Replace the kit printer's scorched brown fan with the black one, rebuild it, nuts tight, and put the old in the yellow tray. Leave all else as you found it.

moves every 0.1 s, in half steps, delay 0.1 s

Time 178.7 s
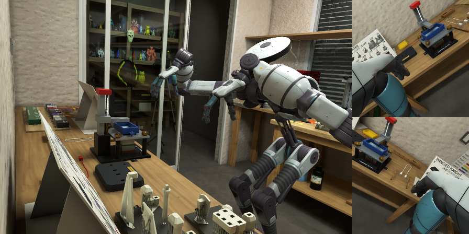C511 R485544636499600500411499454119t521486652i530630654m506630655e516542751 L547552523499600500589501545119t522514652i530370654m506370654e651545465

hold
R500496500 L500496500
R500486500e499496495 L500486500e491506504
R502472501e500488493 L502472501e487502506
R502460501e501474494 L502462501e488492509
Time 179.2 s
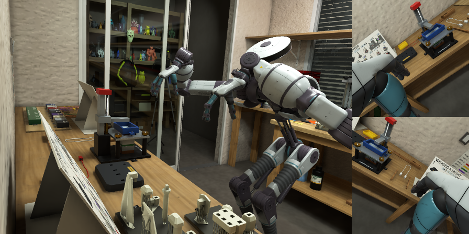C511 R485541636499600500411499454119t521486652i530630654m506630655e516541750 L547548523499600500589501545119t522514652i530370654m506370654e649545466

R502452501e500466493 L502452501e488480509
R500444500e499460490 L500444500e485474510
R500444500e498460492 L500444500e486470508
R500450500499500502500e500460496 L500450500499500502500e490470508
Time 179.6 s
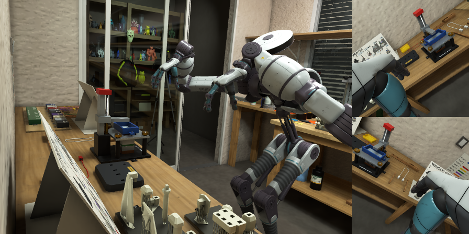C511 R485530636499600500411499454119t521486652i530630654m506630655e516533748 L548537523499600500589501545119t522514652i530370654m506370654e647540468

R500458500e502464497 L499460502e494472506
R500462500e502466497 L500462500e494472506
R500460500e500466496 L498460499e492472505
R500464500e500468496 L498464499e494474506
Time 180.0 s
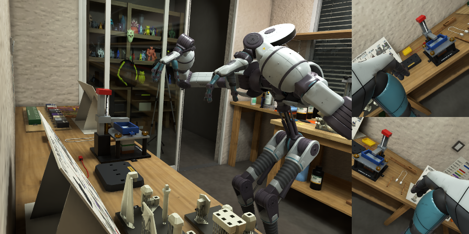C511 R485522636499600499411498454119t521486652i530630654m506630655e516528748 L548529523498600500589502545119t522514652i530370654m506370654e646535469

R500466500e502466497 L500466500e496474507
R500462500e503462499 L500462500e497470505
R500462500e501464498 L502462501e496470507
R500462500e502464497 L502462501e496470507
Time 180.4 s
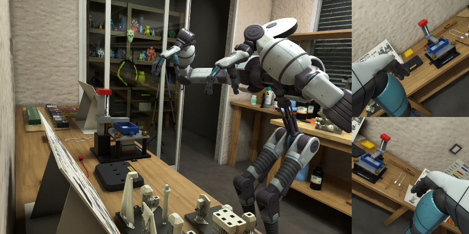C511 R485514636498600499411498454119t521486652i530630654m506630655e516520747 L547522523498600500589502545119t522514652i530370654m506370654e645530470

R500462500e503462499 L500462500e499468506
R500460500e503462499 L498462499e496470507
R500464500e504464500 L500464500e496472507
R498466499e504464500 L500464500e498474508
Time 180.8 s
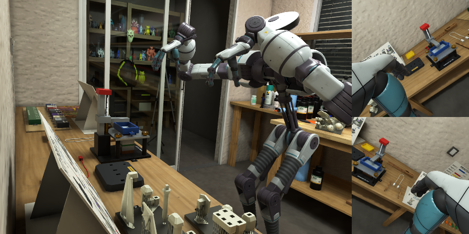C511 R485505636498600499411498454119t521486652i530630654m506630655e517511747 L548513523498600500589502545119t522514652i530370654m506370654e644522471

R498470499e506464501 L500470500e499476509
R500478500501500498500e509466505 L498480499501500498500e504480509
R500494500 Le499494509
hold
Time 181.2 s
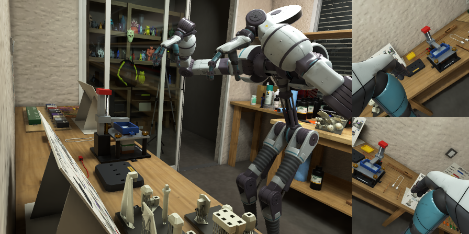C511 R485500636499600500411499454119t521486652i530630654m506630655e518505747 L547508523499600500589501545119t522514652i530370654m506370654e644519473

L500504500
hold
R500496500
hold
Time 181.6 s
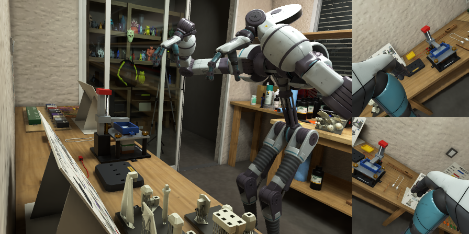C511 R485501636499600500411499454119t521486652i530630654m506630655e518505748 L547509523499600500589501545119t522514652i530370654m506370654e644519473

hold
R501502498498500499500
R503504495496500495500
R507506492493502491500
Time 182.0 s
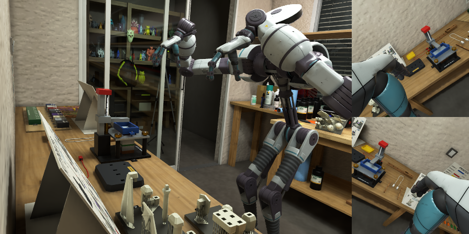C511 R485502635501600499411500454119t521486652i530630654m506630655e519505748 L547509523499600500589501545119t522514652i530370654m506370654e644519473

R510508487492502490500
R514510485489502487500e504502505
R516512481487502483500e507500509
R518512481483504481500e509502512
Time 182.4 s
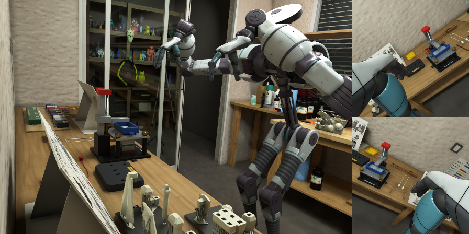C511 R488503632508599493411504455119t521486652i530630654m506630655e519506748 L547509523499600500589501545119t522514652i530370654m506370654e644519473

R522514478481506477500e509506512
R524512475479506473500e509506512
R526510471478508471500e509506512
R529508471476510465500e509506512
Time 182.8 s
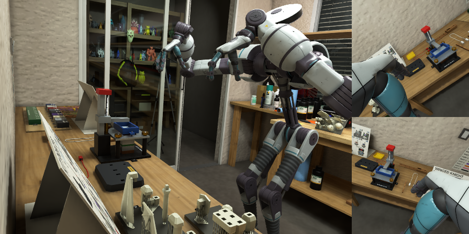C511 R493506627525595479411514457119t521486652i530630654m506630655e520506750 L547509523499600500589501545119t522514652i530370654m506370654e645519473

R532504470474512461500e511508513
R533500468473514456500e513508517
R532496470472516453500e515506518
R529490471471520448500e517506519
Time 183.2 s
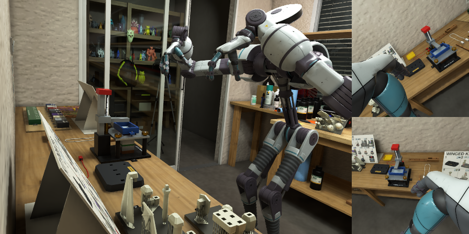C511 R501506619547578460414532461119t521486652i530630654m506630655e522508752 L547508523499600500589501545119t522514652i530370654m506370654e644519473

R527484470471522443500e515508518
R524476472471524439500e517508519
R515470474471526434500e517508519
R506464478473528428500e519506523
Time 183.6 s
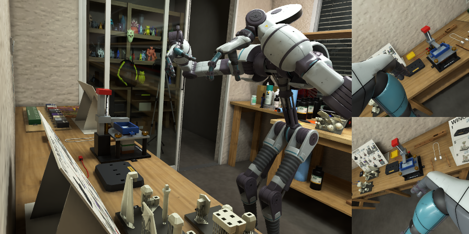C511 R507501612565544438427558465119t521486652i530630654m506630655e525509756 L547509523499600500589501545119t522514652i530370654m506370654e645519473

R497460482473530424500e518506520
R485458486473532419500e520504521
R480450491474530417500e521502524
R490438494475524420500e518498520
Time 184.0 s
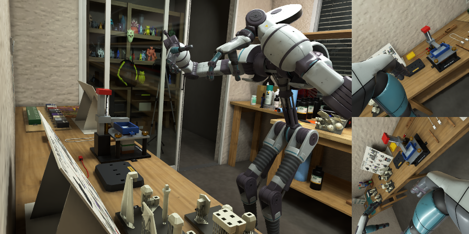C511 R506490608560495420460584464119t521486652i530630654m506630654e529511760 L547509523499600500589501545119t522514652i530370654m506370654e644519473

R498428496476520423500e517496519
R496426500477518421500e517496519
R485428505479516418500e514496515
R476434509478514415500e517496519
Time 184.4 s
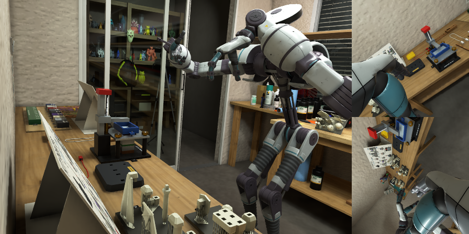C511 R503472607528450418510587451119t521486652i530630654m506630654e533510764 L548508523499600500589501545119t522514652i530370654m506370654e645519473

R467444513480514412500
R459454515483514411500
R455462517484512409500
R455472522484508409500e516492516
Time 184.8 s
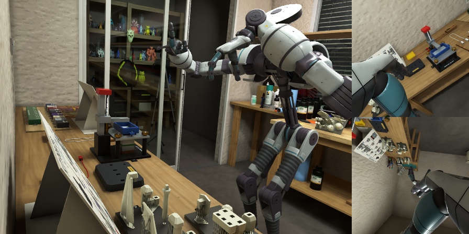C511 R493461610481437424553558439119t521486652i530630654m506630654e536509768 L547509523499600500589501545119t522514652i530370654m506370654e645519473

R458480524483504411500e518492520
R460488525484502414500
R462498524485500415500
R463504523485500415500
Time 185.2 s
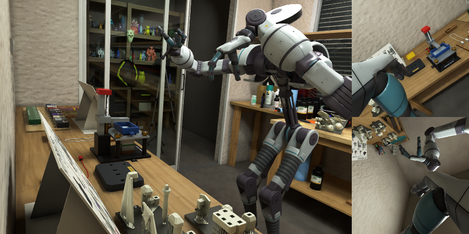C511 R482459616444455431574509434119t521486652i530630654m506630654e539507771 L547508523499600500589501545119t522514652i530370654m506370654e644519473

R466512522486500413500
R470520519486498413500
R471520513486500413500
R467516504487504408500
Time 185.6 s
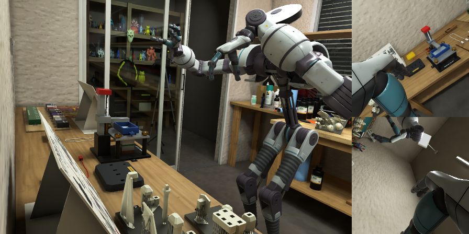C511 R475464620426491433563456436119t521486652i530630654m506630654e542506774 L548508523499600500589501545119t522514652i530370654m506370654e644519473

R469512498489506405500
R478516494488506407500e485504486
R487522490492510416500e478516478
R492528486496512428500e475516476
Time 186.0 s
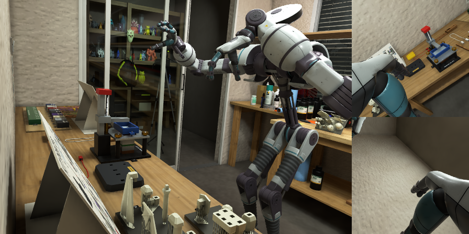C511 R470469619430531435524425439119t521486652i530630654m506630654e540505772 L547508523499600500589501545119t522514652i530370654m506370654e644519473

R496524486500512437500
R503526488501514440500
R509526489501514440500e475502476
R514524492501516443500e475496476
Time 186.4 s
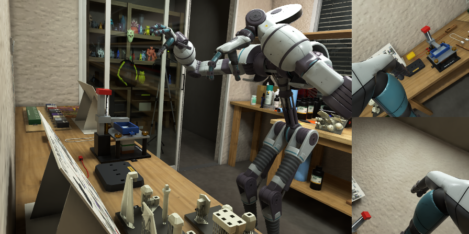C511 R471477616449563441476424439119t521486652i530630654m506630654e534507766 L547509523499600500589501545119t522514652i530370654m506370654e644519473

R517522494501516447500e477492477
R521524496505516449500e477496477
R524520498505518452500e477492477
R522522502508518458500e478490478
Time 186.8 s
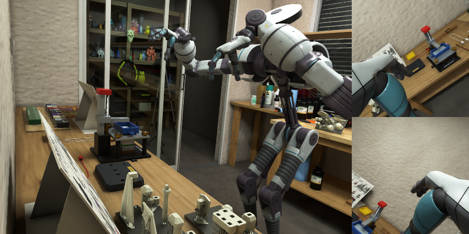C511 R475481616468578447447438442119t521486652i530630654m506630654e530506762 L547508523499600500589501545119t522514652i530370654m506370654e644519473

R514534511517516468500e482490483
R508538518521514476500e486484485
R506540522526514480500e484484484
R506534525525514482500e483484481
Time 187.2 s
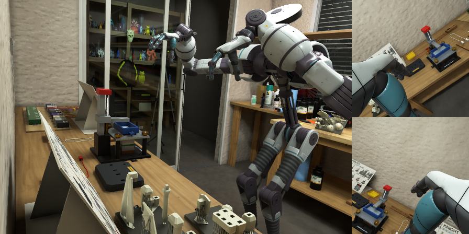C511 R478489619481589459428459444119t521486652i530630654m506630654e527504759 L547508523499600500589501545119t522514652i530370654m506370654e645519473

R509530524524512484500e486484485
R511526525523512485500e488484486
R510522527524512486500e486486485
R510520527522510487500e489484487
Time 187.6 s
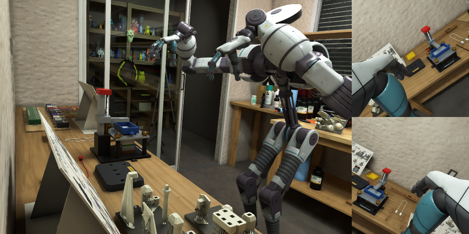C511 R480496625488596476419477446119t521486652i530630654m506630654e524501756 L547508523499600500589501545119t522514652i530370654m506370654e644519473

R509516524518510490500e492486490
R510514522517508491500e492488490
R511512521517508491500e490492489
R508508518516508493500e492486490
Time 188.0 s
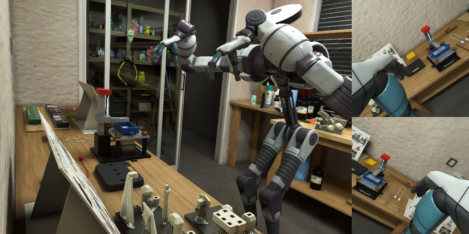C511 R483500631495599489414490449119t521486652i530630654m506630654e522498754 L547509523499600500589501545119t522514652i530370654m506370654e644519473

R506506517513506494500e493490491
R505504515510504494500e496490495
R505504512508504495500e496496495
R504502509506504497500
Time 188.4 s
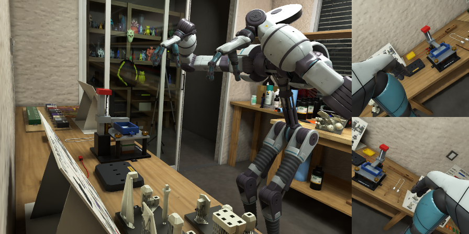C511 R484501635499600498412498453119t521486652i530630654m506630654e521496753 L547508523499600500589501545119t522514652i530370654m506370654e644519473

hold
R502500501
hold
hold
hold
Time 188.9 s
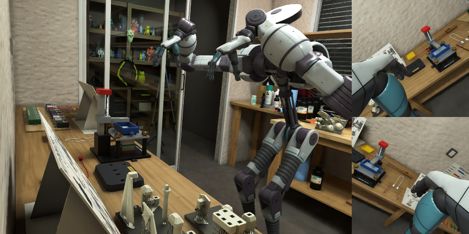C511 R485501635499600500411499454119t521486652i530630654m506630654e521496752 L547508523499600500589501545119t522514652i530370654m506370654e644519473

B502500500
B509501501
B520503502
B532504503
B543505504
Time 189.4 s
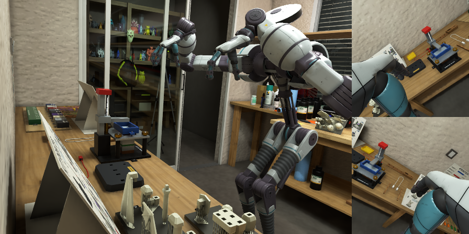C511 R483500634499600499411499454119t521486652i530630654m506630654e518496750 L546508522499600500589501545119t522514652i530370654m506370654e642519471

B552507505
B559508506
B564508506
B567508506
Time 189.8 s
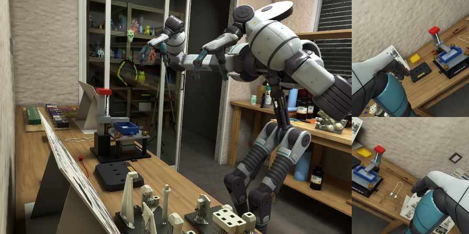C511 R462501616499600500412499452119t521486652i530630654m506630654e493496732 L527508505499600500588501547119t522514652i530370654m506370654e622519455

B568509506
B567509507
B565509507
B560508506
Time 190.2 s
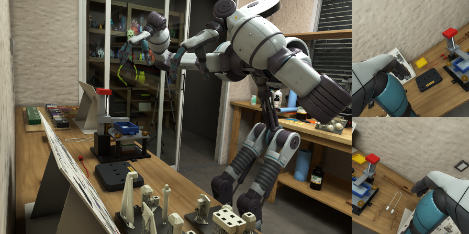C511 R442501599500600500413499451119t521486652i530630654m506630654e474496717 L508509489499600500588501548119t522514652i530370654m506370654e607519442

B554507505
B545506504
B536504503
B525503502
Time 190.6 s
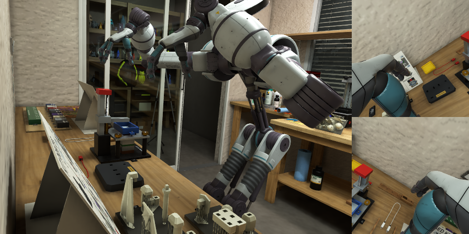C511 R423502582500600500414500449119t521486652i530630654m506630654e454496701 L491509473499600500587500550119t522514652i530370654m506370654e591519428

B513502502
hold
hold
hold
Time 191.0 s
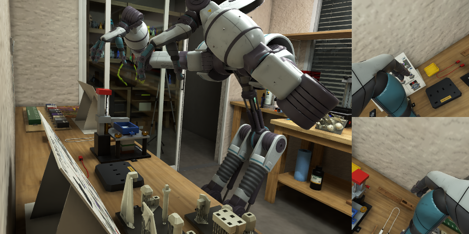C511 R418501577500600500414500449119t521486652i530630654m506630654e448496696 L487509468499600500587500550119t522514652i530370654m506370654e587519424

L499500502
hold
hold
hold
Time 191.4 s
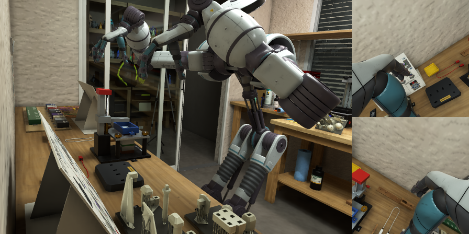C511 R419501577499600500414499449119t521486652i530630654m506630654e448496696 L487509469499600500587501550119t522514652i530370654m506370654e587519424

hold
hold
hold
E499502
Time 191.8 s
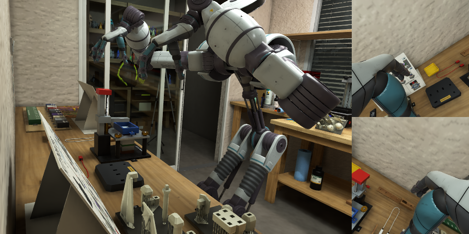C511 R419501577499600500414499449119t521486652i530630654m506630654e448496696 L487508469499600500587501550119t522514652i530370654m506370654e587519424

E495515
E490533
E486545
E488539
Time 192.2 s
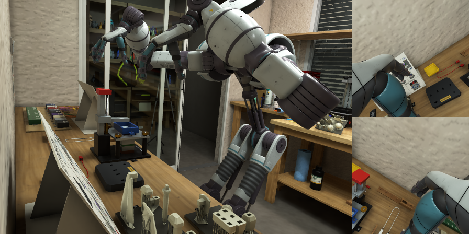C511 R418501577499600500414499449119t521486652i530630654m506630654e448496696 L487509468499600500587501550119t522514652i530370654m506370654e587519424

hold
hold
hold
hold
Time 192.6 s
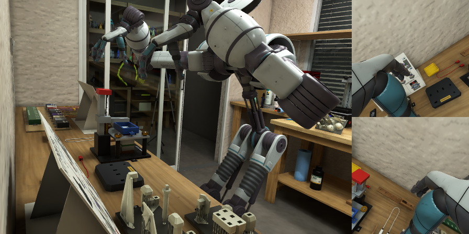C511 R418501577499600500414499449119t521486652i530630654m506630654e448496696 L487509468499600500587501550119t522514652i530370654m506370654e587519424

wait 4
Li502500500m501500500
Li503500500m502500500
Li503500500m503500500
hold
hold
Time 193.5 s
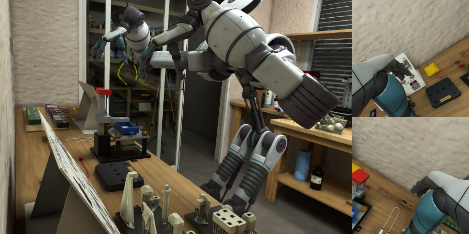C511 R419501577499600500414499449119t521486652i530630654m506630654e448496696 L487508468499600500587501550119t522514652i533371654m508370654e587519424

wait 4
Ri501500500m501500500
Ri503500500m502500500
Ri503500500m503500500
hold
hold
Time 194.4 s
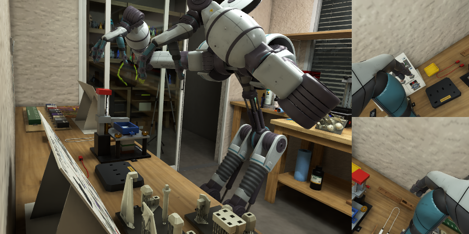C511 R419501577499600500414499449119t521486652i533629654m508630654e448496696 L487508468499600500587501550119t522514652i533371654m509370654e587519424

Ri501500500
hold
Rt500501500i500496501m500499500 Lt500499500i500504501m500501500
R502506485t500504501i500493501m500495500 L496504502498506499500t500496501i500507501m500505500e503496499
R504512465t500507501i500490501m500492500 L491510507497514498500t500493501i500510501m500508500e506488497
R506520439t500509501i500490500m500490500 L484518511493522496500t500491501i501510500m500510500e511482493
R507528421499500502500t500510501i500490500m500490500 L478524513491530495500t500490501i501510500m500510500e505490496
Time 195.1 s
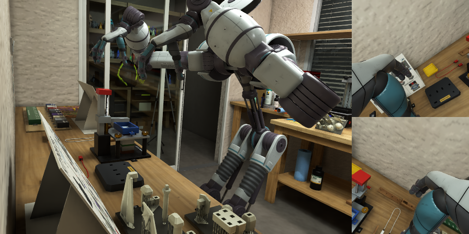C511 R419502574500600499414499449113t522490653i533622655m509626654e446496693 L486509469500600499589501546113t522510653i533378655m509375654e587518424

R510532408t500511500i500490500m500489500 L476526516490534497500t500489500i500510500m500511500e500502500
R512534405t500511500i500496500m500489500 L477530519490536497500t500489500i500504500m500511500
R511532402499500502500t500509500i500496500m500495500 L477528519489536498500t500491500i500504500m500505500
R510532404t500503500i500497500m500495500 L477528519489536498500t499497500i500503500m500505500
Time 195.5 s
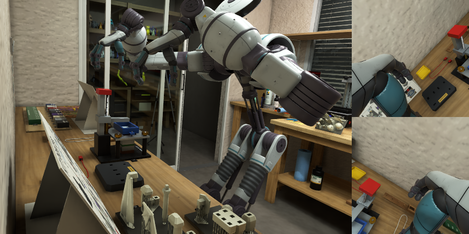C511 R421509553499600499414499449084t522506653i533610655m509610654e436501672 L481515473502599490598500521084t522494653i534390655m509390654e586518424

R512534405i501500500m500499500 L477528519490536501500i500500499m500501500
R512534405498500503500t500508500i500497500m500494500e478514411 L476528521490536501500t500492500i500503500m500505500
R511534407t500501500i500499500m500498500e483512415 L477528519490538501500t500499500i500501500m500501500
R510528413t500504500i500498500m500497500e487512420 L479528520490538501500t500497500i500504500m500503500
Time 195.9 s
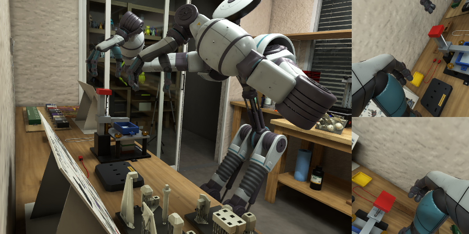C511 R423515536498600499414498449079t522509654i534608655m509608654e432504657 L477520476499598482600500498078t521491654i534392654m509392654e585520424

R508522431t500498500m500501500e492512435 L480528518489536503500t500502500i500499500m500499500e495526509
R506518450e496508456 L480528518488536505500i500499500e492530509
R504510474 L479528520488536505500i500499500
R501502491499500502500 L479526520490536506500
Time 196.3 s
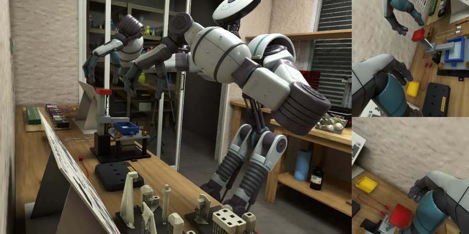C511 R425521520497600499414497449076t522510654i534606655m509606654e430506642 L471527480491596474595500468076t521490654i534393655m509393654e583526426

L479528520490536506500
L480530518490536506500
L479528516491536507500
L479528516491536507500
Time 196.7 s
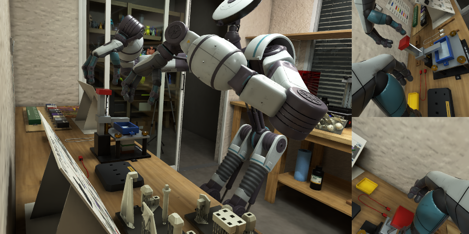C511 R425520520497600498414496449076t522510654i534606655m509606654e430506642 L467532484482594470585500448076t521490654i534394655m509393654e583529427

L480530518493536508500
L480528518492536509500
L481528517492536509500
L482526515493534508500
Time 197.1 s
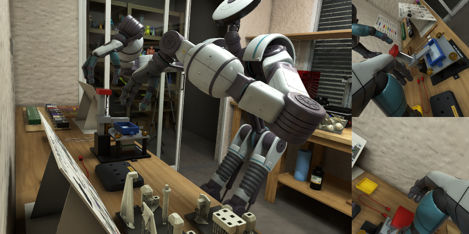C511 R425521519497600498414496449076t522510654i534606655m509606654e430506642 L462537487469590471569500427076t521490654i534394655m509393654e583532428

L484522511496528507500
L489516507497520505500
L494508503498510503500
R502500501 L499502502
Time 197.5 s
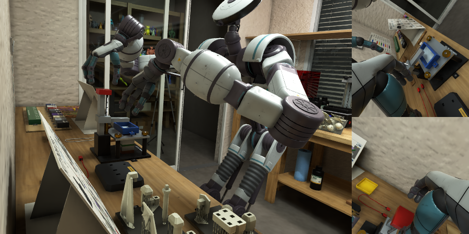C511 R425521519497600498414496449076t522510654i534606655m509606654e430506642 L458542490458587475552500414076t521490654i534394655m509393654e583535429

hold
hold
R501512505m500499500
R502524508t500503500i500496500m500495500
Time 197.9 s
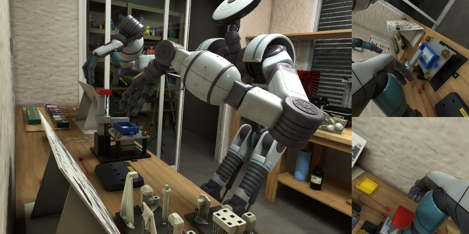C511 R425521520497600498414496449076t522510654i534606655m509606654e430506642 L458542490458587475551500414076t521490654i534394655m509393654e583535429

R502532508t500504500
R502532504i500496500m500495500
R502528501t500504500i500496500m500497500
R500522500t500505500i500495500m500496500
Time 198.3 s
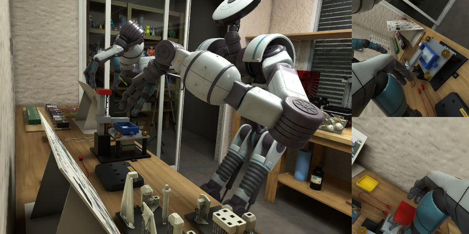C511 R426526521497600498414496449069t522513654i534602655m509601654e431509644 L458542490458587475551500414076t521490654i534394655m509393654e583535429

R498514499t499508500i500495500m500495500
Rt499504500i500495500m500495500
R500502500t500503500i500494500m500495500
Rt500504500i500494500m500494500
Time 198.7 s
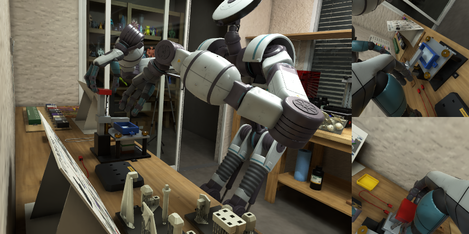C511 R426529521497600498414496449056t521520654i534597655m509596655e431511645 L458542490458587475551500414076t521490654i534394655m509393654e583535429

Rt500508500i500494500m500492500
Rt500510500i500494500m500495500
Rt500504499i500497499m500498499
Rt501514497i499492498m500493497
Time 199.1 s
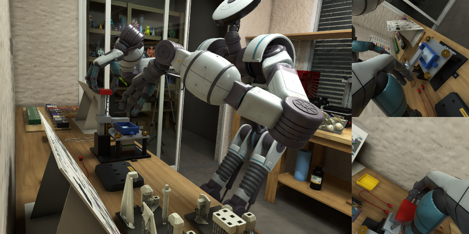C511 R426530521497600498414496449047t521523654i534591655m509591655e431511645 L458542490458587475551500414076t521490654i534394655m509393654e583535429

Rt502525494i498487497m500488496
Rt502527493i498486497m500487496
Rt502528493i498484497m499485496 L500500500
hold
hold
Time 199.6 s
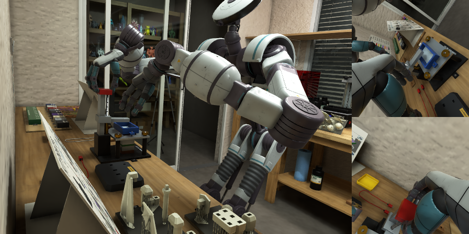C511 R426530521497600498414496449045t521525653i533590655m508590654e431511645 L458542490458587475551500414076t521490654i534394655m509393654e583535429

R500492500
R500486500
R500478500
R501474503
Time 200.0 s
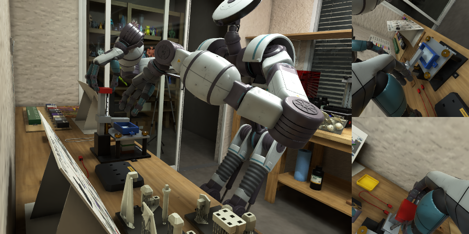C511 R426528521497600498414496449045t521525653i533590655m508590654e431511645 L458542490458587475551500414076t521490654i534394655m509393654e583535429

R501470510
R503474523e499482521 L498500503
R504488544 L492498518
R505506563 L480494537
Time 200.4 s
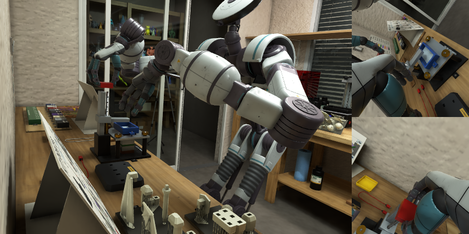C511 R426522524497600498414496449045t521525653i533590655m508590654e431508646 L458542490458587475551500414076t521490654i534394655m509393654e583535429

R504530584 L466490561
R503544593 L455490580
R504556595501500498500e535514614 L449494591
R503562593e541508612 L446496591
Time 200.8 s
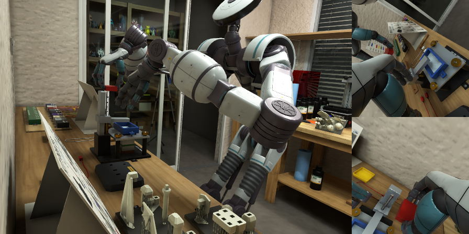C511 R427529541496600498414496449045t521525653i533590655m508590654e435510663 L451541504458587475551500414076t521490654i534394655m509393654e570537433

R505564589 L444502588
R507568587502500497500 L444510583
R504568584 L447518566
R504570584 L454526547
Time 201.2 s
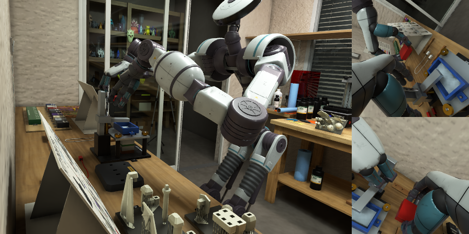C511 R428545562498600499414498449045t521525653i533590655m508590654e447512691 L438542523459587475552499414076t521490654i534394655m509393654e547540445

R505574582 L465532524
R504574579 L476530509
R505578575501500498500 L488518500
R504580572 L497506498
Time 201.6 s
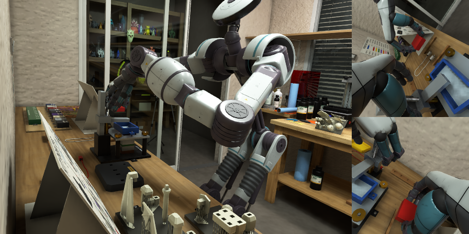C511 R429559577498600499414498449045t521525653i533590655m508590654e456511705 L432548526458587475551500414076t521490654i534394655m509393654e544543448

R503586569501500498500
R504590565
R502592555
R501592542
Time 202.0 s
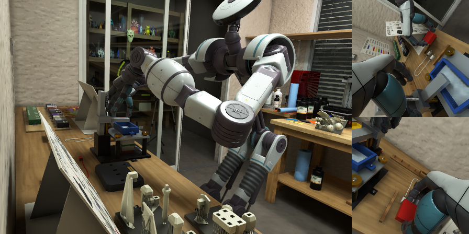C511 R430579592499600500414499449045t521525653i533590655m508590654e469507719 L432548526458587475551500414076t521490654i534394655m509393654e544543448

R500586523e508504507
R500576507501500498500 Le500494496
R500552500
R502534501
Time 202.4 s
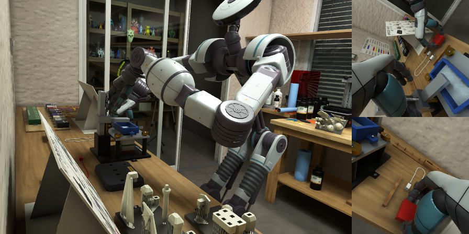C511 R430595595500600500414501449045t521525653i533590655m508590654e470509719 L432548526458587475551500414076t521490654i534394655m509393654e544542448

hold
R500504500
hold
hold
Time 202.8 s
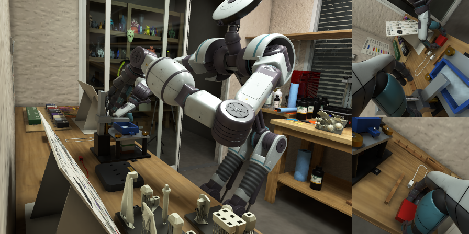C511 R430597595500600500414500449045t521525653i533590655m508590654e470510719 L432548526458587475551500414076t521490654i534394655m509393654e544542448

Rt501521496i500488498m500489497 L493514496t500499500i500502500m500502500
R500500500t500507499i500496499m500496499 L487526490t500496500i500505500m500505500
Rt500499500i499500500m500501500 L486534489i500505500
Ri499501500 L484532491i500504500m500504500
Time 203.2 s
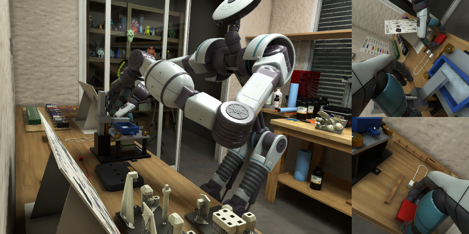C511 R430597595500600500414500449047t521523653i534590655m509590655e470510719 L430551525458587475551500414071t521488654i534397655m509396654e545543448

Ri500501500m500501500 L486530492i500501500m500501500
Rt501500500i500501500m500501500 L490526494t500492499i500504500m500504499
Rt500498500i500503500m500503500 L493516496t500499500i500503500m500503500
R500496500t500494500i500508500m500507500 Lt500497500i500506500m500506500
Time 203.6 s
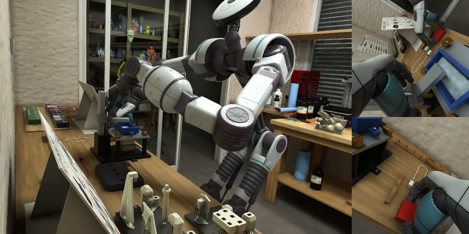C511 R430597595500600500414500449050t521522653i533592655m508592655e470510719 L428557523458587475551500414062t521483653i534401655m509400654e546546449

R500480500i500507500m500506500 Lt500496500i500508500m500507500
R500464500t501500500i500501500m501500500 Lt500491500i500510500m500510500
R498448496t500499500i500501500m500501500 Lt500489500i500505500m500510500
R495438488t500496500i500504500m500505500 Lt500499500i500501500m501500500
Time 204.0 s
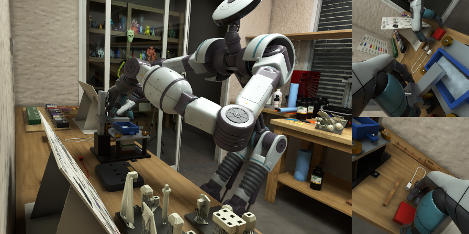C511 R430592595500600500414500449059t521518653i533598655m509597655e470509720 L427557523458587475551500414051t521479653i534408655m509408655e546546449

R491430472t500492500i501508500m500509500 Lt501489498i499506499m500503498
R486426457t500490500i500510500m500510500 Lt502478496i499511498m500509497
R480422447t500489500i500511500m500511500 Lt502472494i499515497m499513496
R478422443500500500500t500491500i500509500m500509500
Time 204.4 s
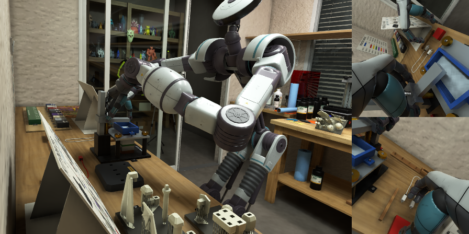C511 R428577588500600500414500449078t521509653i533607655m509607655e468508718 L427557523458587475551500414049t522478653i534409655m509408654e546546449

R480428444 Lt502471493i498517496m499515496
R482436448e458508452
R488452458e466502459
R489466471
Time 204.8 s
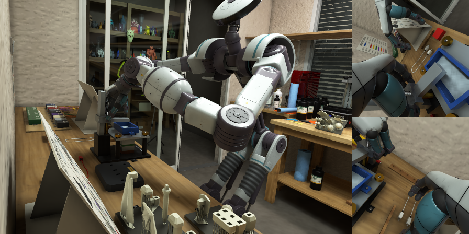C511 R423562577500600500414500449092t521502653i534614655m509614655e459511708 L427558523458587475551500414048t521477653i534409655m509409654e546546449

R495484485
hold
hold
L500486500
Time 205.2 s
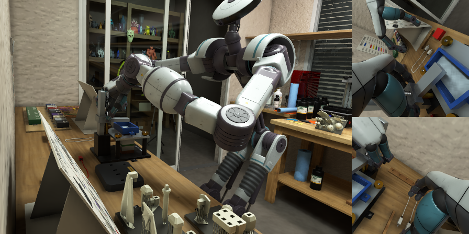C511 R422559574500600500414500449092t521502653i534614655m509614655e456511704 L427558523458587475551500414048t521477653i534409655m509409654e546546449

L500468500
L500446500
L500432500
L500422500
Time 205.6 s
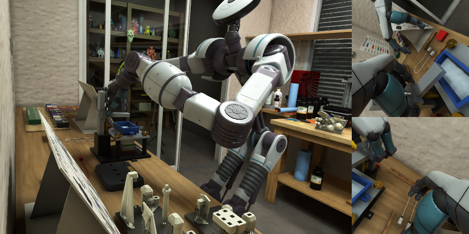C511 R422559574500600500414500449092t521502653i534614655m509614655e456511704 L427550523458587475551500414048t521477653i534409655m509409654e544544449

L499420502
L500422500
R502500497 L500424500
R509500484 L500426500
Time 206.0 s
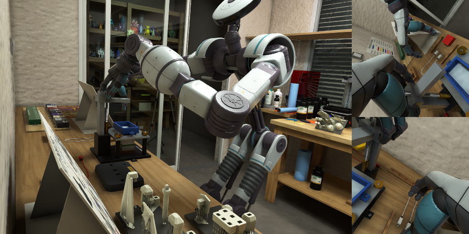C511 R422560574500600500414500449092t521502653i534614655m509614655e456511704 L427534523458587475551500414048t522477653i534409655m509409654e539536448

R521500468 L503432499
R533500445 L515450495
R543500428 L529470487501502498500
R549500417e455534415 L545490466
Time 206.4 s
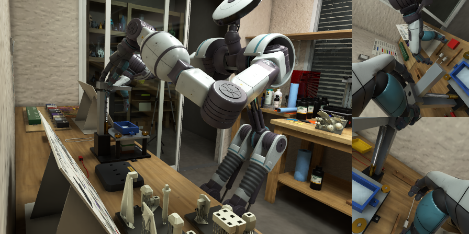C511 R429559564500600500414500449092t521502653i534614655m509614655e450517694 L430522522458587475551500414048t522477653i534409655m509409654e537528446

R551500414e455532406 L559506447
R551500414e458532401 L570522432
R553500415e463534397 L574532423501502498500
R549500420e468530400 L571540419
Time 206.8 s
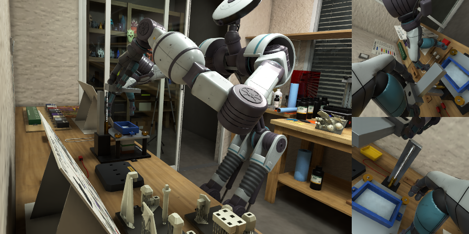C511 R438560549500600500414500449092t521502653i534614655m509614655e443522679 L442524511458587475550500414048t522477653i534409655m509409654e548530440

R543500428e476524407 L569544418501502498500
R534500443e483518427 L567546419501502498500
R525500461e490510450 L564546419501502498500
R513502482e495506476 L565550422
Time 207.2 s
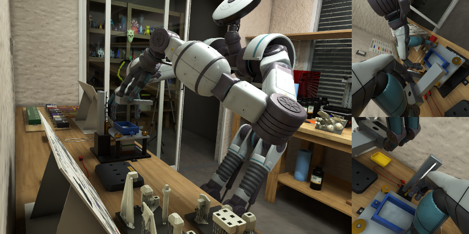C511 R446560534500600500414500449092t521502653i534614655m509614655e437527658 L457535492458588477549500413048t522477653i534409655m509409654e578534430

L563550421501502498500
L563554421
L561554420499502497500
L562554418499502497500e605476492
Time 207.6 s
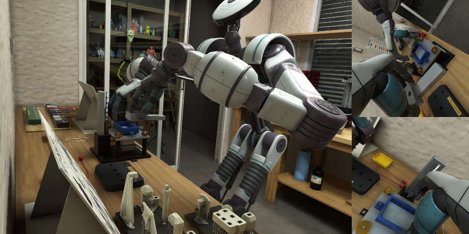C511 R447560534500600500414500449092t521502653i534614655m509614655e437527657 L469545478458588478548501412048t522477653i534409655m509409654e597534428

L559556419500502496500e601472494
L559556419
L558556421501502498500
L560558422501502498500
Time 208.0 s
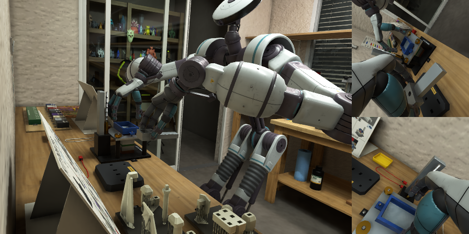C511 R447560534500600500414500449092t521502653i534614655m509614655e437527657 L483558458458588479546500411048t522477653i534409655m509409654e623527427

L559560423499502497500
L557560422499502497500
L556562424
R500500500 L555564423499502497500
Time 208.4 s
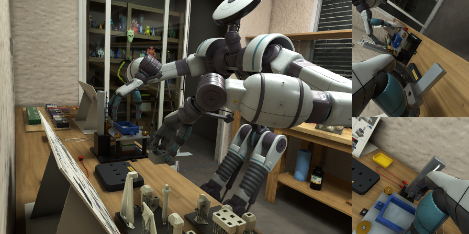C511 R447560534500600500414500449092t521502653i534614655m509614655e437527657 L494571442459589480545500411048t522477653i534409655m509409654e637521429

L553566427
L547564437501502498500
L536560451e519490504
L521560473
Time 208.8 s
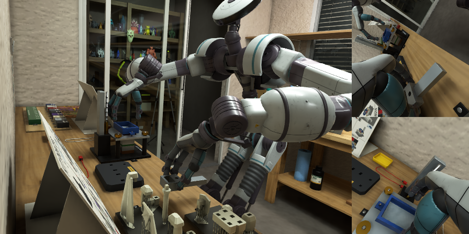C511 R447560534500600500414500449092t521502653i534614655m509614655e437527657 L503583430459589481544501410048t522477653i534409655m509409654e642519430

L509558489
L503546499
L500530500498500499500
L501516503
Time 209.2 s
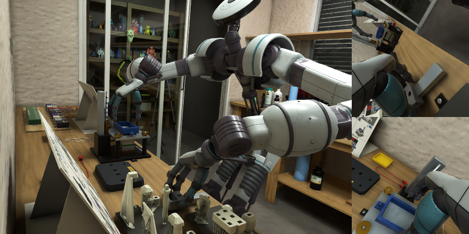C511 R447560534500600500414500449092t521502653i534614655m509614655e437528657 L505594427459589481544500410048t522477653i534409655m509409654e643521431

hold
hold
hold
R501514498t500503500i500499500m500497500 L502504501t501485498i500508499m500507498
R501528498t500504500i500497500m500496500 L502506501t500499500i500500501m500501500
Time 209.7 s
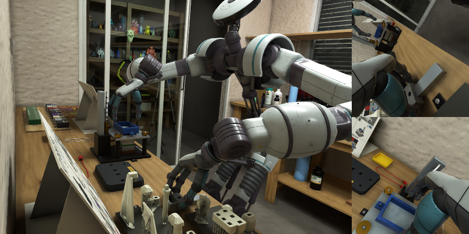C511 R447560534500600500414500449092t521502653i534614655m509614655e437527657 L505595427459589480544500410048t521478653i533410654m509410654e643522431

R500536500 L500504500t500501500i500499500m500499500
R498534499t500501500i500501500m500500499
R498530499t500505501i500499500m500498500 Lt500499500i500498500m500498500
R500526500t500501500i500500499 Lt500499500i500497500
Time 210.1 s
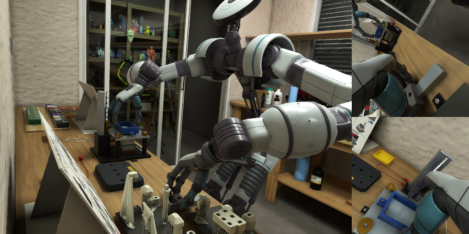C511 R447566533500600500414500449086t521505653i534612655m509611655e439531658 L505595427459589480544500410052t522481653i533409654m509408654e643522431

R502516501t500503499i500496499m500495500 Lt500503500i500493500m500495500
Rt500503500i500494500m500494500 L502500501t500505499i501490500m500493500
Rt500507500i500491500m500492500 L510482506i502489500
Rt500509500i500490500m500490500 L517462510500500500500t500501500i502491500
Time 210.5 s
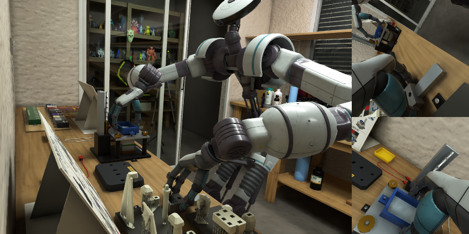C511 R447569533500600500414500449077t521509653i534607654m509605654e439533658 L505595427459589480544500410062t521484653i533402654m509402654e643521431

R500500500t500504500i500495500m500499500 L519452511500498500500t500499500i500499500
Rt500508500m500496499 L517456510501494498500t500496500i500502500m500502500
Rt501519499i499492500m500491498 L513462510504484493500t500493500i499507500m500505500
Rt502527496i499487499m500486497 L507466511507474488500t500490500i500509500m500509500
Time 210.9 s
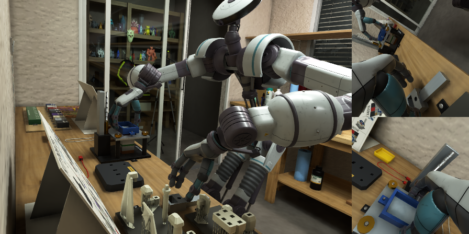C511 R447570533500600500414500449070t521513654i534603655m509603655e439533658 L509586430461590479547500412063t521483653i534399654m509402654e648512430

L504468514510468487500t500496500i500511500m500505500
Rt502528496i499484499m500483497 L501466514510466487500t500497500i500504500m500505500
L500466516512464488500t500498500i500504500m500503500
L500464516512464488500t500497500
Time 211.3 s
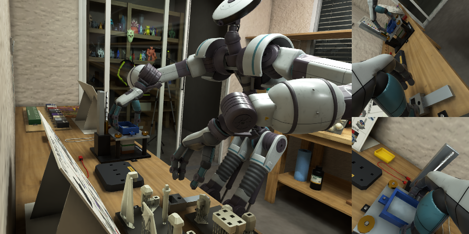C511 R447570533500600500414500449068t522514653i534603655m509603654e439533658 L510580432473594478563500423048t521477653i534409654m509409654e649509430

Rm499484497 L501466514513464489500t500497500i500503500
L500466516513464489500i500501500m500502500
L500466516515464490500t500492499i500503500m500505499
L501466517515466490500t500499500i500500501m501500500
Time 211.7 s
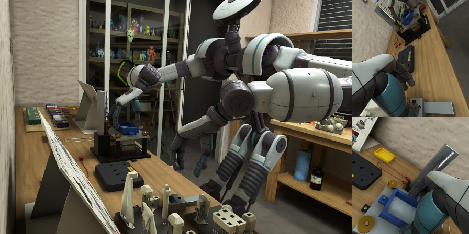C511 R447570533500600500414500449068t522514653i534602655m509602654e439533658 L511573436487597482581500442042t521474653i534411654m509411654e649506430

L501466514516466493500t500496500i500502500m500501500
L500468516516464493500t500503501i500499500m500497501
L500470516515464495500
L501470514514468496500
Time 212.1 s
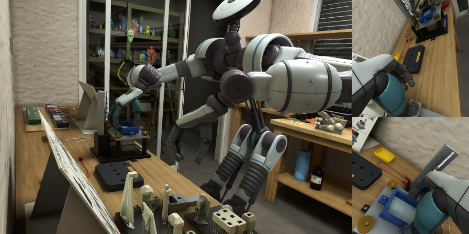C511 R447570533500600500414500449068t522514653i534602655m509602654e439533658 L512565440497600492595500468038t521471653i534412654m509412655e649503430

L501476510511476497500
L500484507508482498500
L500494504505490499500
hold
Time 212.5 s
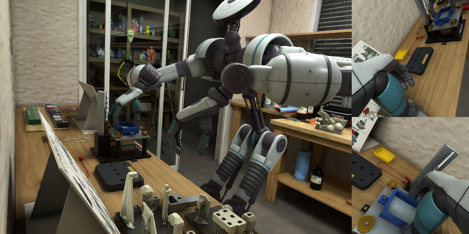C511 R447570533500600500414500449068t522514653i534602655m509602654e439533658 L512561442500600500599500484041t521472653i534411655m509411655e650502430

L500500500
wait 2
R500494500
R500486500
R500474500e493484496
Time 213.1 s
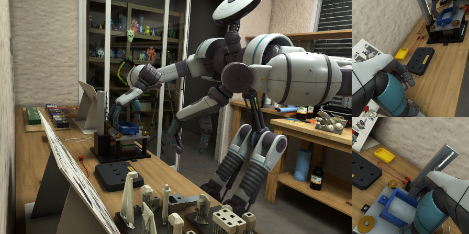C511 R447569533500600500414500449068t522514653i534602655m509602654e439532658 L512561442500600500599500484041t521472653i534411655m509411655e650502430

R503468499e491480495
R509458496
R519454491
R540458475
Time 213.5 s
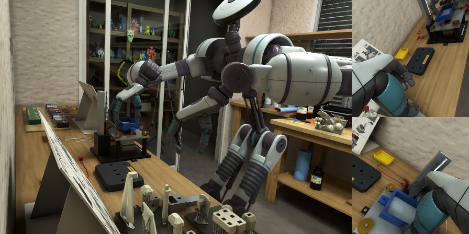C511 R448563533500600500414500449068t522514653i534602655m509602654e438529657 L512561442500600500599500484041t521472653i534411655m509411655e650502430

R563472460
R579490445e489512401
R585502431e494514385
R585512423e503524376
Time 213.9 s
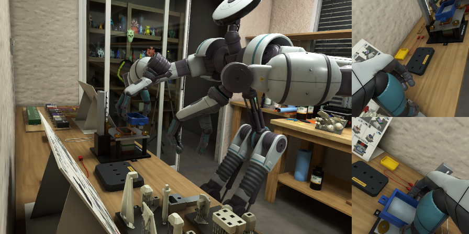C511 R459557526500600500414500449068t522514653i534602655m509602654e436530643 L512561442500600500599500484041t521472653i534411655m509411655e650502430

R580520419501500498500e511522379
R574530418e507496386
R566534416e509492389
R558540413e522510397
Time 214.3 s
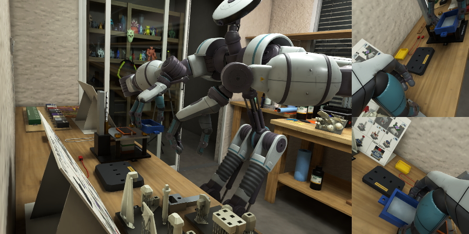C511 R476562509500600500414500449068t522514653i534602655m509602654e437533618 L512561442500600500599500484041t521472653i534411655m509411655e650502430

R552548412e532528407
R544556414e534530418 L500498500
R536568419e536532431
R525574434e534534450
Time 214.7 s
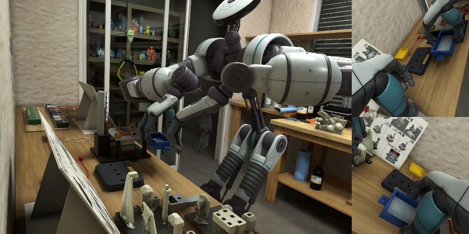C511 R487572491500600501414500449068t522514653i534602655m509602654e443537597 L512561442500600500599500484041t521473653i534411655m509411655e650502430

R513576450e529534471
R506578474e520536493
R501572491e514532508
R497556501e508524514
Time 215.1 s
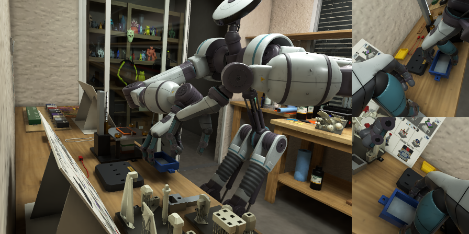C511 R491588480500600501414501449068t522514653i534602655m509602654e449543589 L512561442500600500599500484041t521473653i534411655m509411655e650502430

R499534502
R499514502
hold
hold
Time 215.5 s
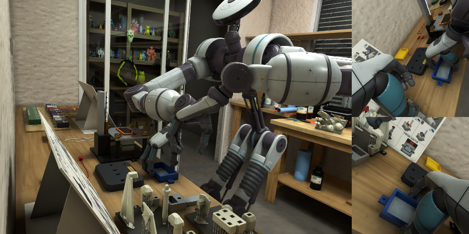C511 R491596480500600500414500449068t522514653i534602655m509602654e450547591 L512561442500600500599500484041t521473653i534411655m509411655e650502430

hold
R500504500t500515499i499493500m500492499
Rt499500500i500500501m500499500
Rt500499500i500501500m500501500
hold
R500502500i500501500m500501500
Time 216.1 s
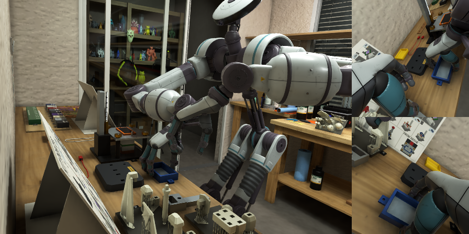C511 R491596480500600500414500449072t522511653i534603655m509603655e450547591 L512561442500600500599500484041t521473653i534411655m509411655e650502430

Rt500499500i500501500m500501500
Rt500495500i500505500m500505500
R500496500t500493500i500506500m500507500
R500478500t500496500i500504500m500504500
R499458502 L498500503
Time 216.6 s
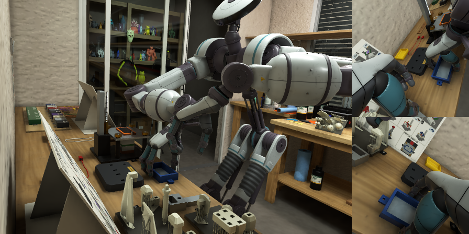C511 R491596480500600500414500449081t522507653i534608655m509608655e450547591 L512561442500600500599500484041t521473653i534411655m509411655e650502430

R501450510499500502500t500501500e487476499 L491498520501500503500
R500452523498500503500i500501500m500498500 L480498542501500505500
R497452549497500505500t500505500i500497500m500495500 L468496567500498507500e476528493
R493452575496500507500t500508500i500494500m500492500 L459496585501498510500e465542493
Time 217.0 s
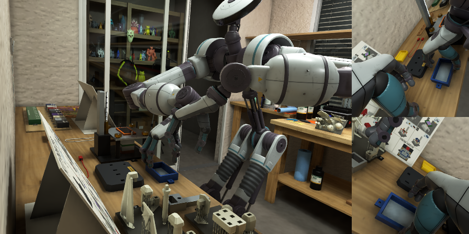C511 R491587482499600499414498449083t521506653i534609655m509609655e448543591 L510561446498600501599502484041t521473653i534411655m509411655e649504430

R483454592498500508500t500510500i500490500m500490500 L452496597502498513500
R473456598497500510500t500510500i500490500m500489500e466474582 L451498599502496513500
R462458596497500510500t500510500i500490500m500489500e464468593 L451498599502496513500
R450460593497500510500t500509500i500490500m500495500e468464602 L451498599500498512500
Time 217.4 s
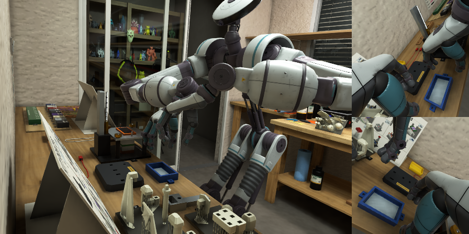C511 R487577499493600495414492449062t522516653i534600655m509598655e442539605 L500560465491600502599509486041t521473653i534411655m509411655e641515428

R441462588498500508500t500508500i500494500m500495500e472464611 L451498599500498512500
R433464586495500509500t500502500i500495500e478460617 L451500599502496513500
R425466579495500509500t500503500m500497500e483458620 L453500600502496513500
R422468573497500510500t500503499i500496499m500498499e491458622 L452502602500498512500
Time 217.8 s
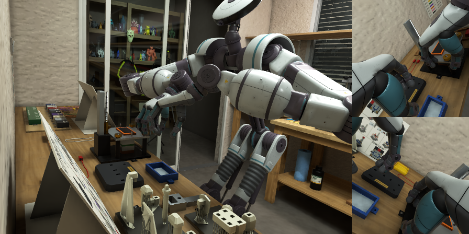C511 R473568520486599491415483449044t522525654i534590655m509590655e435530635 L489560488481598503598519489041t521473653i534411655m509411655e621538430

R415470566497500510500t500501500i500499500m500499500e499454620 L450504601500498512500
R409472560495500509500t500501500e507458622 L451506599500498512500
R405478555495500509500i500501500e514462618 L454510598500498512500
R402478549495500509500e519464609 L455510596500498512500
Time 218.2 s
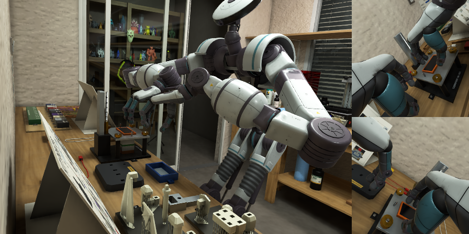C511 R458563532480597488417477450041t522527653i534588655m509589654e435523654 L480560507474597503596526491041t521473653i534411655m509411655e606552436

R398482542492500509500e525468596 L461516582500498512500
R400488536492500509500e525474584 L471522562499498509500
R410496526495500509500e521482563 L484526535
R430506517496500507500e517490542 L495530516501500503500
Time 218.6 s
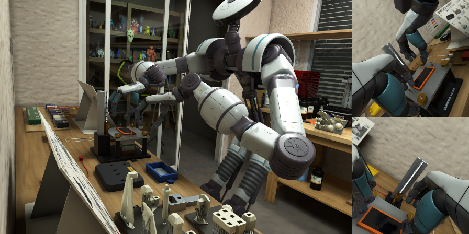C511 R436559541474595484418470451041t522528653i534588655m509589655e439516674 L471563524467594503594533492041t521473653i534411655m509411655e591567447

R459524506 L499522502
R482538503 L501510498
R496548500
R497546501
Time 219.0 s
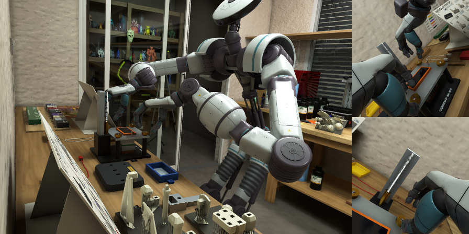C511 R426563543471594483419467451041t522528653i534589655m509589655e442516680 L470567526466594503594534493041t521473653i534411655m509411655e592569449

R500528500
hold
R503500499499500502500
hold
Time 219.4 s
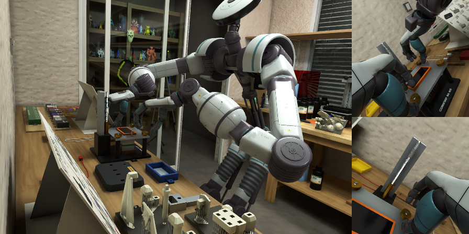C511 R426569543471594483419466451041t522528653i534589655m509589655e443519680 L470567526466594503594534493041t521473653i534411655m509411655e592569449

R500500500
R495500501 L496500502
R470500503 L480502518
R447500503e499484509 L459502534500498500500
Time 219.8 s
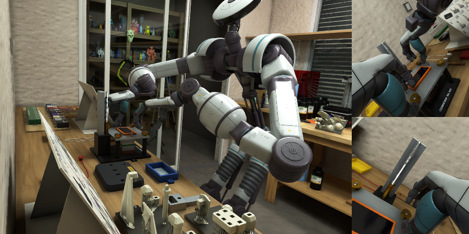C511 R426569543471594482420466452041t522528653i534589655m509589655e443519680 L470567526466594503594534493041t521473653i534411655m509411655e592569449

R440500495e496486500 L448502530
R450500482t500501500e492494486 L446500512
R471502462e487506467 L454502484t499496499
R493502449t502504500e484510453 L467504462t497495499
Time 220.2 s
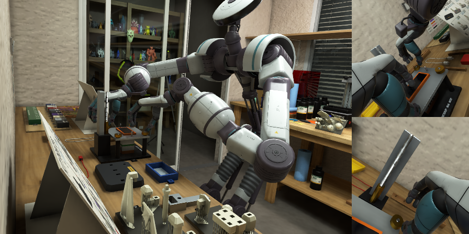C511 R415569542471594483419466451044t519525654i534589655m509589655e442517678 L460567531466594503594534493043t524475654i534411655m509411655e579573455

R518500453t504504500 L491502448
R539500465t506501500 L515498451t494500500
R552502491t506497500 L535500467
R549502515t505494501 L546500490t498504500
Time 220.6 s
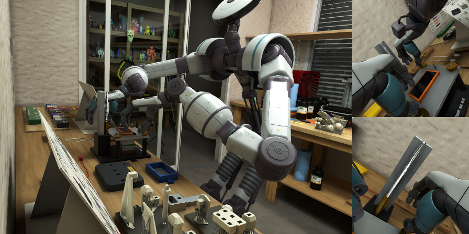C511 R417569534471594483420466451035t520534652i534589655m509589655e440519672 L458568523466594503594534494037t521469653i534411655m509411655e584570451

R530502539t503491501 L542498515t501503500
R506502548t500494501e515488541 L531498534
R482502543t497495501e514480543 L508500546t503502501e476516516
R462500529t496497501 L484502546t504501501
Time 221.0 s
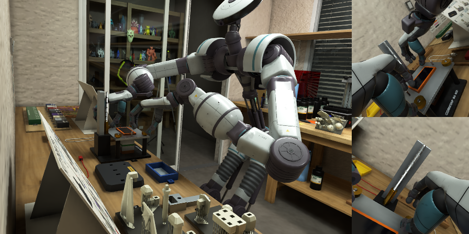C511 R424569539470594482420465452041t526527653i534589655m509589655e442520677 L467567524466594503594535493041t518473653i534411655m509411655e590570450

R452502507t495499500 L464504530t505500501
R451504485t495503499 L451506513t505498500
R468504463t497506499 L451506485t502496500
R490502450t500508499 L464504463t499495500
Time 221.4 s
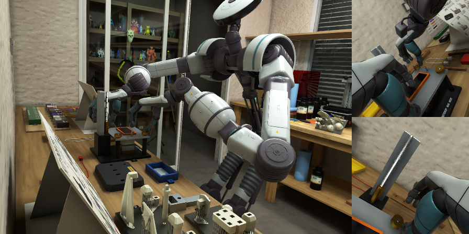C511 R415569542471594483419466452047t518521653i534589655m509589655e442518679 L460567531466594503594534493044t525476654i534411655m509411655e580573454

R518500453t503507500e483510453 L490500450t497496500
R540500463t507504500e487510462 L513500450t495499500
R553500489t508498501e496510484 L535500465t494503500
R550502513t507494502e504506505 L547500488t494506500
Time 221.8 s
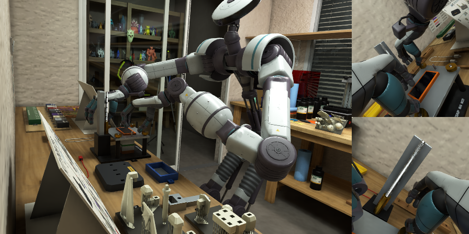C511 R418568533471594482420466451033t518535652i534589655m509589655e439520672 L459568522466594503594534494034t524466653i534411655m509411655e586569450

R531502537t505491502 L544500517t497508500
R509504547t501488502 L531500537t499509501
R482504545t498489502 L507500546t501506500
R463504531t496493501 L484500546
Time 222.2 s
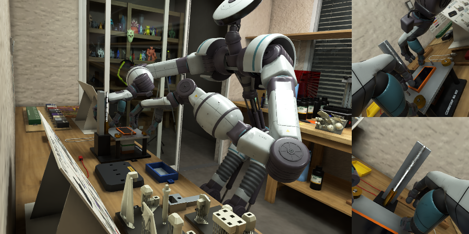C511 R424568540470594482420465452040t527528653i534589655m509589655e442519679 L467567525465594503594535493042t517474653i534411655m509411655e589571451

R451504508t495496500 L462504529t504500500
R452504483t495501499e494494487 L452502511t504497500e453502512
R470502461t496505499e484500465 L454502484t502494500
R490502450t500508500e482508452 L464504463t499492500
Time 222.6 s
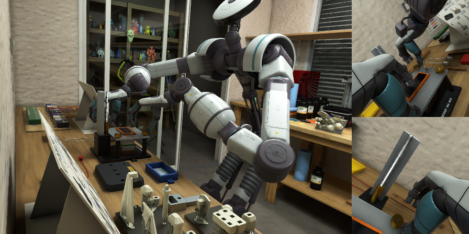C511 R415569542471594483419466452050t519518654i534589655m509589655e442517679 L460567531466594503594534493048t524480653i534411655m509411655e580573454

R518500453t504509500e485514454 L488502449t495493500
R540500463t509507500e489514463 L513500447t493497500
R555500486t511501501 L536502463t493501500
R552500510t509493502 L548502486t495505500
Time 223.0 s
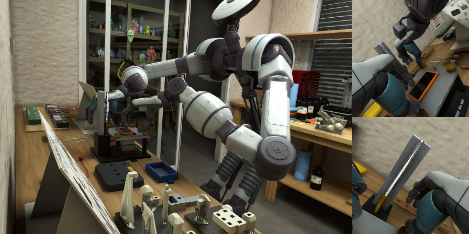C511 R416569534471594483420466451033t516535652i534589655m509589655e440519673 L458567523466594503594534494035t524467653i534411655m509411655e583570451

R532502535t505490502 L544498517t497506501
R508506549t502488502 L530498536t500506501
R481504544t499493501 L506500545t502502500
R462502529t496495500e511482532 L482502545t504501500
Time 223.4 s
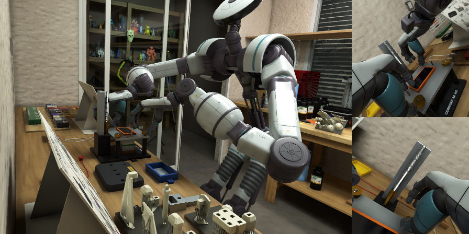C511 R424568539470594482420465451040t528528653i534589655m509589655e442520677 L467567524465594503594535494041t517473653i534411655m509411655e590570450

R453500505t495499500e501484510 L464502530t505498500
R453500481t495503499e492494486 L450502510t505495500
R469504463t497507499e485506466 L452504483t503493499
R490500450t500509499e484510453 L461504463t499493499
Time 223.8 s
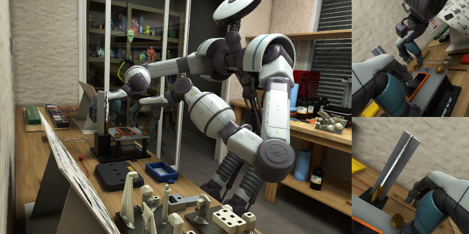C511 R415569542471594483419466452049t519520654i534589655m509589655e442517679 L461567531466594503594534493045t525477654i534411655m509411655e580573455

R518500450t504508500e484512456 L487502451t496495499
R541498462t508506500 L513500450t494499500
R554502488t510500501 L537502464t495502500
R550502513t508493502 L545500487t496506501
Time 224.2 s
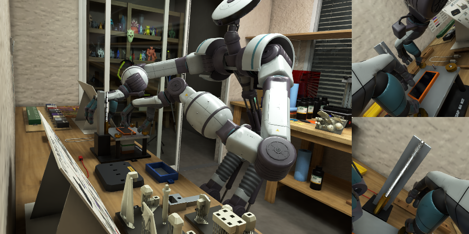C511 R417568534471594483420466451033t517536651i534589655m509589655e439519673 L458568523466594503594534494034t524466652i534411655m509411655e583570451

R530502536t505490502 L542500515t497508502
R509504547t501487502 L530500536t499509502
R481504544t497488502e514484543 L508500546t501506501e475516518
R461504530t494491501e510482534 L484502546t504504501
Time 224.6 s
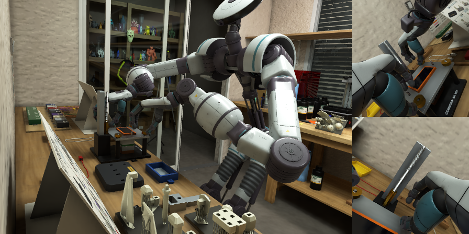C511 R424568540470594482420466452039t529529653i534589655m509589655e442519679 L467567525465594503594535493042t516474653i534411655m509411655e589571451

R450502505t493496501e503488511 L463502531t506500500
R455504482t494502500e494496487 L449502512t506496500
R468502463t496505499 L452502483t503493499
R492502451t500508499 L464504463t500492499
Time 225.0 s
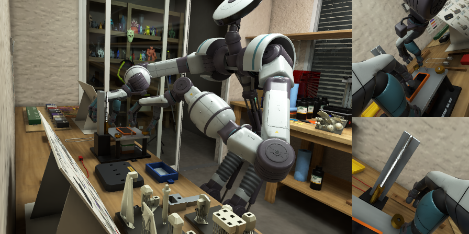C511 R416568542471594483419466452051t520518654i534589655m509589655e442517680 L462567531466594503594534493048t524480654i534411655m509411655e581573454

R518498453t504509499 L488500449t496493499
R538498462t509507500 L512500449t493498500
R554498483t512502501 L536502463t492502500
R553500508498502499500t512493502e502504501 L548502486t493506501
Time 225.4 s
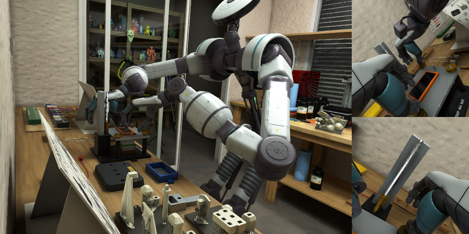C511 R416569535471594483420466451033t514535651i534589655m509589655e440519673 L458567523466594503594534494034t525466652i534411655m509411655e583570451

R535504535t507488503 L546500513t496509501
R511506548t503485503 L532500535t499509501
R481504544t499490502 L505500547t501506501
R462502529t498495500 L482500545t502503500
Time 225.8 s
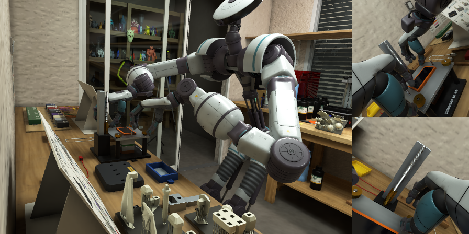C511 R424568539471594482419466452041t527528654i534589655m509589655e442519677 L467567524465594503594535494041t517473653i534411655m509411655e590570450

R454500503t497498500 L462502529t504500500
R456500481t497502500e492492486 L453502509t505495500e453502512
R471500462t499505500 L454502484t503492500
R493502449t502507499 L462502462t500490499
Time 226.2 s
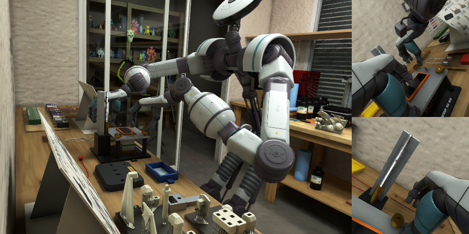C511 R416568542471594483419466452049t520520654i534589655m509589655e443517680 L462567531466594503594534493050t523481654i534411655m509411655e581574455

R521502452t503506499 L487502448t495491499
R540500463t507503500 L511500446t492497499
R553500489t507497501 L536502463t492502500
R552500514t504493501e503502506 L549500487t494506501
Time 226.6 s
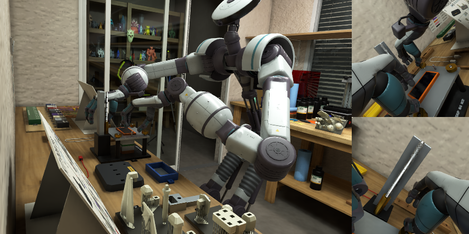C511 R418568533471594482419466452034t522534652i534589655m509589655e440520672 L459567522466594503594534494033t523465652i534411655m509411655e586570450

R537500543t501492501e511492532 L552498514t497507501
R524500554t499494501e516488547 L546498532t499506501
R512502539t498498501 L529500526t502503501
Rt497501500 Lt503501500
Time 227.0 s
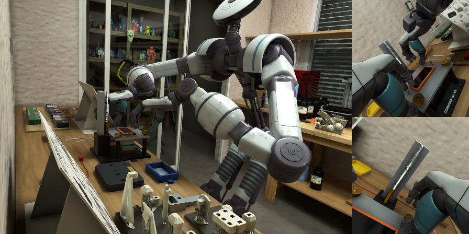C511 R426568542471594482419465452043t524525653i534589655m509589655e442518680 L469567525465594503594535493041t518473653i534411655m509411655e592571450

hold
hold
Lt501500500
hold
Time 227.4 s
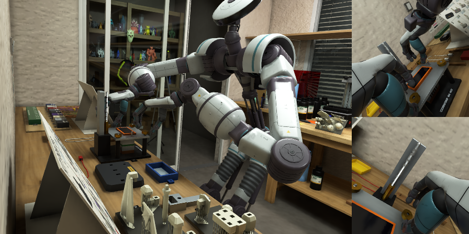C511 R426568542471594482419466452041t522527653i534589655m509589655e442518679 L470567525466594503594534493041t521473653i534411655m509411655e592571450

R501500503
L499500502
hold
R500500500
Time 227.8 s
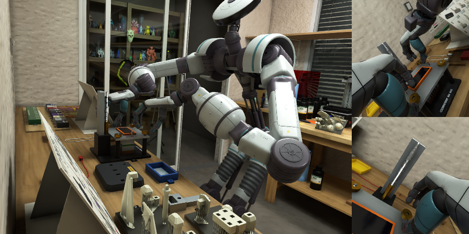C511 R426568542471594482419466452041t522527653i534589655m509589655e442518680 L470567526466594503594534493041t521473653i534411655m509411655e592571450

hold
hold
R474500505 L482500519
R448500509 L464500534
R440500499 L451500532e439512524
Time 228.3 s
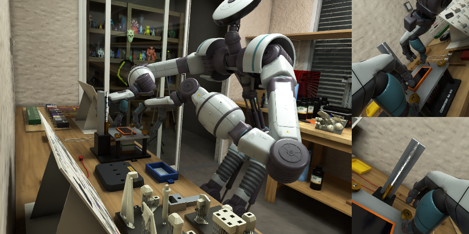C511 R424568543471594482419466452041t522527653i534589655m509589655e443518680 L469567527466594503594534494041t521473653i534411655m509411655e590572451

R452500483 L449502512t500497500
R471500462t501502500 L454502484t499495500
R493502452t502502500 L468504463t498496500
R520500454t503501500e484510456 L493500452
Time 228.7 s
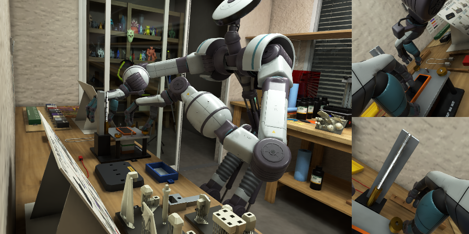C511 R414568539471594483419466452040t517528653i534589655m509589655e441518676 L458567530466594503594534493039t524471653i534411655m509411655e579572454

R543500467t506498501e487510462 L517500452t496501500
R551500493t506494501e496508486 L538500467t497504500
R550502518t503491501e506506510 L548502489t498505500
R536500545t500491501e515498534 L552498514t500506500
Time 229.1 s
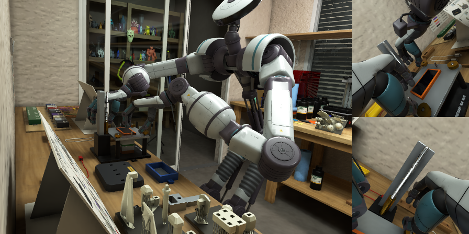C511 R420568533471594482419466452035t524533653i534589655m509589655e439519672 L460567521466594503594534494037t520468653i534411655m509411655e586570450

R523504555t498499501i500498500m500498500e518492548 L549500531t502499500i500502500m500502499
R510504538503500495500t498502500i500499500m500499500 L529502526500500493500t502499500i500501500m500501499
R500504512507500488500t498507499i500497499m500497499 L506506510497500485500t502495500i500502500m500503500
R494506494514500480500t498503500i500498500m500498500 L492508498498500476500t501499500m500501500
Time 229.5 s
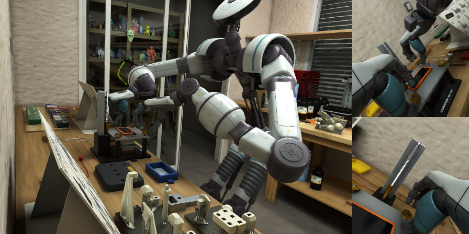C511 R426568543473595483419468452039t523528653i534587655m509587655e442518679 L470567526468595502595532493038t521471653i534413655m509413654e589570450

R491508492518500473500t499503500 L488510497498500468500
R490506494517500471500t500506499i500497500m500497500 L488508500499500467500t501495499i500503499m500502499
R493504496515500471500t500501500i500499500m500499500 L491506504498500468500t500501500i499500500m500500501
R495504497511500477500t500498500 L495504501498500476500t500497500i500502500m500502500
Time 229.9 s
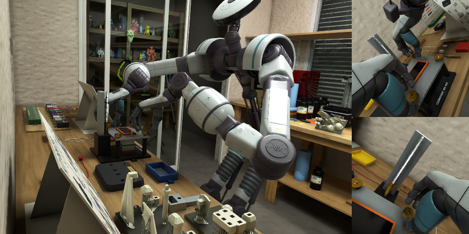C511 R425570542488599493415486449032t522532653i534585655m509585654e440515675 L469569525486599501599514493035t521469653i534414654m509414654e578568450

R497502498509500484500m500501500 L496502500499500483500t500493499i500503500m500504499e461484500
Rt500498500 L498502499499500490500t501490498i500505499m500505498
Lt500503500i500499500m500499500
Lt500505501m500497501
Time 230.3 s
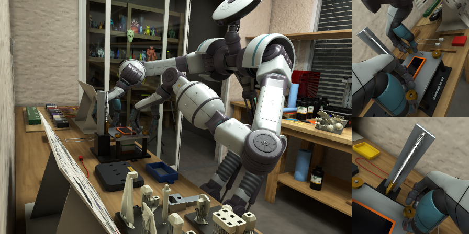C511 R424571542500600500414500449033t521531653i534584654m509585654e438514672 L468570526500600500600500493027t521465652i533418654m509418653e570565450

Rt500501500i500499500m500499500 Lt500504501i500499501m500499501
R500502500t500505500i500495500m500495500 Li500503501m500503501
L500500500i500504500m500504500
Rt500504500i500495500m500495500 Li500506500m500505500
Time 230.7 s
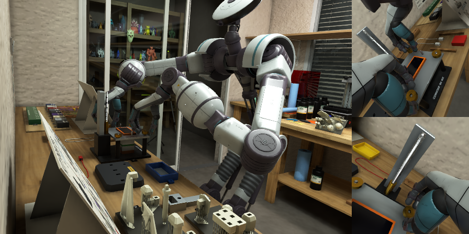C511 R424571542500600500414500449028t522534653i534582655m509582654e438514672 L468570526500600500600500493031t521469653i533418655m509418654e570565451

Rt500503500i500495500m500495500 Li500506500m500505500
Rt500499500i500495500m500495500 Li500505500m500505500
Rt500501500i500499500m500500499 Li500506500m500505500
Rt500506499i499498499m500499499 Li500503500m500505500
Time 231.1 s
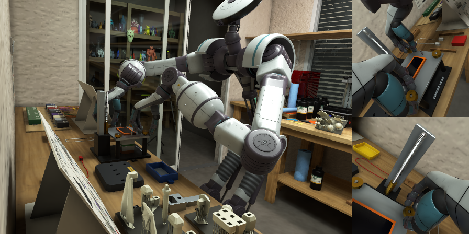C511 R424571542499600500414499449023t522534653i534578655m509578655e438514672 L468570526500600500600500493025t521469653i534424655m509423654e570565450

Rt501512497i499497498m500497498 Lt500498500m500500499
Rt501512497i499496498m500495498 Lt500494499i499502499m500501499
Rt501511497i499494498m500494498 Lt501490498i499504498m500503498
Lt501490498i499505498
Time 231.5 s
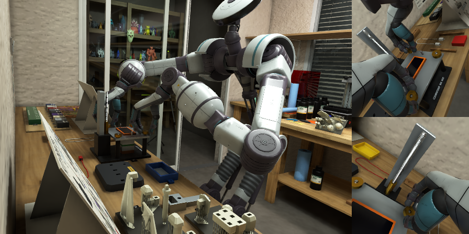C511 R424571542500600500414500449021t521537653i534578654m509579654e438514672 L468570526500600500600500493023t521468653i534425655m509424654e570565451

R500498500e498490499 L500498500t501494499
R500492500 L500492500
R500484500 L500484500
R500480500 L500480500
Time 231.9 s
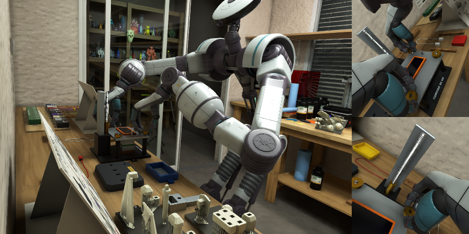C511 R424570542499600500414499449021t521537653i533578654m509578654e438512672 L468570526500600500600500493021t521466653i533425655m509425654e569565450

R500478500 L500478500
R500484500 L500484500t500493499
Lt501492498
Lt501490497i499505498m500504498
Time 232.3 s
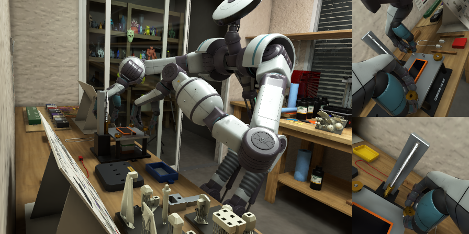C511 R424567542499600500414499449021t521537653i533578654m509578654e438511672 L468566526500600500600500493021t521467653i533426655m509425654e567563450

hold
Lt501489498i499507498m500506498
hold
R499500497
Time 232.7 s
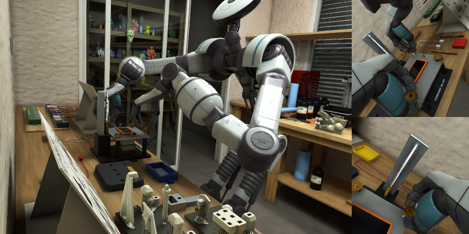C511 R424567542500600500414500449021t521537653i533578654m509578654e438511672 L468566526500600500600500493020t521466653i534426654m509426654e567563450

L499500497
hold
hold
hold
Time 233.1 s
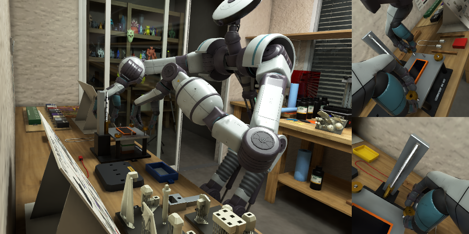C511 R424567542500600500414500449021t521537653i533578654m509578654e438511672 L468566525500600500600500493020t521466653i534426654m509426654e567563450

R500486500 L503478499500496500500
R496476502 L505456496500490500500
R486484508 L509442484500484500500
R475510518 L517450475500478500500
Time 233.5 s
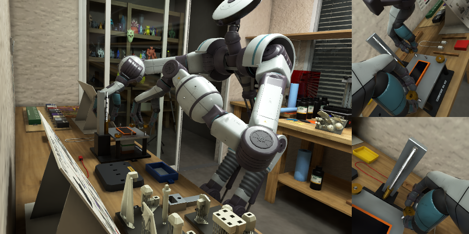C511 R424564542499600500414499449021t521537653i533578654m509578654e437510672 L469561525499600500600501496020t521466653i534426654m509426654e565562450

R464536525 L521470468500478500500
R457556530e514512527 L521498468498482499500
R452572530e514514527 L519534472499480497500
R452580530e515520525 L515560474498474499500
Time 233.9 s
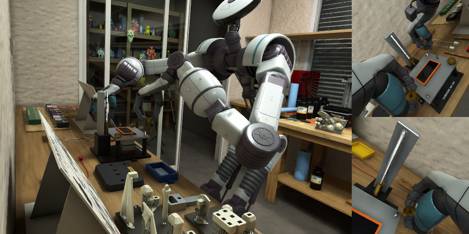C511 R417570546500600500414500449021t521537653i533578654m509578654e440512676 L473555519499600500599501510020t521466653i534426654m509426654e566560448

R460584528e514524520 L514588480500468500500
R469578521 L510602487500464500500
R483570513 L507610492498460499500e539550532
R494562506 L505608496497462501500e531546534
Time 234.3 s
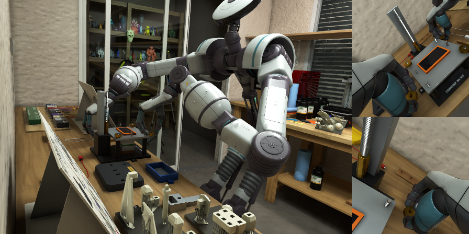C511 R408589552500600500414500449021t521537653i533578654m509578654e443517680 L475574514500600501594499535020t521466653i534426654m509426654e578570452

R500544500 L503598499497472501500e532540528
R501530498 L502584501497486501500e529530522
R501510498 L502556501499494502500e523516511
L502536501
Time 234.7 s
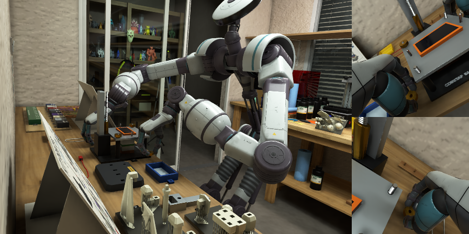C511 R408597552500600500414500449021t521537653i533578654m509578654e443520680 L475592514500600500586500550020t521466653i534426654m509426654e583575457

L500518500
hold
hold
R500504500t501505499i500497500m500497499 Lt501494499i500503499m500503499
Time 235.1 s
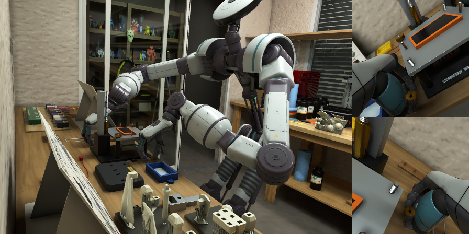C511 R408597552499600500414499449021t521537653i534578655m509578654e443520680 L476596514499600500586500551020t521467653i534426654m509426654e585577457

Rt500499500i500499500m500499500 L500504500t501500500i500501500m500501500
Ri500501500m500501500 Lt500501500i500499500m500499500
hold
Rt500499500i500502500m500501500 L500502500t500501500i500499500m500499500
R500498500m500502500 L500498500t500501500i500498500m500498500
R500478500t500495500i500506500m500506500 L500480500t500505500i500494500m500494500
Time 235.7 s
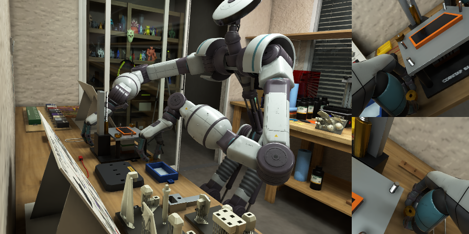C511 R408597552500600500414500449024t521535653i534580654m509580654e443520680 L476596514500600500586500551023t521468653i534425655m509425654e585577457

R500454500500498500500t500498500i500502500m500504500 L500458500t500501500i499495500
R508434502498492503500t500496500i500504500m500504500 L497432501497500505500t500503500i500493500m500493500
R519428507496484507500t500495500i500505500m500505500e508466533 L495416501494500510500t500504500i500492500m500492500e462480489
R540428514491476511500m500504500e518464552 L486406501490500513500i500493500e452474488
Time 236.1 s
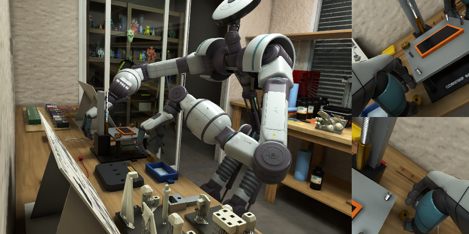C511 R409588552498600499416498446033t521531653i534584654m509585654e443517682 L475586514497600499586503551034t521471653i534418655m509417654e582576457

R561430519488470512500e529466566 L475406499490500513500t500502500e444474493
R580440526487468513500e538472573 L460416497491500516500i500498500m500498501e442478500
R589446527487466513500e544474575 L446428496491500516500t500498500e439478501
R595454524486466512500e547476574 L431446494489500514500e440478504
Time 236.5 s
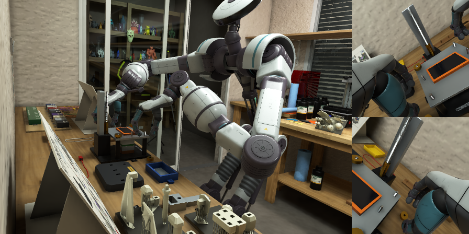C511 R422574556489599490430485430041t521527653i534588654m509588654e449510694 L469568513486599492585516551042t521474653i534412655m509412654e571571455

R596458522485466510500e548476568 L421460493489500514500e445480507
R595468516484468507500e546480560 L418482493491500516500e457488510
R588474508484470507500e539484548 L421500495491500516500e471496511
R572490500488476505500 L439516494492500514500
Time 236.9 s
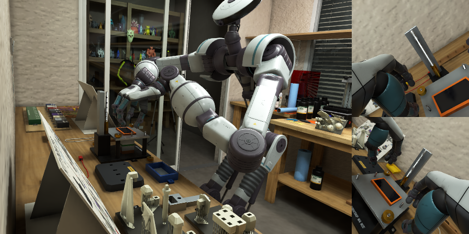C511 R442565560485596477450472418041t521527653i534588654m509588654e458506708 L452561512476596486583528549041t521473653i534411655m509411655e560567457

R550504494491482504500 L459528494494500510500
R525522494495488501500 L480538498
R509530496496492500500 L493538500
R503524499 L498524499
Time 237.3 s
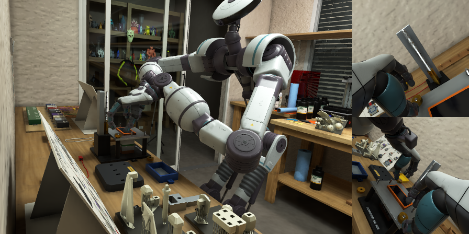C511 R451568559485594469461466414041t521527653i534588654m509588654e462507712 L444567511471594482581534548041t521473653i534411655m509411655e559569459

hold
hold
hold
R472500488 L474500505
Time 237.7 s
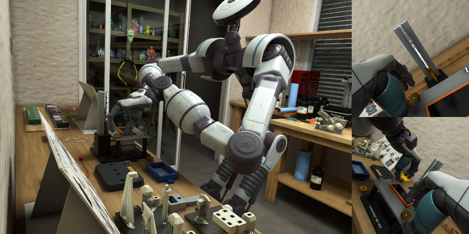C511 R451569559486594468462465414041t521527653i534588654m509588654e462507712 L444568511471594482581534548041t521473653i534411655m509411655e560569459

R450502475 L448500506e462492513
R451504464 L440500495e465488507
R472504458 L450502478499500502500e482488499
R498502452 L471504459e505492487
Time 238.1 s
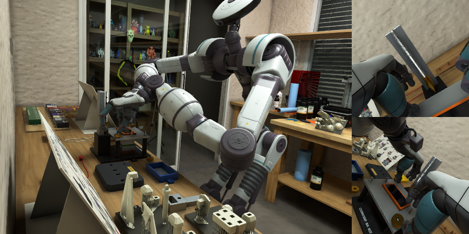C511 R443569553486594469461466414043t520525653i534588654m509588654e457509706 L434568511471594482581534548044t523476654i534411655m509411655e553567461

R522500455t502503500 L494504448t498496500e524490475
R542500472t504503501 L519500451t496497500
R552500494t507501501 L541500466t494501500
R548500521t507496501 L551500493t494504500
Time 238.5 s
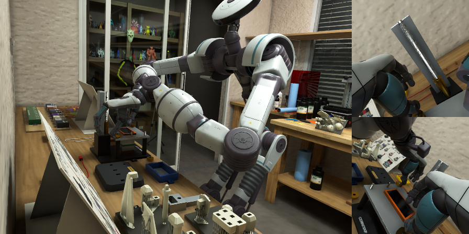C511 R447569546486594469462466414035t518533652i534588654m509588654e453512701 L434568502471594482580534549036t524467653i534411655m509411655e556566458

R529500541t505493501 L547500519t496506500
R504504549t503491501 L526500539t498505500
R480504546t499491501 L505500547t501503500e480508518
R460502525 L480502542e463504523
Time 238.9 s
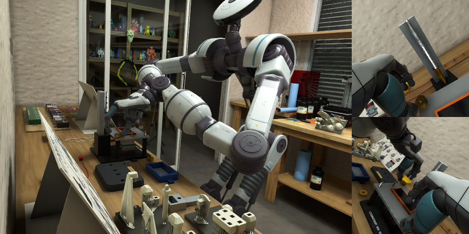C511 R452569554486594468462465414040t527528653i534588654m509588654e458511707 L442568507470594482580535548041t517473653i534411655m509411655e562568457

R451500504t496498500 L463502527t504500501e459500522
R459502478t496501500 L453504505t505498501e466496515
R471502459t495503500 L454504480t506495500
R496504451t497505500e466514455 L469504458t503492500
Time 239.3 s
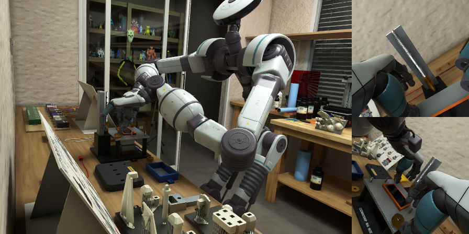C511 R444569554486594469461466414047t521521654i534588654m509588654e459508708 L435567511471594482581534548047t522479654i534411655m509411655e554568461

R520502454t501507500 L491502448t499492499
R542500472t504507500 L519500451t496494499
R555498493t508504500 L541498466t494499499
R549500520t509498501 L549500492t494503500e540500479
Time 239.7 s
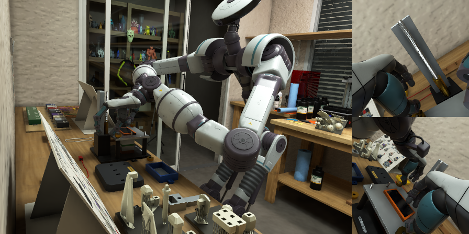C511 R448569546486594469462466414034t517534652i534588654m509588654e453512701 L436568502471594482580534549034t524466652i534411655m509411655e559566457

R531502542t507494501 L545500518t495506501e526504492
R504502549t504491502 L526500539t497506501e500508507
R480504546t501489502 L504500549t499506501
R459504527t498492501 L479502543
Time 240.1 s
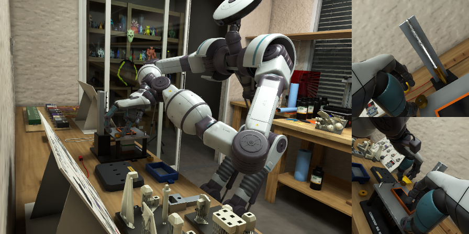C511 R452568554486594468462465414038t527530653i534588654m509588654e458510706 L442568506470594482580535548039t517470653i534411655m509411655e562567456

R451504504t495494500 L462502529t504504501
R457504479t494496500 L451504504t506501500
R471506459t494501500 L451504480t506497500e478488501
R496504451t496505499 L468504460t504493499
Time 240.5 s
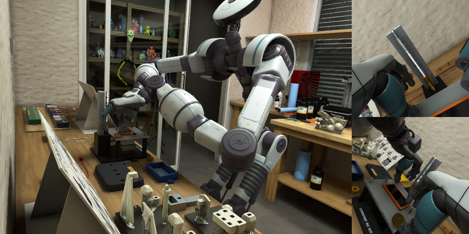C511 R444568554486594469461466414049t522519654i534588654m509588654e459508708 L435568511471594482581534548049t522481654i534411655m509411655e555568461

R520502454t500507499 L491502448t500491499
R542498472t504508500 L519498451t496493499
R553498492t508506500 L540498463t492498500
R552500519t511500501e511496516 L550500490t491503500
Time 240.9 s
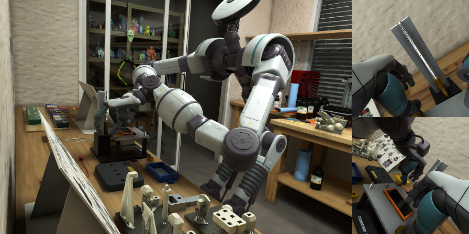C511 R446569547486594469462466414035t513533652i534588654m509588654e454512701 L434568503471594482580534549035t527466652i534411655m509411655e556566458

R535500539t510493502e522486534 L546502516500502500500t493506501e527504490
R505502550t506490502 L526500539t496508501e501506505
R480506546t502488502 L504500549t499506501e480508518
R459504527t499492501 L479502543t501503501
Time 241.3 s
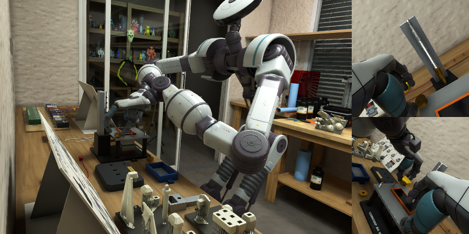C511 R452568554486594468462465414038t527530653i534588654m509588654e458510706 L442567507470594483581535548040t517472653i534411655m509411655e562567456

R451504504t496494501 L461502526t504501501
R458504477t494497501 L452502502t505498500
R471502459t494502500 L454502480t505495500
R496502451t496505499 L471502459t502493499
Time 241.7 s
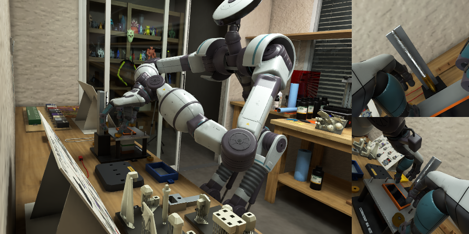C511 R443569554486594469461466414049t522519654i534588654m509588654e459508708 L435568512471594483581534548047t522479654i534411655m509411655e555568461

R522500455t500508499 L492502447t499492499e520486474
R544500473t504508499 L519500451t496494499e535488467
R556498491t508506500 L539500465t493499500e543494470
R553500517t511500501 L550500490t492503500e539502481
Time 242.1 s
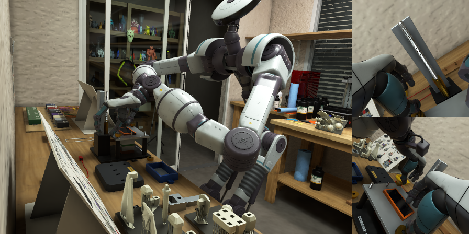C511 R446569547486594469462466414035t514533651i534588654m509588654e454512702 L434568503471594483581534548034t526466652i534411655m509411655e556566458

R535500539t509493502 L546502516t494507501e526508495
R504504549t505490502 L529502538t496507501e501512510
R478504545t502488503 L505500547t499506501e479510520
R459502527t499493501 L480502542t501503500e463508527
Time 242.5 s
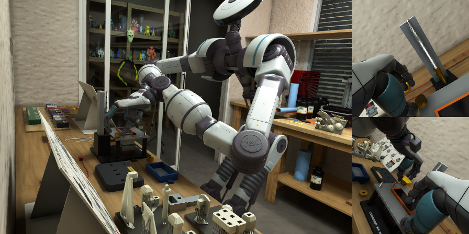C511 R451568555486594468462465414040t528529653i534588654m509588654e459509709 L442568508470594483581535548041t516473653i534411655m509411655e561568457

R451502504t495495501 L460500528t504501500e457502526
R458502477t494499500 L451502504t505499500e465496516
R471502459t494503499 L454502480t506495500e479490504
R496500451t496506499 L471502459t503492499e502488489
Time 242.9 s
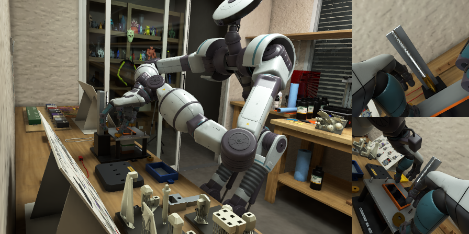C511 R444569554486594469461466414049t522519654i534588654m509588654e459508708 L435567511471594483581534548048t522480654i534411655m509411655e554568461

R520500454t500508499 L491502448t500491499e520490477
R543498470t504508500 L519500451t496493499e538492471
R556500491t508506500 L540500463t492498500e547496472
R553500517t511499501 L550500490t491504501e542502480
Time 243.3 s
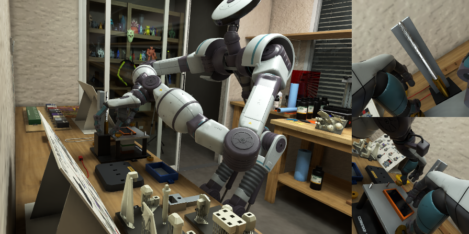C511 R447568547486594469462466414034t514534652i534588654m509588654e454512701 L434568503471594483581534548034t527465652i534411655m509411655e556566458

R534502541t509493502 L546502516t493507501e526508495
R504504549t506489502 L527500537t497507501e501512510
R480504546t502487502 L505500547e479512520
R459504527t498490501 L479502543t502503500e461508526
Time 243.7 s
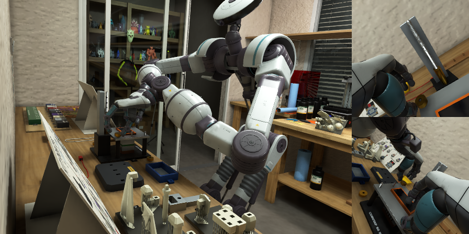C511 R451568555486594468462465414040t527528653i534588654m509588654e459509709 L442567508470594483581535548041t517473653i534411655m509411655e561568457

R451502504t496494500 L462502529t505501500e457502526
R460500477t496498500 L454502503t506498500e465494516
R475502460t496501500 L456502481t505495500e482490503
R498500452t498504500 L471502459t502493500e502488489
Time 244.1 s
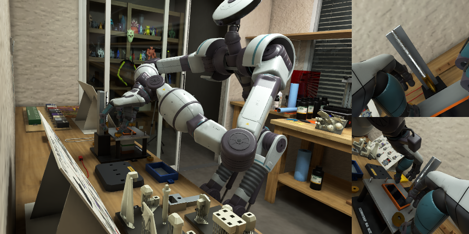C511 R443569553486594469462466414047t520521653i534588654m509588654e457509706 L434567511471594483581534548047t524478654i534411655m509411655e553567461

R522500455t501505500 L491502448t499492499e520490477
R543500474t503505500 L519500451t496493499e538494471
R555500493t508503501 L540500463t492499500e547498472
R552500519t509496501 L550500490t491504501e542502480
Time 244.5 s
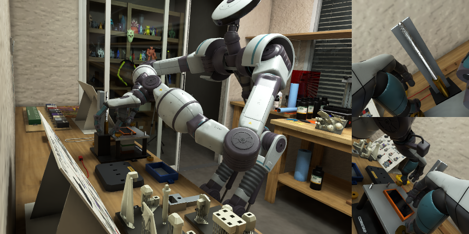C511 R447568547486594469462466414034t516534652i534588654m509588654e454512701 L434567503471594483581534548033t527465652i534411655m509411655e556566458

R534502541t507491502 L548502517t493507501e526508495
R505502559t502491501 L535502544t496509501e504512509
R488502560t500493501 L521502554t499507500
R488502540t498498500 L510502538
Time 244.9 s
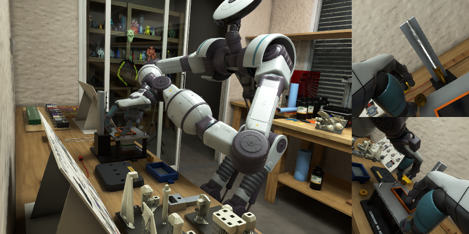C511 R452568555485594469462465414041t525527654i534588654m509588654e458510707 L443567507470594483581535548040t518472653i534411655m509411655e562567456

R496500514t497501500 Lt502502500
Lt503499500
hold
hold
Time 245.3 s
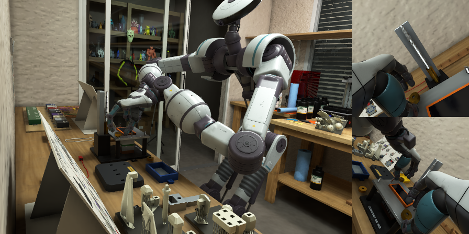C511 R451568558486594468462465414042t522526654i534588654m509588654e462507712 L444568510470594483581535548042t520474653i534411655m509411655e560569458

hold
R501502503 L501500503
R499502502 L501500503
hold
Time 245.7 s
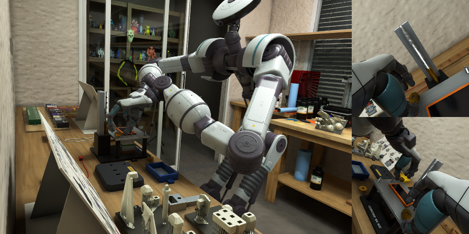C511 R451569559486594468462465414041t522527654i534588654m509588654e462507712 L444568511470594482581534548042t521473653i534411655m509411655e560569458

hold
hold
R476500490 L474500505
R455498478 L449500507
R453500465 L441500498
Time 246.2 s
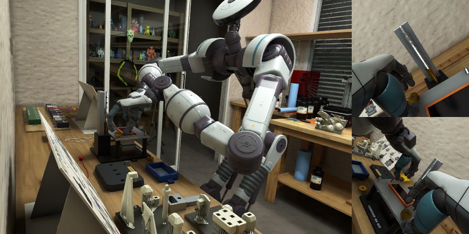C511 R449569558486594469462465414041t522527654i534588654m509588654e462508712 L442568511470594483581534548042t521473653i534411655m509411655e559569459

R470500457e466510459 L449500479t500498500e478486498
R500500453t500502499 L472500460
R524500456 L495500449t498495500
R544502473t503501500 L521500452t496496500
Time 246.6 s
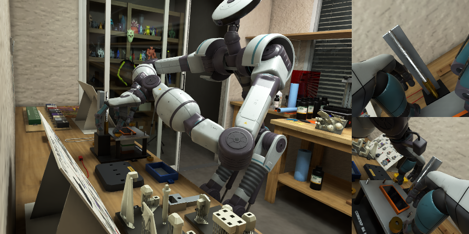C511 R442568550486594469462466414041t519527653i534588654m509588654e456510704 L432568509471594483581534548043t525475653i534411655m509411655e553567461

R554500495t506498501 L541500466t494501500
R547502523t506493502 L551502493t495505501e540500479
R530502543t504491502 L547500519t497507501
R501502549t500491501 L526500539t499506501
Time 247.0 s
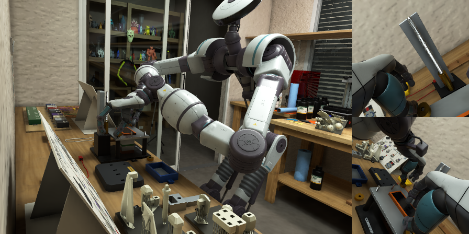C511 R451568548486594469462466414035t524533652i534588654m509588654e455512702 L439568502470594483581534548037t520468653i534411655m509411655e561567456

R478502545t498493500 L504500549
R460502525t498496500 L480502542t502502500
R454502503t497500500 L463502527e458500524
R460502477t498503500 L454502503t503498499e465492512
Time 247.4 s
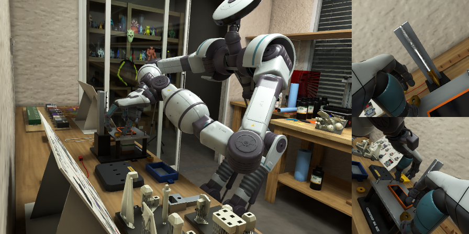C511 R448568557486594468461465415044t524524653i534588654m509588654e460509710 L441567510470594483581535548045t518476654i534411655m509411655e558569459

R475500460 L456500481t502495499e480488502
R500500453t500504500 L474502461t500495499e503488488
R523500458 L494500450t498496500
R542500476t503502500e485514475 L520500454t496498500
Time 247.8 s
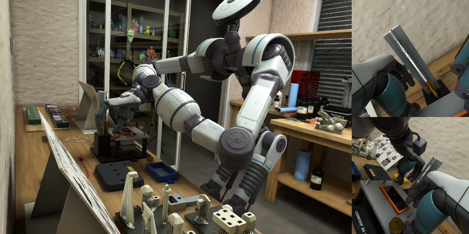C511 R443568549486594469462466414040t517528653i534588654m509588654e455512703 L432568508471594483581534548040t527471653i534411655m509411655e554566459

R553500496t506498500e497506494 L541500466t493502500
R548502521t506494501 L551502493t494506500
R531502542t504491501 L547500519t497507501
R505502559t500490501 L535498544t499506501
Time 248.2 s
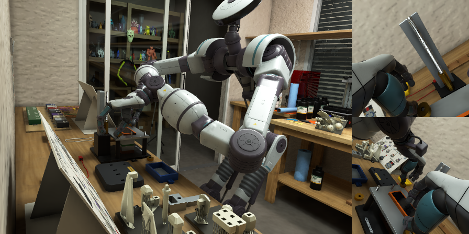C511 R451568548486594469462466414034t524534652i534588654m509588654e455512702 L439568502470594483581534548037t520469652i534411655m509411655e561567456

R488502560501500498500t497497501i500499500m500499500 L521500554t502501501i500502500m500503500e486510520
R487502539506500497500i499500500m499500500 L509504540502500492500t503498500i500501500m500502499e478502517
R494504510513500494500t498506500i500498500m500498500 L500504512507500488500t503493499i500503500m500503499e478496510
R498508492522500490500t499502500i500499500m500499500 L494506494512498479500t501498500i500501500m500502500e474492505
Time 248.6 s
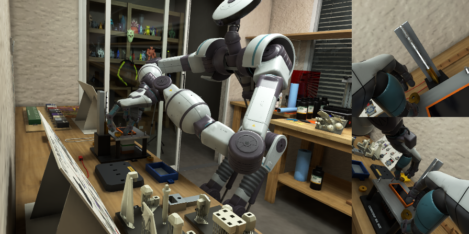C511 R451568559487595471461468414040t523527654i533588654m509588654e461507711 L444568511473595483582532548039t521472653i534413655m509413654e559568459

R497510489529500487500t499502500 L492508490516498472500t500499500m500501500
R496506491531500486500t500506499i500498500m500498500 L490506494517500471500t500495499i500503499m500503499
R497508494529500487500t499501500i500499500m500499500 L492508498516500472500t501500500i500501500m499500500
R499506495522500490500t500502500 L494504499512500479500t500497500i500502500m500502500
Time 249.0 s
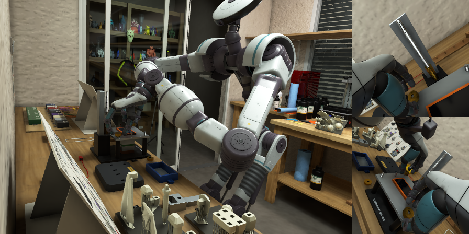C511 R450571558496599490459489409033t522532653i534586654m509586654e452507701 L443570510491599494585511551031t521467653i534415654m509416654e552567461

R500504496516500493500t500498500i500499500m500499500 L497502498508500486500t500502501i500500501m500499501
R499502497509500496500t500499500 L498500499506500494500
R501500498
L501500498500500500500
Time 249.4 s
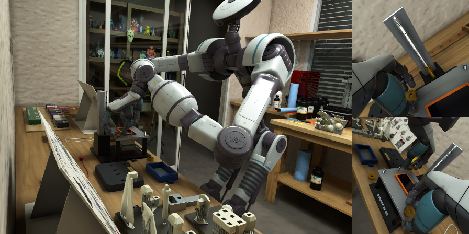C511 R450572557500600500459500409033t522532653i534585654m509585654e450506697 L443570510499600500586501551033t521468653i534415655m509416654e550566462

Rt500501500i500499500m500499500 Lt500498500i500503500m500502500
Rt500505500i500496500m500496500 L500500500t500494500i500507500m500505500
Ri500496500m500496500 Lm500505500
Rt500504500i500496500m500496500 Lt500495500i500507500m500505500
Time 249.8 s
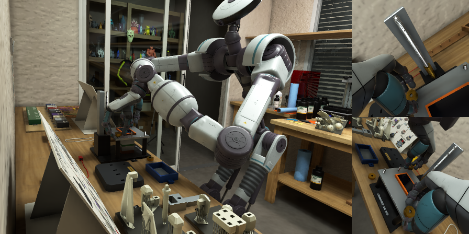C511 R450572558500600500459500409030t522533653i534583654m509584654e449506697 L443570510499600500586501551028t522467653i534418655m509417655e550566462

Rt500504500i500496500m500496500 Lt500501500i500507500m500505500
Rt500504500i500495500m500496500 Li500502500m500505500
Rt499500500i500499500m501500500 Li500501499m500506500
Rt500504499i500499499m500499499 Lt500495499i499505498m500501499
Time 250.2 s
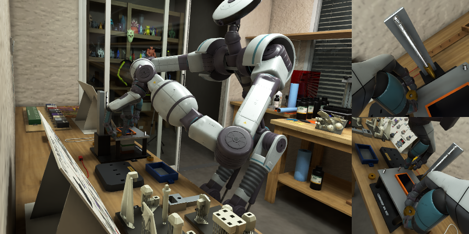C511 R450572558500600500459500409022t522537654i534579655m509579655e449506697 L443570510499600500586501551023t521467654i534424656m509423655e550566462

R500500500t501509497i499497498m500497498 Lt501490498i499507498m500502498
Rt501512497i499495499m499495498 Lt501488497i499508498m500503498
R500498500i499495499
R500492500 L500494500
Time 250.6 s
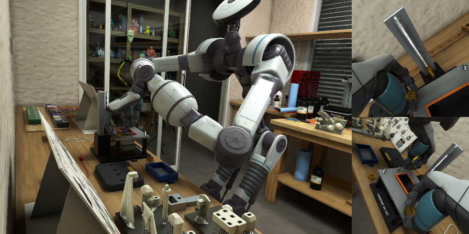C511 R450572558500600500459500409021t522538653i534579654m509579654e449506697 L443570510499600500586501551020t521465653i534426655m509424654e550566462

R500484500i499494498m500495498 L500486500t501490498
R500478500 L500478500
R500478500 L500478500
R500484500 L500484500
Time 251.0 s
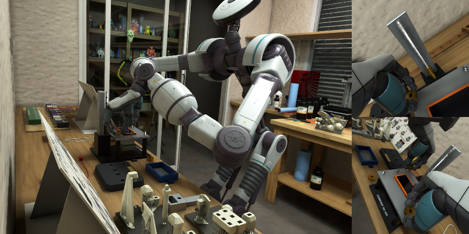C511 R450568558500600500459500409020t522538653i534578654m509579654e450505697 L443567510499600500586501551020t521465653i534426655m509424654e549565462

Lt501488497m499505498
Lt501487497i498508498
Lt502486497
Lm500505498
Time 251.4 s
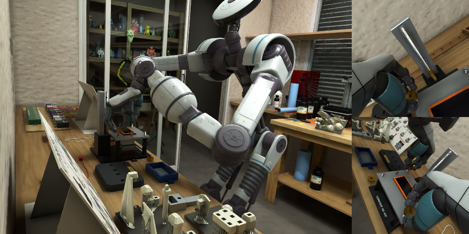C511 R450567558500600500459500409020t522538653i534578654m509579654e449505697 L443566510499600500586501551019t521465653i534426655m509424654e548565462

Lt502487497
R499500497 L501500498i499509497
hold
L501500498
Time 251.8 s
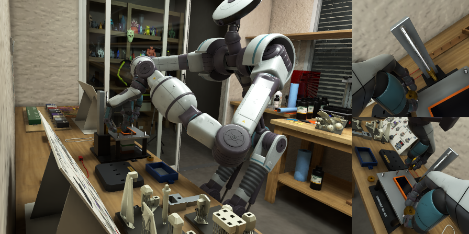C511 R450567557500600500459500409020t522538653i534578654m509579654e449505697 L443566510499600500586501551019t521464653i534426655m509424654e548565462

hold
hold
R502482501500504500500 L503486499e494488494
R500466504500508500500 L508474498
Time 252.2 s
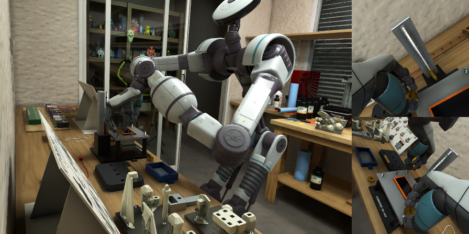C511 R450566557500600500458500409020t522538653i534578654m509579654e449505696 L443565510499600500586500551019t521465653i535426655m509424654e548564461

R494464515500512500500 L522480494
R488478528500518500500e513482522 L537500492
R486496536500522500500 L555522489
R485516542502524501500 L569538485
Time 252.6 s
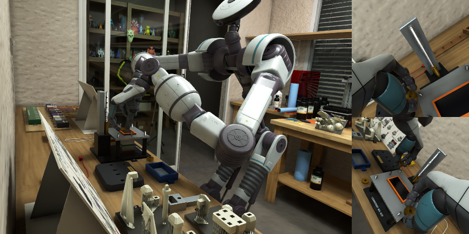C511 R448561561500600499449500414020t522538653i534578654m509579654e451502699 L448563509499600500586501551019t521464653i535426655m509424654e550564459

R486544540502528501500 L577554483
R488564537500532500500 L578560481e596520475
R491578527500536500500 L577568483e600516476
R493582519502538501500 L572570484e599514482
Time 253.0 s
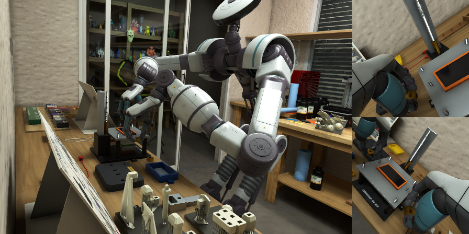C511 R445571569500600499432500427020t522538653i534578654m509579654e455504705 L464575505499600500586501551019t521464653i535426655m509424654e568569455

R496586511502538501500 L558568488e585512490
R497584505502534501500 L541562489501500498500
R498580503502524501500 L522558494
R500570500502512501500 L508556498
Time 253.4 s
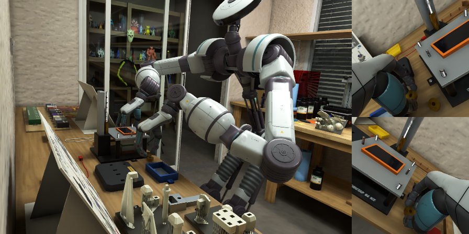C511 R445588571501600500416500446020t522538653i534578654m509579654e454512701 L475588502500600500586500551019t521464653i535426655m509424654e586572452

R500552500e497520489 L499544502
R500532500e497508494 L500528500
R502514501 L502512501
hold
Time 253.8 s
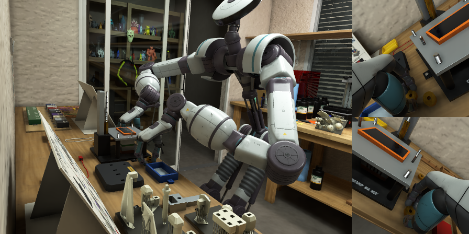C511 R444597572500600500414500449020t521538653i534578654m509578653e453517698 L475596502500600500586500551019t521464653i535426655m509424654e591574453

hold
R500504500500500500500 L500504500
hold
Rt501508498i499496499m500497499 Lt502490498i498506499m500504499
Rt500503500i500499500m500499500 L500506500t501497499i499502499m500501499
R500506500t500499500i500501500m500501500 Lt500501500i500500499m500499500
R500504500 Li500499500
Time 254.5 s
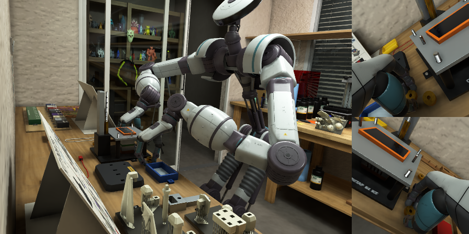C511 R444597572500600500414500449020t521538653i534578654m509579654e453517698 L475596502499600500586501551019t521465653i534426655m509424654e591574453

Rt500499500i500501500m500501500 L500504500t500501500i500499500m500499500
Rt500499500i500501500m500501500 Li500499500m500499500
R500500500t500496500i500503500m500503500 L500500500t500503500i500497500m500497500
R500484500t500491500i500508500m500508500 L500484500t500506500i500491500m500492500
R500464500t500495500i500503500m500504500 L498466499t500502500i499493500m500496500
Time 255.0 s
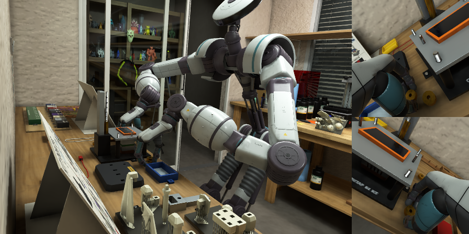C511 R444597572500600500414500449024t521536653i534581654m509581654e453517698 L476596502500600500586500551024t521467653i535424655m509422654e591574453

R496448495497502498500t500496500i500504500m500504500 L496450502502498501500t500502500i499493500m500496500
R489442491493506496500t500495500i500505500m500505500 L491442504507496504500t501504500i499494500m500495500e475488495
R474438480488508493500t500492500i500509500m500508501 L475436506512492507500t501507500i500492500m500492500e465492500
R463436469484512491500t500490500i500510500m500510501 L462436510516488509500t500510500i500491500m500490500e454500510
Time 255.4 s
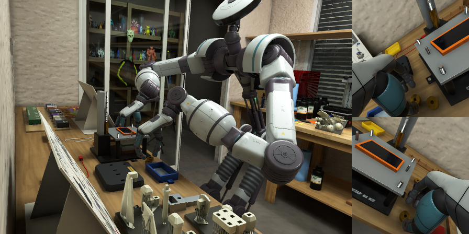C511 R443588571501600498413500450038t521529653i534587654m509588654e453514700 L475587503498600502585500553036t521471653i534415655m509415654e588573453

R453438461482514492500t500489500i500511500m500511500 L454440515516486509500t500511500i500490500m500490500e447508520
R452446460482512492500t500490500i500509500m500509500 L451444515514486511500t500511500i500489500m500489500e447508522
R461458468485510494500 L461458514511490509500t500508500m500492500e459506518
R474472478490506497500 L473470510508494507500t500504500e472504512
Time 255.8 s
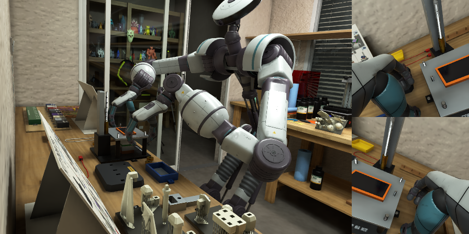C511 R435576563507599486409500458063t521517653i534600654m509600654e451510698 L466574506491599513580500560061t521484653i534402655m509402654e577573456

R487486487496504500500 L487486506504496505500t500500499
Lt500499500
hold
L500500500
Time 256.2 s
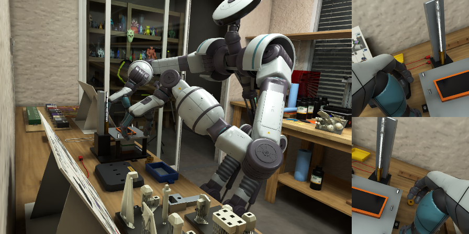C511 R431572559508598481408500461068t521514653i534602654m509602654e450510697 L462570507487598516578500563068t521487653i534398655m509398654e574574458

R502504501 L500504500
R502520501 L499522502
R502538497 L500540504
R504542493 L498544508
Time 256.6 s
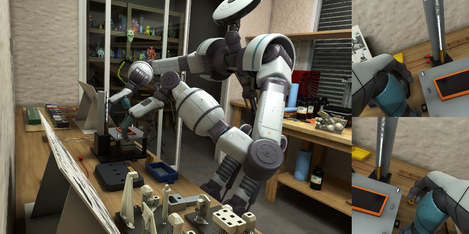C511 R432574560508598481408500461069t521514653i534602654m509602654e450510697 L462573508487598516578500563068t521486653i534398655m509398654e574574458

R507532488498500499500 L494532510
R509518484 L491520516
R512508484e490502482 L489508519
R510502483 L489502519
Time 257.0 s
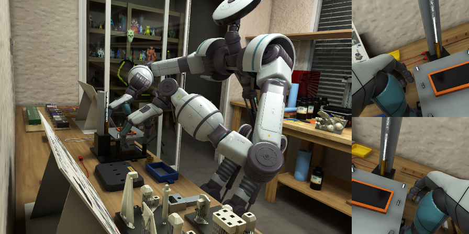C511 R433580557508598480408500461069t521514653i534602654m509602654e450514694 L460579510487598516578500563068t521486653i534398655m509398654e576577460

R508500482 L490500517
R508500486t502500500 L495500513t502500500
Rt505500501
Rt507499501 Lt506501500
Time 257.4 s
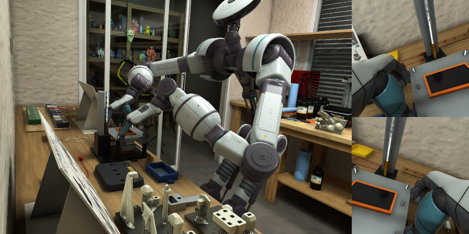C511 R434580555508598481408500462068t516514652i532603654m509602654e448514692 L459579512487598516578500563067t517485653i532398655m509398654e573578462

R505500491500498500500t508499501i503499501 Lt507501500
Rt509499501 Lt508502500i503500499
Rt510499501 L496498507500502500500t509502501
R507494492t511499501i503499500 L495494509t510502501
R507488492i503499500 L495486509t510502501i504500500e488492497
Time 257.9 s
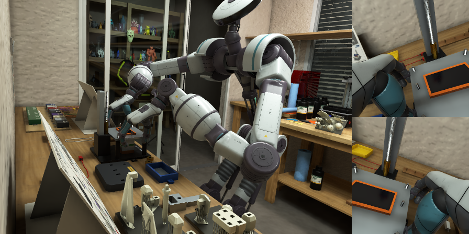C511 R434580555508598481408500461069t517514653i532602655m509602654e448514692 L459579512487598516578500563067t517485653i532398654m509398654e574578462

R507478492t511500500 L497478510t511502501i504500501e484490495
R508470491t512500500i503499500 L497470510t511502501
R508466491t513500500i504499500 L497466510t511502501
R508460491 L496460511t512502500
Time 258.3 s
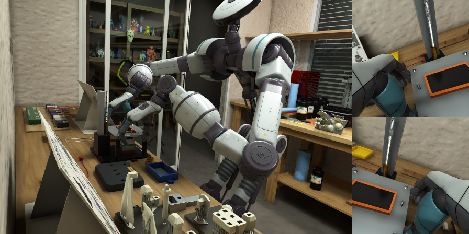C511 R434577555508598481408500461068t518514653i533602655m509602654e448513692 L459576512487598516578500563068t519486653i533397655m509398654e572577461

R509448489t513499500 L496450511
R509438489 L497440510
R513440487t513499500 L498440508t513502500
R518452481t514499500i502499499 L504452505i503501500e472482493
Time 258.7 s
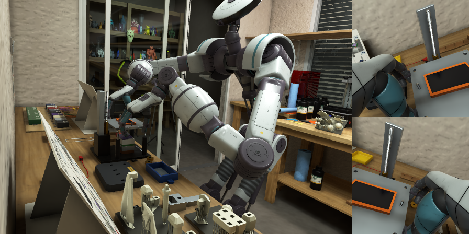C511 R434567555508598481408500461068t519514653i534603655m509602654e448510693 L459567512487598516578500563068t519486653i534397655m509398654e567574461

R534470469t514499501e478494466 L521470492t514503500e501486482
R551486453e470504448 L537484477e532492477
R566498439i502499500e464518428 L551500461e563496472
R572506429t515499500e461528412 L558508453t514503501e582496467
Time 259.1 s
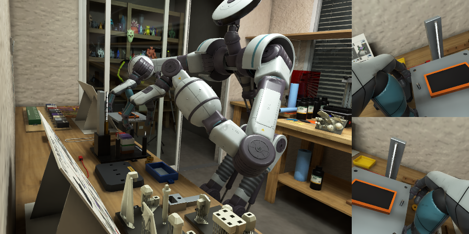C511 R440561551508598481408500461069t520514653i534602654m509603654e443509685 L465560507487598515578501563068t520486653i534398655m509398654e572571455

R574514425e461534400 L561516448t515503501e594494467
R573520424e464536395 L558520448e599490470
R571522423t516499501i502499501e469538391 L557522447e602484472
R569524422e474540390 L555524446t515502500
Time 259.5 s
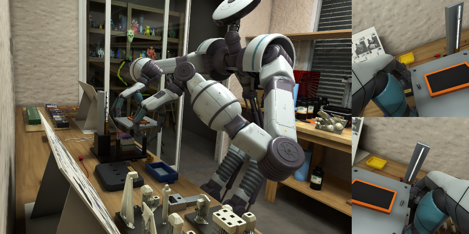C511 R451564539508598481408500461068t520514653i534602654m509603654e438514672 L477563496487598516578501562068t520486653i534398655m509398654e589569449

R567526421t516499500e481540387 L553528445t516502500
R563528421e485540387 L551530444
R561530420t517500500e492540388 L547532444
R558534421e498542390 L544536445
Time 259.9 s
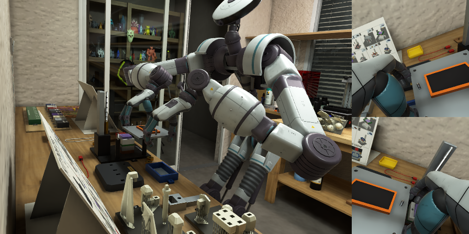C511 R463570526508598481408500461069t520514653i534602655m509603654e435522652 L488569482487598516578500562068t520486653i534398655m509398654e612563444

R556536421e503540393 L542538444
R553540422e508542396 L541542445t516502500
R550546423t517499500e513542403 L536548447i502501500
R543550428 L530552453
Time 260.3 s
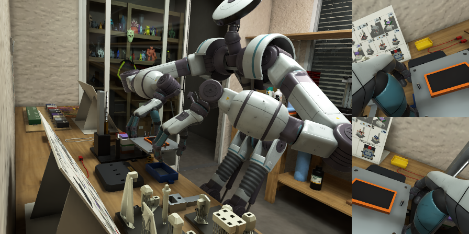C511 R472578512508598481408500460069t521514653i534602655m509603654e435530633 L498577468487598516578500562068t521486653i534398655m509398654e633553441

R533552445 L520554470
R523552465498502499500t517500499 L509554489
R514544480i502499499e513526478 L501548503
R510538487e509520484 L497540512t516503500
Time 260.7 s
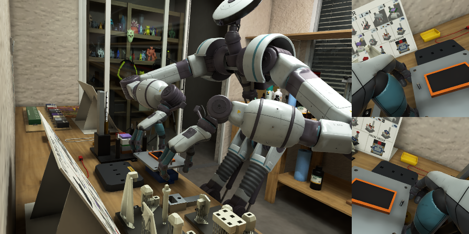C511 R477589502508598482408500460069t521514653i534602655m509603654e438537623 L503588458487598516578500562068t521486653i534398655m509398654e644547442

R509526489t517499500e507514488 L496528514
R509518489i502499500 L496520514
R509506489 L496508514
Rt518500500
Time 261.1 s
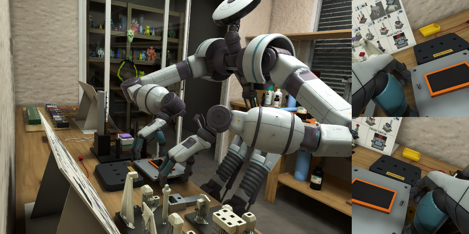C511 R478596502508598481408500460069t521513653i534602654m509603654e439540623 L503595458487598516578500562068t521487653i534398655m509398654e645549444

hold
hold
R505500496i502499501 L499500506t516502499i501500499
R500500504t518500501 L504500498
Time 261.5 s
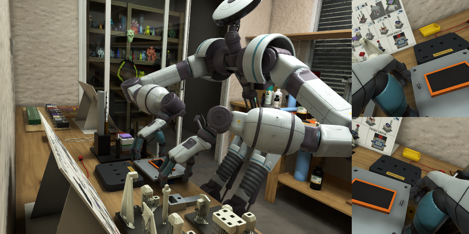C511 R478596502508598481408500460069t522513653i534602654m509603654e439540623 L503596458487598516578501562068t521487653i534398655m509398654e645549444

R497500510i501499501 L507500492i501500500
R495496513t513500500i499500500 L509496489t512502500
R493480512t508500500i498501500 L509480489t508502500i499500500
R495462509t506497499i498503499m500502500e491478504 L507460492t505503500i499499500m500498500
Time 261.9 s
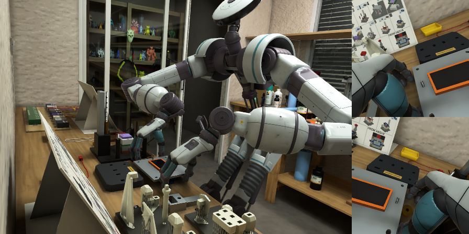C511 R476596505508598481408500460068t534513654i535601655m509603654e439540626 L505595455487598516579501562069t533488653i535398654m509398654e648546443

R498456508500496500500t503493500i499506500m500506500 L503454495500504500500t502507500i499495500m500495500
R498462511502490501500t501488500i500509500m500509500 L500460500499512497500t500511500i499491500m500491500
R498472515503480502500t498484499i500511500m500510500 L493468508499520497500t498514500i500490500m500490500
R497476521504472500500t488491500m500507500 L485470517497528498500t490508500i500492500m500492500
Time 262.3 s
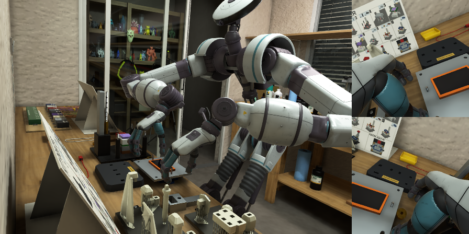C511 R476587507508598482412499453089t536502654i534611655m509611654e436534630 L505586455489598516583500556089t534499653i534389654m509389654e647539439

R494480526504466500500t486498500e485456554 L480474523497534498500t488502500
R492480530502462501500t489502500e488452560 L478476526497538498500t490498500
R489484531502462501500t495503500e491456562 L477478528497538498500
R487484530503462502500e493460563 L476478530497538498500
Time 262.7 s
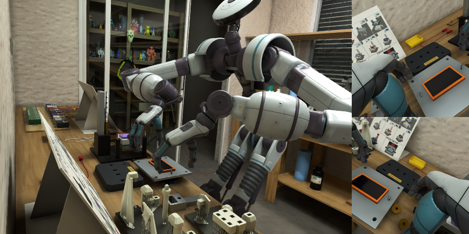C511 R475584512511599487424499435095t522500653i534615655m509615654e434527638 L502582460494599515594501535095t522501653i534385654m509385654e644538437

R485484529503462502500e496458558 L476480530498538499500
R485486529502462501500e497456556 L476482530498536499500
R481488528501462503500e500456556 L476482530498536499500
R479488527501462503500 L475482531496538500500
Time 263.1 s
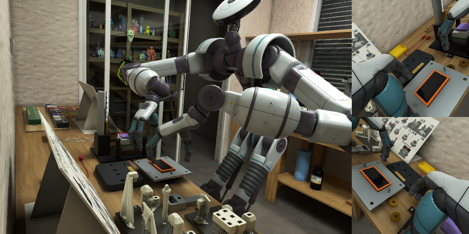C511 R472581519511599493448500415094t521501654i534615655m509615654e433516652 L496577467499599513600500506094t521500653i534385654m509385654e633541435

R478486526501464503500 L475480531496538500500
R476490525502464501500 L475484531497536501500
R475490522501462503500 L475484531497536501500
R473488521501462503500e502456529 L475484531497536501500
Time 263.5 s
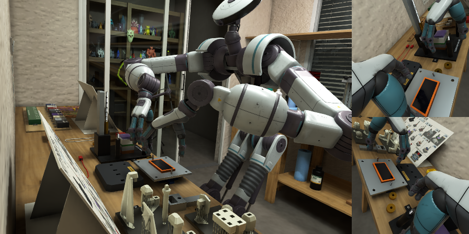C511 R467579525509600497472500404094t521501654i534615655m509615654e434509661 L491573473501600509598501478094t521500653i534385654m509385654e623544434

R473488519501462503500e500456523 L476484532497538501500
R468490518501464503500e502462517 L476482532497538501500
R469492517500464504500e502468513 L476484532497536501500
R469492517500464504500 L475484531496536502500
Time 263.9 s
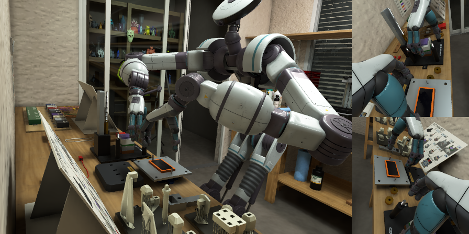C511 R461577529506600500499500400094t521501654i534615655m509615654e434501665 L486570480503600506588500453094t521500653i534385654m509385654e611547434

R469490514500462504500 L475486531496536502500
R469492514501462503500 L475484531496538502500
R468492511501464503500 L476486532497538501500
R466494510498464503500 L476486532499536502500
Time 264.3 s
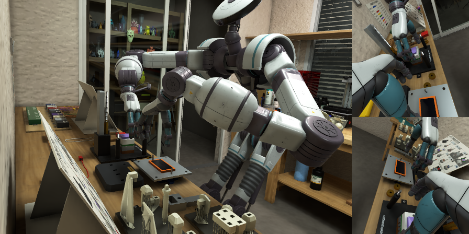C511 R455575531503600501523500403094t521501654i534615655m509615654e434498666 L482567486502600502574500433094t521500653i534385654m509385654e602549434

R467494508498464503500e499500495 L476486532498534503500
R470494508498466503500 L478486529498532503500
R478494506498474503500 L484488523499526502500
R485500503499482502500 L489494514499518502500
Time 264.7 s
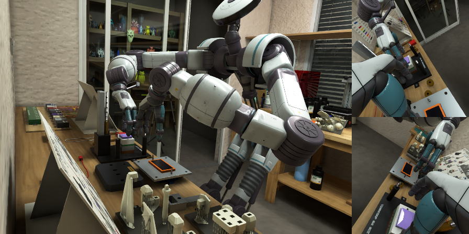C511 R449574533501600500546499411094t521501654i534615655m509615654e434498666 L477564492500600500556500417094t521500653i534385654m509385654e589550436

hold
L499498502500502500500
R500498500502500501500 L500500500
hold
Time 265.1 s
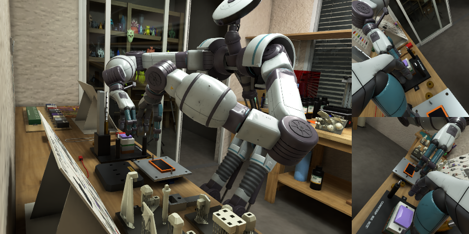C511 R447574533500600499551499414094t521501654i534615655m509615654e434500665 L476564493500600500551500414094t521500653i534385654m509385654e586550437

hold
hold
hold
R499518502t500502500i500496500m500497500
R498534503t500504500
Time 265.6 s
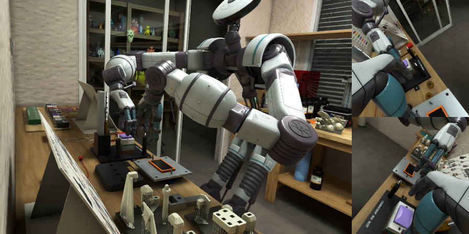C511 R447574533500600500551500414094t521501654i534615655m509615654e434499665 L476564493500600500551500414094t521500653i534385654m509385654e585550437

R500550504m500497500e501518498
R498552503t500505500i500497500m500497500e500518496
R499554502t500499500i500499500m500499500e500520496
R500546500t500500499
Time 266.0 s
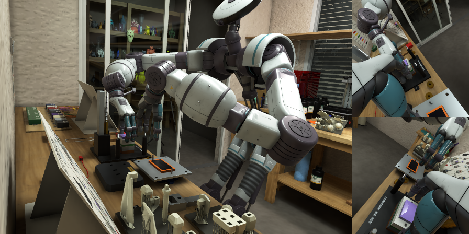C511 R447583534500600500551500414086t522505654i534611655m509611654e434503664 L476564493500600500551500414094t521500653i534385654m509385654e585550437

R500536500t500499500i500501500
R502528501i500498500m500498500
R500516500t500504500i500495500m500495500
R500508500t500505500
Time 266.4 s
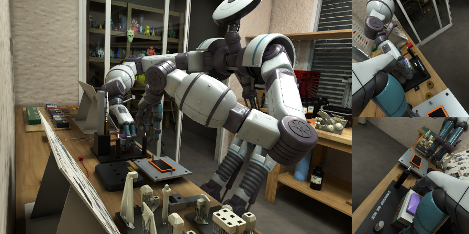C511 R447591534500600500551500414086t522504653i534610655m509611654e434507663 L476564493500600500551500414094t521500653i534385654m509385654e585550437

Ri500496500m500496500
Rt499500500i500499500m501500500
Rt500505500i500497500m500498500
Rt500514500i499493500m500493499
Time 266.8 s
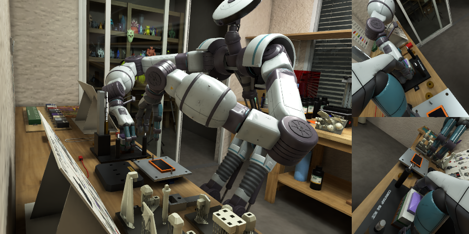C511 R447592534500600500551500414078t521508653i534606655m509607654e434507663 L476564493500600500551500414094t521500653i534385654m509385654e585550437

Rt501524498i499488499m500488498
Rt501526497i499486499m500487498
R500500500t502528496i499483499m499484498
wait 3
R500492500
R499482502
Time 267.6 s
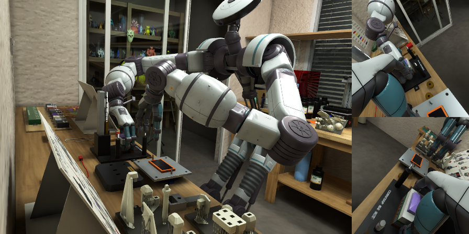C511 R447592534500600500551500414070t521513653i533603655m509604655e434507663 L476564493500600500551500414094t521500653i534385654m509385654e585550437

R500468500
R500458500e498476503
R500450500
R499446502
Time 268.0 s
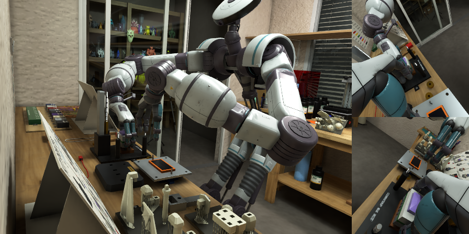C511 R447587534500600500551500414070t522513653i533603655m509604655e434505664 L476564493500600500551500414094t521500653i534385654m509385654e585550437

R498450508
R492454518 L498502503
R484460539e511482537 L486506520
R475464557e518478557 L472510539
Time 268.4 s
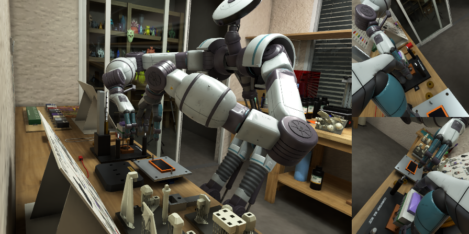C511 R446577536500600500551500414070t522513653i533603655m509604655e435501667 L476564493500600500551500414094t521500653i534385654m509385654e585551437

R467468576e525482568 L456516562
R465472586e531488577 L443524580
R462476592e536492577 L437526588
R461480591e536490572 L436528590
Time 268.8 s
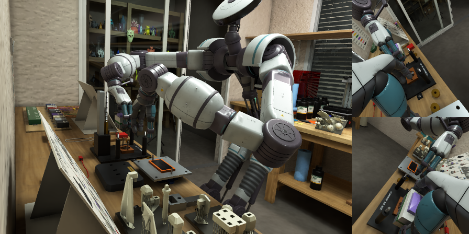C511 R440570550500600500551500414070t522513653i533603655m509604655e440497681 L468567505500600500551500414094t521500653i534385654m509385654e574555442

R462482589e539492572 L435532587
R463486590e539494565 L438536586
R464484585e539494560 L442536579
R468488578e535496551 L452540569499500502500
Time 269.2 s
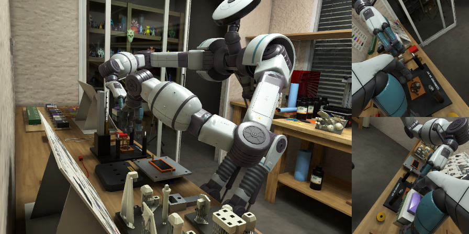C511 R432567569500600499551499414070t522513653i533603655m509603655e448496696 L454574523500600500551500414094t521500653i534385654m509385654e558560452

R474490559e528494540 L468538546
R485496542e518496525 L484536523
R493496519 L494522506
R497496505t501529496m500485497 L498508499
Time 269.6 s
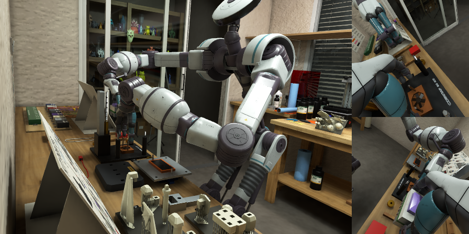C511 R427565582500600499551499414070t522513653i533603655m509603655e454495704 L446582534501600500551499414094t521500653i534385654m509385654e550564459

hold
hold
L499514502t500497500i500503500m500502500
L499530502i500502500m500501500
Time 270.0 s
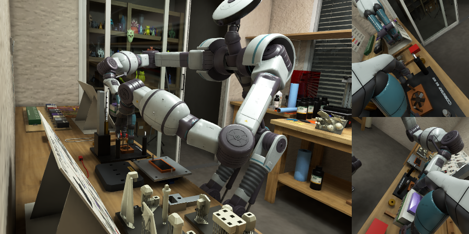C511 R426565583500600500551500414070t521513653i534603655m509603655e454495705 L446583534500600500551500414094t521500653i534385654m509385654e551565460

L499540502t500489501i500506501m500505500
L500538500t500498500i500502500m500502500
L502534501t500493500i500504500m500503500
L502526501t500501500i500501500
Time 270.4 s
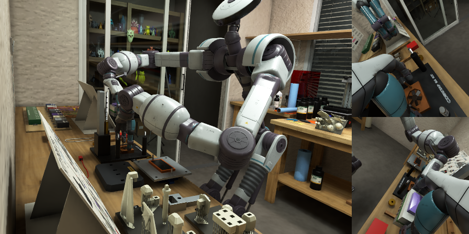C511 R426565583500600500551500414070t521513653i534603655m509603655e454495705 L446590534500600500551500414083t521493654i534390655m509389654e552567461

L500516500t500497500i500504500m500505500
L500508500t500497500i500505500m500505500
Li500504500m500505500
Lt500495500i500502500
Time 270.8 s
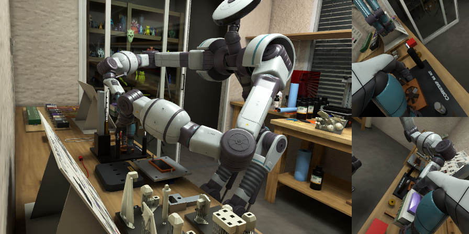C511 R426565583500600500551500414070t521513653i534603655m509603655e454495705 L446594534500600500551500414077t521491653i534394655m509392654e553568462

Lt501486500i499506500m500506500
Lt501475498i499511500m500511499
Lt502472497i499513499m500512498
Lt502471496i499515499m499514498
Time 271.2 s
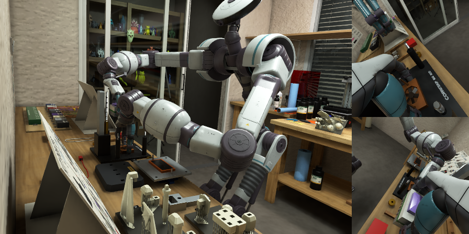C511 R426565583500600500551500414070t521513653i534603655m509603655e454495705 L446594534500600500551500414071t521487654i533396655m509396654e554568462

Lt502471496
Li499515499
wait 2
L500490500
L500478500
L500458500
L500446500
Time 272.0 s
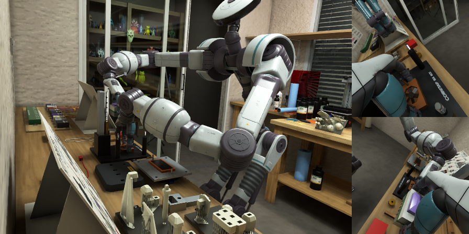C511 R426565583500600500551500414070t521513653i534603655m509603655e454495705 L446592534500600500551500414070t521487654i533397655m509397654e553568461

L497438501
L500438500
L504440493500494500500
L513446482500486500500
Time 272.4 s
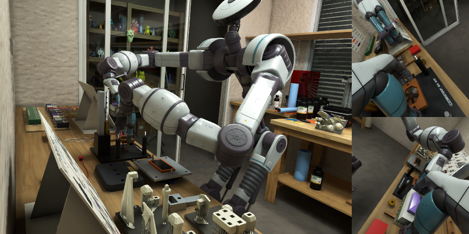C511 R426565583500600500551500414070t521513653i534603655m509603655e454495705 L446580534500600500551500414070t521487654i533397655m509397654e549563460

L532458461501478498500
L549466441500472500500
L561476424500466500500
L569486415500462500500
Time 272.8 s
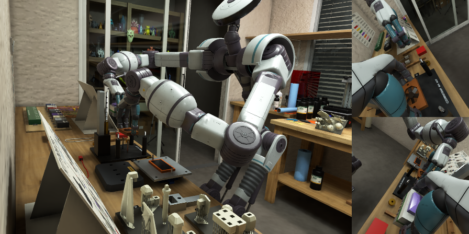C511 R426565583500600500551500414070t521513653i534603655m509603655e454495705 L452571527500600500563500422070t521487654i533397655m509397654e556561453

L572492413500462500500
L572498413500462500500
L572502413501462498500
L572506413501462498500
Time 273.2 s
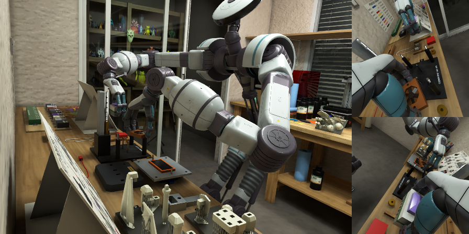C511 R426565583500600500551500414070t521513653i534603655m509603655e454495705 L466568509499600500582501443070t521487654i533397655m509397654e579559444

L572508413498462499500
L572512413498462499500
L571514412498462499500e621456476
L571516412498462499500t501471496
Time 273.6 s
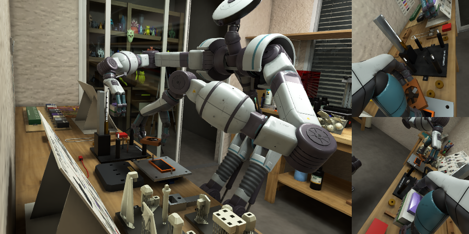C511 R426565583500600500551500414070t521513653i534603655m509603655e454495705 L483571488500600500596501471070t521487654i533397655m509397654e610552436

L570518413498462499500
L571522414500462500500
L571526414500462500500
L570528416498462499500
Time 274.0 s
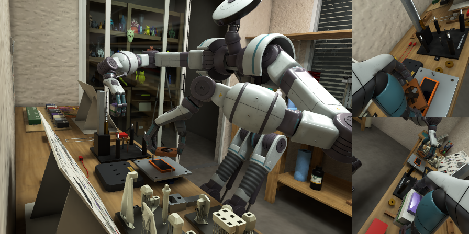C511 R426565583500600500551500414070t521513653i534603655m509603655e454495705 L498575470499600501600501499070t521487654i533397655m509397654e635539434

L568534420498462499500
L565540422498464499500
L554544436498468499500
L539546453498474499500
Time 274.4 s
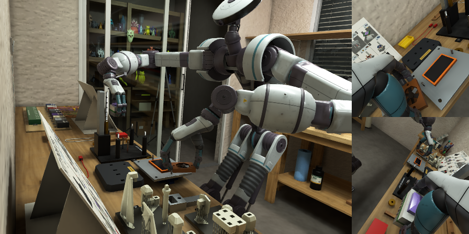C511 R426565583500600500551500414070t521513653i534603655m509603655e454495705 L510581455500600501597500522070t521487654i533397655m509397654e648526434

L521554475498484499500
L508558491
L501550498500498500500
L499534502
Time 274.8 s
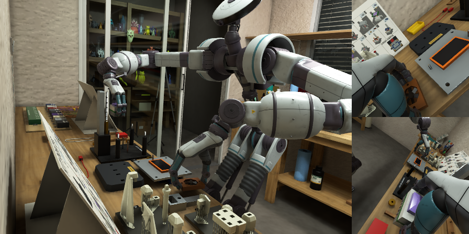C511 R426565583500600500551500414070t521513653i534603655m509603655e454495705 L515592449500600500594500535070t521487654i533397655m509397654e653524436

L502516501
L502504501497500501500
hold
hold
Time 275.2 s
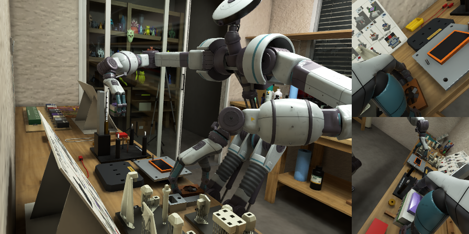C511 R426565583500600500551500414070t521513653i534603655m509603655e454495705 L515596449500600500594500535070t521487654i533397655m509397654e653527437

L500502500t501478497i500511499m500510498
Lt500493500i500504500m500504500
Lt500501500i500499500m500499500
L500500500
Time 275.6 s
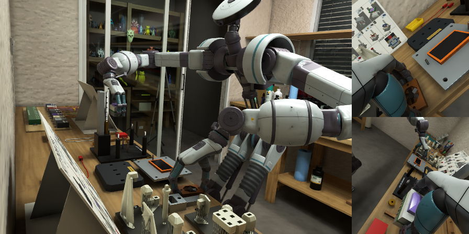C511 R426565583500600500551500414070t521513653i534603655m509603655e454495705 L515597449499600500594501535071t521488653i534397655m509396655e653527437

Li500499500m500499500
Lt501500500i500499500m500499500
Lt500502500i500497500m500497500
L500496500t500506500i500493500m500494500
L500478500i500495500m500493500
L499456497t500502500i500499500m500498500
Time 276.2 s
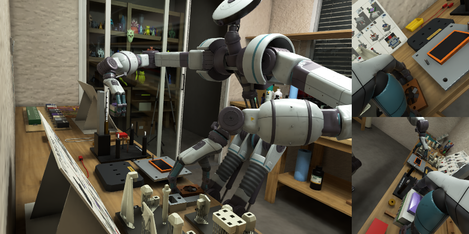C511 R426565583500600500551500414070t521513653i534603655m509603655e454495705 L515596449500600500594500535082t521493654i534390655m509391655e653527437

L500434493500498500500t500503500i500498500m500498500
L497420485500496500500t500505500i500495500m500496500
L495418465501494498500
L494422443500492500500
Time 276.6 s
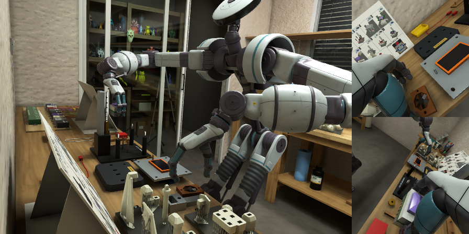C511 R426565583500600500551500414070t521513653i534603655m509603655e454495705 L515582446500600499593501537091t521498654i534386655m509386655e653520435

L494432424500492500500
L492440412500492500500
L491452402500492500500
L490460399500492500500
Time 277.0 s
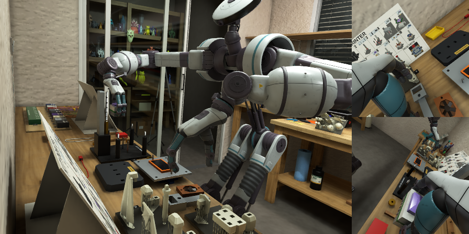C511 R426565583500600500551500414070t521513653i534603655m509603655e454495705 L513568430500600500591500542095t521500653i534385655m509385654e653510432

L491466397500492500500
L489470396500492500500
L490476394500492500500
L490480394500492500500
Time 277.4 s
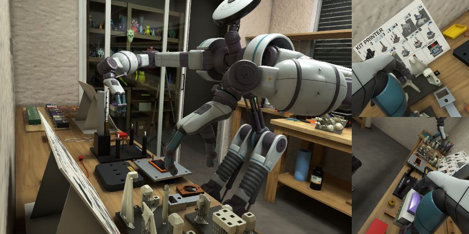C511 R426565583500600500551500414070t521513653i534603655m509603655e454495705 L511561409500600501588500547095t521500653i534385655m509385654e650513431

L491484393497490501500
L489486393497490501500
L489488393498492499500
L490490392498492499500
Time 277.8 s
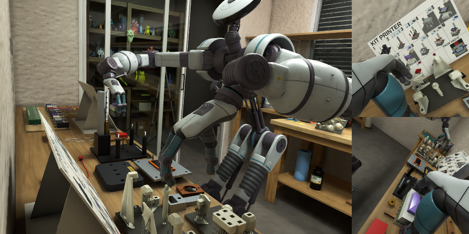C511 R426565583500600500551500414070t521513653i534603655m509603655e454495705 L509557386499600501585500553095t521500653i534385655m509385654e642521430

L490492392497492501500
L490494392496492500500
L490496392496490500500
L490500392498490499500
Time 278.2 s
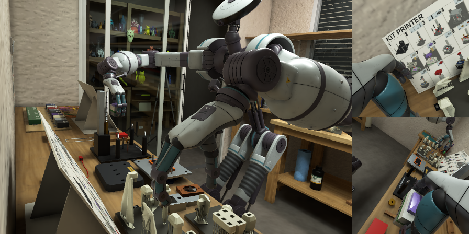C511 R426565583500600500551500414070t521513653i534603655m509603655e454495705 L506556364500600501582500557095t521500653i534385655m509385654e629528428

L490500392497492501500
L490504392496492500500
L489508396496492500500
L490510403497492498500
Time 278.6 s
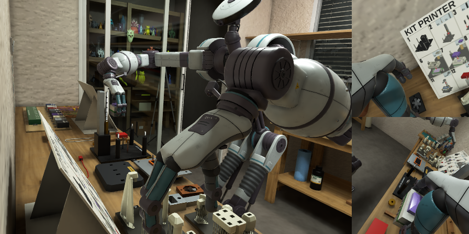C511 R426565583500600500551500414070t521513653i534603655m509603655e454495705 L504556341499600502579499562095t521500653i534385655m509385654e612530426

L493514426497492498500
L496514451496494500500
L500510477
L503504490
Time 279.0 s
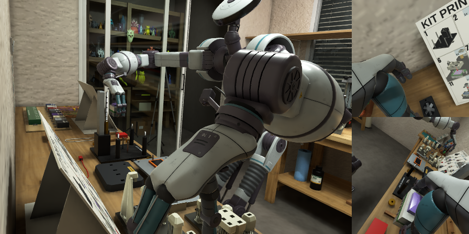C511 R426565583500600500551500414070t521513653i534603655m509603655e454495705 L502559327500600502576499565095t521500653i534385655m509385654e598527425

hold
hold
L499522497498506499500i500501500m500502500
L499546497498512499500t501496500i500504500m500504500
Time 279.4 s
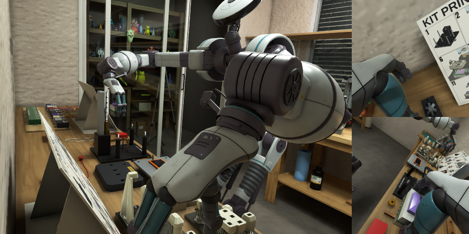C511 R426565583500600500551500414070t521513653i534603655m509603655e454495705 L503559327500600500576500565095t521500653i534385655m509385654e597527425

L501570498500512500500e499518506
L500582500500508500500t500499500i500499500m500501500e500522507
L500592500500504500500t500496500i500502500m500503500
L500598500t500499500i500501500m500501500
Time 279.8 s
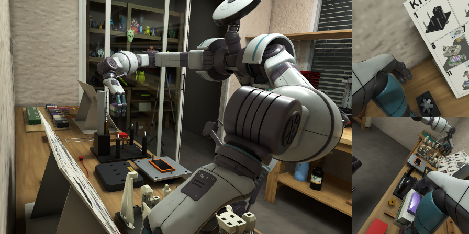C511 R426565583500600500551500414070t521513653i534603655m509603655e454495705 L502574326500600500581500559089t521497653i534387655m509388654e596531426

L503590499t500497500m500502500
L502578501t500501500m500499500
L499558502
L502540501t500499500i500501500m500502500
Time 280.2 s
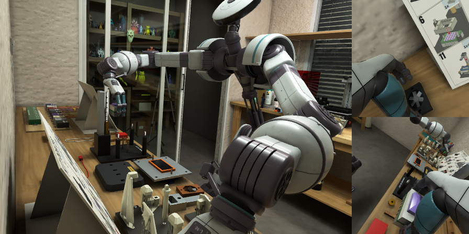C511 R426565583500600500551500414070t521513653i534603655m509603655e454495705 L502593326500600500581500559086t521495654i534389655m509389654e594538429

L502522501t500496500i500504500m500505500
L500510500
Lt500496500i500504500m500504500
L500502500t500496500i500504500m500503500
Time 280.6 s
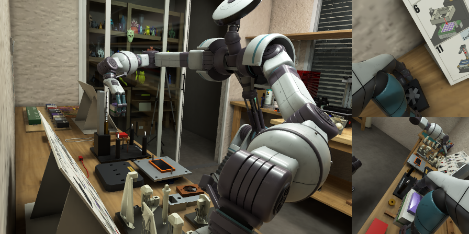C511 R426565583500600500551500414070t521513653i534603655m509603655e454495705 L502596326500600500581500559078t522492653i534392655m509393654e593539430

Lt500499500i500501500m500501500
Lt500493500i500504500m500504500
Lt500485499i500508500m500508499
Lt501481499i499510500m500510499
Lt501483499
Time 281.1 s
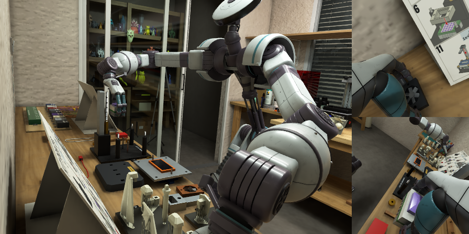C511 R426565583500600500551500414070t521513653i534603655m509603655e454495705 L502596326500600499581500559072t521487653i534395655m509395654e593539430

Lt501482498i499511499m500512498
hold
hold
hold
L500482500
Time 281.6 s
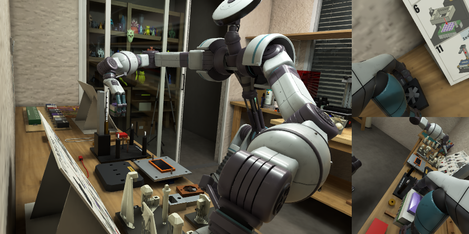C511 R426565583500600500551500414070t521513653i534603655m509603655e454495705 L502596326500600500581500559071t522487653i533396654m509397654e593539430

L500462500500502500500
L501434503500506500500
L499420509500510500500
L498410522500514500500
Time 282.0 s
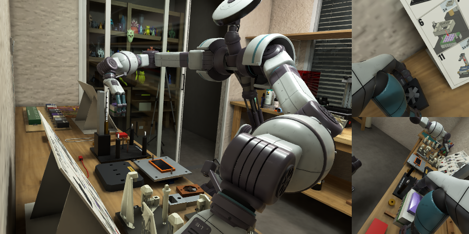C511 R426565583500600500551500414070t521513653i534603655m509603655e454495705 L502587327500600499582500557071t522488653i533397654m509397654e595537429

L494416538502518501500
L493422556503520499500e538482495
L491430571503520499500e544486496
L489440586503522499500e548492498
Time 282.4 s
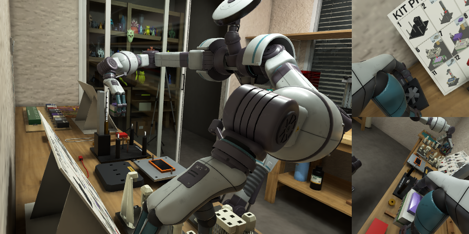C511 R426565583500600500551500414070t521513653i534603655m509603655e454495705 L501570336500600499589500546071t522488653i533397654m509397654e601533427

L485450596502524501500
L483458599502524501500
L481466603504522500500
Rt500529496i500485499 L480474604504522500500
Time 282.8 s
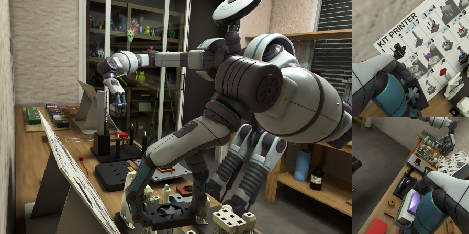C511 R426565583500600500551500414070t521513653i534603655m509603655e454495705 L498559356500600498595501531071t522488653i533397654m509397654e611532427

L479480606504524500500
L479482606504524500500
L476484607504522500500
L475488609503522499500
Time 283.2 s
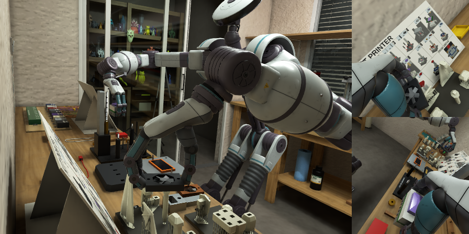C511 R426565583500600500551500414070t520513653i534603655m509604655e454495705 L494555378500600499599500515071t522488653i533397654m509397654e616533428

L475492609502524501500e505504503
L474496608502524501500
L474498608504524500500
L473500609504522500500
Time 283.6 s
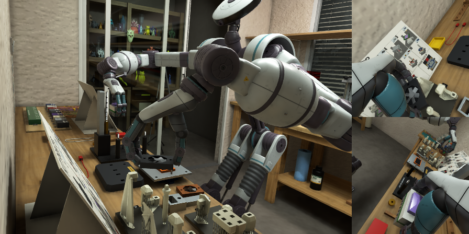C511 R426565583500600500551500414070t520513653i534603655m509604655e454495705 L489553400500600499600500498071t522488653i533397654m509397654e618534429

L472500607503522499500
Rt503529496 L472502607503522499500
L471504608503524499500
L472506607502524501500
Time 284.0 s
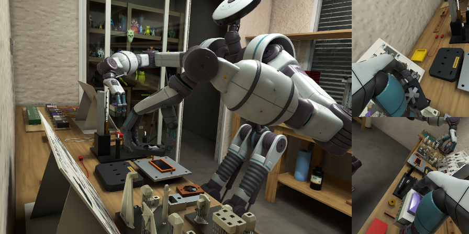C511 R426565583500600500551500414070t521513653i534603655m509603655e454495705 L483554426500600500598500480071t522488653i533397654m509397654e612539430

L470506606502522501500
L470508606503522499500
L469508605503524499500
L469510605502524501500
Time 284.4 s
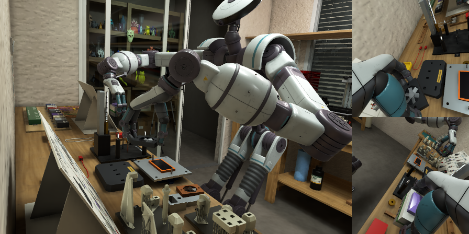C511 R426565583500600500551500414070t521513653i534603655m509603655e454495705 L478555445500600500594500466071t522488653i533397654m509397654e606543431

L469510605502522501500
L468512606502522501500
L467512603500522500500
L467516603500522500500
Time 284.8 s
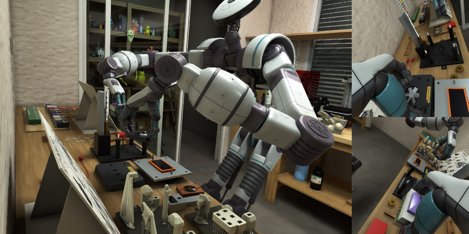C511 R426565583500600500551500414070t521513653i534603655m509603655e454495705 L471558467500600500587500451071t522488653i533397654m509397654e595549435

L465516602503522499500
L465518602503524499500
L465518602502524501500
L465520602502522501500
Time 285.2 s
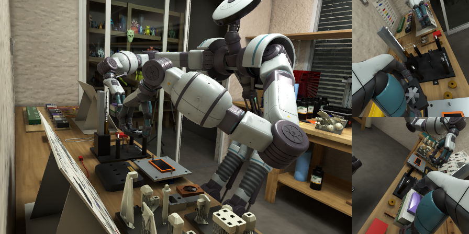C511 R426565583500600500551500414070t521513653i534603655m509603655e454495705 L464561488500600500578500437071t522488653i533397654m509397654e581554440

L463520601500522500500
L462524600500522500500
L462526600502522501500
L463528599502522501500
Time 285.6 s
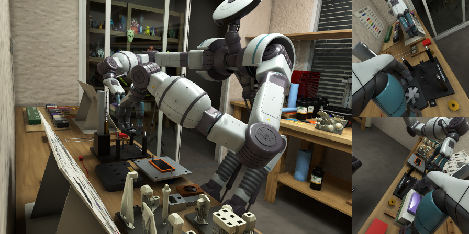C511 R426565583500600500551500414070t521513653i534603655m509603655e454495705 L456566510501600500567500426071t522488653i533397654m509397654e566559448

L462530596500522500500
L465534586500522500500
L468538574502518501500
L478536550502512501500
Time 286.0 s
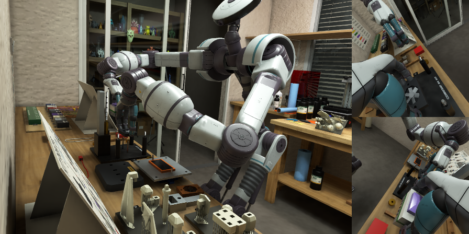C511 R426565583500600500551500414070t521513653i534603655m509603655e454495705 L448573529501600500554499416071t522488653i533397654m509397654e552563458

L489532526501508503500
L498518508
hold
Rt503529496i498485498 L501500498500500500500
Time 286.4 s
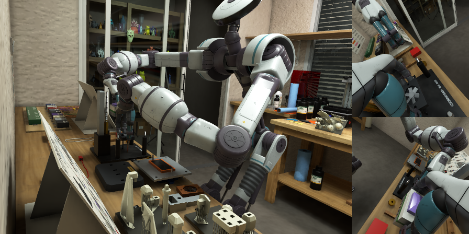C511 R426565583500600500551500414070t521513653i534603655m509603655e454495705 L446578534500600500550500413071t522488653i533397654m509397654e549566462

hold
R500498500
L500504500
L500506500501500503500
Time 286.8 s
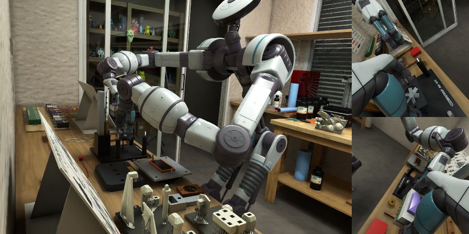C511 R426565583500600500551500414070t522513653i534603654m509603655e454495705 L446579534500600500550500413071t522488653i533397654m509397654e549566462

L500510500
L502510501
L502512501
L500512500
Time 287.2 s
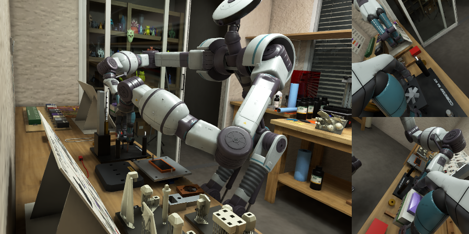C511 R426565583500600500551500414070t522513653i534603654m509603655e454495705 L446581534499600501550501413071t522488653i533397654m509397654e550567462

L500510500
hold
L500502500
L500500500
hold
L500502500
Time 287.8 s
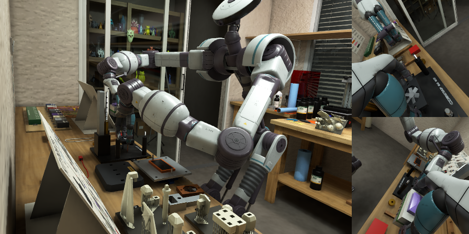C511 R426565583500600500551500414070t522513653i534603654m509603655e454495705 L445583534499600501550501413071t522488653i533397654m509397654e550567463

L500514500
L502528501
L502536501
L500536500
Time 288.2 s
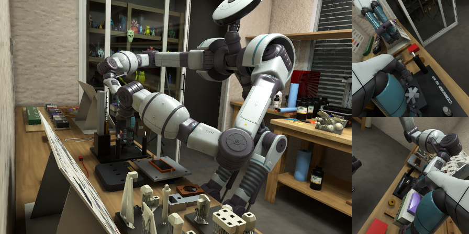C511 R426565583500600500551500414070t522513653i534603654m509603655e454495705 L446587534499600501550501413071t522488653i533397654m509397654e552569463

L500534500
L500530500
L502522501i500509500
L502514501t500487499i500506500m500506499
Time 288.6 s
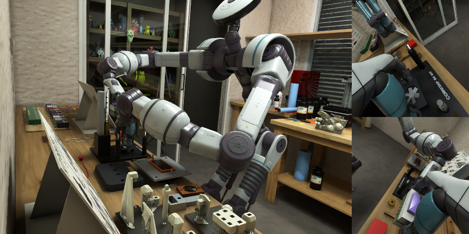C511 R426565583500600500551500414070t522513653i534603654m509603655e454495705 L445593534499600501550501413071t522488653i533397654m509397654e553571464

Lt500497500i500501500m500502500
L500506500t500501500i499500500m500499500
Rt501529496 Li500499500
L501506498t500501500i500499500m500499500
Li500498500m500498500
Lt500504500i500496500m500496500
Lt500506500i500493500m500493500
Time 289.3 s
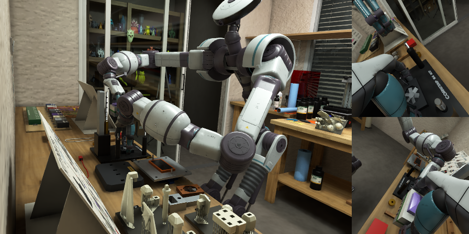C511 R426565583500600500551500414070t522513653i534603654m509603655e454495705 L445594534499600501550501413074t522490653i533395654m509395654e554571465

L500500500t500507500i500493500m500492501
L500482500i500494500m500493501
L500458500t500502500i500499500
L501434498t500499500i500502500m500501500
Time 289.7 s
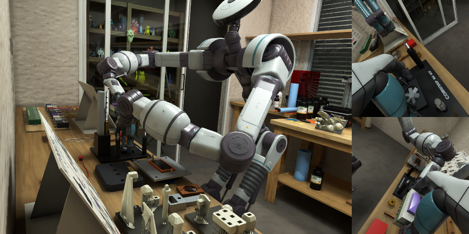C511 R426565583500600500551500414070t522513653i534603654m509603655e454495705 L445592534499600501550501413089t522497653i533387654m509387655e553570464

L502426497500498500500t500498500m500503500
L505438491500492500500
R503498495 L513456482501486498500t500497500i500503500
R509500480 L527464462499476497500t500494500i500506500m500504500
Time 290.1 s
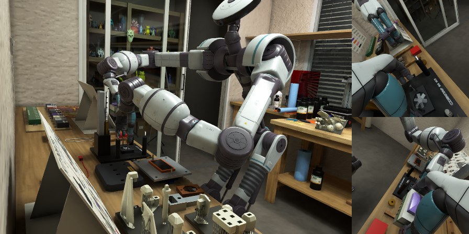C511 R426565583500600500551500414070t522513653i534603654m509603655e454495705 L446579533499600501552501414086t522495653i533389654m509389655e551567462

R518502457 L538464448498470499500m500505500
R527508435 L545468439500466500500t500494500i500506500m500505500
R533510420e463502445 L548472435500464500500t500496500m500505500e569490457
R538512411e461504440 L549476433500462500500i500502500m500501499
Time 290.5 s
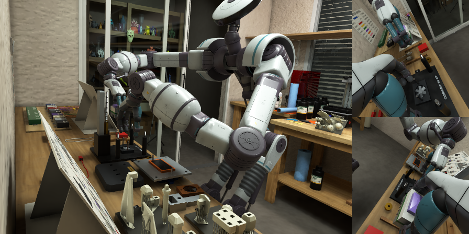C511 R429566575500600500551500414070t522513653i534603654m509603655e451496700 L453572524499600500568501427075t522489653i533395654m509393655e560565455

R539512410e461506433 L549476433500462500500t499500500m500501500
R539516409e461508428 L550478434500464500500t500499500i500501500m500501500
R538516408e462504427 L550478434498464499500t500494500i500504500m500504500
R537520410t500529496e466510424 L549480433498464499500t500499500i501500500m500502500
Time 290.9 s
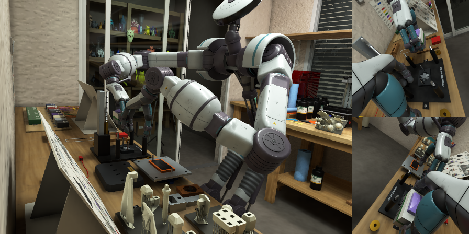C511 R438570554500600501551500414070t522513653i534603654m509603655e440497681 L465566508499600500587501450070t521487653i533398654m509396654e579562446

R536522415e469510426 L547480432498464499500i500499500
R532524426e475510432 L547480437501466498500
R526526444 L542486444501470498500
R516526465 L533486457498476499500
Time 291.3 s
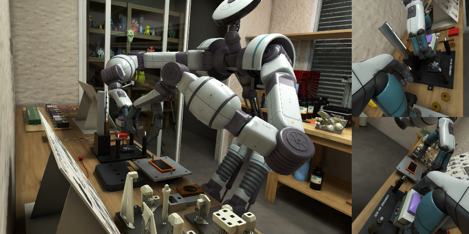C511 R445575537500600501551500414070t521513653i534603654m509603655e434500667 L474562494500600501597501474067t521486653i533398654m509398654e592559441

R507526483 L521494473498484499500
R500514496 L509496489
hold
hold
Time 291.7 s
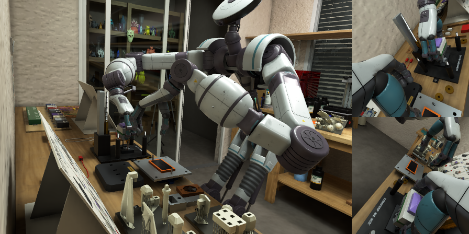C511 R447579534500600500551500414070t521513653i534603654m509603655e434502665 L478561489500600500599500484068t521486653i533398654m509398654e596558440

hold
hold
R502502501500502500500
R503506502
R502510501
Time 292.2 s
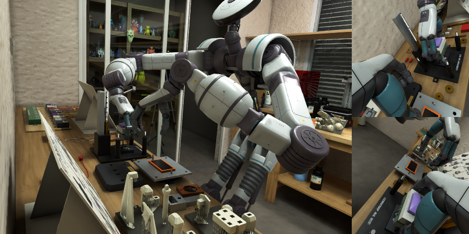C511 R447580534500600500551500414070t521513653i534603654m509603655e434502665 L478561489500600500599500483068t521486653i533398654m509398654e596558440

R500510500
R500510500
R500508500
R502510501502500501500
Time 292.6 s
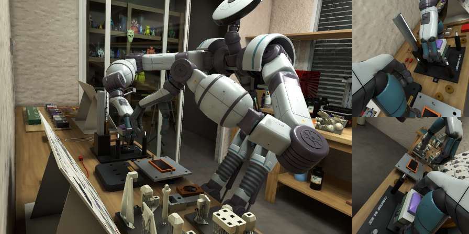C511 R447582534500600500551500414070t521513653i533603654m509603655e434503665 L478561489500600500599500483068t521486653i533398654m509398654e596558440

hold
hold
hold
R500510500t503529496 L509506489500492500500
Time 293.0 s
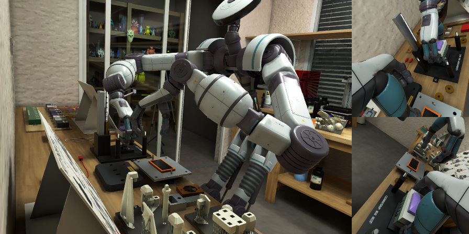C511 R447583534500600500550501414070t520513653i533603654m509603655e434503664 L478561489500600500599500483068t521486653i533398654m509398654e596558440

R500524500e499504497 L518514478503486499500
R502532501e500510496 L528524465505478499500
R502532501e500512496 L533530457507470500500
R502526501e500514496 L538534451508466502500
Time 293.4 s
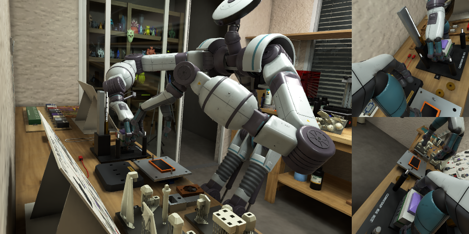C511 R447588534500600500551501414070t521513653i533603654m509603655e434505663 L482565484501600503600500496068t521486653i533398654m509398654e606557440

R500518500t502522498i500489500m499489498e499506497 L541536450508466502500
R500508500t501507500i500496500m500496500 L542534448506466501500
Rt500499500i500501500m500501500 L542536448507466500500
L542536448508466502500
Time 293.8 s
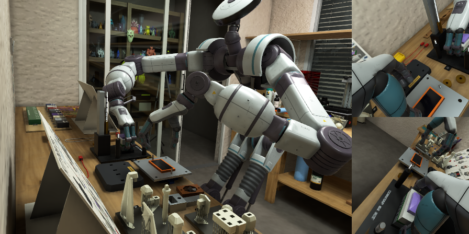C511 R447592534500600500551500414071t521512653i534603655m509604655e434506663 L489571475498600508598500517068t521486653i533398654m509398654e619557440

Ri500501500m500501500 L542538448508464502500
Rt500499500i500501500 L542536448505464503500
Rt500498500i500503500m500503500 L540536447505466503500
Rt500493500i500507500m500507500 L538534451505468503500
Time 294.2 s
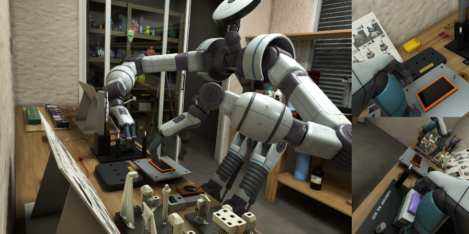C511 R447592534500600500550500414075t521510653i534605655m509605655e434506663 L498579464494599514591500542068t521486653i533398654m509398654e634554443

R499496502t500495500i500505500m500506500 L535532456505470503500
R500478500m500502500 L529526466502476504500
R500454500t501500500 L520518477501484503500
R500434500 L512508488500492500500
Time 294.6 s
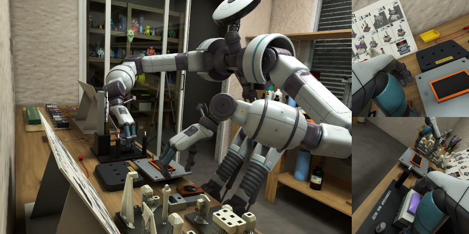C511 R447590534500600500550501414086t521505653i534611655m509611655e434506663 L505585455488598516580500560068t521486653i533398654m509398654e646553446

R500430500500502500500e499466509
R505448499501508498500e499468509 L500500500500500500500
R511468497501516498500t500501500i500498500m500498500
R522488494502526497500t500504500i500495500m500495500
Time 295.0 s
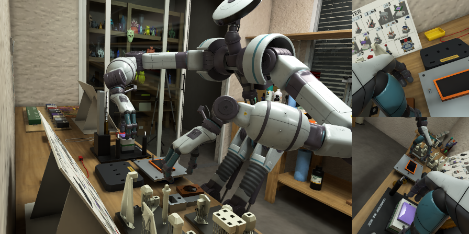C511 R447577534499600500548501412085t521505653i534611655m509611655e434500665 L506586454487598516578500563068t521486653i533398654m509398654e648552447

R530494492501534494500i500495500
R535500488501538494500t500504500i500495500m500495500
R533502487500538496500t500504500i500496500m500496500
R534506485500538496500i500497500
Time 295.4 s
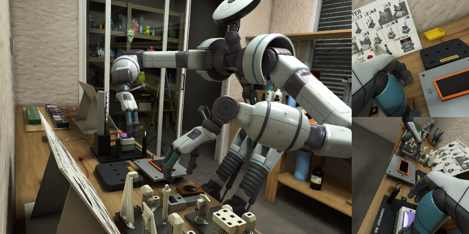C511 R454576532503600502524501403075t522509653i534605655m509605655e434497666 L506586454487598516578500563068t521486653i533398654m509398654e648552447

R532506484500540496500t500504500
R532508484500540496500t500504500i500497500m500497499
R531510483499540495500t499500500i500499500m500499500e498520487
R530510481499540495500t499500500e497524482
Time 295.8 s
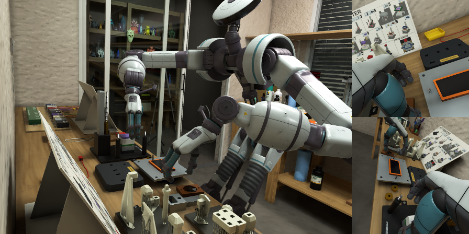C511 R461577529507600500496501400067t522514653i534601655m509601654e434500664 L506586454487598516578500563068t521486653i533398654m509398654e648552447

R528512480498538496500i500501500m500501500
R527512479499538497500
R527514479499540497500
R524512475498540496500
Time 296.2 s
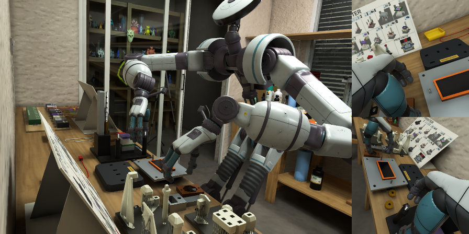C511 R466579525510599497471500404069t521513653i534602655m509602654e433505660 L506586454487598516578500563068t521486653i533398654m509398654e648552447

R524514475498540496500
R521516473498540496500e498540452
R521516473498538496500
R519516472499538497500
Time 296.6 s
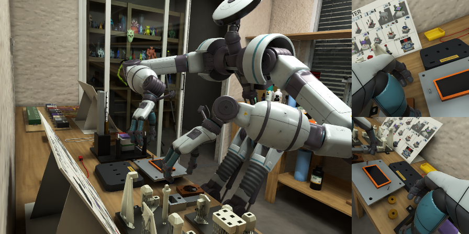C511 R471582519512599492445500417069t521513653i534602655m509602654e433514652 L506586454487598516578500563068t521486653i533398654m509398654e648552447

R517516471499540497500
R514516469497540498500
R511516469497538498500e505540436
R508516470498538499500e506536434
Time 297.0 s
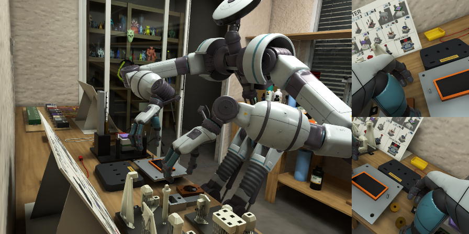C511 R474584513512598486424500436069t521513653i534602655m509602654e434524640 L506586454487598516578500563068t521486653i533398654m509398654e648552447

R506514471498536499500e510534436
R505512475498528499500
R503510483500518500500
R500504493501510503500
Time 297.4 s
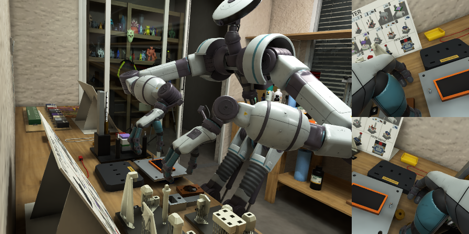C511 R476587506509598481409500458069t521513653i534602655m509602654e436532627 L506586454487598516578500563068t521486653i533398654m509398654e648552447

hold
R502502501500500500500
hold
R500500500
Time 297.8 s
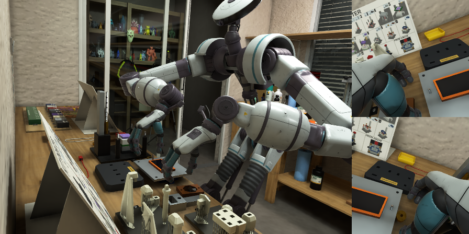C511 R475588506508598481408500460069t521513653i534602655m509602654e436532626 L506586454487598516578500563068t521486653i533398654m509398654e648552447

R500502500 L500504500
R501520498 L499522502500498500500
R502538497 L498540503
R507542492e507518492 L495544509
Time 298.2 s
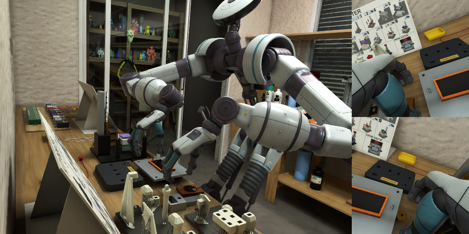C511 R475589505508598481408500460069t521513653i534602655m509602654e436533626 L506588454487598516578500563068t521486653i533398654m509398654e648553448

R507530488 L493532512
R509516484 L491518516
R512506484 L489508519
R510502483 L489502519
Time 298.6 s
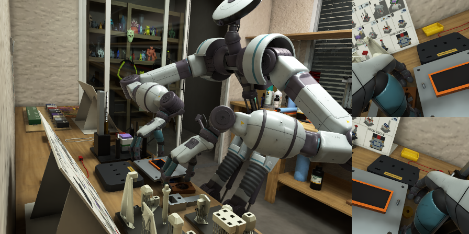C511 R477596503508598481408500460069t521513653i534602655m509602654e438536624 L504595456487598516577500563068t521486653i533398654m509398654e647558451

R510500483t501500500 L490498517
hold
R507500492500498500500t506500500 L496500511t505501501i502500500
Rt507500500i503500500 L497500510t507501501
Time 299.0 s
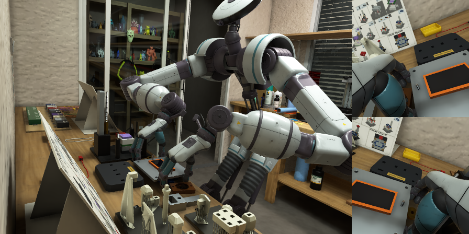C511 R478596501508598481408500461068t516514653i532602655m509602654e438537621 L503595458487598516577500564067t517485653i531397654m509398654e645561451

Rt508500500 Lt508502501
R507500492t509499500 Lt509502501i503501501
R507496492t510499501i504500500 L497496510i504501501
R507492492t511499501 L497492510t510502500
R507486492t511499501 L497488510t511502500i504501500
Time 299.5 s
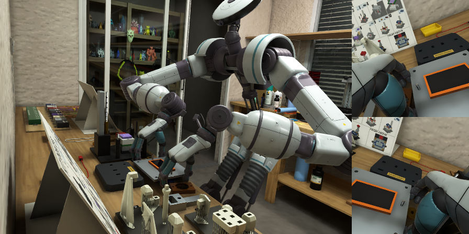C511 R478596501508598481408500460068t517514653i532603654m509602654e438537621 L503595458487598516577500564068t517486653i532397655m509398654e645561451

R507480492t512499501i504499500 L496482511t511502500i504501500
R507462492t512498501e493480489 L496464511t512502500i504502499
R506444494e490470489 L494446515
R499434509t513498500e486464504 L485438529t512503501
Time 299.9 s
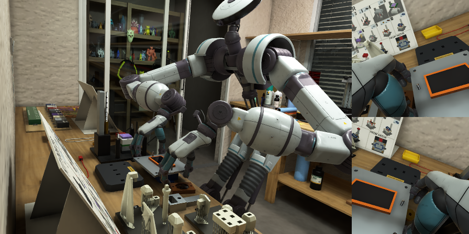C511 R478589501508598481408500460068t519514653i534603654m509602654e437534621 L503588458487598515577500564068t519486653i533398654m509398654e643558449

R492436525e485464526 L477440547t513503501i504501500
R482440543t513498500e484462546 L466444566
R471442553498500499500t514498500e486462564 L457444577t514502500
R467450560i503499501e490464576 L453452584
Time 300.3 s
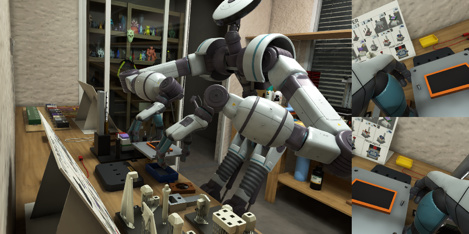C511 R474579509508598481408500460068t519514653i534603654m509602654e434528628 L499578466487598516577500564068t519486653i534398654m509398654e636561448

R464454560e494462580 L449456583t515502500
R461456558t515498501e498462582 L447458582
R460462560i503498500e502462583 L444462583t516502501
R458462559 L441466584i502500501
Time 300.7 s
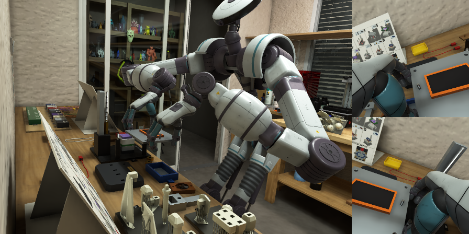C511 R464571524508598481408500461069t520514653i534603655m509602654e433520646 L490569480487598516577500563068t519486653i534398654m509398654e616568449

R454464559t516499500 L440468583t516502501
R454468559 L437470583t517502500e375520526
R450468557498500499500 L433472581
R449472556e524464581 L433474579t518502500
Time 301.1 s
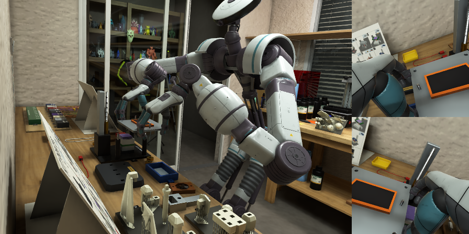C511 R451563539508598481408500461068t520514653i534602655m509602654e438512672 L477563495487598516578500563068t519487653i534398655m509398654e587574454

R448476553t516498500e527466576 L431478578
R447480550i503498499e528472570 L429484577t518501500
R448486546t517498500e529480561 L432490572t519501500i502500499
R462500533e522490541 L445502558500502500500
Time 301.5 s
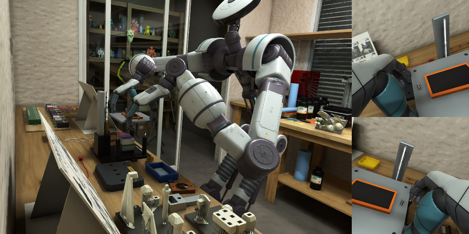C511 R439561552508598482408501461068t520514653i534602654m509602654e445506689 L464560508488598516578500563068t520486653i534398655m509398654e567576462

R476510516 L458510543
R495528501 L478532526t519501500
R505542491 L490544517501498503500
R512544488t517499500 L496548514
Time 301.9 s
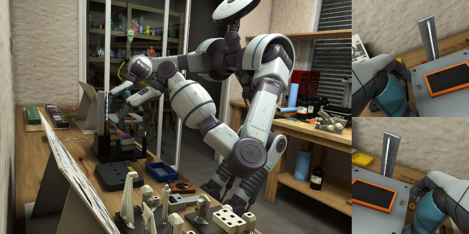C511 R434565556509598481408501461068t521514653i534602654m509602654e447505693 L459564512488598516579500562068t521486653i534398654m509398654e563576464

R512538488i503499501 L495540513t519501500
R512522488 L496524514
L495508513i502500501
hold
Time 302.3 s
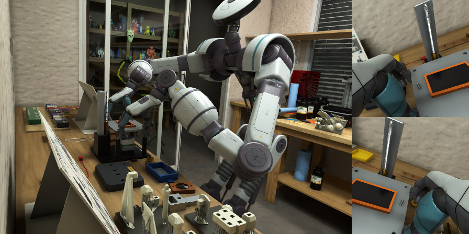C511 R434572556508598481408500460068t521514653i534603655m509602654e448509693 L459571512488598516579500562068t521486653i534398654m509398654e569579465

Rt517498500
R513498487
R514502485 L499502513t519501499
R515504486 L499504513
R515508486 L499510513t519502499
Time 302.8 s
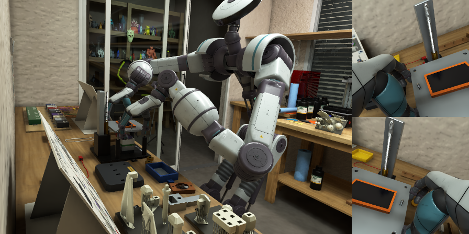C511 R434572556508598481408500460068t521514653i534602655m509602654e448509693 L459571512488598516579500562068t521486653i534397655m509398654e569579465

R513510487 L496512514
R513508487 L496510514t519502500i501501499
hold
Ri502498499
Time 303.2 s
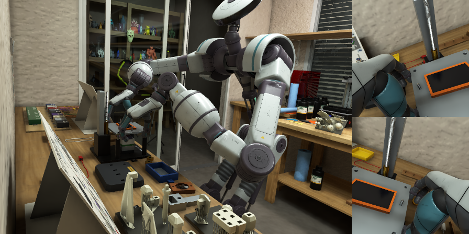C511 R434574556508598481408500460068t521514653i534602655m509602654e448510693 L460573512487598516579500562068t521487653i533398655m509398654e571580465

Li502500500
R513498487 L495500513
R510506487t518498500 L493508512
R510512487 L493514512
R510518487e493506484 L493520512e499504506
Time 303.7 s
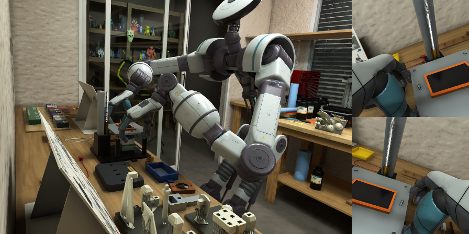C511 R434576556508598481408500460068t521513653i534602654m509602654e448511693 L459575512488598516579500561068t521487653i533398654m509398654e571580465

R511518486 L495520513t519501500i502499500
R511516486i501499501 L495518513
R513512487 L495514513
L495514513t519500500
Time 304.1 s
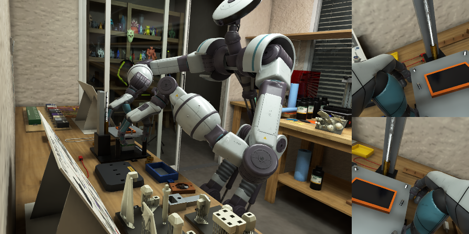C511 R434580556508598481408500460069t521513653i534602655m509602654e448511693 L459578512487598516579500561069t522487653i534398654m509398654e573581465

Rt517499499 Li502500501
hold
hold
R506498494 L499498506i501501500
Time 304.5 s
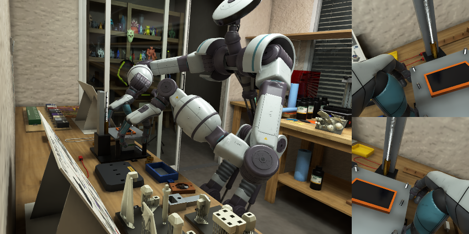C511 R434580556508598481408500460068t521514653i533602655m509602654e448512693 L459579512487598516579500561069t522487653i534397655m509398654e575581465

R501498503 L504498498
R497498510t515499500 L508498491t517500500
R495496513500504500500 L508496486t513500500
R495480513t509499501i499501500 L507482488t510500500i499500500
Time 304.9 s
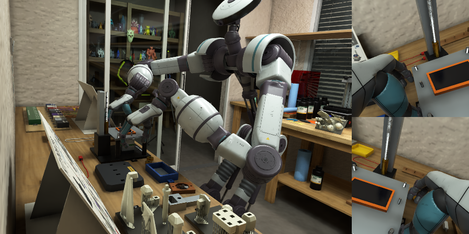C511 R433580558508598481408500460069t531513653i535601655m509602654e449511695 L461579509487598516579501561069t533487654i535398655m509398654e577581464

R498464511 L508468491t507500500
R502464513502500501500 L510468492499500497500t503500500
R509478517505498503500t493501500i499498500m500498500 L517484491496502495500t491500500i499502500m500502500
R521506524510494503500t488505500i500494500m500495500 L528508488491506492500t486496500i500505500m500505500
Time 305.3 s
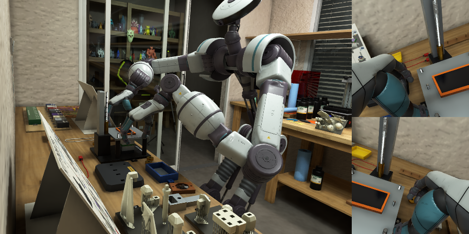C511 R433574561508598482408500460070t536512654i534602655m509602654e450509697 L462574508488598515579500561069t538487654i534398655m509398654e576580463

R531534530513490505500t488509500i500491500m500492500e507498509 L537532485487508490500t486493500i500508500m500508500e534488474
R540558538518488508500t493510500i500495500m500495500 L543552481486512489500t492490500i500505500m500505500
R544566540520486509500t497503500i500495500m500495500 L547560484484514488500t497496500i500506500m500505500
R539560532518488508500t499503499m500496500 L538552487486512489500t499497500m500503500
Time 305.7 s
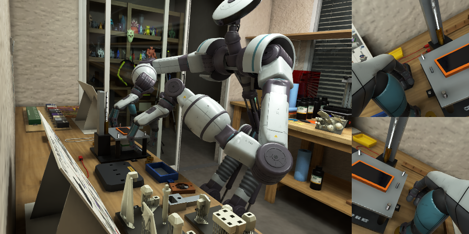C511 R440583568503600493411500454053t522521654i534594655m509595654e452509699 L471582504495600506583501556054t522479654i534405655m509405654e582577458

R526544522512492507500i500497499m500499500 L526536492491508492500i500502500m500501500
R512522512t500509499i499495499m500496499 L512520495496504495500t500492498i499504499m500504499
Rt500501500i500501500m500499500 Lt500497500i500501500m500501500
R500500500t500503500i500499500m500498500 Lt500499500
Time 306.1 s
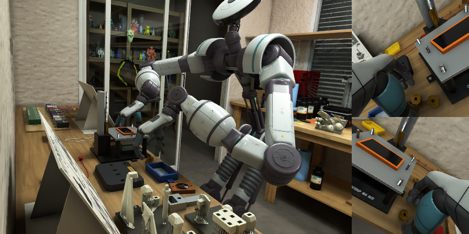C511 R444590572499600499414499449043t522527653i533589654m509591654e453513700 L476589502500600500586500551044t522474653i533410654m509409654e589576456

Rt500498500i500502500m500501500 Li500498500
R501504498t500500501i500499500m500499500 L500502500t500499500i500502500m500501500
R499516497t500501500 L500514500t500498500m500501500
R500528496t500505500i500498500m500498500 L503528499t500494499i500504499m500502499
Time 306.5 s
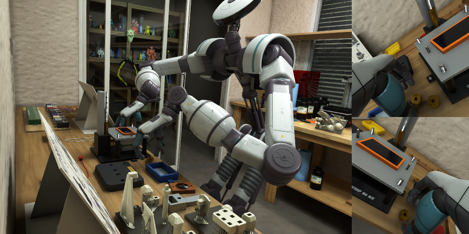C511 R444591572500600499414499449044t521526653i533590654m509590654e453513699 L476590502500600500586500551044t521474653i534410655m509409654e589577456

R499534497t500502500 L503534499t500498500i500501500m500502500
R498530499t500504500 L500530500499500502500t500497500i500502500
R499520502t500501500e496500495 L500520500t500501500i500500501m500500501e508498498
Rt500504500i500496500m500496500e496496495 Lt500497500i500504500m500503500e503496495
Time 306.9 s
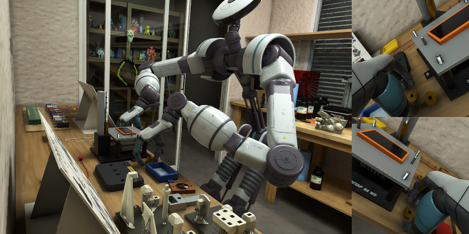C511 R444597572500600500414500449039t522530653i533589654m509589654e452515698 L476596502500600500586500551039t521471653i534412655m509411654e592578457

R500500500500500500500t500504500 Lt500496500i500505500m500505500
Rt500504500i500496500m500496500 L500500500i500506500m500505500
Rt500505500i500496500m500496500 Lt500496500i500505500m500505500
Rt500504500i500496500m500496500 Lt500496500i500506500m500505500
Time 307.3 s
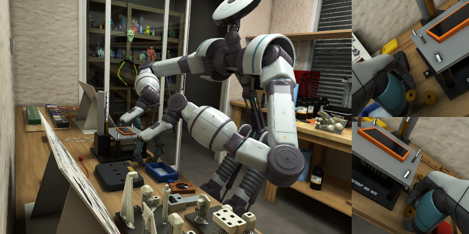C511 R444597572500600500414500449030t522534653i533584654m509584654e452515698 L476596502500600500586500551029t522467653i534419655m509416654e592578457

Rt500504500i500496500m500496500 Lt500496500i500506500m500505500
Rt500505500i500496500m500496500 Lt500496500i500506500m500505500
Ri500496500m500496500 Lt500501500i500501500m500505500
Rt500500499i500501500m500496500 Lm500505500
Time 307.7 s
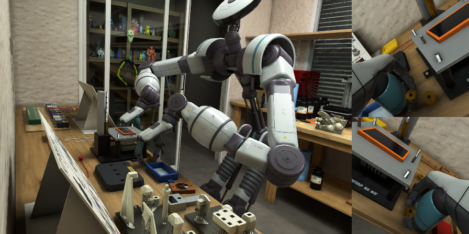C511 R444597572500600500414500449023t522536654i534580655m509580654e452515698 L476596502500600500586500551022t522465654i534423655m509422654e592578457

R498502499t500503499i500499500m501500500 Lm500505500
Rt500508498i500497499m500499499 Lt500494499i499505499m500500499
Rt501512498i499495499m500497499 Lt500489498i499506499m500501499
Rt501512497m499496498 Lt500491498i500505499m500500499
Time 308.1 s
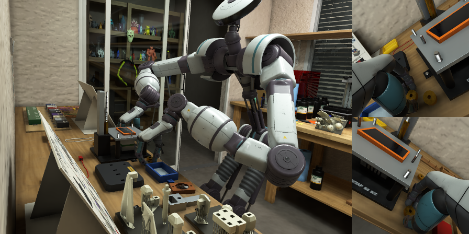C511 R444597571500600500414500449021t522538653i534579655m509579654e452515698 L476596502500600500586500551021t521466653i534424655m509424654e592578457

Ri499495498 Lm500502499
Rt501511497i499494498m500495498 Lt501492498i499506498m500503498
Lt501491498
hold
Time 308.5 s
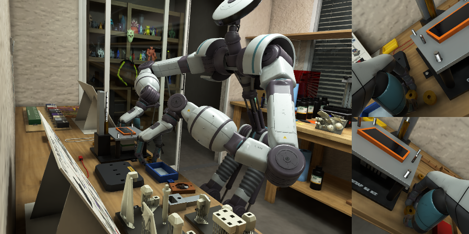C511 R444597571500600500414500449020t522539653i533579654m509579654e452515698 L476596502500600500586500551020t521464653i534424655m509424654e592578457

Lm500503499
R500490500 L500490500t502491498
R500474500 L500472500
R500454500500496500500 L496452500
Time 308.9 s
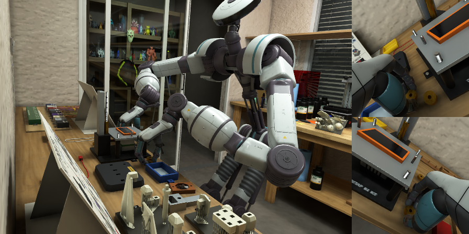C511 R444596571500600500414500449020t522539653i533579654m509579654e452515698 L476595502500600500586500551020t521464653i534424655m509424654e592578457

R501440498500490500500 L492442502
R500430496500482500500 L477436507
R502424492500472500500 L456432511t501490498i499506498e419484503
R504424489500466500500 L435430515t501489498i499507498m500504499
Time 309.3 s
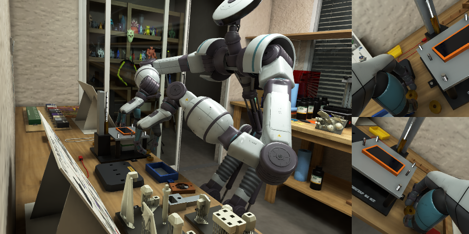C511 R444581571500600500421500439020t522539653i533579654m509579654e453508702 L471581503499600500586501551020t521464653i534424655m509424654e580575456

R507424481500464500500 L424432518t502488497
R511428474501464498500e495464501 L418438521
R515430467499464497500e490468489 L413442521
R515442463498468499500e486476485 L419452519m500505498
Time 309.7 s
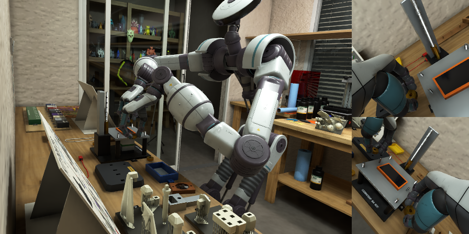C511 R447566566500600501439500420020t522539653i533579654m509579654e453501702 L454567507500600500586500551019t522464653i534424655m509424654e558570461

R515462463498474499500 L431468515
R515484467499478497500 L449488512
R512504472500482500500 L468506507
R508522482500486500500 L486514504
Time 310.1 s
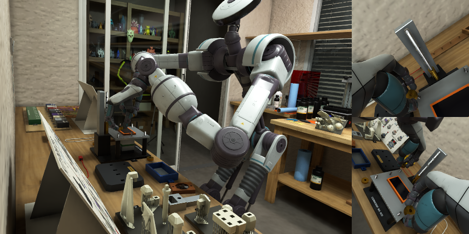C511 R449561560500600500452500412020t522539653i533579654m509579654e450500698 L444563510500600500586500551019t522464653i534424655m509424654e548567465

R506530490498488499500
R502524497498492499500 L500500500
hold
hold
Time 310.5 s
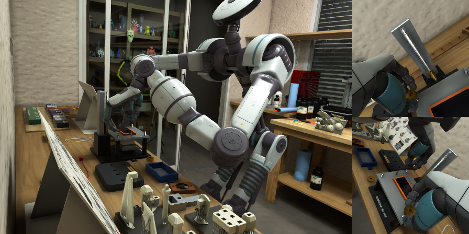C511 R450567558500600500459500409020t522539653i533579654m509579654e449502697 L442565510500600500586500551019t522464653i534424655m509424654e547568465

R500500500
hold
R502502501 L500504500
R503504502499500502500 L501508498499500502500
R503508502 L504510498
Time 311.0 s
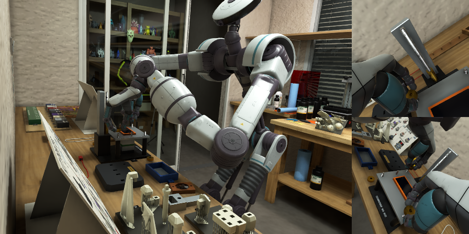C511 R450567558500600500459499409020t522539653i533579654m509579654e449502697 L442566510499600499586501551019t522464653i534424655m509424654e548568465

R502510501 L504510498
R500510500 L501512498
R500512500 L500514500
R500512500 L500514500
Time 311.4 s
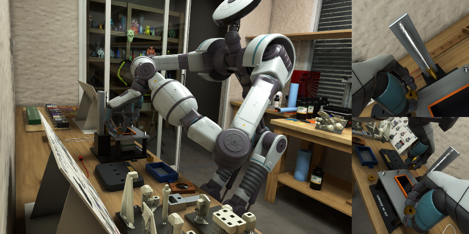C511 R451569558499600499459499409020t522539653i533579654m509579654e449503697 L443568510499600499586501551019t522464653i534424655m509424654e549569465

R500512500 L500512500
R500512500 L500510500
R500510500 L500510500
R500506500
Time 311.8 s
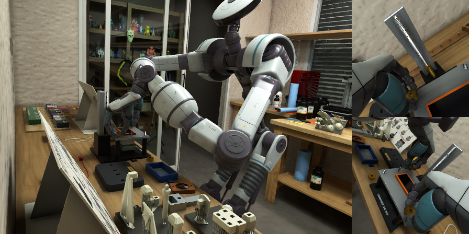C511 R450572558499600499459499409020t522539653i533579654m509579654e449504697 L443570510499600499586501551019t522464653i534424655m509425654e550570466

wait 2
R502502501t501507498i500496499m500496499 L498506499t500492498i499505498m500502499
Rt500502500i500499500m500499500 Lt500498500i500502500m500501500
Rt500499500i500501500m500501500 Lt501500500i500499500m500499500
Lt501500500
R500500500t500499500i500501500m500501500 L500504500t500500499i500498500m500498500
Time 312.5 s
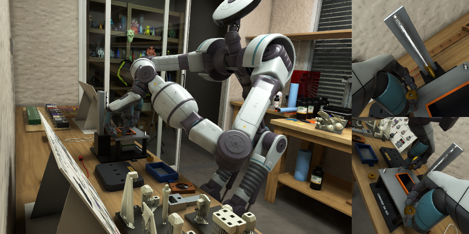C511 R450572558499600499459499409022t522538653i534581655m509580654e449505697 L443571510499600499586501551022t522466653i535424655m509424654e551571466

Rt500499500m500501500 L500500500499500502500t500501500
R502498501494500503500t500496500i500503500m500503500 L502498501496500507500t500503500i500496500m500496500e510496492
R502496504487500506500t500491500i499508500m500508500 L503496502493500512500t499507500i499491500m500492500
R502492508479500508500t500491500i500508500m500509500 L507492504489500519500t499509500i499489500m500489501
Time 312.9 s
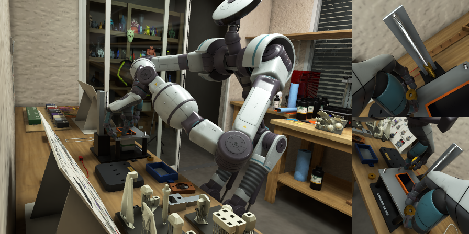C511 R451572558498600496459496409027t521535653i534583655m509583654e451505699 L443571510496600497586505551027t522468653i535420655m509421654e552570464

R502490508474500513500i500504500m500505500 L510490506486500524500t499505500
R504488509471500513500m500501500 L510490506484500528500t500501500i500497499
R502490508471500513500 L509492508485502526500t500498500m500499500
R502494508476500509500 L507494504486502520500
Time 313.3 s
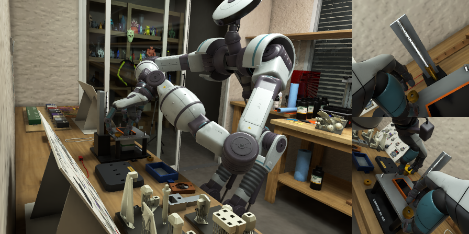C511 R451570559491598481460479411041t521528653i534589655m509589654e457505707 L444569510481598489584522550043t521475653i534411655m509412655e557572463

R501498505484500507500 L505496503492500514500
L501498503496500507500
R500500500497500501500
hold
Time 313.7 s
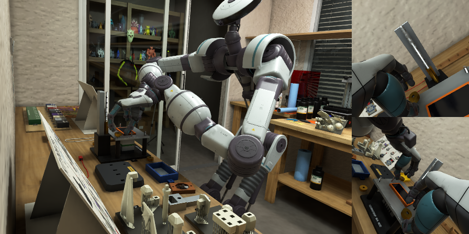C511 R451568559486594469461466414041t521528653i534589655m509589654e462506712 L444567511471594483581534548041t521473653i534411654m509412655e561573462

hold
R507500472 L491500472e507488483
R512500444 L478500447e511482474
R504500435500498500500e452522439 L466502443e502482480
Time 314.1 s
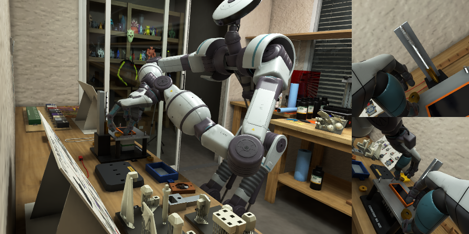C511 R451568558486594469461466414041t521528653i534589655m509589654e461507711 L444567510470594482581534547041t521473653i534411654m509412655e561572461

R485500447 L459502464e489490496
R464500470 L453500493t502495500e473494510
R452502490 L456500520e463498520
R450502517t495502499 L470500538t504496500e464504525
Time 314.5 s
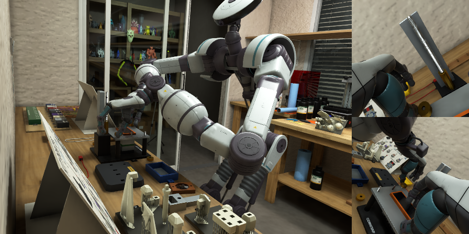C511 R449568546486594469462466414041t526528653i534589655m509589654e452510700 L435567502471594482581534548041t517473653i534411654m509412655e558569460

R461502538 L491502550t506499500e472512528
R485502549t493496500 L516502547t506503501e491514520
R513502549t495493501 L537502536t505506501e509514508
R536500533t498491502 L548502510t502508501e527510493
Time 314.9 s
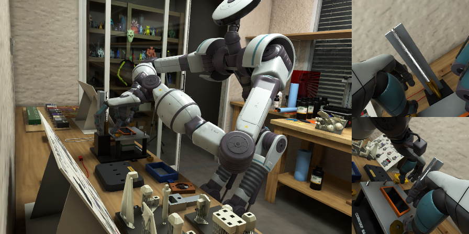C511 R443568552486594469462466414035t520534652i534589655m509589654e456507705 L433567509471594482581534547034t523466652i534411654m509412655e554571464

R547500511t500494501 L549502485t498509501e538504483
R541500485t502497501 L530502462t495508501e539494474
R529502466 L509504450t492506500e530488473
R508502456t503502500 L483506450t491501500e513488482
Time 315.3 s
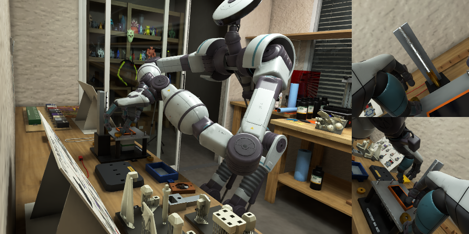C511 R452568554486594469462466414045t518523654i534589655m509589654e457508707 L442567508470594483581535548047t527478654i534411654m509412655e562571460

R486502452 L463506464t493495499e492490493
R464502467t502506499 L454502491t497493499e472494509
R452502488t499508499 L456502516t501492499e463500520
R450500514 L470500538t504493500e464504525
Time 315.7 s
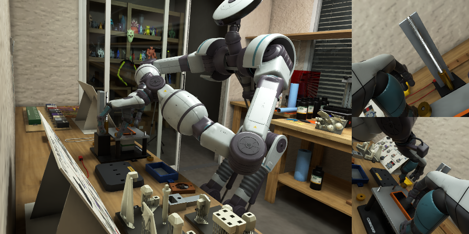C511 R450568546487594469462466414045t525524654i534589655m509589654e453510700 L436568501471594483581534548047t516478653i534411654m509412655e560570459

R460500537t494501500 L491500550t507495501
R485502549t494498500 L515502549t507500501
R511502548t495494500 L537502536t506505501
R534500534t497492501 L549502511t504509501
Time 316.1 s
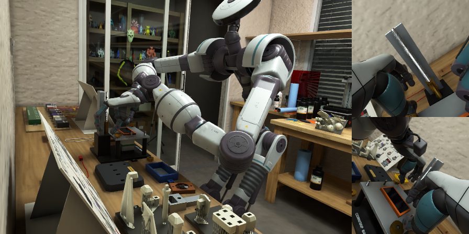C511 R443568553486594469462466414033t520535652i534589655m509589654e458507708 L434568510470594482581534547031t522463652i534411654m509412655e555572464

R546500513t500490501 L550500486500498500500t500511502e537502480
R545500487t502492501 L532502461t496510502e538492471
R532502465 L510506448t493508501e531488472
R507502453t503500501 L483508450t491504500e514488480
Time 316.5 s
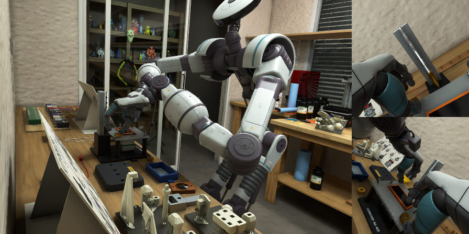C511 R452568554486594468462465414044t519524653i534589655m509589654e457508707 L442566508470594483580535548044t528476654i534411654m509412655e561571460

R484504453 L462512462t492499499
R463502469t502504500 L452506490t496495499
R452502490t499506499 L456502516t500493500
R451500515t496505499 L472500539t504494500
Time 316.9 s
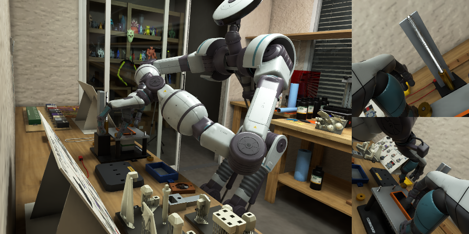C511 R450568546487594469462466414045t526524654i534589655m509589654e453511700 L436568501471594483581534548047t516479653i534411654m509412655e560570460

R461500538t493501500 L491500550t508495500
R487502550t493498500 L517502550t508500501e491510515
R512502551t494494501 L537502536t507505501
R535500535t497492501 L549502511t504508502
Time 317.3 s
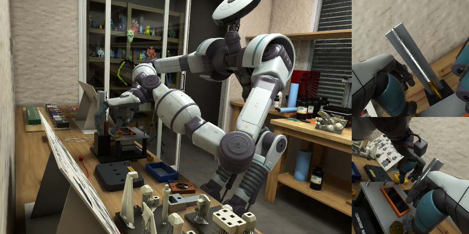C511 R443568553486594469462466414035t520534652i534589655m509589654e458507708 L434567510470594482581535548032t521464652i534411654m509412655e555571464

R546502513t500491501e509496512 L548504486t501512502
R543500486t502496500e491508488 L531504463t497511501
R530502464t504498500e475516467 L510506448t494508501
R509502454t504501500 L485508451t492505500
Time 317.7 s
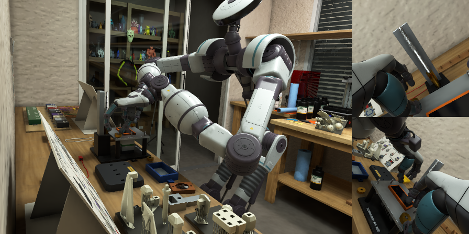C511 R451568555486594468462465414044t518525653i534589655m509589654e459507709 L441567509470594483581535548041t529473653i534411654m509412655e560572462

R484502453t503503500 L464512463t492499500
R463502469 L453510489t496495500
R451502489t499505500 L454504515t500493500e463496515
R453502516t496503500 L470500538t503493500e464500521
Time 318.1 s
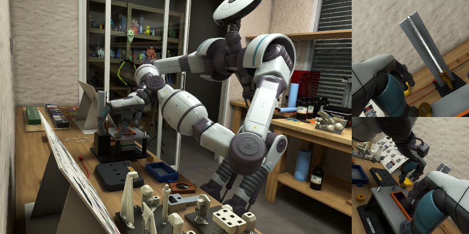C511 R450568546486594469462466414043t525526653i534589655m509589654e453510700 L436568501471594483581534548048t516480654i534411654m509412655e560570460

R464500537 L491500550t507496500e474508524
R487500550t494497500 L518500548t507500500e492514518
R511502548t495494501 L538502534t506504501e509514508
R535500535t498492501 L549502511t504507501
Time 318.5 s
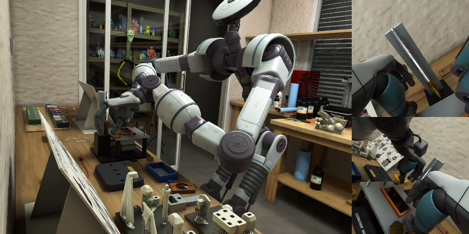C511 R443568551486594469462466414035t521534652i534589655m509589654e456507705 L433567509471594482581534548034t520466652i534411654m509412655e554571464

R547500514t500491501 L548504486t501511502
R545502487t502493501 L531504463t496512501
R532502465t503496500 L512504449t493509501
R509502454t503501500 L485508451t492504500e515486479
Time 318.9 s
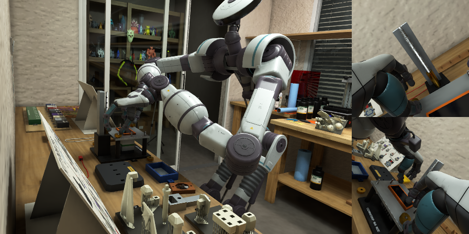C511 R452568554486594469462466414045t518523654i534589655m509589654e457509707 L441567508470594483580535548044t528476653i534411654m509412655e561571460

R485504454 L466510464t493500500e495486488
R463502469t502506500e478500471 L453510489t496498500
R452502488t499506499e490490489 L454506515t500495500
R451500515t496505499e507480516 L470502538t502496500
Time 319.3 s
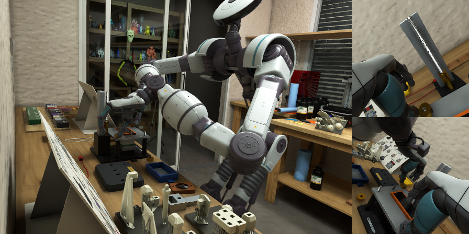C511 R450568546486594469462466414044t525524654i534589655m509589654e453511700 L436568501471594483581534548046t517478653i534411654m509412655e560569459

R463500539t494502499 L493500551t507496500
R487500550t494498500 L518502548t508500501
R511500548t495494501 L537502536t507505501
R534500534t498493501 L548502510t504507501
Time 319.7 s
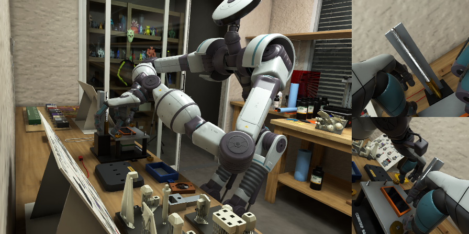C511 R443569551486594469462466414035t521534652i534589655m509589654e456507705 L433567509471594482581534548035t520467652i534411654m509412655e554571464

R546502513t500493501 L548504486t502512502
R543502486t502495501 L531508463t499514503e541494470
R531502467t503497501 L511510453t496514502
R509502454t503499501 L485512454t493515502
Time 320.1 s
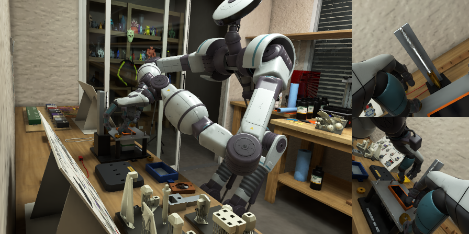C511 R452568554486594469462466414044t519525653i534589655m509589654e457508707 L441566507470594483580535548036t529467653i534411654m509412655e561571460

R486502452t503502500 L466516464t490513501
R462502466t502504500 L456518484t488510501
R449504484t500506499 L454524503t488503500
R446504510t497506499 L465526524t490496500e474506520
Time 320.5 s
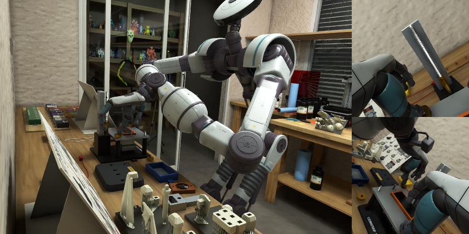C511 R451568547486594469462466414046t525523654i534589655m509589654e453510700 L437565503471594484581533549052t526484654i534411654m509412655e558569460

R453504533t491504499 L483528536t495490500e486510520
R477502547t489499500 L506528536t502487500e505516515
R505504550t492494501 L528524531t510487501e524522507
R531506542t494491501 L547520514t513490501e541520494
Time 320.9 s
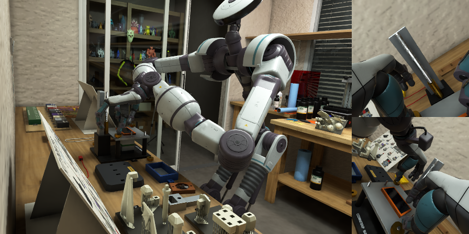C511 R444568551486594469462466414033t523536652i534589655m509589654e456507705 L434565509473595483582532548047t505479652i534411654m509412655e553570464

R546504532t499488502 L553514501t517497502
R535500519t501493501 L539508497t514505502
Rt503498500 L519506500t513512503
Rt503501500 Lt507513502
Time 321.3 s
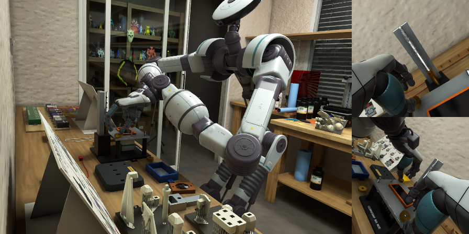C511 R451568558486594469462466414043t518526653i534589655m509589654e461506712 L443567510471594482581534548029t520461651i534411654m509412655e560572462

R497502498t503502500 L500504500t500506501
Lt495502500
Rt501501500
hold
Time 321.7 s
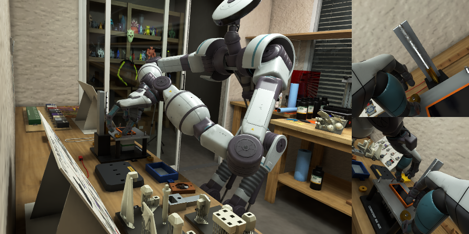C511 R451569558486594469462466414042t521527653i534589655m509589654e461506712 L443568510471594482581534548041t524473654i534411654m509412655e561573462

L503500499
hold
hold
hold
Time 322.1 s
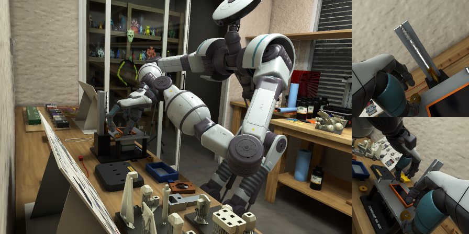C511 R451569558486594469462466414042t521527653i534589655m509589654e461506712 L444568510471594482581534548041t522473653i534411654m509412655e561573462

R510502476 L492500474
R515502451e461520452 L482500452
R505502440e456520441 L470502448
R484500449e466514452 L460504465
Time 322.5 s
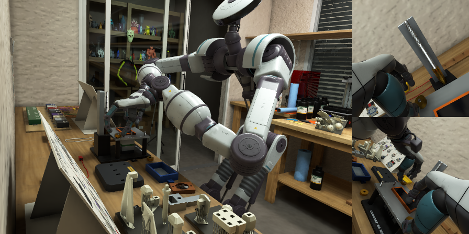C511 R453569552486594469462466414043t521525653i534589655m509589654e458508707 L442567505471594482581534548044t521476654i534411654m509412655e562571460

R464502470e480506472 L454504491t501496500
R452504490t498504499e492496490 L455502517t502497500
R451504515 L472502539t502498500
R463500536t493500500 L491500550t504500500
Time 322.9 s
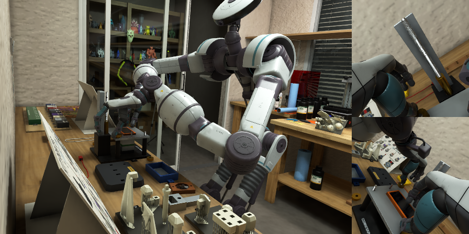C511 R446569546486594469462466414039t525530653i534589655m509589654e452510700 L433568503471594482581534548039t519471653i534411654m509412655e558570460

R488500548t494497500 L516500547e491508515
R513500549t495493501 L536500533t502505501
R534498534t499494501 L548502510t501508501
R544500512t501496501 L548506486t500512502
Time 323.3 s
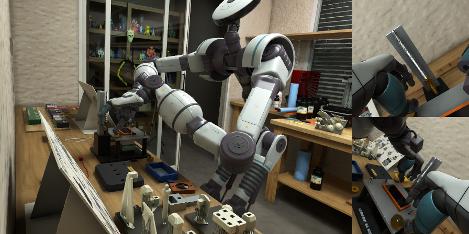C511 R446569556486594469462466414041t518528653i534589655m509589654e459506709 L438567511470594482581535548031t524462652i534411654m509412655e556572463

R541500485t503498500 L530508464t498515502
R530504464t502500500 L510510452t496516503
R509504454t503501500 L485512454t493516502e515486479
R485502454 L466514464t490514502e497486489
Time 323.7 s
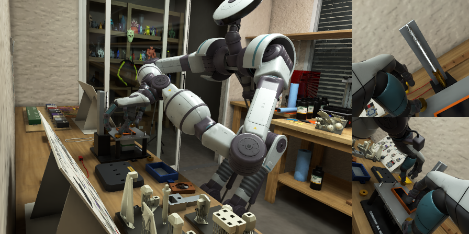C511 R453569552486594469462466414044t520525653i534589655m509589654e457509706 L441566505470594483580535548038t530470653i534411654m509412655e561571460

R464502467t501503500 L455520485t487511501e479494504
R449504484 L453524505t487504500
R447504511t495504499 L465528524t489496499
R454502531t491502499e520476533 L481530535t494491499
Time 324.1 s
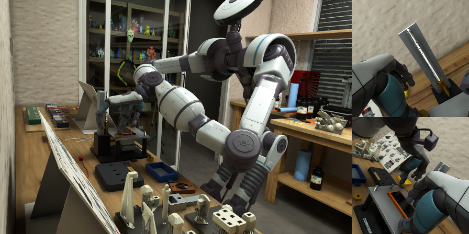C511 R447569547487594469462466414040t533529653i534589655m509589654e453510701 L434564506472595485581531549056t514488653i534411654m509412655e554569462

R474502547t488500500e530474543 L506528536t501487500
R500502551t486494501e533474550 L527524530t509488501
R532506544t491491501 L546520513t512491501
R548504533t498492502i500498500m500499500 L553516501t516499502m500502500
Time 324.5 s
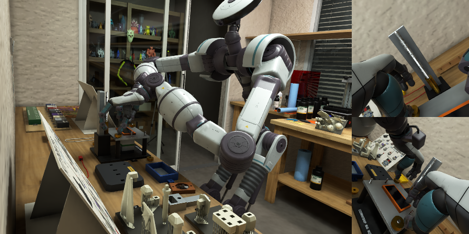C511 R446569556486594469462466414036t517533652i534589655m509589654e459506709 L439567510472594482581533548033t509465651i534411654m509412655e556571463

R536502517504494500500t504497501i500499500 L538512499503492502500t512504503i500504501m500503500
R514502504507486500500t505506500i500498500m500498500 L515508502506486497500m500503500
R497506498514478496500t504514498i499495499m500495499 L498512503511476490500t504508502i500499500m500501500e468508527
R491508495518470497500t501500500i500497500m500498500 L494508499512470488500t501502500i500501500m500501500
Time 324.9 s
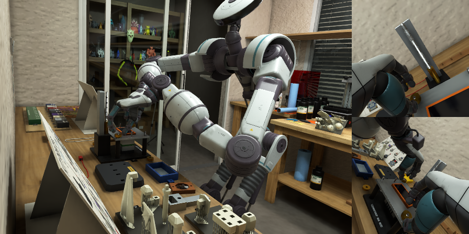C511 R451569558488595471467469411034t521532653i534587655m509587654e461505711 L444568510474595484578531554033t521468653i534415655m509414655e559574464

R495506492521466496500t500501500i500498500m500499500 L495506497513466487500
R499506495521468496500t500493501i501501501m500500501 L497506498514468485500t500501500
R498504496515474497500t500495501 L498504499512474488500
R499504497511482497500 L496500502507480492500e475522550
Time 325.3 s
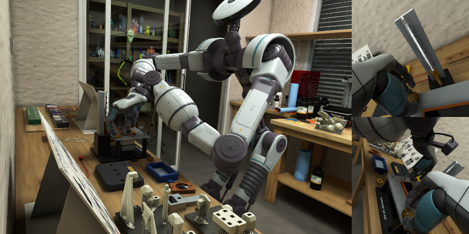C511 R451571558495598483488483402031t521533653i534585655m509585654e455501706 L443570510486598489566517573033t521469653i534415655m509415655e550575472

R499502497508486498500t500498500 L495500504506486494500e486560603
R499502497508486498500 L495500504505486496500e493588661
R499504497508484498500t500501500 L500506500504484493500e492588695
R499504497513480498500e480486472 L499508497506478490500e482560700
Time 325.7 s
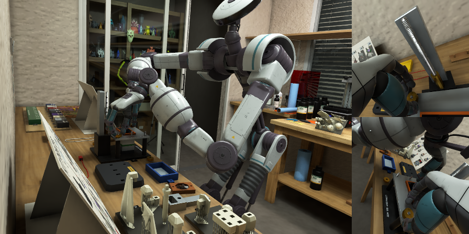C511 R450571557497599489499489401034t521530653i534585655m509585655e452499702 L442569510491599494558510581033t521469653i534415655m509415655e547586492

R498506496515476497500 L499510497507474488500e471530687
R497504494513478498500 L498506496506478490500e471508643
R500506496511484497500 L499508497504484493500e479498594
R501502498507490500500 L500504500500490496500e489496547
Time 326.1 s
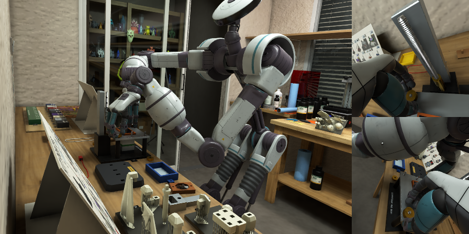C511 R450573557500600499515499401033t521531653i534585655m509585655e447497694 L442571510499600501544499590033t521469653i534415655m509415655e540594533

R501498498503496499500
hold
R500500500t500502500i500497500m500498500 Lt500499500i500503500m500502500
Rt500505500i500493500m500495500 Lt500496500i500506500m500505500
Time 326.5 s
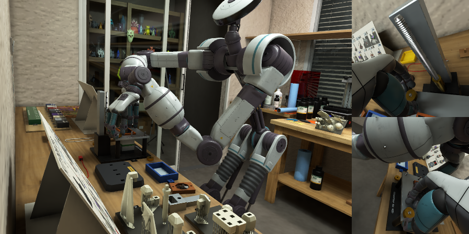C511 R450573557500600500517500401033t521531653i534585655m509585655e447497693 L443571510500600500543500590033t521469653i534415655m509415655e540593535

Rt500505500m500495500 Lt500495500i500506500m500505500
Rt499500500i500493500m500495500 Li500506500m500505500
Rt500499500i500493500m500495500 Lt500501500i500506500m500505500
Ri499493500m500495500 Li500507500m500505500
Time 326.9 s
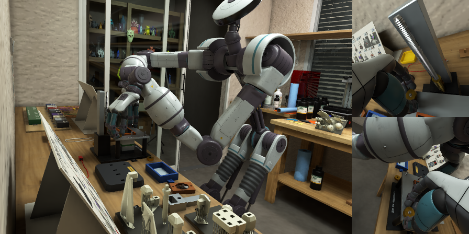C511 R450573557500600500517500401024t521533654i534576655m509578655e447497694 L443571510500600500543500590024t521466653i534423655m509421655e540593535

Ri499499499m500495500 Lt500495499i499503499m500502499
Rm500494500 L500500500t501484496i499506497m499505497
Rt500506499i499495499m500498499 Lt502474493i498509496m499508496
Rt501515497i499489498m500495497 Lt503473492i498512496m499510496
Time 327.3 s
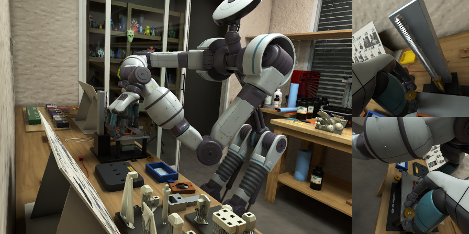C511 R450573557500600500517500401022t521532654i534575655m509575656e446497693 L442572510500600500543500590020t522465653i534425654m509423654e540593535

Rt502523494i498485496m499491495 Lm500511496
Rt503527491i497483494m499488494 Lt502474492i498513496
R500500500500502500500t502521494i497487496m499491496 L501500498500502500500
R500500500500524500500t502518495i498488496m500492496 L499500497500522500500e514506453
R500500500500548500500t503521494i498487495m500491496e511518516 L499500497500548500500e528506393
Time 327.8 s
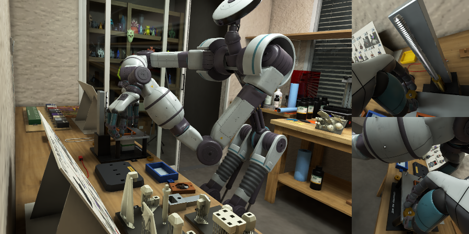C511 R450573557500600500517500401018t521535653i534573655m509574654e447497694 L443571510500600500543500590019t522464653i534425655m509423654e540593535

R500502500502562501500t504524493i497485495m499488495e515542518 L499500497502562501500e537500362
R499502502502568501500t506526492i496485494m499487494 L499500497503568499500e539496383
R499502502500570500500t508526492i496486495m499486494 L499500497503572499500
R499502502499574502500t510525493 L499502497504574500500
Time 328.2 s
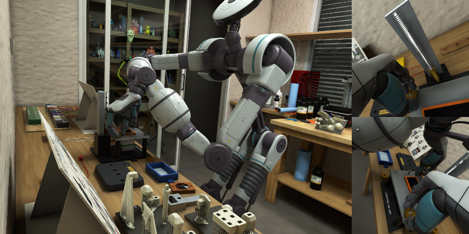C511 R451573557501600500478500403018t516536653i535572655m509576655e449502696 L443571510501600499574500567019t525464653i534424655m509425654e546594512

R499502502502580501500 L498502499504580500500t496474491m499507496
R499504502502586501500 L498502499503586502500e525490434
R498502503502564501500t513525492m498484493 L498500499503562502500
R498502503 L498498499503528502500
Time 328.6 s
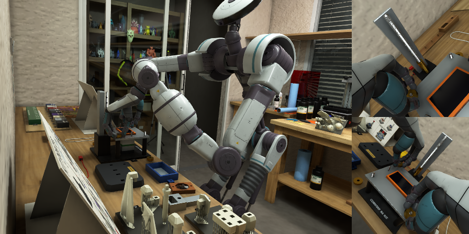C511 R450572556501600499430500429018t514536653i534571655m510577655e446508690 L443572509500600499598500517016t527463653i535424655m508428653e552593500

R497504505503508502500 Lt492476492i497516495m501503499
hold
hold
Rt507521494i498491496m499485493 L496500502t495480494i497514496e500494488
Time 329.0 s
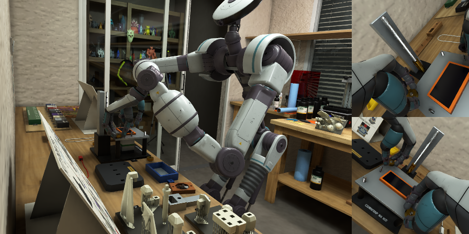C511 R451572556500600499422500438017t520537653i534570655m509578655e444510686 L443571509500600500600500506016t527462653i535423655m508428653e553592497

Rt503509498i499496498m500493497 L496502502t496491497i499506498m500501499e502490478
Rt500499500i500501500m499500500 Lt500500499i500499500m500499500e503488472
Rm499500500 L498500503t499500500e502488473
Rt500499500m499500500 L498500503t499500500i500499500m500498500
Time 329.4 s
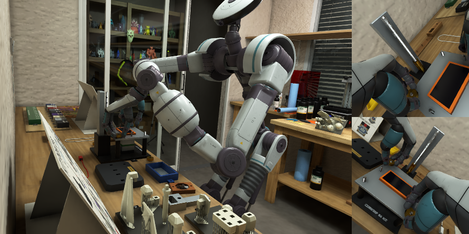C511 R451572556500600500422500438019t520536653i534571655m510579656e444510686 L443572509499600500600501506018t528464653i535423655m508428653e554591493

Ri499500500m500501500 Lt499500500i500499500
R500502504t500498500i499501500m500502500 Lt499501500i500497500m500497500
R500500504t500495500i499507499m500506499 L499496502i500498500
R500484504t500490500i500512499m500508499 L499478502t498504500i500494500m500492501e489482475
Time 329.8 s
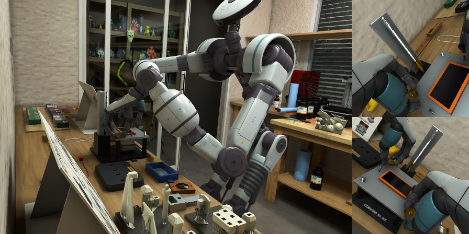C511 R450572557500600500421500438024t520533653i534574655m509581656e444510687 L443571509500600500600500505023t528466653i535420655m508425653e554590491

R499466502t501499500i500509499m500500499 L503458502500496500500t495508499i499492499m501486501e485466451
R492458498500502500500t501499500i500508500m500499500 L518444501500490500500t495511500i499490499m501485501e487454435
R481462496t501498500i500505500m500502500 L536444502500486500500t496508500e494464448
R464476495500504500500t500493500i500506500m500508500 L557452506500484500500t498503500i500496500m500496501e504486474
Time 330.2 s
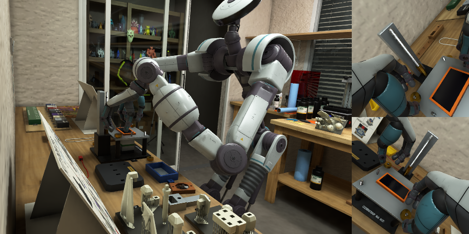C511 R449566557500600500421500439036t521529653i534586654m509584655e444506687 L445563510499600500600501510044t523475653i534411655m509410654e552583480

R446492496500504500500i500505500 L571464509501482498500e514506496
R427510494500504500500 L579486512501480498500e527518505
R413524490500506500500t500500501 L579506512501480498500e541524506
R409538488500506500500t501502500 L574534509499480497500
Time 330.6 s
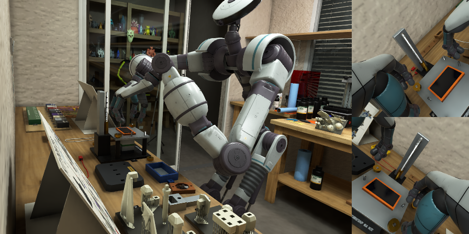C511 R437565556500600500419500441049t521522653i534591654m509591655e443506686 L460557512499600500597501523048t522476653i534408655m509408655e558586480

R411546489499506502500 L566552506499480497500
R416554490499506502500 L554572506499480497500
R422560491499506502500e494520483 L543584507499478497500
R432566493499506502500e494518483 L529594506500478500500
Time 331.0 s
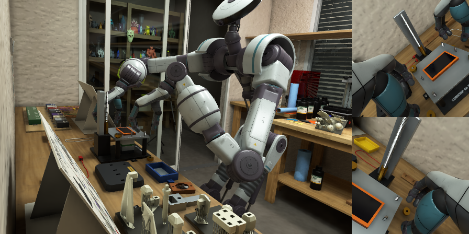C511 R421574553500600500417501445047t522525653i534592654m509592655e443509684 L471567513499600500594501535048t522476653i534408655m509408655e569591482

R445568495499506502500 L520596502500478500500
R465558496499506502500 L511578502500484500500
R483544497 L504554500498488499500
R494522499 L502528501
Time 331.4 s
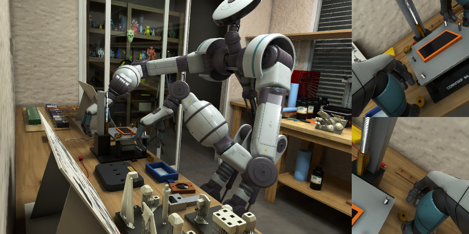C511 R409587552501600501415501448047t522525653i534592654m509592655e442513681 L476585514500600500587500549048t522476653i534408655m509408655e584598488

R500510500 L502510501500498500500
hold
hold
hold
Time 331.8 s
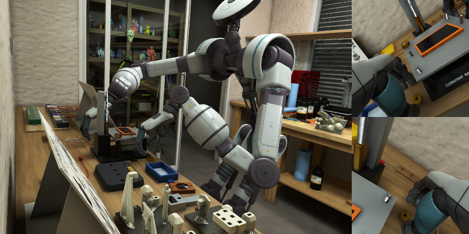C511 R408590552500600500414500449047t522525653i534592654m509592655e442515680 L476589514500600500586500551048t522476653i534408655m509408655e587599489

hold
L497500501
L496500500
L497500501
hold
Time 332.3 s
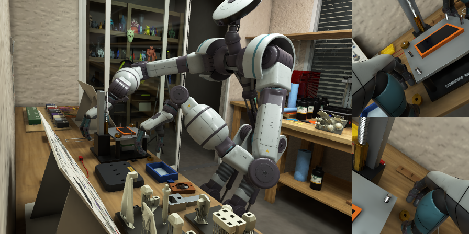C511 R408590552500600500414500449047t522525653i534592654m509592655e442515680 L476589514500600500586500551048t522476653i534408655m509408655e586599489

hold
R500516500t500503500i500497500m500497499 L502516501t499496500i500503500m500503500
R498530499t500502500i500499500m500498499 L502530501t500496500i500502500m500502499
R498536499t500506499i500498500m500497499 L502536501t500499500i500501500m500501500
R498530499t500501500i500499500m500498500 L500530500t500497500i500503500m500503500
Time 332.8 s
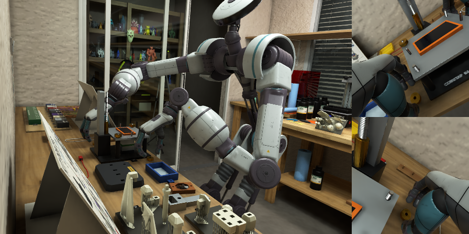C511 R408594552500600500414500449043t522527653i534590654m509590654e442517679 L476592514500600500586500551042t522473653i534410655m509410654e589600490

R502520501t500503501i500495501m500495501 L500520500t500494500i500505500m500507500
R502508501t500505501i500492500m500492501 L500508500t500491500i500505500m500505500
Rt500503500i500495500m500496500 Lt500497500i500505500m500505500
Rt500505500i500495500m500495500 Lt500497500i500505500m500505500
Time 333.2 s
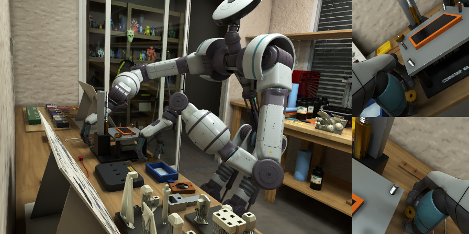C511 R408597552500600500414500449032t522531653i534584655m509583655e442518679 L476596514500600500586500551031t522467653i534415655m509416654e591600490

Rt500504500i500495500m500496500 Lt500502500i500505500m500505500
Ri500495500m500495500 Li500505500m500505500
Rt499504500i500494500m500495500 Li500505500m500505500
Rt499500500i500495500m500499500 Li500505500m500505500
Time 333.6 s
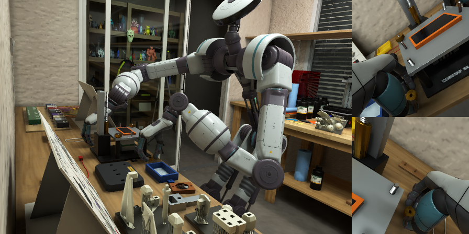C511 R408597552500600500414500449024t522535653i534579655m509579655e442518679 L476596514500600500586500551026t522468653i534421655m509421654e591600490

Rt500501500i500499500m500499500 Li500505500m500505500
Rt501506499i499498499m500497499 Li500506500m500505500
Rt501511497i499497498m500495498 Lt500499500i500501500m500501500
L500502500t500493499i499501499m500501499
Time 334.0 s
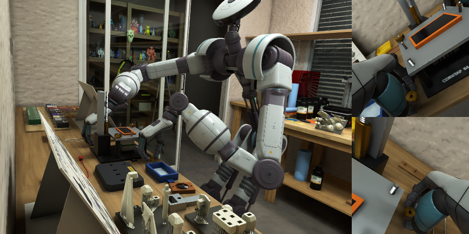C511 R408597552500600500414500449022t522535654i534576655m509578655e442518679 L476596514500600500586500551022t521470653i534427655m509427655e591600490

Ri500495499m500495498 Lt501488498i499503498m500503498
Lt501486497i499505498m500504497
Rt501509498i499495499m500494498 Lt501488498m500505498
Rt501510498 Lt501488498i499507499m499506498
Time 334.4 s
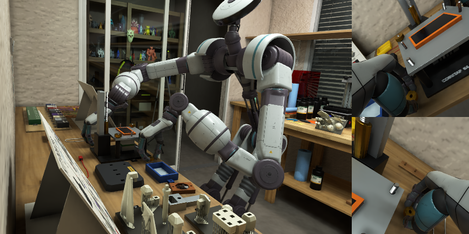C511 R408597552500600500414500449020t522536653i534576655m509578655e442518679 L476596514500600500586500551020t522467653i534426654m509426654e591600490

Li499507498
hold
Rt501511498
R500498500 L500498500
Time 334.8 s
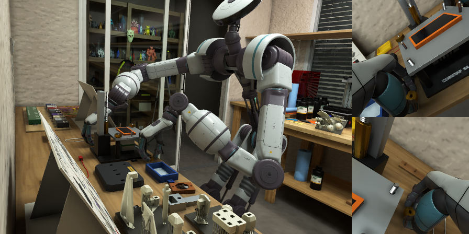C511 R408597552500600500414500449020t522536653i534576655m509577655e442518679 L476596514500600500586500551019t522467653i534427655m508427654e591600490

R500482500i499495498e497486501 L500482500e489494491
R500462500t501512497e496478502 L500460500500502500500
R502442497m499493498e496476502 L498434499500508500500
R511432493t501513496m499493497e495474504 L499416502500518500500
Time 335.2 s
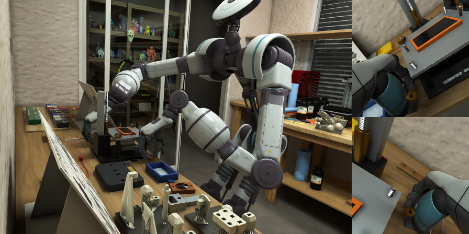C511 R408593552500600500414500449020t522536654i534576654m509577655e442516680 L476592514500600500586500551019t522467653i534427655m508427654e589599489

R524420484t501513497i499494499e491472495 L496400502500528500500
R538416476m500493497e488470488 L495396504500534500500
R548416470 L494396506501536498500
R552422468 L489400510503536499500e426448452
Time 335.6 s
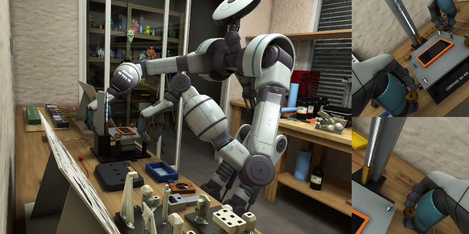C511 R414576548499600500414499449020t522536653i534576655m509577655e440509678 L475571515499600499595501532019t522467653i534427655m508427654e573592481

R548442470 L485418517503532499500e436434432
R539460474 L483438520500526500500e450428424
R527488481 L481468524501520498500e467440439
R518506490 L479492527503516499500e481456457
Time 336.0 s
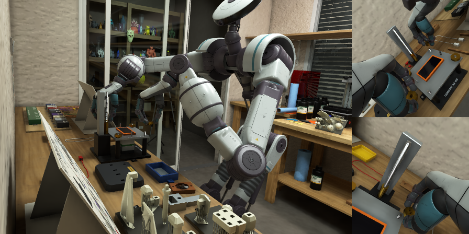C511 R422565543499600500414499449020t522536654i534576655m509577655e438507674 L473556518499600499599501513019t522467653i534427655m508427654e564581470

R506512497 L478524529503518499500e503484479
L480544530502522501500
L486552520502520501500
L494544510502514501500
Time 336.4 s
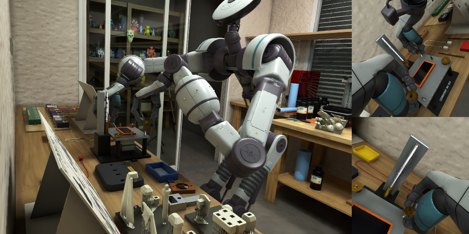C511 R424566542500600500414500449020t522536654i534576655m509577655e437508672 L469560524500600499600500497019t522467653i534427655m508427654e564577465

L498526503
hold
R500500500
hold
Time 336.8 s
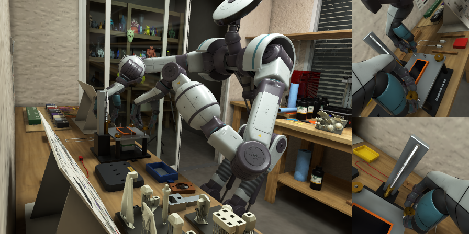C511 R424566542500600500414500449020t522536654i534576655m509577655e437508672 L468565525500600499600500493019t522467653i534427655m508427654e567578465

L500502500
R500502500498500499500 L499504502504500500500
R500506500497500498500 L497508501
R497508501 L497510501504502500500
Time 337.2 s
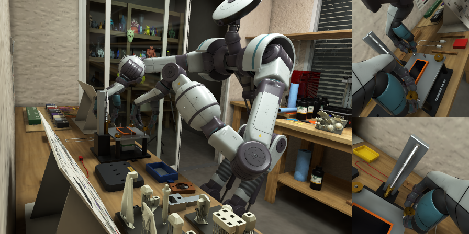C511 R424566542500600500414500449020t522536654i534576655m509577655e437508672 L468565525500600501600500493019t522467653i534427655m508427654e567579465

R497510501 L499512502
R500512500 L500512500
R503514499 L500514500t500488497m501504499
R500512500 L500518500
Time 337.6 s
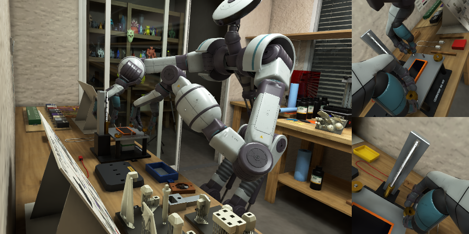C511 R424569542501600499414500449020t522536654i534576655m509577655e438509672 L468567525499600503600501492019t521466653i534427654m508427654e569580466

R498496499 L500498500
R498490499
hold
hold
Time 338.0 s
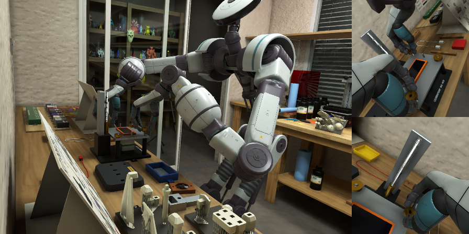C511 R424569541501600499414500449020t522536654i534576655m509577655e438509673 L467567525500600503600501492019t521466653i534427655m509426655e568580466

hold
hold
L498502499t502488497m499506497
L499504497
L500504496
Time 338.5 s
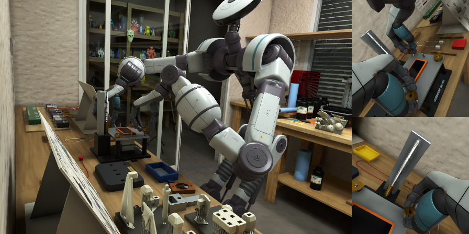C511 R424569541501600499414500449020t522536654i534576655m509577655e438509672 L467567525500600503600501492019t521466653i534427655m509426655e569580466

L502502497
L504502498
L506500501
L505500503
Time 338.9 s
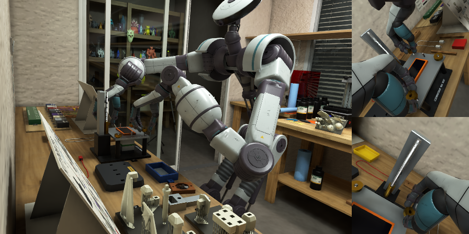C511 R424569542501600499414500449020t522536654i534576655m509577655e438509673 L468568525499600503600501492019t522466653i534427655m509427654e570580466

L501500505
L499500506
L497500505
L495500501
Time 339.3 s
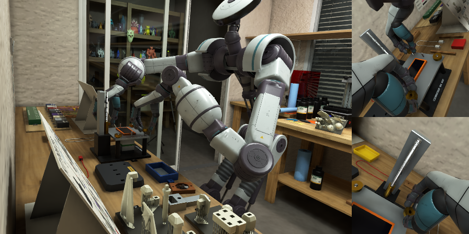C511 R424569541501600499414500449020t522536654i534576655m509577655e438509672 L468568526500600502600501492019t522466653i534426655m509427654e569580466

L494500499
L495500497
L498498496t502487497m500504499
L499498497
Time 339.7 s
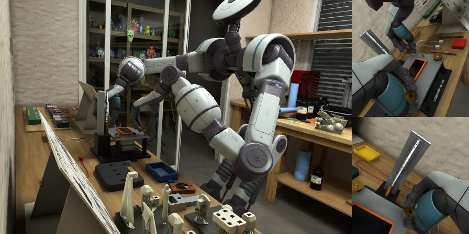C511 R424569541501600499414500449020t522536654i534576655m509577655e438509672 L467568526500600502600500492019t521467653i534427654m509428654e569580466

L503500499
hold
L502500501
hold
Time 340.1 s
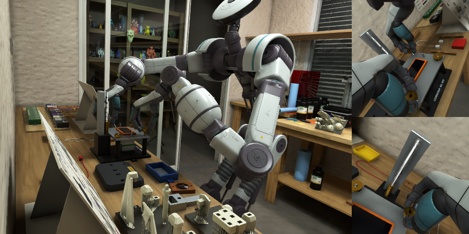C511 R424569541501600499414500449020t522536654i534576655m509577655e438509673 L468568525500600503600501492019t522467653i534427654m509427655e569580466

hold
hold
L500504500
L500510500
L500512500
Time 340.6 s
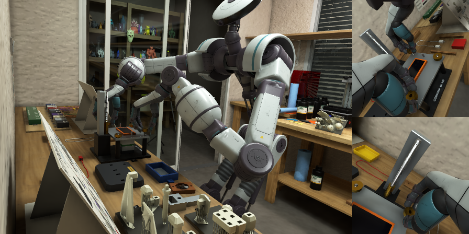C511 R424569541501600499414500449020t522536654i534576655m509577655e438509672 L468569525500600503600501492019t522467653i534427654m509427655e570580466

L500512500
L500510500
hold
hold
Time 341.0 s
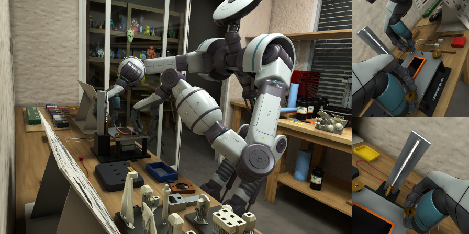C511 R424569541501600499414500449020t522536654i534576655m509577655e438509672 L468571525500600503600501492019t522467653i534427654m509427655e571581466

hold
R500504500
R500510500
R500512500
R500512500
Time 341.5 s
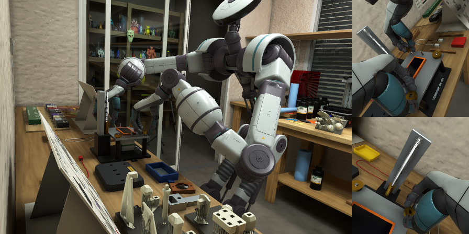C511 R424570541501600499414500449020t522536654i534576655m509577655e438510672 L468570525500600503600501492019t522467653i534427654m509427655e571581466

R500510500
hold
hold
hold
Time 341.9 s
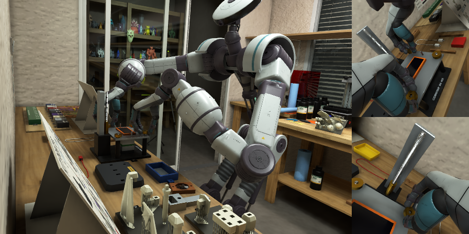C511 R424571542501600499414500449020t522536654i534576655m509577655e438511673 L468570525500600502600501492019t522467653i534427654m509427655e571581466

R500502500t501508498i500497499m500496499 L500502500t501492499i499504499m500502499
Rt500501500i500499500m500499500 Lt500499500i500501500m500501500
Rt500499500i500501500m500501500 Lt500501500i500499500m500499500
hold
Rt500499500i500501500m500501500 Lt500500499i500498500m500498500
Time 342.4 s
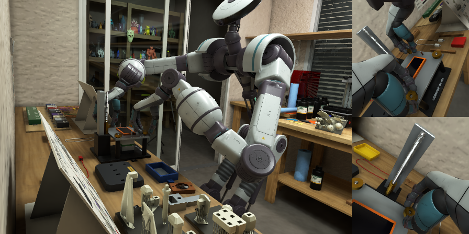C511 R424571542501600499414500449023t521534654i534577655m509578655e438511673 L468571525499600503600501492022t521469653i534426655m509427654e571581466

R500500500i500501500m500501500 L500500500499500502500m500498500
R502498501497500505500t500496500i500505500m500504500 L501498498499500506500t500503500i500495500m500495500
R503496502493500512500t500493499i499510499m500509499 L505494499499498513500t500507500i500490500m500489500
R507494504490500522500t500491499i500511499m500510499 L510492499500498523500t500510500i500487500m500487500
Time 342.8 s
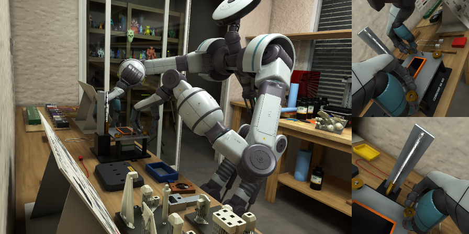C511 R424571542498600497414497449028t521532654i534580655m509581655e438511673 L468571525497600502600504492028t521471653i534423655m509423654e572581466

R508492507486502527500t500496500i500507500m500506500 L513490501501500531500t500505500i499491500
R510492506484502530500t500499500e511512520 L514490499501500533500t500501500
R510494506485500529500 L514490499501500531500t500497500
R507494504489500523500 L510494499500500523500t500497500
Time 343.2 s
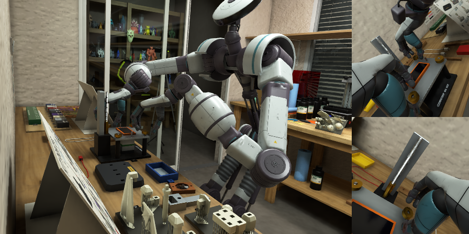C511 R425569542479597487416476451042t521527653i534589655m509589655e440514677 L469568525476597503597524493045t521477653i534412655m509411654e585584466

R503498502491500516500 L506496501500500516500t500497500
R500500500 L502498501501500510500t500497500
R500500500 Lt500498500
hold
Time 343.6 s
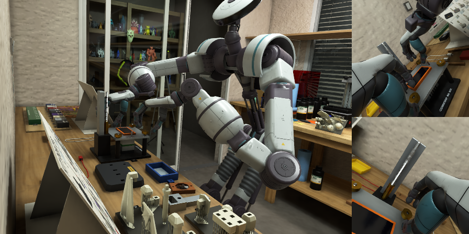C511 R426569543471594482419466452042t521527653i534589655m509589655e442516679 L470567525466594503594534493041t522473653i533412655m509411654e594586467

hold
R490500473 L477500484
R481498449 L455500471
R469500447 L443500475
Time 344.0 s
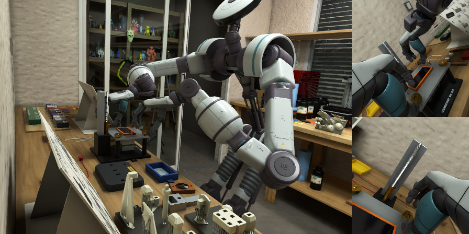C511 R424568538471594482419466452043t521526653i534589655m509589655e440517674 L466567523466594503594534493043t521475653i533412655m509411654e592585466

R459500464t500502500e488496472 L446502494
R452500495e498490496 L457502521499500502500t501496500
R453498521499500502500t498504500e506488522 L473500542t502496500
R470500543t497504500e514490543 L498500550t503498500
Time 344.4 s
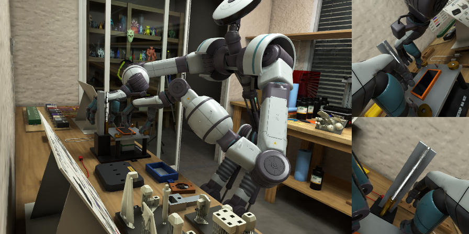C511 R417568533471594483419466452042t525527653i534589655m509589655e438516671 L458567523466594502594534493040t518472653i533412655m509411654e585585467

R491502550t494500500e518488552 L520500549t505500501
R518504548t494496500 L540500531t505503501
R538504534t495493500 L549500508t504506501
R549502508t498491501 L544500480t501509501
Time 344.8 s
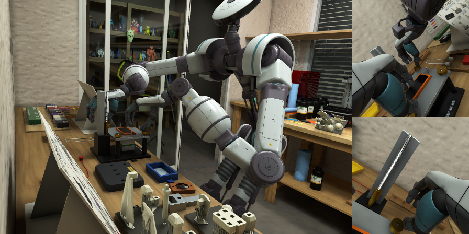C511 R417568543470594482419465452035t518533652i534589655m509589655e442515681 L463567531465594502594535493034t525466653i533412655m509411654e585588471

R547502483t501491501 L531500460t498510501
R529502463t502494501 L504504449t495509501
R508504451t504497501e481508449 L481506454t493507501
R481504457t503500500e483500458 L459506471t492503501
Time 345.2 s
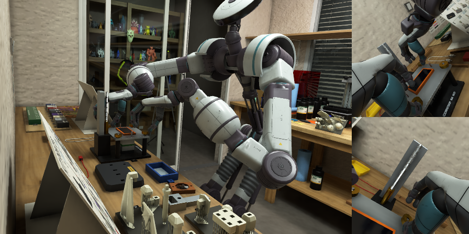C511 R424568538470594482419465452046t518522653i534589655m509589655e441517677 L466566524465594502594535493045t527476654i533412655m509411654e591586468

R462504470t504504500e489496475 L450506494t494498500
R454500496t502505499 L457504521t497495499
R454498519t499507499 L474500540t500495499
R468498542t496506499 L499498548t503495500
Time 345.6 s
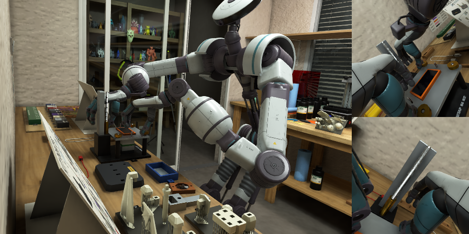C511 R417568533471594483419466452045t527524654i534589655m509589655e438517671 L457567523466594502594534493045t515477653i533412655m509411654e585586468

R490502552t493502500 L521500547t507497500
R517504550t493498500 L539500532t508502501e519508507
R538504534t495494501 L549502508t507506501
R549502508t497492501 L544502480t504508502
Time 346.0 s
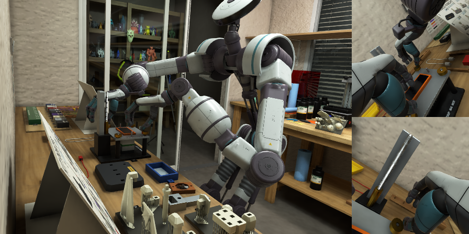C511 R416568542470594482419466452035t520534652i534589655m509589655e441515679 L461567531465594502594535493033t521465652i533412655m509411654e583588472

R547502483t500492501e492506479 L531504460t501511502
R530502462t502494501e482506459 L504504449t497511501
R510504452t504496501e481508449 L482506452t493508500
R481504457t506499501 L460506469t492505500
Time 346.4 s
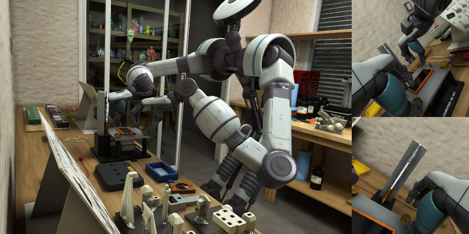C511 R424568538470594482419465452046t516523653i534589655m509589655e441516677 L466566524465594503594535493044t528476654i533412655m509411654e591586467

R460504469t505503500 L450508491t492500500
R452502495t503506500 L456506520t496496500
R454502519t500507499 L471502541t499494500
R469500540t497507499 L498498550t503493500
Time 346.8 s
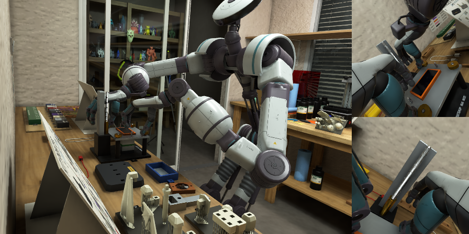C511 R417568533471594483419466452045t527524654i534589655m509589655e438517671 L457567523466594502594534493047t514479653i533412655m509411654e585585467

R490500552t493503500e517484550 L523500548t508495501
R517500550t492498500e516486547 L540500531t509500501
R538502534t493494501e513494533 L549500508t508505501
R549502508t497492501 L543502481t505508501
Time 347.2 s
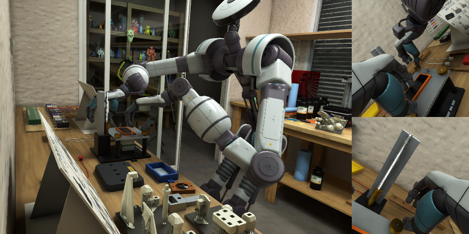C511 R416568542470594482419465452034t520535652i534589655m509589655e441515679 L461567531465594502594535493033t521465652i533412655m509411654e583588471

R545502482t500493501 L531504460t502511502
R530502462t502494501 L506504450t497512502
R508502451t504497500 L482504452t493508501
R481504457t505500500 L460506469t491505500
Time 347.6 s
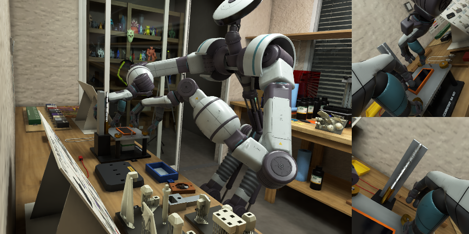C511 R424568538470594482419465452045t517523653i534589655m509589655e441517677 L466566524465594503594535493044t529476654i533412655m509411654e591586467

R460504469t505503500e490498473 L450510491t491500499
R452504495t503506500e497488501 L456508520t495497499
R452502518t500507500 L472504539t499495499
R468500542t497506499 L499500548t503495500
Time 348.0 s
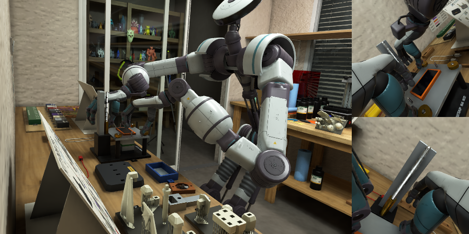C511 R417569533471594483419466452044t527525654i534589655m509589655e438517671 L457567523466594502594534493046t515478653i533412655m509411654e585585467

R490500552t494501499 L521500547t506497501
R518502548t493498500 L539498532t508501501
R537502531t494494501 L549500508t507505501e536502491
R547500507t497492501 L544502480t504507501
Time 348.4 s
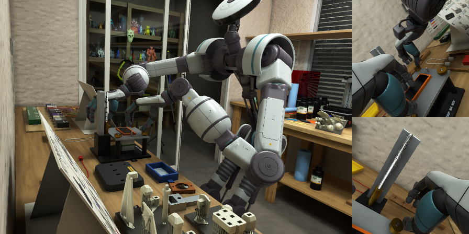C511 R416568542470594482419465452035t520534652i534589655m509589655e442515679 L461567531465594502594535493035t521466652i533412655m509411654e583588472

R547502483t500491501e492506479 L531504460t501510502
R529504463e484506460 L506504450t496512502
R510504452t504496501 L482504452t493507501
R481504457 L460506469t492504500
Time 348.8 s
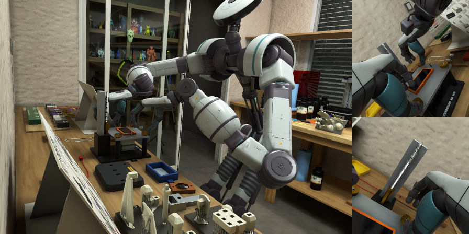C511 R424568538470594482419465452045t517523653i534589655m509589655e441516677 L466566524465594502594535493044t527475654i533412655m509411654e591586467

R462504470t504502500 L451508492t493501500
R452502495t502504500 L457506518t495498500
R452500518t500506500 L472502539t499496500
R467498541t497506500e512482542 L497500549t503495500
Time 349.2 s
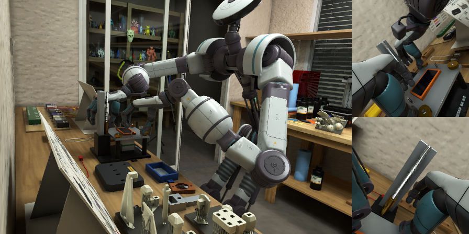C511 R417569533471594483419466452045t527523654i534589655m509589655e439518671 L457567523466594503594534493045t515477653i533412655m509411654e585585467

R490500552t492503499e516482551 L521500547t505497500
R517500550t492498500e517490545 L540498531t508501501
R538502534t493495500e514500531 L550500509t506505501
R549500508t497492501e504504505 L544502480t504507501
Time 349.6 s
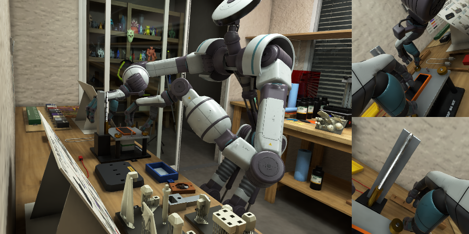C511 R416568542470594482419465452035t520533652i534589655m509589655e441515679 L461567531465594502594535493035t521467653i533412655m509411654e583588471

R545502482t499494500 L531504460t502510501
R527502462t501495500 L504504449t497512501
R505504452t502497500 L481506449t491511501
R481504457t503500501 L462506470t490505500
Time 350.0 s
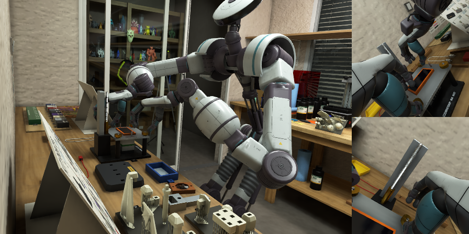C511 R424568538470594482419465452045t517524653i534589655m509589655e441517677 L466566524465594503593535493042t531474653i533412655m509411654e591586467

R462504470t504503501e490498473 L452510490t489503500
R450504494t503505500e497490501 L452514514t488498500
R447506515t501507499e506488522 L462518529t487490500
R460508537t497507499e514488543 L482520538t490481499
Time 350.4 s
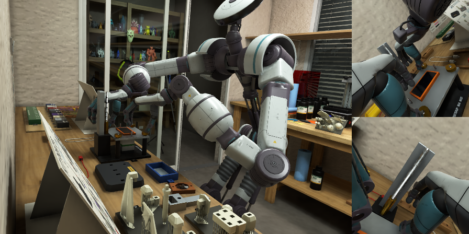C511 R418568533471594482419466452045t527523654i534589655m509589655e439517671 L460565524468595503594532493061t522493654i533412655m509411654e583584467

R479506551t491505499 L503520539t496474499
R510504550t490499500 L521518527t503470499
R534504536t492495501 L536516510t511468499
R552504514t494491501 L543512486t515470498
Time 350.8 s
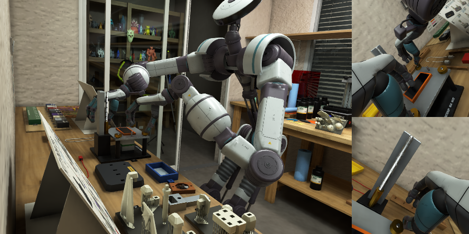C511 R416568542470594482419465452032t521536652i534589655m509589655e441515679 L463566530468595501595532493051t503482652i533412655m509411654e581587470

R556506496t498491501 L541508471t519476498
R537504492t501494501e493504484 L526504476t516484498
Rt503498501 Lt512492499
Rt504501500 Lt508499500
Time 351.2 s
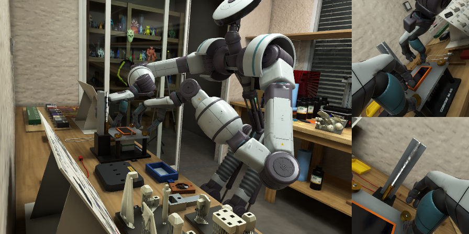C511 R425569542470594482419465452043t518525653i534589655m509589655e442516679 L469568525466594502594534493026t522458651i533412655m509411654e593586467

Lt507503500
R499500497 L497500498t504505501
R494500475 L480500483t501506501e493490489
R482500455 L462500470t496509502
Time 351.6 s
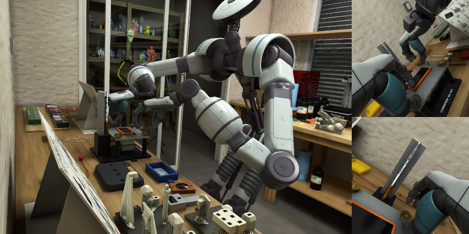C511 R425569541470594482419466452041t521527653i534589655m509589655e442516679 L469567525466594502594534493031t528462652i533412655m509411654e593586467

R467502453 L448502474t493507501
R458504466 L443508490t490502500
R451506492 L449514512t489496499
R449508516e505486524 L458518528t489487499
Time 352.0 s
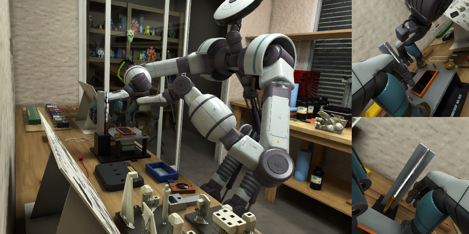C511 R420568533470594483419466452043t523526653i534589655m509589655e439518671 L461565523467594503594533493056t532488654i533412655m509411654e586584465

R461508538t496502500 L480520537t488477498
R479508551t490503500 L500520539t491470498
R508510549t490499500 L519520527t497466497
R530508536t491495501 L532516509t505465497
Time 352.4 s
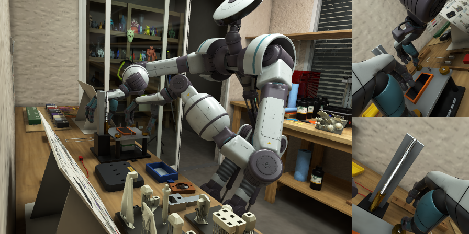C511 R415568541470594482419466452034t522535652i534589655m509589655e441515679 L462566530469595502595531493054t508486652i533412655m509411654e581587470

R543506509t494492501 L531514483t512467497
R541504485t499494501e493506480 L520508466t513472496
R526504464t503498500e484506460 L498506457t513478496
R506504455t505499500 L474504457t508484496
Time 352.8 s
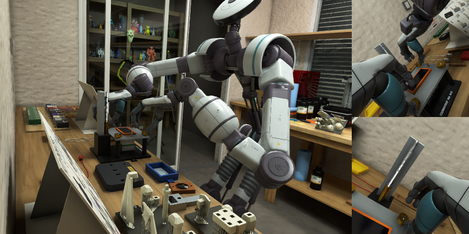C511 R423568540470594482419465452043t515525653i534589655m509589655e441517677 L467567525467594502594533493035t523467653i533412655m509411654e590585466

R481504457t508501500 L454504471t502485496
R458506468t506503500 L442506489t496484496
R447506492 L443510510
R447508515t500504499 L451516527t492472495
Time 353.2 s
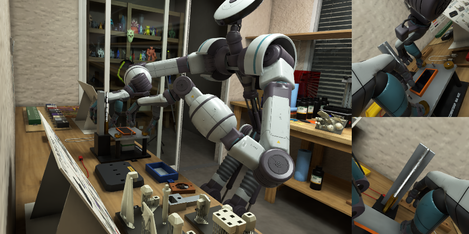C511 R419568533471594483419466452044t526525654i534589655m509589655e439517671 L462565524468595503595532493055t529487654i533412655m509411654e584584466

R461508538t497504499e512484542 L473518538t492464494
R480506549t492503499 L494520541t495457493
R502504552t486501500 L513518529t501454492e537520515
R522502546t481497501 L526516511t508454491
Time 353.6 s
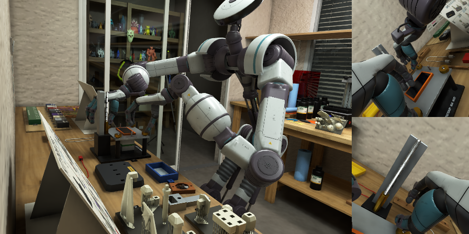C511 R416569538471594482419465453036t542533652i534589655m509589655e440516676 L462566529470595502595530493053t511485653i533412655m509411654e580586470

R542498532t472492502 L532512489t513458490
R551500521505496499500t477490503i500498500m500498500 L533508475t511479497i500502500m500502500
R537514503507492492500t493491502i500499500m500499500 L517506480503496499500t508496500i500501500m500501500
R510514494510490487500t502502500i500496499m500496499 L499504490502492489500i500502499m500502499
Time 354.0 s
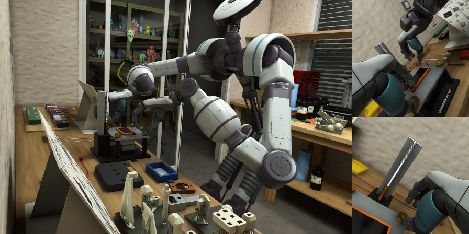C511 R425568543471594482419466452035t518532653i534588655m509588655e442517680 L469567526467594502594533493025t519458651i533413655m509412654e590586467

R492510493516488481500t504512498i499493499m500494499e490470494 L489510498501486478500t501511503i500502500m500502500
R491510495520486474500t502499500i500499500m500499500 L490514501501482470500t500511502m500502500
R493506496519484472500t501495501i500500501m500500501 L492514502500480468500t500508502
R491508495516484472500t501493501 L493516500500482468500t500509502
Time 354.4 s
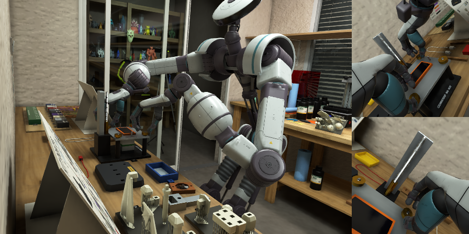C511 R425571542486599492420483442029t521535652i533584654m509584654e440512678 L468569525483599501598517504031t521466652i533415655m509414654e581586469

R493508496512486479500t500496501 L493510500501486475500
R495504497509490484500t500499500 L495506501500490481500t501500500
L499502502499494490500t500498499
Rt500501500
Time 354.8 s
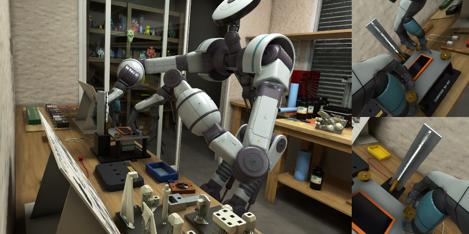C511 R424572541500600500424500435034t521530653i533585655m509585655e439509675 L468571525499600500599501513036t521471654i533415655m509415654e569585473

hold
Rt500502500i500497500m500498500 Lt500498500i500502500m500501500
Rt500505500i500494500m500494500 Lt500496500i500505500m500504500
R500502500t500505500i500493500 Lm500504500
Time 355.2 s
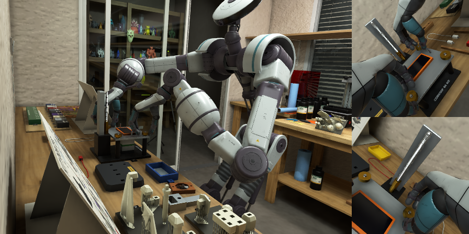C511 R424572541500600500424500435030t522532653i533582655m509582655e439509675 L468571525500600500599500514032t521469653i533417655m509416654e568585473

Rt500501500i500493500m500494500 Lt500501500i500505500m500504500
Rt500499500i500493500m500494500 Li500505500m500504500
Ri500498500m500494500 Li500505500m500504500
Rt500502500i500497499m500499500 Li500505500m500504500
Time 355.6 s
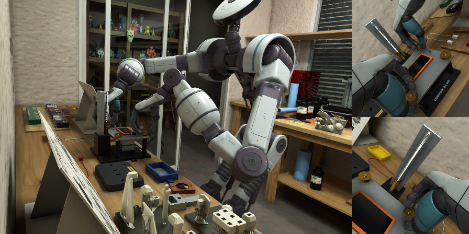C511 R424572541500600500424500435024t521532654i534576656m509576655e439509675 L468571525500600500599500514027t521469653i533422655m509421654e568585473

Rt501512498i499493498m500497498 Li500505500m500504500
Rt502522494i498489496m500493496 Li500505500m500504500
Ri498489496m500492496 Li500500499m500505500
Rt502518495 Li500500499m500501500
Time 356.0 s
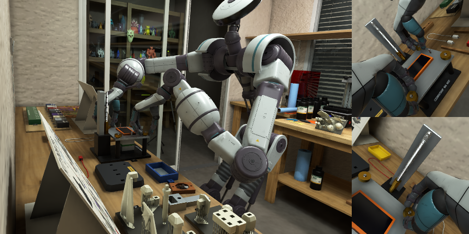C511 R424572541500600500424500435020t521535653i534576655m509575654e439509675 L468571525500600500599500514024t521470653i534426655m509425654e568585473

Lt501489498i499507498m500503498
Lt502480495i498511497m500507496
Li498511497
R500500500500506500500 L500500500500506500500t501482496i498511497m499508497
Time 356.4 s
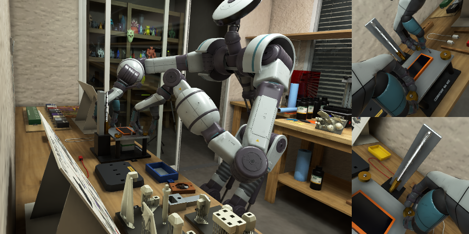C511 R424572541500600500424500435020t521535653i534575655m509575654e439509675 L468571525500600500599500514020t522467653i534427655m509426654e568585473

R500500500500540500500e490506466 L500500500500540500500m499508497
R500502500503578499500 L500502500500578500500
R501502498503596499500t503519494m499491496e475524409 L501502498503596499500t501479495i498512496m500508497
R501502498502600501500t506521493i498489496m499489495 L501502498503600499500t500477493i498515494m500508496
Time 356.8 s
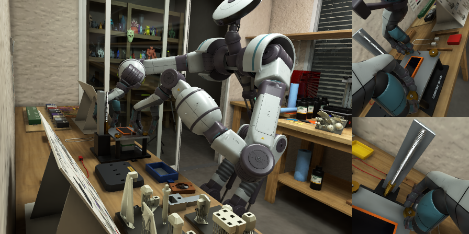C511 R424572541501600499406501465020t518535653i534574655m510577655e437511669 L468571526500600499597500478019t524467653i534426656m508428654e571581467

R500502500503602502500t508524493i498489496m498486494e479532390 L500502500503602499500t498476492i497518493m500508496
R501502503504596500500t508524493m498484494e480506393 L500502500503594499500t496477493
R501500503504562500500t509523493i498490497m499484493 L500500500504562500500t494478493m500506497
Rt511522494e493490468 Lt492478493i496519493
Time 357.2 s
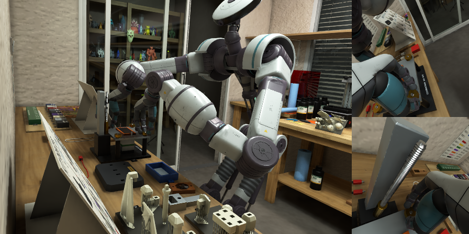C511 R424572541500600499406501534016t515538652i534571654m508577655e432515646 L468571525499600500560500420016t529464653i535424656m508431652e568571457

Rt513523493
hold
R502500501500500500500 Lt490478493m500504498
Rt514523493
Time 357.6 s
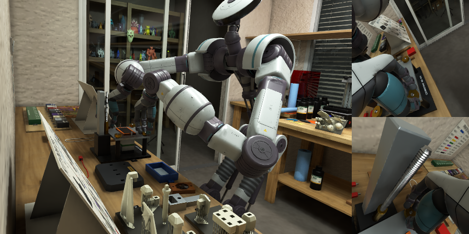C511 R424572541500600499406500535016t516538652i535571654m509578655e432514645 L468571525499600500559501420016t529464653i534424656m508431652e568571457

hold
Lt489478493
R500500500500500500500
Rt515523493i497490496m498484493 Lt488478493m501503499
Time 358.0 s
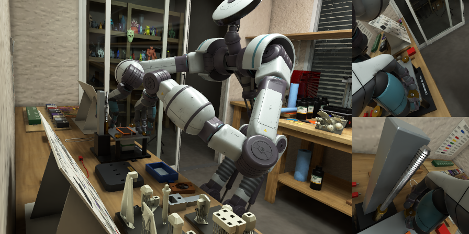C511 R424572541500600499406500534017t517538652i535572654m509578655e432514646 L468571525499600500560501420016t528464653i534424656m508431653e568571457

hold
Lt488478493
Rt513522493m500485493 Lt493479493
R501502503t506511497i498495498m500493497 Lt494490497i498509497m500501499
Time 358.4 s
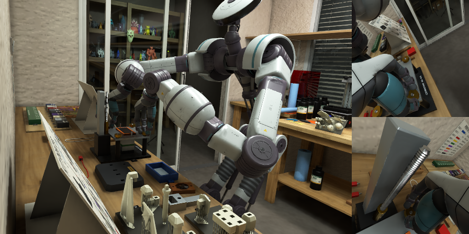C511 R424572541500600499406501534017t519538652i535572654m508577655e432514646 L468571525499600500560501420017t526465653i535424656m508431653e568571457

R500502504502506501500t499500500i501500500m501500500e497488494 L502502504t501500500i500499500m499500500
Rt500499500i500501500m500501500e495480492 Lt500501500m500499500
Re495478492
Rt501500500i499501500m499501500 Lt499501500i500499500m501498500
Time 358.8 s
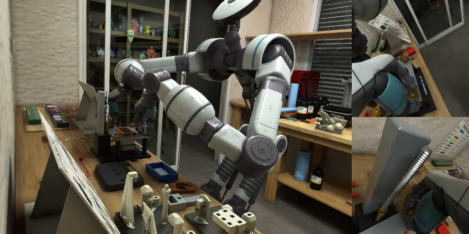C511 R424572541500600499407500536021t517535652i535573654m508579655e431511645 L468571525499600500559501419020t527467653i535422656m508431653e568571457

Rt501499500i500501500 Lt499501500m500497500
R501500503t501495500i500506500m500505500 L502500504t499505500i499495500m500492501
Rt503491500i500515499m501508499 Lt496505500i499494499m501486501
R502488501t503490500i500517499m501508499e498478496 L502490501t497503500i500496499m501488501
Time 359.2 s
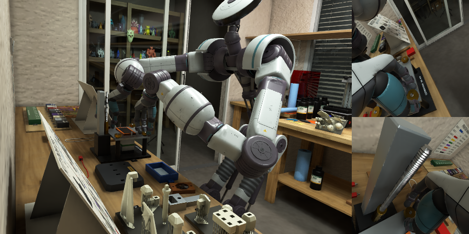C511 R424572542500600500407500536031t519530652i535580654m508584655e431510645 L468572526499600500559501419030t525471653i534418656m508423653e568572457

R501468498t503499501i498507500m501501500e494454494 L503476495t497503500i500495499m501490501
R509458496500498500500t501500501i499501501m500501500e492438493 L509470480496502502500t498506500i500494500m500493501
R523462497501492498500t501498501i499501501m500504500e494438494 L522476462495502504500t498509500i500491500m500492501
R546468490501486498500t500493500i500506500m500508500e495432485 L536482440496504507500t499511500i500490500m500491500
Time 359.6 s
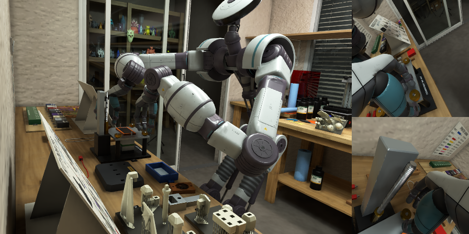C511 R426566541500600500406500534042t521527653i534589655m509588654e430499644 L470567522498600498558500418045t522477653i534411655m509411654e569569454

R570474483500482500500t500490500i500509500m500510500e495438476 L546486422495504509500t499511500i500490500m500490500
R590484474500478500500t500489500i500511500m500511500e497440459 L551492409494504510500t500511500i500490500m500489500
R597492469500474500500t500489500i500511500m500511500e498452448 L553496406492504509500t500511500i500489500m500489500
R600496461501474498500t500489500i500511500m500511500e498472441 L553500406492506509500t500507500
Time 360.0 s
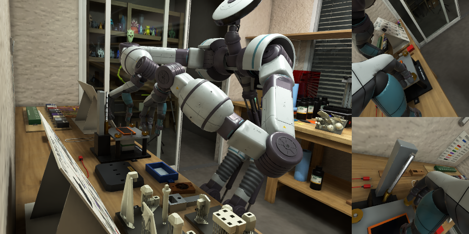C511 R443562537499600499402499519067t521514653i534601655m509601655e429487637 L480564504490599494555501417072t521490653i534398655m509397655e587564445

R597504457501474498500t500489500i500511500m500511500e499496434 L550502407492506509500t500503500
R594508451501474498500t501490500i500509500m500509500e503480420 L550504404492504509500t500499500
R590514446501474498500t501494500e507468409 L551508405492504509500t500498500
R586512437501474498500t500498500e509478406 L551508405494504510500t500498500
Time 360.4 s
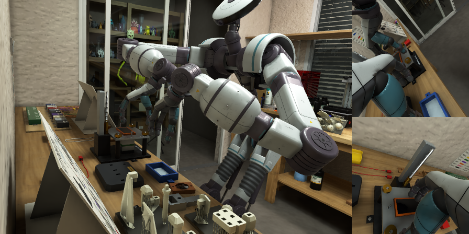C511 R460563528499600500400499502089t521503654i534613655m509612655e429485625 L489565487483598490553500415079t521493653i534393655m509394654e603559441

R583518435501474498500m500501500e512504409 L551512405494504510500
R577520429498476499500e516514410 L549512406494506510500t500499500
R568522424498476499500e520516412 L549512406491506511500e594456498
R561528420498474499500e523520414 L550516407492504509500
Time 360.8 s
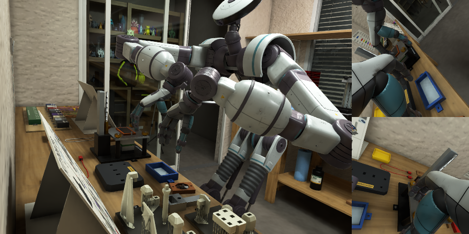C511 R479567512499600500402499482092t521502654i534614655m509614655e433484600 L500567464474595486549501413077t521491653i534393655m509394654e630548438

R554532416498474499500e524522419 L549518406494504510500
R544534410498474499500e524530428 L545520404493504512500
R535540409498474499500e522544439 L544528405493504512500
R524544412498474499500e522540448 L538530411492504509500
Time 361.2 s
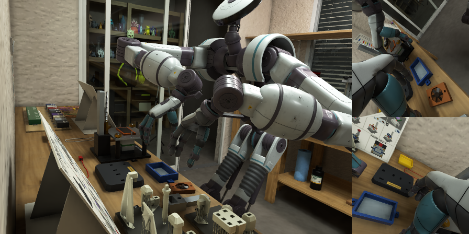C511 R488574496500600501406500466092t521502654i534614655m509614655e437488588 L508571447466593483546501411077t521491653i534393655m509394654e642542438

R514548418498476499500e519530456 L531534421493504508500
R504546435498480499500 L516540437496504507500
R498542460497486501500 L501544459497502505500
R497526482496492500500 L489542475496500502500
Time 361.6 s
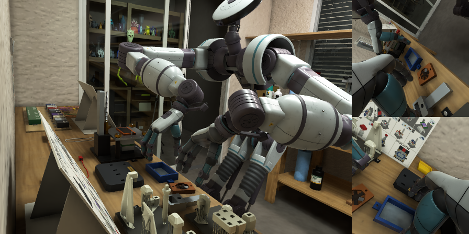C511 R491583481500600502413501451092t521502654i534614655m509614655e441495577 L513578431460590482543501410077t521491653i534393655m509394654e650541441

R498512496 L484540488
L487528495
L494512499
R497500501500500500500
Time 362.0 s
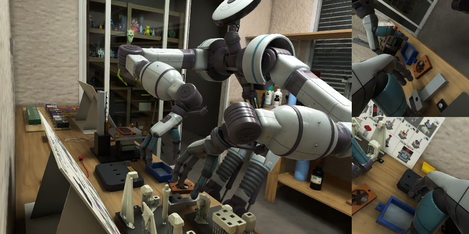C511 R491586479500600500414500449092t521502654i534614655m509614655e441497577 L510585429459589480544500410077t521491653i534393655m509394654e647546442

hold
Rt500499500i500499500
R499510502t500502500i500497500m500497500 L493508500t500496500i500503500m500504500
R501524503500498500500i500498500m500498500 L485522498500502500500t500495500i500504500m500505500
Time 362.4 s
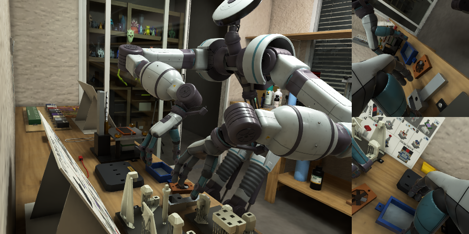C511 R490586479500600500414500449092t521502654i534613655m509614655e441497577 L510585429459589480544500410077t521491653i534393655m509394654e647546442

R501534503t501512501i499494501m500494500e504518498 L480532495t500495500m500505500
R499536502500498500500t500501500i500499500m500498500e504514498 L480536495t500499500i499500500m501500500
R500534500t500502500i500498500m500498500 L482532494t500493500i499503500m500503500
R502532501t500509500i500494500m500495500 L486530496t500499500i500501500m500501500
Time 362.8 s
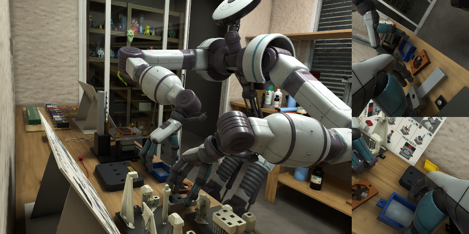C511 R490593480500600500414500448081t522508654i534609655m509609655e442500577 L506592428459589481543500410069t522486653i533397655m509398654e643550443

R502520501t500500499i500498500m500496500 L491518495499500502500t500497500i500505500m500505500
Rt500501500i500496500m500495500 L497510498t500496500i500504500m500505500
R500502500t500500499i500499500m500498500 Li500505500m500505500
Rt500514500i500493500m500493499 Lt500496500m500504500
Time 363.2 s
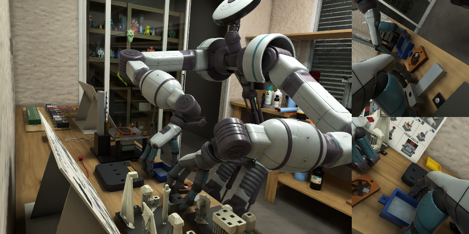C511 R490596480500600500415500448075t522510654i534605655m509605655e442503577 L505595427458589481543500410060t522482653i533400655m509403654e641553444

Rt500516499i500493500m500493499 Lt500502500i500506500m500504500
Rt501523498i499489499m500489498 Lt500502500i501509500m500505500
Rt502526497i499487499m500487498 Li501512500m500505500
Rt502528496i499484498m500484497 Li501506500m500501500
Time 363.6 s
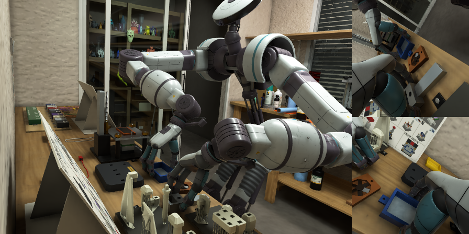C511 R491596480500600500414500448069t522514653i534603655m509603654e442504577 L505595427458589481543501410055t521482653i533406655m509408655e641553444

Rt502529496 Li500506500m500499500
Lt500493499i500505499m500503499
Lt501482498i499510498m500509498
Lt502472495i499515496m499514496
Lt502472495i499515497m499513496
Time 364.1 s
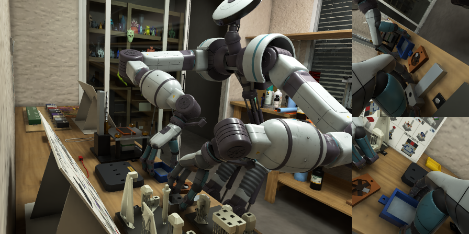C511 R490596480500600500415500448068t522514654i534602655m509602654e442504577 L505595427458589481543501410048t521480653i534411655m509411654e641553444

Lt502471494i499517496m499515496
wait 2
R500480500
R500458500e496474502
R499434502e491454507
R498422508e490448513
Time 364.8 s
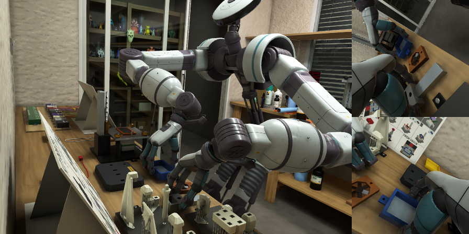C511 R490592480500600500414500448068t522514654i534602655m509602654e442501577 L505595427458589481543501410048t522480653i534411655m509411654e641553444

R493418524e485450529
R486422543e481450544
R476432565500500500500e472450567 L500504500
R468438578e469454584
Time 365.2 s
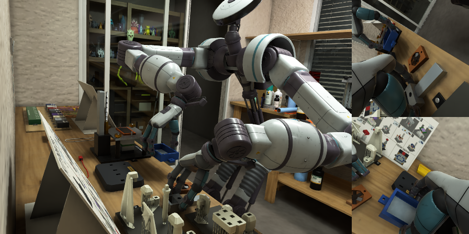C511 R489575487500600500414500448068t522514654i534602655m509602654e437488587 L505595427458589481543501410048t521480653i534411655m509411654e641553444

R456448586e470460598
R448456588e474464608
R440466586e476470616
R434472584e481474623
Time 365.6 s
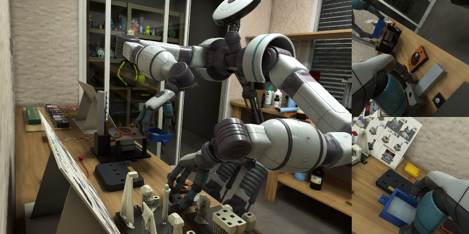C511 R481565502500600499414499448068t522514654i534602655m509602654e432482603 L505595427458589481543501410048t522480653i534411655m509412654e641553444

R429480581e488480623
R422480577e495484622
R418490572e501492621
R416492567e506496620
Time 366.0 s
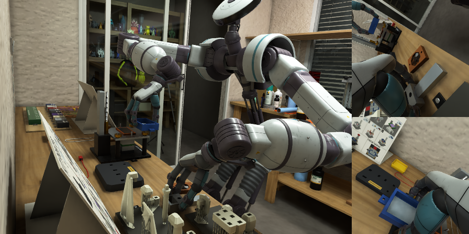C511 R466561519500600500414500448068t522514654i534602655m509602654e429478629 L505595427458589481543501410048t521480653i534412655m509412654e641553444

R419498554500502500500e510498597
R431514545e509508580
R451518527e507512548
R472518512e503510523
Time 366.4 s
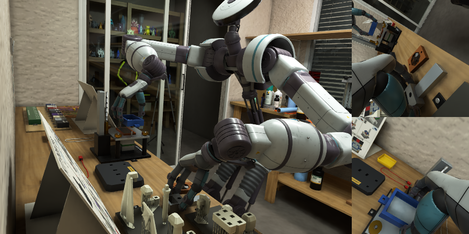C511 R450561532501600500414501449068t522514654i534602655m509602654e431479650 L505595427458589481543501410048t521480653i534412655m509412654e641553444

R491518504e500510504
Re500502500
hold
hold
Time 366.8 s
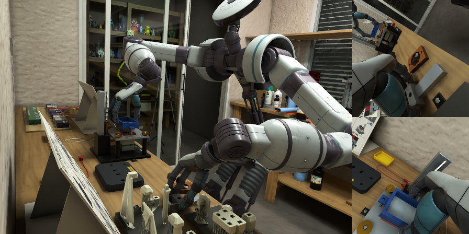C511 R447564533500600500414500449068t522514654i534602655m509602654e431480653 L505595427458589481543501410048t521480653i534412655m509412654e641553444

R500502500
R499504502
R498506503502498497500
R498508503
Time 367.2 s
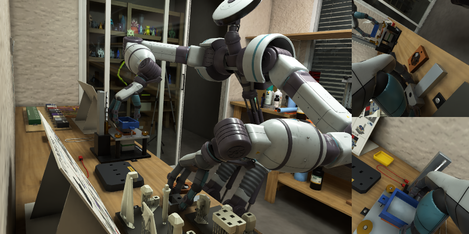C511 R446564533500600500414500449068t522514654i534602655m509602654e431480653 L505595427458589481543501410048t521480653i534412655m509412654e641553444

R499510502
R502512501
R501512498t503529495m499485497
R501510498
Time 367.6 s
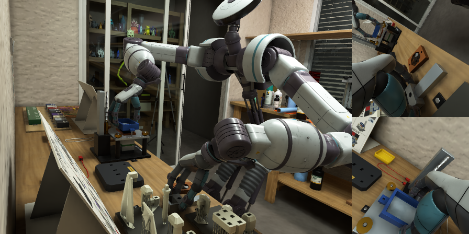C511 R446566534502600501415502448068t522514654i534602655m509602654e431482654 L505595427458589481543501410048t521480653i534412655m509412654e641553444

R500512500
R500512500
R500510500
hold
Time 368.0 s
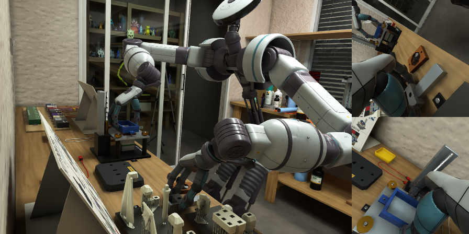C511 R446569534502600501415502448068t522514653i534602655m509602654e431483653 L505595427458589481543501410048t521480653i534412655m509412654e641553444

hold
hold
R500500500t501516499i499492500m500492499 L506484501
Rt500501500i500499500m500499500 L511464504
Rt500499500i500501500m500501500 L516442512
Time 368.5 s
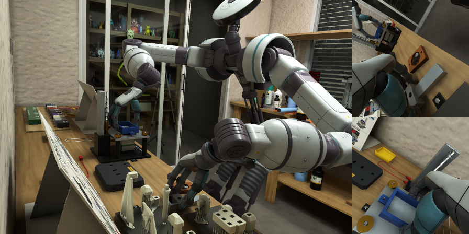C511 R446570534502600501415502448069t522513653i534602655m509602654e431484653 L505593427459589481543500410048t521480653i534412655m509412654e642551443

L516434521
Rt500501500i500501500m500501500 L502428536
Rt500499500i500501500m500501500 L480428549500498500500
Rt500496500i500504500m500504500 L462428561
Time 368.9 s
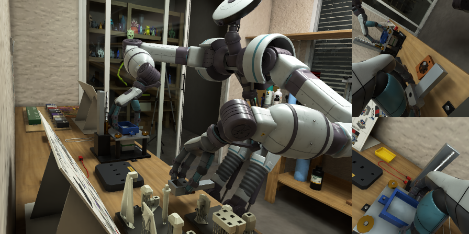C511 R446570534502600501415502448073t522511653i534604655m509604655e431484653 L507581432459589480543500410048t521480653i534412655m509412654e645546442

R500496500t500493500i500508500m500507500 L450430568
R500478500t499495500i500505500m500505500e502482501 L443432573502498501500
R499458502t499498500i500501500m500502500e504470505 L441436572
R497450505e505472515 L438438573502498501500t503470494i498515497
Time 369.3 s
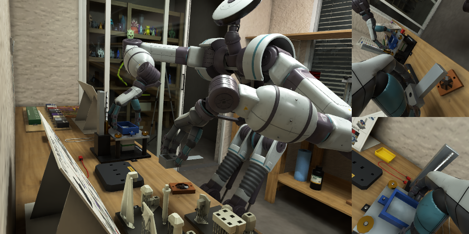C511 R446567534502600501414502448085t522505653i534611655m509610655e431480654 L497565447459589479545500411048t521480653i534412655m509412654e632547437

R495456516t500502500m500498500e508478526 L437440575
R490472536t500505500i500496500m500495500e512488547 L434440577502498501500
R484490558t500505500i500495500m500495500e518496571 L435442575
R477512582t500504500m500496500e526512597 L434446577
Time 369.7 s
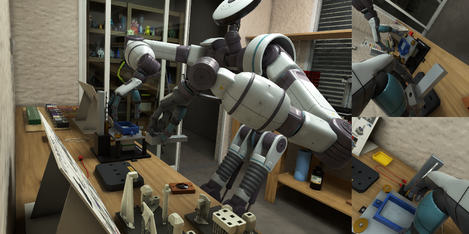C511 R445559537501600501415502448081t522507653i534609655m509608655e433477659 L485554460459589479546500411048t522480653i534412655m509412654e617550436

R473522598499500502500t500506500m500497500e537520610 L432444576500498500500
R475536606t500501500m500499500e545530617 L431450578
R474536603t500503500i500498500m500498500e553530619 L430444575499498502500
R475546601t500499500i500499500m500501500e558536611 L432450576502498501500
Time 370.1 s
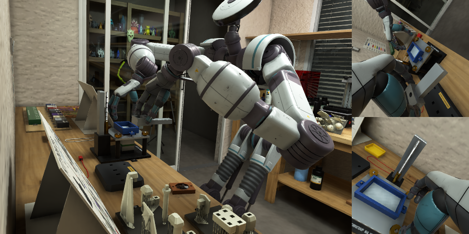C511 R440563556501600501414501448071t522513653i534605655m509604655e440481681 L471543476460589479547500412048t522480653i534412655m509412654e593552436

R474548599499502502500e562534604 L430452575502498501500
R475550597m500501500e566532597 L430454575500498500500
R475552597e570530590 L429454577499498502500
R476554592e568522582 L428454578
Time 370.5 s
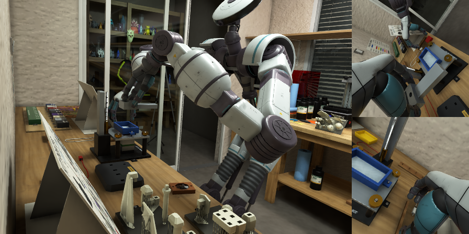C511 R435573576500600500414500449071t522512653i534604655m509604655e453488703 L457534492460589478548500412048t522480653i534412655m509412654e569551441

R479556583 L428458578500498500500
R485548561499500502500 L428462576
R491536539 L428462576501498503500
R496522519 L431474573501498503500
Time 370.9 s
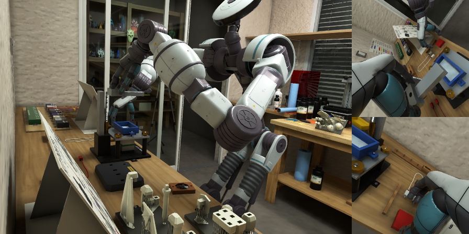C511 R431584593500600500414500449072t522512653i534604655m509604655e465493717 L442525508461589477550500413048t522480653i534412655m509412654e545545448

L439482564
L455498545
L471510529
L488510512
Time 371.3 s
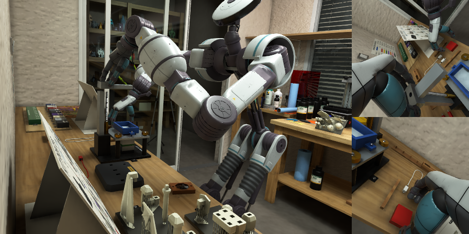C511 R430587596500600500414500449072t522512653i534604655m509604655e467494718 L428522522461589477551500414048t522480653i534412655m509412654e530542458

L498504503
L503500499500498500500
hold
hold
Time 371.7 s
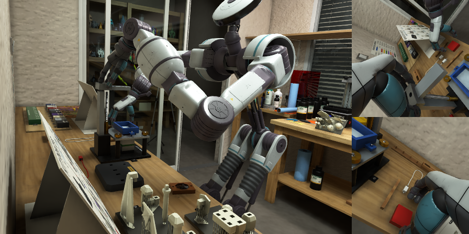C511 R430587595500600500414500449072t522512653i534604655m509604655e467494718 L427523523460589477551500414048t522480653i534412655m509412654e530542459

L498500499t501470493m500514495
L496500500501504498500
L493502500500506496500
L493506500
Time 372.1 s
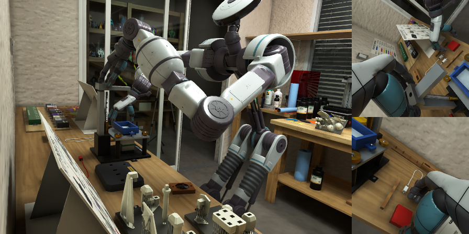C511 R430587595500600500414500449072t522512653i534604655m509604655e467494718 L427523523461589477550500414048t522480653i534412655m510412654e529542459

L497510501501500498500
L500510500
L502510501
L500498500
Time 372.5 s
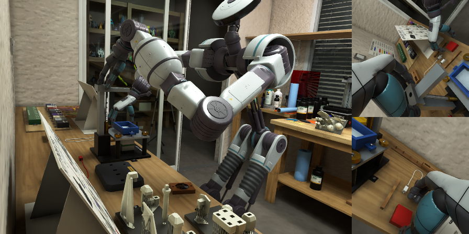C511 R430587595500600500414500449072t522512653i534604655m509604655e467494718 L426525523462590478549500413048t522480653i534412655m510412654e529542459

hold
L498498499
hold
hold
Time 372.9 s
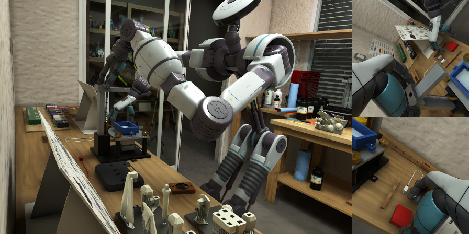C511 R430587595500600500414500449072t522512653i534604655m509604655e467494718 L426525523462590478549500413048t521480653i534412655m510412654e529542459

hold
L502492501
L502488501501500498500
L503488502501498498500
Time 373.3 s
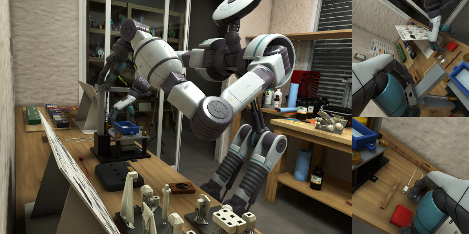C511 R430587595500600500414500449072t522512653i534604655m509604655e467494718 L426524523462590478549500413048t521480653i534412655m510412654e529542459

L503494502502498497500
L503498502501498498500
hold
hold
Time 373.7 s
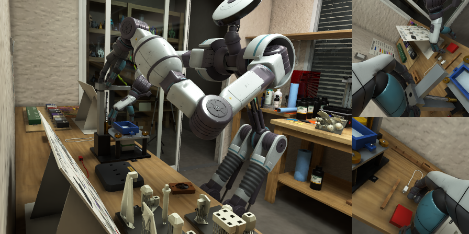C511 R430587595500600500414500449072t522512653i534604655m509604655e467494718 L427523524463590478551500414048t521480653i534412655m510412654e528541459

hold
hold
L499500497502500501500
L499502497
L499506497
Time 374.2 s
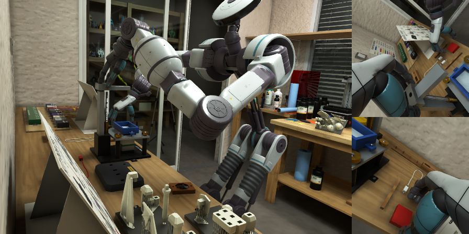C511 R430587595500600500414500449072t522512653i534604655m509604655e467494718 L426523523463590479551501414048t521480653i534412655m510412654e529542459

L500510500
L500512500
L502512501
L502510501t503470494
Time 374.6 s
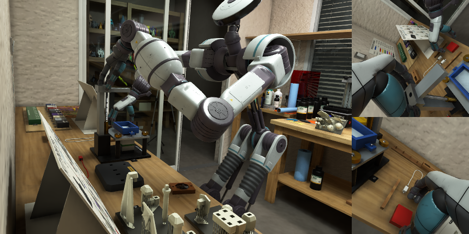C511 R430587595500600500414500449072t522512653i534604655m509604655e467494718 L426526523463590479551501414048t521480653i534412655m510412654e530543459

L500510500
hold
hold
L502498501
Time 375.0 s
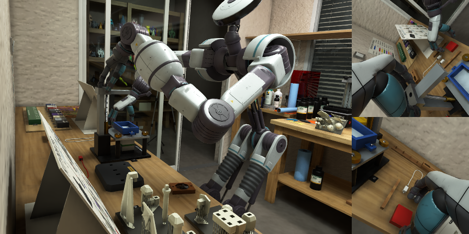C511 R430587595500600500414500449072t522512653i534604655m509604655e467494718 L426527523463590479551501414048t522480653i534412655m510412654e530544459

hold
hold
hold
R500514500t500503500i500497500m500496500 L500518500
R499530497i500499500m500498500 L500538500
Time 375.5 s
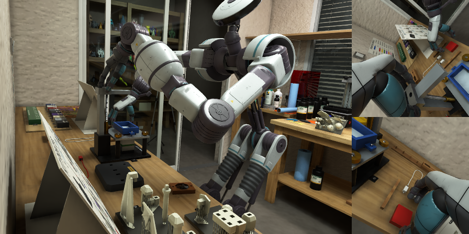C511 R430587595500600500414500449071t522513653i534603655m509604655e466494718 L426528523463590479551501414048t522480653i534412655m510412654e531545459

R499538497500498500500t500512499i499494500m500495499 L500552500
R499536497t500502500i500498500m500498500 L500552500
R500532500t500504500i500497500m500496500 L502552501
R502526501t500511499i500493499m500492499 L502552501
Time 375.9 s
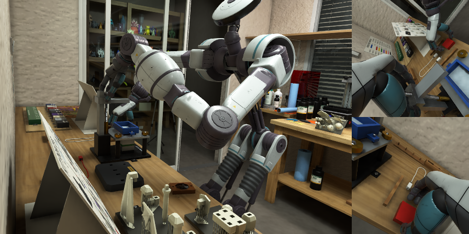C511 R430595595500600500415500448060t522519653i534599655m509599654e464495716 L426540523463590479551501414048t522480653i534412655m510412654e535551460

R500514500t500502500i500497500m500498500 L502552501
R500506500t500502500i500495500m500497500 L502554501
Rt500501500i500499500 L502554501
Rt501512498i500494499m500494499 L501552498
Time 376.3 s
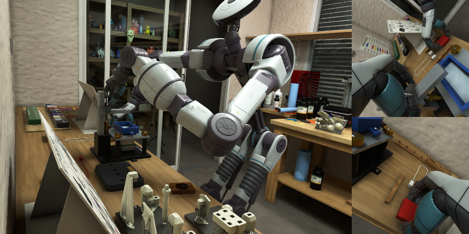C511 R430597595500600500415500448050t522524653i533594655m509594654e464496715 L426551523463590479551501414048t522480653i534412655m510412654e540557460

Rt501521496i499491499m500491498 L501540498
R500500500t501519497i499491499m500491498 L502528501
Rt501515497
Rt501511498i500493499m500493499
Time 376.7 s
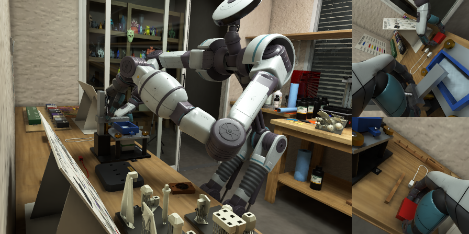C511 R430597595500600500415500448046t522527653i533593654m509593654e464496715 L426557523463590479551501414048t521480653i534412655m510412654e543560461

Rt501508499i500495499m500495499 L500502500
Rt501515497i499491499m499491498
Rt502525494i499487498m499487497
Rt502526494
Rt502528493i499486497m500486496
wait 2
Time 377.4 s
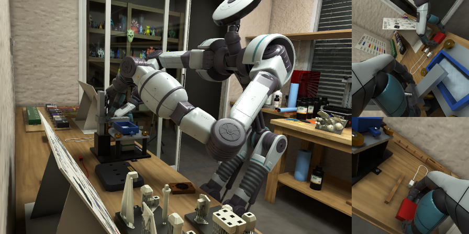C511 R430597595500600500415500448045t522527653i534592654m509592654e464496715 L426557523463590479551501414048t521480653i534412655m510412654e543560461

R500480500 L500504500t501485498i499507498m499507498
R500458500 L500506500t500501500i500501500m500501500
R500434496 L500504500i500499500m500499500
R500422488
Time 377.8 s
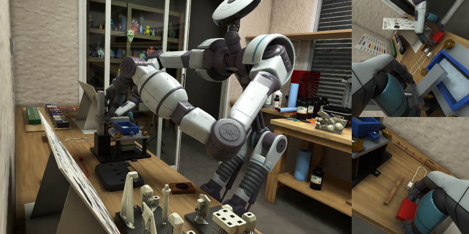C511 R430593595500600500415499448045t521527653i534592654m510592654e465495716 L426557523463590479551501414049t521481653i534412655m509412654e543560461

R498412468e491474495 Lt501500500i500499500m500499500
R496410451e471466471 Li500499500m500499500
R495408437e458464457 Lt501504500i500495500m500495500
R494412431 L501496498t500506500i500489500m500490500
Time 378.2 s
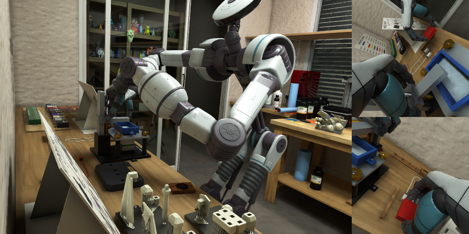C511 R430576589499600499415499448045t521527653i534592654m510592654e464491716 L426558523463590479551501414053t521483653i534410655m509410654e543560461

R494414427 L507478504t500504500i500491500m500492500
R495418425 L517462507t500498500i500498499m500498500
R497420422 L527458505501500498500t500499500i500498499m500498500
R497420419e452450423 L540468496502502497500t500503500i500495500m500495500e502490492
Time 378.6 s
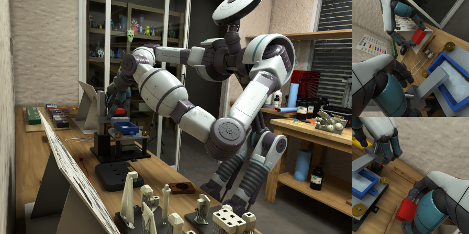C511 R428556573500600500415500448045t521527653i534592654m510592654e451481700 L429553524463590479551501414064t522486653i534402655m510402654e542558460

R495422418e456446421 L559484479504504493500t500507500i500492500m500492500e534500474
R496424416e461448421 L578500462506506490500t500505500
R497426415e464452419 L590512446506508490500t500502500i500497500
R496428412e467452413 L592520438507510488500
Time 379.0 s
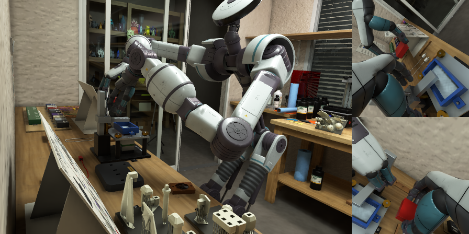C511 R428540556500600500415500448045t521527653i534592654m510592654e443471683 L442550519467593483548501412077t521491653i534394654m510394654e553558453

R495432411e471454411 L591530436505510487500
R493434410e476454407 L586530432505508487500
R494444408t504528493m499486496e479458409 L584536429506508485500
R495454411e483466411 L583538426506508485500
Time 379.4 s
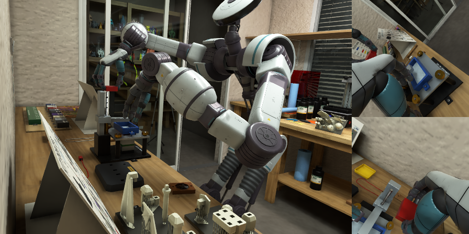C511 R426527540499600500414500448045t521527653i534592654m510592654e438463669 L459555508472595487543501410077t521491653i534393655m510394654e568559446

R496472424e486478425 L578540423505508487500
R498492441e490488438 L575540421505508487500
R498514464e492502463 L572544422504510486500
R497524482e494508478 L570542421504510486500
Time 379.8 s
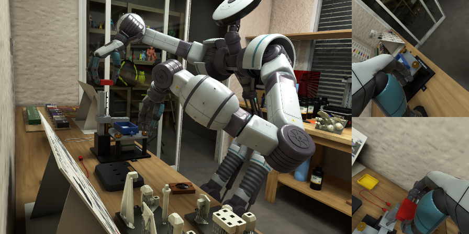C511 R426521523500600501414500448045t523526653i534592654m509592654e435458653 L475563492479598493537501407077t521491653i534393655m510394654e589557440

R497520494498502499500 L567544419504508486500
L564544415504508486500
R502500501 L561544413504508486500
L559546412504508486500
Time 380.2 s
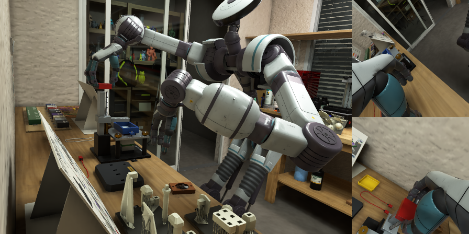C511 R425524521500600500414500449045t523526653i534592654m509592654e435459650 L491573473489599497530501405077t521491653i534393655m510394654e608552436

L552546412502508485500
L547542416501508487500
L534534434502506489500
L521524452500504493500
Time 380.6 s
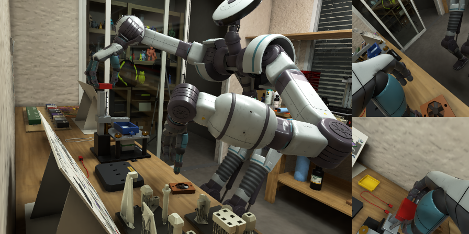C511 R425524521500600500414500449045t523526653i534592654m509592654e435459650 L501581458496600500525501403077t521491653i534393655m510394654e614549435

L510512476
L502504492
hold
Rt501528493
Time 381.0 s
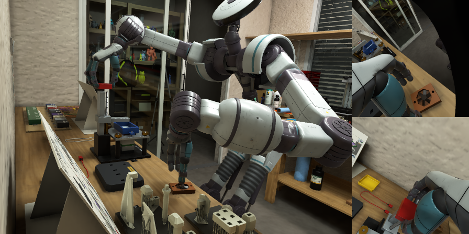C511 R425524521500600500414500449045t523526653i534592654m509592654e435459650 L504585451499600500523500403077t521491653i534393655m510394654e615548434

hold
R497504501501498498500
R495508501
R495512501501498498500
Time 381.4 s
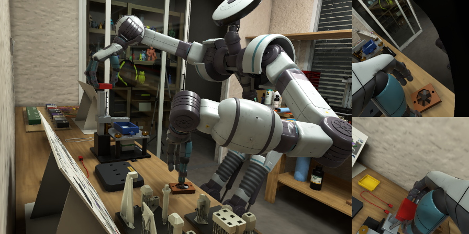C511 R425525521500600500414500448045t522526653i534592654m509592654e435460650 L504585451500600500523500403077t521491653i534393655m510394654e615548434

R497512501
R500512500
R501512498
R501512498
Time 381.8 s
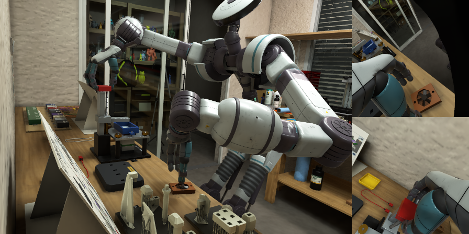C511 R424527521501600501415501448045t522526653i534592654m509592654e434461650 L504585451500600500523500403077t521491653i534393655m510394654e615548434

R500512500
R500512500
R500508500
hold
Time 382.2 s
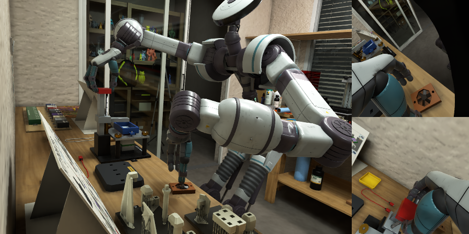C511 R425530521501600500415501448045t522526653i534592654m509592654e434463650 L504585451500600500523500403077t521491653i534393655m510394654e615548434

hold
R496500500 L497516501501502498500t500496500i500503500m500502500
R492500498 L496532502t500494500i500505500m500505500
L496542502500502500500t500498500i500501500m499500500
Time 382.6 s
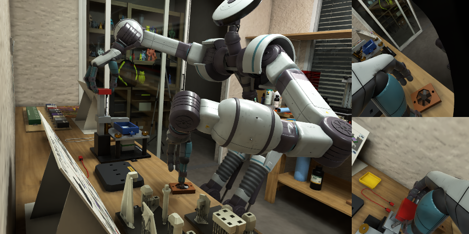C511 R424530521501600500415501448045t522526653i534592654m509592654e434463650 L504586451500600500523500403076t521491653i534394655m510394654e614549435

Rt502522495i499490498m499490497 L498540499t500492500i500503500m499504500
R500500500t501507499i500497500m500497499 L500534500t500499500m500501500
R500502500t500499500i500501500m500501500 L502528501t500496500m500502500
L500518500t500488499i499507500m500507499
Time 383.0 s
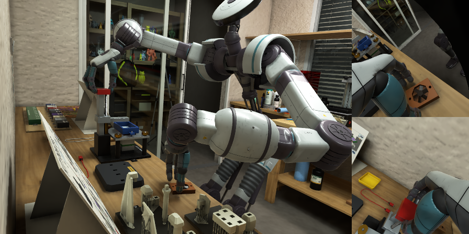C511 R424530521501600501415501448046t522526653i534592654m509592654e434463650 L503594452500600500522500403065t522484653i534398655m509398654e614552436

R500500500i500501500m500501500 Lt500498500i500503500m500503500
Rt500500499i500501500m500501500 Lt500497500i500505500m500505500
Rt500498500i500503500m500503500 Lt500498500m500501500
Rt500494500i500505500m500505500 L500500500t501485498i500507499m500507499
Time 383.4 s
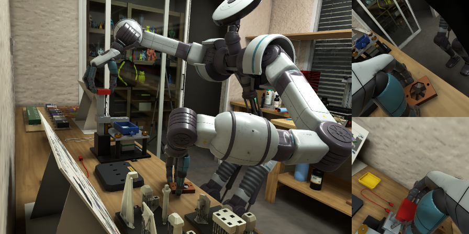C511 R424530521501600500415501448050t522524653i534594654m509594654e434463650 L503596452500600500522500403056t521479653i534403655m509402654e614552437

Rt499493500 Lt502475495i499512498m500511497
Rt499494500i500502500m500502500 Lt502474494i499513498m500512497
Rt500499500 Lt502473494i499515498m499514497
hold
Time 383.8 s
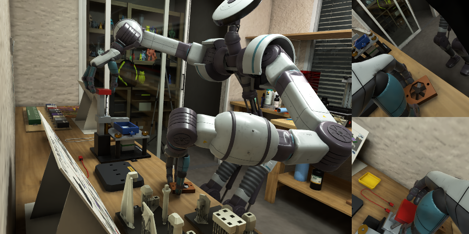C511 R424530521501600500415501448061t521517653i534598654m509598654e434463650 L503596452500600500522500403050t522475653i534405654m509405654e614552437

R499498502
R499486509 Lm500513497
R501472522e508484521
R504470544e513486549
R504476568e517496570
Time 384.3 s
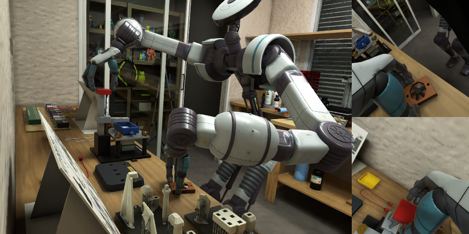C511 R424528523501600501415501448061t522517653i534598654m509598654e434462652 L503596452500600500522500403050t522476653i534406655m509405654e614552437

R504486588e522506589
R504492600e528512598 L499500502
R505504605500500500500e533524605
R505508605e538530608
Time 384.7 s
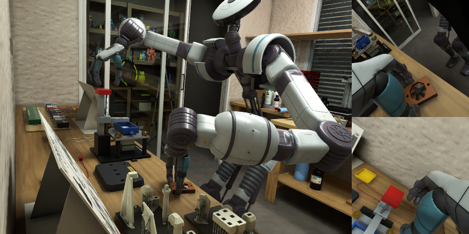C511 R425524539501600500415500448061t522517653i534598654m509598654e439462670 L503596452500600500522500403050t522476653i534406655m509405654e614552437

R506508604e545526605
R506510604
R506512604
R506514604502502501500
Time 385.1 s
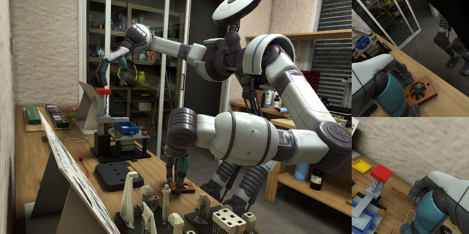C511 R426526561500600499415500448061t522517653i534598654m509598654e448469692 L503596452500600500522500403050t522476653i534406655m509405654e614553437

R506518604
R507518602
R505518598
R505516589
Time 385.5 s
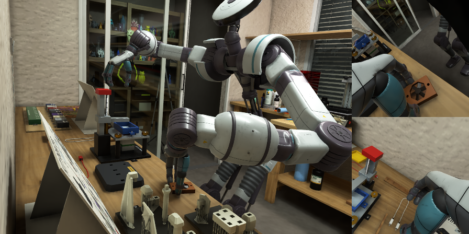C511 R428530585499600500414499448061t522517653i534598654m509598654e466482717 L503596452500600500522500403050t522476653i534406655m509405654e614553437

R503514569
R504510549
R502506524
hold
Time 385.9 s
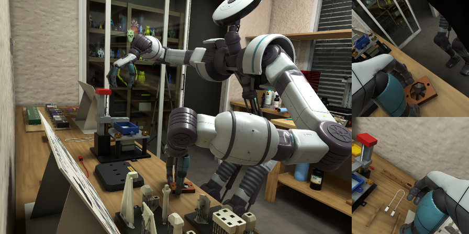C511 R428532598500600500414499448061t522517653i534598654m509598654e475487725 L503596452500600500522500403050t522476653i534406655m509405654e614553437

R498500499500502500500
hold
R500500500
L500496500
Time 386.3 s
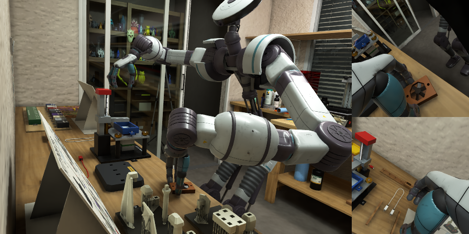C511 R428532599500600500414499449061t522517653i534598654m509598654e476488726 L503596452500600500522500403050t522476653i534406655m509405654e614552437

L500480500
L500462500
L497450501500498500500
L493448500499492502500
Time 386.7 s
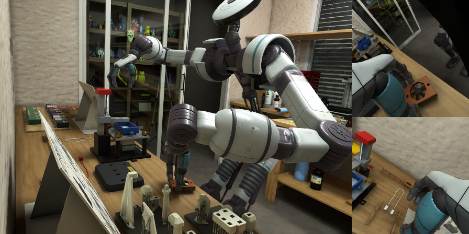C511 R428532599500600500414500449061t522517653i534598654m509598654e476488726 L503592452500600500522500402050t522476653i534406655m509405654e614551436

L479456499500484504500
L464466498498474508500
L450476498497468510500
L443480499496464511500
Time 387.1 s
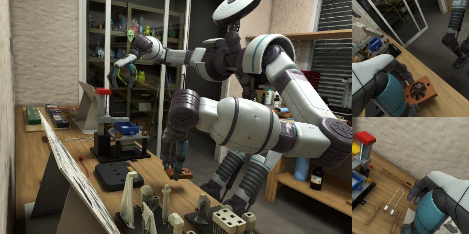C511 R429532599500600500414500449061t522517653i534598654m509598654e476488726 L498582452496600498536500407050t522476653i534406655m509405654e613550435

L439482501496462511500
L437484500494462510500
L436488499491464511500
L436490499491464511500
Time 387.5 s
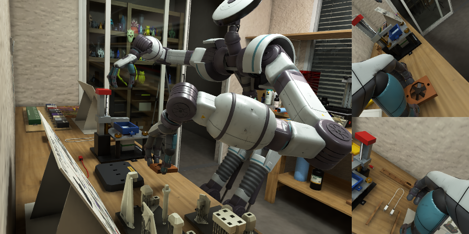C511 R428532599500600500414500449061t522517653i534598654m509598654e476488726 L487579451492599494556500417050t522476653i534406655m509405654e611551436

L436492502491462511500
L433492503491462511500
L434492501489462510500
L433492503489462507500
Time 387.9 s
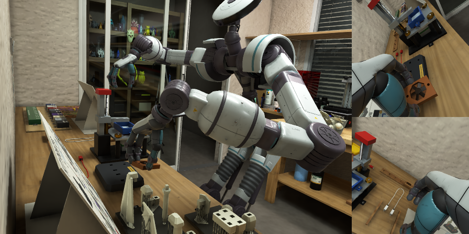C511 R428532599500600500414500449061t522517653i534598654m509598654e476488726 L473577451488598486576500435050t522476653i534406655m509405654e605555437

L433496503489464507500
L432496502489464507500
L433496503487462506500
L433496503487462506500
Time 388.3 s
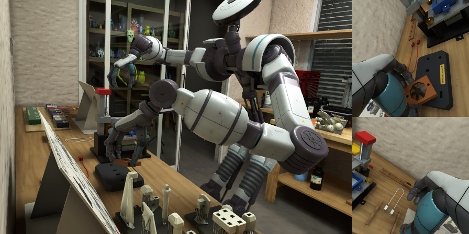C511 R428532599500600500414500449061t522517653i534598654m509598654e476488726 L459576451489597476591500458050t522476653i534406655m509405654e594559440

L432496502485464505500
L432498502486464504500
L432498502486462504500
L432500502486462501500t503473494
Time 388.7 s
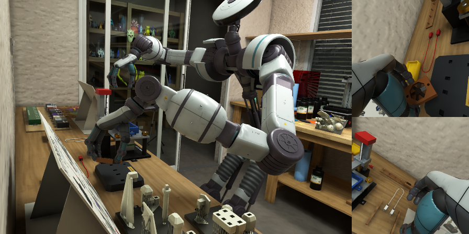C511 R428532599500600500414500449061t522517653i534598654m509598654e476488726 L444575450496594466599500487050t522476653i534406655m509405654e574563447

L429502502486464501500
L429502502486464501500
L432504502485462498500
L430502501485462498500
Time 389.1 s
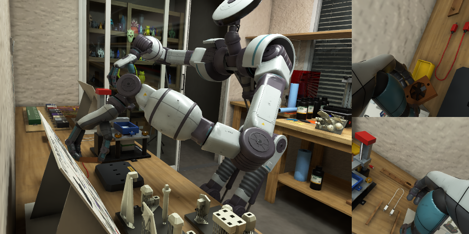C511 R428532599500600500414500449061t522517653i534598654m509598654e476488726 L430575450506591458599500514050t522476653i534406655m509405654e555564456

L429506502486464496500e404480545
L432510502486464496500e406474549
L436512499486466496500e411474552
L443516501489470496500e421476551
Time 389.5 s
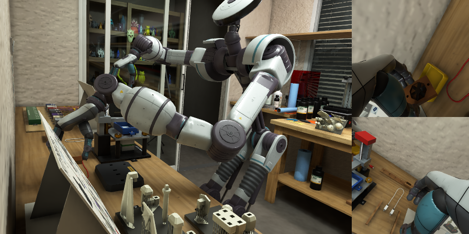C511 R428532599500600500414500449061t522517653i534598654m509598654e476488726 L418576449519587455593499537050t522476653i534406655m509405654e540560463

L462522501492478498500
L481522500494486499500
L494516499496494500500
hold
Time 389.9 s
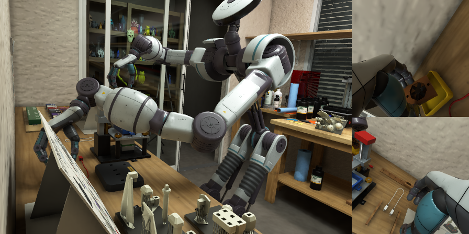C511 R428532599500600500414500449061t522517653i534598654m509598654e476488726 L410580449529584454585499553050t522476653i534406655m509405654e528557472

L500500500
hold
hold
hold
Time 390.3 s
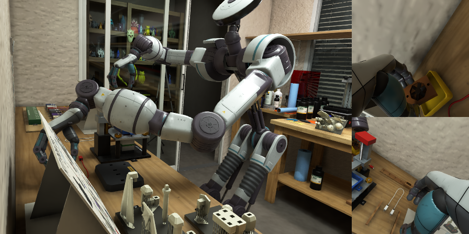C511 R428532599500600500414499449061t522517653i534598654m509598654e476488726 L410580449529584454585500553050t522476653i534406655m509405654e528557472

L502512497501502503500
L504524493501504505500
L506530494
L502524497501502503500
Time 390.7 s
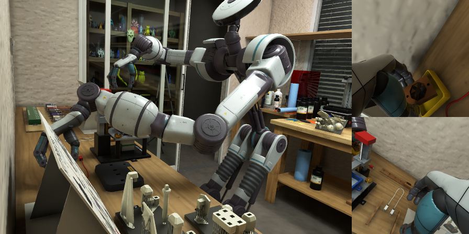C511 R428532599500600500414500449061t522517653i534598654m509598654e476488726 L410584449526585454586501552050t522476653i534406655m509405654e530559472

L501520498500502500500
L501518498t502479496i499511498m499510498
L500512500t501493499i499504499m500503499
Lt500501500i500499500m500499500
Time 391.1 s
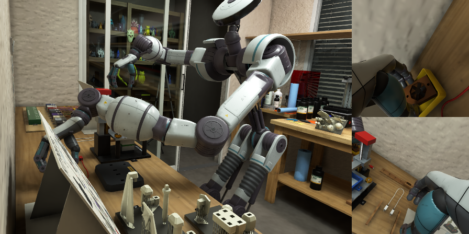C511 R428532599500600500414499449061t522517653i534598654m509598654e476488726 L410588448526585454586502551050t522476653i534405655m509405654e531561472

L500502500
Li500499500
Lt500501500i500499500m500499500
Lt500502500i500497500m500497500
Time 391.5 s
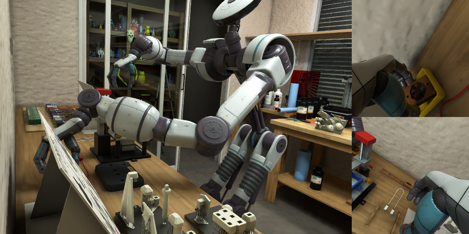C511 R428532599500600500414499449061t522517653i534598654m509598654e476488726 L410588448526585454586502551054t522478653i534404654m509403654e531561472

Lt500508500i500494500m500493500
L500498500t500509500i500493500m500493500
L500484500t500506500i500496500m500496500
L500470500m500499500
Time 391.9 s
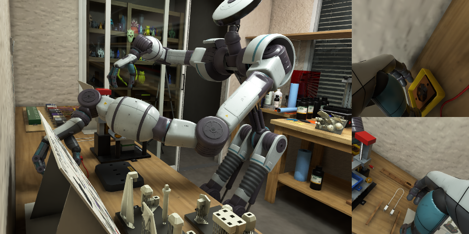C511 R428532599500600500414500449061t522517653i534598654m509598654e476488726 L410587448526585454586502551070t522486653i534397655m509396654e531561472

L500462500m500501500
L503468502
L518472506503500502500
L538476511507500504500e529508478
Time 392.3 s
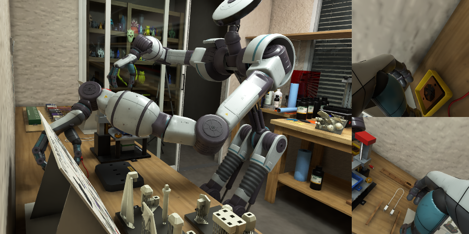C511 R428532599500600500414500449061t522517653i534598654m509598654e476488726 L412580449525585454586502551070t522487653i534397655m509397654e532560470

L562474518510500506500
L579466523513498505500
L590462528515498506500
L595460528517500507500
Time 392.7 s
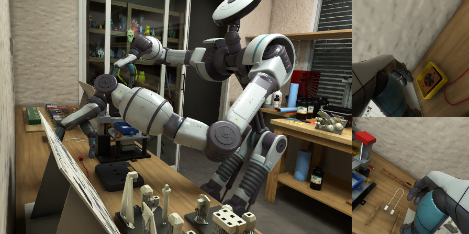C511 R429532599500600500414499449061t522517653i534598654m509598654e476488726 L424575453521589460586502551070t522487653i534397655m509397654e540563466

L595462528517500507500e565524476
L595460528518498506500e561520480
L595460528518498506500e558520485
L594460530518498506500e555520489
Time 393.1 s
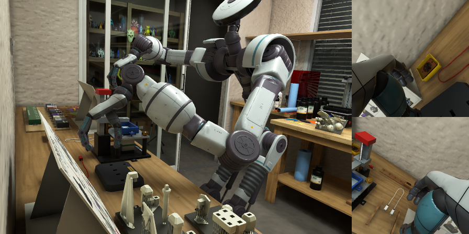C511 R428532599500600500414499449061t522517653i534598654m509598654e476488726 L444567459515594471586502551070t522487653i534397655m509397654e554569461

L594462530518498506500
L592460529518500506500
L593460527516500505500
L595460528516498505500
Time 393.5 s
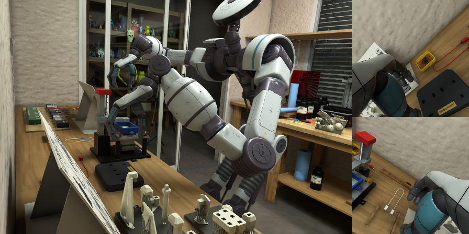C511 R428532599500600500414499449061t522517653i534598654m509598654e476488726 L466558467508598483586502551070t522487653i534397655m509397654e570575459

L595462528518498506500e557502482
L593462527517498507500e572474452
L590462525515500506500e584448429
L585464522516500505500e586434425
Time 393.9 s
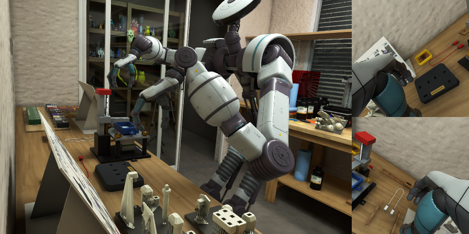C511 R428532599500600500414499449061t522517653i534598654m509598654e476488726 L485550473502600493586502551070t522487653i534397655m509397654e585571451

L566470518514500504500e573438439
L546480513511500502500e553452457
L523490509e528474477
Le510490492
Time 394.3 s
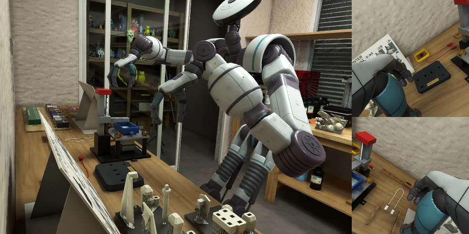C511 R429532599500600500414499449061t522517653i534598654m509598654e476488726 L495546476500600499586501551070t522487653i534397655m509397654e595562443

L498500499
hold
hold
hold
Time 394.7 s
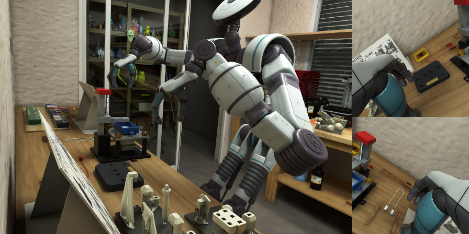C511 R428532599500600500414500449061t522517653i534598654m509598654e476488726 L495546476500600500586500551070t522487653i534397655m509397654e596560442

hold
hold
hold
hold
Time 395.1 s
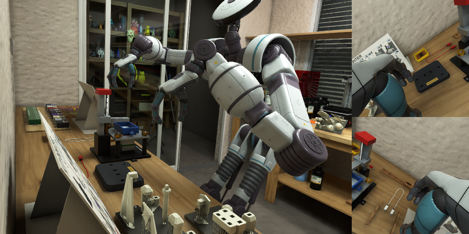C511 R428532599500600500414499449061t522517653i534598654m509598654e476488726 L495546476500600500586500551070t522487653i534397655m509397654e596560442

hold
hold
hold
hold
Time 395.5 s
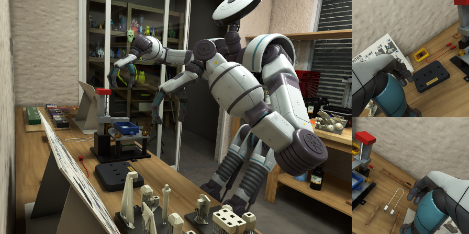C511 R428532599500600500414499449061t522517653i534598654m509598654e476488726 L495546476500600500586500551070t522487653i534397655m509397654e596560442

done
